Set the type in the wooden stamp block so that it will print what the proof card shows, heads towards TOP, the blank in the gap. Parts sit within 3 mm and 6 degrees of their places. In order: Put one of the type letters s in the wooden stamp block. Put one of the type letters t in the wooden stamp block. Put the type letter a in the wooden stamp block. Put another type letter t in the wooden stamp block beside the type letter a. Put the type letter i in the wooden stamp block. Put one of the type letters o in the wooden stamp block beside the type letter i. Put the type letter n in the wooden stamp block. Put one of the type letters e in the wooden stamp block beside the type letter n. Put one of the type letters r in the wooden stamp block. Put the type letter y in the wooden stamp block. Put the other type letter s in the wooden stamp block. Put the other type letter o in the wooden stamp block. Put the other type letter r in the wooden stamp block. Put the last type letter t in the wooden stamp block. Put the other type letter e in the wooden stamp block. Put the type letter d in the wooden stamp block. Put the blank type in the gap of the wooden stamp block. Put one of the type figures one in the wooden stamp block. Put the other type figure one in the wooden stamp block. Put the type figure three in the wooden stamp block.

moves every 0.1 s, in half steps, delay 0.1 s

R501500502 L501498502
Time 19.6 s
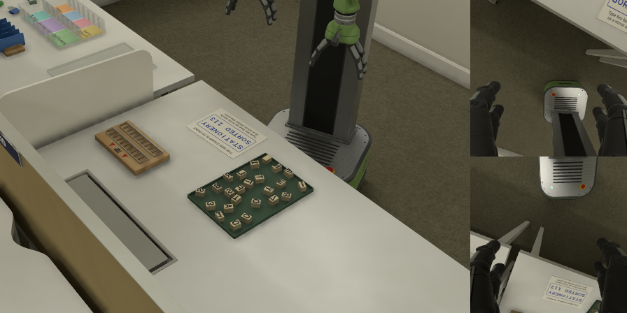C540 R519752729500600500591500458126t518426647i518574647m482574647r482426647e540717798 L583757660500600500409500542126t518574647i518426647m482426647r482574647e616713727

B502501500
B507504499
B514508498
B521512498
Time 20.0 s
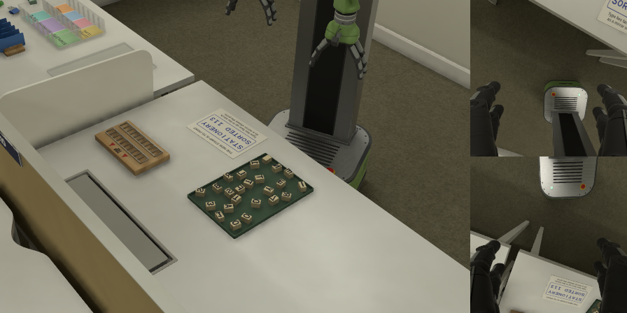C540 R519752727500600499591500458126t518426647i518574647m482574647r482426647e540717796 L583756659500600500409500542126t518574647i518426647m482426647r482574647e616713726

B528515497
B535519496
B541522495
L501502497 B546525495
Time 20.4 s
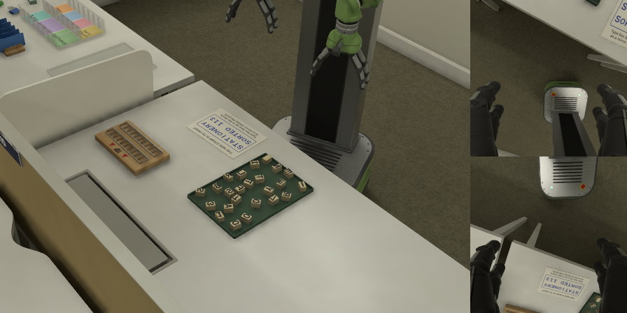C540 R520752713500600499590500457126t518426647i518574647m482574647r482426647e541717784 L582756644500600500410500543126t518574647i518426647m482426647r482574647e616713713

B550527495
B553529494
B556531494
B558532493
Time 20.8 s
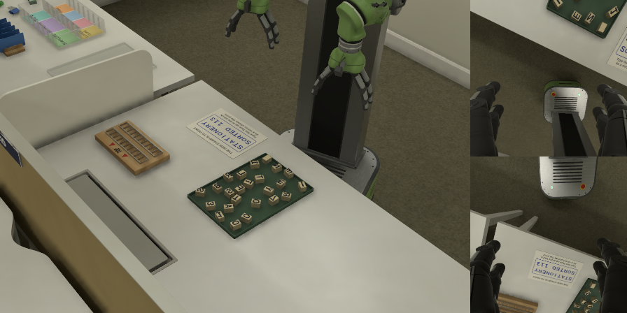C540 R520752689500600500590500455126t518426647i518574647m482574647r482426647e543717760 L581757619500600500410500544126t518574647i518426647m482426647r482574647e616713688

B560533493
B561533493
B561533494
B559532494
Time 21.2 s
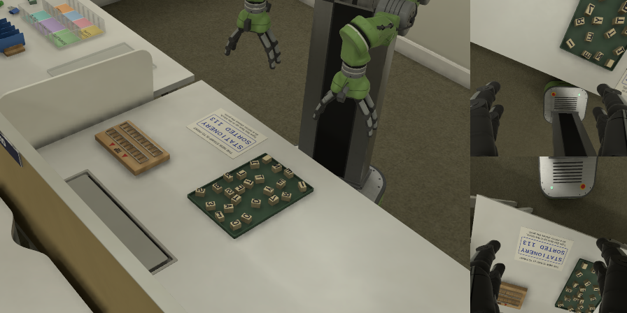C540 R520752661500600500589500454126t518426647i518574647m482574647r482426647e544717732 L580757589500600500411500546126t518574647i518426647m482426647r482574647e616713658

B557531494
B555530493
B551528494
B546526495
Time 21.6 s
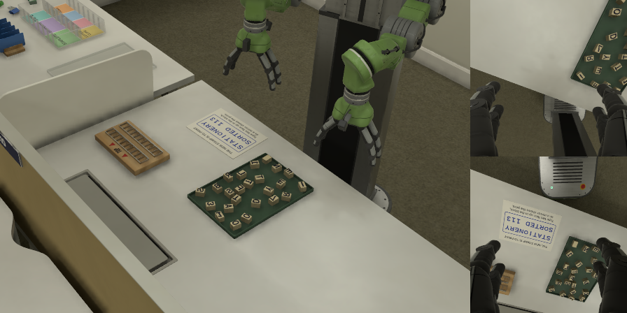C540 R519752634500600500588500452126t518426647i518574647m482574647r482426647e545717705 L578757562500600500412500548126t518574647i518426647m482426647r482574647e615713629

R500498504 B542523496
B536519496
B530516496
B523513497
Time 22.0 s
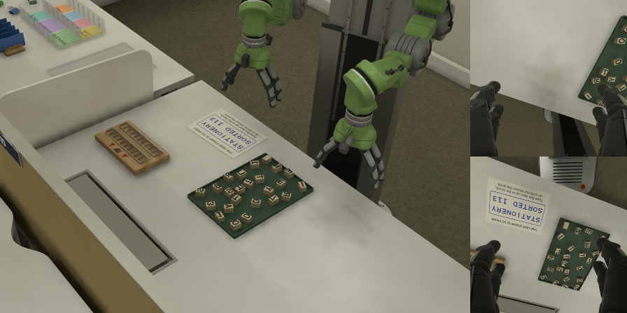C540 R518752615500600500587500451126t518426647i518574647m482574647r482426647e545717685 L576757542500600500413500549126t518574647i518426647m482426647r482574647e615713608

B517510498
B509505499
hold
hold
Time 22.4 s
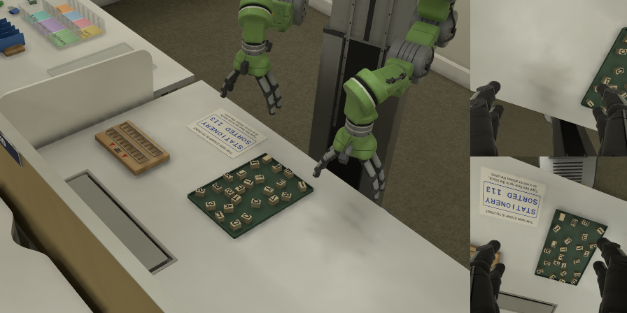C540 R518752608500600500587500450126t518426647i518574647m482574647r482426647e545717676 L575757535500600500413500550126t518574647i518426647m482426647r482574647e614713600

hold
R499508503e498508497 L498506501e498508497
R501524497e498522497 L501524497e498522497
R501536497e499534498 L501536497e499536498
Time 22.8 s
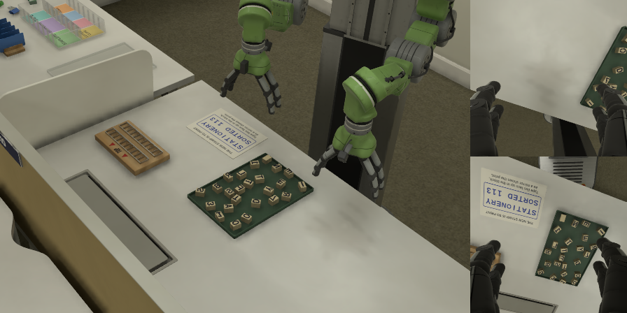C540 R518753610500600500587500450126t518426647i518574647m482574647r482426647e545718676 L575758536500600500413500550126t518574647i518426647m482426647r482574647e614714599

R502534499e500536500 L502536499e500538500
R501524502e500526500 L502524503e500526500
Re500512500
L500500504
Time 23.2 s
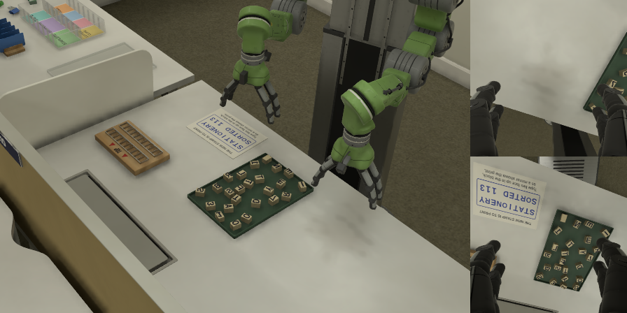C540 R518760609500600500587500450126t518426647i518574647m482574647r482426647e545725676 L575765536500600500413500550126t518574647i518426647m482426647r482574647e614721599

hold
hold
R493502497 L503500498
R480502494 L507498496
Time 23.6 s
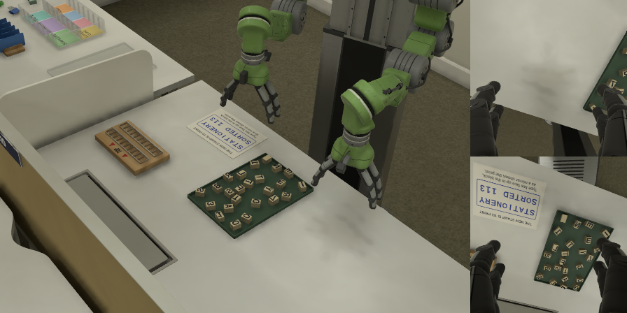C540 R518760609500600500587500450126t518426647i518574647m482574647r482426647e545725676 L575765536500600500413500550126t518574647i518426647m482426647r482574647e614721599

R448504485502502499500 L515498490
R414506481502504499500 L524498482
R381510488503506498500 L533500474
R357512498504508500500 L541500467
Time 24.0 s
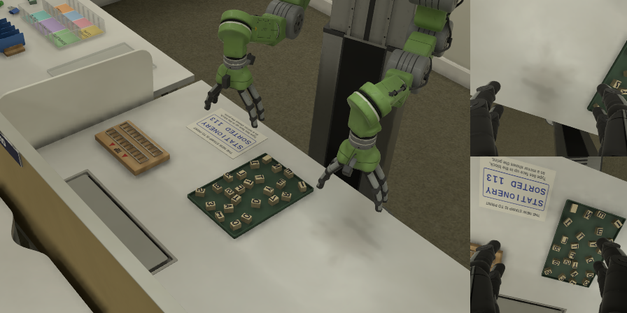C540 R504761606501600501586499449126t518426647i518574647m482574647r482426647e541725669 L579764533500600500413500550126t518574647i518426647m482426647r482574647e615721598

R353514518504508500500 L546500464
R361514534503508501500 L549498464
R368514541503508501500 L550498466
R373512543504508500500 L550498466
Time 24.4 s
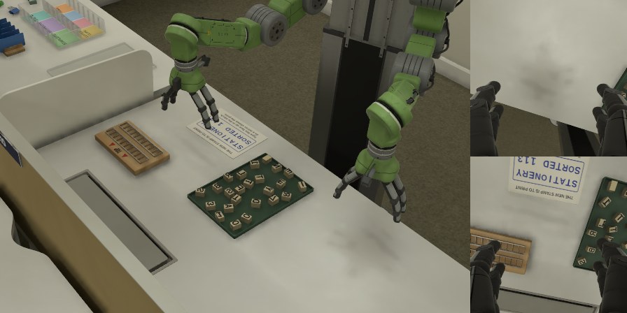C540 R473765610504600505583499444126t518426647i518574647m482574647r482426647e528723658 L589764524500600500413500550126t518574647i518426647m482426647r482574647e617720595

R379512541504508500500e423488475 L547498463
R389512537503508501500e425486483 L546500464
R411512531503508501500e438488487 L538500471
R432508524 L529498479
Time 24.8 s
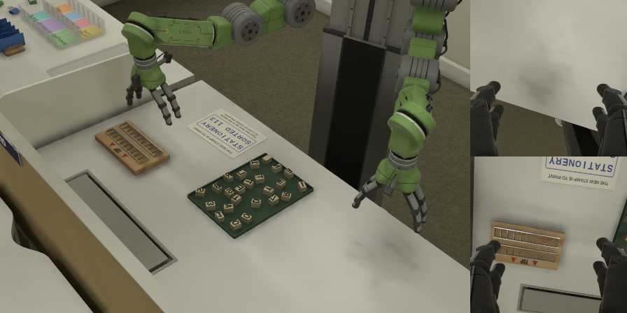C540 R449768618507599507579499439126t518426647i518574647m482574647r482426647e511720653 L598765517500600501413499550126t518574647i518426647m482426647r482574647e619719590

R460502516502502503500 L520496487
R482500509501502502500 L511498495
R496498505
R499498503
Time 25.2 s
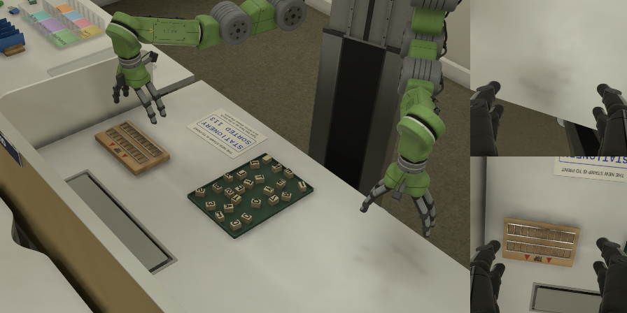C540 R441769620507599508578499437126t518426647i518574647m482574647r482426647e503719652 L602764514500600500413500550126t518574647i518426647m482426647r482574647e620718587

hold
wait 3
R504498502 L504498502
hold
R503498501
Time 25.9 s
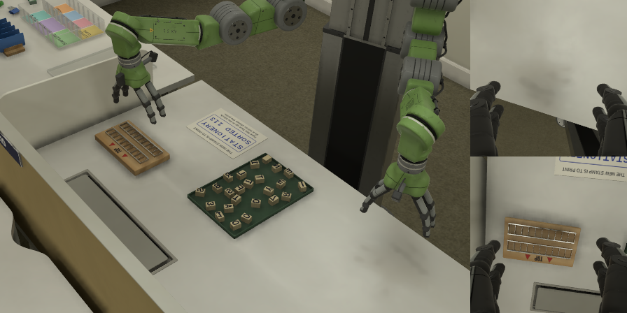C540 R441769620507599508578500437126t518426647i518574647m482574647r482426647e503719652 L602764514500600500413500550126t518574647i518426647m482426647r482574647e620718587

hold
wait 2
R507498500
R516498495
R537498484503502498500
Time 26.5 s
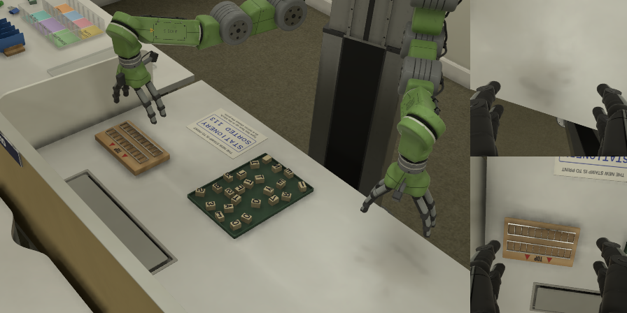C540 R441769620507599508578500437126t518426647i518574647m482574647r482426647e504719652 L602764514500600500413500550126t518574647i518426647m482426647r482574647e620718587

R561498469505504497500
R588500456507506496500
R606500447507506493500
R616500441509506492500
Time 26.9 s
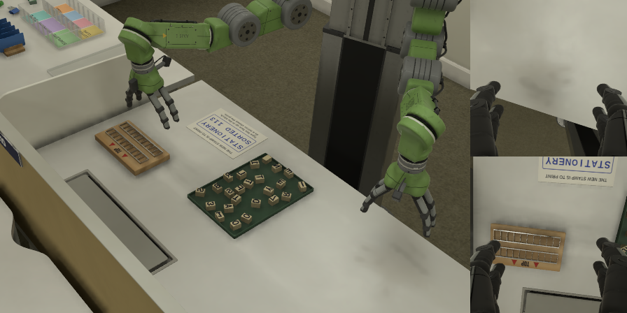C540 R453769614509599511576500435126t518426647i518574647m482574647r482426647e510720651 L602764514500600500413500550126t518574647i518426647m482426647r482574647e620718587

R620502438508506490500
R621502440508508490500e538480481 Le499502498
R622502439510508489500
R621502440508506490500
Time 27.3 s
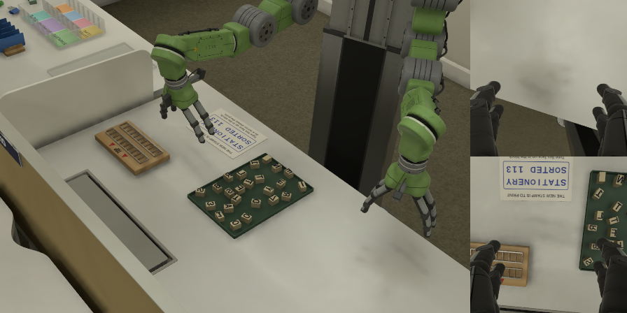C540 R479769601515597517573501431126t518426647i518574647m482574647r482426647e521718648 L602764514500600500413500550126t518574647i518426647m482426647r482574647e620718587

R620502438507506489500
R620500438507508489500
R613500443507508489500
R596500453506506491500
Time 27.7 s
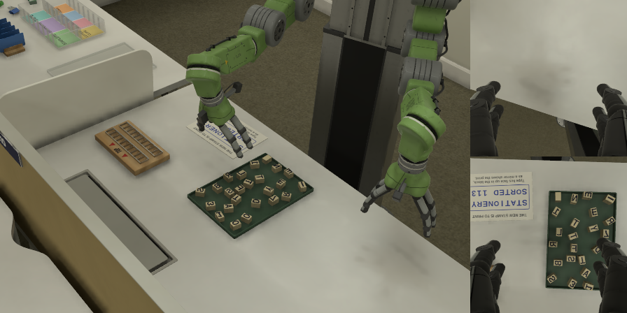C540 R505770588522595523569501428126t518426647i518574647m482574647r482426647e527715642 L602764514500600500413500550126t518574647i518426647m482426647r482574647e620718587

R575498465503504493500
R545498478501504494500
R521500489
R508498497
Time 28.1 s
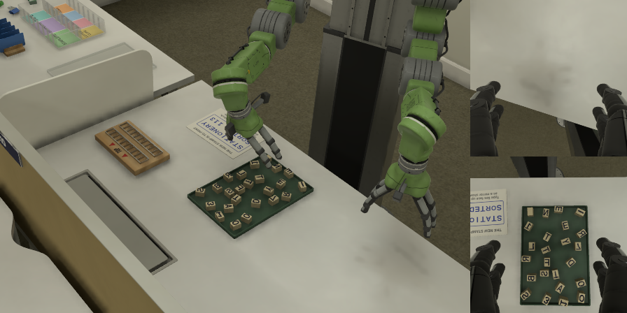C540 R521770580527593526567501426126t518426647i518574647m482574647r482426647e530715637 L602765514500600500413500550126t518574647i518426647m482426647r482574647e620718587

hold
hold
R499500503
Rt500503500i500497500m500497500r500503500
R498500501500496500500t500508500i500492500m500492500r500508500
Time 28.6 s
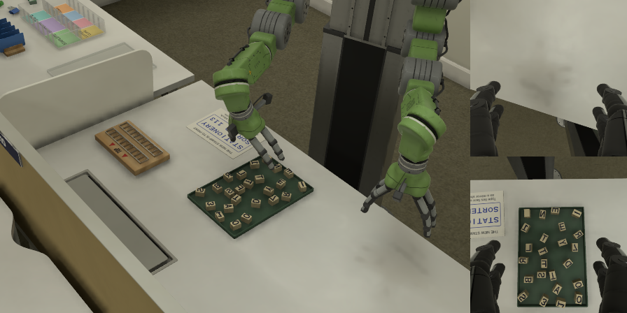C540 R522770579528593525567500425126t518426647i518574647m482574647r482426647e530715636 L602764514500600500413500550126t518574647i518426647m482426647r482574647e620718587

R497500499498488501500t500512500i500488500m500488500r500512500
R495504496495470503500t500510500i500489500m500489500r500511500
R491510494492452505500t500508500i500489500m500489500r500511500
R486514490488432507500t500506500i500489500m500489500r500511500
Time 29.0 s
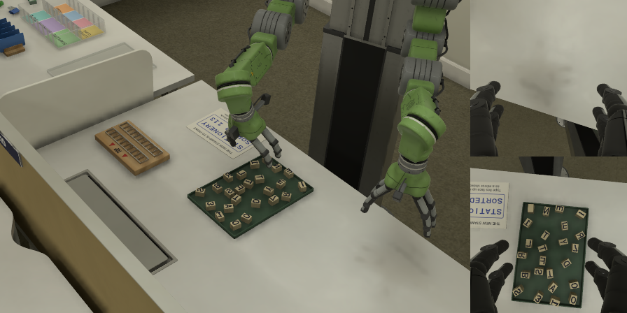C540 R521771578522594527577500437105t518439647i518560647m482560647r482440647e531714635 L602764514500600500413500550126t518574647i518426647m482426647r482574647e620718587

R484516489484416508500t500505500i500489500m500489500r500511500
R485516491483406506500t500506500i500489500m500489500r500511500
R484518494481402503500t500507500i500489500m500489500r500511500
R482518497480402498500t500508500i500489500m500489500r500511500
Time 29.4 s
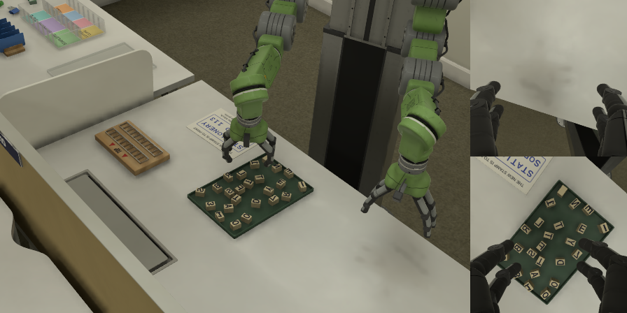C540 R517775576501597523600500496084t518446647i518547647m482547647r482453647e534715636 L602765514500600500413500550126t518574647i518426647m482426647r482574647e620718587

R479520501481402496500t500508500i500489500m500489500r500511500e509532540
R478518502481402493500t500509500i500488500m500488500r500512500e504540540 Le499494498
R475520506484402489500t500509500i500488500m500488500r500512500e499536536 Le500490500
R474518507486402485500t500509500i500488500m500488500r500512500
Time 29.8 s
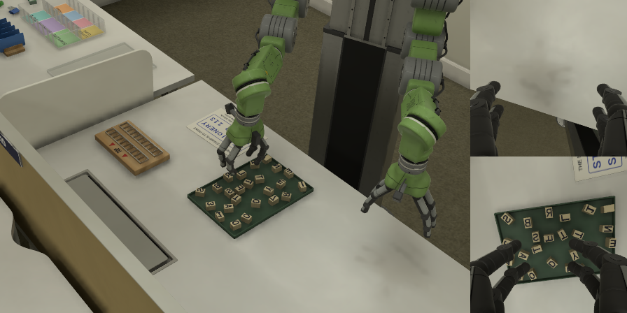C540 R512779575495600507577500564060t518457647i518534647m482534647r482466647e536722644 L602764514500600500413500550126t518574647i518426647m482426647r482574647e620718587

R470522509490402485500t500512500i500494500m500494500r500506500
R467518507492402484500t500512500i500495500m500495500r500505500
R465518508495402482500i500498499m500498499r500502499
R462520507499402479500t500507498i500486496m500486496r500514496
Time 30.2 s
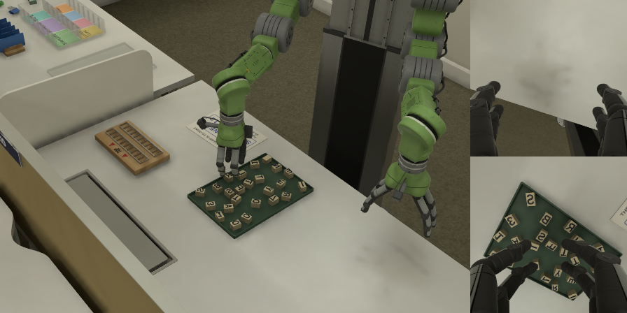C540 R506783576505600500514499599038t518471647i518525647m482525647r482475647e533723647 L602764514500600500413500550126t518574647i518426647m482426647r482574647e620717587

R461520506502402480500t500503500i500499500m500499500r500501500e462486458 Le499498498
R457520503505400482500t500506499i500494499m500494499r500506499e457482447
R454520503508400486500t500501501i500506502m500506502r500494502
R455518500510404486500i500504501m500504501r500496501
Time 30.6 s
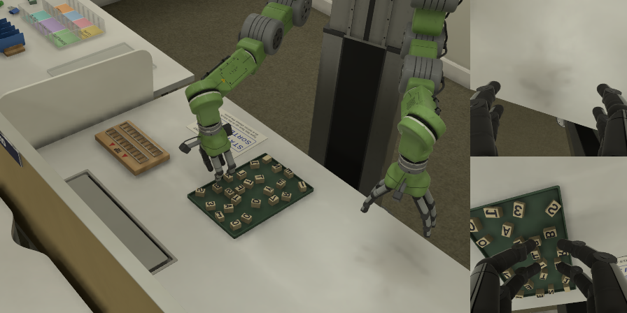C540 R497788577516598512444499583025t518477646i518519646m482519646r482481646e525720639 L602764514500600500413500550126t518574647i518426647m482426647r482574647e620717588

R458516498512408490500
R465512496512422493500
R475510497510440496500
R486506500506462498500
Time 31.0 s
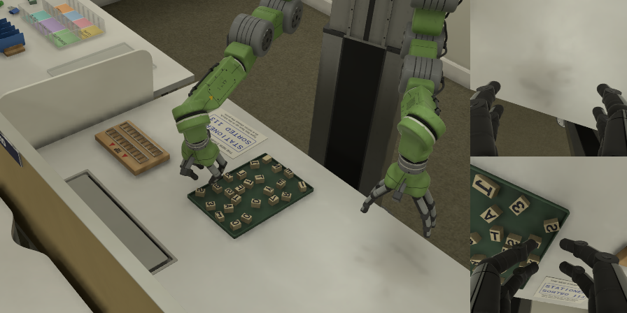C540 R488792577511595530406500535030t518476647i518523647m482523647r482477647e517713625 L602765514500600500413500550126t518574647i518426647m482426647r482574647e620717588

R494502502502480499500
hold
hold
hold
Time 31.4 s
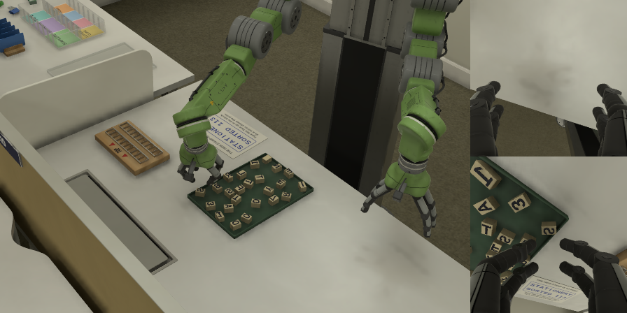C540 R487793576508594533402500521030t518476647i518523647m482523647r482477647e517713622 L602764514500600500413500550126t518574647i518426647m482426647r482574647e620717588

R498514501
R497528499500498500500
R498532501
R498528501t500502500i500499500m500499500r500501500
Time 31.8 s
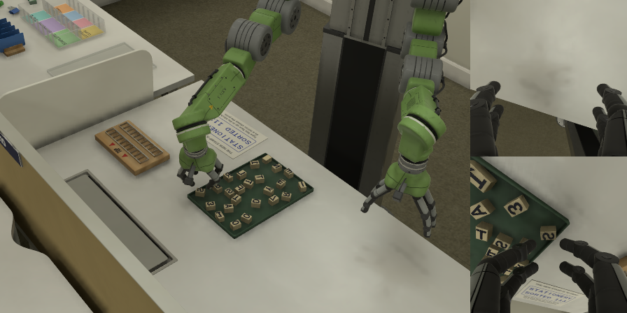C540 R487797576508594533402501521030t518476647i518523647m482523647r482477647e516714621 L602764514500600500413500550126t518574647i518426647m482426647r482574647e620717588

R501520502t500505498i500493498m500493498r500507498
R502512503498500501500t500503500i500498500m500497500r500502500
R502506503t500505500i500495500m500495500r500505500
Rt500503499i500497499m500497499r500503499
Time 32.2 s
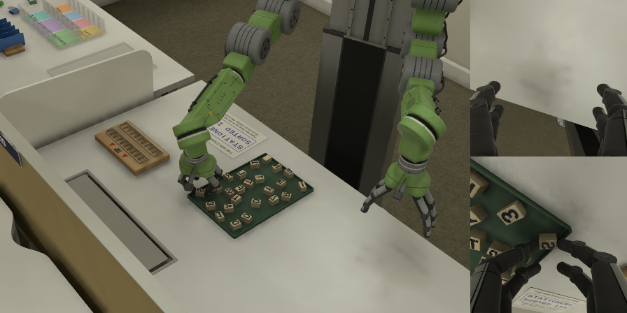C540 R487801576507594533402500521023t518480646i518519646m482519646r482480646e516717621 L602764514500600500413500550126t518574647i518426647m482426647r482574647e620717588

Rt500506498i500492498m500492498r500508498
R499500503
Rt500505499i500492498r500505499
Rm500497499r500503499
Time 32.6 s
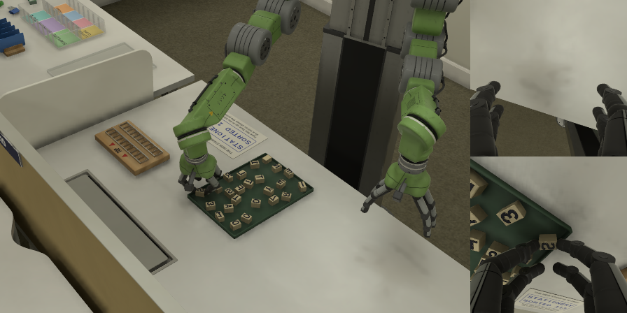C540 R487801576507594533402500521020t518482646i518518646m482513645r482487645e516717621 L602764514500600500413500550126t518574647i518426647m482426647r482574647e620717588

hold
Rt500506498
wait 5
R499486503e501502502
R498474504e502502506
R499464506500504500500e500502507
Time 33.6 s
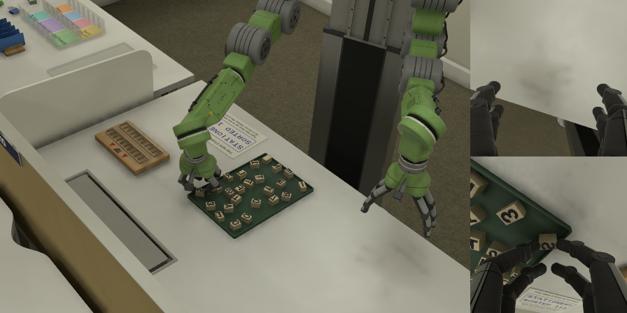C540 R486800576507594533402500521020t518482646i518518646m482511644r482489644e516717621 L602764514500600500413500550126t518574647i518426647m482426647r482574647e620717588

R498462508500512500500e498502508
R491466513500530500500e490512511 Le498498497
R483474518500550500500
R474484526502570499500
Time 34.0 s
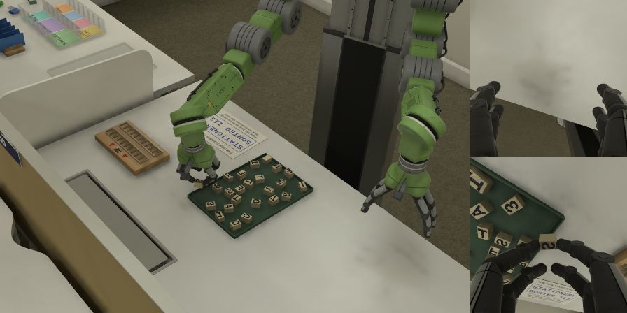C540 R485793577510594531405500531020t518482646i518518646m482511644r482489644e516719624 L602764514500600500413500550126t518574647i518426647m482426647r482574647e620717588

R467492533502586499500
R463498535500596500500
R462498534500600500500
R460498535500600500500
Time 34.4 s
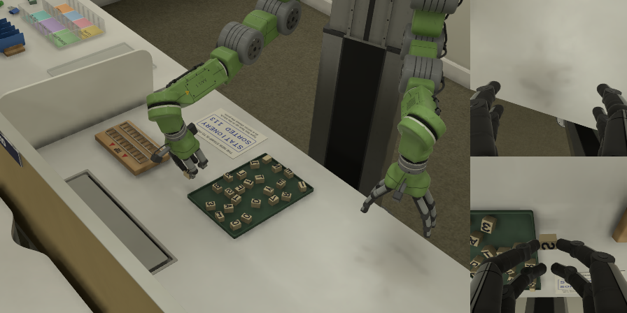C540 R479791583526594520440500580020t518482646i518518646m482511644r482489644e510723631 L602764514500600500413500550126t518574647i518426647m482426647r482574647e620717588

R458498534500600500500
R457498532500600500500
R455500531500600500500
R454500532500602500500
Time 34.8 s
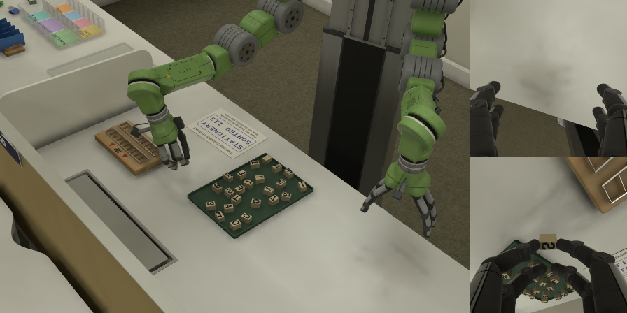C540 R470790589533594496511500599020t518482646i518518646m482511644r482489644e508731642 L602764514500600500413500550126t518574647i518426647m482426647r482574647e620717588

R452498533500602500500
R450498534500600500500
R449500535500600500500
R448500538502602499500
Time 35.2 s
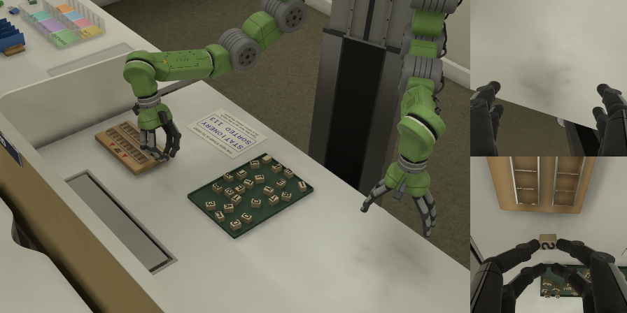C540 R459790595522594474576500565020t518482646i518518646m482511644r482489644e510740652 L602764514500600500413500550126t518574647i518426647m482426647r482574647e620717588

R448500538502602499500
R448500538501600502500
R447498540501602502500
R450498544500602500500
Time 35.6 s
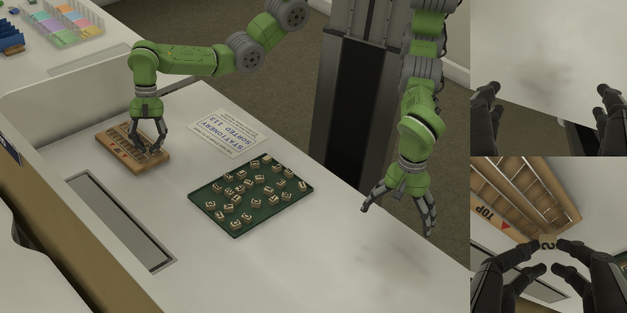C540 R446791603499594467600500496020t518482646i518518646m482511644r482489644e515746658 L602764514500600500413500550126t518574647i518426647m482426647r482574647e620717588

R448498545500602500500
R447498548500602500500
R449498547500602500500
R452498547501602502500
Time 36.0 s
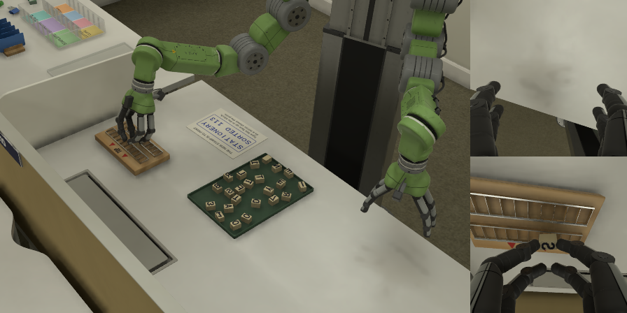C540 R434791613477594477570500428020t518482646i518518646m482511644r482489644e516748660 L602764514500600500413500550126t518574647i518426647m482426647r482574647e620717588

R455500548501602502500
R456498549501602502500
R457498551500600500500
R460498549500598500500
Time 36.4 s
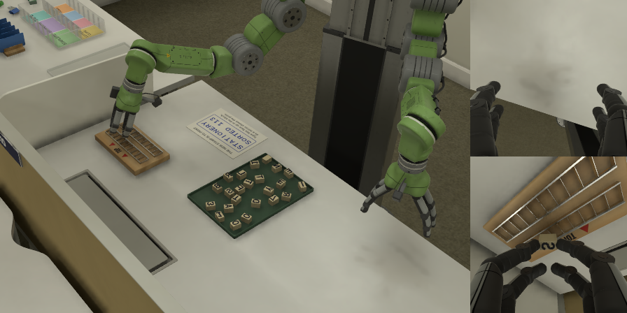C540 R423791623467594500501500400020t518482646i518518646m482510644r482489644e512747658 L602764514500600500413500550126t518574647i518426647m482426647r482574647e620717588

R462498545500594500500
R470498538501580502500
R479496530501562502500
R490498518500538500500
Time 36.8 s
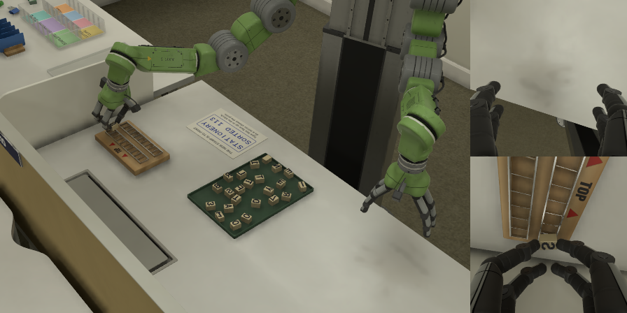C540 R415791633474594521438500421020t518482646i518518646m482510644r482489644e501742653 L602764514500600500413500550126t518574647i518426647m482426647r482574647e620717588

R496496509500518500500
R500498504
R501498502
R503498501500500500500
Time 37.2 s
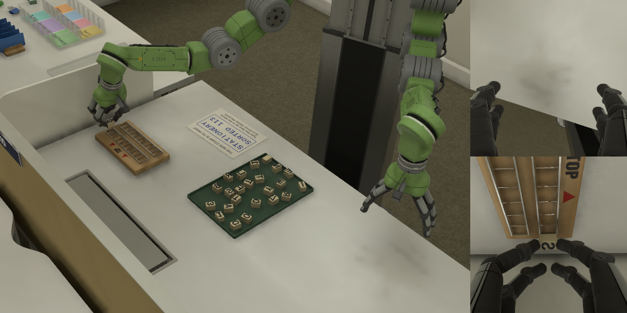C540 R413791636478594525425501434020t518482646i518518646m482510644r482489644e497740652 L602764514500600500413500550126t518574647i518426647m482426647r482574647e620717588

hold
R502500499
R502510499
R502518499498502501500
R503520501
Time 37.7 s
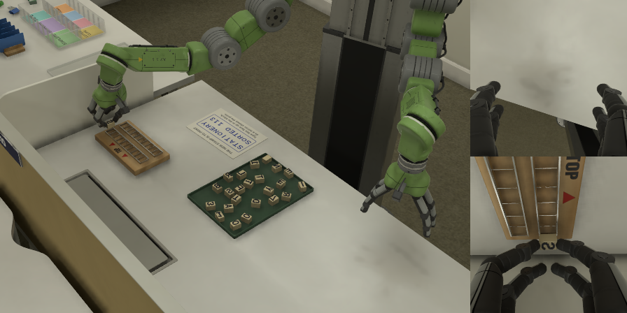C540 R413792636478594526425501434020t518482646i518518646m482510644r482489644e497740652 L602764514500600500413500550126t518574647i518426647m482426647r482574647e620717588

R501516502
R503514501
R503510501
hold
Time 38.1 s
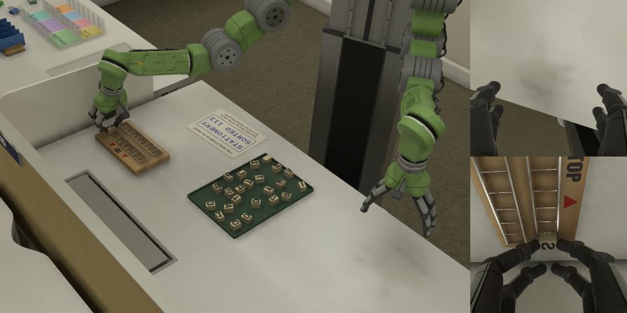C540 R414796636478594525424500435020t518482646i518518646m482510644r482489644e497740652 L602764514500600500413500550126t518574647i518426647m482426647r482574647e620717588

R501500502
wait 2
Rt500504499i500494498
Rt500501500i500498500
Rt500499500i500501500m500501500r500499500
Rt500499500m500502500r500498500
Rt500498500i500502500m500503500r500497500
Rt500498500i500502500m500503500r500497500
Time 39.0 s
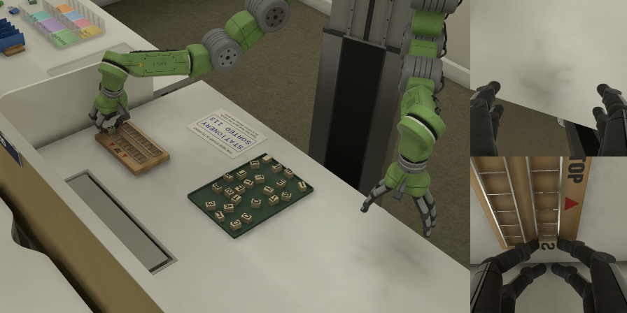C540 R414797636478594525424500435022t518480647i518519646m482511644r482488644e497741652 L602764514500600500413500550126t518574647i518426647m482426647r482574647e620717588

Ri500502500
Rm500505501r500495501
Rm500506502r500494502
Ri500501500m500506502r500494502
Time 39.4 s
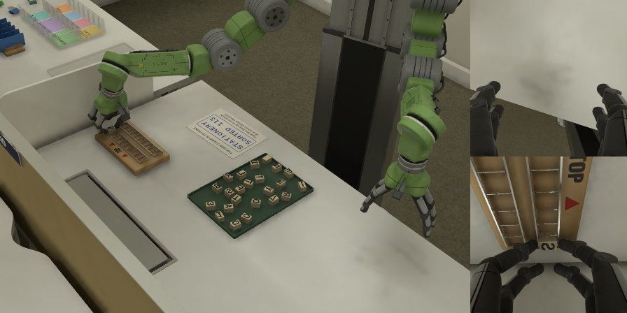C540 R414797636478594525424500435026t518479647i518521646m482516644r482484644e497741652 L602764514500600500413500550126t518574647i518426647m482426647r482574647e620717588

Rm500505502r500496502
Rr500497501
hold
hold
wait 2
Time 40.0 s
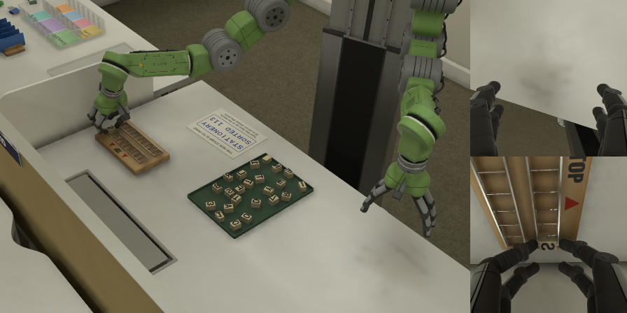C540 R414797636478594525424500435027t518479647i518522646m482521647r482478646e497741652 L602764514500600500413500550126t518574647i518426647m482426647r482574647e620717588

R503496501
hold
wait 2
R503486501
R503472501
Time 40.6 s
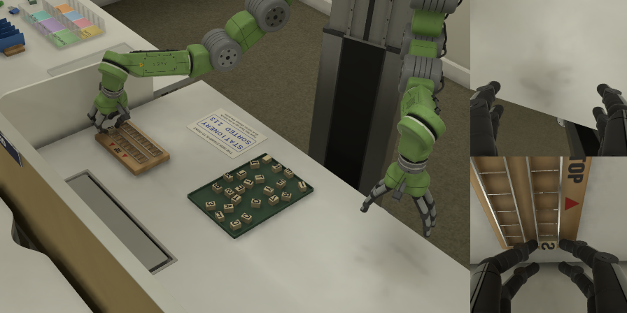C540 R414797636478594525424500435027t518479647i518522646m482521647r482478646e498741652 L602764514500600500413500550126t518574647i518426647m482426647r482574647e620717588

R505468497
R514474491
R534482479502498499500
R553488464501496502500
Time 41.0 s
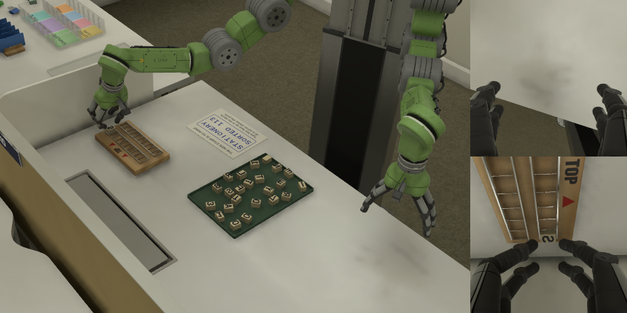C540 R415791635478594525424500435027t518479647i518522646m482521647r482478646e498740652 L602764514500600500413500550126t518574647i518426647m482426647r482574647e620717588

R577496446501496502500
R593498434503494501500
R603498427502494499500
R607498425500494500500
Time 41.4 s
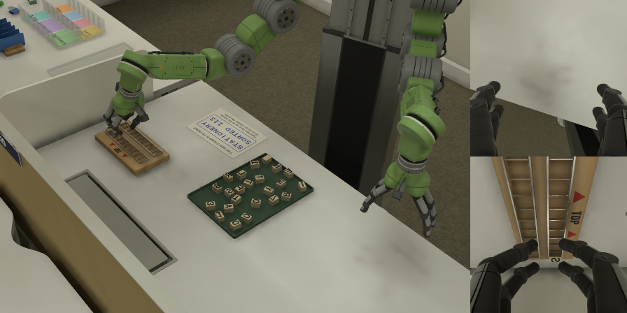C540 R430790624476594525427500432027t518479647i518522646m482521647r482478646e508744650 L602764514500600500413500550126t518574647i518426647m482426647r482574647e620717588

R607500425500494500500
R607500425502494499500
R606500424502494499500e540494482
R606500424500494500500
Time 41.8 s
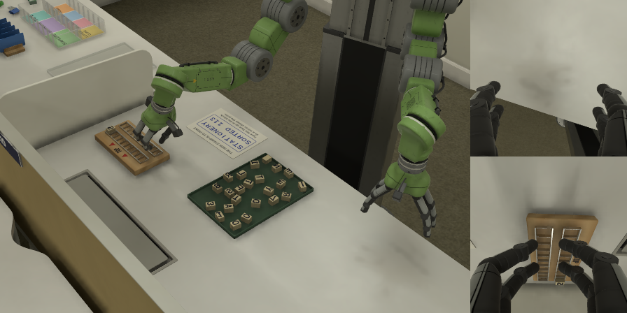C540 R453790608474593525430500428027t518479647i518522646m482521647r482478646e520747648 L602764514500600500413500550126t518574647i518426647m482426647r482574647e620717588

R608500424500494500500
R607500425500494500500
R606498424500494500500
R604500425500494500500
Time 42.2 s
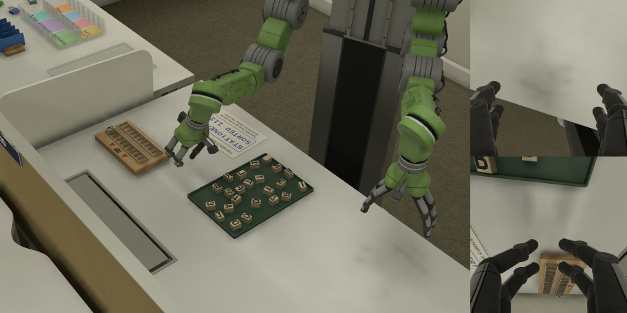C540 R475790591472593524433500425027t518479647i518522646m482521647r482478646e528746643 L602764514500600500413500550126t518574647i518426647m482426647r482574647e620716588

R602502429502494499500
R598504431502494499500
R582506443499494498500
R564508455
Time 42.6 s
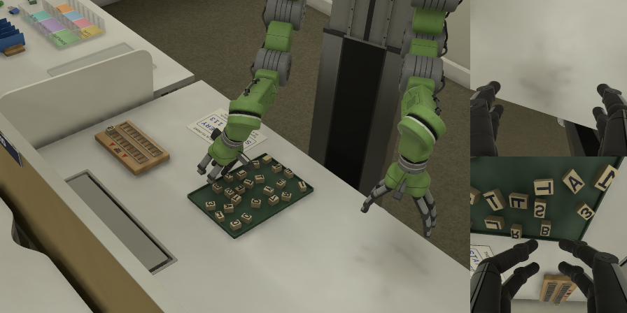C540 R497790575470592524437500422027t518479647i518522646m482521647r482478646e534744634 L602764514500600500413500550126t518574647i518426647m482426647r482574647e620716588

R538508474499498498500
R517506489
R506504498
hold
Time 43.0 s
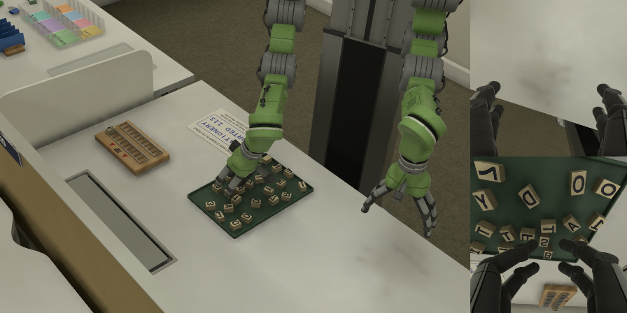C540 R507792568470592524438501421027t518479647i518522646m482521647r482478646e537742630 L602765514500600500413500550126t518574647i518426647m482426647r482574647e620716588

hold
hold
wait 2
R498500504
hold
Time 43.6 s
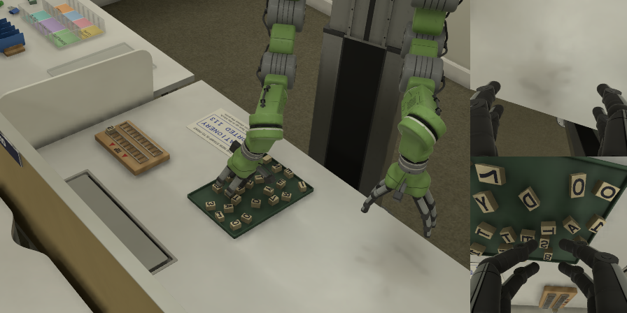C540 R507792568471593523438500421027t518479647i518522646m482521647r482478646e537743630 L602764514500600500413500550126t518574647i518426647m482426647r482574647e620716588

hold
hold
R501512502
R502526503
R502532503
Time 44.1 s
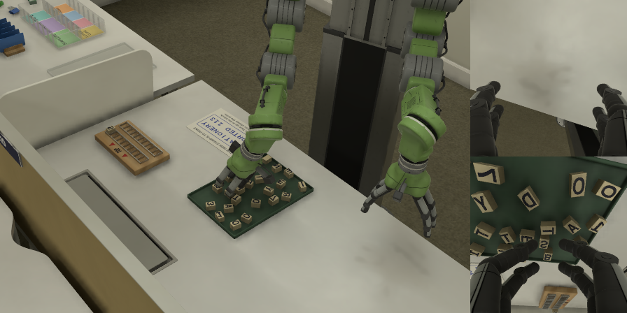C540 R507794568471593524438500421027t518479647i518522646m482521647r482478646e537743630 L602764514500600500413500550126t518574647i518426647m482426647r482574647e620716588

R501528502t500501500i500498500m500499500r500501500
R501522502t500503499i500495499m500495499r500505499
R499514503t500502500i500499500m500498500r500502500
Ri500499500
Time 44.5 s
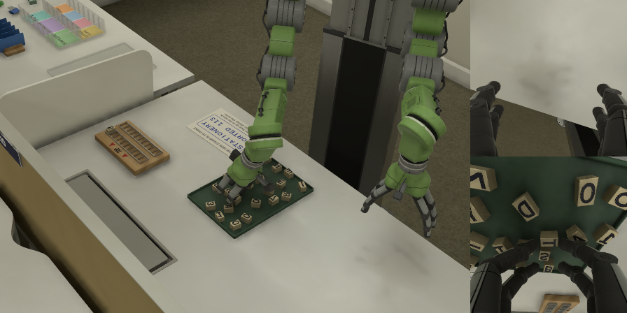C540 R507800569471593524438501421024t518480646i518520646m482520647r482479646e537745630 L602764514500600500413500550126t518574647i518426647m482426647r482574647e620716588

Rt500504499i500495498m500495498r500505498
Rt500506498i500492497m500492497r500508497
Ri500492498
Rr500504499
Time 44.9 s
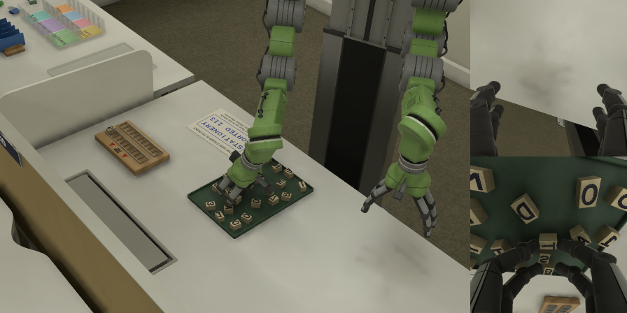C540 R507801569471593523438500421020t518482646i518518645m482515645r482485645e537745630 L602764514500600500413500550126t518574647i518426647m482426647r482574647e620716588

Rm500498500
hold
Rm500499500
R501496502
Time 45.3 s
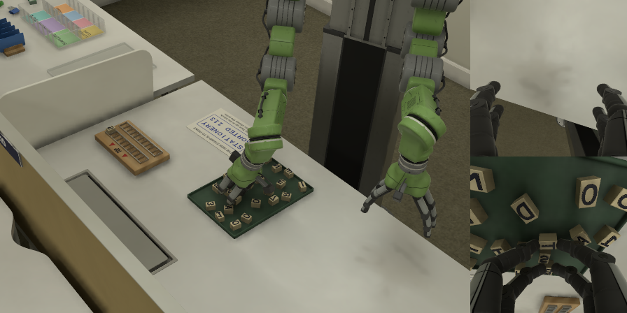C540 R507801569471593523438500421020t518482646i518518646m482511644r482488644e537745630 L602764514500600500413500550126t518574647i518426647m482426647r482574647e620716588

R501486502
R499474503
R494466506
R486462511
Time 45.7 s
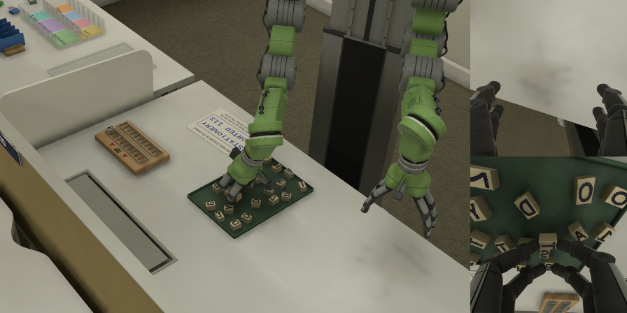C540 R507797569471593523438500421020t518482646i518518646m482511644r482488644e537744630 L602764514500600500413500550126t518574647i518426647m482426647r482574647e620716588

R465466527500502500500
R441474542500504500500
R415484561500506500500
R398492574501506502500
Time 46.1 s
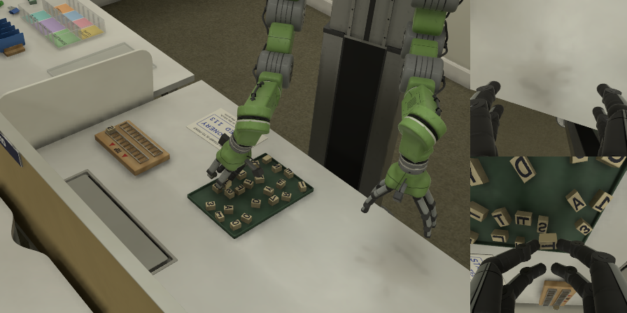C540 R498791575471593523437500422020t518482646i518518646m482511644r482488644e535744634 L602765514500600500413500550126t518574647i518426647m482426647r482574647e620716588

R389498582501506502500
R384498583501508502500
R384498583501508502500
R385500584501508502500
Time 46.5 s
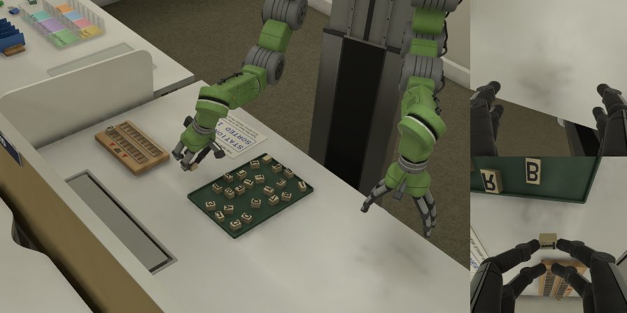C540 R474790592473593525433500426020t518482646i518518646m482511644r482488644e528747642 L602764514500600500413500550126t518574647i518426647m482426647r482574647e620716588

R383498584500506500500
R383498584501506502500
R384500583501508502500
R386500582501508502500
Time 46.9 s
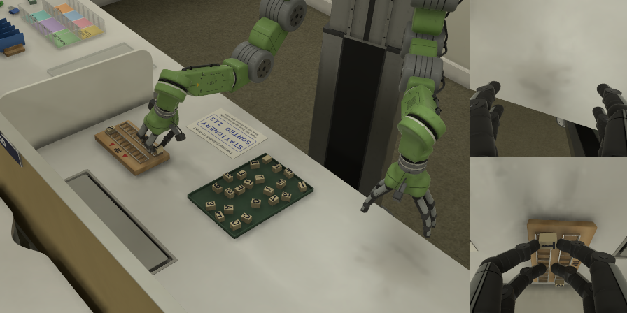C540 R449790610474593527429501429020t518482646i518518646m482511644r482489644e519747647 L602764514500600500413500550126t518574647i518426647m482426647r482574647e620716588

R388496581499506503500
R391498578499506503500
R409498565
R430498549501504502500
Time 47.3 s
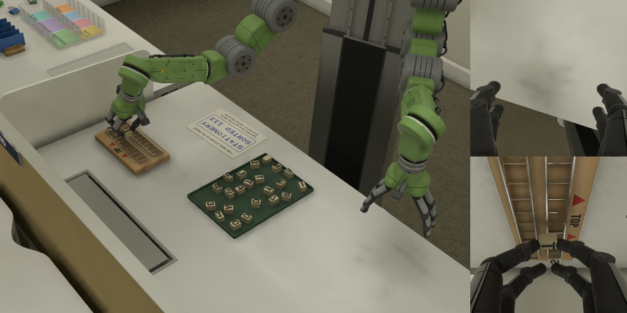C540 R425791627475593528426500433020t518482646i518518646m482511644r482489644e507744649 L602764514500600500413500550126t518574647i518426647m482426647r482574647e620716588

R458496531
R481496515
R494498506498500501500
hold
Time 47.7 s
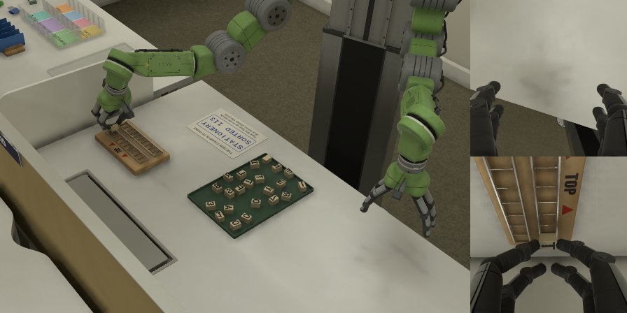C540 R417790632476593529425501434020t518482646i518518646m482511644r482489644e500741650 L602764514500600500413500550126t518574647i518426647m482426647r482574647e620716588

hold
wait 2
R504498500
hold
hold
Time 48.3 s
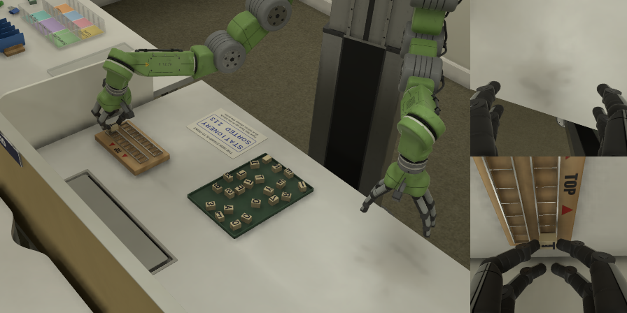C540 R417790632476593528425500434020t518482646i518518646m482511644r482489644e500741651 L602764514500600500413500550126t518574647i518426647m482426647r482574647e620716588

R502498499
hold
hold
R502510503
R502520503500502500500
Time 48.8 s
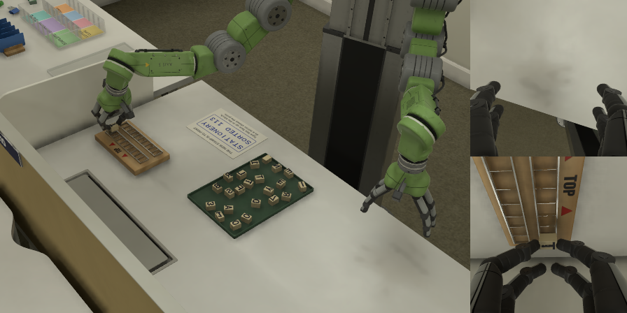C540 R417791632475593528425500434020t518482646i518518646m482511644r482489644e500741650 L602764514500600500413500550126t518574647i518426647m482426647r482574647e620716588

R501520502
R500516500
R501514502
R501510502t500504499i500494498
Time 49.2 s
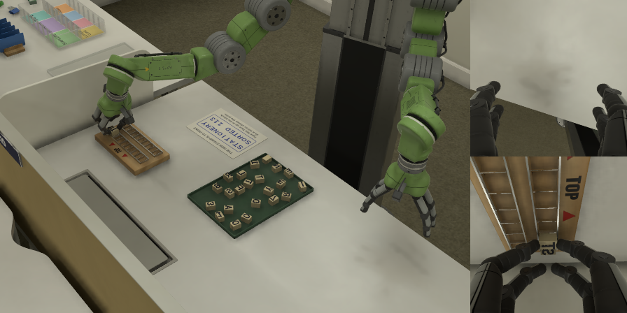C540 R417795632476593529424500435020t518482646i518518646m482511644r482489644e500742650 L602764514500600500413500550126t518574647i518426647m482426647r482574647e620716588

R503504501t500501500i500498500
Rt500499500i500501500m500501500r500499500
Rt500499500i500502500m500502500r500498500
Rt500498500i500502500m500503500r500497500
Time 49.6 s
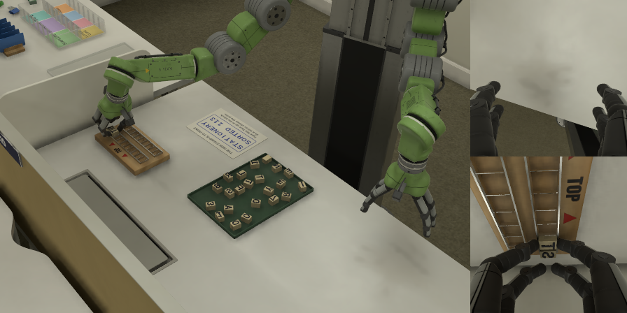C540 R417796632476593528424500435022t518481646i518519646m482511644r482488644e500742651 L602764514500600500413500550126t518574647i518426647m482426647r482574647e620716588

hold
Rm500502501r500498501
R501498502i500501500m500506502r500495502
Rm500507502r500494502
Rt500499500i500501500m500506501
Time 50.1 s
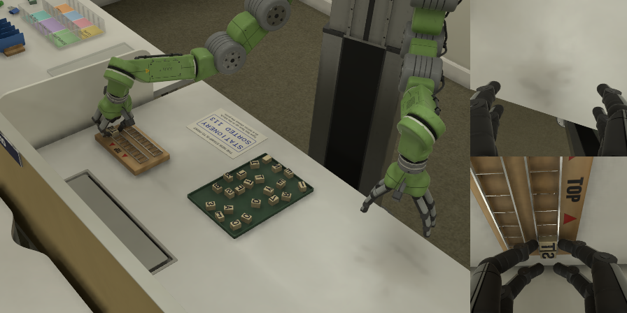C540 R417797632476593528424500435025t518479646i518520646m482515645r482485645e500742651 L602764514500600500413500550126t518574647i518426647m482426647r482574647e620716588

Rm500504501r500496501
Ri500501500m500503501
hold
R501496502
R501486502
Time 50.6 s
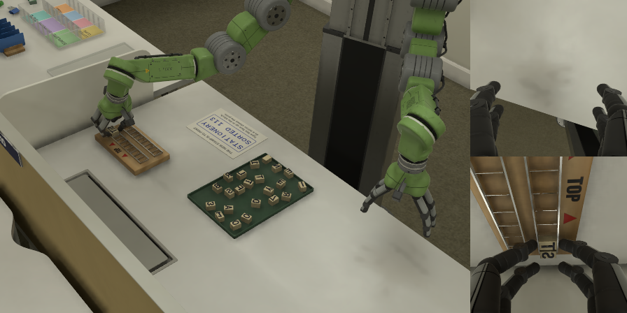C540 R417797632476593528424500435027t518478646i518522646m482521646r482479646e500742651 L602764514500600500413500550126t518574647i518426647m482426647r482574647e620716588

R503474501
R508470497500496500500
R512472490500490500500
R527480476500476500500
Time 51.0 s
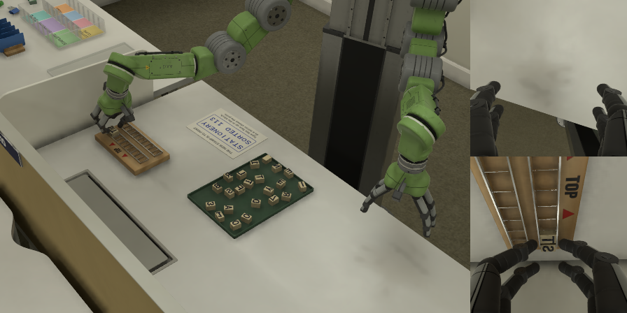C540 R417792632475593528425500434027t518478646i518522646m482522647r482479646e501742651 L602764514500600500413500550126t518574647i518426647m482426647r482574647e620716588

R545488459500460500500
R569494440500442500500
R583498426500428500500
R592500418500420500500
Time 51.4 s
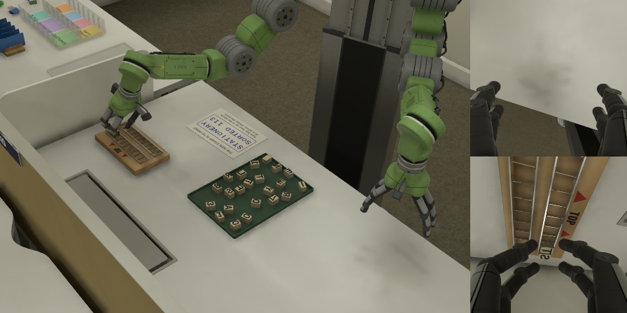C540 R426790623468593520447500415027t518478646i518522646m482522647r482479646e510746652 L602764514500600500413500550126t518574647i518426647m482426647r482574647e620716588

R595500414500416500500
R596500413500416500500
R598500412500416500500
R598500412499416498500
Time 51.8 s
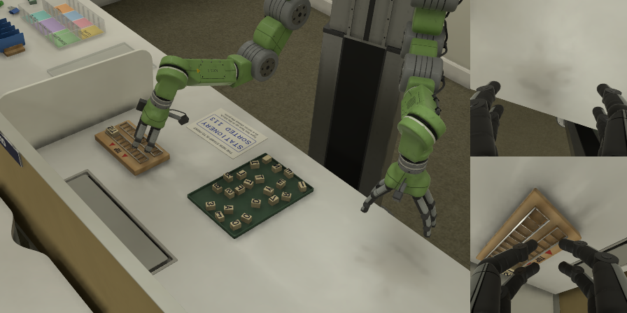C540 R446790604462593499505501400027t518478646i518522646m482522647r482479646e525751656 L602764514500600500413500550126t518574647i518426647m482426647r482574647e620716588

R599500414499416498500
R601500412499416498500
R602500414499416498500
R604500413499416498500
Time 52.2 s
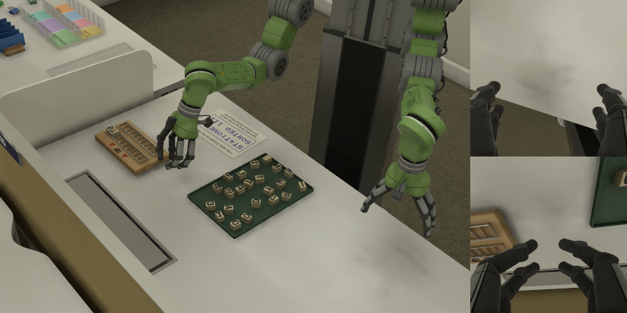C540 R468790584470593477562501422027t518478646i518522646m482522647r482479646e532753658 L602764514500600500413500550126t518574647i518426647m482426647r482574647e620716588

R603500416499416498500
R601500417499418498500
R597504422499422498500
R581506437498434497500
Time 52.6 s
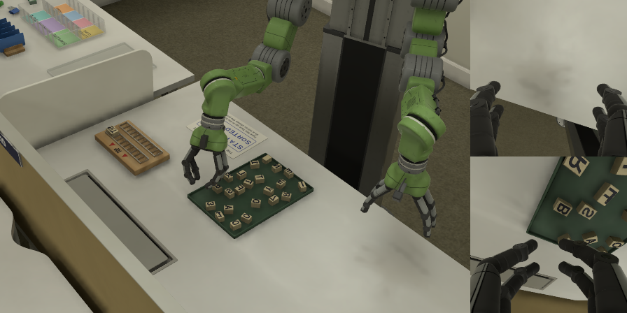C540 R491790566489593465596501473027t518478646i518522646m482522647r482479646e533752654 L602764514500600500413500550126t518574647i518426647m482426647r482574647e620716588

R563510453498448497500
R538510471499468498500
R518506487499484498500
R507504496
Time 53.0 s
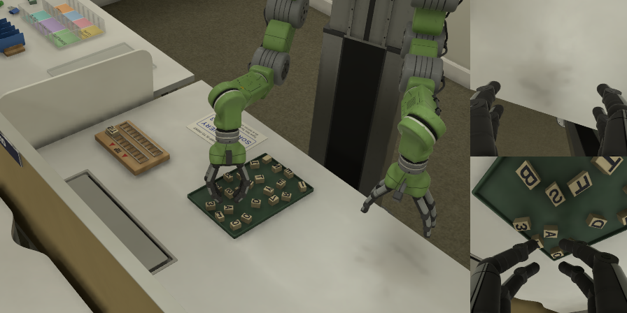C540 R505792555504593463599501511027t518478646i518522646m482522647r482479646e532750647 L602765514500600500413500550126t518574647i518426647m482426647r482574647e620716588

hold
R499500503500500500500
R499498503
R499500503500502500500
R499504498500512500500
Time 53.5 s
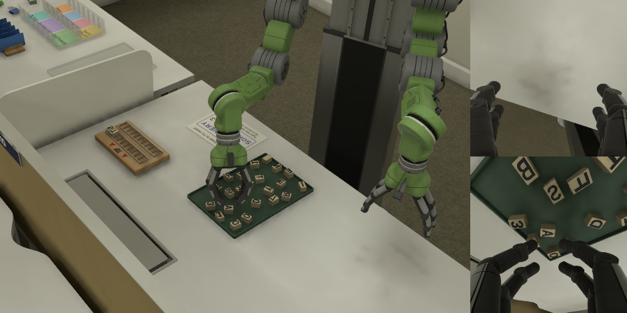C540 R506793554505593463599500514027t518478646i518522646m482522647r482479646e532750647 L602764514500600500413500550126t518574647i518426647m482426647r482574647e620716588

R498508494500522500500
R498514494500518500500
R499520498
R499524503
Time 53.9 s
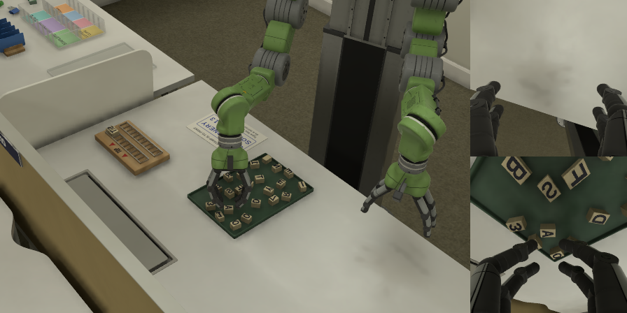C540 R505795553501593463600500503027t518478646i518522646m482522647r482479646e533750647 L602764514500600500413500550126t518574647i518426647m482426647r482574647e620716588

R499526503t500502500i500498500m500498500r500501500
R499520503t500503499i500496499m500495498r500504499
R501512502t500501500i500499500m500498500r500501500
Rm500499500
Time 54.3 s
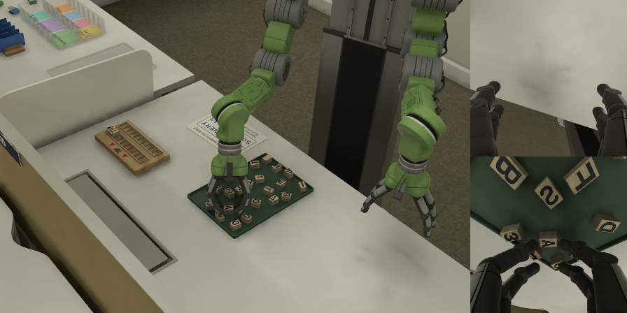C540 R505800553501593463600500502024t518480646i518520646m482520646r482480646e533751647 L602764514500600500413500550126t518574647i518426647m482426647r482574647e620716588

Rt500503499i500495499m500495499r500504499
Rt500505499i500493498m500492498r500507498
R499500503t500501501i500500501m500499501r500500501
Rt500500501i500499500m500501500r500499500
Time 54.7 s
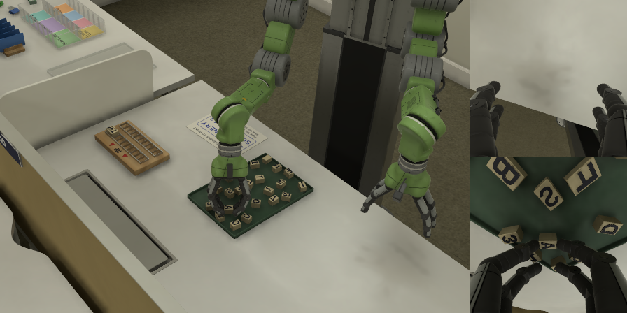C540 R505801553501593463600500502021t518481646i518518646m482515645r482484645e533751648 L602764514500600500413500550126t518574647i518426647m482426647r482574647e620716588

Rt500504499i500494498m500497499r500503499
Ri500492497m500495498r500506498
Rt500506498i500491498m500494499r500507499
Ri500492498m500496499
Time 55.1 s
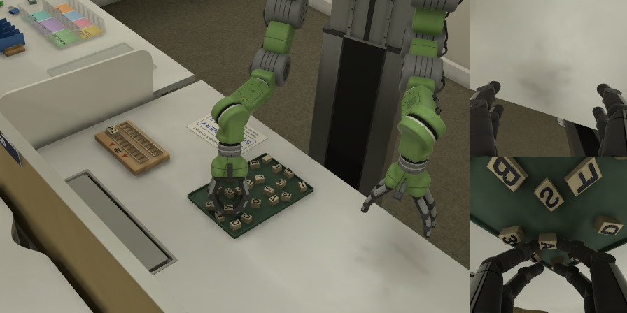C540 R505801553501593463600500502020t518481646i518518646m482513645r482486645e533751648 L602764514500600500413500550126t518574647i518426647m482426647r482574647e620716588

Rt500506498
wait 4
R499498503
hold
hold
Ri500493498r500499500
hold
R499496503t500505498m500501500
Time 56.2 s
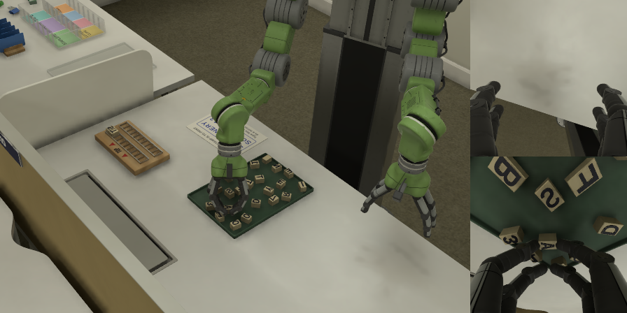C540 R505801553501593463600500502020t518481646i518517646m482509644r482490644e533751648 L602764514500600500413500550126t518574647i518426647m482426647r482574647e620716588

R499486503
R499476503
R496466505500504500500t500506498i500492498m500499500r500501500
R488462510500510500500
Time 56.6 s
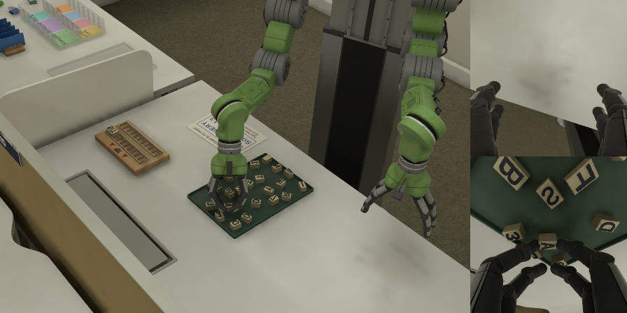C540 R505798553501593463600500502020t518482646i518518646m482510644r482490644e533751648 L602764514500600500413500550126t518574647i518426647m482426647r482574647e620716588

R468466528500526500500
R445476547500544500500
R420484568500564500500
R400492582500580500500
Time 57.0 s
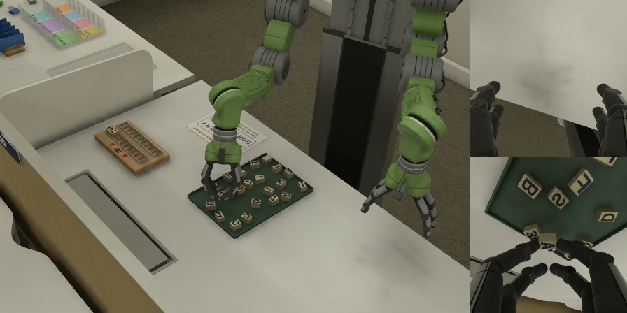C540 R498791559494593463599500484020t518482646i518518646m482509644r482490644e533751650 L602765514500600500413500550126t518574647i518426647m482426647r482574647e620716588

R391496590500586500500
R387498595501590502500t500505499i500493498m500501501r500499500
R388498597501592502500
R390500598501592502500
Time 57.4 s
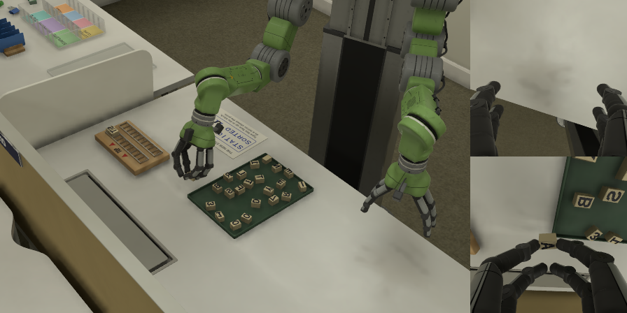C540 R475790577474593473571499429020t518482646i518518646m482509644r482490644e532752656 L602764514500600500413500550126t518574647i518426647m482426647r482574647e620716588

R390500598503592501500t500504498i500495498m500502500r500498500
R391500597503592501500t500503499i500496499m500503501r500497501
R394500598501592502500t500502499i500497499m500504501r500496501
R395500600501592502500t500504499i500494498m500501500r500499500
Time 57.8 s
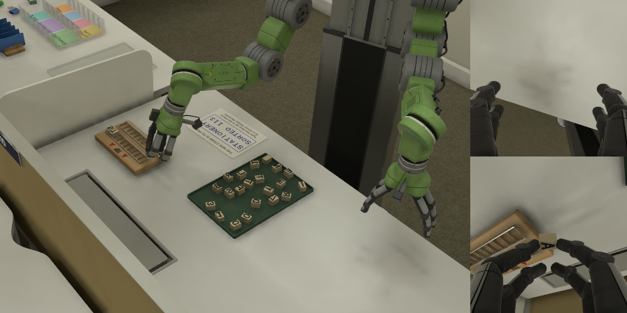C540 R451790599463593496511500401020t518481646i518518647m482511645r482489644e526751655 L602764514500600500413500550126t518574647i518426647m482426647r482574647e620716588

R397498599501590502500t500506498i500492497m500497499r500503499
R402498593503586501500
R419496577501572502500i500491497m500496499
R439496560501556502500t500506498r500502500
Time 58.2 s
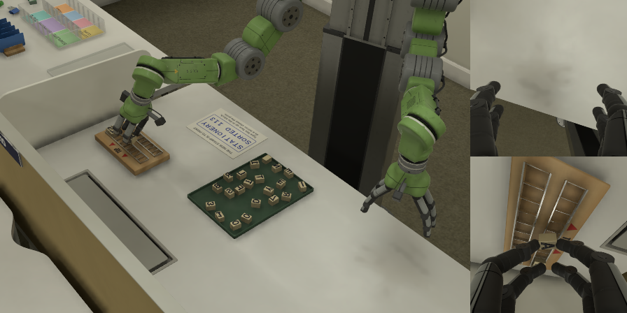C540 R429791620469593520447500415020t518482646i518518646m482510645r482489644e511746651 L602764514500600500413500550126t518574647i518426647m482426647r482574647e620716588

R464498537500536500500i500492498
R484496520500518500500
Rt500505498i500493498m500501500r500499500
Rt500504499i500495499m500503501r500497501
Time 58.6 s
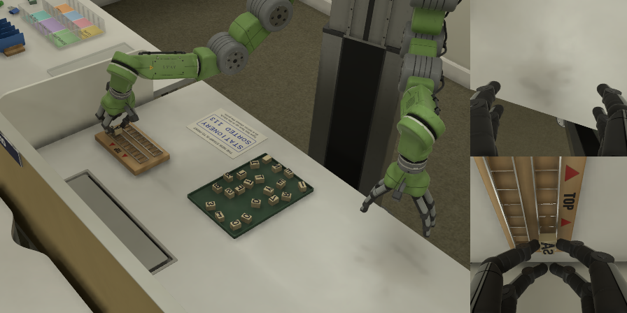C540 R420791629476593528425500434020t518482646i518518646m482508644r482491644e502742650 L602764514500600500413500550126t518574647i518426647m482426647r482574647e620716588

R502498499501500502500t500503499m500504501r500496501
Ri500496499
hold
R501498502t500504499i500494498m500499500r500501500
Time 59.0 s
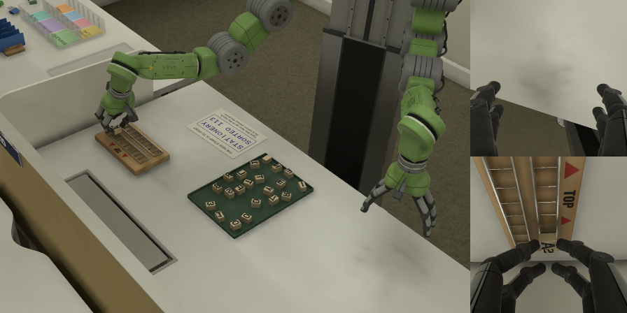C540 R420790629475593529425500434020t518481646i518518647m482511645r482488645e502741649 L602764514500600500413500550126t518574647i518426647m482426647r482574647e620716588

Rt500505498i500492497m500497499r500503499
Rt500506498i500491497
R503498501i500492497
hold
hold
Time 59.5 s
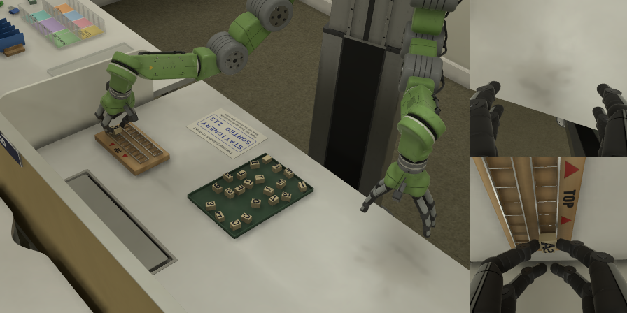C540 R420790629475593529425500434019t518482646i518517646m482509644r482490644e502742649 L602764514500600500413500550126t518574647i518426647m482426647r482574647e620716588

Rt500505499i500493498m500501500r500499500
Ri500494498
R501502502
R501512502t500504499m500501501r500499501
R502520503i500495499m500502501r500498501
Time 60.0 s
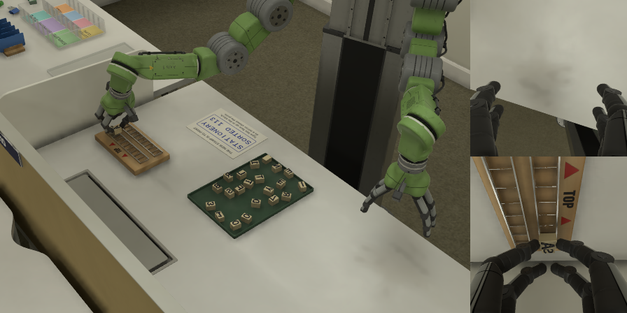C540 R420791629475593529425500434020t518482647i518518646m482510644r482489644e502742649 L602764514500600500413500550126t518574647i518426647m482426647r482574647e620716588

R504520502t500503499i500496499r500498501
R503516501m500502501r500498501
R501512502t500502499i500497499m500503501r500497501
R501508502t500501499i500498499m500501500r500499500
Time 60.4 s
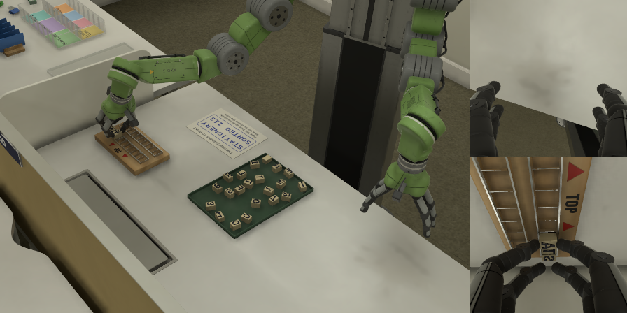C540 R420795629475593529425500434020t518481647i518518647m482512645r482487645e502742650 L602764514500600500413500550126t518574647i518426647m482426647r482574647e620716588

Rt500501500i500499500m500499499r500501499
Rt500499500i500501500m500499499r500501499
Rt500498500i500502500m500501500r500499500
Rt500498500i500503500m500502500r500497500
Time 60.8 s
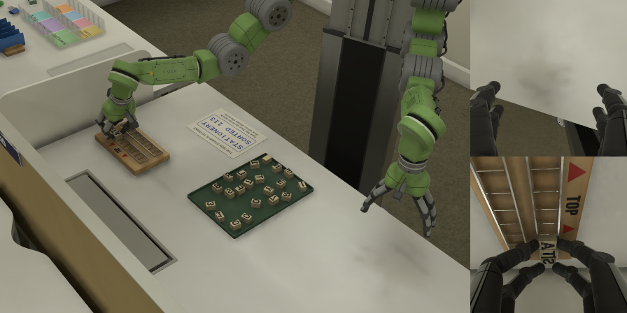C540 R420796629475593529425500434022t518481647i518519647m482512645r482487645e502743650 L602764514500600500413500550126t518574647i518426647m482426647r482574647e620716588

Rt500497500i500503500m500503500
Rt500498500m500507501r500494501
R503498501t500499500m500507501r500494501
Rm500506501r500495501
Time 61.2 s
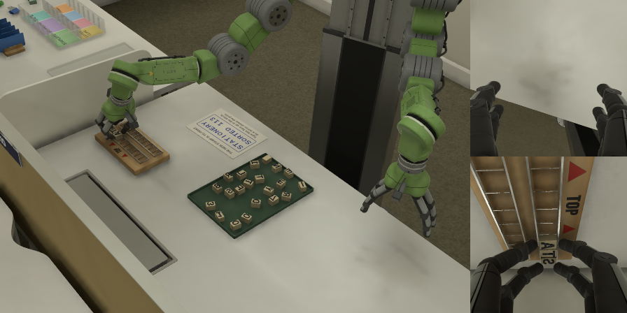C540 R420796629475593529425500434028t518477647i518522647m482515645r482484645e502743650 L602764514500600500413500550126t518574647i518426647m482426647r482574647e620716588

Rt500501500
Rm500502501
hold
hold
R501486502
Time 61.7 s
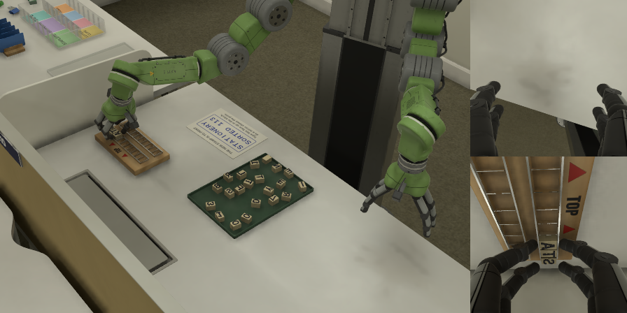C540 R420796629475593529425500434028t518478647i518522647m482522647r482479646e502743650 L602764514500600500413500550126t518574647i518426647m482426647r482574647e620716588

R503474501
R507470500500496500500
R516474495500490500500
R537480484500472500500
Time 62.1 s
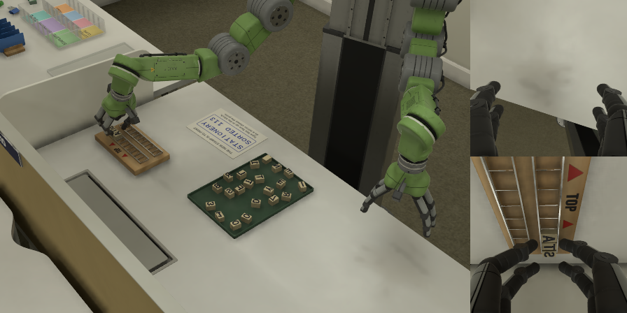C540 R421792629475593528426500433028t518478647i518522647m482522647r482479646e502742650 L602764514500600500413500550126t518574647i518426647m482426647r482574647e620716588

R564488474500452500500
R594494462500432500500
R615498451500416500500
R627500446500408500500
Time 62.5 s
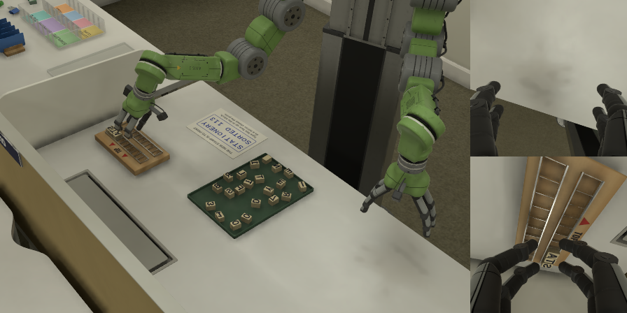C540 R436789621465593516459500409028t518478647i518522647m482522647r482479646e516748654 L602764514500600500413500550126t518574647i518426647m482426647r482574647e620716588

R633500444502402499500
R636502442501402497500
R636502442499402498500
R636500442499402498500
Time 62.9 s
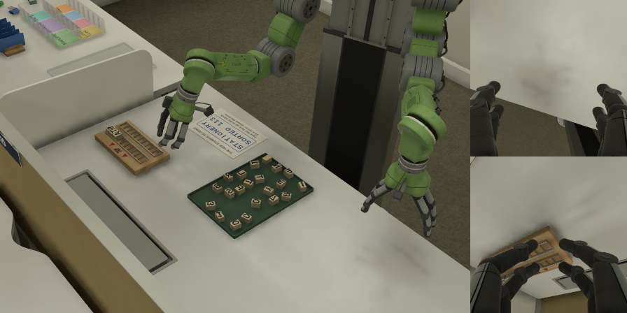C540 R464789608464593490528501404028t518478647i518522647m482522647r482479646e536754666 L602764514500600500413500550126t518574647i518426647m482426647r482574647e620716588

R639502443499400498500
R642502443499400498500
R643502445499400498500
R639502447499402498500
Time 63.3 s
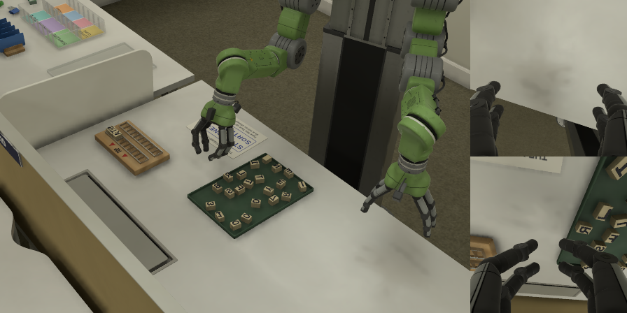C540 R494790596479593469585501447028t518478647i518522647m482522647r482479646e546754677 L602764514500600500413500550126t518574647i518426647m482426647r482574647e620716588

R634504450501406497500
R615508460500422496500
R588512470498440497500
R555512482499462498500
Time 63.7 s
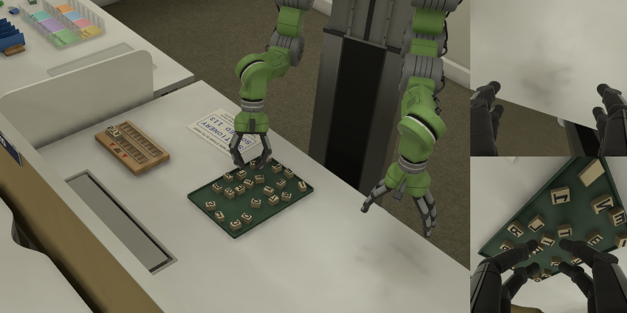C540 R521791586502593463600501507028t518478647i518522647m482522647r482479646e546754679 L602764514500600500413500550126t518574647i518426647m482426647r482574647e620716588

R528508492499480498500
R511504498499492498500
hold
hold
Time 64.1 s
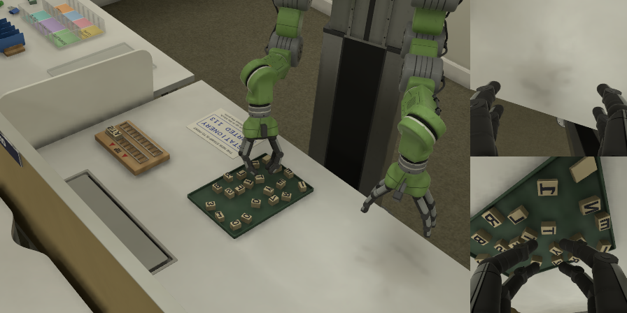C540 R527792584507593463598501521028t518478647i518522647m482522647r482479646e545754678 L602764514500600500413500550126t518574647i518426647m482426647r482574647e620716588

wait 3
R499500503
hold
hold
Re501486497
hold
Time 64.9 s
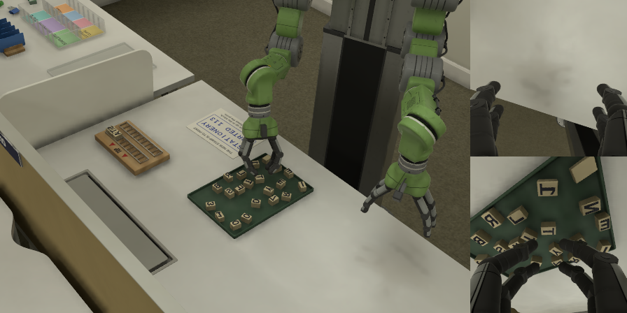C540 R527793584507593463598500520028t518478647i518522647m482522647r482479646e545754678 L602764514500600500413500550126t518574647i518426647m482426647r482574647e620716588

R500502500
R501514502
R501526502
R501530502
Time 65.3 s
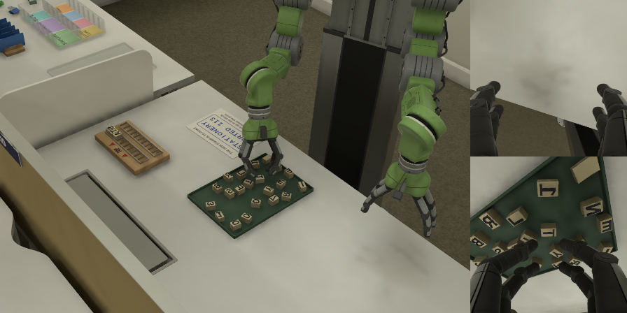C540 R527795584507593463598500520028t518478647i518522647m482522647r482479646e545753678 L602764514500600500413500550126t518574647i518426647m482426647r482574647e620716588

R501528502t500501500i500498500m500498500r500501501
R501522502t500504499i500494499m500495499r500504499
R501514502t500503500i500498500m500498500r500501500
Rt500502500i500498500m500498500r500502500
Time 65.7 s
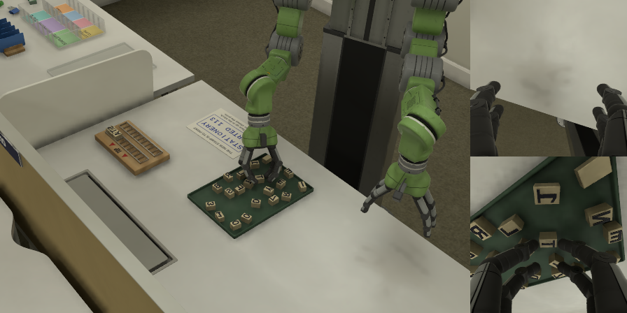C540 R527800584507593463598500520023t518480646i518519646m482519646r482481646e545754679 L602764514500600500413500550126t518574647i518426647m482426647r482574647e620716588

Rt500504499i500494498m500494498r500506499
Rt500505498i500492497m500492497r500508498
Rt500506498i500491497m500492498r500508498
hold
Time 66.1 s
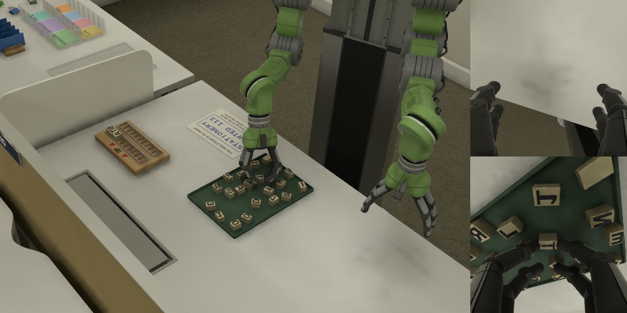C540 R527801584507593463598500520020t518482646i518518646m482513644r482486645e546754680 L602764514500600500413500550126t518574647i518426647m482426647r482574647e620716588

hold
hold
R499486503
R498474501
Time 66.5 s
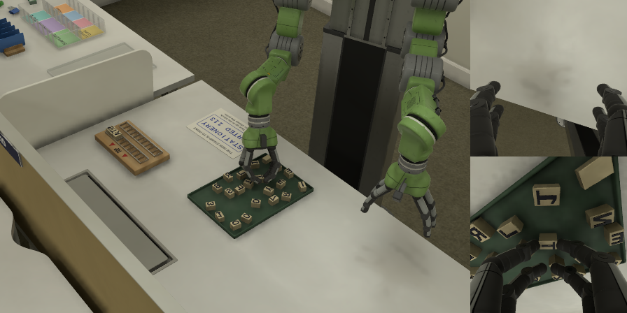C540 R527801584507593463598500520020t518482646i518518646m482510644r482490644e546754680 L602764514500600500413500550126t518574647i518426647m482426647r482574647e620716588

R494466502500504500500
R485462507500510500500
R460466516500528500500
R432474524500548500500
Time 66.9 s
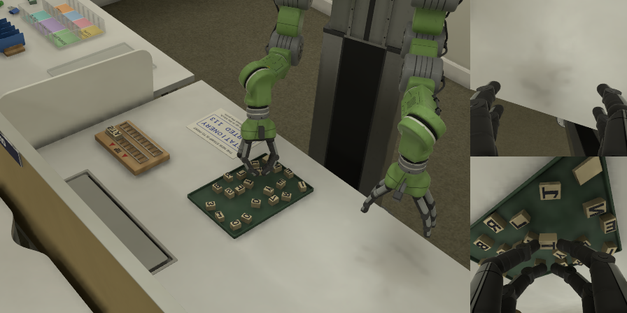C540 R524793585505593463599500515020t518482646i518518646m482510644r482490644e545754679 L602764514500600500413500550126t518574647i518426647m482426647r482574647e620716588

R403484533500568500500
R380492543500584500500
R367496549500594500500
R362500552501598502500
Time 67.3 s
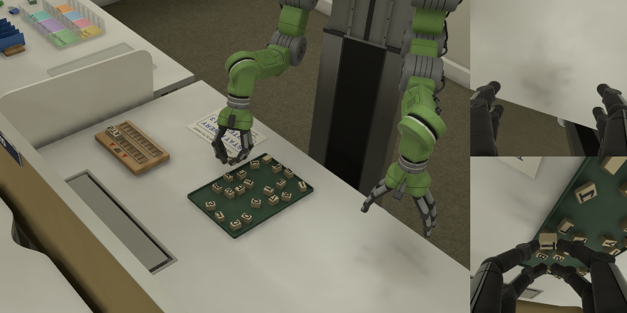C540 R502790592486593465593499462020t518482646i518518646m482510644r482490644e547753679 L602764514500600500413500550126t518574647i518426647m482426647r482574647e620716588

R363500553501598502500
R363498553501600502500
R366498554501600502500
R369500555501600502500
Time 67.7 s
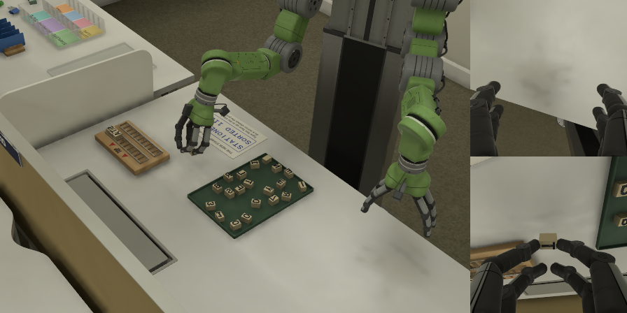C540 R472790604467593483544499410020t518482646i518518646m482510644r482490644e542754672 L602764514500600500413500550126t518574647i518426647m482426647r482574647e620716588

R367500556501600502500
R369498555501598502500
R373496554503596501500
R381496552503592501500
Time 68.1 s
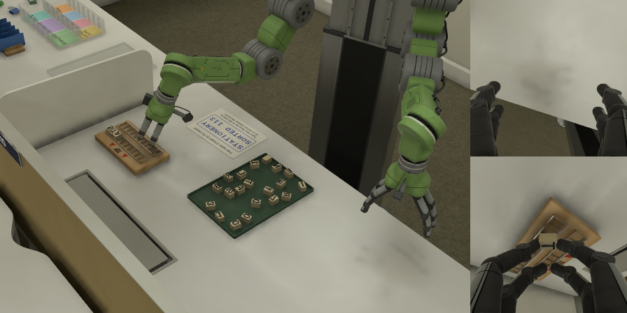C540 R443791616465593510473500404020t518482646i518518646m482510644r482490644e526752659 L602764514500600500413500550126t518574647i518426647m482426647r482574647e620716588

R402498543501578502500
R427496534501560502500
R456496521501536502500
R480496510499518503500
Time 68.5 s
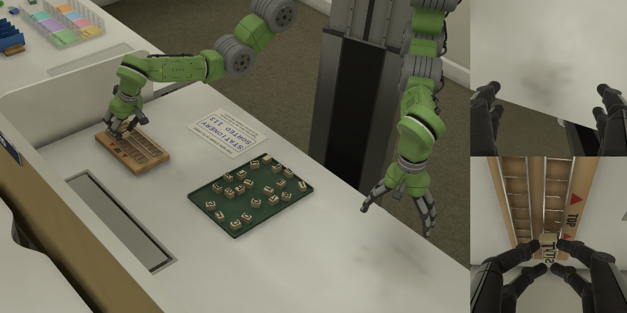C540 R424791625475593527428501431020t518482646i518518646m482510644r482490644e506743649 L602764514500600500413500550126t518574647i518426647m482426647r482574647e620716588

R493498504
hold
R502498499500500500500
R503498501
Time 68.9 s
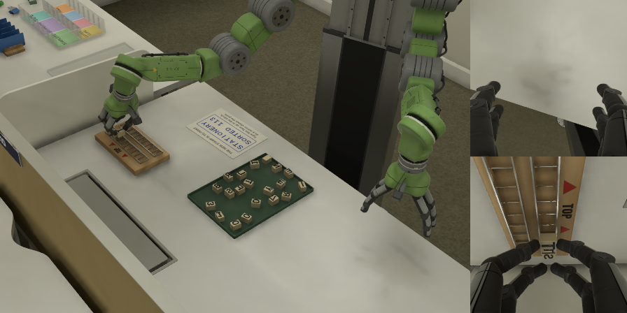C540 R423790625475593528425500434020t518482646i518518646m482510644r482490644e503742648 L602764514500600500413500550126t518574647i518426647m482426647r482574647e620716588

hold
R501500502
R501508502
R503518501
R503520501
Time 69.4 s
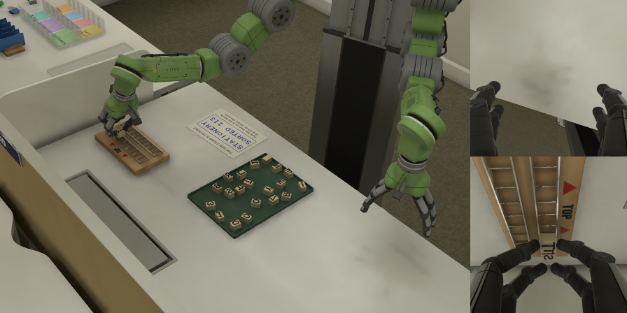C540 R423791625476593528425500434020t518482646i518518646m482510644r482490644e503742648 L602764514500600500413500550126t518574647i518426647m482426647r482574647e620716588

R503518501
R501514502
R501512502t500505499i500494499
Rt500502500i500498500
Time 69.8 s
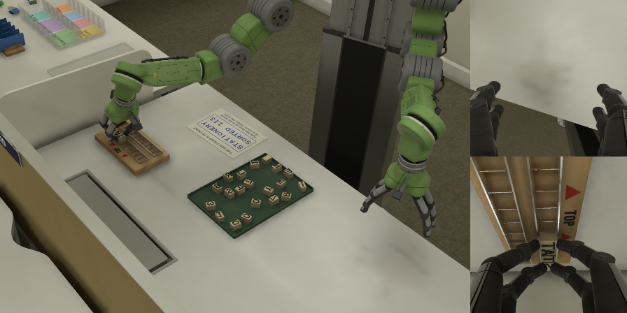C540 R423796625476593528425500434020t518482646i518518646m482510644r482490644e503743649 L602764514500600500413500550126t518574647i518426647m482426647r482574647e620716588

R501500502t500499500i500501500m500501500r500499500
Rt500499500m500502500r500498500
Rt500498499i500502499m500503500r500497500
Rt500497499i500502499m500503500r500497500
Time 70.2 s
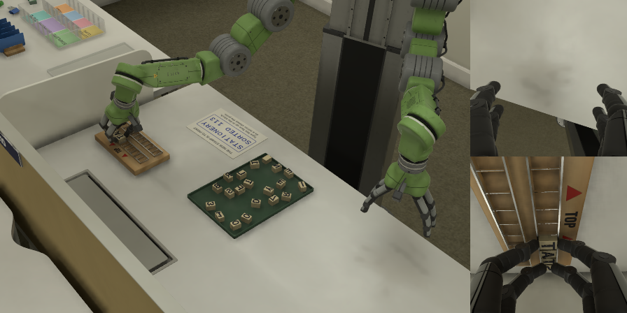C540 R423796625476593528425500434022t518481647i518519646m482511644r482489644e503743649 L602764514500600500413500550126t518574647i518426647m482426647r482574647e620716588

Rt500497500i500503500
Rt500499500i500502500m500506501r500494501
Ri500501501m500507502r500493502
Rm500507502r500493502
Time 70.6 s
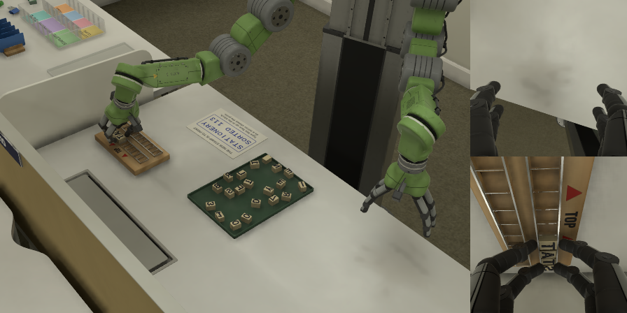C540 R423797625476593528425500434028t518478646i518522646m482515645r482484645e504743649 L602764514500600500413500550126t518574647i518426647m482426647r482574647e620716588

hold
Rm500503501
hold
Rr500499500
hold
R503498501
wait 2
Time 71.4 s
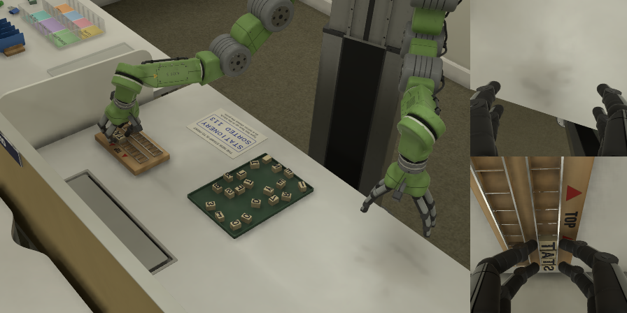C540 R423797625476593528425500434028t518478646i518522647m482521647r482478646e504743649 L602764514500600500413500550126t518574647i518426647m482426647r482574647e620716588

hold
R504484502
R504472502
R507470500500498500500
R517474497500496500500
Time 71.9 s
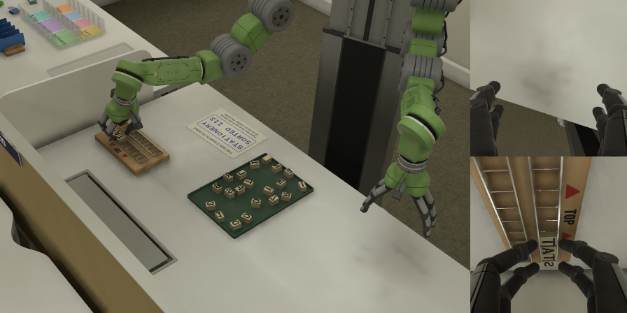C540 R423794625475593528425500434027t518478646i518522647m482521647r482478646e504742649 L602764514500600500413500550126t518574647i518426647m482426647r482574647e620716588

R539480487500492500500
R564490478500486500500
R592496470500478500500
R614498463502472499500
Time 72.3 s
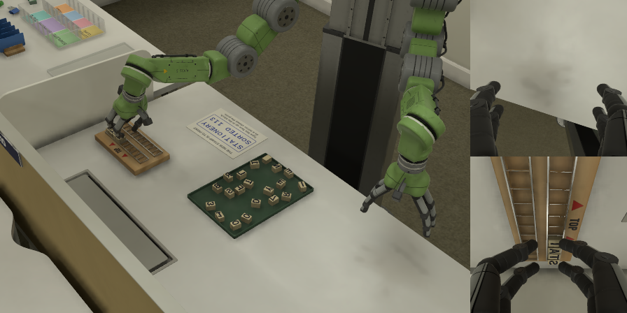C540 R431790623473593526429500429027t518478646i518522647m482521647r482478646e510745650 L602764514500600500413500550126t518574647i518426647m482426647r482574647e620716588

R625498459502470499500
R629500456500470500500
R630502455500468500500
R631502457501468497500
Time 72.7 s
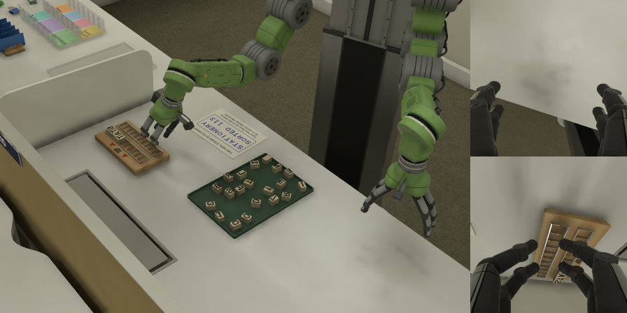C540 R456789614468592520446499416027t518478646i518522647m482521647r482478646e527751656 L602764514500600500413500550126t518574647i518426647m482426647r482574647e620716588

R631500457501468497500
R629500456501468497500
R629502456499470498500
R630502455499470498500
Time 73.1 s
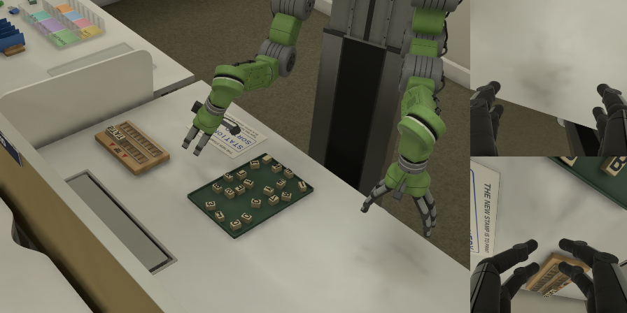C540 R484789604464592512468500405027t518478646i518522647m482521647r482478646e539753663 L602764514500600500413500550126t518574647i518426647m482426647r482574647e620716588

R632502454501468497500
R632500454501468497500
R631500457499468498500
R630500455499468498500
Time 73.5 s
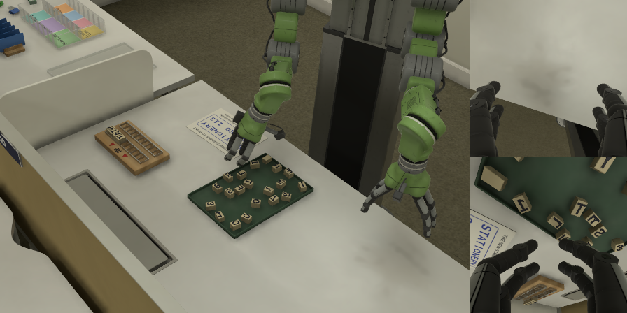C540 R512790594462592504491500400027t518478646i518522647m482521647r482478646e543753666 L602764514500600500413500550126t518574647i518426647m482426647r482574647e620716588

R630504455501468497500
R624504457501470497500
R605508464499476498500
R581510475499480498500
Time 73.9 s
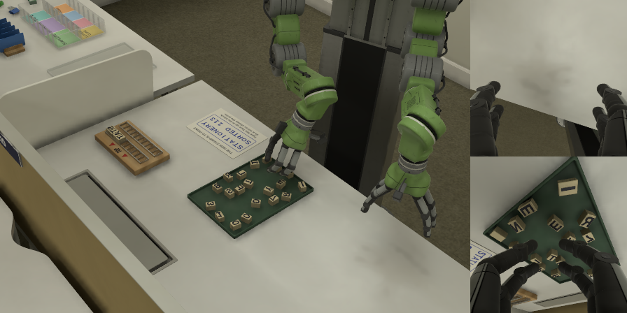C540 R539790585462592496514501401027t518478646i518522647m482521647r482478646e547752660 L602764514500600500413500550126t518574647i518426647m482426647r482574647e620716588

R550510485499488498500
R523508492499494498500
R508504497
R503500501
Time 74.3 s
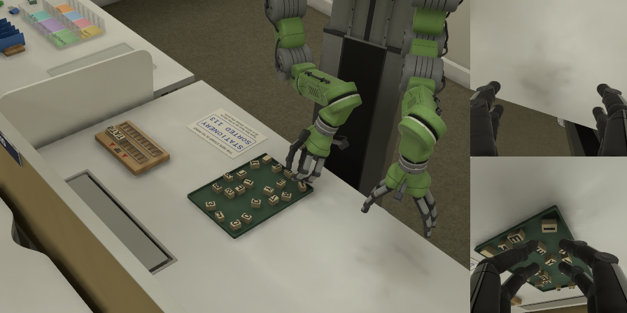C540 R552792580462592492523501403027t518478646i518522647m482521647r482478646e550752656 L602765514500600500413500550126t518574647i518426647m482426647r482574647e620716588

hold
hold
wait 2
R498500504
R497500502
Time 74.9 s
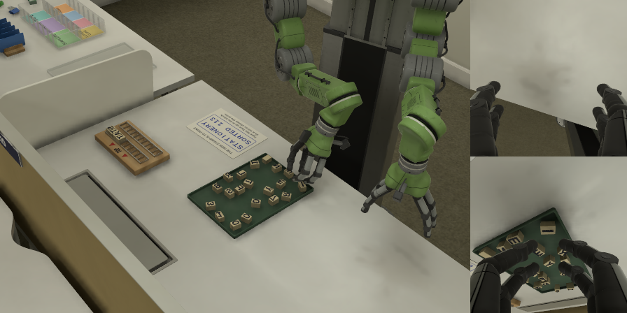C540 R552792580463593491524500403027t518478646i518522647m482521647r482478646e550752656 L602764514500600500413500550126t518574647i518426647m482426647r482574647e620716588

hold
hold
hold
R501514502
R502528503
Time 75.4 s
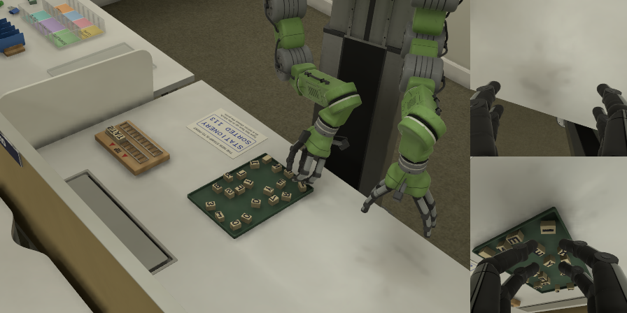C540 R552793580463593491523500403027t518478646i518522647m482521647r482478646e550753656 L602764514500600500413500550126t518574647i518426647m482426647r482574647e620716588

R502532503
R499528503t500501500i500498500m500499500r500501500
R499520503t500502500i500495499m500495499r500504499
R499514503t500501500i500498500m500498500r500502500
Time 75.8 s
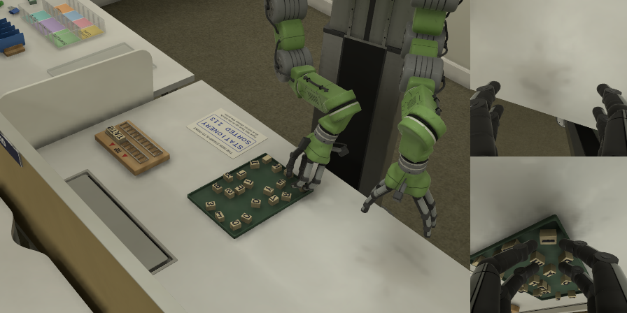C540 R552799580463592491523500403027t518478646i518522647m482521647r482478646e549754657 L602764514500600500413500550126t518574647i518426647m482426647r482574647e620716588

Rt500504500i500497500m500497500r500504500
Rt500501500i500497500m500497500r500502500
Rt500505499i500492498m500492498r500507498
Ri500492497m500493497
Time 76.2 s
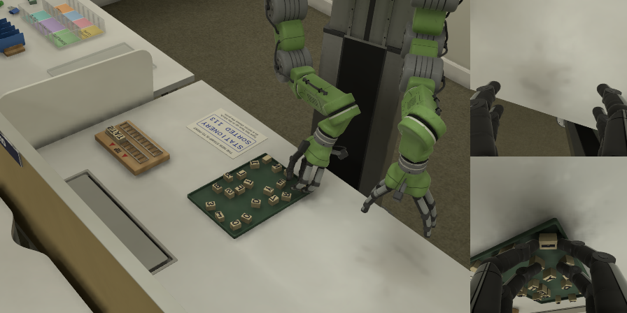C540 R552801580463593491523500403022t518481646i518519647m482518646r482482646e549755658 L602764514500600500413500550126t518574647i518426647m482426647r482574647e620716588

Rt500506498i500492497m500493497r500506498
Rm500496499r500504499
Rt500506498
hold
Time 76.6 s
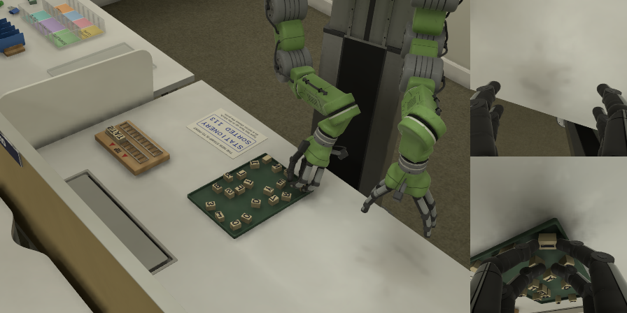C540 R552801580463593491523500403020t518481646i518517646m482509644r482489644e549755658 L602764514500600500413500550126t518574647i518426647m482426647r482574647e620716588

hold
R501486502
R499474503
R493466504500496500500
R484462505500492500500
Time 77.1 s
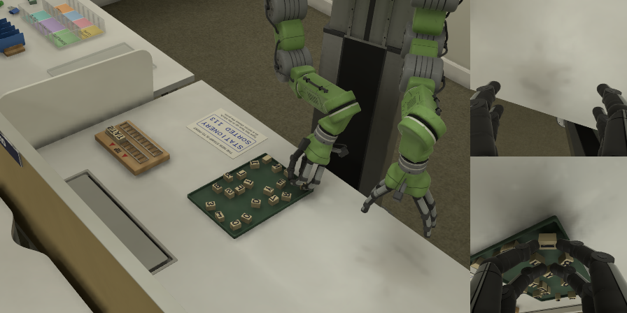C540 R552798580463593491524500403020t518481646i518517646m482509644r482490644e549754657 L602765514500600500413500550126t518574647i518426647m482426647r482574647e620716588

R463466512500484500500
R438474518500472500500
R410484526500458500500
R390492532500448500500
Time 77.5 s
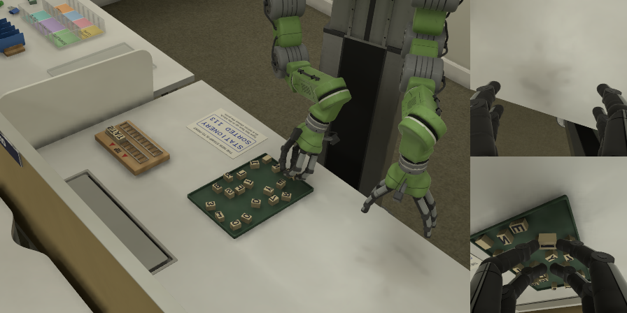C540 R544791582465593487536500407020t518481646i518517646m482509644r482490644e547754662 L602765514500600500413500550126t518574647i518426647m482426647r482574647e620716588

R379498537500444500500
R377498538500442500500
R377498538499442503500
R379500537499442503500
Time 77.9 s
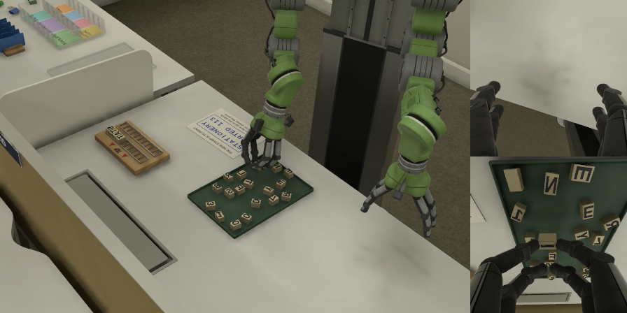C540 R519790589475593474570499429020t518481646i518517646m482509644r482490644e544755678 L602764514500600500413500550126t518574647i518426647m482426647r482574647e620716588

R377500538499440503500
R374500537499440503500
R374500537499440503500
R375500539501442502500
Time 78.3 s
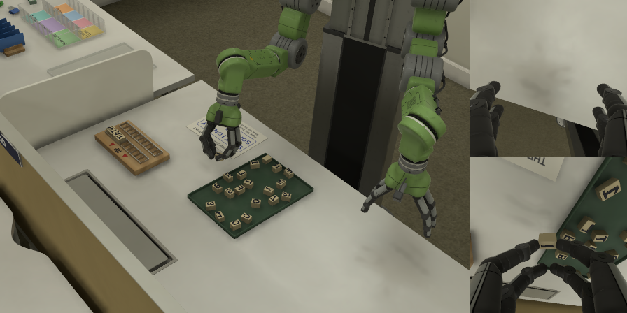C540 R493790596488593465594499466020t518481646i518517646m482509644r482490644e546754677 L602764514500600500413500550126t518574647i518426647m482426647r482574647e620716588

R376498540501442502500
R378498542501440502500
R378498542501440502500
R378498542501440502500
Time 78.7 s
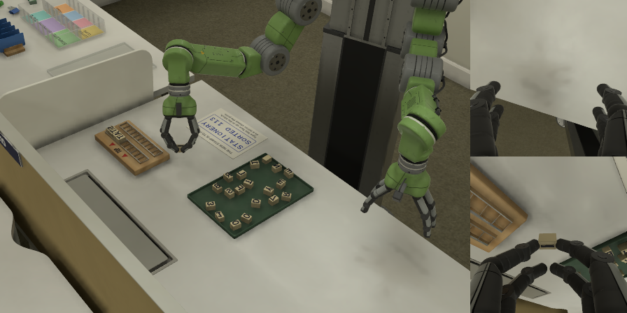C540 R467791604504593463600499509020t518481646i518517646m482509644r482490644e529752665 L602764514500600500413500550126t518574647i518426647m482426647r482574647e620716588

R381498540499442503500
R388498540499444503500
R407498536502452503500
R431496525502464503500
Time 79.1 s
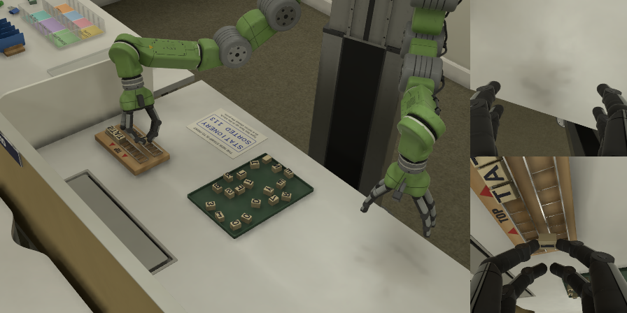C540 R441791613520592467586499550020t518481646i518517646m482509644r482490644e501740659 L602764514500600500413500550126t518574647i518426647m482426647r482574647e620716588

R457498515502478503500
R479498508499490503500
R495498503499496503500
hold
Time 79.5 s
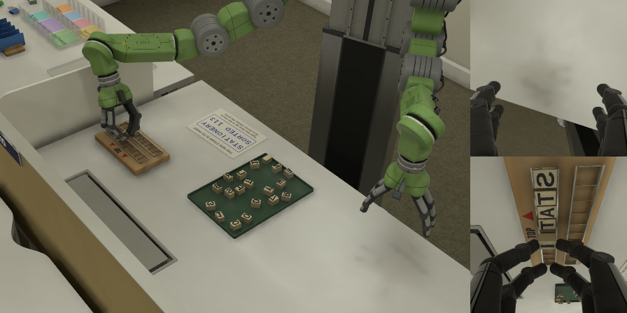C540 R430791617525592471576500565020t518481646i518517646m482509644r482490644e489732657 L602764514500600500413500550126t518574647i518426647m482426647r482574647e620716588

hold
hold
R503498501
hold
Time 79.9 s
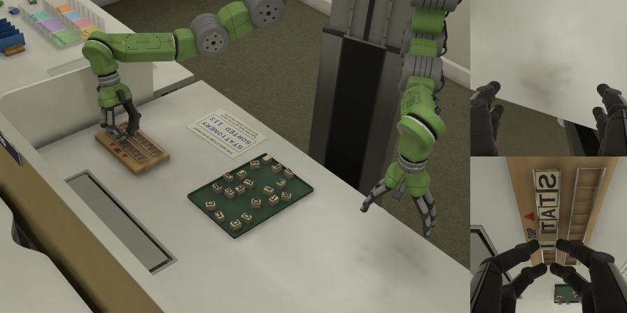C540 R430790617525593472575500566020t518481646i518517646m482509644r482490644e489732657 L602764514500600500413500550126t518574647i518426647m482426647r482574647e620716588

R506498501
R506498498
R504498500
hold
hold
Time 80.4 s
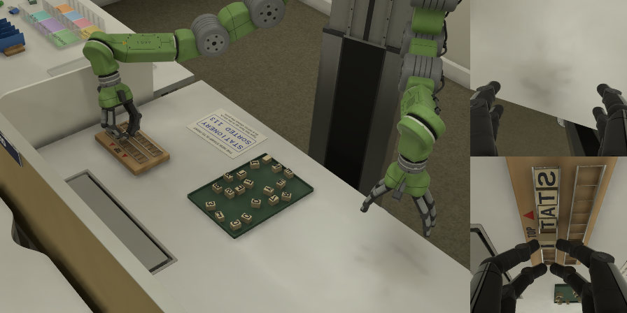C540 R431790616524593472575500566020t518481646i518517646m482509644r482490644e489732657 L602764514500600500413500550126t518574647i518426647m482426647r482574647e620716588

R504508502
R504518502
R504520502
R503516501
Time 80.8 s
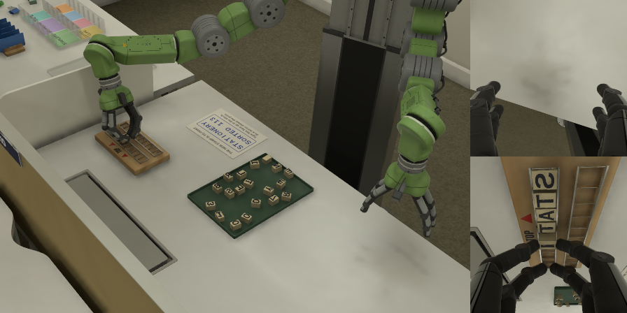C540 R431793617525593472575500566020t518481646i518517646m482509644r482490644e489733657 L602764514500600500413500550126t518574647i518426647m482426647r482574647e620716588

R501514502
R500510500t500505499i500495499
Rt500502500i500498500
R503500501t500499500i500501500m500501500r500499500
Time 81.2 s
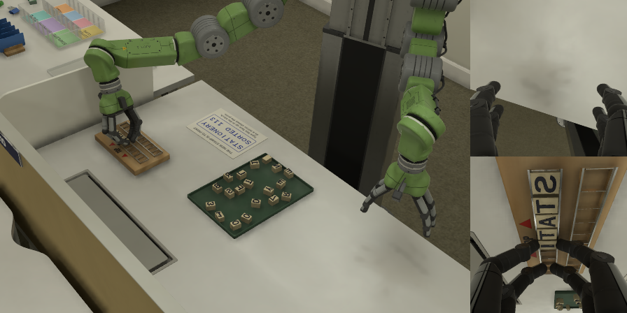C540 R431796617525593472575500566020t518481646i518518646m482509644r482490644e489733657 L602764514500600500413500550126t518574647i518426647m482426647r482574647e620716588

Rt500498500m500502500r500498500
Rt500498499i500502499m500503500r500497500
Rt500498499m500503500r500497500
Rt500498500i500502500
Rt500499500m500507501r500494501
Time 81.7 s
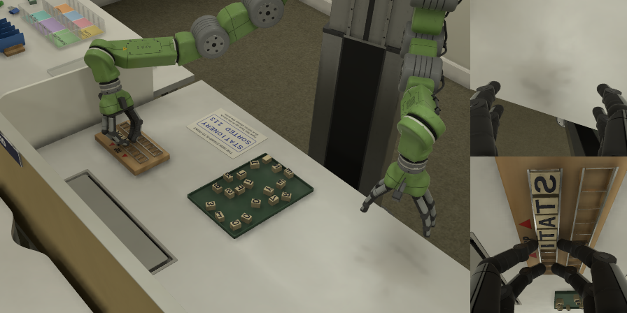C540 R431796617525593472575500566024t518479646i518520646m482511644r482487644e489733657 L602764514500600500413500550126t518574647i518426647m482426647r482574647e620716588

Rt500500501i500502501m500508502r500493502
Rm500508502r500493502
hold
Rm500503501
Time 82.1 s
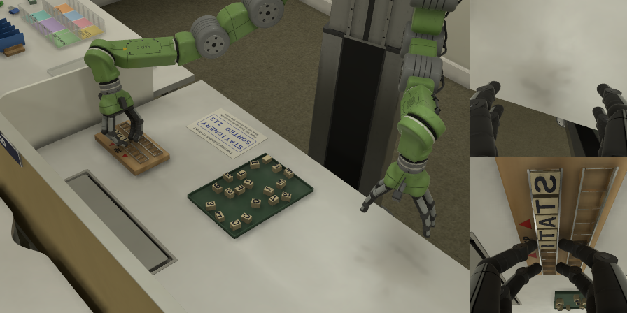C540 R431796617525593472575500566027t518478646i518521647m482519645r482481645e489733657 L602764514500600500413500550126t518574647i518426647m482426647r482574647e620716588

hold
R503496501r500499501
R503486501
R503474501
R506470498
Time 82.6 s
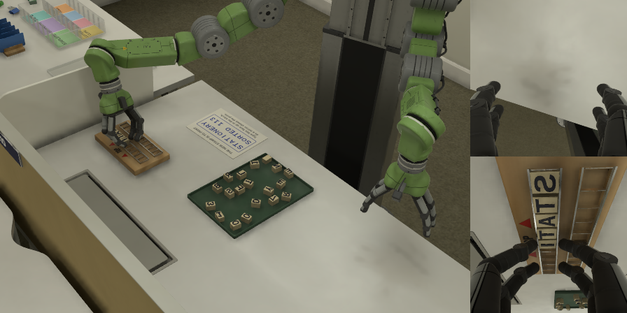C540 R431795617525593472575500566027t518478647i518522647m482521646r482478647e489733657 L602764514500600500413500550126t518574647i518426647m482426647r482574647e620716588

R514472491
R529480475
R547490458503502501500
R567496438503504501500
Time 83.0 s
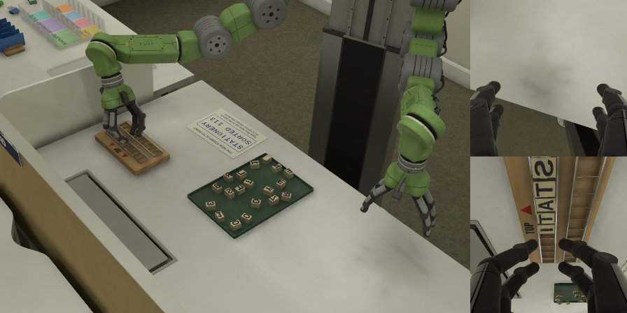C540 R434790614524593472575500566027t518478647i518522647m482521646r482478647e492733656 L602764514500600500413500550126t518574647i518426647m482426647r482574647e620716588

R582496424501504502500
R590498417501504502500
R593500415503506501500
R594500412503506501500
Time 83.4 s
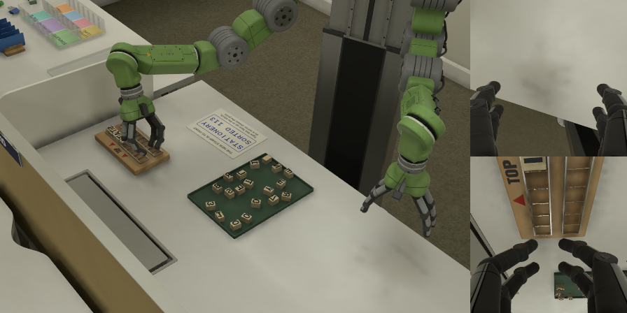C540 R450790599522594473577500563027t518478647i518522647m482521646r482478647e504740652 L602764514500600500413500550126t518574647i518426647m482426647r482574647e620716588

R592498413501506502500
R592498413
R591500416500504500500
R591500416503506501500
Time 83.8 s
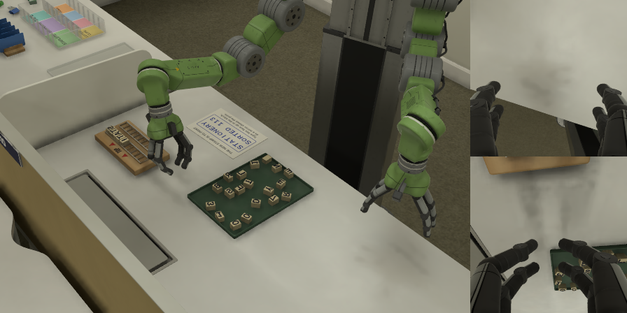C540 R470790579520595474580500560027t518478647i518522647m482521646r482478647e514743647 L602764514500600500413500550126t518574647i518426647m482426647r482574647e620716588

R591498416501506502500
R590496414501506502500
R590500414501506502500
R590502417501504502500
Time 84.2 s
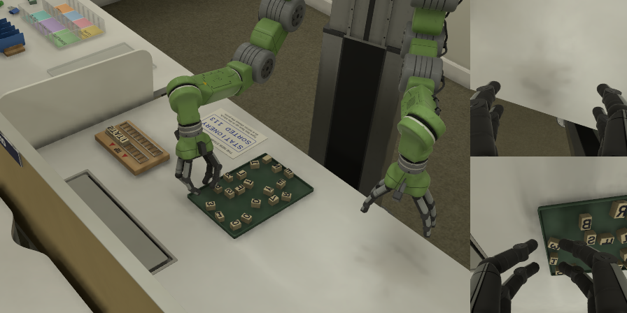C540 R489790561517595475582500557027t518478647i518522647m482521646r482478647e521744640 L602764514500600500413500550126t518574647i518426647m482426647r482574647e620716588

R586504422500504500500
R570504434500504500500
R554508451500504500500
R534508471
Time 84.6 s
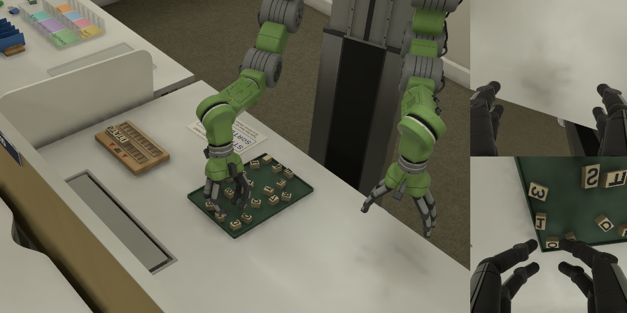C540 R507791544515596476584500554027t518478647i518522647m482521646r482478647e526741630 L602765514500600500413500550126t518574647i518426647m482426647r482574647e620716588

R516508488
hold
hold
R499498503
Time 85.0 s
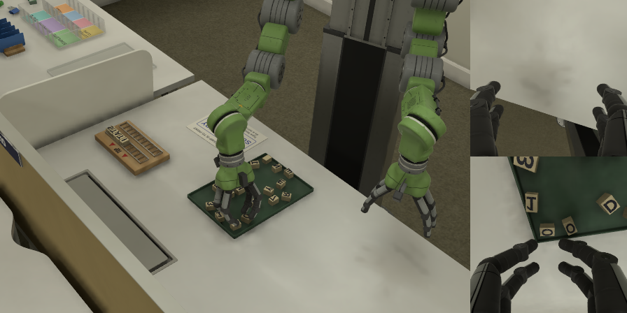C540 R512793539515596476585500553027t518478647i518522647m482521646r482478647e528740627 L602764514500600500413500550126t518574647i518426647m482426647r482574647e620716588

hold
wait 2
R497498502
hold
R498500504
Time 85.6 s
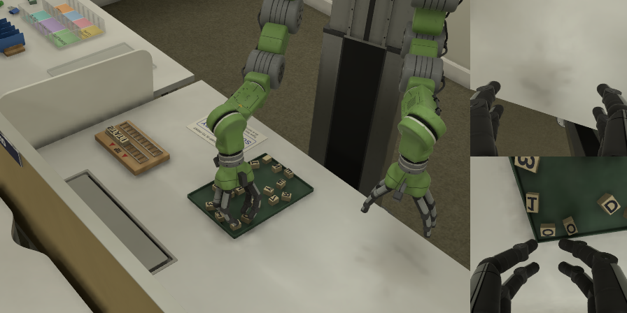C540 R512793539515596476585500553027t518478647i518522647m482521646r482478647e528740627 L602764514500600500413500550126t518574647i518426647m482426647r482574647e620716588

hold
hold
hold
R501512502500502500500
R500526500
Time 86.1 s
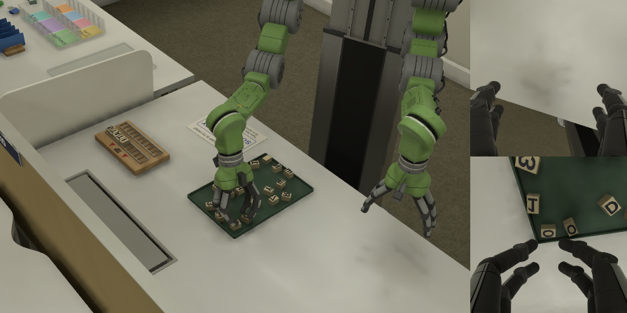C540 R512793540515596476585500553027t518478647i518522647m482521646r482478647e528740628 L602764514500600500413500550126t518574647i518426647m482426647r482574647e620716588

R501532502
R501526502i500499500r500501500
R501520502t500504499i500494498m500495499r500506498
R498512501t500502500i500498500m500498500r500502500
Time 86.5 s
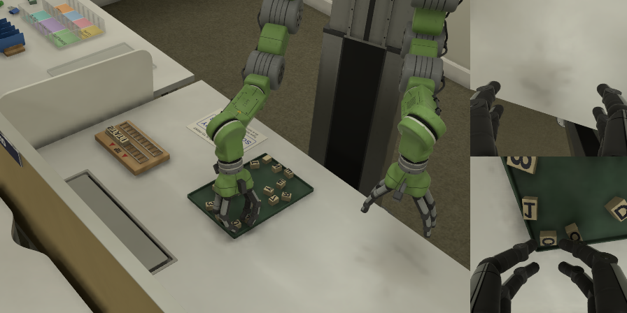C540 R512799539515596476585500552027t518478647i518522647m482521646r482478647e528741628 L602764514500600500413500550126t518574647i518426647m482426647r482574647e620716588

R499504503t500501500i500498500r500502500
Rt500504499i500494499m500495499r500505499
Rt500506498i500491497m500492497r500508497
Rm500493498r500508498
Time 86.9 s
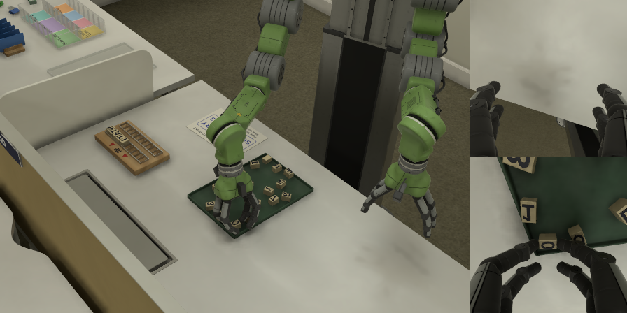C540 R512801539515596476585500552022t518480646i518518646m482518646r482482646e528742628 L602764514500600500413500550126t518574647i518426647m482426647r482574647e620716588

Rt500506499m500495499
Ri500493498m500498500
Rt500506498
hold
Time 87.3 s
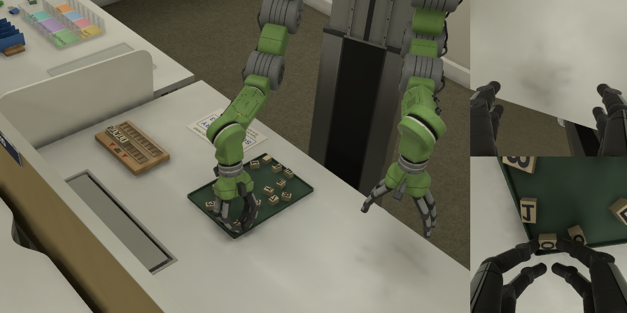C540 R512801539515596476585500552020t518481647i518517646m482511644r482490644e528742628 L602764514500600500413500550126t518574647i518426647m482426647r482574647e620716588

hold
R499488503
R499474503
R496464505
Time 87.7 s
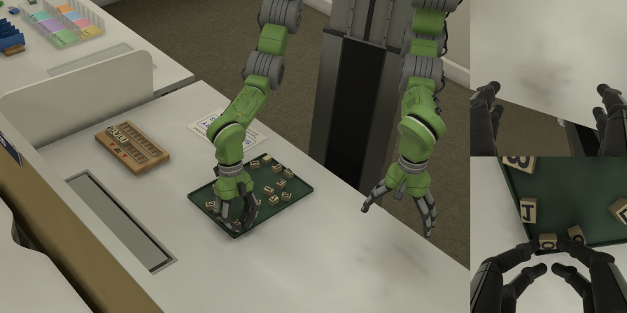C540 R512800539515596476585500552019t518482646i518518646m482511644r482490644e528742628 L602764514500600500413500550126t518574647i518426647m482426647r482574647e620716588

R489462512
R472466530500498500500
R451474550500496500500
R428484569500496500500
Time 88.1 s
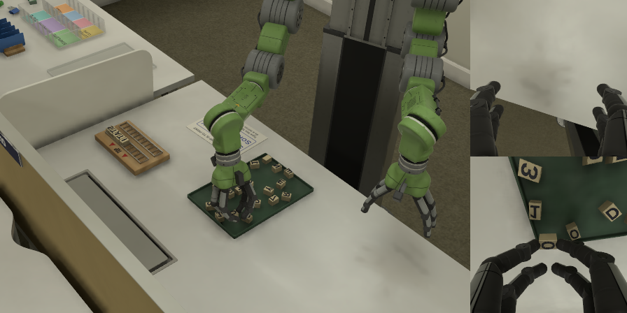C540 R509793542515596476585500553019t518482646i518518646m482511644r482490644e527741629 L602765514500600500413500550126t518574647i518426647m482426647r482574647e620716588

R412492585500494500500
R402496593502494499500
R402498595502494499500
R402500595501494502500
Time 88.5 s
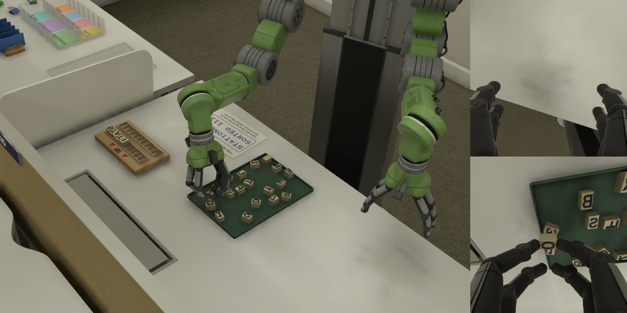C540 R491791559516596476583500556019t518482646i518518646m482511644r482490644e521743639 L602764514500600500413500550126t518574647i518426647m482426647r482574647e620716588

R400500596501494502500
R400500596503494501500
R400498596501494502500
R400498596501494502500
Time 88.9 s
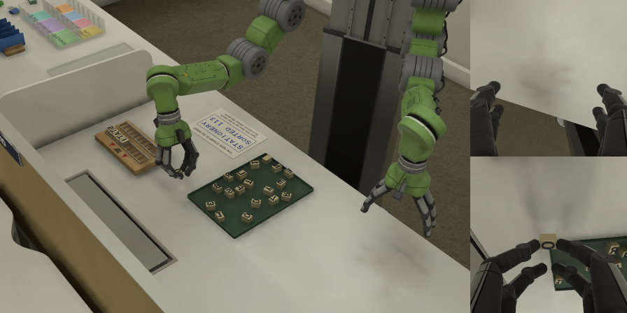C540 R470791579517596477580500560019t518482646i518518646m482511644r482490644e514743646 L602764514500600500413500550126t518574647i518426647m482426647r482574647e620716588

R400498596500494500500
R404498594501494502500
R407500589503494501500
R424500574503494501500
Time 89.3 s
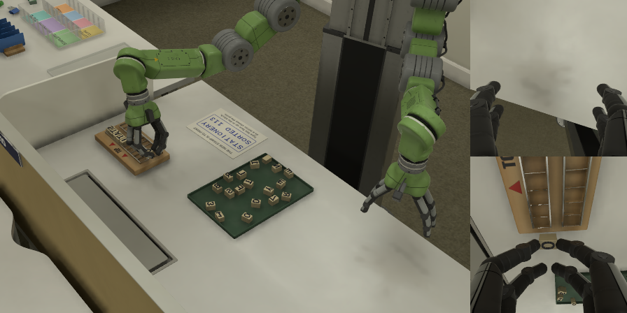C540 R448791600518596477578500563019t518482646i518518646m482511644r482490644e504739651 L602764514500600500413500550126t518574647i518426647m482426647r482574647e620716588

R440498559501496502500
R464496537
R483496518
R497498507
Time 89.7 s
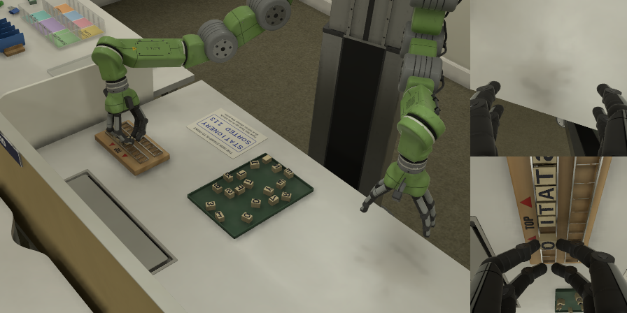C540 R434791612519596478576500565019t518482646i518518646m482511644r482490644e494734654 L602764514500600500413500550126t518574647i518426647m482426647r482574647e620716588

hold
hold
hold
hold
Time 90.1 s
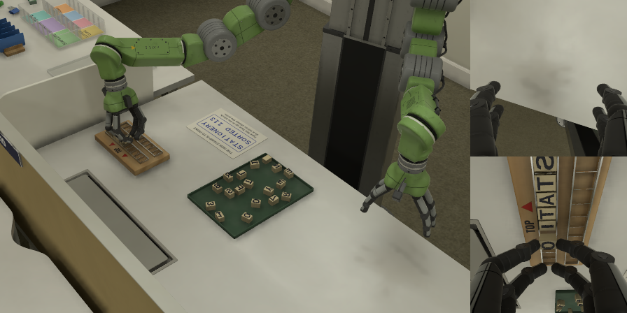C540 R434791613519596479576500565019t518482646i518518646m482511644r482490644e494734654 L602764514500600500413500550126t518574647i518426647m482426647r482574647e620716588

hold
R503498501
R504498500
hold
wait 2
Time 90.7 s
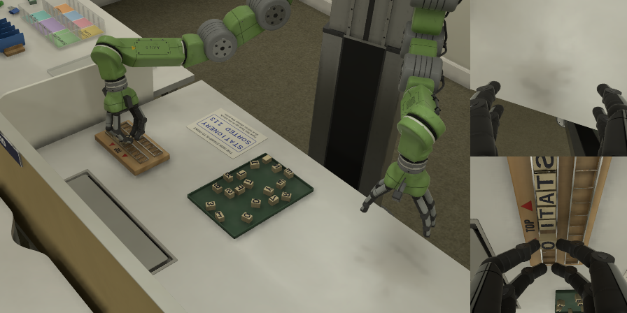C540 R434791613519596479576500565019t518482646i518518646m482511644r482490644e494734654 L602764514500600500413500550126t518574647i518426647m482426647r482574647e620716588

R503508501500496500500
R503518501
R503520501500496500500
R503518501
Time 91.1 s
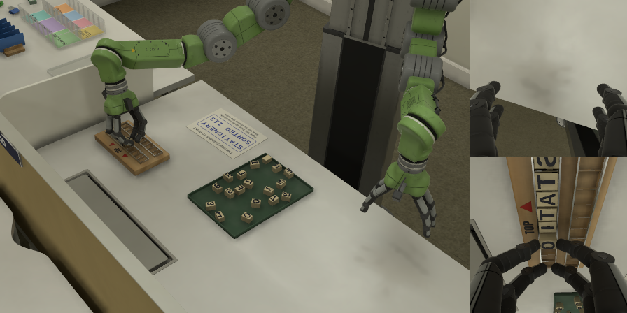C540 R434793613519596479574500567019t518482646i518518646m482511644r482490644e494735654 L602764514500600500413500550126t518574647i518426647m482426647r482574647e620716588

R501514502
R501510502t500504499i500494498
Rt500501500i500498500
R503500501t500499500i500501500m500501500r500499500
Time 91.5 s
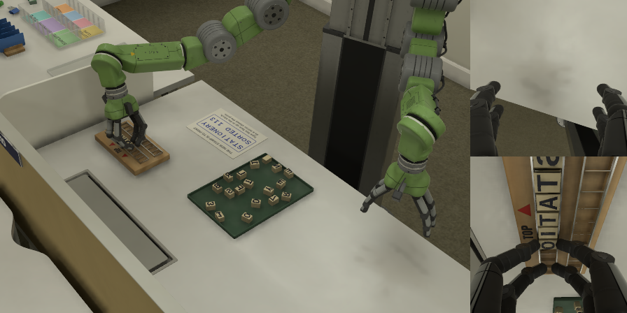C540 R434797613520596479574500568020t518482646i518518646m482511644r482490644e494735654 L602764514500600500413500550126t518574647i518426647m482426647r482574647e620716588

Rt500499500i500501500m500502500r500498500
Rt500498500i500502500m500503500r500497500
Rt500498500i500503500m500503500r500497500
Rt500498500i500502500
Rt500499500m500505501r500494501
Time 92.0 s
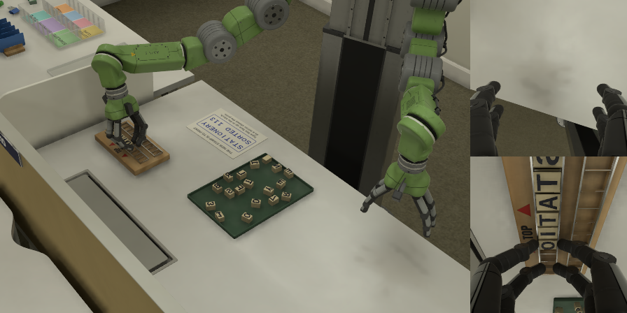C540 R434797613519596479574500568025t518479647i518521646m482514644r482487644e494735654 L602764514500600500413500550126t518574647i518426647m482426647r482574647e620716588

Rm500506502r500493502
Rm500506502r500493502
Ri500501500
Rm500503501
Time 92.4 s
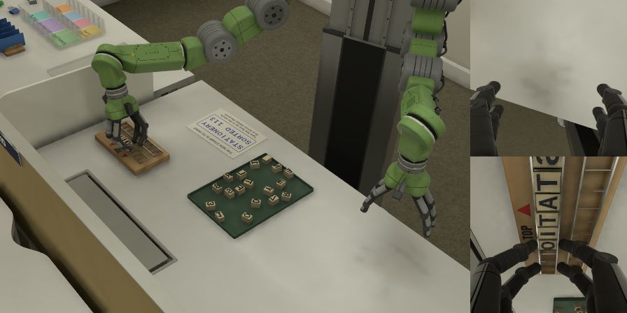C540 R434797613519596479574500568027t518478647i518521646m482520646r482480646e494735654 L602764514500600500413500550126t518574647i518426647m482426647r482574647e620716588

hold
R501496502r500499500
R501484502
R503474501
R509472499
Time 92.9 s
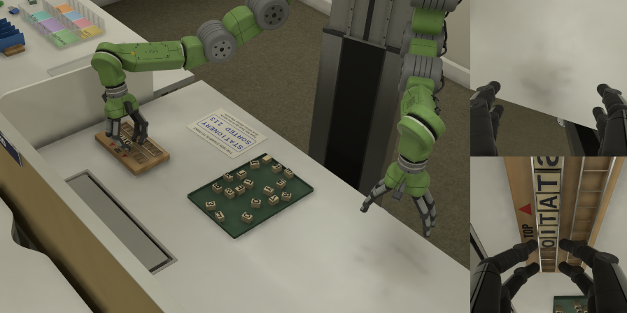C540 R434795613519596479574500567028t518478647i518522647m482522647r482479646e494735654 L602764514500600500413500550126t518574647i518426647m482426647r482574647e620716588

R518474498500502500500
R542480495
R570490491499502498500
R600496486499504498500
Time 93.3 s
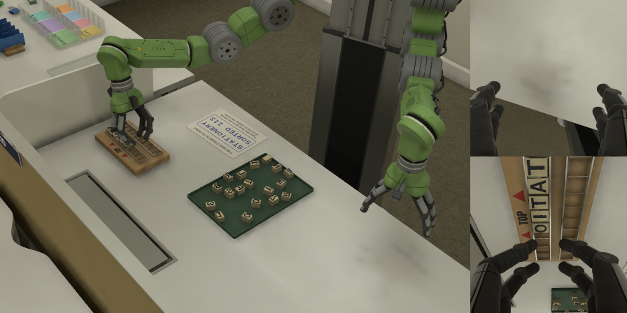C540 R440790612519596479575500567028t518478647i518522647m482522647r482478646e498736655 L602764514500600500413500550126t518574647i518426647m482426647r482574647e620716588

R621498482499506498500
R635498481499506498500
R638498479498506497500
R640500478498506497500
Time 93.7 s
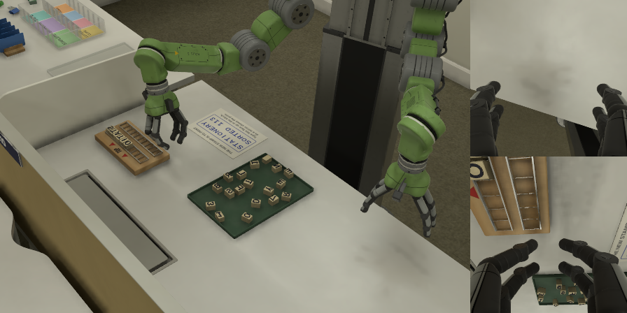C540 R466790608518596477578501563028t518478647i518522647m482522647r482478646e518745659 L602764514500600500413500550126t518574647i518426647m482426647r482574647e620716588

R638502479498506497500
R639502480498506497500
R639500480498506497500
R638500479498506497500
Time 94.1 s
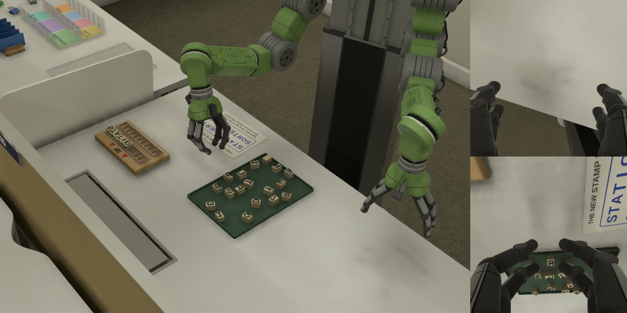C540 R496790603517595475581501559028t518478647i518522647m482522647r482478646e537750668 L602764514500600500413500550126t518574647i518426647m482426647r482574647e620716588

R638502479497506495500
R636504480497506495500
R630504481498506497500
R609508485498506497500
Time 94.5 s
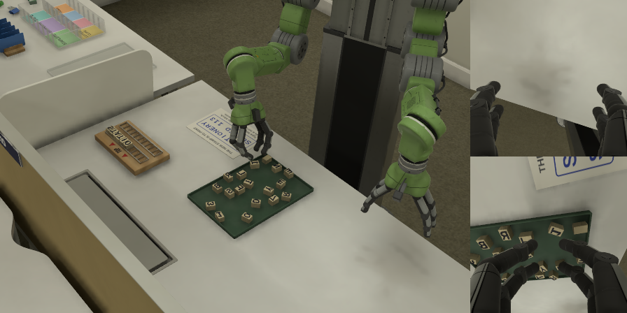C540 R525790599517595474583501555028t518478647i518522647m482522647r482478646e547752680 L602764514500600500413500550126t518574647i518426647m482426647r482574647e620716588

R585510489
R552512493498502497500
R526510496
R509506499
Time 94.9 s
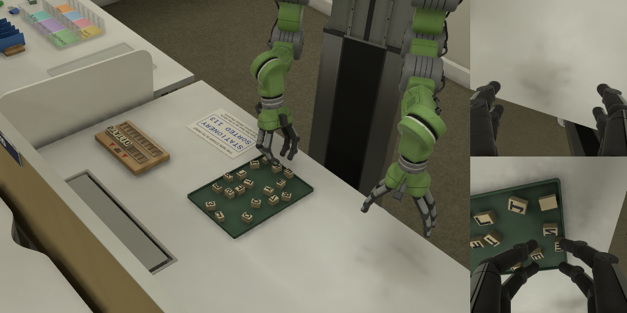C540 R540792597517595472585500553028t518478647i518522647m482522647r482478646e547753686 L602764514500600500413500550126t518574647i518426647m482426647r482574647e620716588

R503500501
hold
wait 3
R498500501
hold
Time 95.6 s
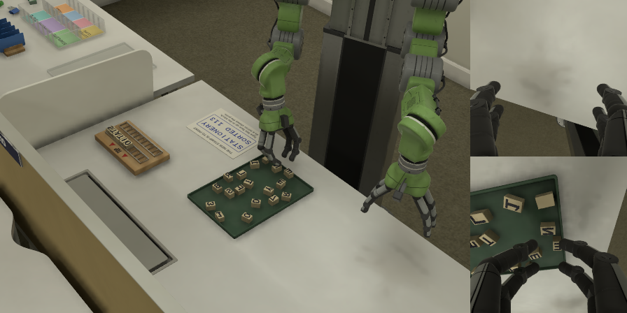C540 R541793597518594472585500553028t518478647i518522647m482522647r482478646e547753687 L602764514500600500413500550126t518574647i518426647m482426647r482574647e620716588

R499500503
hold
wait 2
R501514502
R501528502
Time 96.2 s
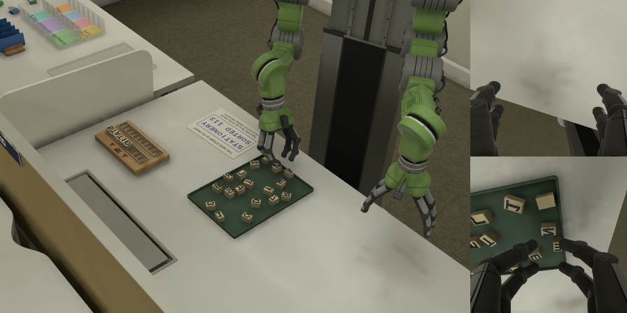C540 R541793597518594472585500553028t518478647i518522647m482522647r482478646e547753687 L602764514500600500413500550126t518574647i518426647m482426647r482574647e620716588

R501532502
R501528502t500502500i500498500m500498500r500501500
R502522503t500504499i500495499m500495499r500504499
R501514502t500502500i500498500m500498500r500501500
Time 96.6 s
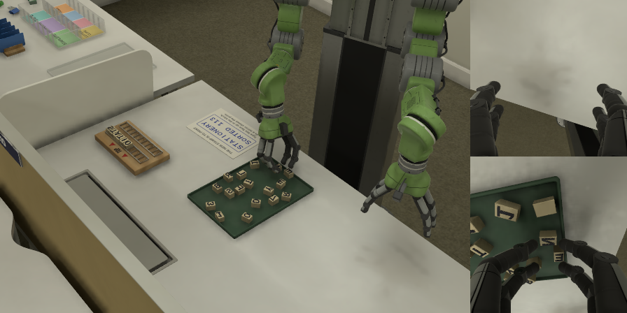C540 R541800597518594472585500553026t518479647i518521646m482521647r482479646e547754688 L602764514500600500413500550126t518574647i518426647m482426647r482574647e620716588

R499506503m500499500
R499502503t500504499i500495498m500495498r500505499
Ri500493498m500493498r500506498
Ri500495499m500495499r500505499
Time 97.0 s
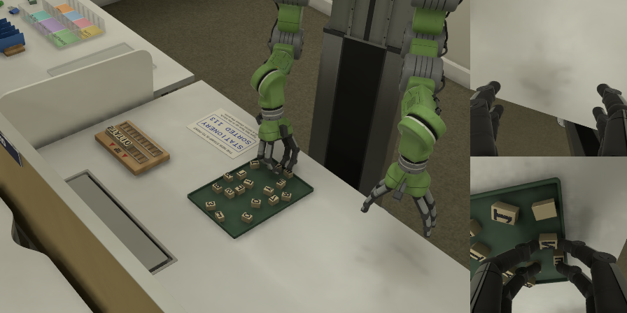C540 R541801597518594472585500553021t518482646i518519646m482517645r482482646e547754688 L602764514500600500413500550126t518574647i518426647m482426647r482574647e620716588

hold
Ri500495499
Rt500504499i500494499m500499500r500501500
hold
R501498502t500505499m500498500r500502500
R501486502i500494498
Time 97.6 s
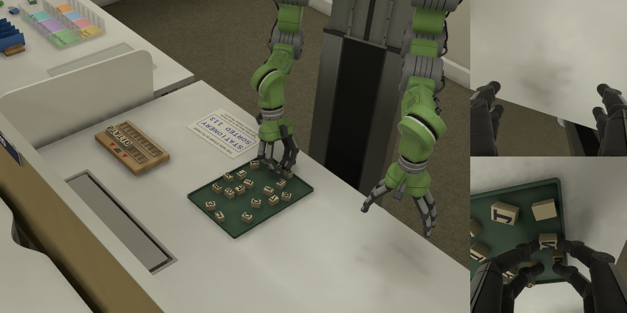C540 R541801597518594472585500553020t518482646i518518646m482513645r482486645e547754688 L602764514500600500413500550126t518574647i518426647m482426647r482574647e620716588

R498474501
R494466502i500493498
R486464504
R462468507500498500500i500494498
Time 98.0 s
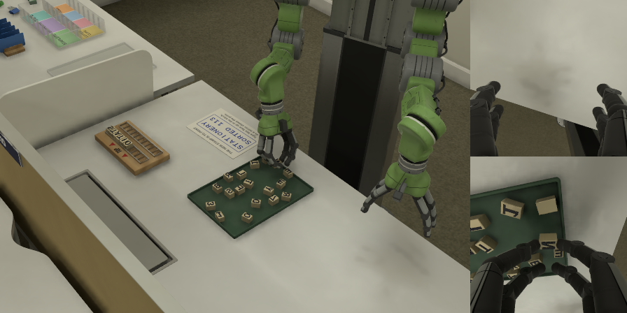C540 R540796597518594472585500553020t518482646i518518646m482511645r482487645e547754688 L602764514500600500413500550126t518574647i518426647m482426647r482574647e620716588

R434474508500496500500t500504499m500501500r500499500
R406484512500496500500
R384492515500496500500
R371496518501494502500
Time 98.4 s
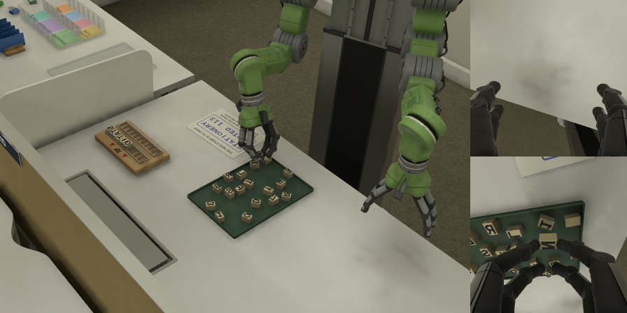C540 R524791599519594472583500555020t518482647i518518646m482512645r482487645e548753682 L602764514500600500413500550126t518574647i518426647m482426647r482574647e620716588

R367498518501494502500
R365500519501494502500
R365500519501494502500
R365498519501494502500t500505498m500499499r500501499
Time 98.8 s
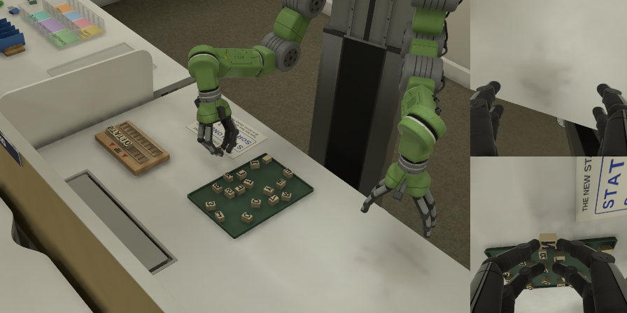C540 R495791602521594473581499559020t518482647i518518646m482512645r482487645e540752670 L602764514500600500413500550126t518574647i518426647m482426647r482574647e620716588

R365498519499494503500
R367500518499494503500i500493498r500501500
R365500519502494503500t500505498i500492497m500499500r500501500
R369498517502494503500
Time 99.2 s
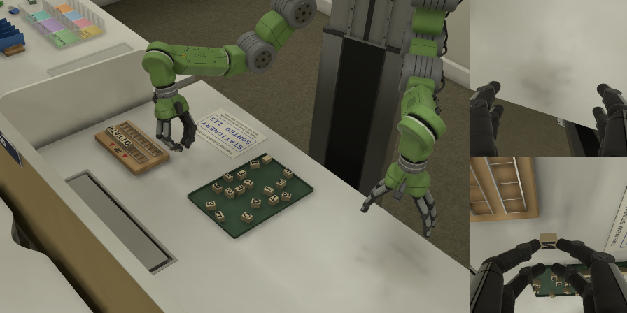C540 R467791606522594474578499563020t518482646i518518646m482511644r482488644e522747661 L602764514500600500413500550126t518574647i518426647m482426647r482574647e620716588

R375498515
R395498514499496503500
R420498513
R452496507
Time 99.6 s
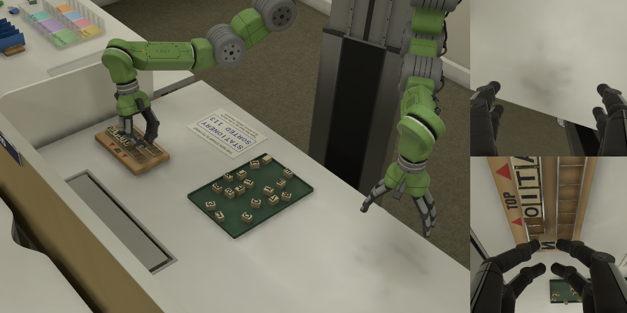C540 R442791609523594475575499566019t518482646i518518646m482510644r482488644e500738655 L602764514500600500413500550126t518574647i518426647m482426647r482574647e620716588

R478496502
R493498500501500502500
R500498500
hold
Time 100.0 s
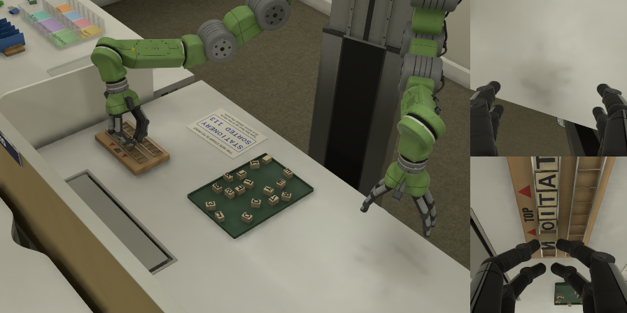C540 R436791610523594475575499566019t518482646i518518646m482510644r482488644e494735654 L602764514500600500413500550126t518574647i518426647m482426647r482574647e620716588

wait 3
R503498501
hold
hold
R504506500
R504516500
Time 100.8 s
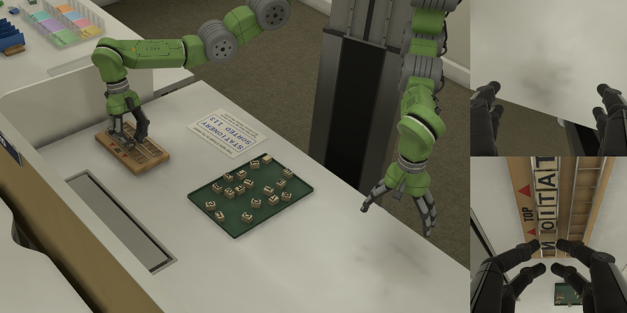C540 R437791609522594475575500566019t518482646i518518646m482510644r482488644e494735654 L602764514500600500413500550126t518574647i518426647m482426647r482574647e620716588

R503520501
R501518502
R503514501
R503510501t500504499i500495499
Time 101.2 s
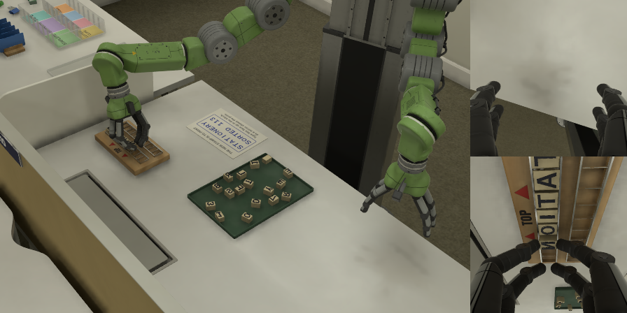C540 R437795609523594475575499566019t518482646i518518646m482510644r482488644e495736654 L602764514500600500413500550126t518574647i518426647m482426647r482574647e620716588

R503504501t500501500i500498500
Rt500499500i500501500m500501500r500499500
Rt500499500m500502500r500498500
Rt500498499i500502499m500503500r500497500
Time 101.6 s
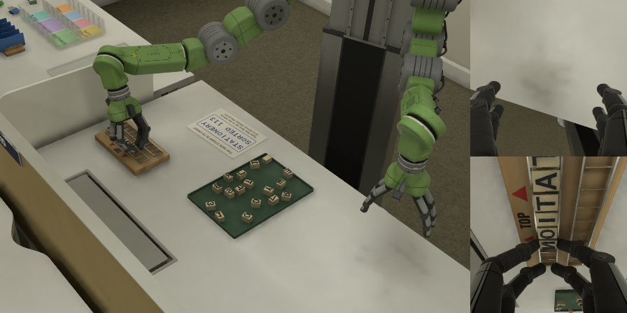C540 R437796609522594475575500566021t518481647i518519647m482510644r482488644e495736654 L602764514500600500413500550126t518574647i518426647m482426647r482574647e620716588

Rt500498500i500502500m500503500r500497500
Rt500498500i500502500
R501498502m500506501r500496501
Rm500507502r500495502
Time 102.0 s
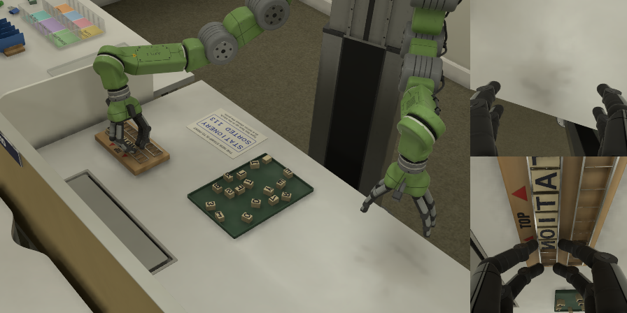C540 R437796609522594475575500566025t518479646i518521646m482513644r482485644e495736654 L602764514500600500413500550126t518574647i518426647m482426647r482574647e620716588

Rr500495502
Rm500504501r500496501
hold
hold
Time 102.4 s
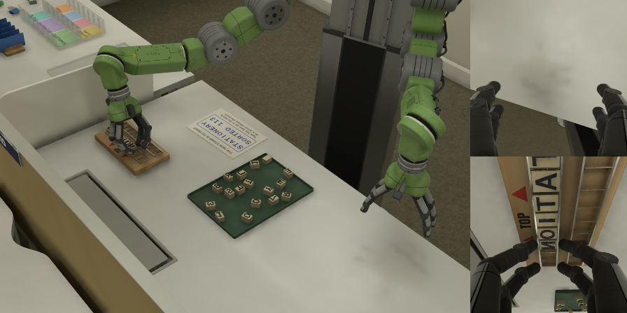C540 R437796609522594475575500566027t518478646i518521646m482520646r482480646e495736654 L602764514500600500413500550126t518574647i518426647m482426647r482574647e620716588

R503486501m500501500
R503474501
R507470500
R518474498
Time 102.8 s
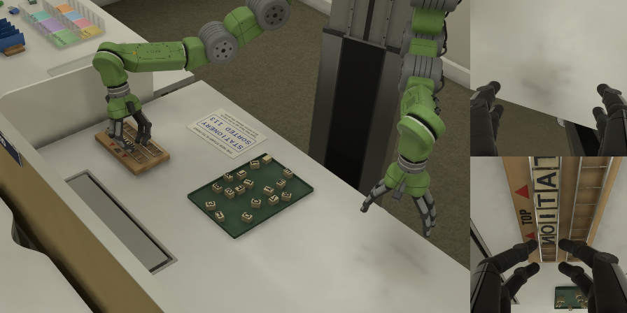C540 R437793609522594475575500566027t518478646i518521646m482521646r482479646e495736654 L602764514500600500413500550126t518574647i518426647m482426647r482574647e620716588

R541480490500498500500
R569490482500494500500
R600496475499494498500
R622498468499494498500
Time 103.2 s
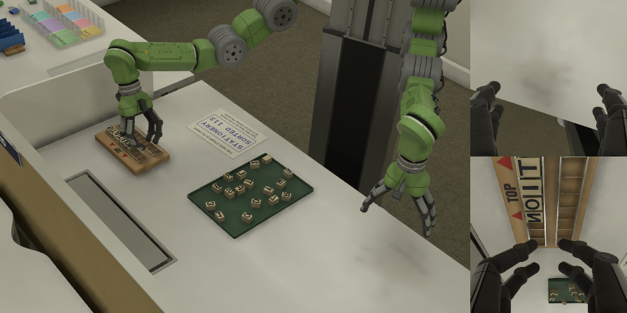C540 R448790606522594475574500568027t518478646i518521646m482521646r482479646e501739654 L602764514500600500413500550126t518574647i518426647m482426647r482574647e620716588

R634498465499492498500
R638498464499490498500
R638500464498490497500
R639500462498492497500
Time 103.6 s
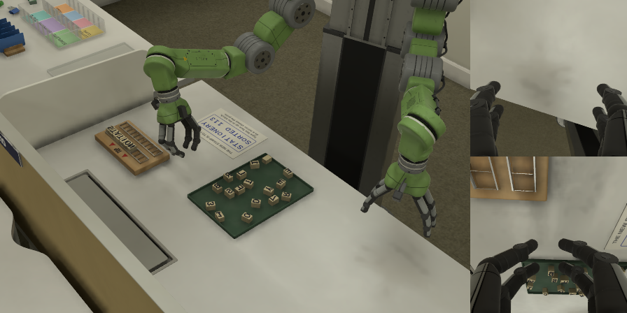C540 R476790599524594476570501572027t518478646i518521646m482521646r482479646e520746658 L602764514500600500413500550126t518574647i518426647m482426647r482574647e620716588

R637500463498492497500
R638500464498492497500
R638500464498492497500
R637500463498492497500
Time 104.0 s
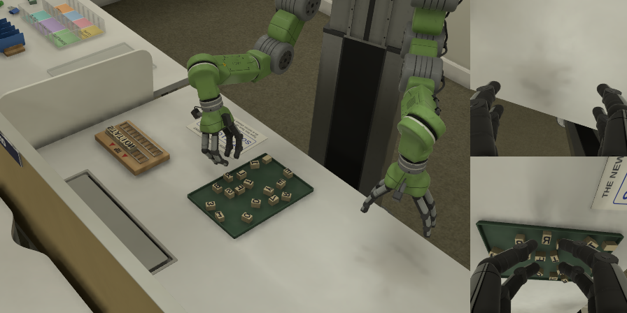C540 R506790591526594477566501576027t518478646i518521646m482521646r482479646e535750663 L602764514500600500413500550126t518574647i518426647m482426647r482574647e620716588

R636502464498492494500
R628504466498492497500
R608508472498492497500
R583510478498494497500
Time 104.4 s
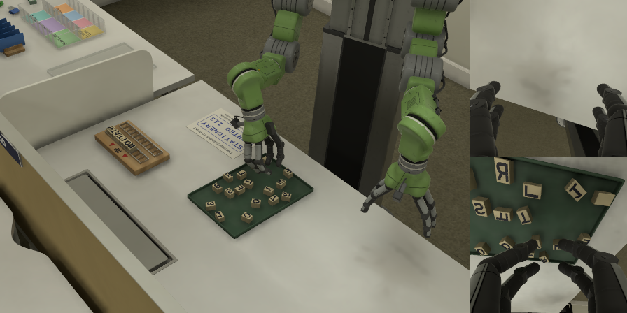C540 R534790584528593478561500579027t518478646i518521646m482521646r482479646e541752667 L602764514500600500413500550126t518574647i518426647m482426647r482574647e620716588

R551510487
R526508493
hold
R503502501
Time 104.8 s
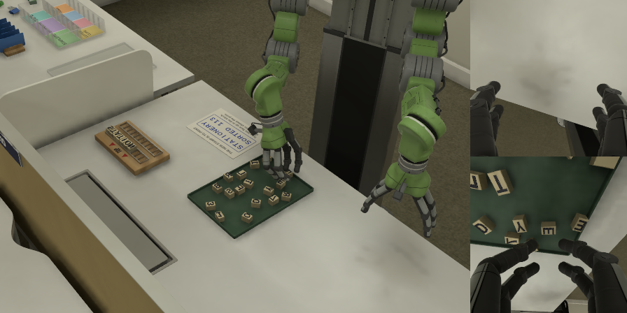C540 R544792581529593478559500580027t518478646i518521646m482521646r482479646e542753667 L602764514500600500413500550126t518574647i518426647m482426647r482574647e620716588

hold
hold
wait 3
R497500502
hold
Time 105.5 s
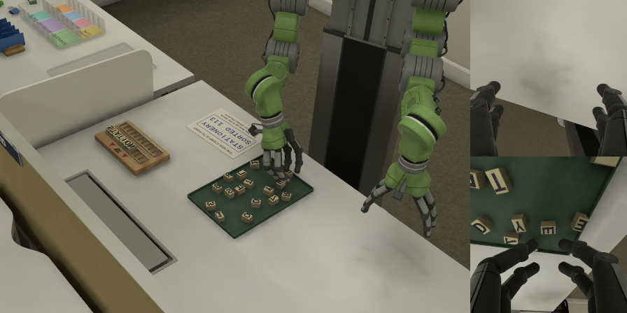C540 R544793581530593478559500580027t518478646i518521646m482521646r482479646e542753668 L602764514500600500413500550126t518574647i518426647m482426647r482574647e620716588

hold
hold
R502514503
R502528503
R502532503
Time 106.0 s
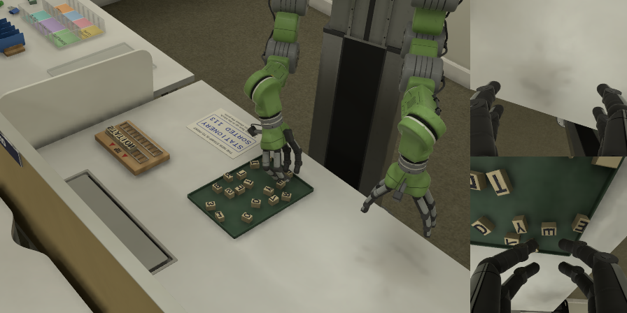C540 R544794581530593478559500580027t518478646i518521646m482521646r482479646e542754668 L602764514500600500413500550126t518574647i518426647m482426647r482574647e620716588

R501528502t500502500i500499500m500499500r500501500
R501520502t500503499i500496499m500497499r500504499
R499514503t500502500i500499500m500499500r500501500
Rt500503501i500497501m500497501r500503501
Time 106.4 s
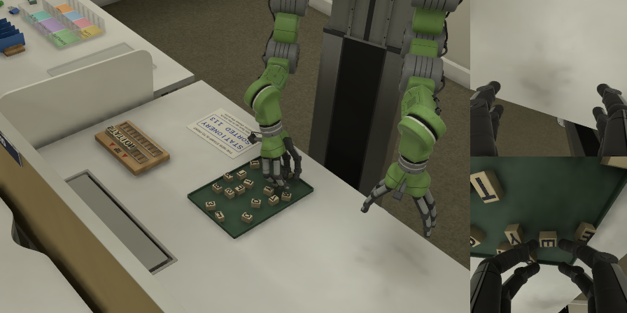C540 R544800581530593478559500581024t518480646i518520646m482521646r482480646e543755669 L602764514500600500413500550126t518574647i518426647m482426647r482574647e620716588

Rt500501500i500499500m500499500r500501500
R501500502t500505498i500493498m500493498r500507498
R501500502i500492497m500493497r500507497
Rt500506498i500492498m500493498r500507498
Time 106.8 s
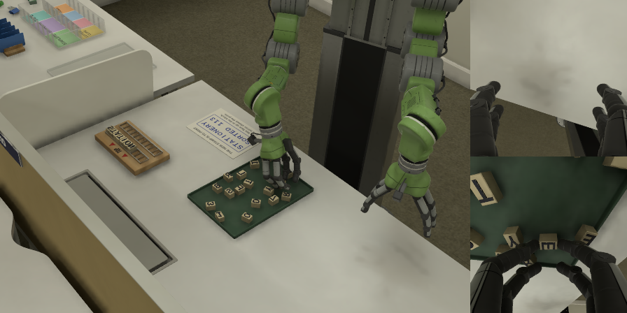C540 R544801581530593478559500580021t518481646i518519646m482518646r482483646e543755669 L602764514500600500413500550126t518574647i518426647m482426647r482574647e620716588

hold
Rm500498500
hold
R501496502
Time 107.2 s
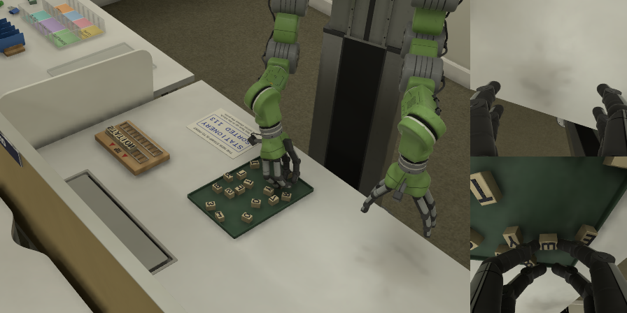C540 R544801581530593478559500580020t518482646i518518646m482511644r482489644e543755669 L602764514500600500413500550126t518574647i518426647m482426647r482574647e620716588

R501486502
R498474501
R492466503
R484462505
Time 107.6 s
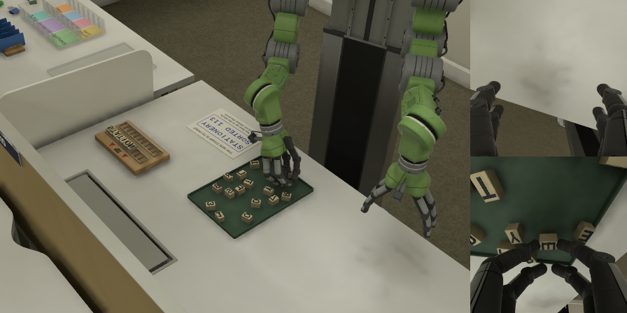C540 R544798581530593478559500580020t518482646i518518646m482511644r482490644e542754669 L602764514500600500413500550126t518574647i518426647m482426647r482574647e620716588

R463466512500502500500
R436474519
R405484525500504500500
R383492529500508500500
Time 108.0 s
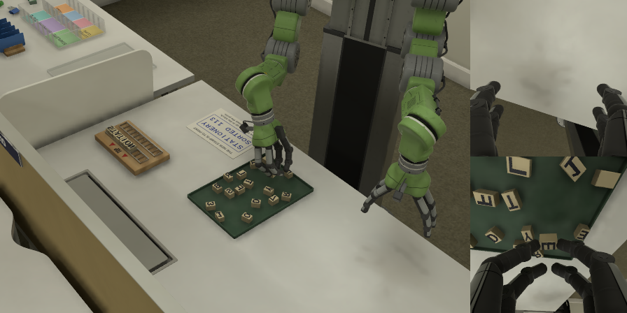C540 R536791583530593477560500580020t518482646i518518646m482511644r482490644e542753668 L602764514500600500413500550126t518574647i518426647m482426647r482574647e620716588

R372496534500508500500
R368498534501508502500
R366500535501508502500
R365500534501508502500
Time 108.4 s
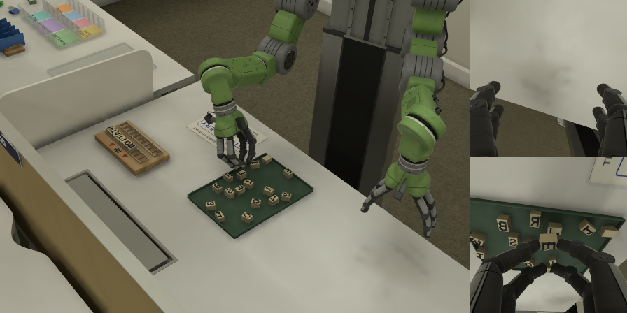C540 R509790589529592475565500576020t518482646i518518646m482511644r482490644e536751664 L602764514500600500413500550126t518574647i518426647m482426647r482574647e620716588

R365500534501508502500
R366500535501508502500
R366500535501508502500
R366498535501508502500
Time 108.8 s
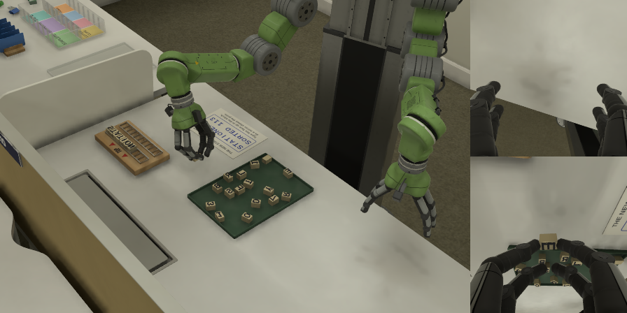C540 R480790596528592474569500572020t518482646i518518646m482511644r482490644e523747658 L602764514500600500413500550126t518574647i518426647m482426647r482574647e620716588

R368498534502508503500
R374498533500508504500
R396498526499508503500
R419498521501506502500
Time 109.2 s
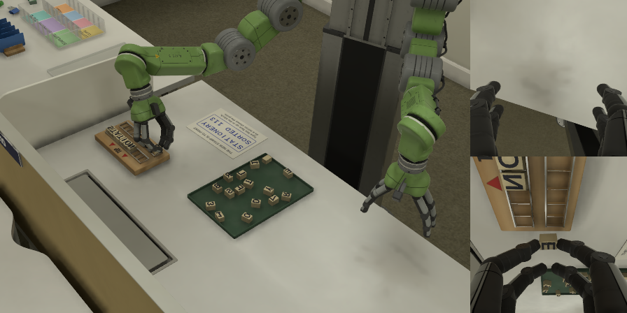C540 R452791603527592473573499568020t518482646i518518646m482511644r482490644e505740654 L602764514500600500413500550126t518574647i518426647m482426647r482574647e620716588

R452498514
R478496507499502503500
Rt500504499i500492497
R500496500
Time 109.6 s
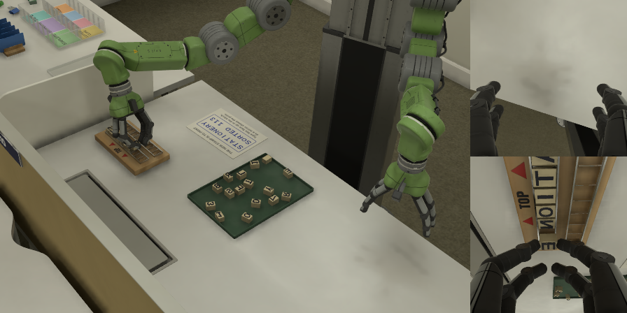C540 R440791606526592472575499566020t518482646i518518646m482511644r482490644e495736654 L602764514500600500413500550126t518574647i518426647m482426647r482574647e620716588

hold
hold
hold
hold
R503498501
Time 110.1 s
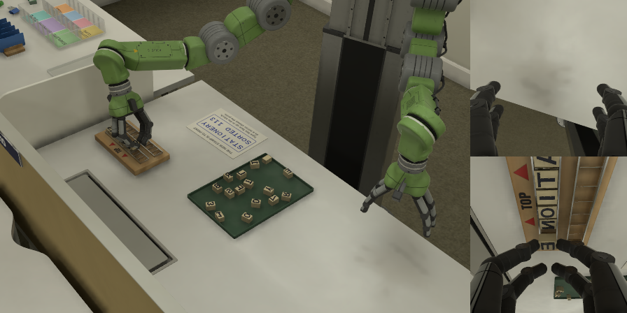C540 R440790606525593472575500566020t518482646i518518646m482511644r482490644e495736654 L602764514500600500413500550126t518574647i518426647m482426647r482574647e620716588

hold
hold
R503498501
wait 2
R504508502
R504518502
R501522502500502500500
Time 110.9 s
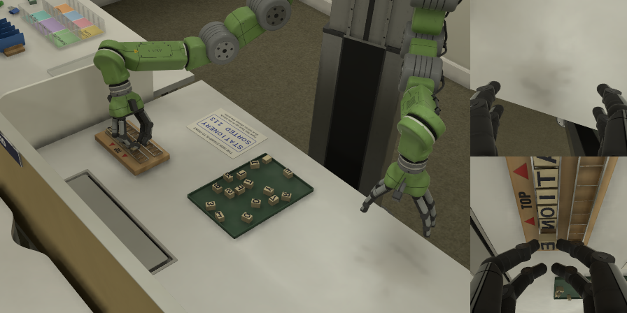C540 R440791606525593472575500566020t518482646i518518646m482511644r482490644e496736654 L602764514500600500413500550126t518574647i518426647m482426647r482574647e620716588

R501518502
R501514502
R503510501t500504499i500495499
R503506501t500501500i500498500
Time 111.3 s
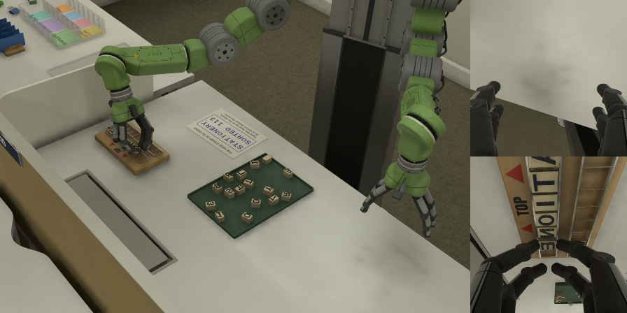C540 R440796606525593472576500566020t518482646i518518646m482511644r482490644e496737654 L602764514500600500413500550126t518574647i518426647m482426647r482574647e620716588

Rt500499500i500501500m500501500r500499500
Ri500501500m500502500r500498500
Rt500498500i500502500m500503500r500497500
Rt500498500i500502500m500503500r500497500
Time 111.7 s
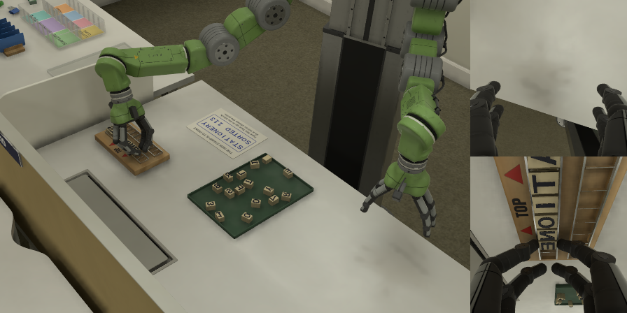C540 R440796606525593472576500566022t518480647i518519646m482512644r482489644e496737654 L602764514500600500413500550126t518574647i518426647m482426647r482574647e620716588

Rt500498500
Rt500499500m500505501r500495501
Ri500501500m500506502r500493502
Rm500506502
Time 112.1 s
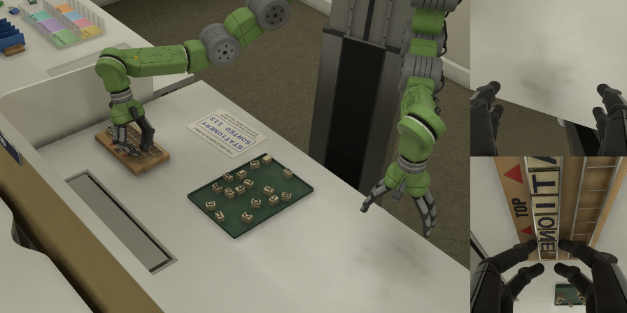C540 R440797606525593472576500566026t518478647i518521646m482516644r482485644e496737654 L602764514500600500413500550126t518574647i518426647m482426647r482574647e620716588

Rr500495502
Ri500501500m500503501
hold
R501496502
R501484502
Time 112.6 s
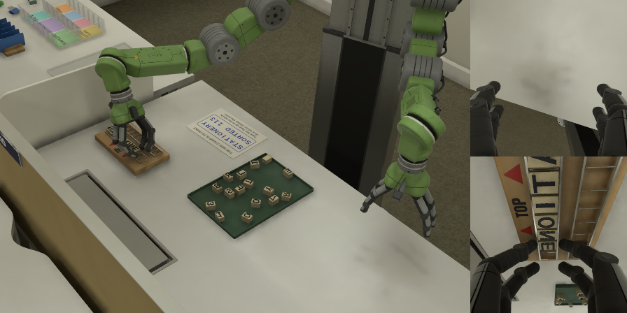C540 R440797606525593472576500566027t518478647i518522646m482522646r482479646e496737654 L602764514500600500413500550126t518574647i518426647m482426647r482574647e620716588

R503472501
R509470499500504500500
R517474497500510500500
R536482489500524500500
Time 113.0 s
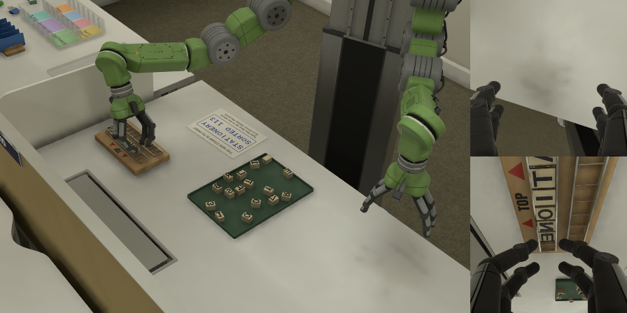C540 R441792606524593471577500564028t518478647i518522646m482522646r482479647e497737654 L602764514500600500413500550126t518574647i518426647m482426647r482574647e620716588

R555488482500538500500
R580496473500556500500
R599498466500572500500
R612498464500580500500
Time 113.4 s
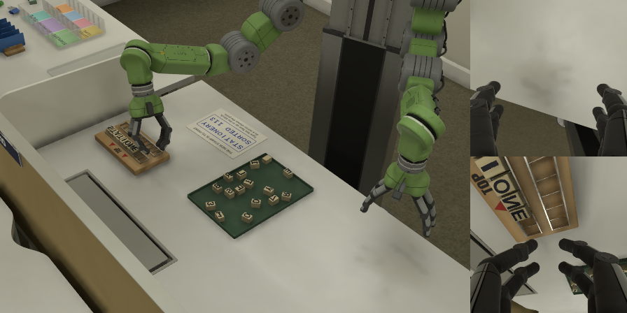C540 R454790601512593465594501535028t518478647i518522646m482522646r482479647e510745657 L602764514500600500413500550126t518574647i518426647m482426647r482574647e620716588

R614500463499582498500
R613500466499584498500
R612500467499584498500
R607502468497582499500
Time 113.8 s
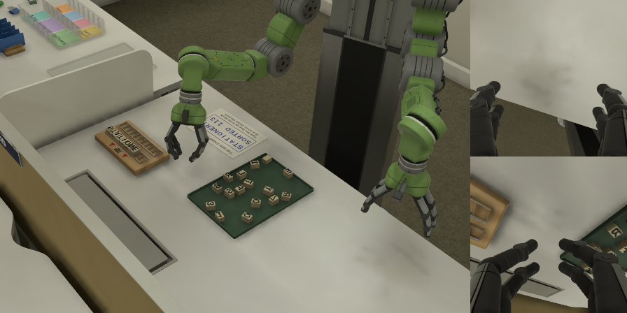C540 R477790593489593465597501474028t518478647i518522646m482522646r482479647e535753666 L602764514500600500413500550126t518574647i518426647m482426647r482574647e620716588

R604506470496578498500
R588506475496566498500
R568510483499550498500
R543510489499532498500
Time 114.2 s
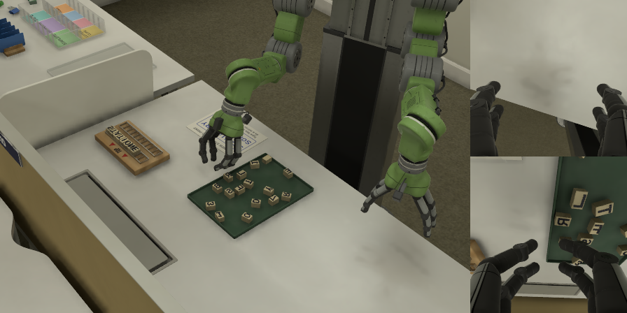C540 R497791588472592474571501429028t518478647i518522646m482522646r482479647e543755672 L602764514500600500413500550126t518574647i518426647m482426647r482574647e620716588

R521508496499516498500
R507504500
hold
hold
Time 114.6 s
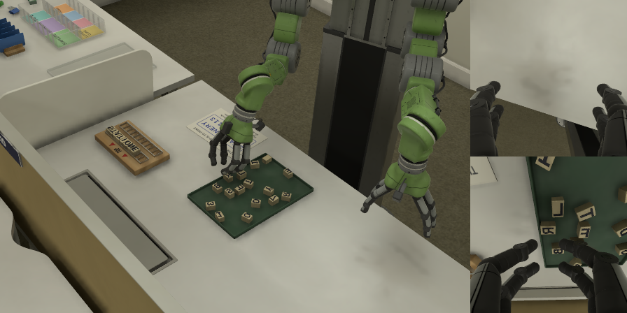C540 R502792586470593477562501422028t518478647i518522646m482522646r482479647e543755672 L602764514500600500413500550126t518574647i518426647m482426647r482574647e620716588

hold
hold
R499500503
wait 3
R501514502500502500500
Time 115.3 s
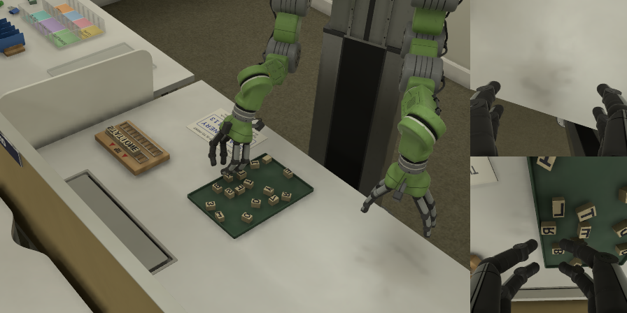C540 R501793587470593477562500422028t518478647i518522646m482522646r482479647e543755672 L602764514500600500413500550126t518574647i518426647m482426647r482574647e620716588

R503528501
R501532502
R500528500t500502500i500498500m500498500r500501500
R501522502t500504499i500495499m500495499r500505499
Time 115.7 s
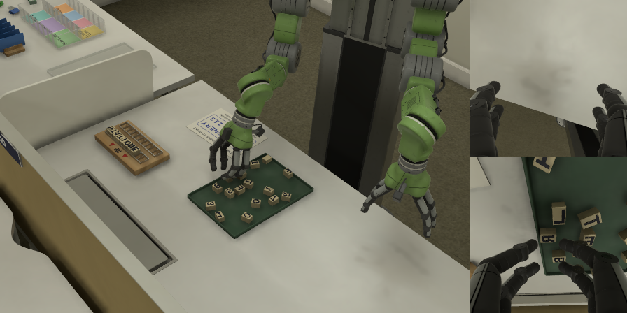C540 R502798587470593477562501421028t518478647i518522646m482522646r482479647e543756673 L602764514500600500413500550126t518574647i518426647m482426647r482574647e620716588

R501512502t500502500i500499500m500498500r500502500
R499506503t500501500i500499500
Rt500504499i500495499m500495499r500505499
Rt500506498i500492498m500492498r500508498
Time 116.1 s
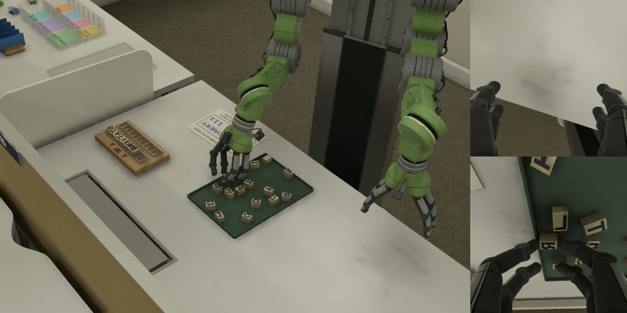C540 R501801586470593477562500421023t518481647i518520646m482519646r482481646e543756673 L602764514500600500413500550126t518574647i518426647m482426647r482574647e620716588

Rt500506498i500492498
Ri500492498m500495498r500505498
Rt500506499m500497499
hold
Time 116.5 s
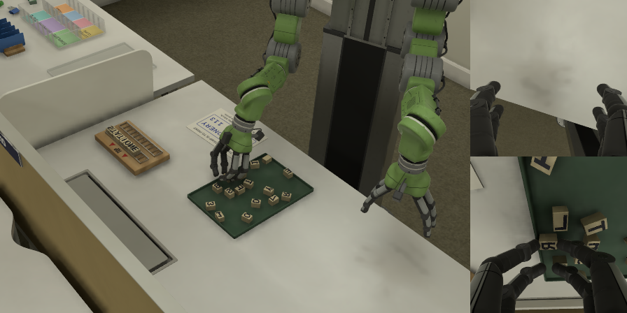C540 R501801586470593477562500421020t518482646i518518646m482511644r482489644e543756673 L602764514500600500413500550126t518574647i518426647m482426647r482574647e620716588

hold
R501486502
R501474502t500505498i500493498m500501501r500500501
R497466502500496500500t500504498i500494498m500502501r500499501
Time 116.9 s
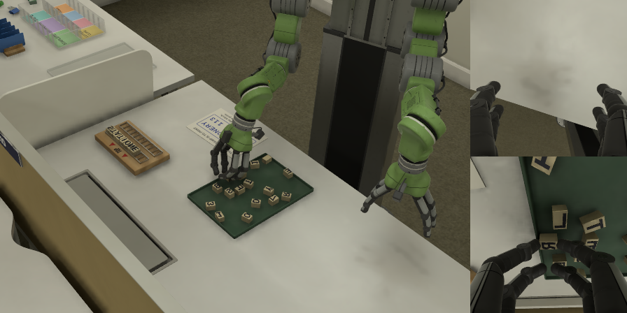C540 R502799586470593477562500421020t518482647i518518646m482510644r482489644e543756673 L602764514500600500413500550126t518574647i518426647m482426647r482574647e620716588

R486462504500490500500i500495498m500503501r500498501
R468466509500476500500t500503499i500495499r500498501
R448474514500460500500t500504499i500494498m500501500r500499500
R425484519500442500500t500505498i500492497m500498499r500502499
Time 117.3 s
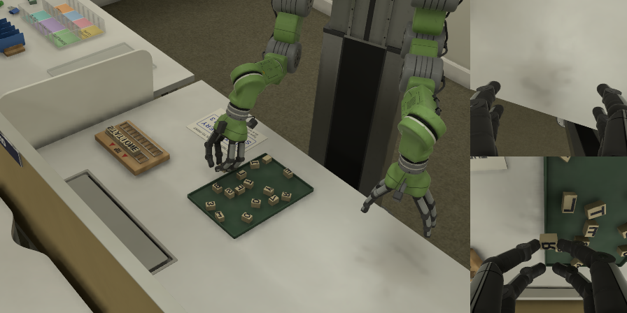C540 R497792587474593473572500430020t518482646i518519646m482513645r482488645e543755672 L602764514500600500413500550126t518574647i518426647m482426647r482574647e620716588

R406492524500428500500t500506498
R397496528500420500500i500491497m500497499r500503499
R393498530501418502500i500491498
R393498532499416503500t500506498r500501500
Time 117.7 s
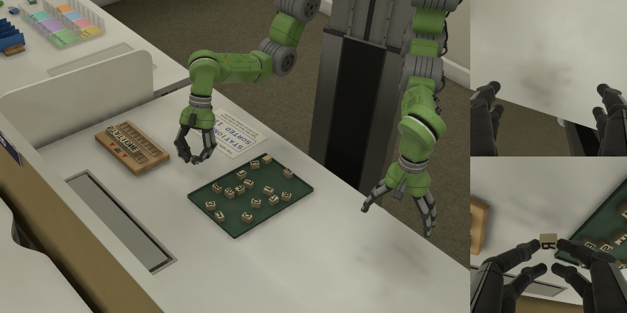C540 R477791592492593464597499477019t518482646i518518646m482510644r482490644e538754667 L602764514500600500413500550126t518574647i518426647m482426647r482574647e620716588

R395498533501416502500
R395498533501418502500
R402498532499422503500i500492498m500501501r500499501
R418498528499434503500t500505499i500493498r500498501
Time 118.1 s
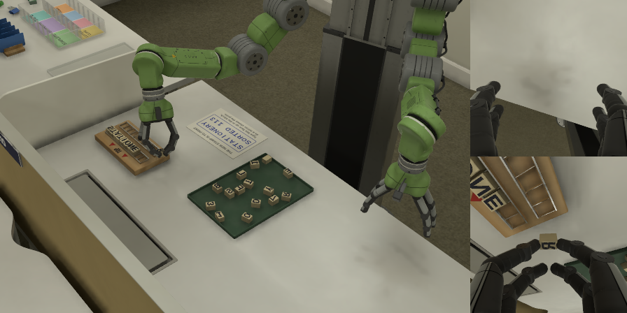C540 R455791598514593465593499537019t518482646i518518647m482510644r482491644e516747658 L602764514500600500413500550126t518574647i518426647m482426647r482574647e620716588

R438496522501448502500m500502501
R465498515501468502500t500504499i500494498m500502501r500498501
R484498508501484502500t500503499i500496499m500503501r500497501
Rm500503501r500497501
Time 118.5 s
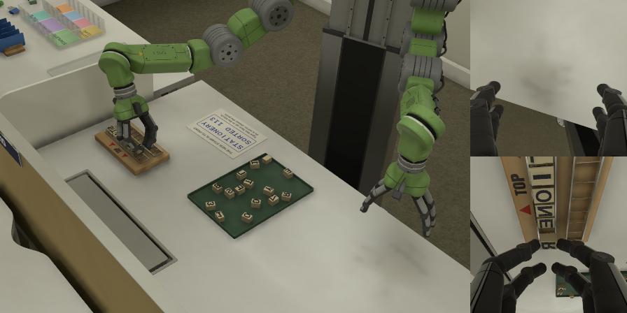C540 R443791603525592471576499565020t518482647i518518647m482512645r482489645e498737653 L602764514500600500413500550126t518574647i518426647m482426647r482574647e620716588

R501498502i500497499m500503501r500497501
Rt500502500m500503501r500497501
Ri500497499
R503500501i500498499r500498500
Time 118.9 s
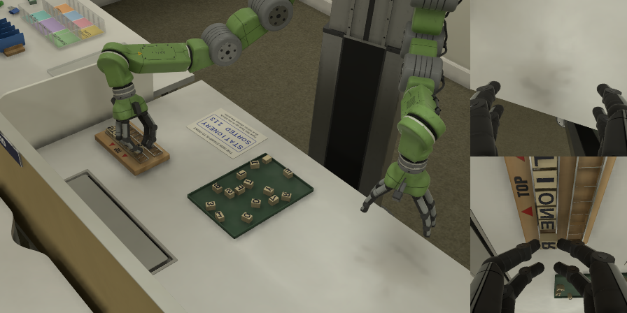C540 R443790603525593472575500566021t518482647i518519647m482515646r482485646e497737652 L602764514500600500413500550126t518574647i518426647m482426647r482574647e620716588

R502508499t500502499m500501500
R502518499
R502520499m500501500
R501518502t500502499i500496499m500499500r500501500
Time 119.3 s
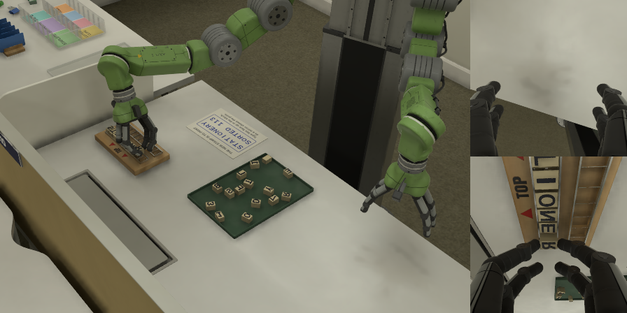C540 R443793602525593472575499566021t518482647i518519647m482516646r482484646e497737652 L602764514500600500413500550126t518574647i518426647m482426647r482574647e620716588

R501514502t500504499i500493498m500496499r500504499
R501512502i500494498
Rt500501500i500498500m500500499r500500499
Rt500499500i500501500m500503501r500497501
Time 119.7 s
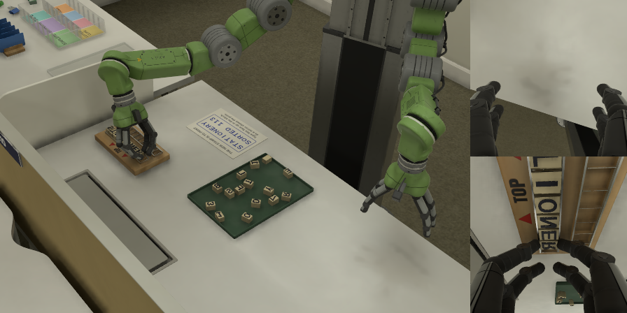C540 R443796602525593472575499566020t518482647i518519646m482513645r482487645e497738652 L602764514500600500413500550126t518574647i518426647m482426647r482574647e620716588

Rt500498500i500502500m500505501r500495501
Rt500497500i500503500m500505501r500495501
Rt500497500i500503500m500504500r500496500
Rt500497500m500504500r500496500
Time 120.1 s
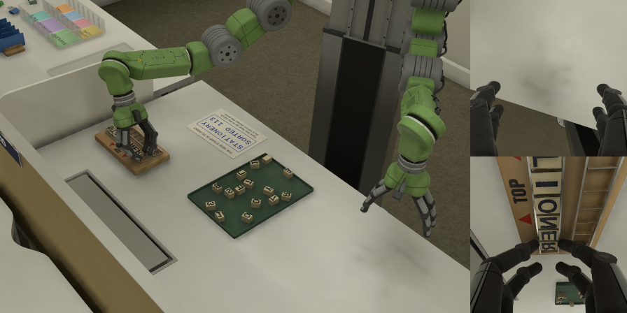C540 R443797602525593472575500566025t518480647i518521647m482518646r482482646e497738652 L602764514500600500413500550126t518574647i518426647m482426647r482574647e620716588

Rt500499500i500501500
hold
Ri500499500
Rm500501500
hold
Rr500499500
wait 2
R503498501
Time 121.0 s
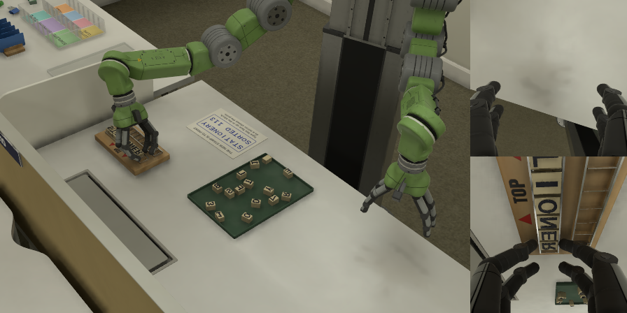C540 R443797602525593472575500566028t518478647i518522647m482522646r482478646e497738652 L602764514500600500413500550126t518574647i518426647m482426647r482574647e620716588

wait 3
R503484501
R504472502
R507468500498496501500
R517474497500492500500
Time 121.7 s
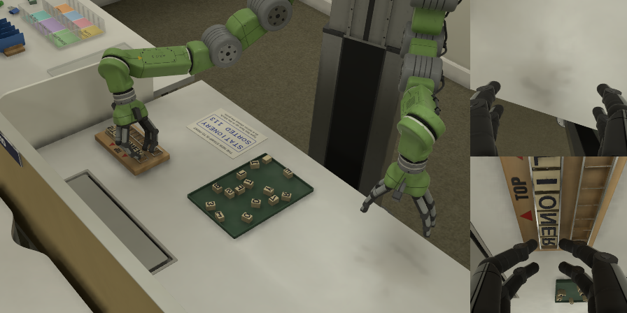C540 R443794602525593472575500566028t518478647i518522647m482522646r482478646e498737652 L602764514500600500413500550126t518574647i518426647m482426647r482574647e620716588

R537480491500480500500
R561490485500466500500
R588496478500450500500
R608498472500440500500
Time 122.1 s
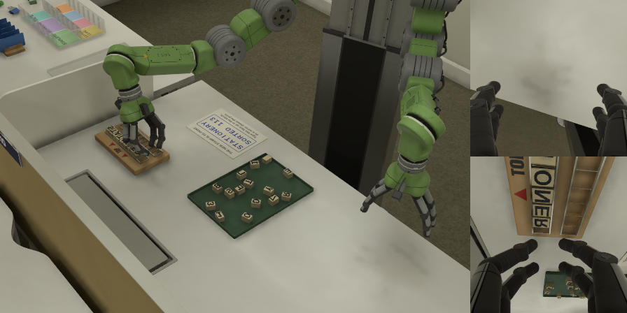C540 R450790600528593476565500576028t518478647i518522647m482522646r482478646e501738651 L602764514500600500413500550126t518574647i518426647m482426647r482574647e620716588

R617498468501434497500
R620498469501430497500
R620500469500430500500
R620500469500430500500
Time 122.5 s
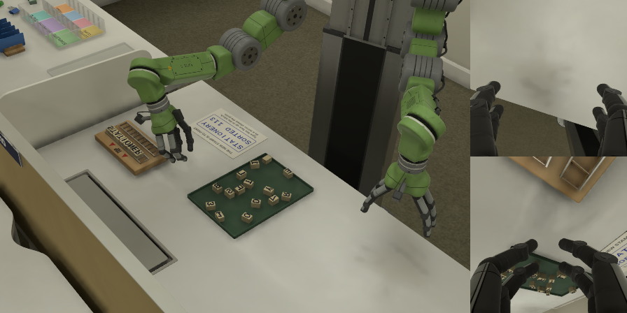C540 R475790594536593492523500597028t518478647i518522647m482522646r482478646e512737648 L602764514500600500413500550126t518574647i518426647m482426647r482574647e620716588

R619498467501430497500
R617498468501430497500
R616498469499430498500
R616500469499430498500
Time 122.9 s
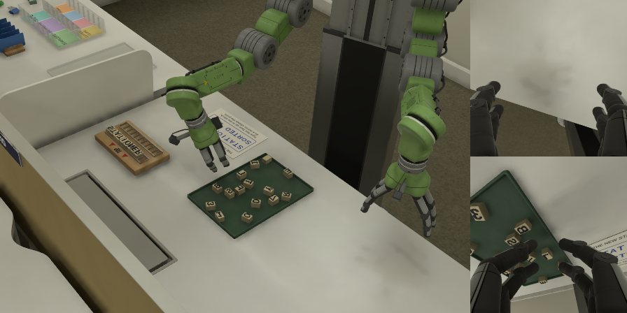C540 R500790588535593511471499596028t518478647i518522647m482522646r482478646e523734644 L602764514500600500413500550126t518574647i518426647m482426647r482574647e620716588

R613502469501432497500
R607504470502436499500
R588506475499446498500
R566508482499460498500
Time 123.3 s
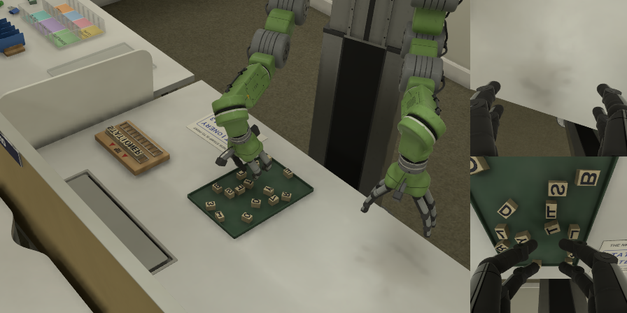C540 R524790582525593528427499569028t518478647i518522647m482522646r482478646e532730638 L602764514500600500413500550126t518574647i518426647m482426647r482574647e620716588

R539508490499476498500
R518506495497488499500
R507504500
hold
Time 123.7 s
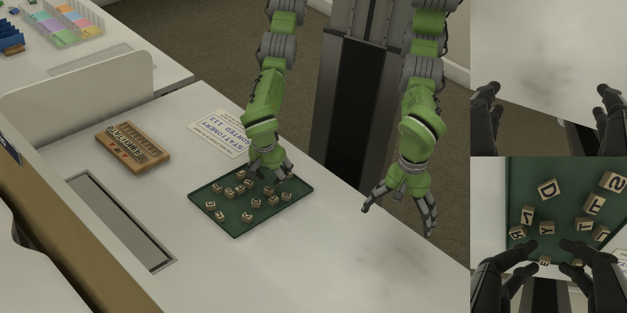C540 R534792579519593532414499552027t518478647i518522647m482522646r482478646e536730634 L602765514500600500413500550126t518574647i518426647m482426647r482574647e620716588

Re498482494
R499498503500500500500e497480495 Le499502498
R499500503
hold
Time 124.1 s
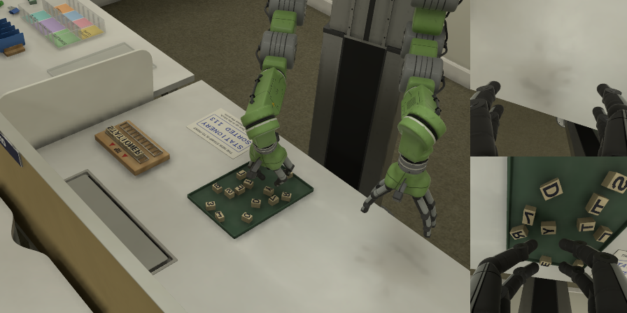C540 R534792579519593532414500551027t518478647i518522647m482522646r482478646e536728634 L602764514500600500413500550126t518574647i518426647m482426647r482574647e620717588

hold
hold
R499498503
R498498504
hold
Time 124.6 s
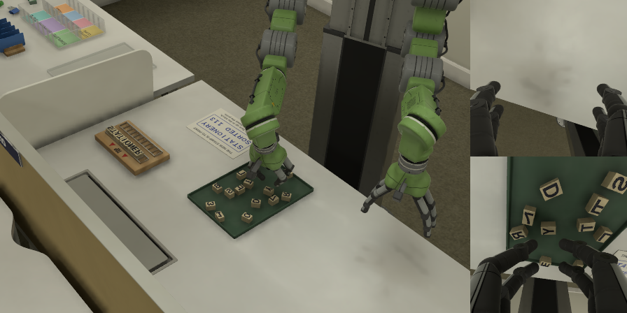C540 R534793579519593532414500551027t518478647i518522647m482522646r482478646e536728634 L602764514500600500413500550126t518574647i518426647m482426647r482574647e620717588

hold
hold
R498512501
R498526501500498500500
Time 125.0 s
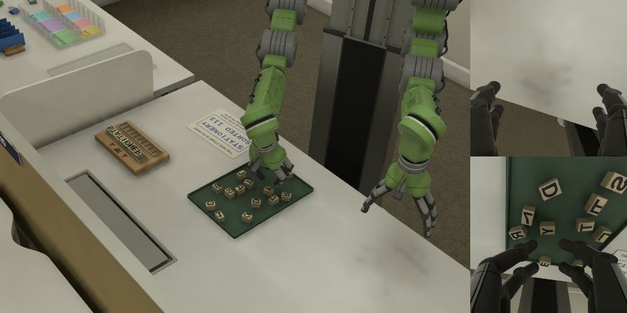C540 R534793579519593532414500551027t518478647i518522647m482522646r482478646e536728634 L602764514500600500413500550126t518574647i518426647m482426647r482574647e620717588

R501532502
R501530502t500502499i500498499m500498500r500502500
R499522503t500504499i500495499m500496499r500504499
R499512503t500503500i500498500m500498500r500501500
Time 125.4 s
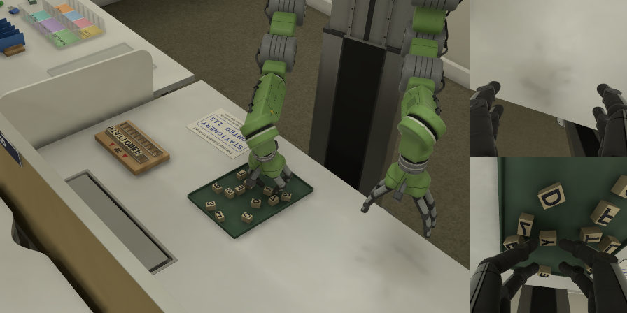C540 R534800579519593533414500551026t518479647i518521646m482521646r482479646e536731634 L602765514500600500413500550126t518574647i518426647m482426647r482574647e620717588

R499504503t500501500
Rt500503499i500496499m500495499r500505499
Rt500505498i500492497m500492498r500508498
Rm500493498
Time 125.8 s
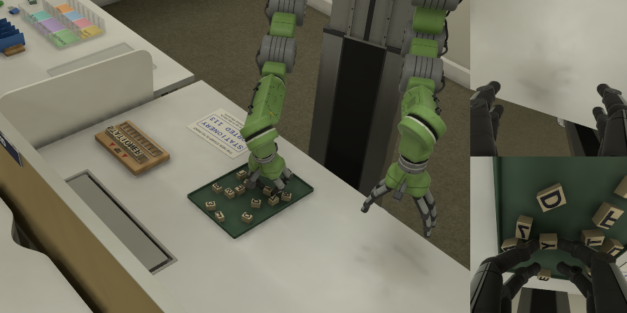C540 R534801579519593533414500551021t518481646i518519646m482518646r482482646e536732634 L602764514500600500413500550126t518574647i518426647m482426647r482574647e620717588

Rt500506499i500492498m500495499r500505499
hold
Rt500506498
Rr500501500
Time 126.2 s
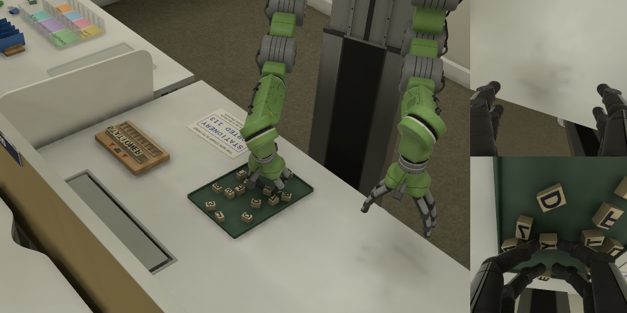C540 R534801579519593532414500551020t518482647i518518646m482511644r482488644e536732634 L602764514500600500413500550126t518574647i518426647m482426647r482574647e620717588

R501498502
R501488502
R499474503
R493464504500504500500
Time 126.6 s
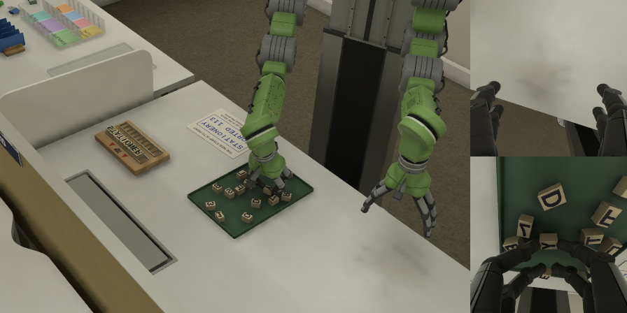C540 R534799578519593532414500551020t518482646i518518646m482511644r482489644e536732634 L602764514500600500413500550126t518574647i518426647m482426647r482574647e620717588

R485462507500510500500
R463468512500522500500
R437476521502538499500
R410484526500558500500
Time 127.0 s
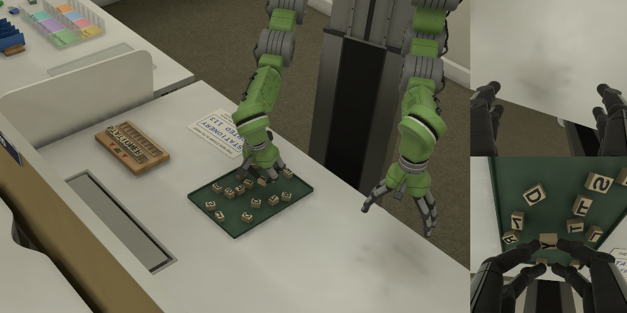C540 R528792580522593530421500561020t518482646i518518646m482511644r482489644e535729636 L602764514500600500413500550126t518574647i518426647m482426647r482574647e620717588

R388492533500572500500
R376496536500578500500
R372498536500580500500
R370500535501580502500
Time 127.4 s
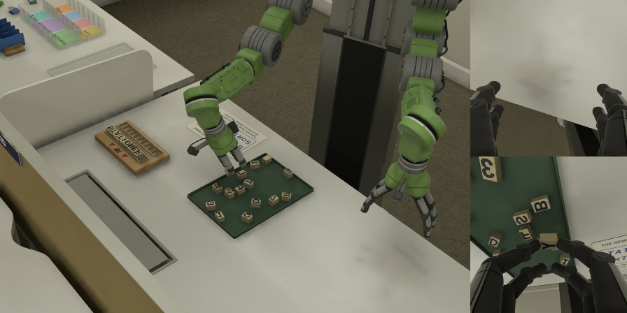C540 R504790586535593514463500593020t518482646i518518646m482511644r482489644e525731642 L602764514500600500413500550126t518574647i518426647m482426647r482574647e620717588

R370500535501580502500
R370498535501580502500
R368498534501580502500
R369498533499580503500
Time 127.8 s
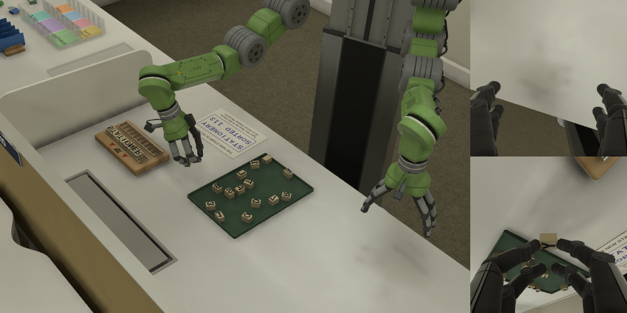C540 R476790592537592492523499597020t518482646i518518646m482511644r482489644e514734647 L602764514500600500413500550126t518574647i518426647m482426647r482574647e620717588

R376498532499574503500
R397498528499562503500
R419498521499548503500
R451498512501532502500
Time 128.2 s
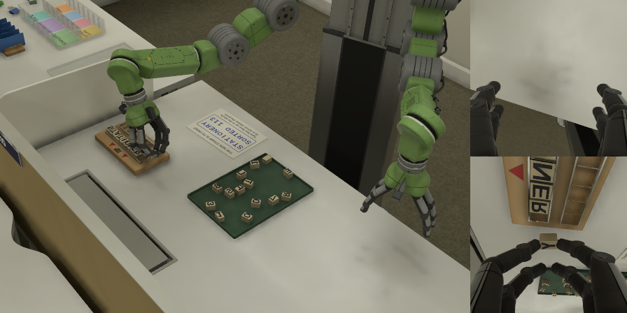C540 R451790598528593475568500574020t518482646i518518646m482511644r482489644e502735651 L602764514500600500413500550126t518574647i518426647m482426647r482574647e620717588

R477498505501516502500
R494498502
R501498502
hold
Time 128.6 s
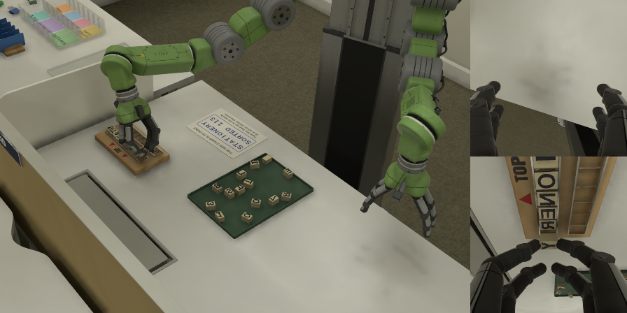C540 R445790599525593472575500566020t518482646i518518646m482511644r482489644e499735651 L602764514500600500413500550126t518574647i518426647m482426647r482574647e620717588

hold
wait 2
R504498500
hold
hold
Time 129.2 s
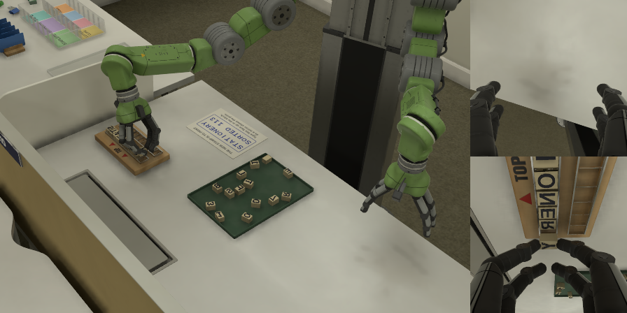C540 R446790599525593472575500566020t518482646i518518646m482511644r482489644e499735651 L602764514500600500413500550126t518574647i518426647m482426647r482574647e620717588

R503498501
hold
hold
R501510502
R500520500
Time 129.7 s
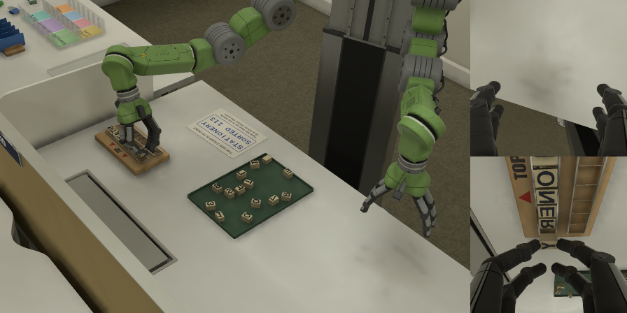C540 R446791599525593472575500566020t518482646i518518646m482511644r482489644e499735651 L602764514500600500413500550126t518574647i518426647m482426647r482574647e620717588

R500520500
R501516502
R501514502
R501510502t500504499i500494498
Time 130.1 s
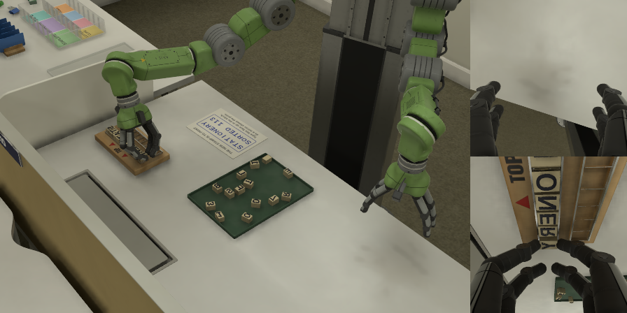C540 R446795599525593472575499566020t518482646i518518646m482511644r482489644e499736651 L602764514500600500413500550126t518574647i518426647m482426647r482574647e620717588

Rt500501500i500498500
Rt500499500i500501500m500501500r500499500
R503500501t500499500m500502500r500498500
Rt500498500i500502500m500503500r500497500
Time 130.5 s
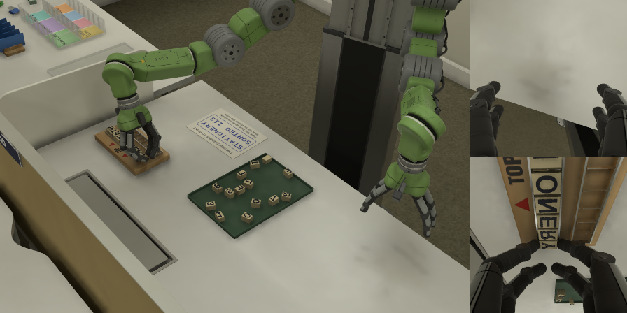C540 R446796599525593472575500566022t518481646i518519647m482511644r482488644e499736651 L602764514500600500413500550126t518574647i518426647m482426647r482574647e620717588

Rt500498500i500503500m500503500r500497500
Rt500498500
Ri500501500m500505501r500495501
Rm500506502r500494502
Rm500506502r500494502
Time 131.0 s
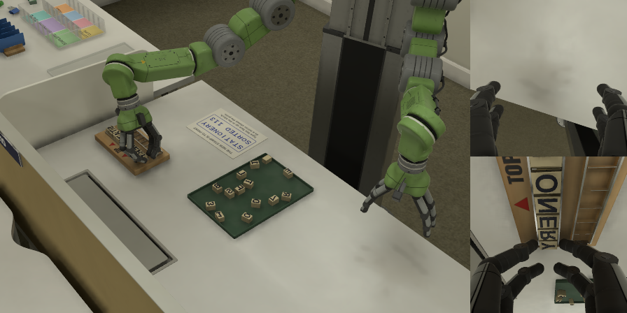C540 R446797599525593472575500566027t518479647i518522647m482515644r482485644e499737651 L602764514500600500413500550126t518574647i518426647m482426647r482574647e620717588

Rm500504501
hold
Rm500502500
R501496502r500499500
R501486502
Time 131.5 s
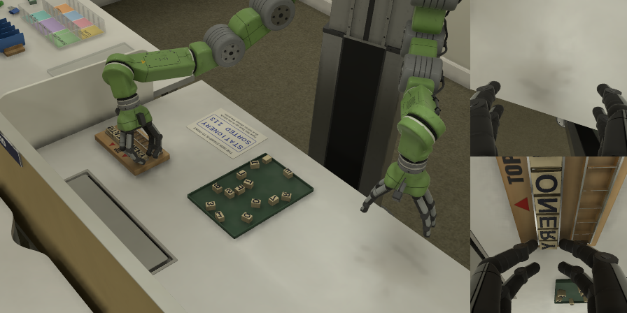C540 R446797599525593472575500566027t518479647i518522647m482521646r482479646e499736651 L602764514500600500413500550126t518574647i518426647m482426647r482574647e620717588

R503474501
R506470498500496500500
R516472495500490500500
R537482488500478500500
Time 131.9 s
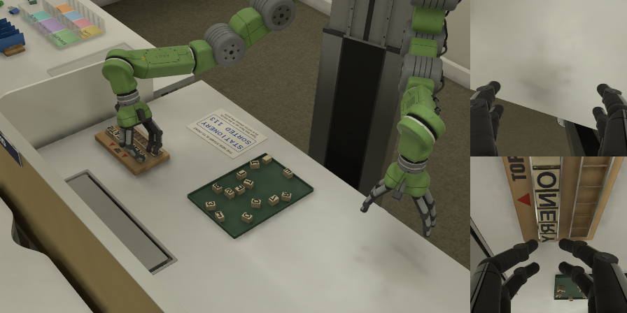C540 R446792599525593472574500567027t518479647i518522647m482522646r482478646e499736651 L602764514500600500413500550126t518574647i518426647m482426647r482574647e620717588

R557490478500462500500
R583494466500444500500
R602496459500430500500
R610498456500424500500
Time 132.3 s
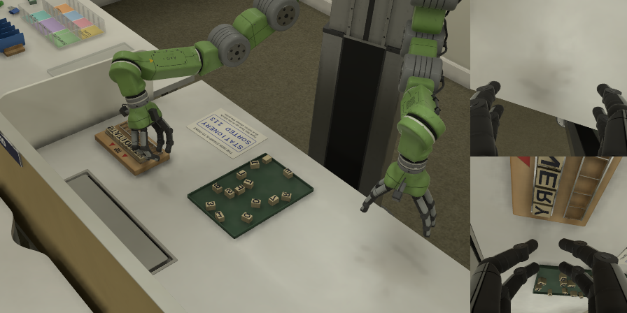C540 R458790594531593480554500584027t518479647i518522647m482522646r482478646e504735648 L602764514500600500413500550126t518574647i518426647m482426647r482574647e620717588

R614500456501420497500
R613500457501420497500
R610498456499420498500
R605500457499424498500
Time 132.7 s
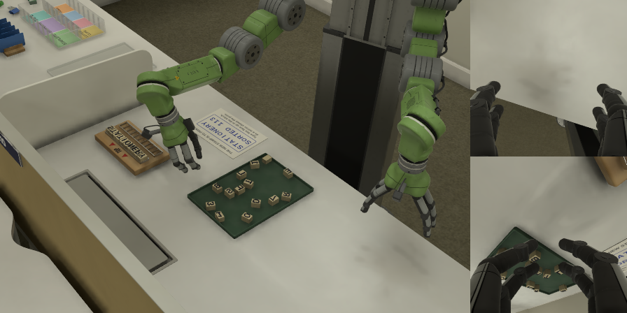C540 R482790585537593501498499600027t518479647i518522647m482522646r482478646e512732641 L602764514500600500413500550126t518574647i518426647m482426647r482574647e620717588

R602504459499426498500
R583506466500438500500
R564508474500452500500
R540508484499472498500
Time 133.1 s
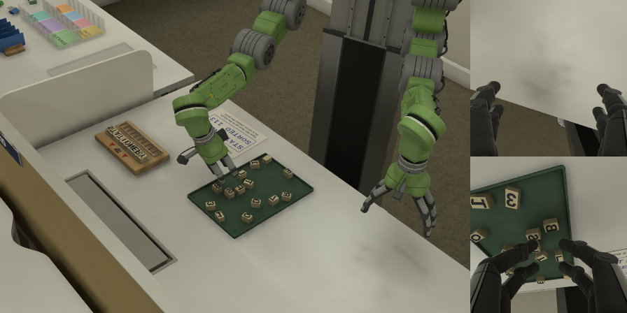C540 R503791577531593520447499585027t518479647i518522647m482522646r482478646e521728632 L602764514500600500413500550126t518574647i518426647m482426647r482574647e620717588

R520508494499486498500
hold
hold
hold
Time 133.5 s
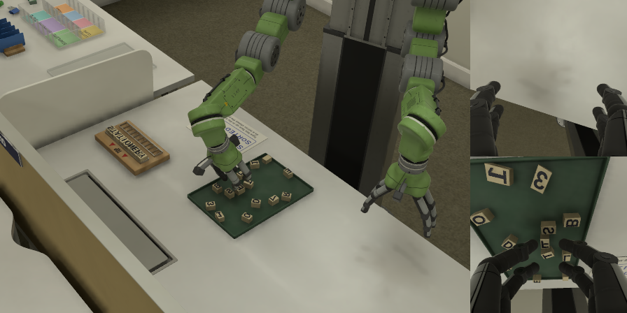C540 R509793575528593525435499576027t518479647i518522647m482522646r482478646e523727629 L602764514500600500413500550126t518574647i518426647m482426647r482574647e620717588

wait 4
R499498503
hold
R499500503
R499500503
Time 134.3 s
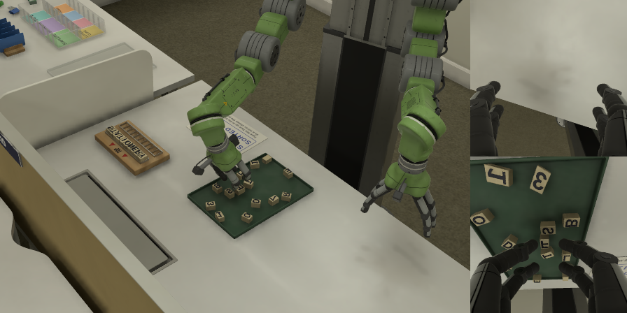C540 R508793575529593524436500577027t518479647i518522647m482522646r482478646e523728629 L602764514500600500413500550126t518574647i518426647m482426647r482574647e620717588

hold
R501506502
R502520499
R502528499
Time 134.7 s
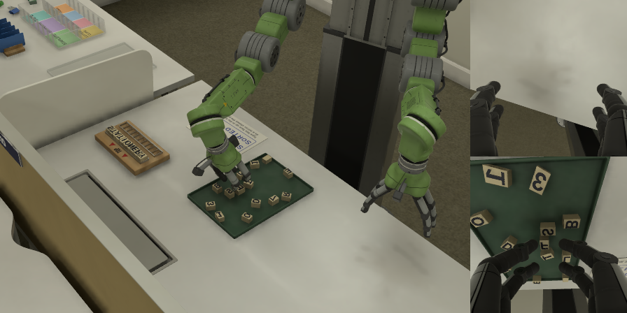C540 R508794575529593524436500577027t518479647i518522647m482522646r482478646e523728629 L602764514500600500413500550126t518574647i518426647m482426647r482574647e620717588

R501530502
R501524502t500501500i500498500m500499500r500501500
R501518502t500505498i500493498m500494498r500507498
Rt500504500i500495500m500496500r500504500
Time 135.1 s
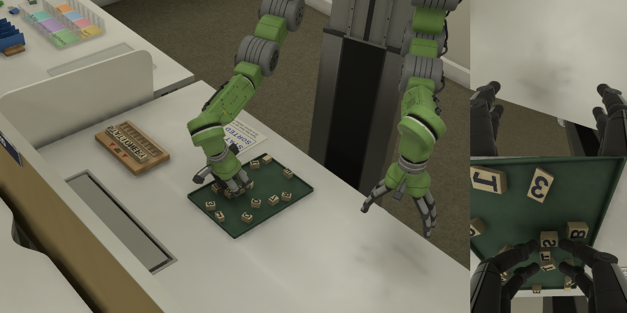C540 R508800574529593525436500577025t518479646i518521647m482522646r482479646e523731629 L602764514500600500413500550126t518574647i518426647m482426647r482574647e620717588

R499502503m500497501r500503501
Rt500501500i500498499m500499500r500501500
Rt500504498i500492497m500495498r500505498
hold
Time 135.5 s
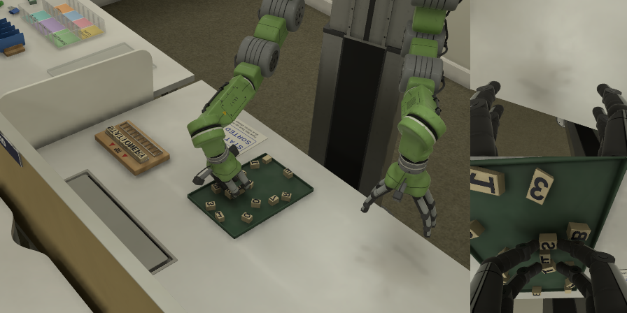C540 R508801574529593524436500577021t518481646i518518646m482518646r482483646e523731629 L602764514500600500413500550126t518574647i518426647m482426647r482574647e620717588

Rt500506498i500491497m500494498r500506498
Ri500492498
hold
Rm500499500r500501500
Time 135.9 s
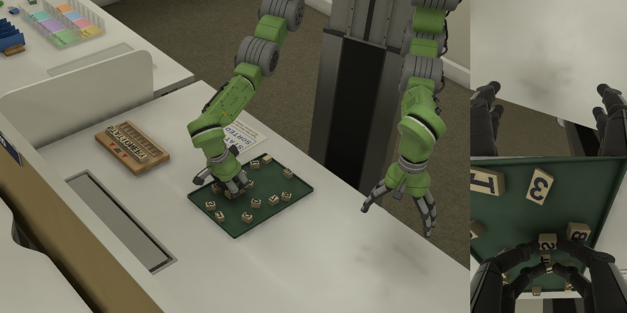C540 R508801574529593524436500577020t518482646i518518646m482511644r482489644e523731629 L602764514500600500413500550126t518574647i518426647m482426647r482574647e620717588

R501492502
R501480502
R499470503500502500500
R497462507500506500500
R490464511500518500500
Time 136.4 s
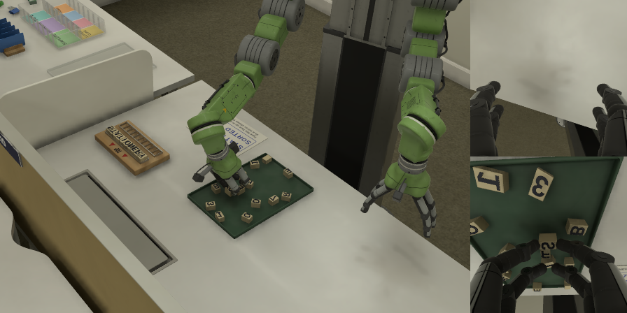C540 R508797574529593524436500577020t518482646i518518646m482511644r482490644e523730629 L602764514500600500413500550126t518574647i518426647m482426647r482574647e620717588

R480470517500536500500
R468480528500556500500
R456488535500574500500
R449494539500586500500
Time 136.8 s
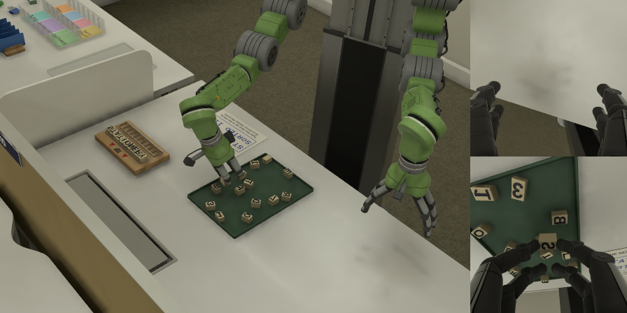C540 R504791577534593516458500591020t518482646i518518646m482511644r482490644e522731635 L602764514500600500413500550126t518574647i518426647m482426647r482574647e620717588

R446498541500592500500
R444500543500594500500
R444500543502594499500
R442498544502596499500
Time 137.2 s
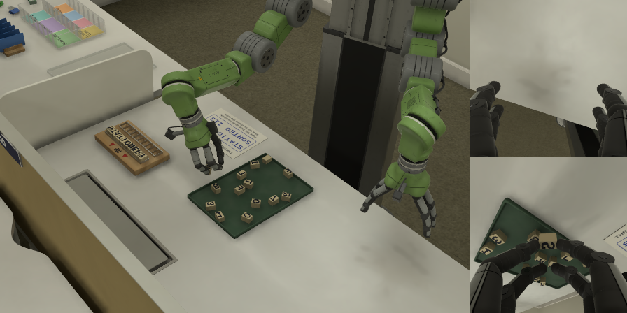C540 R493790585536593491524500597020t518482646i518518646m482511644r482490644e521740648 L602764514500600500413500550126t518574647i518426647m482426647r482574647e620717588

R441498542500596500500
R440500543500594500500
R439500546500594500500
R437500547500596500500
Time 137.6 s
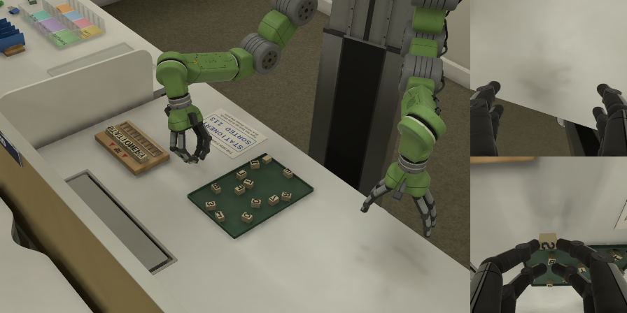C540 R479790593522593469581500558020t518482646i518518646m482511644r482490644e525747659 L602764514500600500413500550126t518574647i518426647m482426647r482574647e620717588

R437498547500596500500
R438498549500596500500
R437500550503594501500
R438500551503596501500
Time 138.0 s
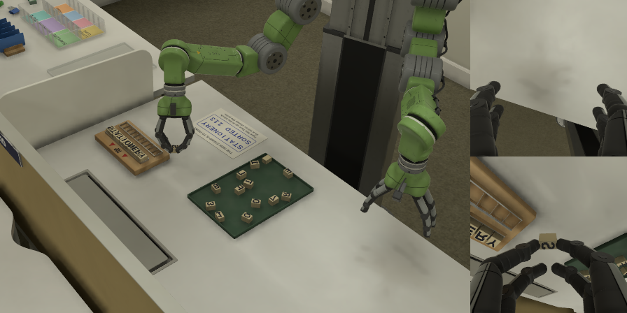C540 R465790603497592462600500491020t518482646i518518646m482511644r482490644e531751666 L602764514500600500413500550126t518574647i518426647m482426647r482574647e620717588

R437498554500596500500
R438500556500596500500
R438498556501596502500
R441500556501596502500
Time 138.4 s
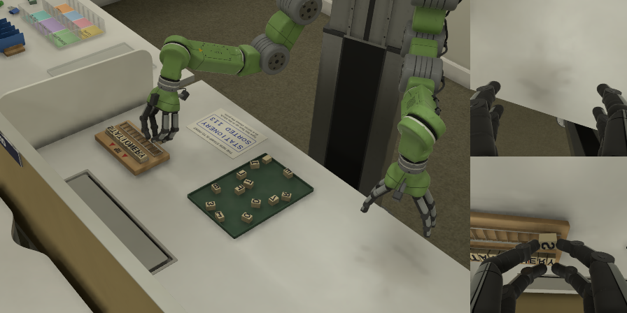C540 R450790615474593474570500428020t518482646i518518646m482511644r482490644e532752667 L602764514500600500413500550126t518574647i518426647m482426647r482574647e620717588

R443498555500596500500
R444498557500596500500
R445500559501596502500
R448498557501594502500
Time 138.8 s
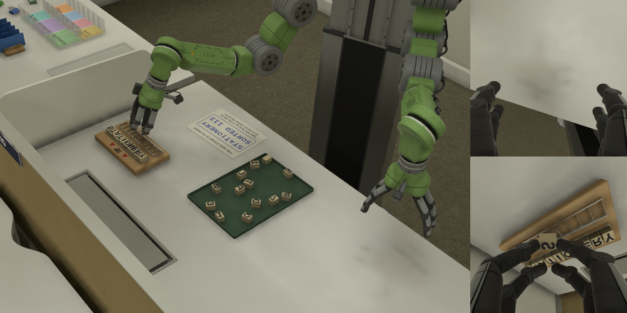C540 R437790627463593497506500400020t518482646i518518646m482511644r482490644e526751664 L602764514500600500413500550126t518574647i518426647m482426647r482574647e620717588

R450498555500592500500
R456498549500582500500
R465498539500566500500
R478496526500546500500
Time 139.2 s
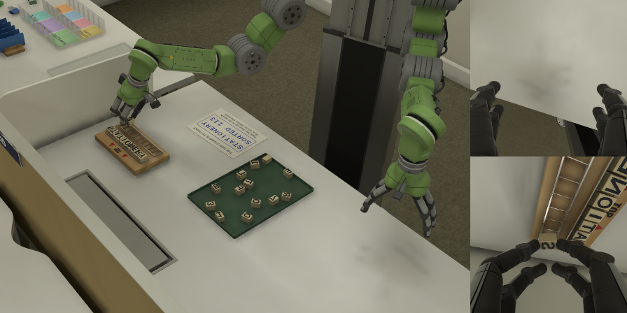C540 R426791640469593521443500418020t518482646i518518646m482511644r482490644e513748659 L602764514500600500413500550126t518574647i518426647m482426647r482574647e620717588

R489496516500528500500
R498498508500512500500
hold
hold
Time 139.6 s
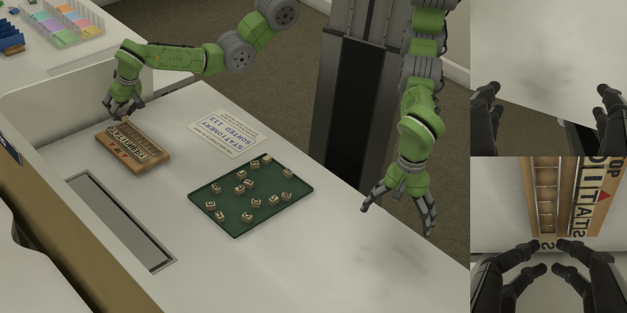C540 R423790644476593528425500434020t518482646i518518646m482511644r482490644e508745657 L602764514500600500413500550126t518574647i518426647m482426647r482574647e620717588

hold
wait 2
R502498499
hold
hold
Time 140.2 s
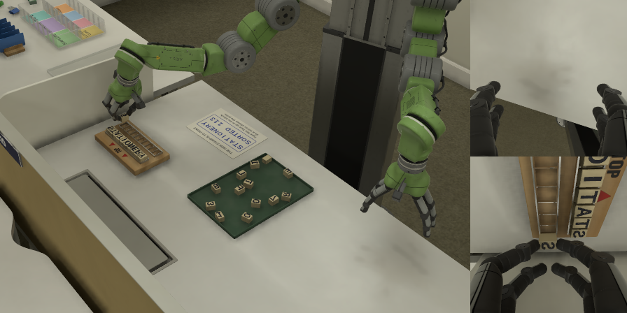C540 R423790644475593528425500434020t518482646i518518646m482511644r482490644e508745657 L602764514500600500413500550126t518574647i518426647m482426647r482574647e620717588

hold
R501510502
R501520502500502500500
R501522502
R503518501
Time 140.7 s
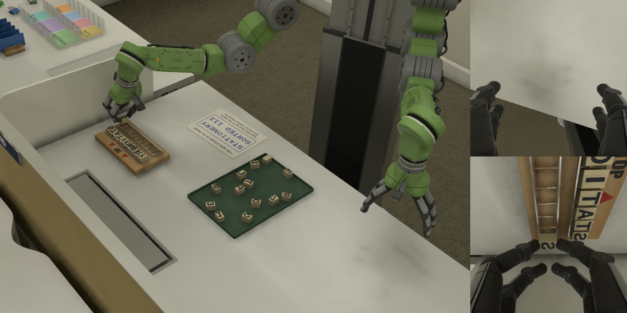C540 R423793644476593528425500434020t518482646i518518646m482511644r482490644e508745657 L602764514500600500413500550126t518574647i518426647m482426647r482574647e620717588

R503512501
R503510501t500504499i500494498
R501506502t500501500i500498500
Rt500499500i500501500m500501500r500499500
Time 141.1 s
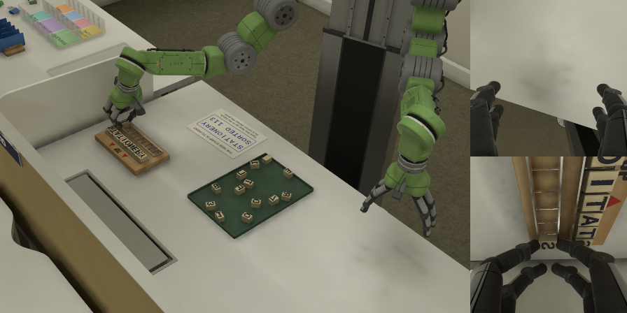C540 R423796644476593528424500435020t518482646i518518646m482511644r482490644e508746658 L602764514500600500413500550126t518574647i518426647m482426647r482574647e620717588

Rt500499500i500502500m500502500r500498500
Rt500498500i500502500m500503500r500497500
Rt500498500i500502500
hold
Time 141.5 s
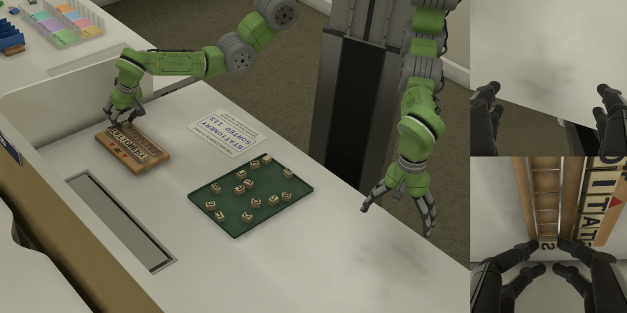C540 R423797644476593528424500435024t518479646i518520646m482513644r482488644e508746658 L602764514500600500413500550126t518574647i518426647m482426647r482574647e620717588

Rt500501500
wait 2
R501484502
R503472501
R507470496500498500500t500499500i500501500m500504501r500495501
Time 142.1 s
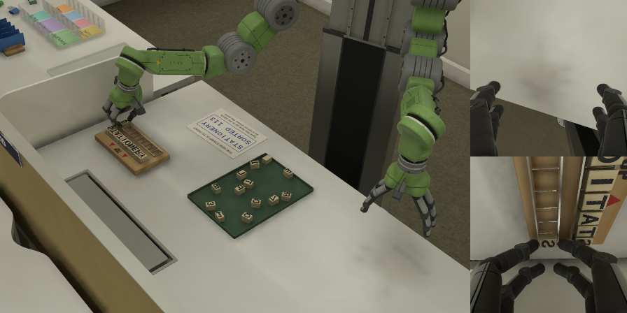C540 R423794644476593528424500435024t518480646i518521646m482514644r482487644e508746658 L602764514500600500413500550126t518574647i518426647m482426647r482574647e620717588

R512474490500494500500m500506502r500493502
R526482474500484500500t500498500m500506502r500493502
R545490455500474500500m500505502
R564494433500462500500
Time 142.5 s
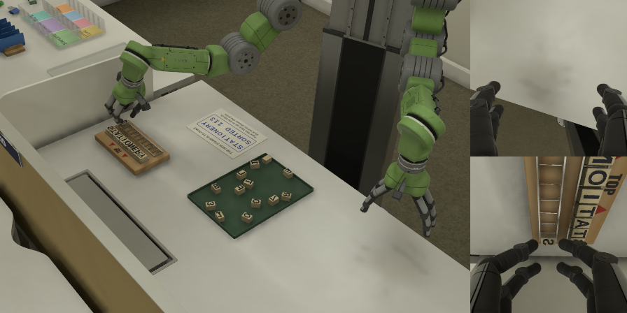C540 R427790639473593526430500428027t518479646i518521646m482519646r482480646e510746657 L602764514500600500413500550126t518574647i518426647m482426647r482574647e620717588

R578496417500454500500r500498501
R587500409500450500500
R592500406500446500500
R593500403500446500500
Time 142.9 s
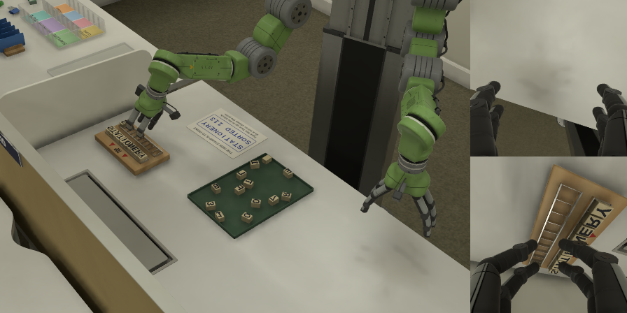C540 R443790621465593516459500409027t518478646i518522646m482522647r482478647e522750658 L602764514500600500413500550126t518574647i518426647m482426647r482574647e620717588

R593500403499446498500
R591500404499446498500
R593500403499446498500
R593500403499446498500
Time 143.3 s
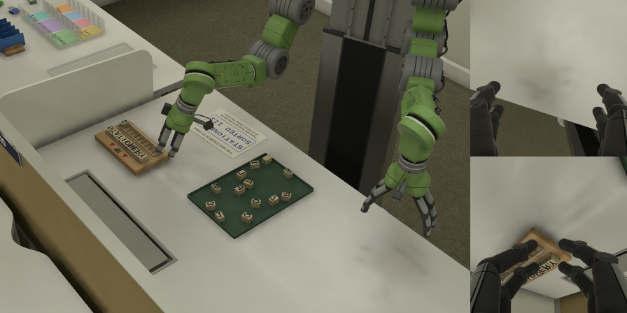C540 R463790600462592501498501400027t518478646i518522646m482522647r482478647e531752658 L602764514500600500413500550126t518574647i518426647m482426647r482574647e620717588

R593500403499446498500
R593500403499446498500
R595500404499446498500
R595500404499446498500
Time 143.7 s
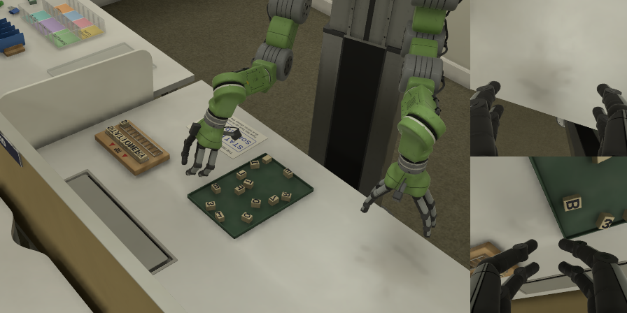C540 R483790579465593487537501407027t518478646i518522646m482522647r482478647e535752656 L602764514500600500413500550126t518574647i518426647m482426647r482574647e620717588

R594498405499446498500
R592502406499446498500
R588504411497450499500
R575506424496458498500
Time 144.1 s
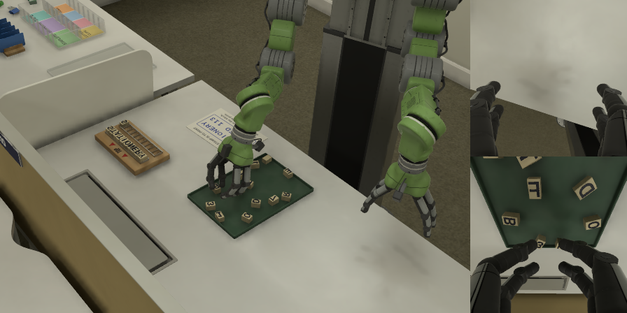C540 R504790558472593475570502428027t518478646i518522646m482522647r482478647e537750648 L602764514500600500413500550126t518574647i518426647m482426647r482574647e620717588

R558508442498466497500
R535508466499478498500
R516508485499490498500
R507504496499496498500
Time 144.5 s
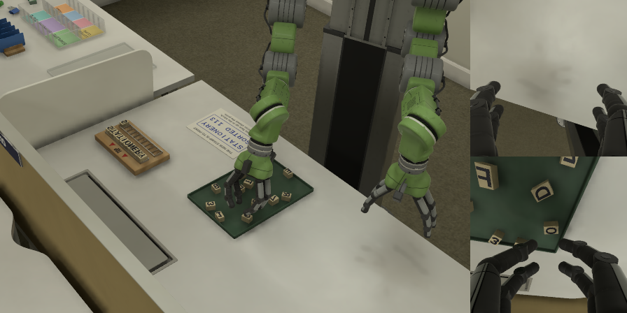C540 R515792547479593470583501445027t518478646i518522646m482522647r482478647e539748642 L602765514500600500413500550126t518574647i518426647m482426647r482574647e620717588

hold
hold
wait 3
R497498502
hold
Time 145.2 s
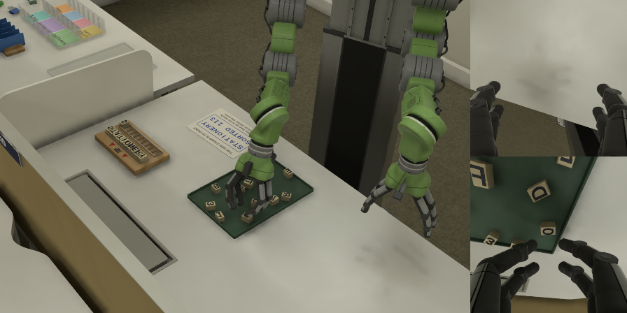C540 R515793546480593469584500445027t518478646i518522646m482522647r482478647e539748641 L602764514500600500413500550126t518574647i518426647m482426647r482574647e620717588

hold
hold
R501514502
R501528502
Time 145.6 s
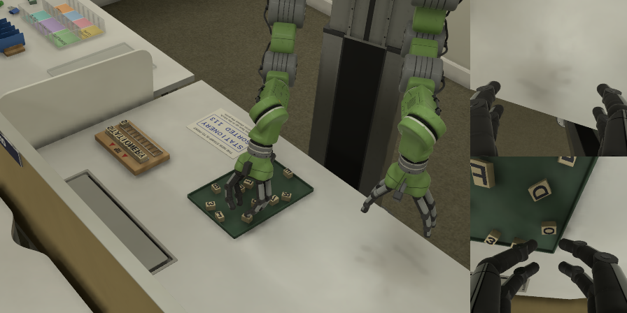C540 R515793546480593469584500445027t518478646i518522646m482522647r482478647e539748641 L602764514500600500413500550126t518574647i518426647m482426647r482574647e620717588

R501532502
R501528502t500502500i500499500m500499500r500502500
R501520502t500503500i500495499m500495499r500506499
R499512503t500501500i500498500m500498500r500502500
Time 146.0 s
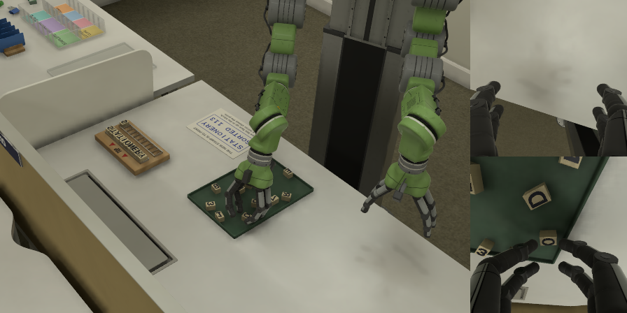C540 R515800546480593469584500445026t518479646i518521646m482521647r482479647e539749642 L602764514500600500413500550126t518574647i518426647m482426647r482574647e620717588

R499506503r500502500
Rt500504499i500495498m500494498r500506498
Rt500506498i500492497m500492497r500508497
hold
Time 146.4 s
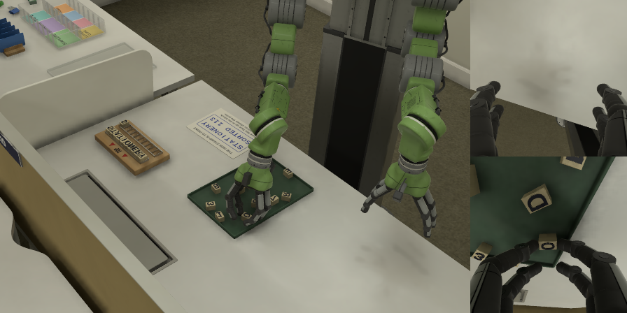C540 R515801546480593469584500445021t518481646i518518646m482516645r482484646e539750642 L602764514500600500413500550126t518574647i518426647m482426647r482574647e620717588

Rt500505499m500496499r500504499
hold
hold
Rt500506498i500492498m500499500r500501500
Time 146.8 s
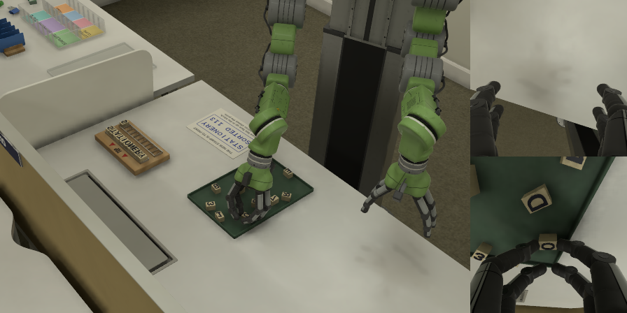C540 R515801546480593469584500445020t518482646i518518645m482511644r482489644e539750642 L602764514500600500413500550126t518574647i518426647m482426647r482574647e620717588

R501496502
R501486502
R499474503
R494464506500502500500
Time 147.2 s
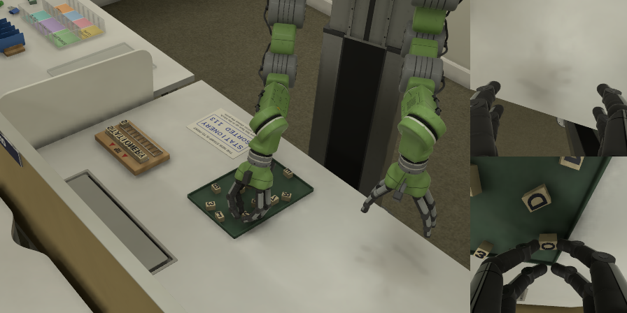C540 R515799546480593469584500445020t518482646i518518646m482510644r482490644e539750642 L602764514500600500413500550126t518574647i518426647m482426647r482574647e620717588

R488462515500506500500
R471468533500518500500
R449476554500530500500
R424482574500542500500
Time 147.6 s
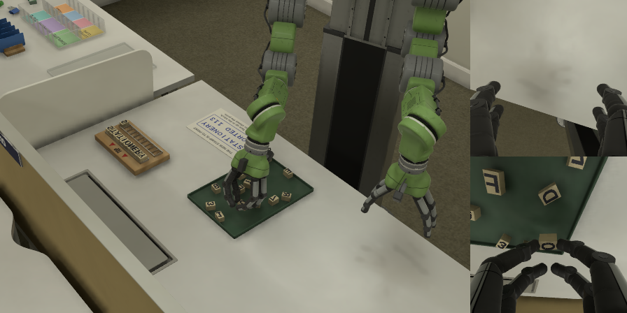C540 R511792551477593471578500438020t518482646i518518646m482510644r482490644e539749643 L602765514500600500413500550126t518574647i518426647m482426647r482574647e620717588

R409490591501552502500
R401496601501558502500
R397500606500562500500
R395500607500562500500
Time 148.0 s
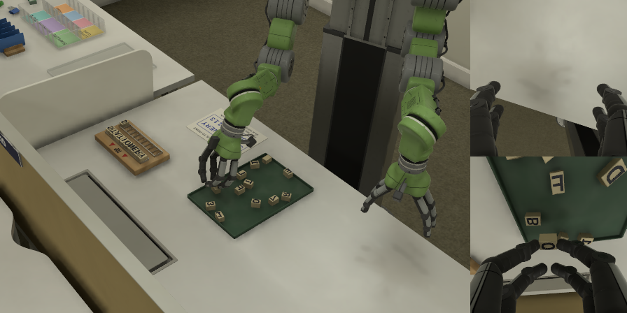C540 R491790571468593481549500413020t518482646i518518646m482510644r482490644e537751652 L602764514500600500413500550126t518574647i518426647m482426647r482574647e620717588

R396500609501562502500
R398500607503562501500
R398500607503562501500
R399500606501560502500
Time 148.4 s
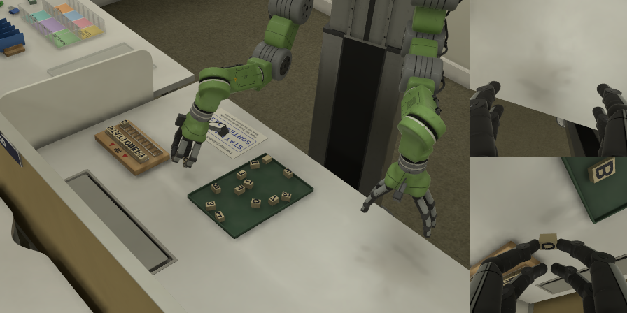C540 R469790594463593497506499400020t518482646i518518646m482510644r482490644e534752657 L602764514500600500413500550126t518574647i518426647m482426647r482574647e620717588

R399500609501562502500
R400498608503562501500
R400498608503562501500
R404500606501560502500
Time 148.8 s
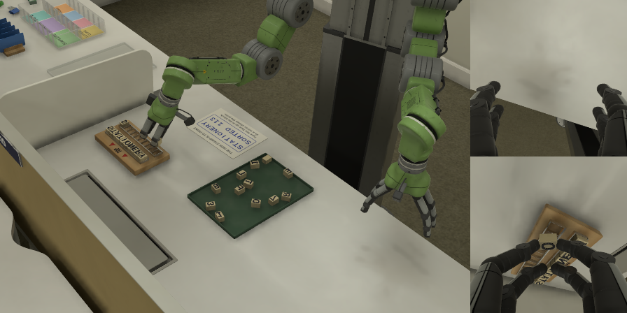C540 R447790617466593514462500408020t518482646i518518646m482510644r482490644e526751658 L602764514500600500413500550126t518574647i518426647m482426647r482574647e620717588

R409500600501556502500
R423498584501548502500
R439496565501536502500
R463498542501524502500
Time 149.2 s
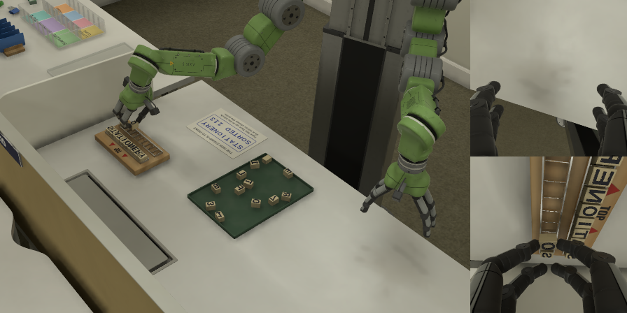C540 R429791636474593526430500428020t518482646i518518646m482510644r482490644e514748657 L602764514500600500413500550126t518574647i518426647m482426647r482574647e620717588

R482498521501512502500
R495498508
hold
hold
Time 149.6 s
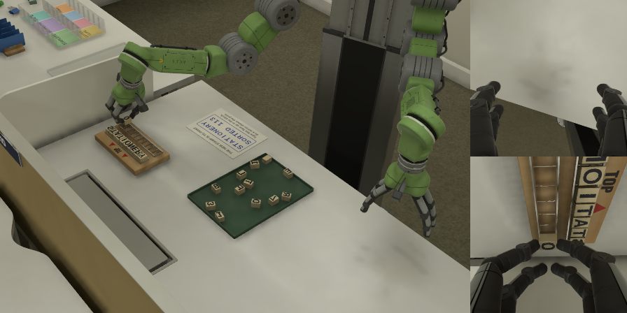C540 R425790640476593528425500434020t518482646i518518646m482510644r482490644e509746656 L602764514500600500413500550126t518574647i518426647m482426647r482574647e620717588

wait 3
R503498501
hold
R503498501
hold
hold
R503510501
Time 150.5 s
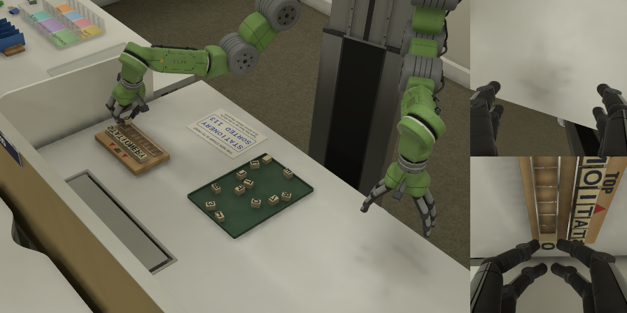C540 R426790640475593528425500434020t518482646i518518646m482510644r482490644e509746657 L602764514500600500413500550126t518574647i518426647m482426647r482574647e620717588

R503520501500498500500
R503520501
R501516502
R501514502
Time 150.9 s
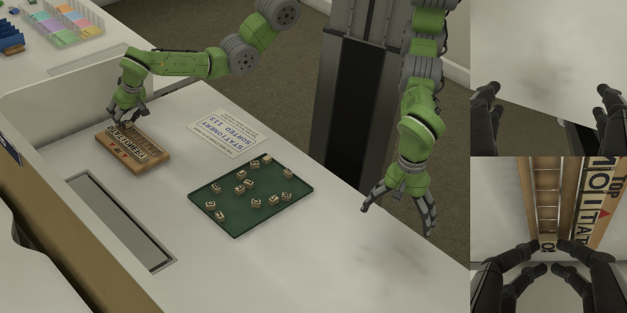C540 R426794640475593528425500433020t518482646i518518646m482510644r482490644e510747657 L602764514500600500413500550126t518574647i518426647m482426647r482574647e620717588

R501512502t500504499i500494499
Rt500501500i500498500
Rt500499500i500501500m500501500r500499500
Rt500499500m500502500r500498500
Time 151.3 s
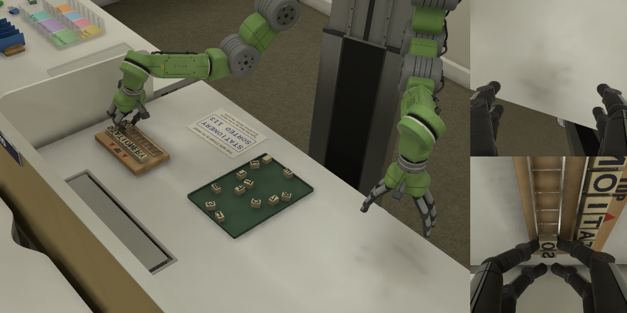C540 R426796640475593528425500433021t518481647i518518646m482510644r482490644e510747657 L602764514500600500413500550126t518574647i518426647m482426647r482574647e620717588

Rt500498499i500502499m500503500r500497500
Rt500498499i500502499m500503500r500497500
Rt500498500i500502500
R503500501t500499500m500505501r500494501
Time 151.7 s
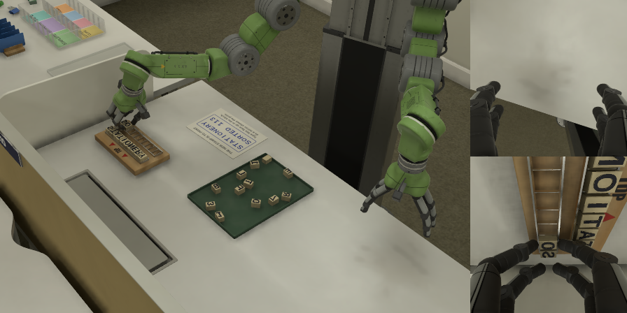C540 R426796640475593528425500433025t518479646i518520645m482513644r482487644e510747657 L602764514500600500413500550126t518574647i518426647m482426647r482574647e620717588

Rt500500501m500507502r500493502
Rr500493502
R501498502i500501501
Rm500502501
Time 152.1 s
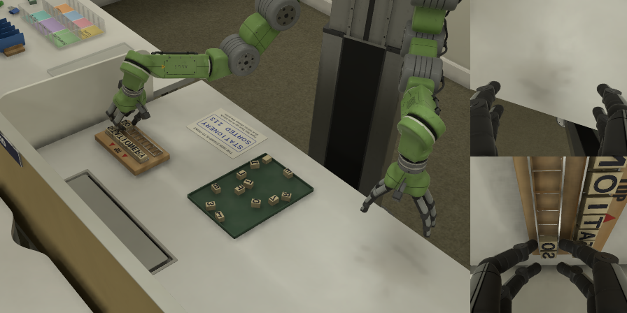C540 R426797640475593528425500433026t518479647i518521646m482519645r482480646e510747657 L602764514500600500413500550126t518574647i518426647m482426647r482574647e620717588

hold
R501496502
R501486502
R503474501
R508470497500498500500m500501500
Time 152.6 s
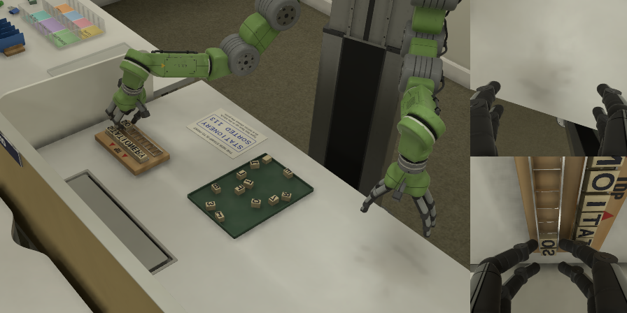C540 R426795640475593528425500434027t518479647i518522647m482521646r482479646e510747657 L602764514500600500413500550126t518574647i518426647m482426647r482574647e620717588

R514474491500492500500t500499500r500499501
R532480480500482500500
R557488466500470500500
R582496450500456500500
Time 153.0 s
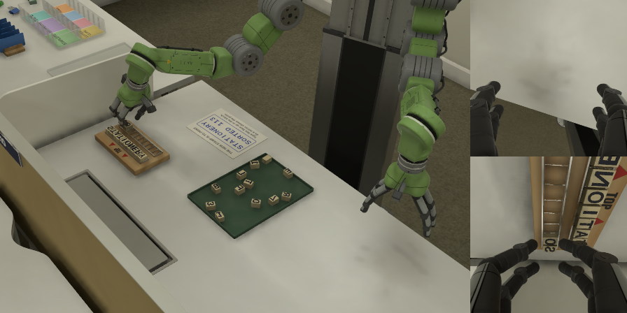C540 R431790637472593525432500426028t518478647i518522647m482522646r482478647e513747657 L602764514500600500413500550126t518574647i518426647m482426647r482574647e620717588

R601498439500446500500
R610498430500442500500
R613500428502440499500
R616502429501438497500
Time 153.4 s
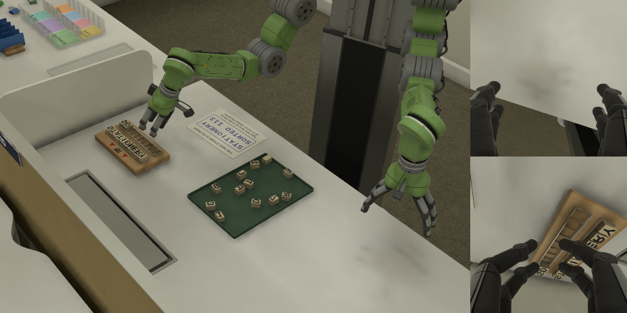C540 R452789623464592513466500406028t518478647i518522647m482522646r482478647e529752662 L602764514500600500413500550126t518574647i518426647m482426647r482574647e620717588

R615502427499438498500
R615500427499438498500
R618500428499436498500
R618500428499436498500
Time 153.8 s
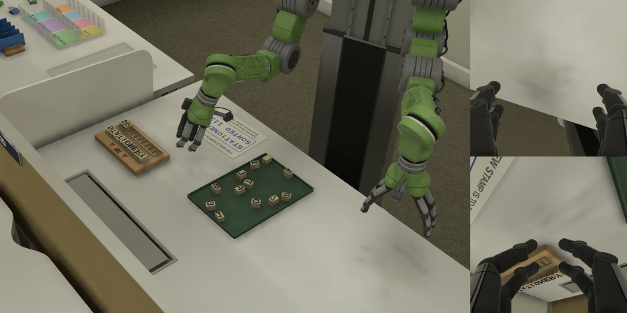C540 R477789607462592496512501401028t518478647i518522647m482522646r482478647e541754670 L602764514500600500413500550126t518574647i518426647m482426647r482574647e620717588

R619502427499438498500
R621502426499436498500
R619500427499436498500
R619500427498436497500
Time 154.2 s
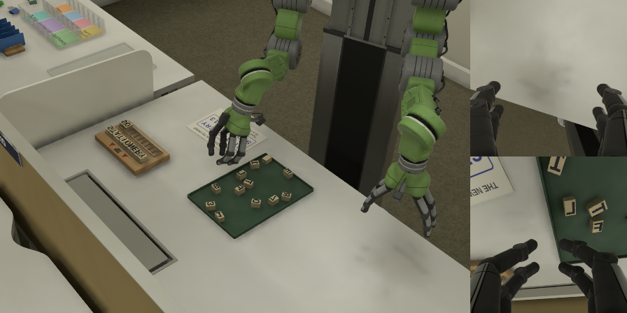C540 R503790591468592480555501417028t518478647i518522647m482522646r482478647e544754674 L602764514500600500413500550126t518574647i518426647m482426647r482574647e620717588

R620500428498438497500
R619502429499438498500
R615504434499442498500
R597508443499450498500
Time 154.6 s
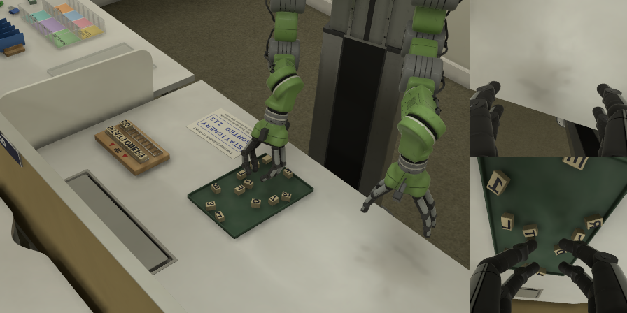C540 R528790575480593468586501449028t518478647i518522647m482522646r482478647e543754670 L602764514500600500413500550126t518574647i518426647m482426647r482574647e620717588

R575510457501460497500
R545510474501476497500
R523508488498488497500
hold
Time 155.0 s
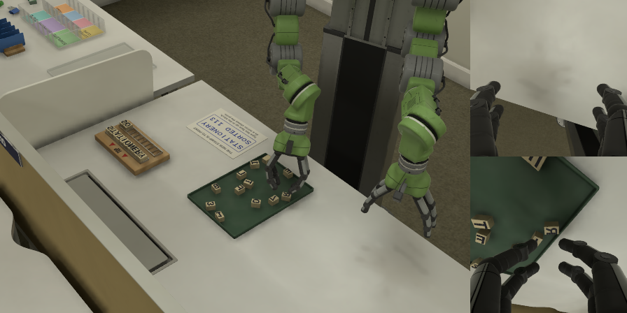C540 R542792567489593465596501472028t518478647i518522647m482522646r482478647e544754664 L602765514500600500413500550126t518574647i518426647m482426647r482574647e620717588

hold
R501500502500500500500
hold
hold
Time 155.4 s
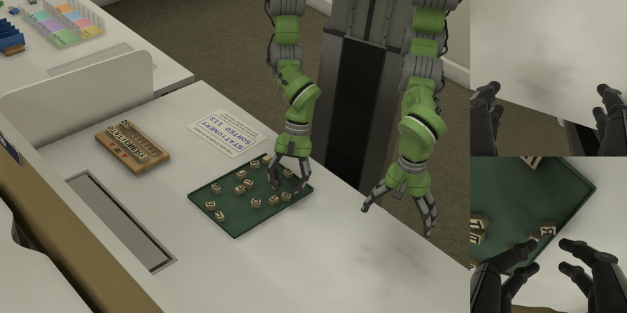C540 R543793567490593464596500473028t518478647i518522647m482522646r482478647e544754664 L602764514500600500413500550126t518574647i518426647m482426647r482574647e620717588

R498498501
hold
R499506503
R501520502500498500500
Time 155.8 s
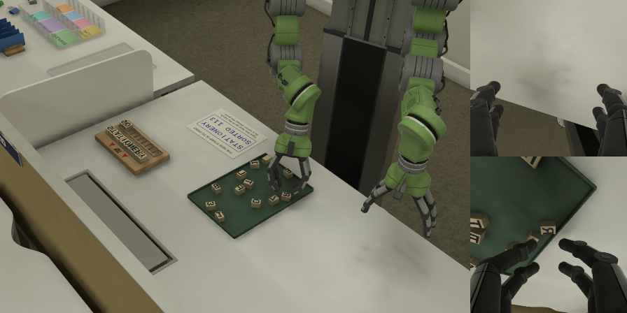C540 R543793567490593464596500473028t518478647i518522647m482522646r482478647e544754664 L602764514500600500413500550126t518574647i518426647m482426647r482574647e620717588

R501530502
R499532503
R499526503t500502499i500497499m500498500r500503499
R499516503t500506498i500492497m500493498r500509497
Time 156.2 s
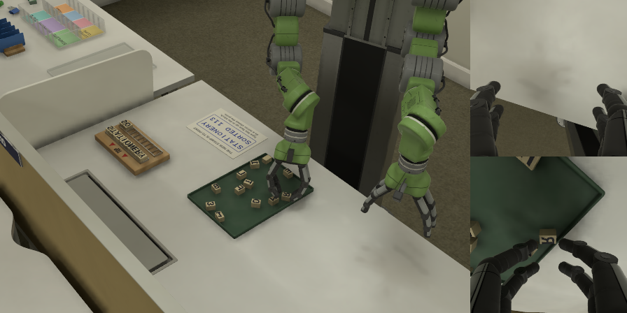C540 R543799567490593465596500474028t518478647i518522647m482522646r482478647e544755665 L602764514500600500413500550126t518574647i518426647m482426647r482574647e620717588

R499508503t500505500i500495500m500496500r500504500
Rt500501500i500498500m500498500r500502500
Rt500503499i500494499m500496499r500504499
Ri500493497m500495498r500505498
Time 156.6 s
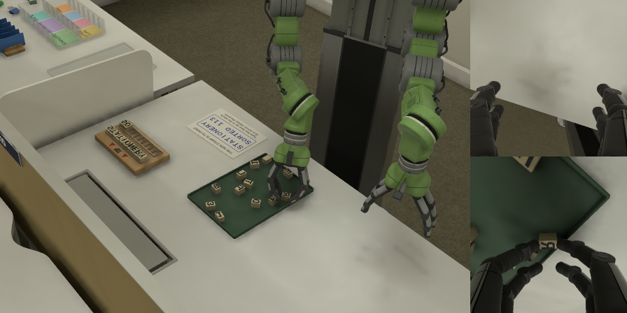C540 R543801567490593464596500474021t518481646i518518646m482518646r482483646e544755665 L602764514500600500413500550126t518574647i518426647m482426647r482574647e620717588

Rt500506498i500492497m500494498r500506498
Ri500493498
hold
hold
Rt500505499
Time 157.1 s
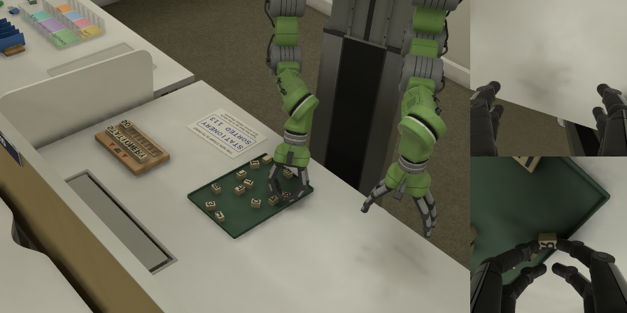C540 R543801567490593464596500474020t518481646i518517646m482511644r482490644e544755665 L602764514500600500413500550126t518574647i518426647m482426647r482574647e620717588

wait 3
R498488501
R498474501
R496464505500504500500
R488462510500508500500
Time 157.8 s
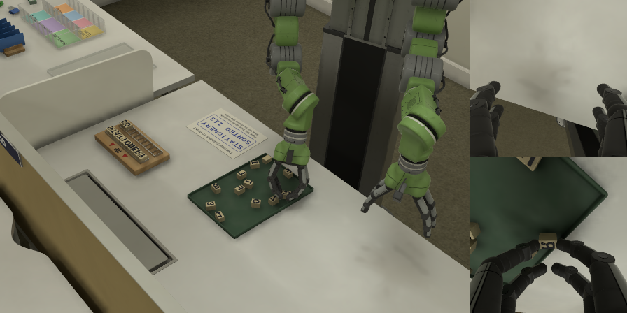C540 R543798567490593464596500474020t518482646i518518646m482511644r482490644e544755665 L602764514500600500413500550126t518574647i518426647m482426647r482574647e620717588

R465468522500518500500
R440474533500530500500
R415484549500544500500
R398490560498554501500
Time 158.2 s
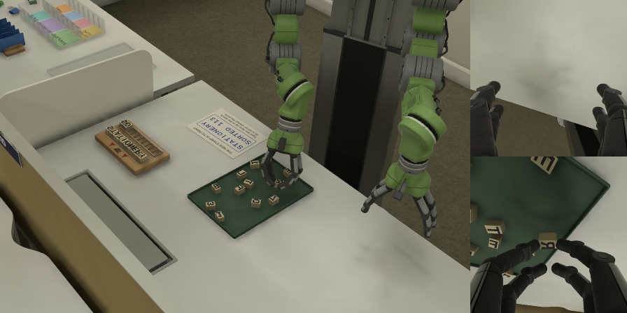C540 R536792571486593466592500461020t518482646i518518646m482511644r482490644e544754667 L602764514500600500413500550126t518574647i518426647m482426647r482574647e620717588

R388496566501560502500
R383500569501564502500
R381500571501564502500
R382500572501564502500
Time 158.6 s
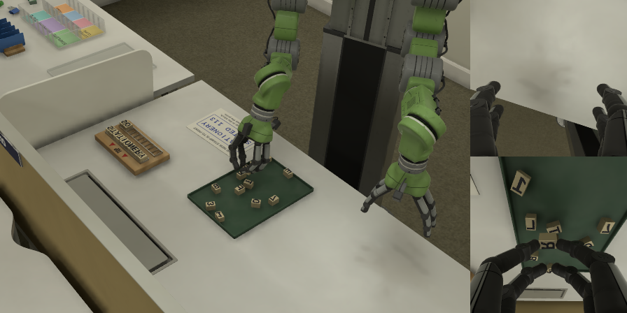C540 R512790584473593474568499426020t518482646i518518646m482511644r482490644e543754673 L602764514500600500413500550126t518574647i518426647m482426647r482574647e620717588

R382500572501564502500
R384500571501564502500
R384498571501564502500
R385500573501564502500
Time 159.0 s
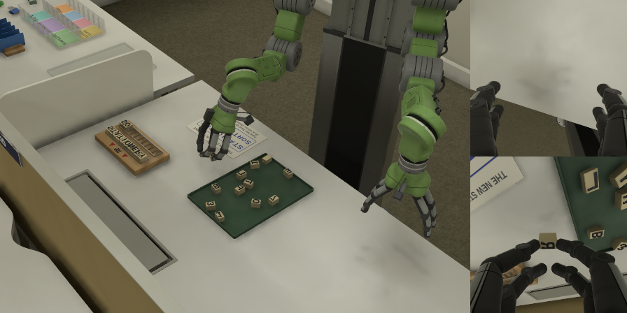C540 R487790600465593489527499404020t518482646i518518646m482511644r482490644e543754672 L602764514500600500413500550126t518574647i518426647m482426647r482574647e620717588

R387500572501564502500
R387498572501564502500
R387498572501564502500
R389498571501564502500
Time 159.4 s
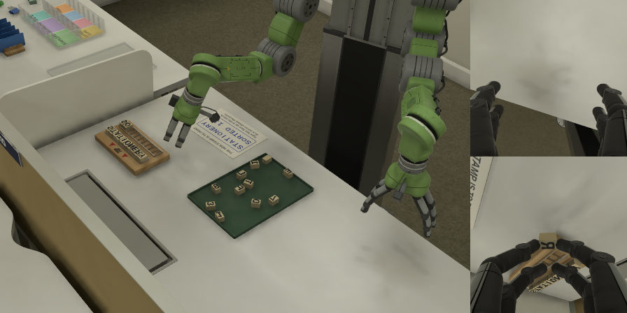C540 R462790615464593507481500402020t518482646i518518646m482511644r482490644e536753665 L602764514500600500413500550126t518574647i518426647m482426647r482574647e620717588

R390498570501562502500
R395498566501558502500
R412498556501550502500
R434498545501540502500
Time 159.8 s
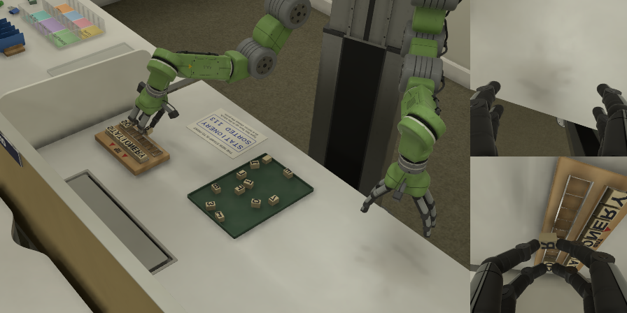C540 R439791630471593522440500420020t518482646i518518646m482511644r482490644e520750658 L602764514500600500413500550126t518574647i518426647m482426647r482574647e620717588

R461496527501524502500
R481496515501512502500
hold
hold
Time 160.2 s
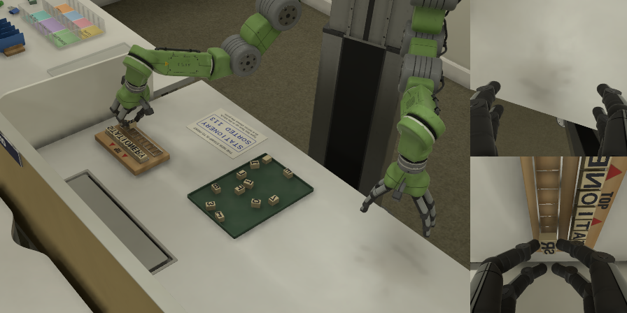C540 R429791637476593528425500434020t518482646i518518646m482511644r482490644e511747656 L602764514500600500413500550126t518574647i518426647m482426647r482574647e620717588

hold
hold
hold
R498508501
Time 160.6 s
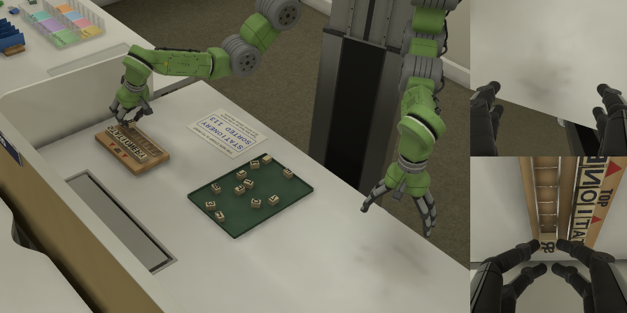C540 R429790637475593528424500434020t518482646i518518646m482511644r482490644e511747656 L602764514500600500413500550126t518574647i518426647m482426647r482574647e620717588

R498518501
R501520502
R503518501
R501514502
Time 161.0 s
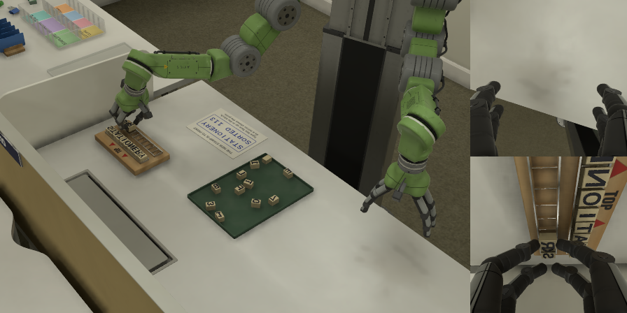C540 R428794637475593528424500435020t518482646i518518646m482511644r482490644e511747656 L602764514500600500413500550126t518574647i518426647m482426647r482574647e620717588

R501512502t500504499i500494499
R501506502t500501500i500498500
Rt500499500i500501500m500501500r500499500
Rt500499500m500502500r500498500
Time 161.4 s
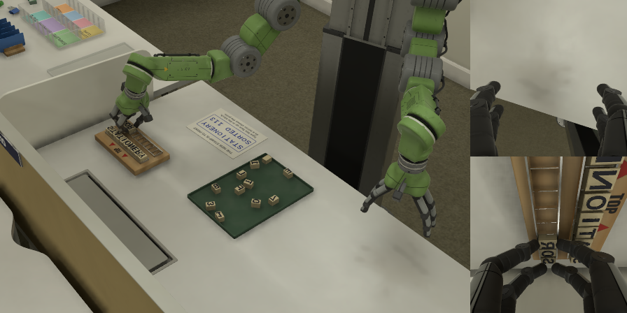C540 R428796637475593528424500434021t518481647i518518646m482511644r482490644e511748656 L602764514500600500413500550126t518574647i518426647m482426647r482574647e620717588

Rt500498499i500502499m500503500r500497500
Rt500498500i500502500m500503500r500497500
Ri500502500
Rm500504501r500495501
hold
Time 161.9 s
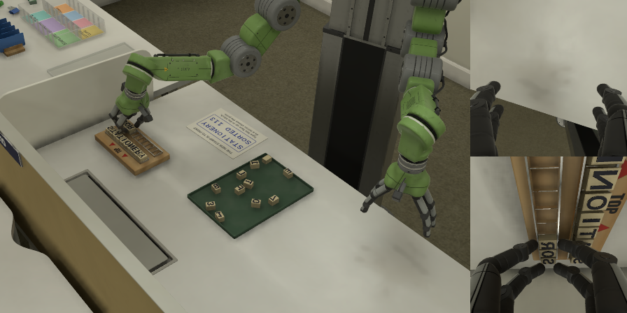C540 R428796637475593528424500434025t518479646i518520646m482514644r482487644e511748656 L602764514500600500413500550126t518574647i518426647m482426647r482574647e620717588

Rm500505502r500495502
Ri500501500m500504502r500495502
Rm500504501
hold
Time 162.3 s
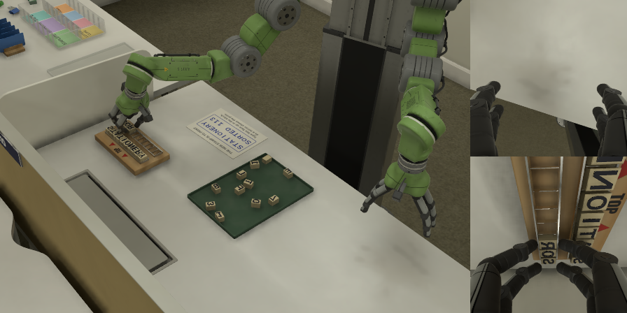C540 R428796637475593528424500434026t518478647i518521646m482519646r482481646e511748656 L602764514500600500413500550126t518574647i518426647m482426647r482574647e620717588

hold
Rr500499500
R503498501
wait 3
R501486502
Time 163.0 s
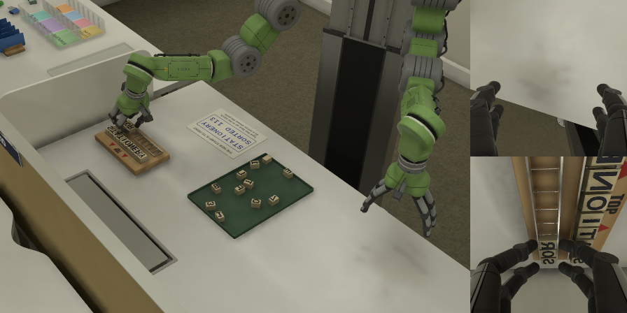C540 R429796637475593528424500434027t518478647i518522646m482521646r482479646e511748656 L602764514500600500413500550126t518574647i518426647m482426647r482574647e620717588

R503474501
R506470498500496500500
R515474493500492500500
R532482480500480500500
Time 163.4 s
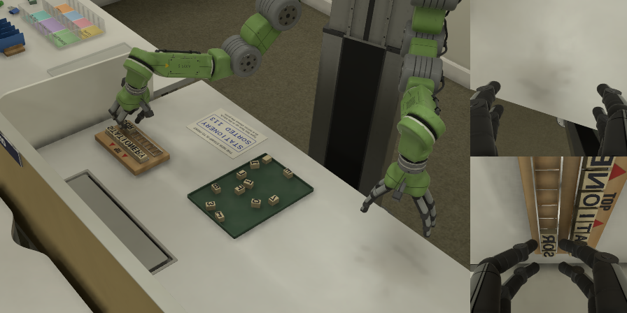C540 R429792636475593528426500433027t518478647i518522646m482521646r482479646e511747656 L602764514500600500413500550126t518574647i518426647m482426647r482574647e620717588

R554490466500464500500
R578496451500448500500
R596498439500438500500
R606500433500432500500
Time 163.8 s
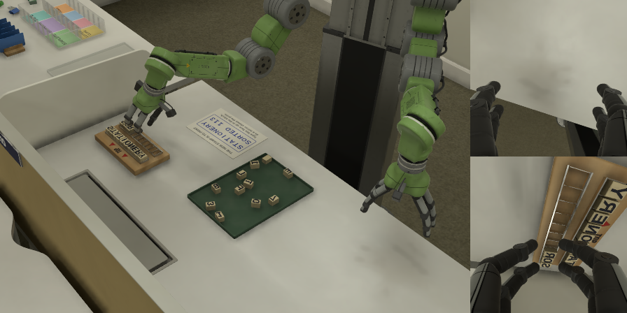C540 R442790627467593519449500414027t518478647i518522646m482521646r482479646e521750658 L602764514500600500413500550126t518574647i518426647m482426647r482574647e620717588

R610500428500428500500
R612500427502426499500
R610500428501426497500
R610500428499426498500
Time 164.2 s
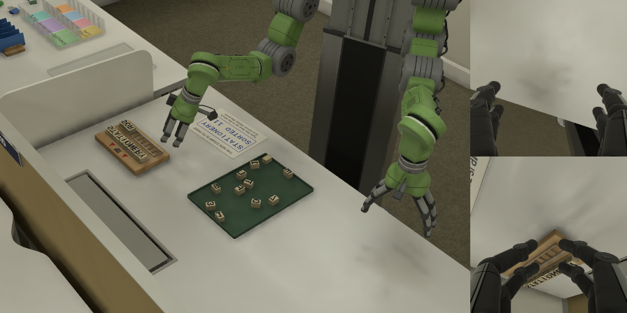C540 R466789611462592501500501400027t518478647i518522646m482522646r482479646e537754666 L602764514500600500413500550126t518574647i518426647m482426647r482574647e620717588

R615502427499426498500
R617502426499426498500
R615500427499426498500
R614502430499428498500
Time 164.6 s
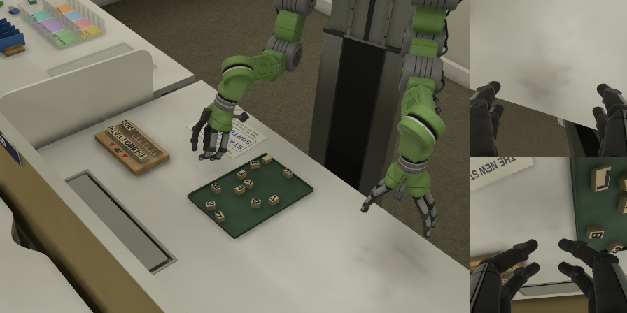C540 R490790595467593481552501415027t518478647i518522646m482522646r482479646e543754673 L602764514500600500413500550126t518574647i518426647m482426647r482574647e620717588

R607504434498432497500
R591508445498442497500
R572510457499454498500
R545510474499472498500
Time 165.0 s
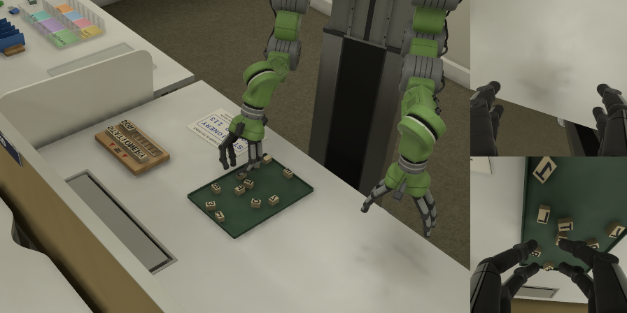C540 R512791582479593469585501447027t518478647i518522646m482522646r482479646e544754673 L602764514500600500413500550126t518574647i518426647m482426647r482574647e620717588

R523508488499486498500
R508504495499494498500
R502502499
hold
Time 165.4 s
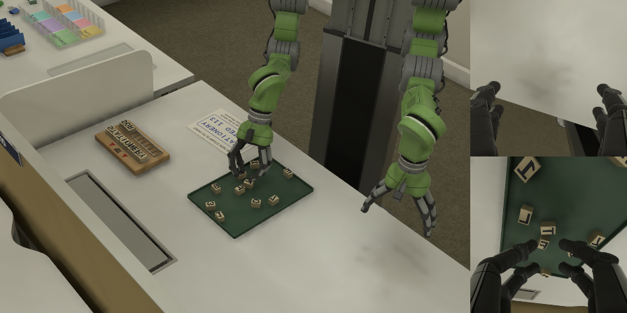C540 R517792579483593467590500456027t518478647i518522646m482522646r482479646e543755673 L602764514500600500413500550126t518574647i518426647m482426647r482574647e620717588

hold
hold
hold
R499498503
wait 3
R499514503
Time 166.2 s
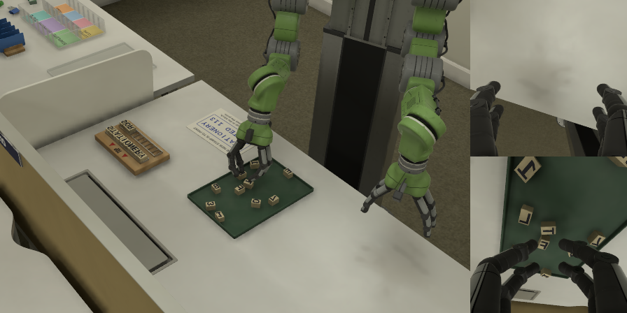C540 R517793579483593467590500456027t518478647i518522646m482522646r482479646e543755673 L602764514500600500413500550126t518574647i518426647m482426647r482574647e620717588

R501528502
R501532502
R501530502t500502500i500499500m500499500r500501500
R499522503t500503499i500496499m500497499r500504499
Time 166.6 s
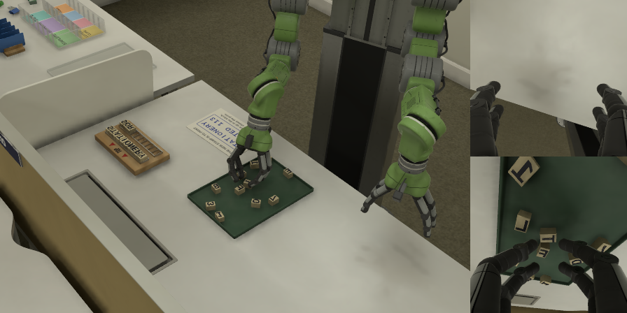C540 R517798579483593467590500456027t518478647i518522646m482522646r482479646e544755673 L602764514500600500413500550126t518574647i518426647m482426647r482574647e620717588

R499514503t500502500i500499500m500499500r500502500
Rt500503501i500496501m500497501r500504501
Rt500503501r500502501
Rt500501500i500499500m500499500r500501500
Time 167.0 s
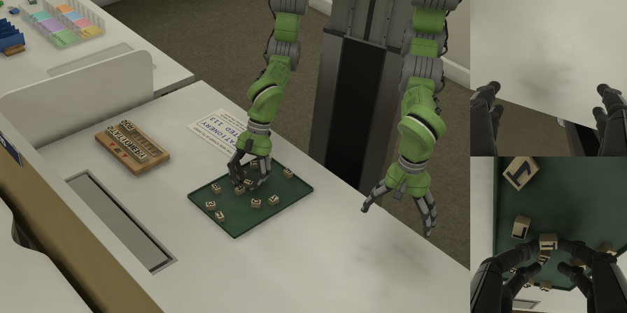C540 R517801579483593467590500456022t518481647i518519647m482519646r482482647e544756674 L602764514500600500413500550126t518574647i518426647m482426647r482574647e620717588

Rt500504498i500494498m500495498r500506498
hold
Ri500494498r500505498
Rt500504498i500493497m500497499r500503498
Rt500506498i500491497m500496499r500504499
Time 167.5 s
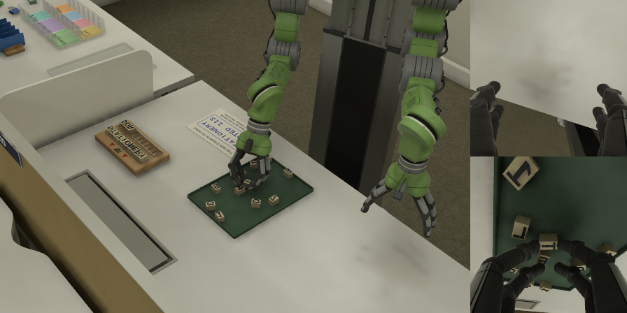C540 R517801579483593467590500456020t518482646i518519646m482515645r482487645e544756674 L602764514500600500413500550126t518574647i518426647m482426647r482574647e620717588

Rt500507498
Ri500492498
R500496500
R500486500
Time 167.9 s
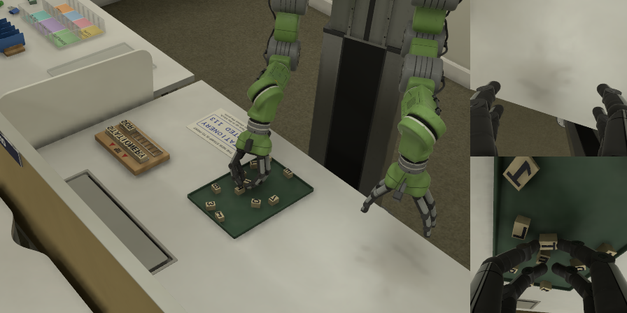C540 R517801579483593467590500456019t518483646i518518646m482511644r482491644e544756674 L602764514500600500413500550126t518574647i518426647m482426647r482574647e620717588

R499474503t500505499i500493498m500501501r500499501
R496466505500504500500t500504499i500494498m500502501r500497501
R486462509500510500500t500503499i500495499m500503501r500497501
R468468520500520500500t500502499i500496499m500503501r500496501
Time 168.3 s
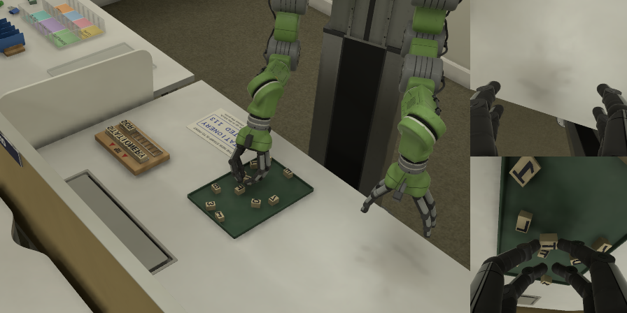C540 R516796579483593467589500455020t518483647i518519646m482512645r482490645e544755674 L602764514500600500413500550126t518574647i518426647m482426647r482574647e620717588

R446474534500534500500i500497499m500504501
R421484548500552500500r500497501
R401492560500564500500t500503499i500495499m500501500r500499500
R393496566501570502500t500505499i500493498m500497499r500503499
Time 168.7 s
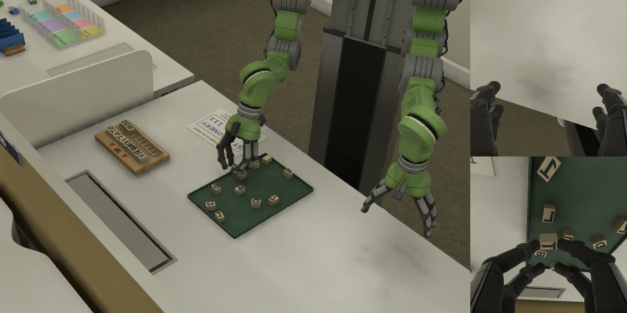C540 R505791586476593472575500434021t518482647i518519647m482516646r482487646e544755674 L602764514500600500413500550126t518574647i518426647m482426647r482574647e620717588

R389498568501572502500t500506498i500491497m500495498r500505498
R390498570501574502500
R389500571501574502500r500502499
R391500571501574502500t500505499i500493498m500501501r500499501
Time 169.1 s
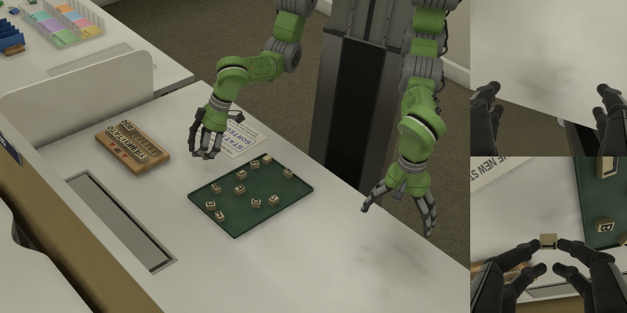C540 R481790600465593488532500405019t518483647i518518646m482512644r482490644e542754671 L602764514500600500413500550126t518574647i518426647m482426647r482574647e620717588

R391498571501574502500t500504499i500494498r500498501
R393498570501574502500m500502501
R393498570501574502500t500503499i500496499m500503501r500497501
R396498568501572502500
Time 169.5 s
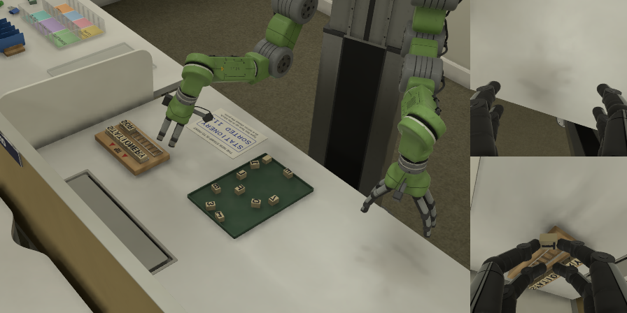C540 R458790616464593508478500402020t518482647i518518646m482513645r482489645e533753663 L602764514500600500413500550126t518574647i518426647m482426647r482574647e620717588

R401498565501568502500t500502499i500497499m500503501r500497501
R417498555501558502500
R439498541500544500500i500497499
R462498526501528502500t500503499i500496499
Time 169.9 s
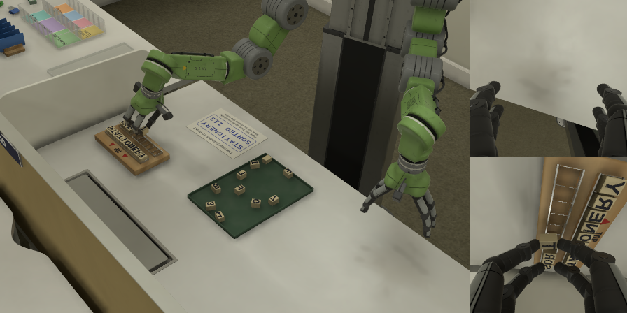C540 R437791629472593524435500424021t518482647i518519647m482516646r482486646e518749656 L602764514500600500413500550126t518574647i518426647m482426647r482574647e620717588

R482498513501514502500t500505499i500494498m500498499r500502499
R494498506i500493498m500497499r500503499
hold
R503498501500500500500r500501500
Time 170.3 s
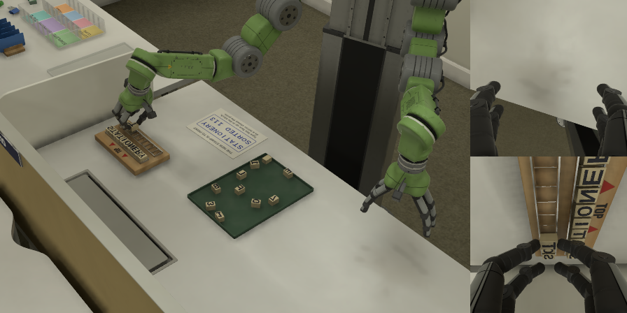C540 R432791633475593528425500434020t518483647i518519647m482515645r482487645e512747655 L602764514500600500413500550126t518574647i518426647m482426647r482574647e620717588

Rt500503499i500495499m500501501r500499501
Ri500496499m500502501r500498501
Rt500502499
R501498502i500497499m500502500r500498500
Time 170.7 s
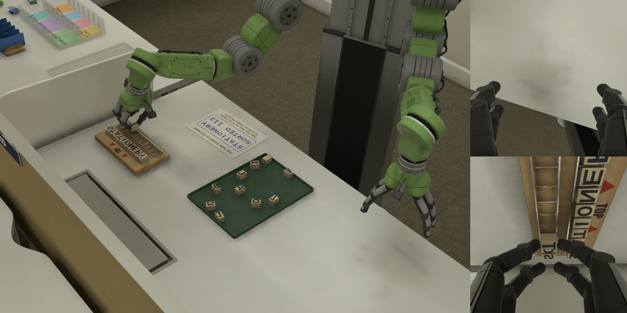C540 R432790633475593528425500434020t518482647i518519647m482515646r482487646e512747655 L602764514500600500413500550126t518574647i518426647m482426647r482574647e620717588

R501504502m500502500
R504512502r500498500
R504518502r500499500
R501520502t500503499i500495499m500499500r500501500
R501516502t500504499i500493498m500497499r500503499
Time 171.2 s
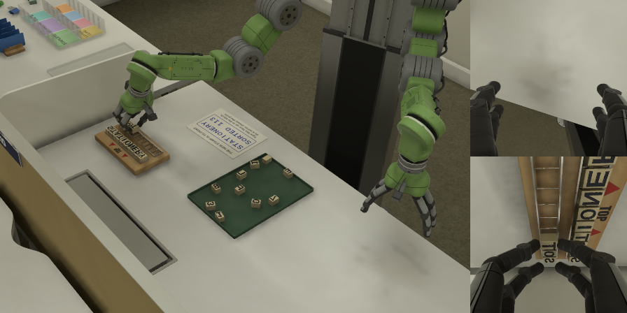C540 R432793633476593529425500434021t518482647i518519647m482517646r482485646e513748655 L602764514500600500413500550126t518574647i518426647m482426647r482574647e620717588

R501514502t500505499m500496499r500504499
R501508502t500502499i500497499m500499500r500501500
R501502502t500500499i500501500m500502501r500498501
Rt500499500m500504501r500496501
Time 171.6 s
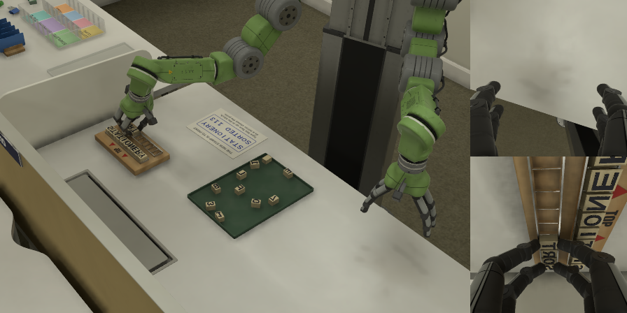C540 R432796633476593529425500434020t518482647i518519647m482514645r482488645e513748655 L602764514500600500413500550126t518574647i518426647m482426647r482574647e620717588

R503500501500502500500t500498500i500502500m500504500r500496500
Rt500497500i500503500m500504500r500496500
R501498502t500497500i500503500m500504500r500496500
Ri500501500r500495500
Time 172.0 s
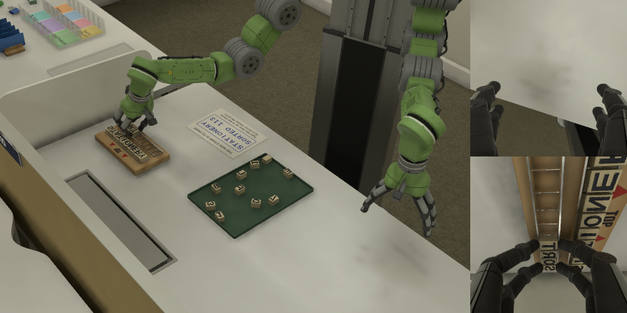C540 R432796633476593529424500435025t518480647i518521647m482518646r482484646e513748655 L602764514500600500413500550126t518574647i518426647m482426647r482574647e620717588

Ri500501500
hold
hold
R500486500
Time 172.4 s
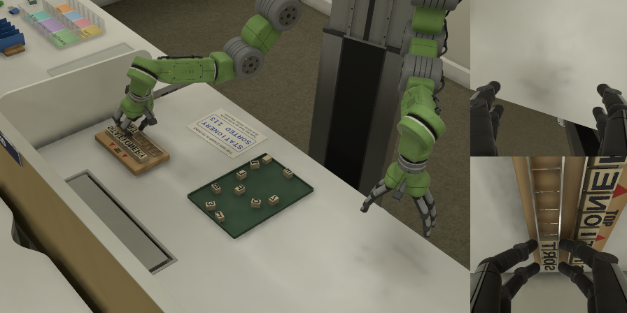C540 R432796634476593529424500435028t518478647i518522647m482521646r482479646e513748655 L602764514500600500413500550126t518574647i518426647m482426647r482574647e620717588

R503474501
R506470498498498501500
R517474497500494500500m500501501r500499501
R537480488500486500500
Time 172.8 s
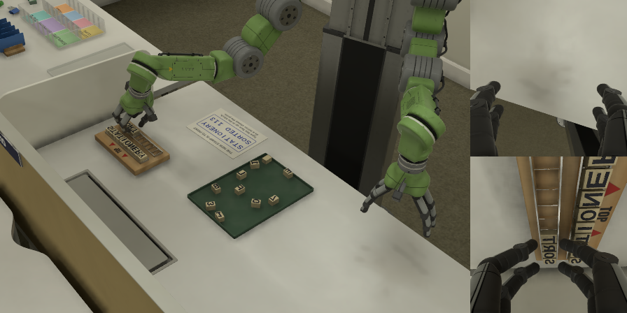C540 R432792633475593528425500434028t518478647i518522647m482521646r482479646e513748655 L602764514500600500413500550126t518574647i518426647m482426647r482574647e620717588

R561490480500476500500
R588496470500466500500
R609498462500458500500
R621500459500452500500
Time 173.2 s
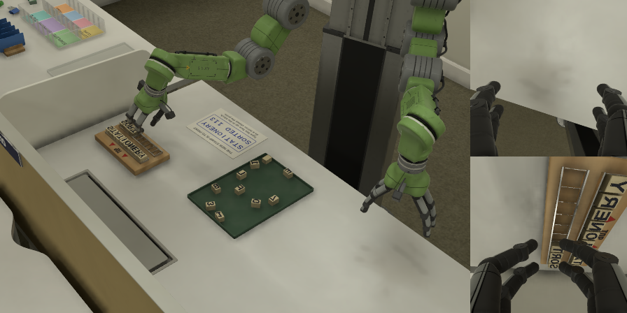C540 R444790629471593523437500422028t518478647i518522647m482522647r482478647e523751658 L602764514500600500413500550126t518574647i518426647m482426647r482574647e620717588

R624500457502452499500
R626500456501452497500
R623500455499450498500
R623502455499450498500
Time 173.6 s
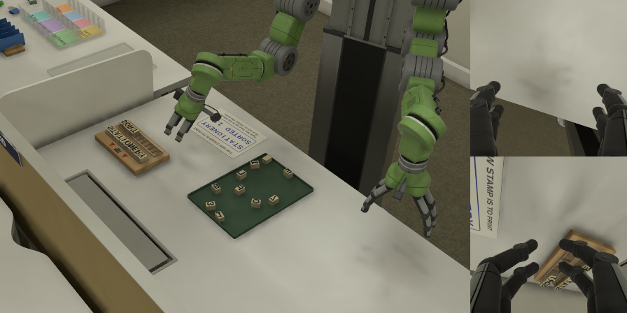C540 R471789619464592512468500405028t518478647i518522647m482522647r482478647e540754669 L602764514500600500413500550126t518574647i518426647m482426647r482574647e620717588

R626502456501450497500
R628502455501450497500
R628502455499450498500
R628502455499450498500
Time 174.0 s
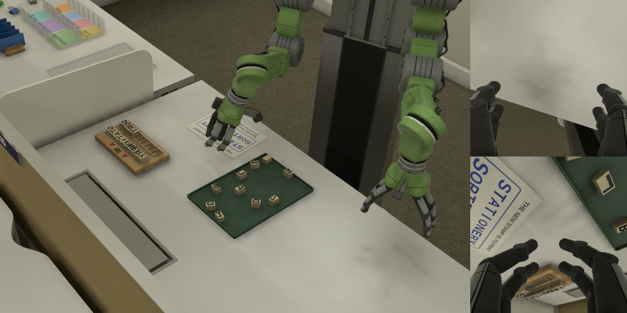C540 R498789609462592499505501400028t518478647i518522647m482522647r482478647e546754679 L602764514500600500413500550126t518574647i518426647m482426647r482574647e620717588

R628502455499452498500
R626502456501452497500
R621506459501454497500
R601508465498462497500
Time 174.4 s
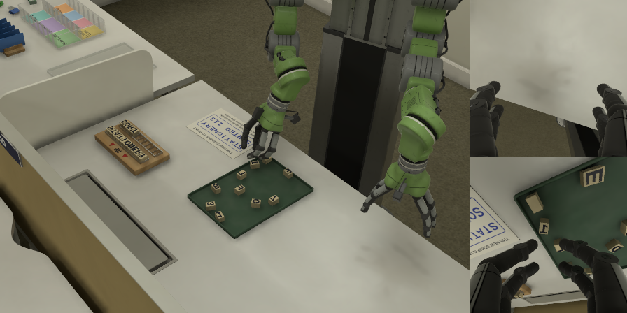C540 R525790599464592486540501408028t518478647i518522647m482522647r482478647e543754682 L602764514500600500413500550126t518574647i518426647m482426647r482574647e620717588

R578510474498470497500
R550510482501480497500
R525510491501490497500
R509506499499496498500
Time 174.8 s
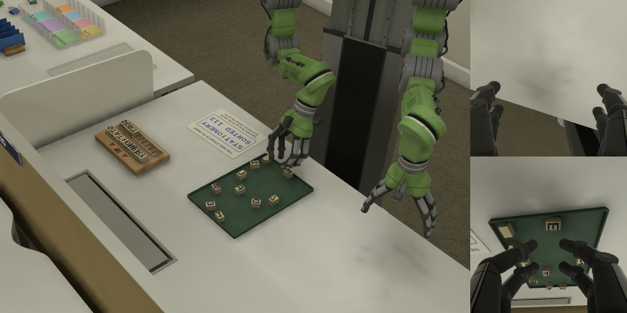C540 R542792593469593478559501419028t518478647i518522647m482522647r482478647e542755678 L602764514500600500413500550126t518574647i518426647m482426647r482574647e620717588

R503500501
hold
hold
R501514502500504500500
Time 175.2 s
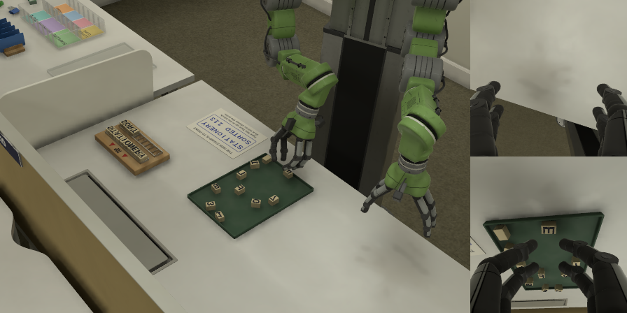C540 R543793592470593477561500421028t518478647i518522647m482522647r482478647e542755678 L602764514500600500413500550126t518574647i518426647m482426647r482574647e620717588

R501528502500508500500
R501532502
R501530502t500501500i500499500m500498500r500501500
R499524503t500505498i500494498m500493498r500506498
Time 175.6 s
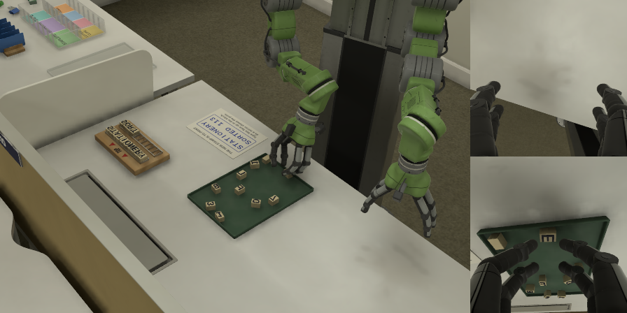C540 R543798592469593479558501418028t518478647i518522647m482522647r482478647e542755678 L602764514500600500413500550126t518574647i518426647m482426647r482574647e620717588

R499514503t500503500i500497500m500497500r500503500
Rt500501500i500498500m500498500r500502500
R501500502t500503499i500495498m500495498r500505498
Rt500506498i500491497m500491497r500508497
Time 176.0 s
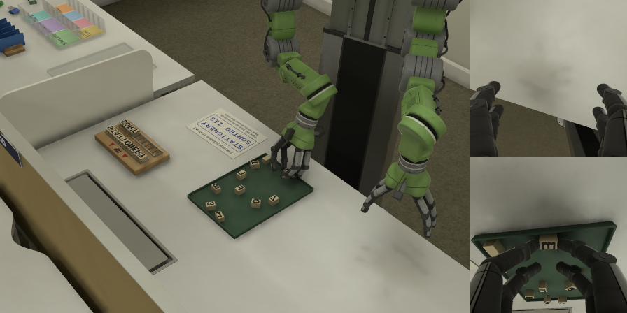C540 R543801592469593479558500418023t518481647i518520646m482518647r482481646e542756679 L602764514500600500413500550126t518574647i518426647m482426647r482574647e620717588

hold
Rm500496499r500504499
hold
hold
R499486503
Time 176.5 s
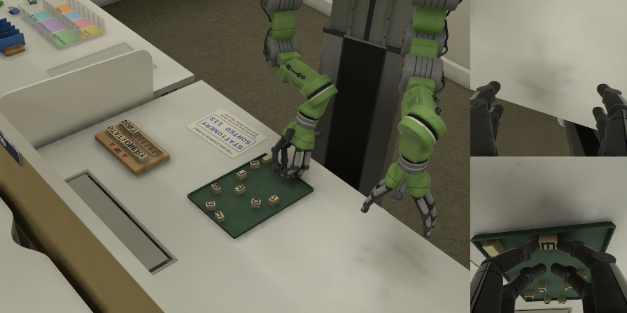C540 R543801592469593479558500418020t518482646i518518646m482510644r482489644e542756679 L602764514500600500413500550126t518574647i518426647m482426647r482574647e620717588

R499474503
R495466503500498500500
R487462506500494500500
R465466513500486500500
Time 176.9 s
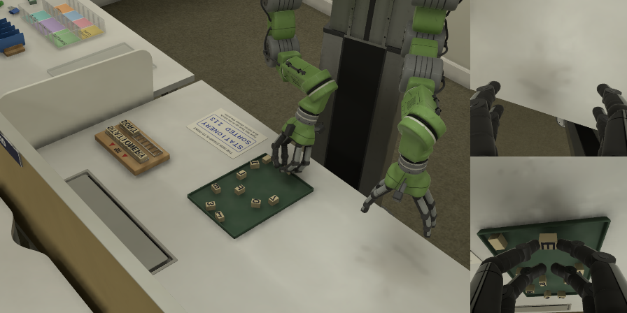C540 R543796593470593478558500419020t518482646i518518646m482510644r482489644e542755679 L602764514500600500413500550126t518574647i518426647m482426647r482574647e620717588

R441474519500474500500
R413484527500462500500
R396492530500454500500
R387496534498448501500
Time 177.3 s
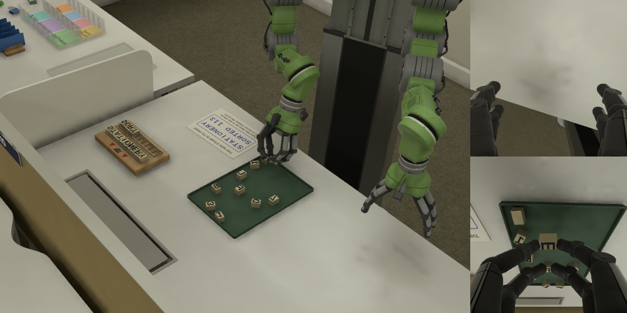C540 R531791596475593473572500431020t518482646i518518646m482510644r482489644e543754687 L602764514500600500413500550126t518574647i518426647m482426647r482574647e620717588

R383498536499446503500
R382500537499446503500
R382500537499446503500
R380500536499446503500
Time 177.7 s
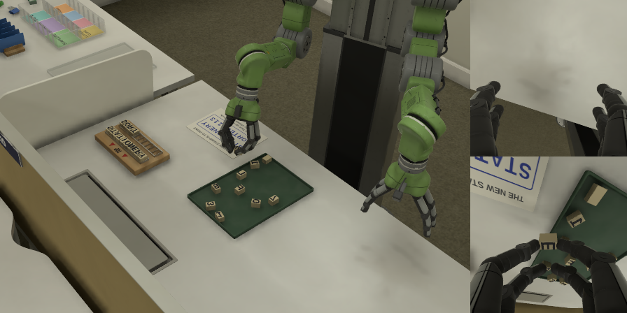C540 R507790603488593465593499465020t518482646i518518646m482510644r482489644e552753688 L602764514500600500413500550126t518574647i518426647m482426647r482574647e620717587

R382500537501446502500
R380500538501446502500
R379498541501446502500
R381498540501446502500
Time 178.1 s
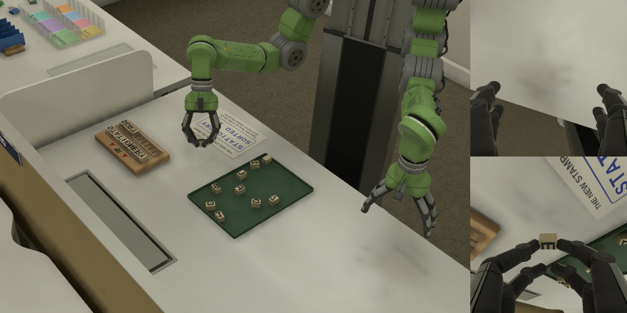C540 R481791610502592462600499504020t518482646i518518646m482510644r482489644e543753673 L602764514500600500413500550126t518574647i518426647m482426647r482574647e620717588

R383498539501446502500
R385498540502446503500
R390498539502448503500
R410496533501456502500
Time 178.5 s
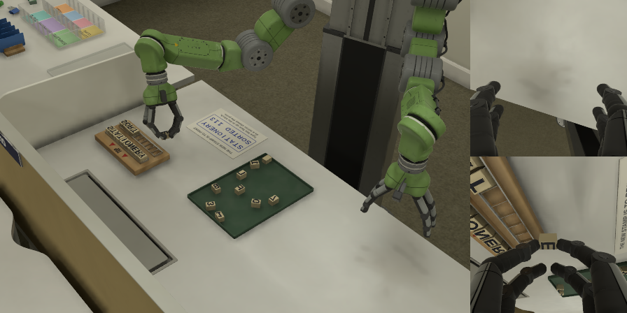C540 R456791618517592466590499543020t518482646i518518646m482510644r482489644e517747665 L602764514500600500413500550126t518574647i518426647m482426647r482574647e620717588

R433496526499466503500
R459500517499480503500
R481498507501490502500t500506498i500494499
R495498503
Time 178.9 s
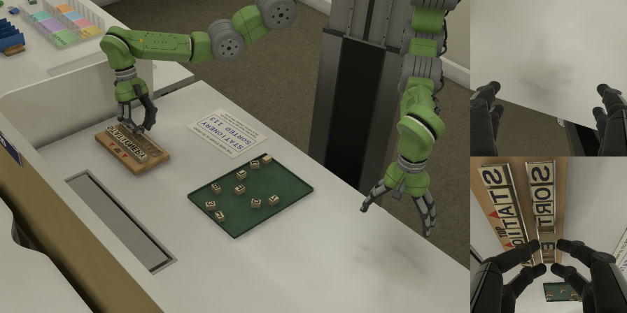C540 R440790624525592471577500564020t518482646i518518646m482510644r482489644e499738662 L602764514500600500413500550126t518574647i518426647m482426647r482574647e620717588

hold
hold
hold
hold
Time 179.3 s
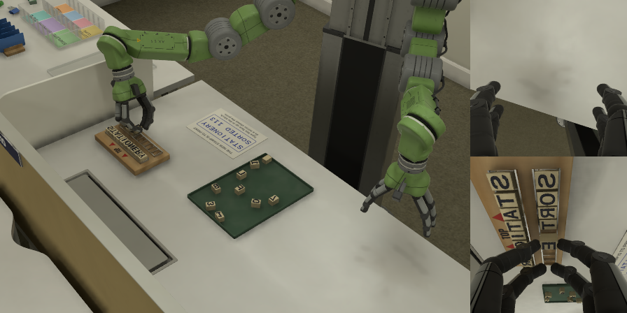C540 R439790624525593472575500566020t518483646i518519646m482510644r482489644e498737662 L602764514500600500413500550126t518574647i518426647m482426647r482574647e620717588

R503498501
R504498500
Rt500504499i500492498
hold
hold
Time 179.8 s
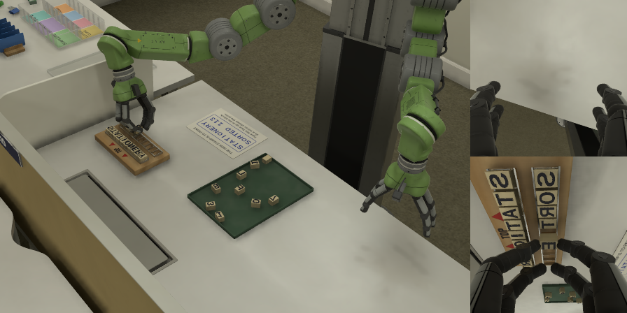C540 R440790624525593472575500566020t518482646i518518646m482510644r482489644e499738662 L602764514500600500413500550126t518574647i518426647m482426647r482574647e620717588

R501508502
R500518500
R500520500
R503518501
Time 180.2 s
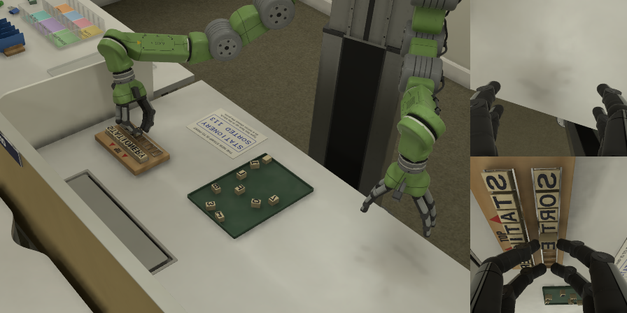C540 R439793624525593472575500566020t518482646i518518646m482510644r482489644e498738662 L602764514500600500413500550126t518574647i518426647m482426647r482574647e620717588

R503514501
R503510501t500504499i500495498
R501504502t500501499i500498499
R501502502t500499500i500500499m500501500r500499500
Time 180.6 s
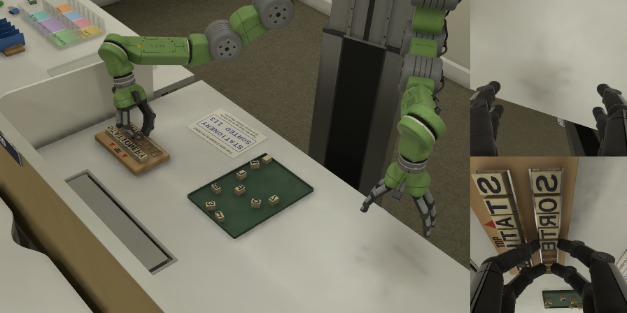C540 R440796624525593472575499566020t518482646i518519647m482510644r482489644e499739662 L602764514500600500413500550126t518574647i518426647m482426647r482574647e620717588

Rt500498500i500501500m500502500r500498500
Rt500498500i500502500m500503500r500497500
Rt500497500i500502500m500503500r500497500
Rt500499500i500502500
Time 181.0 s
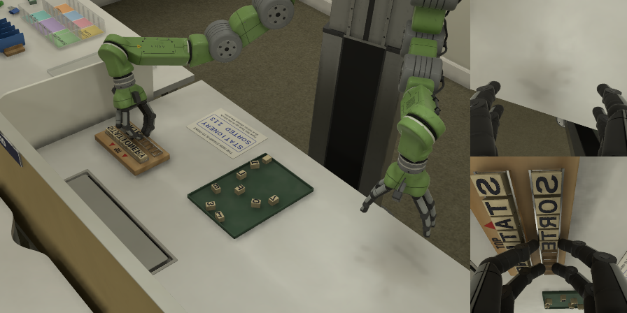C540 R439796624525593472575500566024t518480646i518520646m482512644r482487644e499739662 L602764514500600500413500550126t518574647i518426647m482426647r482574647e620717588

Rt500499500m500505501r500496501
Rm500507502r500495502
Rm500507502r500494502
Rr500495502
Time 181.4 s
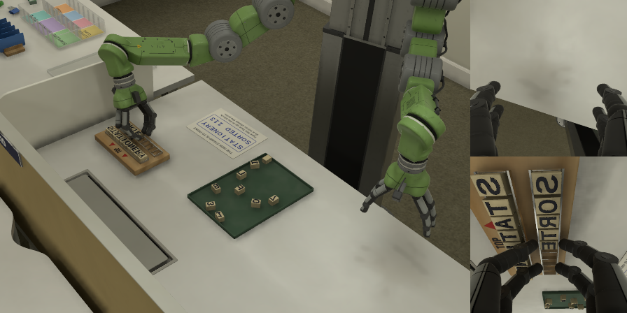C540 R439796624525593472575500566027t518479646i518522646m482518645r482482645e499739662 L602764514500600500413500550126t518574647i518426647m482426647r482574647e620717588

R503498501m500503501
hold
R503496501
R501486502
R503474501
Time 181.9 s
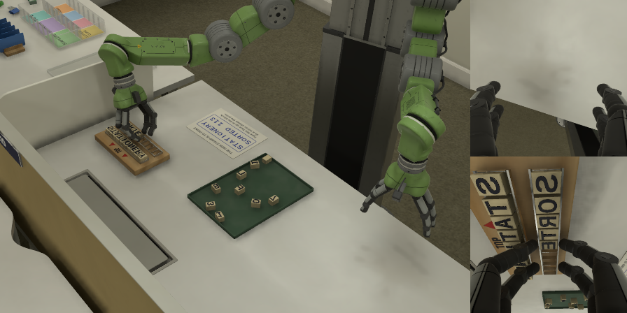C540 R440796624525593472575500566027t518479646i518522646m482521646r482479646e499739662 L602764514500600500413500550126t518574647i518426647m482426647r482574647e620717588

R508470497
R515474490500502500500
R533482477500510500500
R555490460500516500500
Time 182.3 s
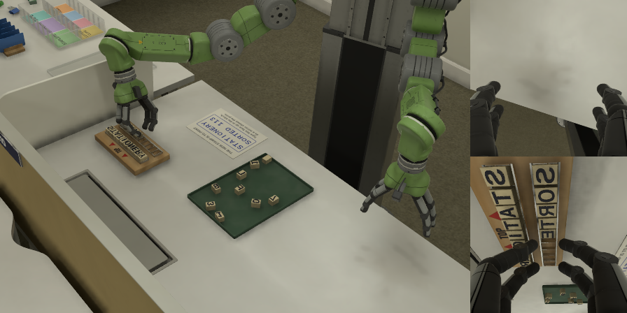C540 R441791623524593472576500565027t518479646i518522646m482521646r482479646e500738662 L602764514500600500413500550126t518574647i518426647m482426647r482574647e620717588

R578494441500522500500
R596496427500528500500
R606500421499532498500
R610500419499532498500
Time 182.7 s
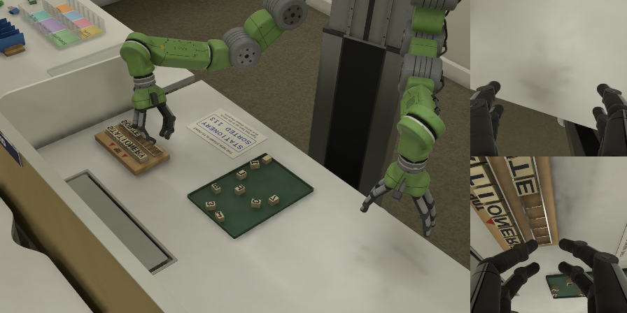C540 R456790611519593469585500552027t518478646i518522646m482521646r482479646e514745661 L602764514500600500413500550126t518574647i518426647m482426647r482574647e620717588

R608500417499532498500
R607498418497532499500
R608500420497534499500
R608500420499534498500
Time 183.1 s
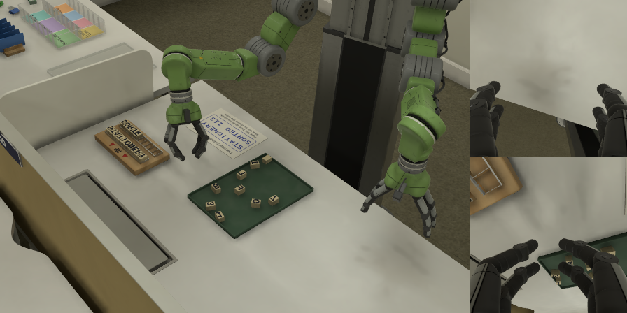C540 R479790593511593465595500530027t518478646i518522646m482521646r482479646e530751662 L602764514500600500413500550126t518574647i518426647m482426647r482574647e620717588

R607500418499532498500
R607500418499532498500
R605500419497532499500
R598504423497530499500
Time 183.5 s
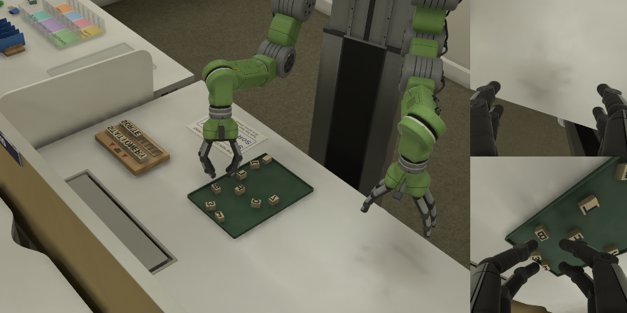C540 R502790576502593464600500506027t518478646i518522646m482521646r482479646e538753663 L602764514500600500413500550126t518574647i518426647m482426647r482574647e620717588

R584506438499526498500
R564508452499520498500
R538510471499512498500
R519508485499506498500
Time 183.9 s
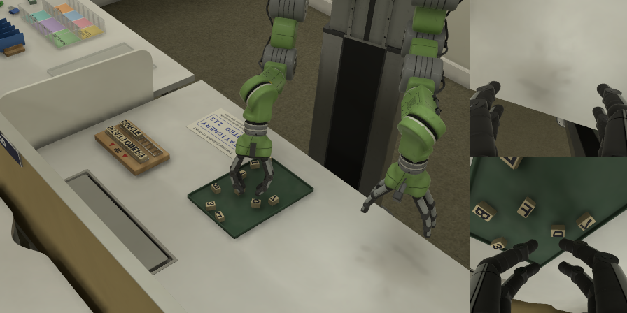C540 R520791562495593463599500486027t518478646i518522646m482521646r482479646e540753657 L602764514500600500413500550126t518574647i518426647m482426647r482574647e620717588

R507504496
hold
hold
hold
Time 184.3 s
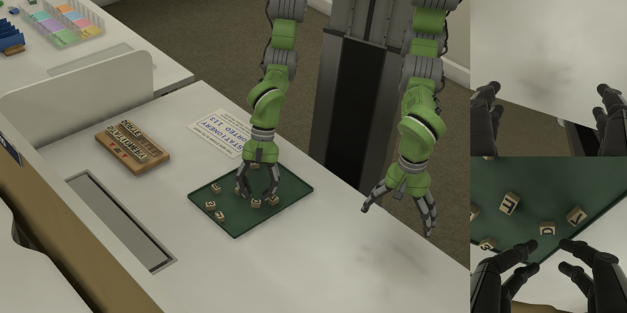C540 R523793559494593463599500484027t518478646i518522646m482521646r482479646e540753656 L602764514500600500413500550126t518574647i518426647m482426647r482574647e620717588

hold
hold
R497498502
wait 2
R499500503
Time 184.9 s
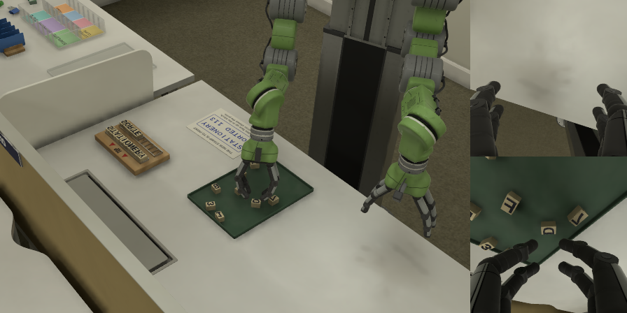C540 R522793560494593463599500484027t518478646i518522646m482521646r482479646e540753656 L602764514500600500413500550126t518574647i518426647m482426647r482574647e620717588

hold
R499502503
R501512502
R502526503
R502530503
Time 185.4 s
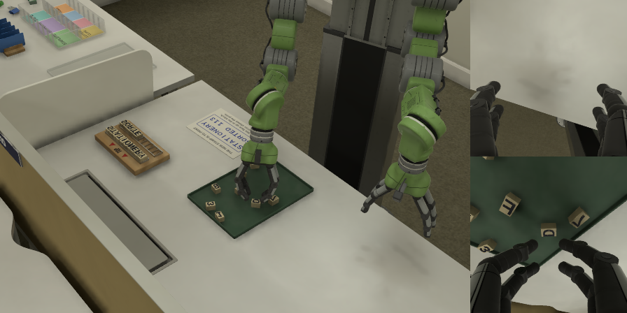C540 R523795560494593463599500484027t518478646i518522646m482521646r482479646e540754656 L602764514500600500413500550126t518574647i518426647m482426647r482574647e620717588

R499530503t500501500i500498500m500499500r500501500
R498522501t500503499i500495499m500495499r500505499
R499514503t500501500i500498500m500498500r500502500
hold
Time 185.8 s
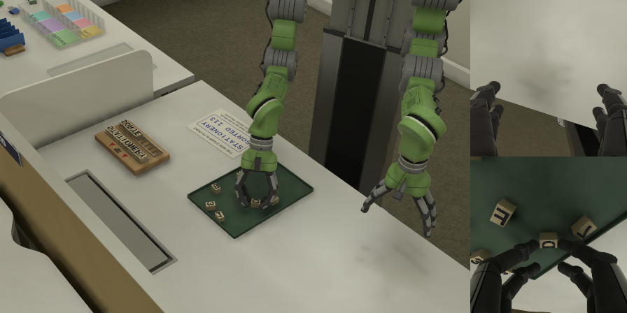C540 R522801560494593463599500484023t518480646i518519646m482519646r482481646e541754658 L602764514500600500413500550126t518574647i518426647m482426647r482574647e620717588

R501500502t500503500i500495499m500495499r500505499
Rt500506499i500492498m500493498r500507498
Rm500493498r500507498
Rt500506498i500492497m500495498r500505498
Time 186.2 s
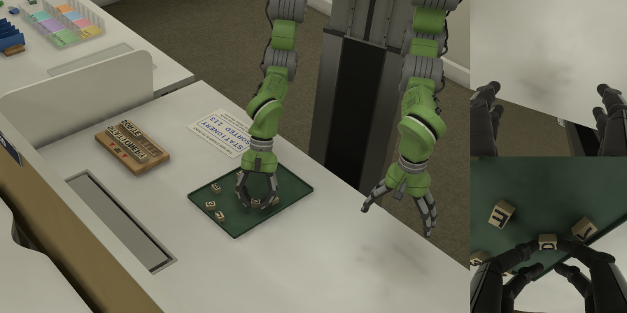C540 R523801560494593463599500484020t518481646i518518646m482514645r482486645e541755658 L602764514500600500413500550126t518574647i518426647m482426647r482574647e620717588

Ri500492498m500496499
Rr500502500
hold
R499496503
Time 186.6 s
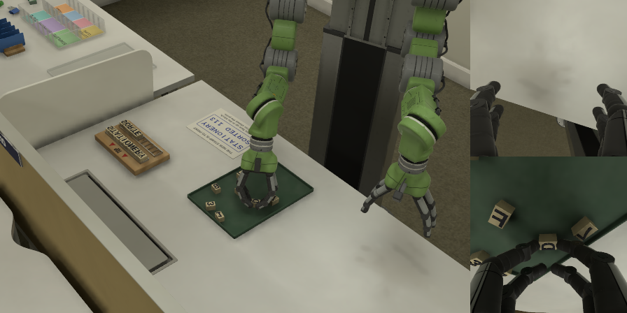C540 R523801560494593463599500484020t518482646i518518646m482510644r482490644e541755658 L602764514500600500413500550126t518574647i518426647m482426647r482574647e620717588

R499486503
R499474503
R496466505500504500500
R488462510501510502500
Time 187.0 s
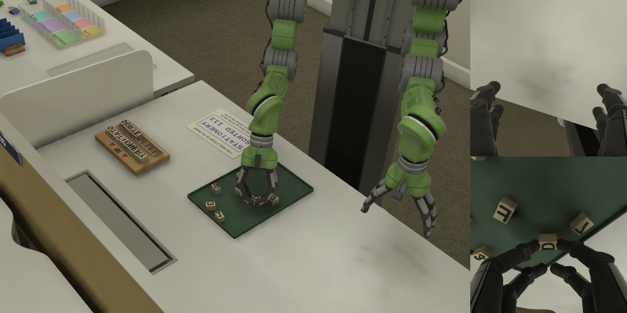C540 R522797560494593463599500483020t518482646i518518646m482509644r482490644e540754658 L602764514500600500413500550126t518574647i518426647m482426647r482574647e620717588

R467466523500524500500
R443474541500540500500
R420484560500558500500
R402492574500574500500
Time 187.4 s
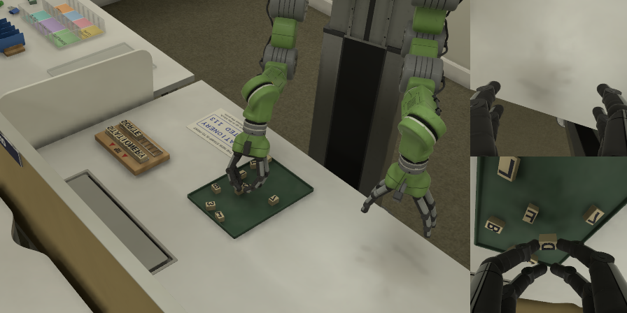C540 R513791566486593465592500462020t518482646i518518646m482509644r482490644e540754659 L602765514500600500413500550126t518574647i518426647m482426647r482574647e620717588

R393496582501582502500
R389498582501584502500
R388500585501584502500
R389500587501584502500
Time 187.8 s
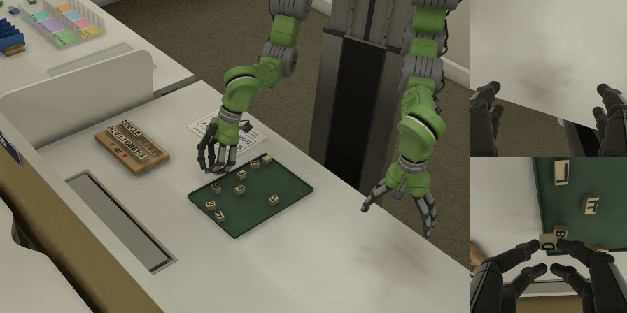C540 R490790583469593479555499416020t518482646i518518646m482509644r482490644e540754664 L602764514500600500413500550126t518574647i518426647m482426647r482574647e620717588

R391498586501586502500
R392498587501586502500
R393500589501586502500
R395500588503586501500
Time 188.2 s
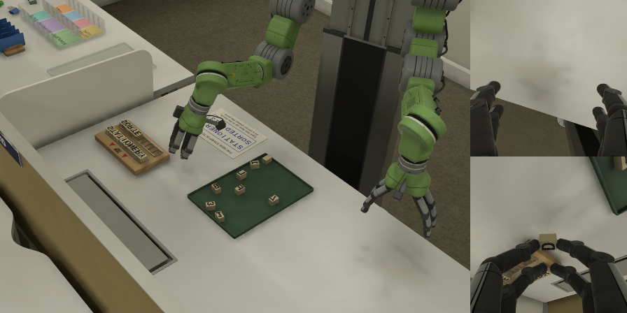C540 R466790602463593501495499400020t518482646i518518646m482509644r482490644e535754662 L602764514500600500413500550126t518574647i518426647m482426647r482574647e620717588

R397500584503584501500
R402498581501580502500
R420498568501566502500
R439498553501550502500
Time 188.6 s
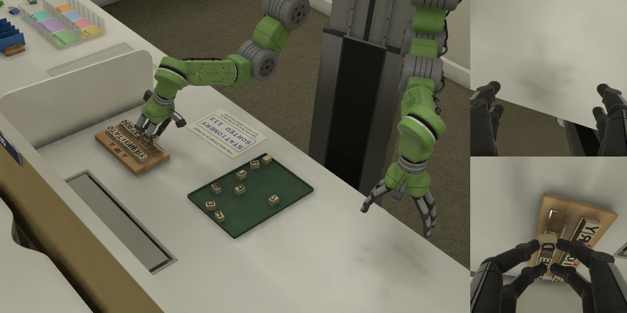C540 R445790620470593522440500420020t518482646i518518646m482509644r482490644e523751655 L602764514500600500413500550126t518574647i518426647m482426647r482574647e620717588

R462498534501532502500
R482496516501516502500
R494498506500506500500
hold
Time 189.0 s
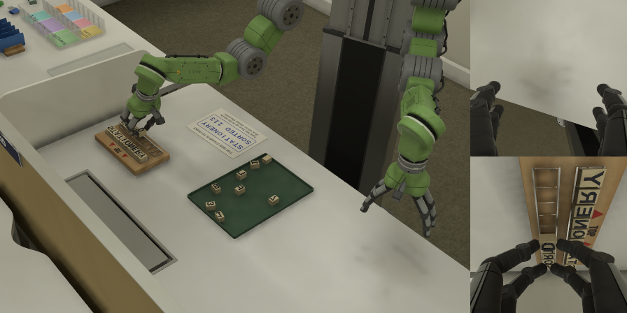C540 R438790626475593528425500434020t518482646i518518646m482509644r482490644e515748653 L602764514500600500413500550126t518574647i518426647m482426647r482574647e620717588

hold
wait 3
R504498502
hold
R503498501
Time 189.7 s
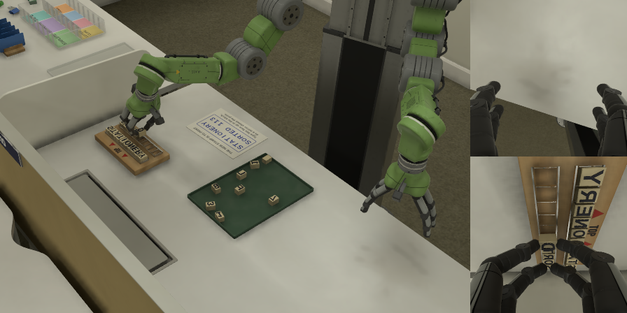C540 R438790626475593528425500434020t518482646i518518646m482509644r482490644e515748653 L602764514500600500413500550126t518574647i518426647m482426647r482574647e620717588

hold
hold
R501510502
R501520502
R501522502
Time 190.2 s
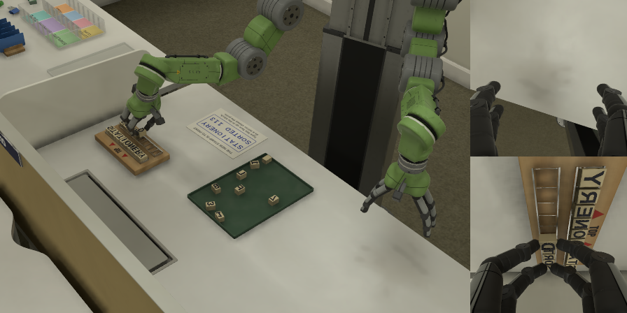C540 R438791626475593528425500434020t518482646i518518646m482509644r482490644e515748653 L602764514500600500413500550126t518574647i518426647m482426647r482574647e620717588

R500518500
R501514502
R501510502t500504499i500493498
Rt500501500i500498499
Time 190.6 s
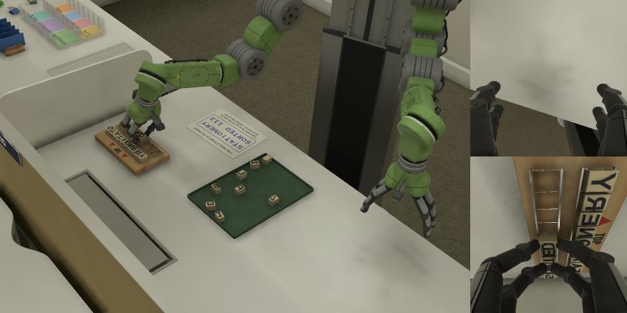C540 R438796626476593528425500434020t518482646i518518646m482509644r482490644e515749653 L602764514500600500413500550126t518574647i518426647m482426647r482574647e620717588

Rt500499500i500501500m500501500r500499500
Rt500499500m500502500r500498500
Rt500498500i500502500m500503500r500497500
Rt500498500i500503500m500503500r500497500
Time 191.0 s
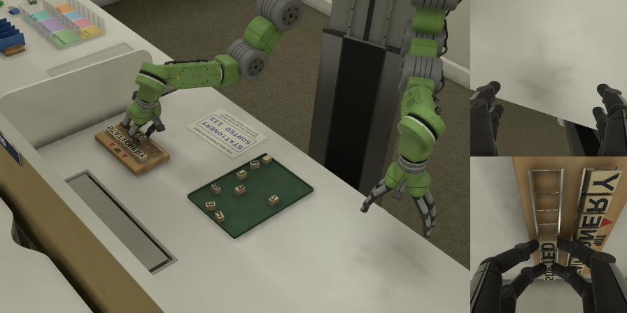C540 R438796626475593528425500434023t518480646i518519647m482510644r482489644e515749653 L602764514500600500413500550126t518574647i518426647m482426647r482574647e620717588

hold
Rm500506501r500494501
Rm500507502r500494502
hold
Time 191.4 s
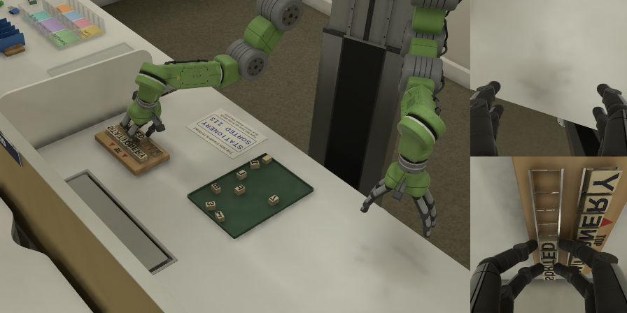C540 R438796626475593528425500434027t518478647i518521646m482515644r482485645e515749653 L602764514500600500413500550126t518574647i518426647m482426647r482574647e620717588

Rm500503501
hold
Rr500499500
hold
R501486502
R503474501
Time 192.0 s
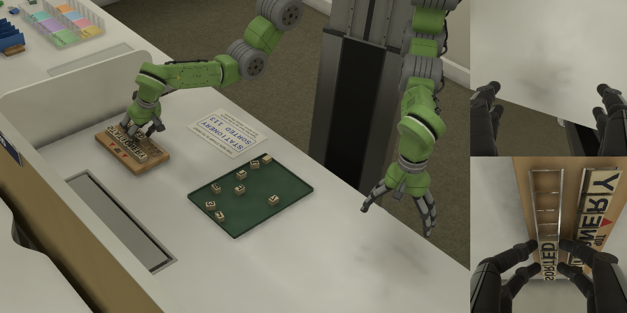C540 R438796626475593528425500434027t518478646i518521646m482519645r482481646e515749653 L602764514500600500413500550126t518574647i518426647m482426647r482574647e620717588

R507470500m500501500r500499500
R516474499m500502501r500498500
R542482495m500502501
R567488490m500502501
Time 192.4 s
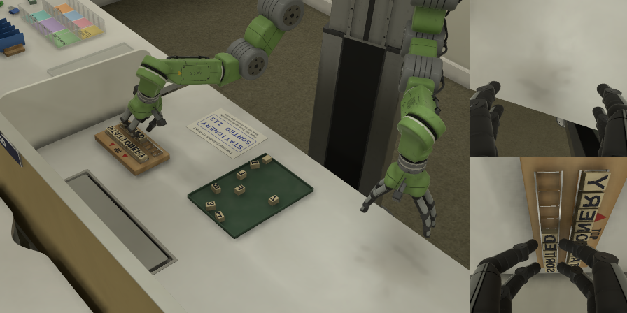C540 R439791626475593528425500434027t518478646i518522646m482520646r482480646e516748653 L602764514500600500413500550126t518574647i518426647m482426647r482574647e620717588

R597496486
R620498481500498500500
R632500480
R636500480502498499500
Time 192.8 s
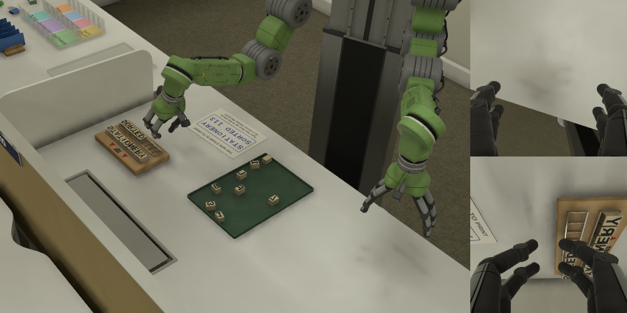C540 R459790623475593528425499434027t518478646i518522646m482521647r482479646e528751658 L602764514500600500413500550126t518574647i518426647m482426647r482574647e620717588

R638502479
R636502480
R636502480501498497500
R638502479
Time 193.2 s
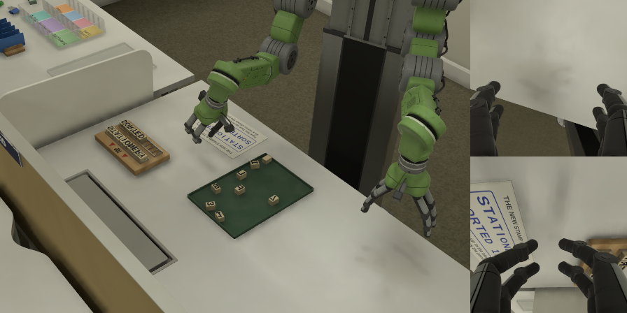C540 R488789618474592528426499433027t518478646i518522646m482521647r482479646e540752667 L602764514500600500413500550126t518574647i518426647m482426647r482574647e620717588

R635504481
R629506482499500498500
R609508485
R583510490
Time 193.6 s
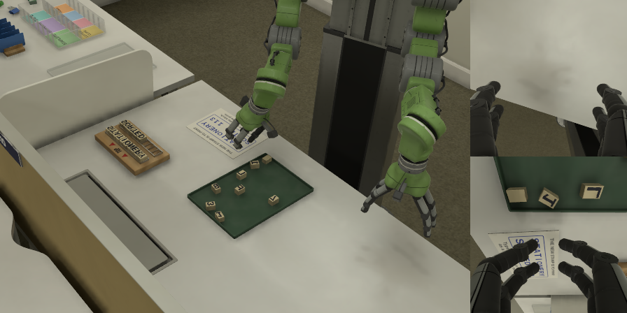C540 R516790614473592528427499432027t518478646i518522646m482521647r482479646e543744672 L602764514500600500413500550126t518574647i518426647m482426647r482574647e620717588

R551512494501500497500e501488494
R527510497e500496496
R512504500e501500497
R504502502499500498500
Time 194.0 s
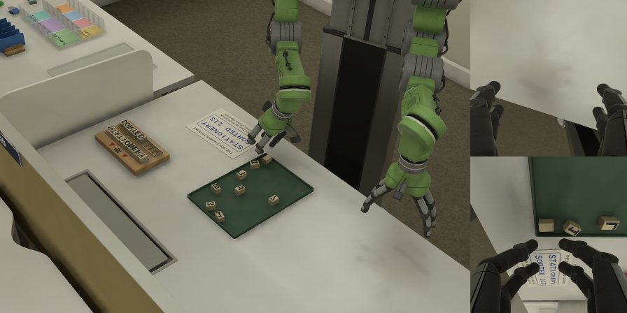C540 R529792612473592528427500431027t518478646i518522646m482521647r482479646e544741672 L602764514500600500413500550126t518574647i518426647m482426647r482574647e620716588

hold
hold
hold
hold
hold
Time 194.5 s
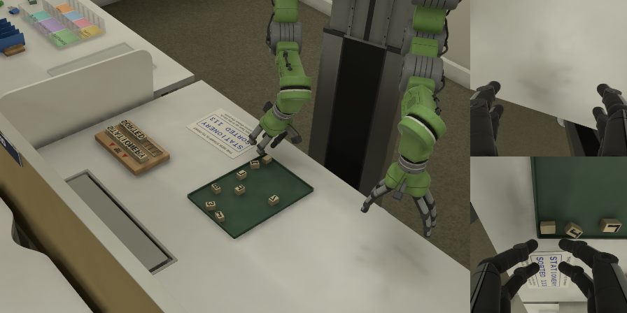C540 R529793612474593527427500431027t518478646i518522646m482521647r482479646e544741672 L602764514500600500413500550126t518574647i518426647m482426647r482574647e620716588

R498498501
hold
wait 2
R501514502
R502530503500498500500
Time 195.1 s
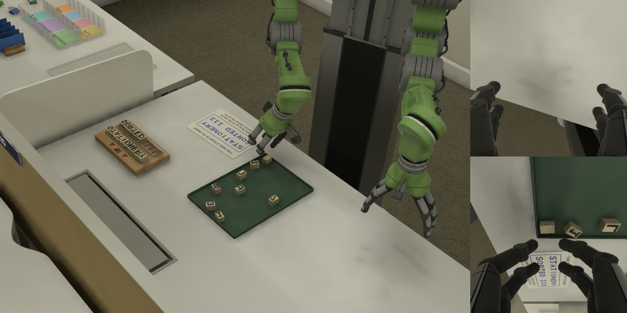C540 R529792612474593527427500431027t518478646i518522646m482521647r482479646e544741672 L602764514500600500413500550126t518574647i518426647m482426647r482574647e620716588

R502534503
R501530502t500501500i500498500m500499500r500501500
R500522500t500503499i500495499m500495499r500504499
R501514502t500502500i500498500m500498500r500501500
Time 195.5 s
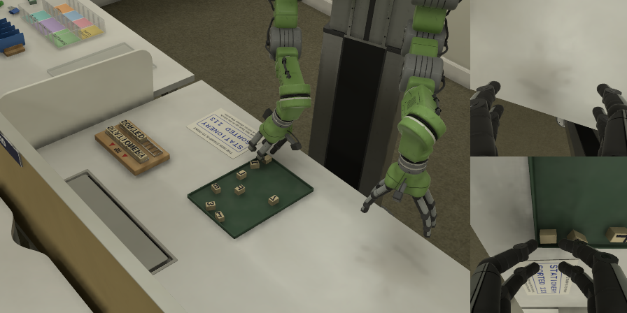C540 R529799612474592528428500431027t518478646i518522646m482521647r482479646e544746672 L602764514500600500413500550126t518574647i518426647m482426647r482574647e620716588

hold
Rt500503499i500495498m500495498r500504499
Rt500505499i500493498m500493498r500506499
Rt500503499i500496499m500496499r500504499
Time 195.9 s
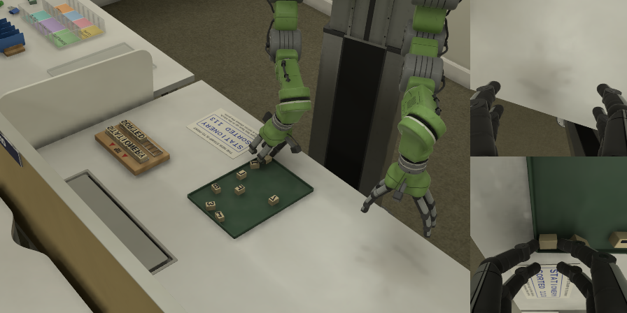C540 R530801612474593527428500431022t518481646i518519646m482518646r482481646e544747672 L602764514500600500413500550126t518574647i518426647m482426647r482574647e620716588

hold
hold
R498486501t500503499i500495499
R498474501m500499500r500501500
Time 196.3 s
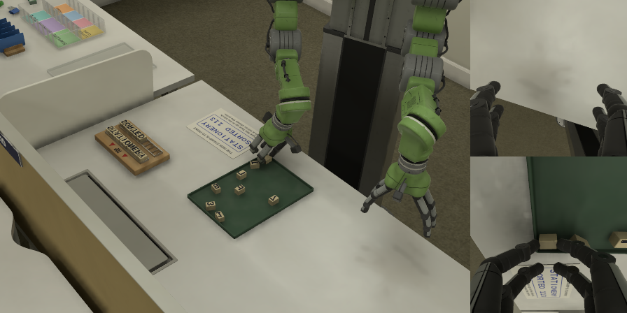C540 R530801612474593527428500431021t518481646i518518646m482514645r482485645e544747672 L602764514500600500413500550126t518574647i518426647m482426647r482574647e620716588

R495466503
R484464505t500504499
R462468507r500501500
R435474510i500494498m500499500
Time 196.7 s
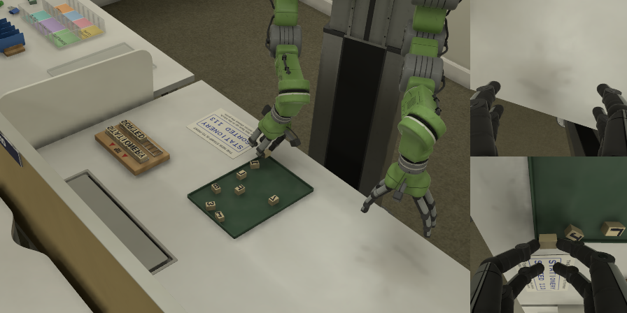C540 R528794612474593527428500431020t518481646i518518646m482513645r482486645e544743672 L602764514500600500413500550126t518574647i518426647m482426647r482574647e620716588

R406484512500502500500
R385492516t500504499i500493498m500498500r500501500e496500490 Le499502498
R374496518501502502500t500505499i500492498r500502500e491504482
R370498519499502503500t500506498m500497499r500503499e483506473
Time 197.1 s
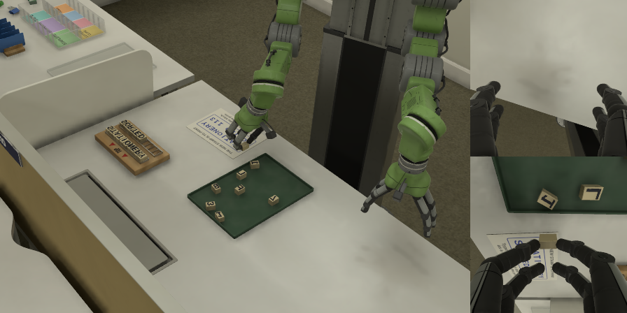C540 R509791615475593528427501432020t518482646i518518646m482512645r482486645e543742672 L602764514500600500413500550126t518574647i518426647m482426647r482574647e620716588

R367500518t500507498i500492498r500503499
R366498516499502503500
R367498518i500491497
R367498518
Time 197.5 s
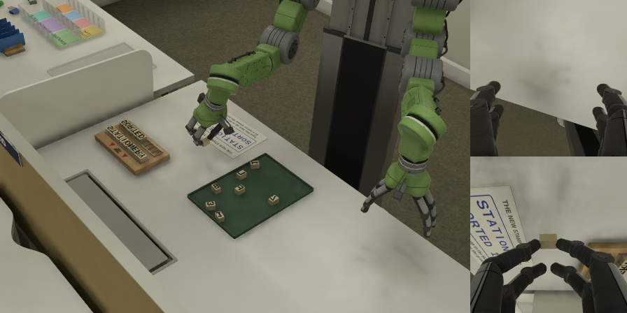C540 R481791618476593528426501433019t518482646i518518647m482510644r482489644e538743665 L602764514500600500413500550126t518574647i518426647m482426647r482574647e620717587

R370498519499500503500t500505498i500492497m500501500r500499500
R376498517499502503500t500504499i500493498r500498501
R395498514m500502501
R419498511m500501501
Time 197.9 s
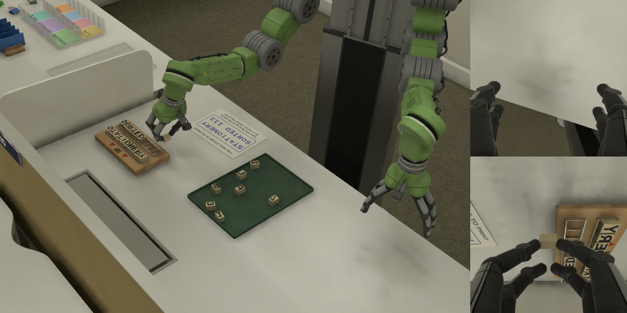C540 R453791622476593529425501434020t518482646i518518646m482510644r482489644e524743656 L602764514500600500413500550126t518574647i518426647m482426647r482574647e620717588

R452498507t500505498
R478498502
R493498500t500504499i500494498m500501500r500499500
hold
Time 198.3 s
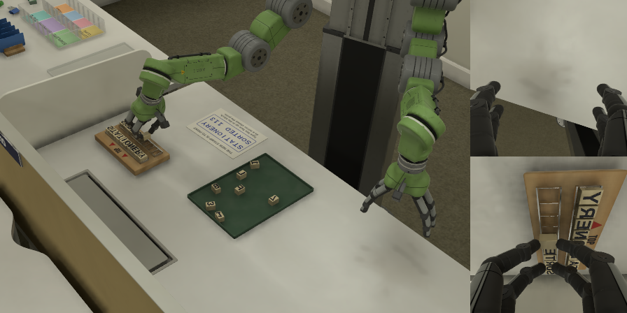C540 R441791623476593528425500434020t518482646i518518647m482511645r482488645e517741653 L602764514500600500413500550126t518574647i518426647m482426647r482574647e620717588

hold
hold
hold
hold
hold
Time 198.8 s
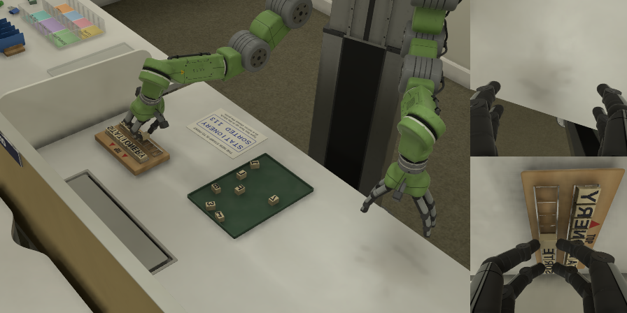C540 R441791623475593528425500434020t518482647i518518646m482512645r482487645e517741653 L602764514500600500413500550126t518574647i518426647m482426647r482574647e620717588

R503498501
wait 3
R501508502
R502518503500502500500
R502522503
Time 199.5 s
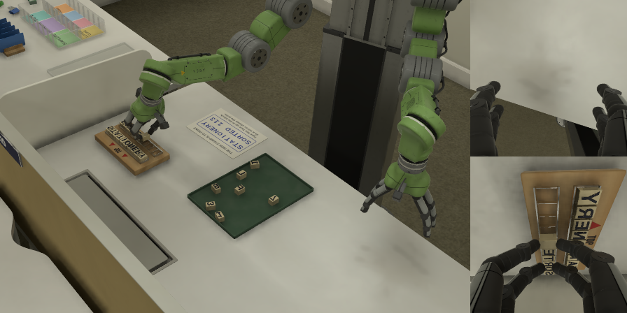C540 R441792623475593528425500434020t518482647i518518646m482512645r482487645e517742653 L602764514500600500413500550126t518574647i518426647m482426647r482574647e620717588

R501518502
R501514502
R500510500t500503499i500496499
R501506502t500501500i500498500
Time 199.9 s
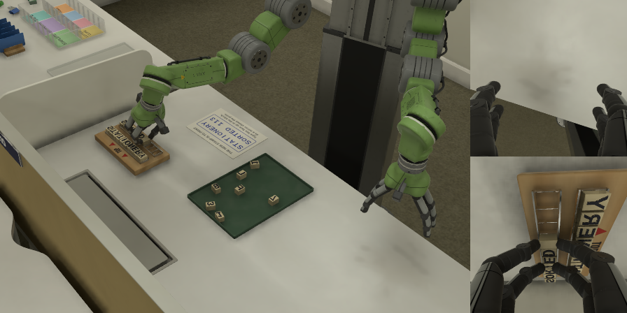C540 R441796623475593529424500435020t518482647i518518646m482512645r482487645e517743653 L602764514500600500413500550126t518574647i518426647m482426647r482574647e620717588

Rt500499500i500501500
Rt500498500i500501500m500502500r500498500
R501500502t500498500i500502500m500503500r500497500
Rt500497500i500502500m500504500r500496500
Ri500503500
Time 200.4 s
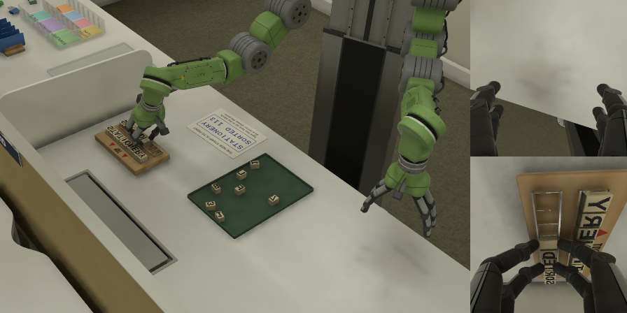C540 R441797623475593529424500435024t518480647i518520647m482513645r482486645e517743653 L602764514500600500413500550126t518574647i518426647m482426647r482574647e620717588

hold
Rm500502500r500498500
hold
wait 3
Ri500502500
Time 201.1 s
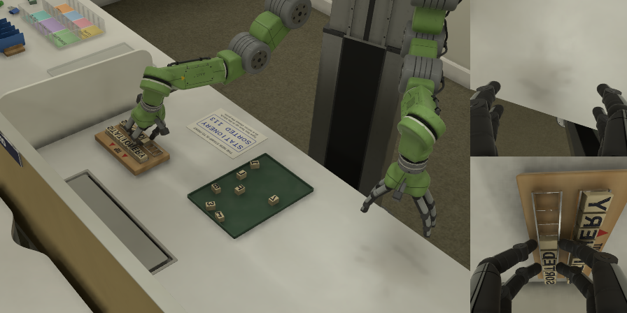C540 R441796623475593529424500435028t518478647i518522646m482518645r482482645e517743653 L602764514500600500413500550126t518574647i518426647m482426647r482574647e620717588

hold
hold
Ri500502500
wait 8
Ri500502501
hold
hold
hold
hold
R501486502
R503474501
R504470500500496500500i500499500m500502501r500499501e502484499 Le499502498
R510474496500488500500m500503501r500498501
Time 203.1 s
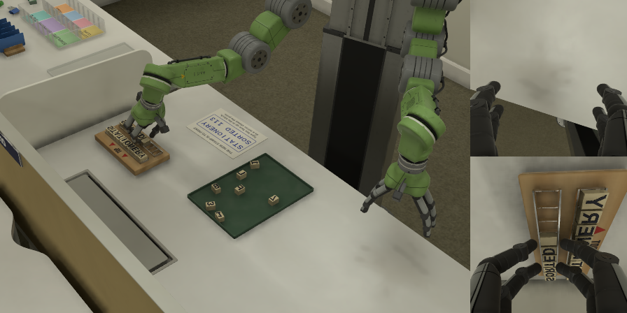C540 R441794623475593528424500435030t518478647i518524647m482518645r482482645e517742653 L602764514500600500413500550126t518574647i518426647m482426647r482574647e620717588

R525482491499472498500m500504501r500497501
R544490484499454498500
R562494475499432498500r500498501
R578498467498416497500
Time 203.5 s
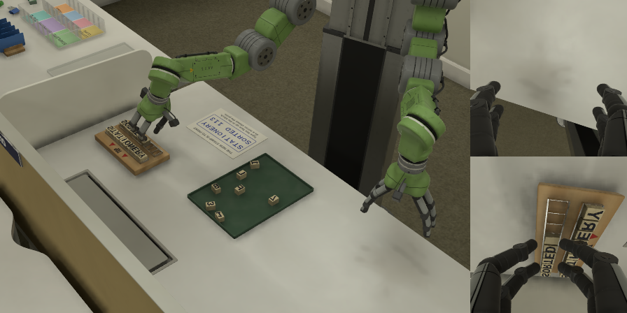C540 R446790620471593522439500421029t518478647i518522647m482521646r482479646e523742656 L602764514500600500413500550126t518574647i518426647m482426647r482574647e620717588

R588500463500406496500
R592500463500404496500
R596500461500404496500
R599502461500402496500
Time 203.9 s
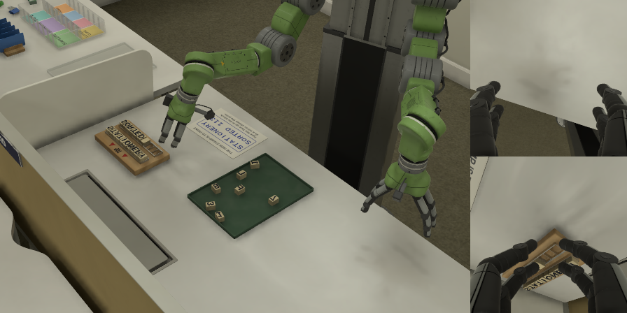C540 R464790612465594500502501400028t518478647i518522647m482521646r482478647e538745667 L602764514500600500413500550126t518574647i518426647m482426647r482574647e620717587

R601502462500402496500
R603500465502402496500
R610500473502402496500
R616502478502404496500
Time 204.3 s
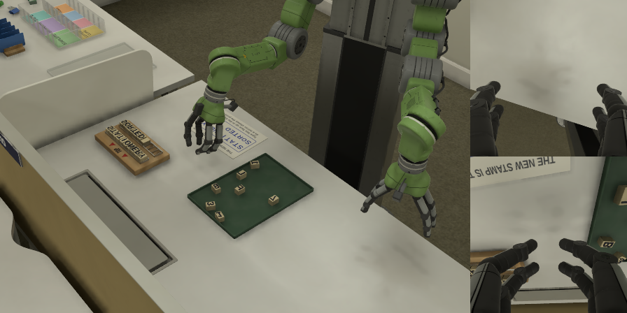C540 R486790603476595479568501427028t518478647i518522647m482522646r482478647e547745677 L602764514500600500413500550126t518574647i518426647m482426647r482574647e620717587

R618504484502406496500
R615504491502408496500
R599508496502422496500
R575512500502440499500
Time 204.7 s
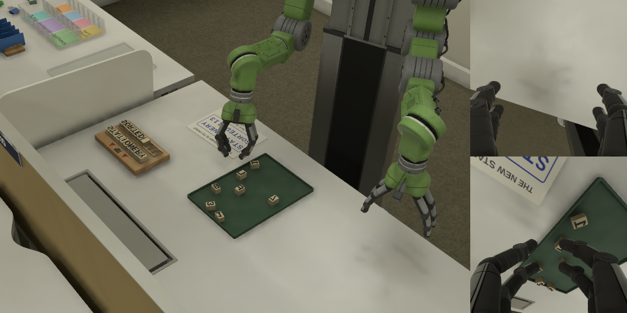C540 R512790599496596471599501488028t518478647i518522647m482522646r482478647e550743685 L602764514500600500413500550126t518574647i518426647m482426647r482574647e620717587

R546512502502464499500
R523510502501482497500
hold
hold
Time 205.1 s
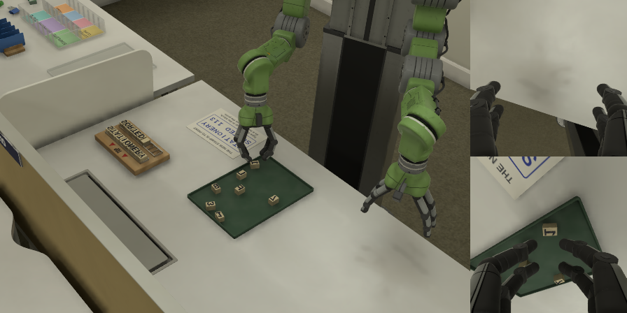C540 R523793599505596472598501519028t518478647i518522647m482522646r482478647e549743687 L602764514500600500413500550126t518574647i518426647m482426647r482574647e620717587

R501500502500500500500
hold
hold
hold
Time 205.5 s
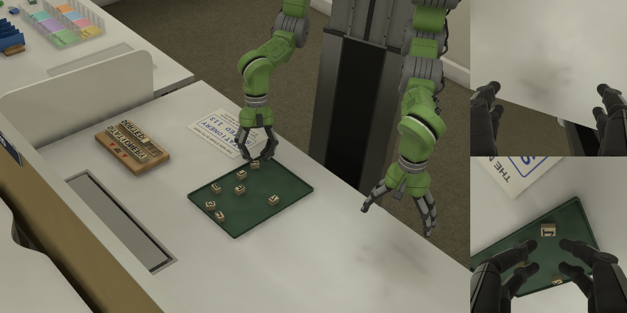C540 R524793599505596472598500520028t518478647i518522647m482522646r482478647e549743687 L602764514500600500413500550126t518574647i518426647m482426647r482574647e620717587

hold
hold
R499498503
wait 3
R501514502
R501528502500498500500
R501532502
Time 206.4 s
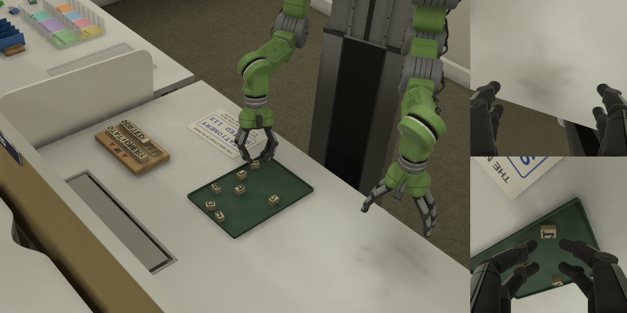C540 R524795599506596473598500520028t518478647i518522647m482522646r482478647e549743687 L602764514500600500413500550126t518574647i518426647m482426647r482574647e620717587

R500528500t500502500i500498500m500499501r500502500
R500522500t500505498i500494498m500496499r500506498
R499514503t500503500i500497500m500499500r500502500
Rt500501500i500498500m500499500r500501500
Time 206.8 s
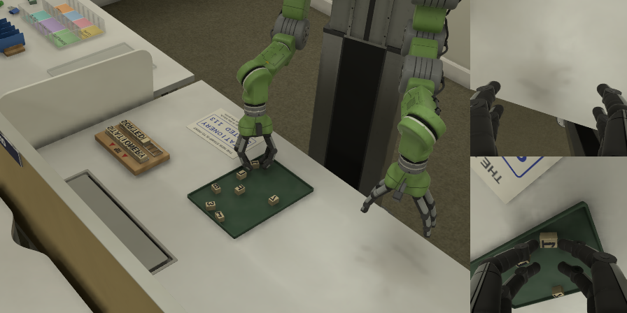C540 R524801599506596473598500520022t518481646i518519646m482520646r482481646e549744688 L602764514500600500413500550126t518574647i518426647m482426647r482574647e620717587

R501500502t500503499i500495499m500495499r500504499
Rt500505498i500492497m500492498r500507498
Rt500506498i500492497m500492498r500508498
hold
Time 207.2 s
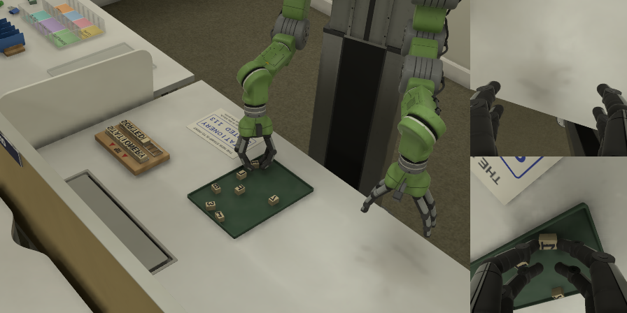C540 R524801599506596472598500520020t518481646i518518646m482514645r482486645e549744688 L602764514500600500413500550126t518574647i518426647m482426647r482574647e620717587

hold
hold
R499486503
R499474503
R497466502500504500500
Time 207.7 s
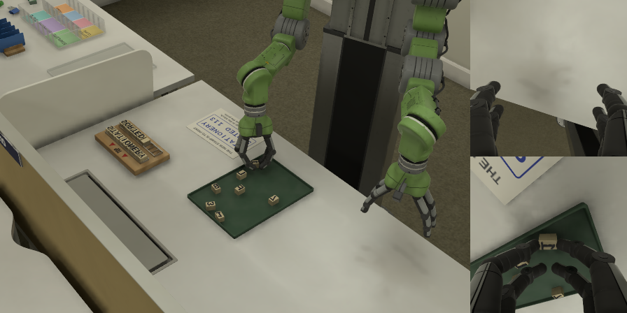C540 R524800599506596472598500520020t518482646i518518646m482511644r482489644e549744688 L602764514500600500413500550126t518574647i518426647m482426647r482574647e620717587

R488462503500512500500
R468466506500528500500
R448476512500546500500
R424484515500568500500
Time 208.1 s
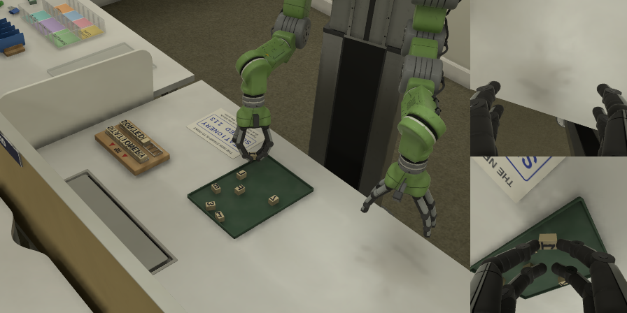C540 R520793600503596472599500510020t518482646i518518646m482511644r482489644e550743687 L602764514500600500413500550126t518574647i518426647m482426647r482574647e620717587

R406492519500586500500
R395496521501594502500
R395498524501596502500
R394500527501598502500
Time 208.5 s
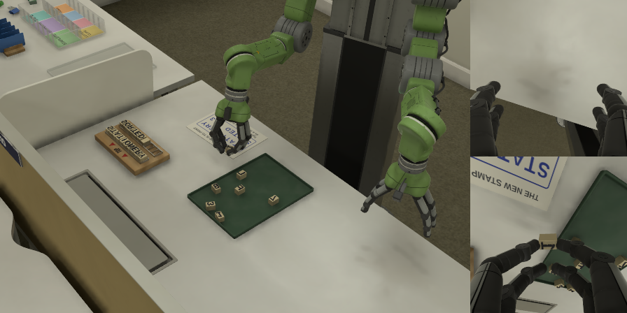C540 R501791603487596475588500453020t518482646i518518646m482511644r482489644e550744683 L602764514500600500413500550126t518574647i518426647m482426647r482574647e620717587

R395500529501598502500
R398500529501598502500
R399498528501600502500
R399498528501600502500
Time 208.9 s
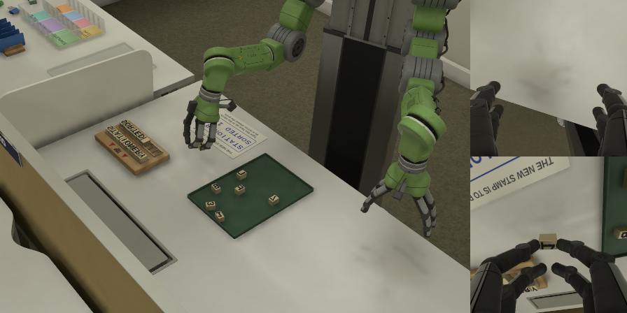C540 R478791609474596490535500406020t518482646i518518646m482511644r482489644e543746673 L602764514500600500413500550126t518574647i518426647m482426647r482574647e620717587

R402498529501598502500
R407498528501596502500
R414498529501590502500
R428498524501576502500
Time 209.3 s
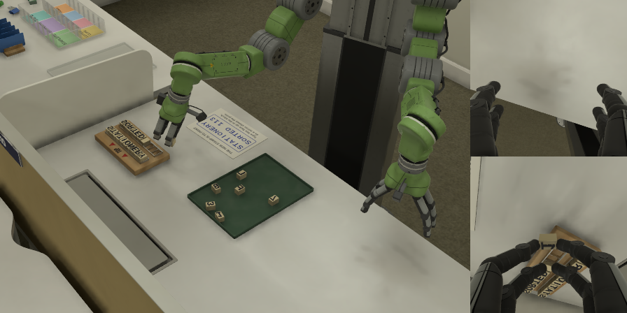C540 R457791615474596511463500407020t518482646i518518646m482511644r482489644e529745660 L602764514500600500413500550126t518574647i518426647m482426647r482574647e620717587

R445498518500560500500
R467498511498536501500
R485498507499518503500
hold
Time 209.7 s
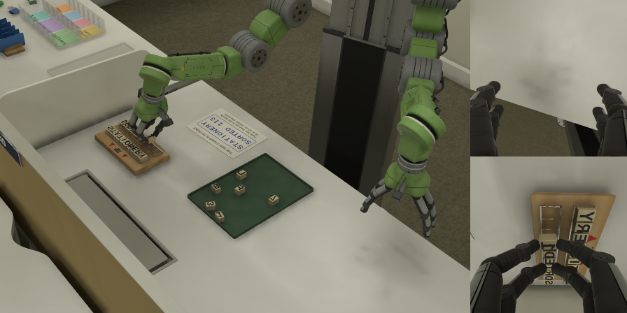C540 R444791619482596521426501432020t518482646i518518646m482511644r482489644e517742653 L602764514500600500413500550126t518574647i518426647m482426647r482574647e620717588

R501498502
hold
hold
R500508500
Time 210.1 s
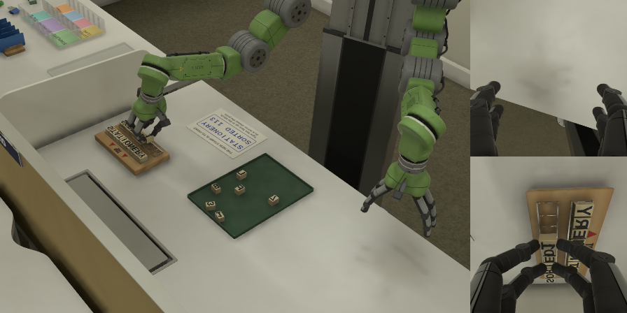C540 R444791620481596522424500435020t518482646i518518646m482511644r482489644e516742653 L602764514500600500413500550126t518574647i518426647m482426647r482574647e620717588

R500518500500498500500
R502520499
R502518499
R501514502
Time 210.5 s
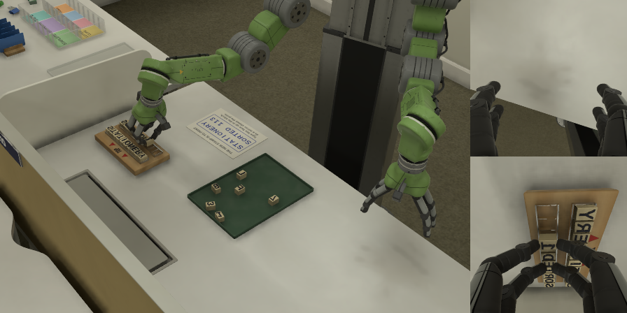C540 R444794620481596522425500434020t518482646i518518646m482511644r482489644e516743653 L602764514500600500413500550126t518574647i518426647m482426647r482574647e620717588

R501512502t500504499i500495499
R501506502t500501500i500498500
Rt500499500i500501500m500501500r500499500
Rt500499500i500501500m500502500r500498500
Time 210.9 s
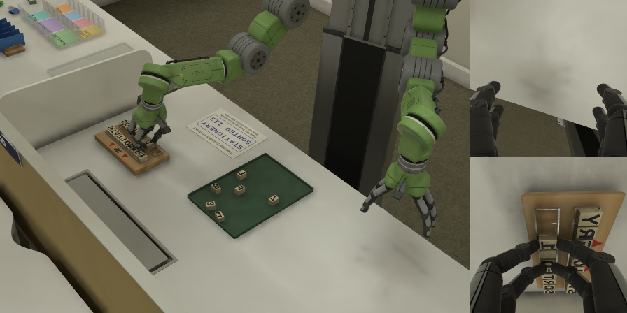C540 R444797619481596522425500434020t518481646i518518646m482511644r482489644e517743653 L602764514500600500413500550126t518574647i518426647m482426647r482574647e620717588

Rt500498499i500502499m500503500r500497500
Rm500503500
Rt500498500i500502500
Rt500500501i500501500
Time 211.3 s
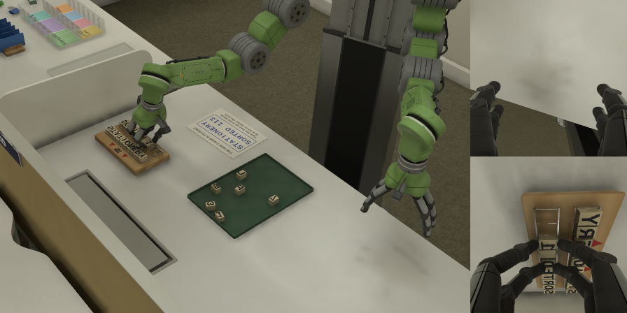C540 R444797619481596522425500434024t518479646i518520646m482513644r482487644e517743653 L602764514500600500413500550126t518574647i518426647m482426647r482574647e620717588

Rt500501500
Rt500501500
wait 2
R501486502
R503474501
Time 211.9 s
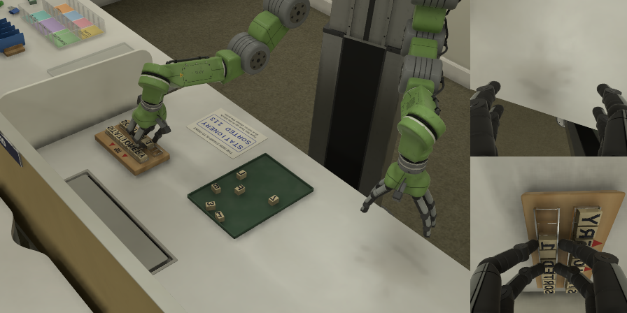C540 R444797620481596522425500434025t518479646i518521646m482515644r482487644e517743653 L602764514500600500413500550126t518574647i518426647m482426647r482574647e620717588

R505470497500498500500m500504501r500495501
R510474489500494500500t500499501i500501501m500506502r500493502
R521482470500484500500m500506502r500493502
R537490450501472502500t500499500
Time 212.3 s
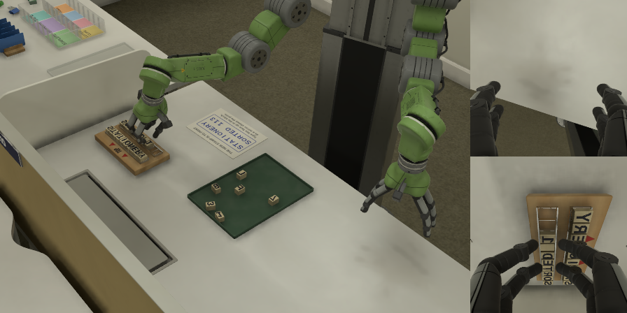C540 R445791618480596521427500431026t518479647i518521646m482519645r482482645e517742653 L602764514500600500413500550126t518574647i518426647m482426647r482574647e620717588

R556494427502462503500m500502501
R568498409502454503500
R574500401501448502500m500501500r500499500
R578500399501446502500
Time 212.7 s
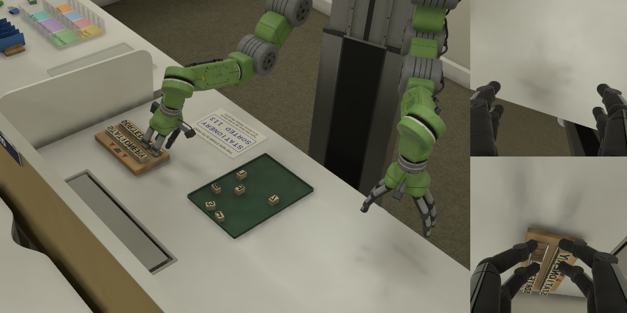C540 R457790600472595515451500413027t518478646i518522647m482521647r482479646e523743650 L602764514500600500413500550126t518574647i518426647m482426647r482574647e620717588

R579498398502444503500
R579498398499444503500
R578498399499446503500
R577498397499446503500
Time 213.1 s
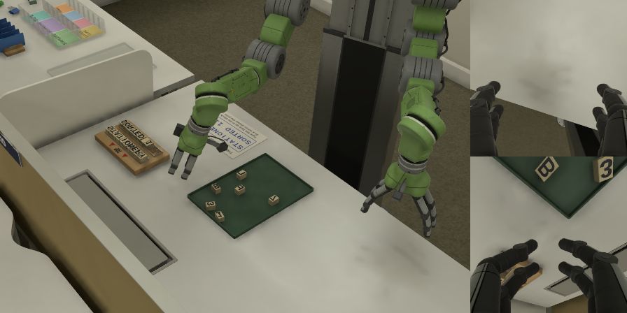C540 R474790578466594504490501400027t518478646i518522647m482522646r482478646e528743645 L602764514500600500413500550126t518574647i518426647m482426647r482574647e620717588

R578500399498446504500
R575504405497448502500
R563506420497456502500
R547508439498466501500
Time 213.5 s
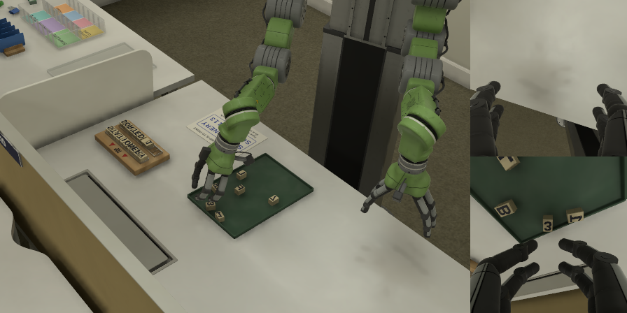C540 R490791556465593490529501404027t518478646i518522647m482522646r482478646e533742637 L602764514500600500413500550126t518574647i518426647m482426647r482574647e620717588

R529508463497480499500
R514506484497490499500
R503504498
hold
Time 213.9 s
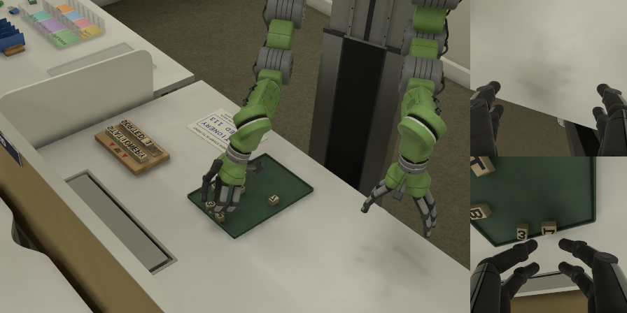C540 R496793548466593485541501409027t518478646i518522647m482522646r482478646e535741633 L602765514500600500413500550126t518574647i518426647m482426647r482574647e620717588

hold
hold
hold
R500514500500498500500
R500528500
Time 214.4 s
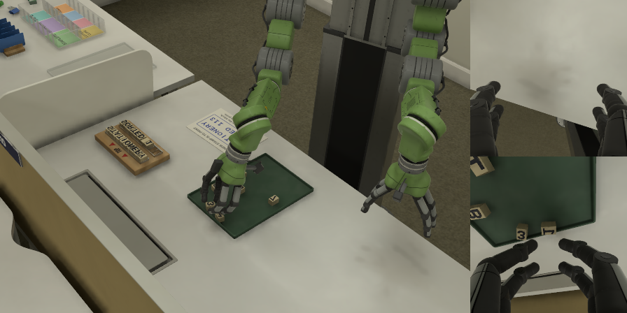C540 R496793548466593485541500409027t518478646i518522647m482522646r482478646e534741633 L602764514500600500413500550126t518574647i518426647m482426647r482574647e620717588

R501532502
R501528502t500502500i500499500m500499500r500501500
R499520503t500503499i500495498m500495499r500504499
R499512503t500501500i500498500m500498500r500501500
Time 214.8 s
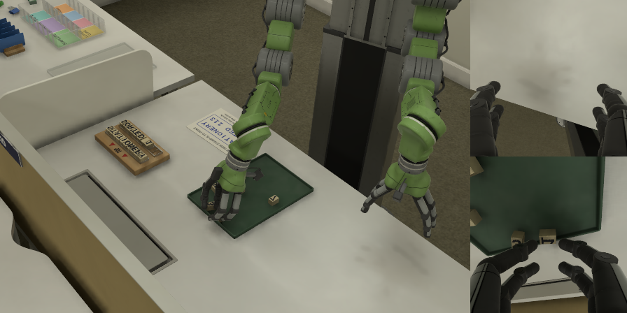C540 R496799548466593485542501409027t518478646i518522647m482522646r482478646e535742633 L602764514500600500413500550126t518574647i518426647m482426647r482574647e620717588

Rm500500501
Rt500503499i500496499m500496499r500504499
R499500503t500506499i500492498m500493498r500507498
Rm500493497r500507498
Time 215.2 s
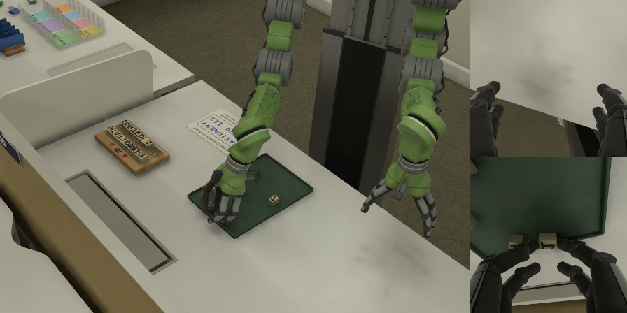C540 R496801548466593485542501409023t518480646i518519646m482519647r482481646e535742633 L602764514500600500413500550126t518574647i518426647m482426647r482574647e620717588

Rt500505499i500493498m500495498r500505499
Rt500505499i500492498r500503500
Rm500498500r500502500
Rr500502500
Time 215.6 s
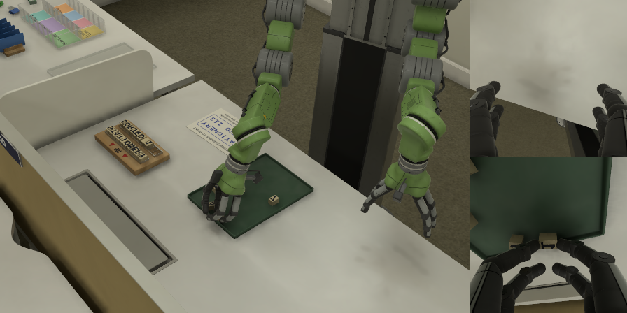C540 R496801548466593485542501409020t518482646i518518646m482511644r482488644e534742633 L602764514500600500413500550126t518574647i518426647m482426647r482574647e620717588

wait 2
R501488502
R499474503
R497464507
R492460514500506500500
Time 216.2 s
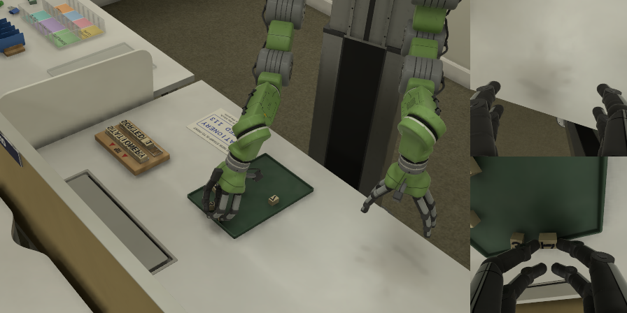C540 R496798548466593485542501409020t518482647i518518646m482511644r482489644e535742633 L602765514500600500413500550126t518574647i518426647m482426647r482574647e620717588

R477466531500516500500
R463474550500528500500
R446484572500540500500
R434490589500548500500
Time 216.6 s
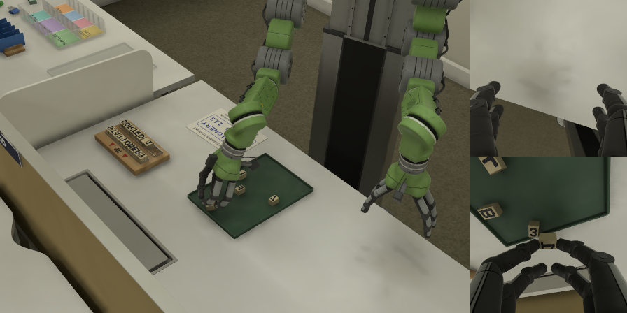C540 R492791554465593488532500405020t518482647i518518646m482511644r482490644e534742636 L602764514500600500413500550126t518574647i518426647m482426647r482574647e620717588

R429496597500552500500
R427500601501556502500
R425500602501556502500
R425498602501556502500
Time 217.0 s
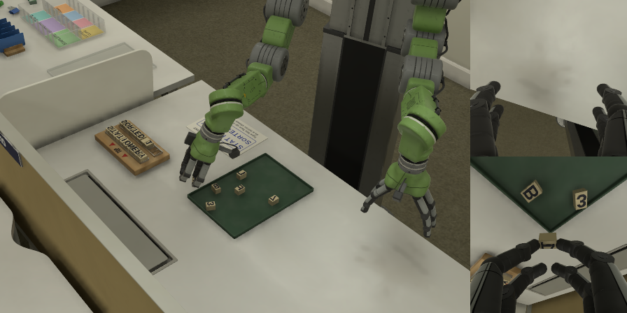C540 R477790575463593502495500400020t518482647i518518646m482511644r482490644e530744644 L602764514500600500413500550126t518574647i518426647m482426647r482574647e620717588

R427500601502558499500
R428500600502558499500
R430498599501554502500
R432498595501552502500
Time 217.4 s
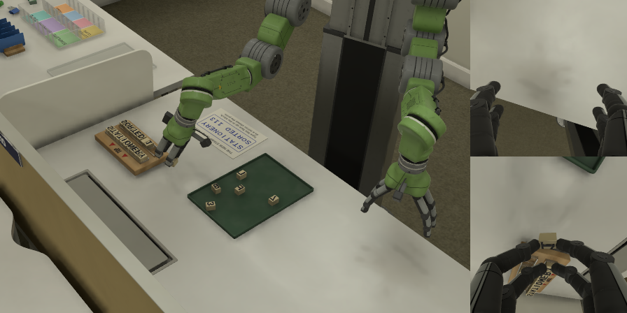C540 R461791596467593517454500411020t518482647i518518646m482511644r482490644e525744648 L602764514500600500413500550126t518574647i518426647m482426647r482574647e620717588

R443498579501544502500
R458498560503534501500t500506498
R474498538503522501500
R488498519501510502500
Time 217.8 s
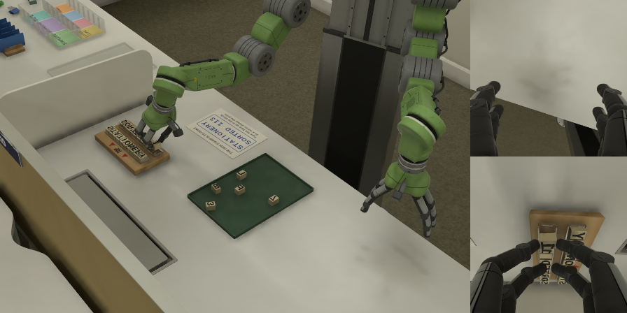C540 R449790613474593527428500431020t518482647i518518646m482511644r482490644e520744650 L602764514500600500413500550126t518574647i518426647m482426647r482574647e620717588

R498500508
hold
R501498502500500500500
hold
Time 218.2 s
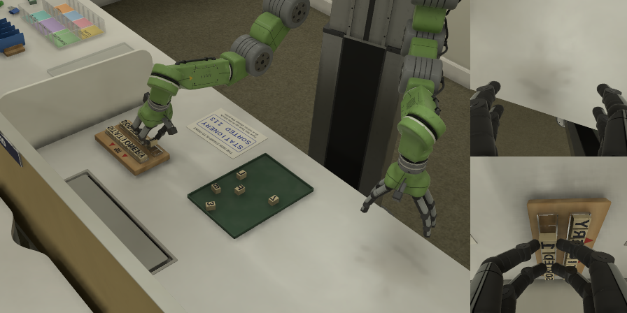C540 R447790616475593528425500434020t518482646i518518646m482511644r482490644e519743650 L602764514500600500413500550126t518574647i518426647m482426647r482574647e620717588

R501500502
R501510502500502500500
R499518503
R499520503
R500516500
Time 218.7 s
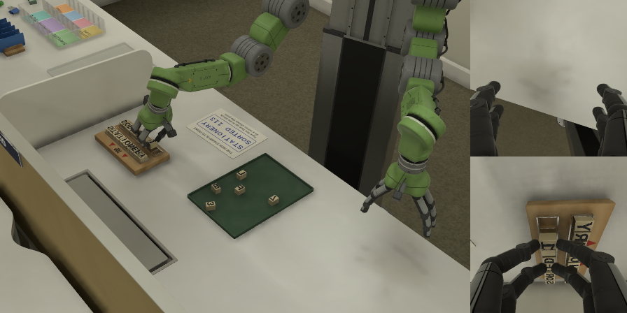C540 R447793616476593529424500435020t518482646i518518646m482511644r482490644e518744650 L602764514500600500413500550126t518574647i518426647m482426647r482574647e620717588

R501514502
R501510502t500505498i500494498
R501506502t500502500i500498500
Rt500499500i500501500m500501500r500499500
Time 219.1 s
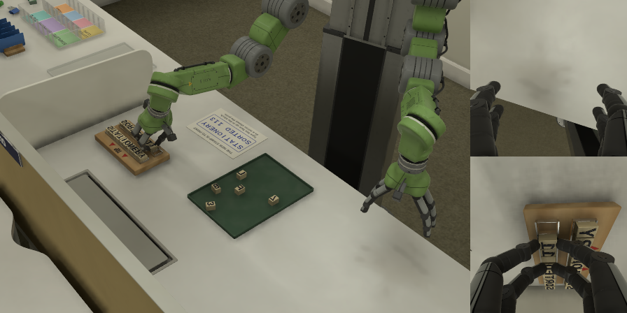C540 R447796616476593529424500435020t518482646i518518646m482511644r482490644e519745650 L602764514500600500413500550126t518574647i518426647m482426647r482574647e620717588

Rt500498500i500501500m500502500r500498500
Rt500498500i500502500m500503500r500497500
Rt500498500i500502500m500503500r500497500
Rt500498500i500502500
Rt500499500m500505502r500494502
Ri500501500m500506502r500494502
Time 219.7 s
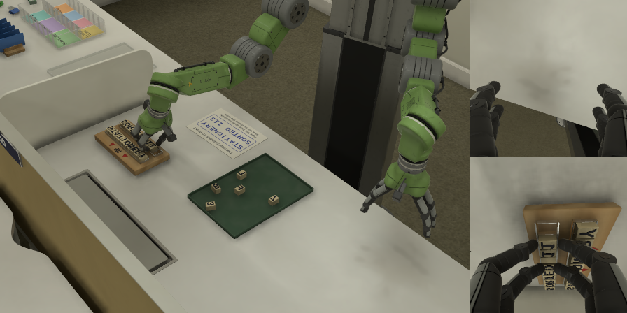C540 R447796616476593529424500435026t518478647i518521647m482514644r482486644e519745650 L602764514500600500413500550126t518574647i518426647m482426647r482574647e620717588

hold
hold
R501486502
R503474501r500499500
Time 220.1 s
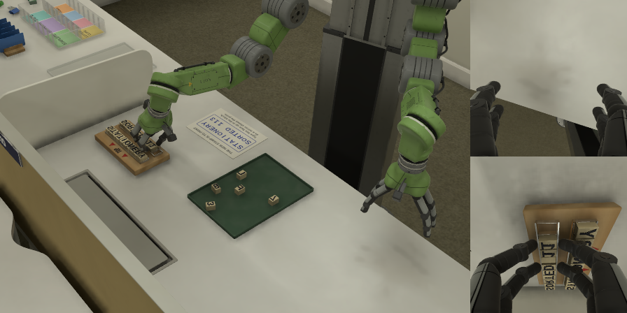C540 R447796616475593529424500435027t518478647i518521647m482519646r482481646e519745650 L602764514500600500413500550126t518574647i518426647m482426647r482574647e620717588

R503472498500496500500m500501500r500498500
R507476493500488500500m500502501
R516482480499472498500
R525490465499454498500
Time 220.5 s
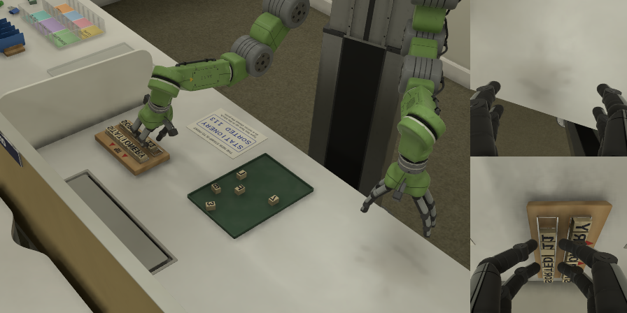C540 R447791615474593527427500432027t518478647i518521647m482520646r482479646e519744650 L602764514500600500413500550126t518574647i518426647m482426647r482574647e620717588

R535496447499432498500r500499500
R545498433498416497500
R551498427498406497500
R554500425498402497500
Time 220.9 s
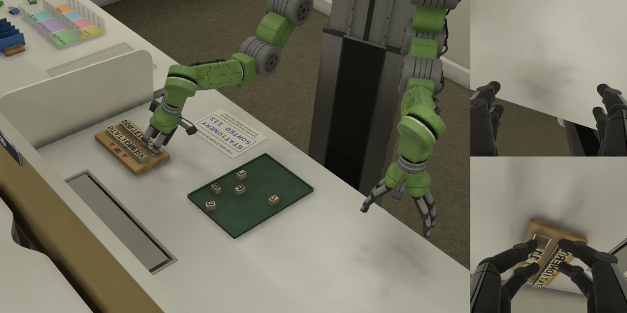C540 R454790604466593513466501406027t518478647i518521647m482521647r482478646e525746653 L602764514500600500413500550126t518574647i518426647m482426647r482574647e620717588

R556500424500402496500
R558500423500402496500
R561500424500402496500
R561500424501402497500
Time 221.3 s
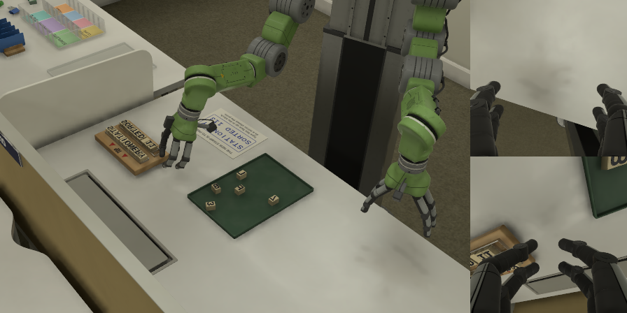C540 R467790586469594488538501407027t518478647i518521647m482522647r482478646e530747655 L602764514500600500413500550126t518574647i518426647m482426647r482574647e620717588

R562498425501402497500
R563498427502402496500
R564500429502404496500
R560504434503410498500
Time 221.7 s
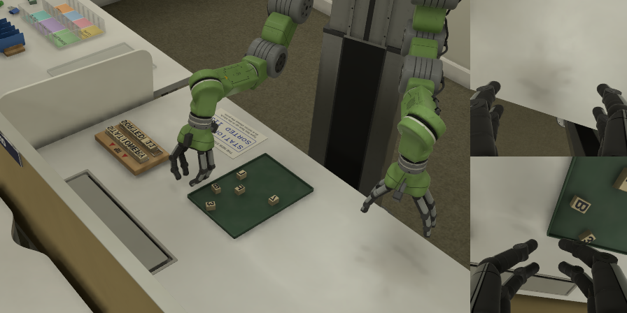C540 R480790570486595473590501456027t518478647i518521647m482522647r482478646e529746651 L602764514500600500413500550126t518574647i518426647m482426647r482574647e620717588

R551508446502424499500
R541508460501440497500
R526508477499462498500
R514506491500482500500
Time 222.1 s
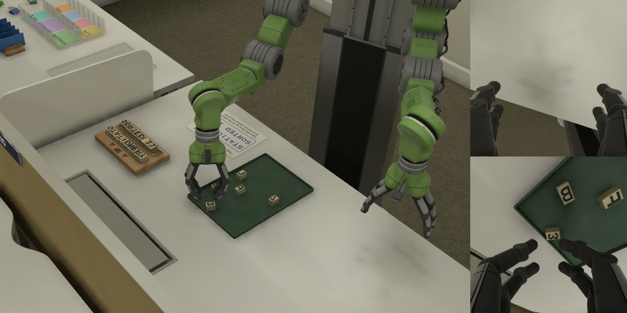C540 R492792557503596472599500512027t518478647i518521647m482522647r482478646e527742642 L602765514500600500413500550126t518574647i518426647m482426647r482574647e620717588

R504504500500494500500
hold
hold
hold
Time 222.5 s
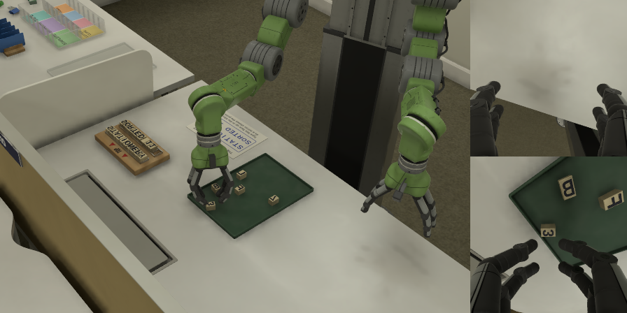C540 R494793556506596473598500521027t518478647i518521647m482522647r482478646e526742641 L602764514500600500413500550126t518574647i518426647m482426647r482574647e620717588

R501512502
R501526502500498500500
R501532502
R498530501t500502500i500499500m500499500r500502501
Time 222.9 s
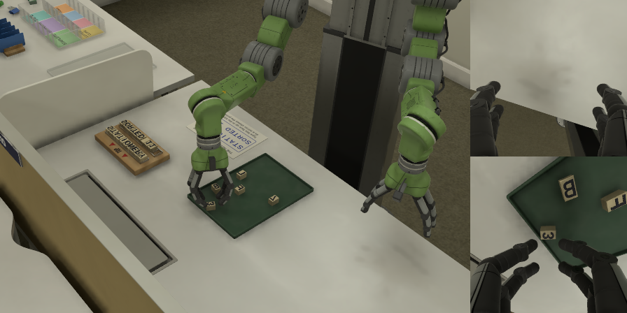C540 R494796556506596473598500521027t518478647i518521647m482522647r482478646e526742641 L602764514500600500413500550126t518574647i518426647m482426647r482574647e620717588

R499522503t500504499i500495499m500495499r500504499
R501512502t500502500i500498500m500498500r500501500
R501504502t500501500r500501500
Rt500504499i500494498m500495498r500506499
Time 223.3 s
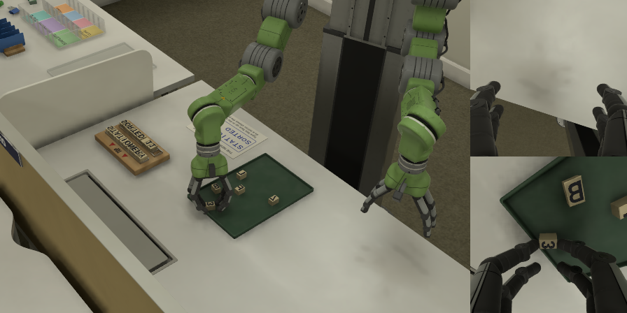C540 R494801556506596473598500522022t518481646i518519646m482519646r482481646e526743641 L602764514500600500413500550126t518574647i518426647m482426647r482574647e620717588

Rt500505498i500492497m500492497r500508497
Rt500506498i500492497
Ri500493498r500504499
Rm500498500
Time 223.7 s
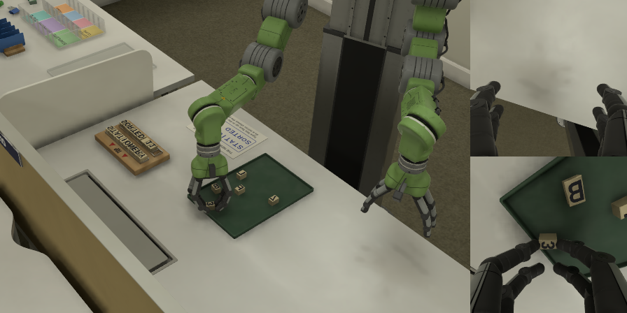C540 R494801556506596473598500522020t518482646i518518646m482513644r482487644e526743641 L602764514500600500413500550126t518574647i518426647m482426647r482574647e620717588

hold
Rr500501500
hold
R501488502
R500476504
R494464506i500494498m500501500r500499500
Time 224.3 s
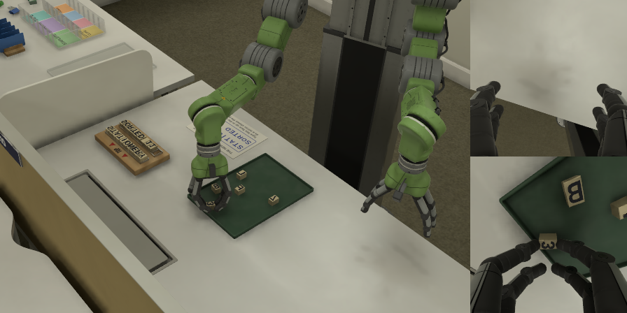C540 R494800556506596473598500522020t518482646i518518646m482511644r482489644e526743641 L602764514500600500413500550126t518574647i518426647m482426647r482574647e620717588

R490460514500496500500t500503499i500496499m500503501r500497501
R476464534500490500500
R458474557500484500500
R440484581500478500500
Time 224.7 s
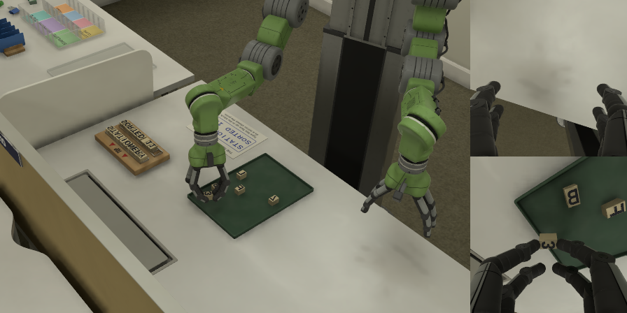C540 R491793559507596473597500525020t518482646i518518646m482513645r482487645e526742643 L602764514500600500413500550126t518574647i518426647m482426647r482574647e620717588

R425490598500472500500
R418496609500470500500i500495499m500499500r500501500
R414500614502468499500t500504499i500494498
R415500613502468499500t500505499i500493498m500498499r500502499
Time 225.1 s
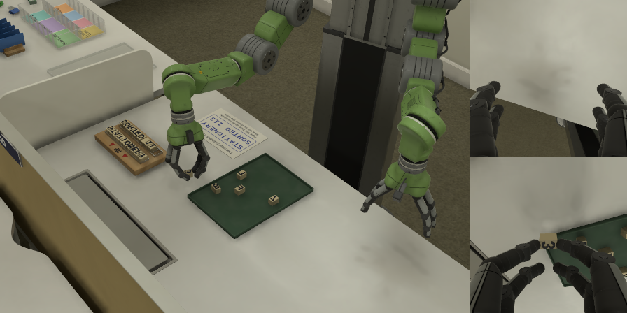C540 R476791579512596474590501543020t518482646i518518646m482513645r482486645e522742651 L602764514500600500413500550126t518574647i518426647m482426647r482574647e620717588

R420500605501470502500t500506499i500492498m500497499r500503499
R432500591501476502500
R448498571503480501500i500491497
R468498544503488501500i500491497e477478505 Le499502498
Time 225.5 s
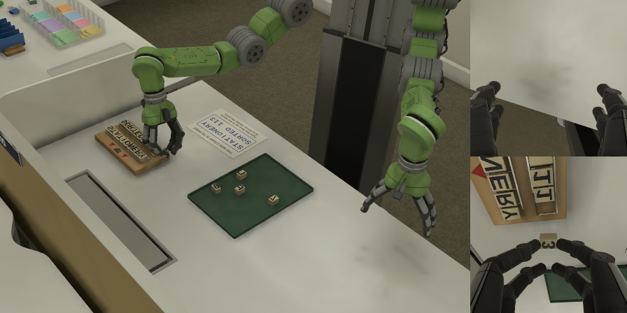C540 R460791601517596477579500561020t518482646i518518647m482511644r482489644e514739656 L602764514500600500413500550126t518574647i518426647m482426647r482574647e620717588

R485500521501494502500t500504499i500494498m500502501r500498501
R495500508t500503499i500495499m500503501r500497501
R499498503
hold
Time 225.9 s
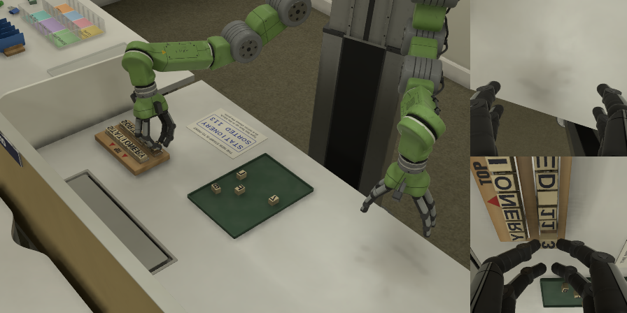C540 R455791607519596478575500566020t518482647i518518646m482512645r482488645e511736657 L602764514500600500413500550126t518574647i518426647m482426647r482574647e620717587

Ri500495499
R503500501i500495498
R503508501
R504516500i500494498
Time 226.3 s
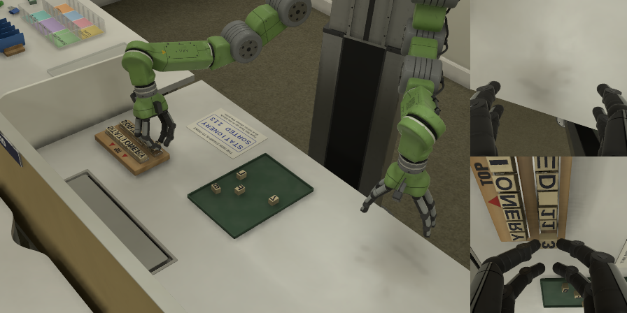C540 R455791607518596479575500566020t518482647i518519647m482513645r482487645e511736656 L602764514500600500413500550126t518574647i518426647m482426647r482574647e620717587

R502518499
R502518499
R501514502500500500500
R502512503t500503499i500496499
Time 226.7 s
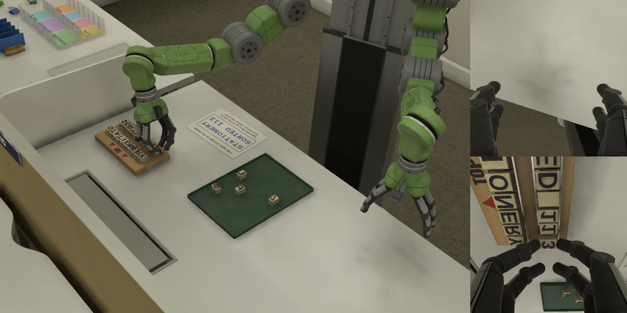C540 R455795606518596479575500566020t518482647i518518646m482513645r482487645e511737656 L602764514500600500413500550126t518574647i518426647m482426647r482574647e620717587

R501506502t500501500i500499500
Rt500499500i500501500
Rt500498500i500501500m500502500r500498500
Rt500498500i500502500m500503500r500497500
Rt500497500i500502500m500504500r500496500
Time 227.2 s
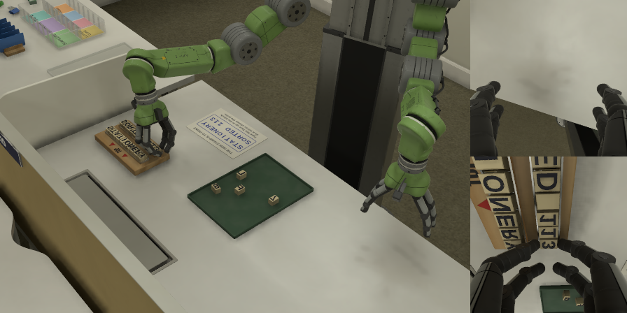C540 R455796607518596479575500566023t518481647i518520647m482513645r482486645e511738656 L602764514500600500413500550126t518574647i518426647m482426647r482574647e620717587

Ri500502500
Rm500504501r500496501
Rm500504501r500496501
Rm500504501r500496501
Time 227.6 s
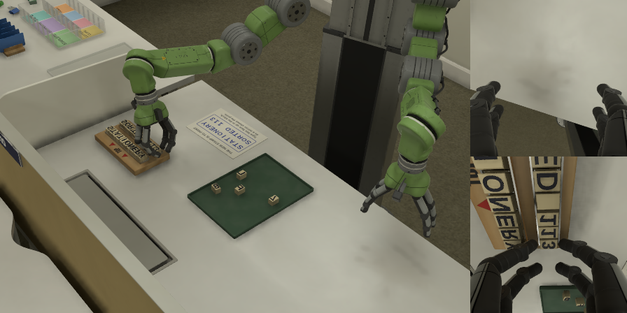C540 R455796606519596479575500566028t518478647i518522647m482517645r482483645e511738656 L602764514500600500413500550126t518574647i518426647m482426647r482574647e620717587

Rm500503501r500497501
hold
hold
R501486502
R501474502
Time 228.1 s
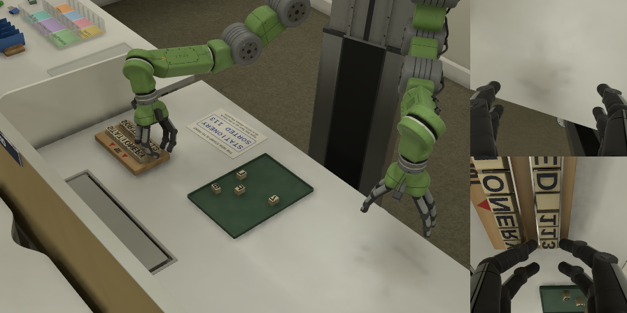C540 R455796606518596479575500566028t518478647i518522647m482521646r482479646e511738656 L602764514500600500413500550126t518574647i518426647m482426647r482574647e620717587

R503462501
R500458504t500498500i500502500m500503500r500497500
R484456515508500505500t500492500i500508500m500509500r500491500
R468460528515500512500t500487500i500513500m500514500r500486500
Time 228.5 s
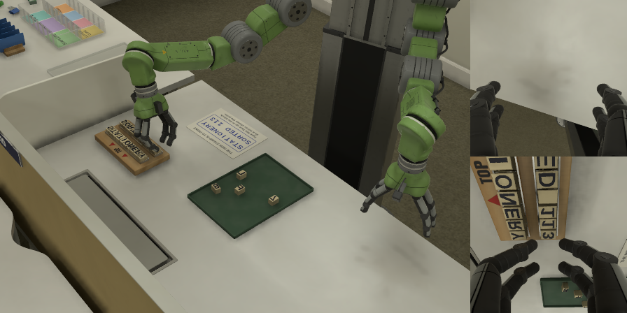C540 R455789607518596479575500566029t518478647i518522647m482522647r482478646e511736656 L602764514500600500413500550126t518574647i518426647m482426647r482574647e620717587

R460462530517498515500t500484500i500517500m500517500r500483500
R459464533517498515500t500483500i500518500m500518500r500482500
R461464532517500513500t500482500i500519500m500519500r500482500
R463466531516500514500t500482500i500519500m500519500r500481500
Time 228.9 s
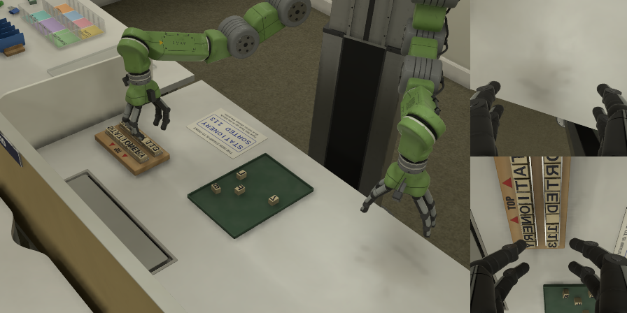C540 R446781613509599490575500566063t518460647i518539647m482539647r482461647e509731655 L602764514500600500413500550126t518574647i518426647m482426647r482574647e620717587

R464468530516500514500t500482500i500519500m500519500r500481500
R466470529516500514500t500483499i500518499m500518499r500482499
R468470528515500512500t500483499i500517499m500517499r500483499
R471474525512500511500t500490500
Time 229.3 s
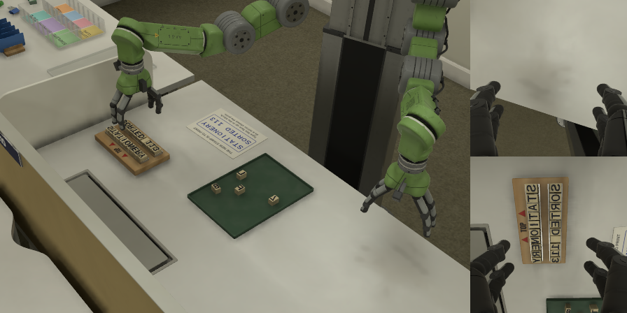C540 R438775620499600501575500566109t518437647i518563647m482563647r482437647e506727654 L602764514500600500413500550126t518574647i518426647m482426647r482574647e620717587

R474474523512500511500t500495500m500506500r500494500
R478476521511500510500
R480480517510500508500
R482484516509500506500
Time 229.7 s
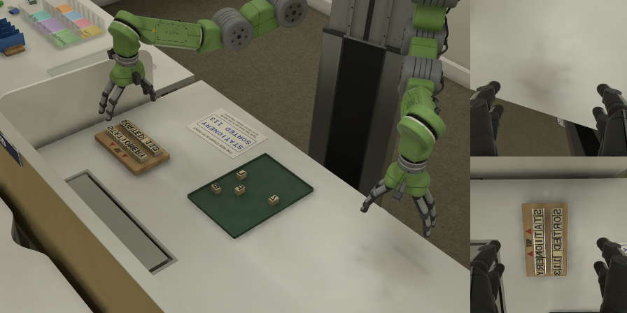C540 R432770625491599510575500566126t518426647i518574646m482575646r482426646e504724653 L602764514500600500413500550126t518574647i518426647m482426647r482574647e620717588

R487486513506500506500
R490488511504500507500
R493492507
R496494505503500501500
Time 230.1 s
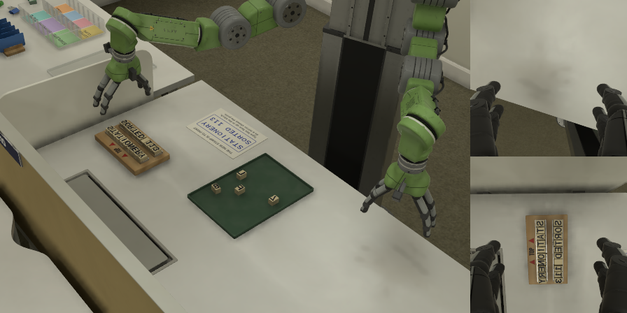C540 R428767628487598515575500566126t518426647i518574646m482574647r482426646e503723653 L602764514500600500413500550126t518574647i518426647m482426647r482574647e620717588

hold
hold
hold
hold
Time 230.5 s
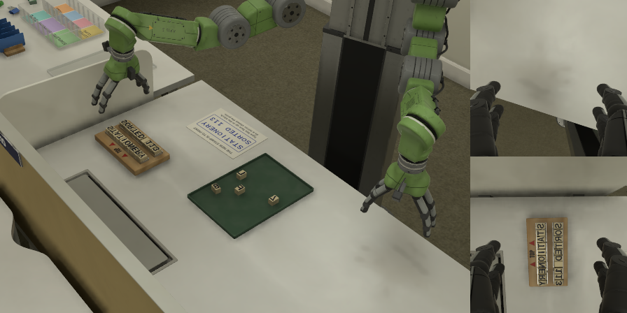C540 R427766628487598516575499566126t518426647i518574646m482574647r482426646e503723653 L602764514500600500413500550126t518574647i518426647m482426647r482574647e620717588

hold
R504498502
hold
R503498501
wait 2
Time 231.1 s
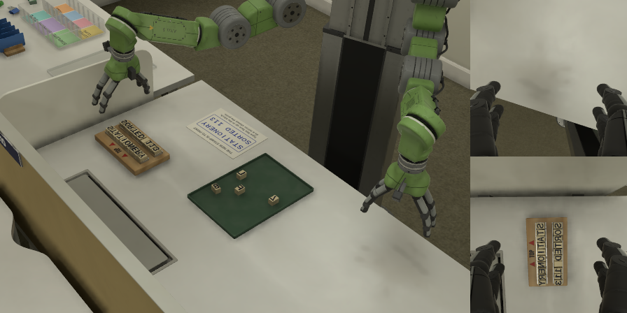C540 R428766628487598516575500566126t518426647i518574646m482574647r482426646e503723653 L602764514500600500413500550126t518574647i518426647m482426647r482574647e620717588

hold
hold
hold
hold
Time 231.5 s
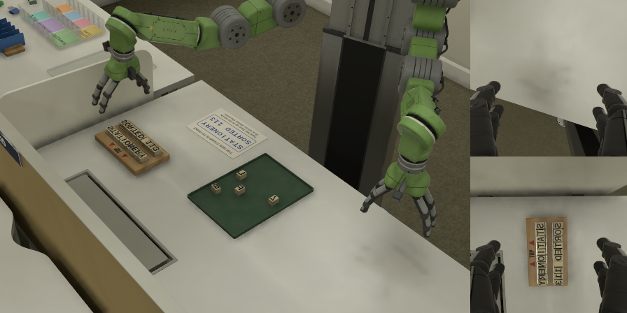C540 R428766628487598516575499566126t518426647i518574646m482574647r482426646e503723653 L602764514500600500413500550126t518574647i518426647m482426647r482574647e620717588

hold
hold
hold
hold
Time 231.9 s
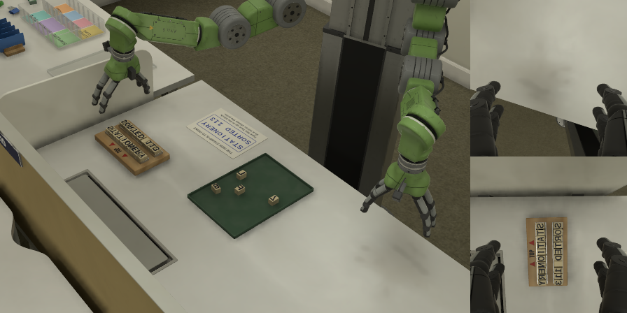C540 R428766628487598516575499566126t518426647i518574646m482574647r482426646e503723653 L602764514500600500413500550126t518574647i518426647m482426647r482574647e620717588

done
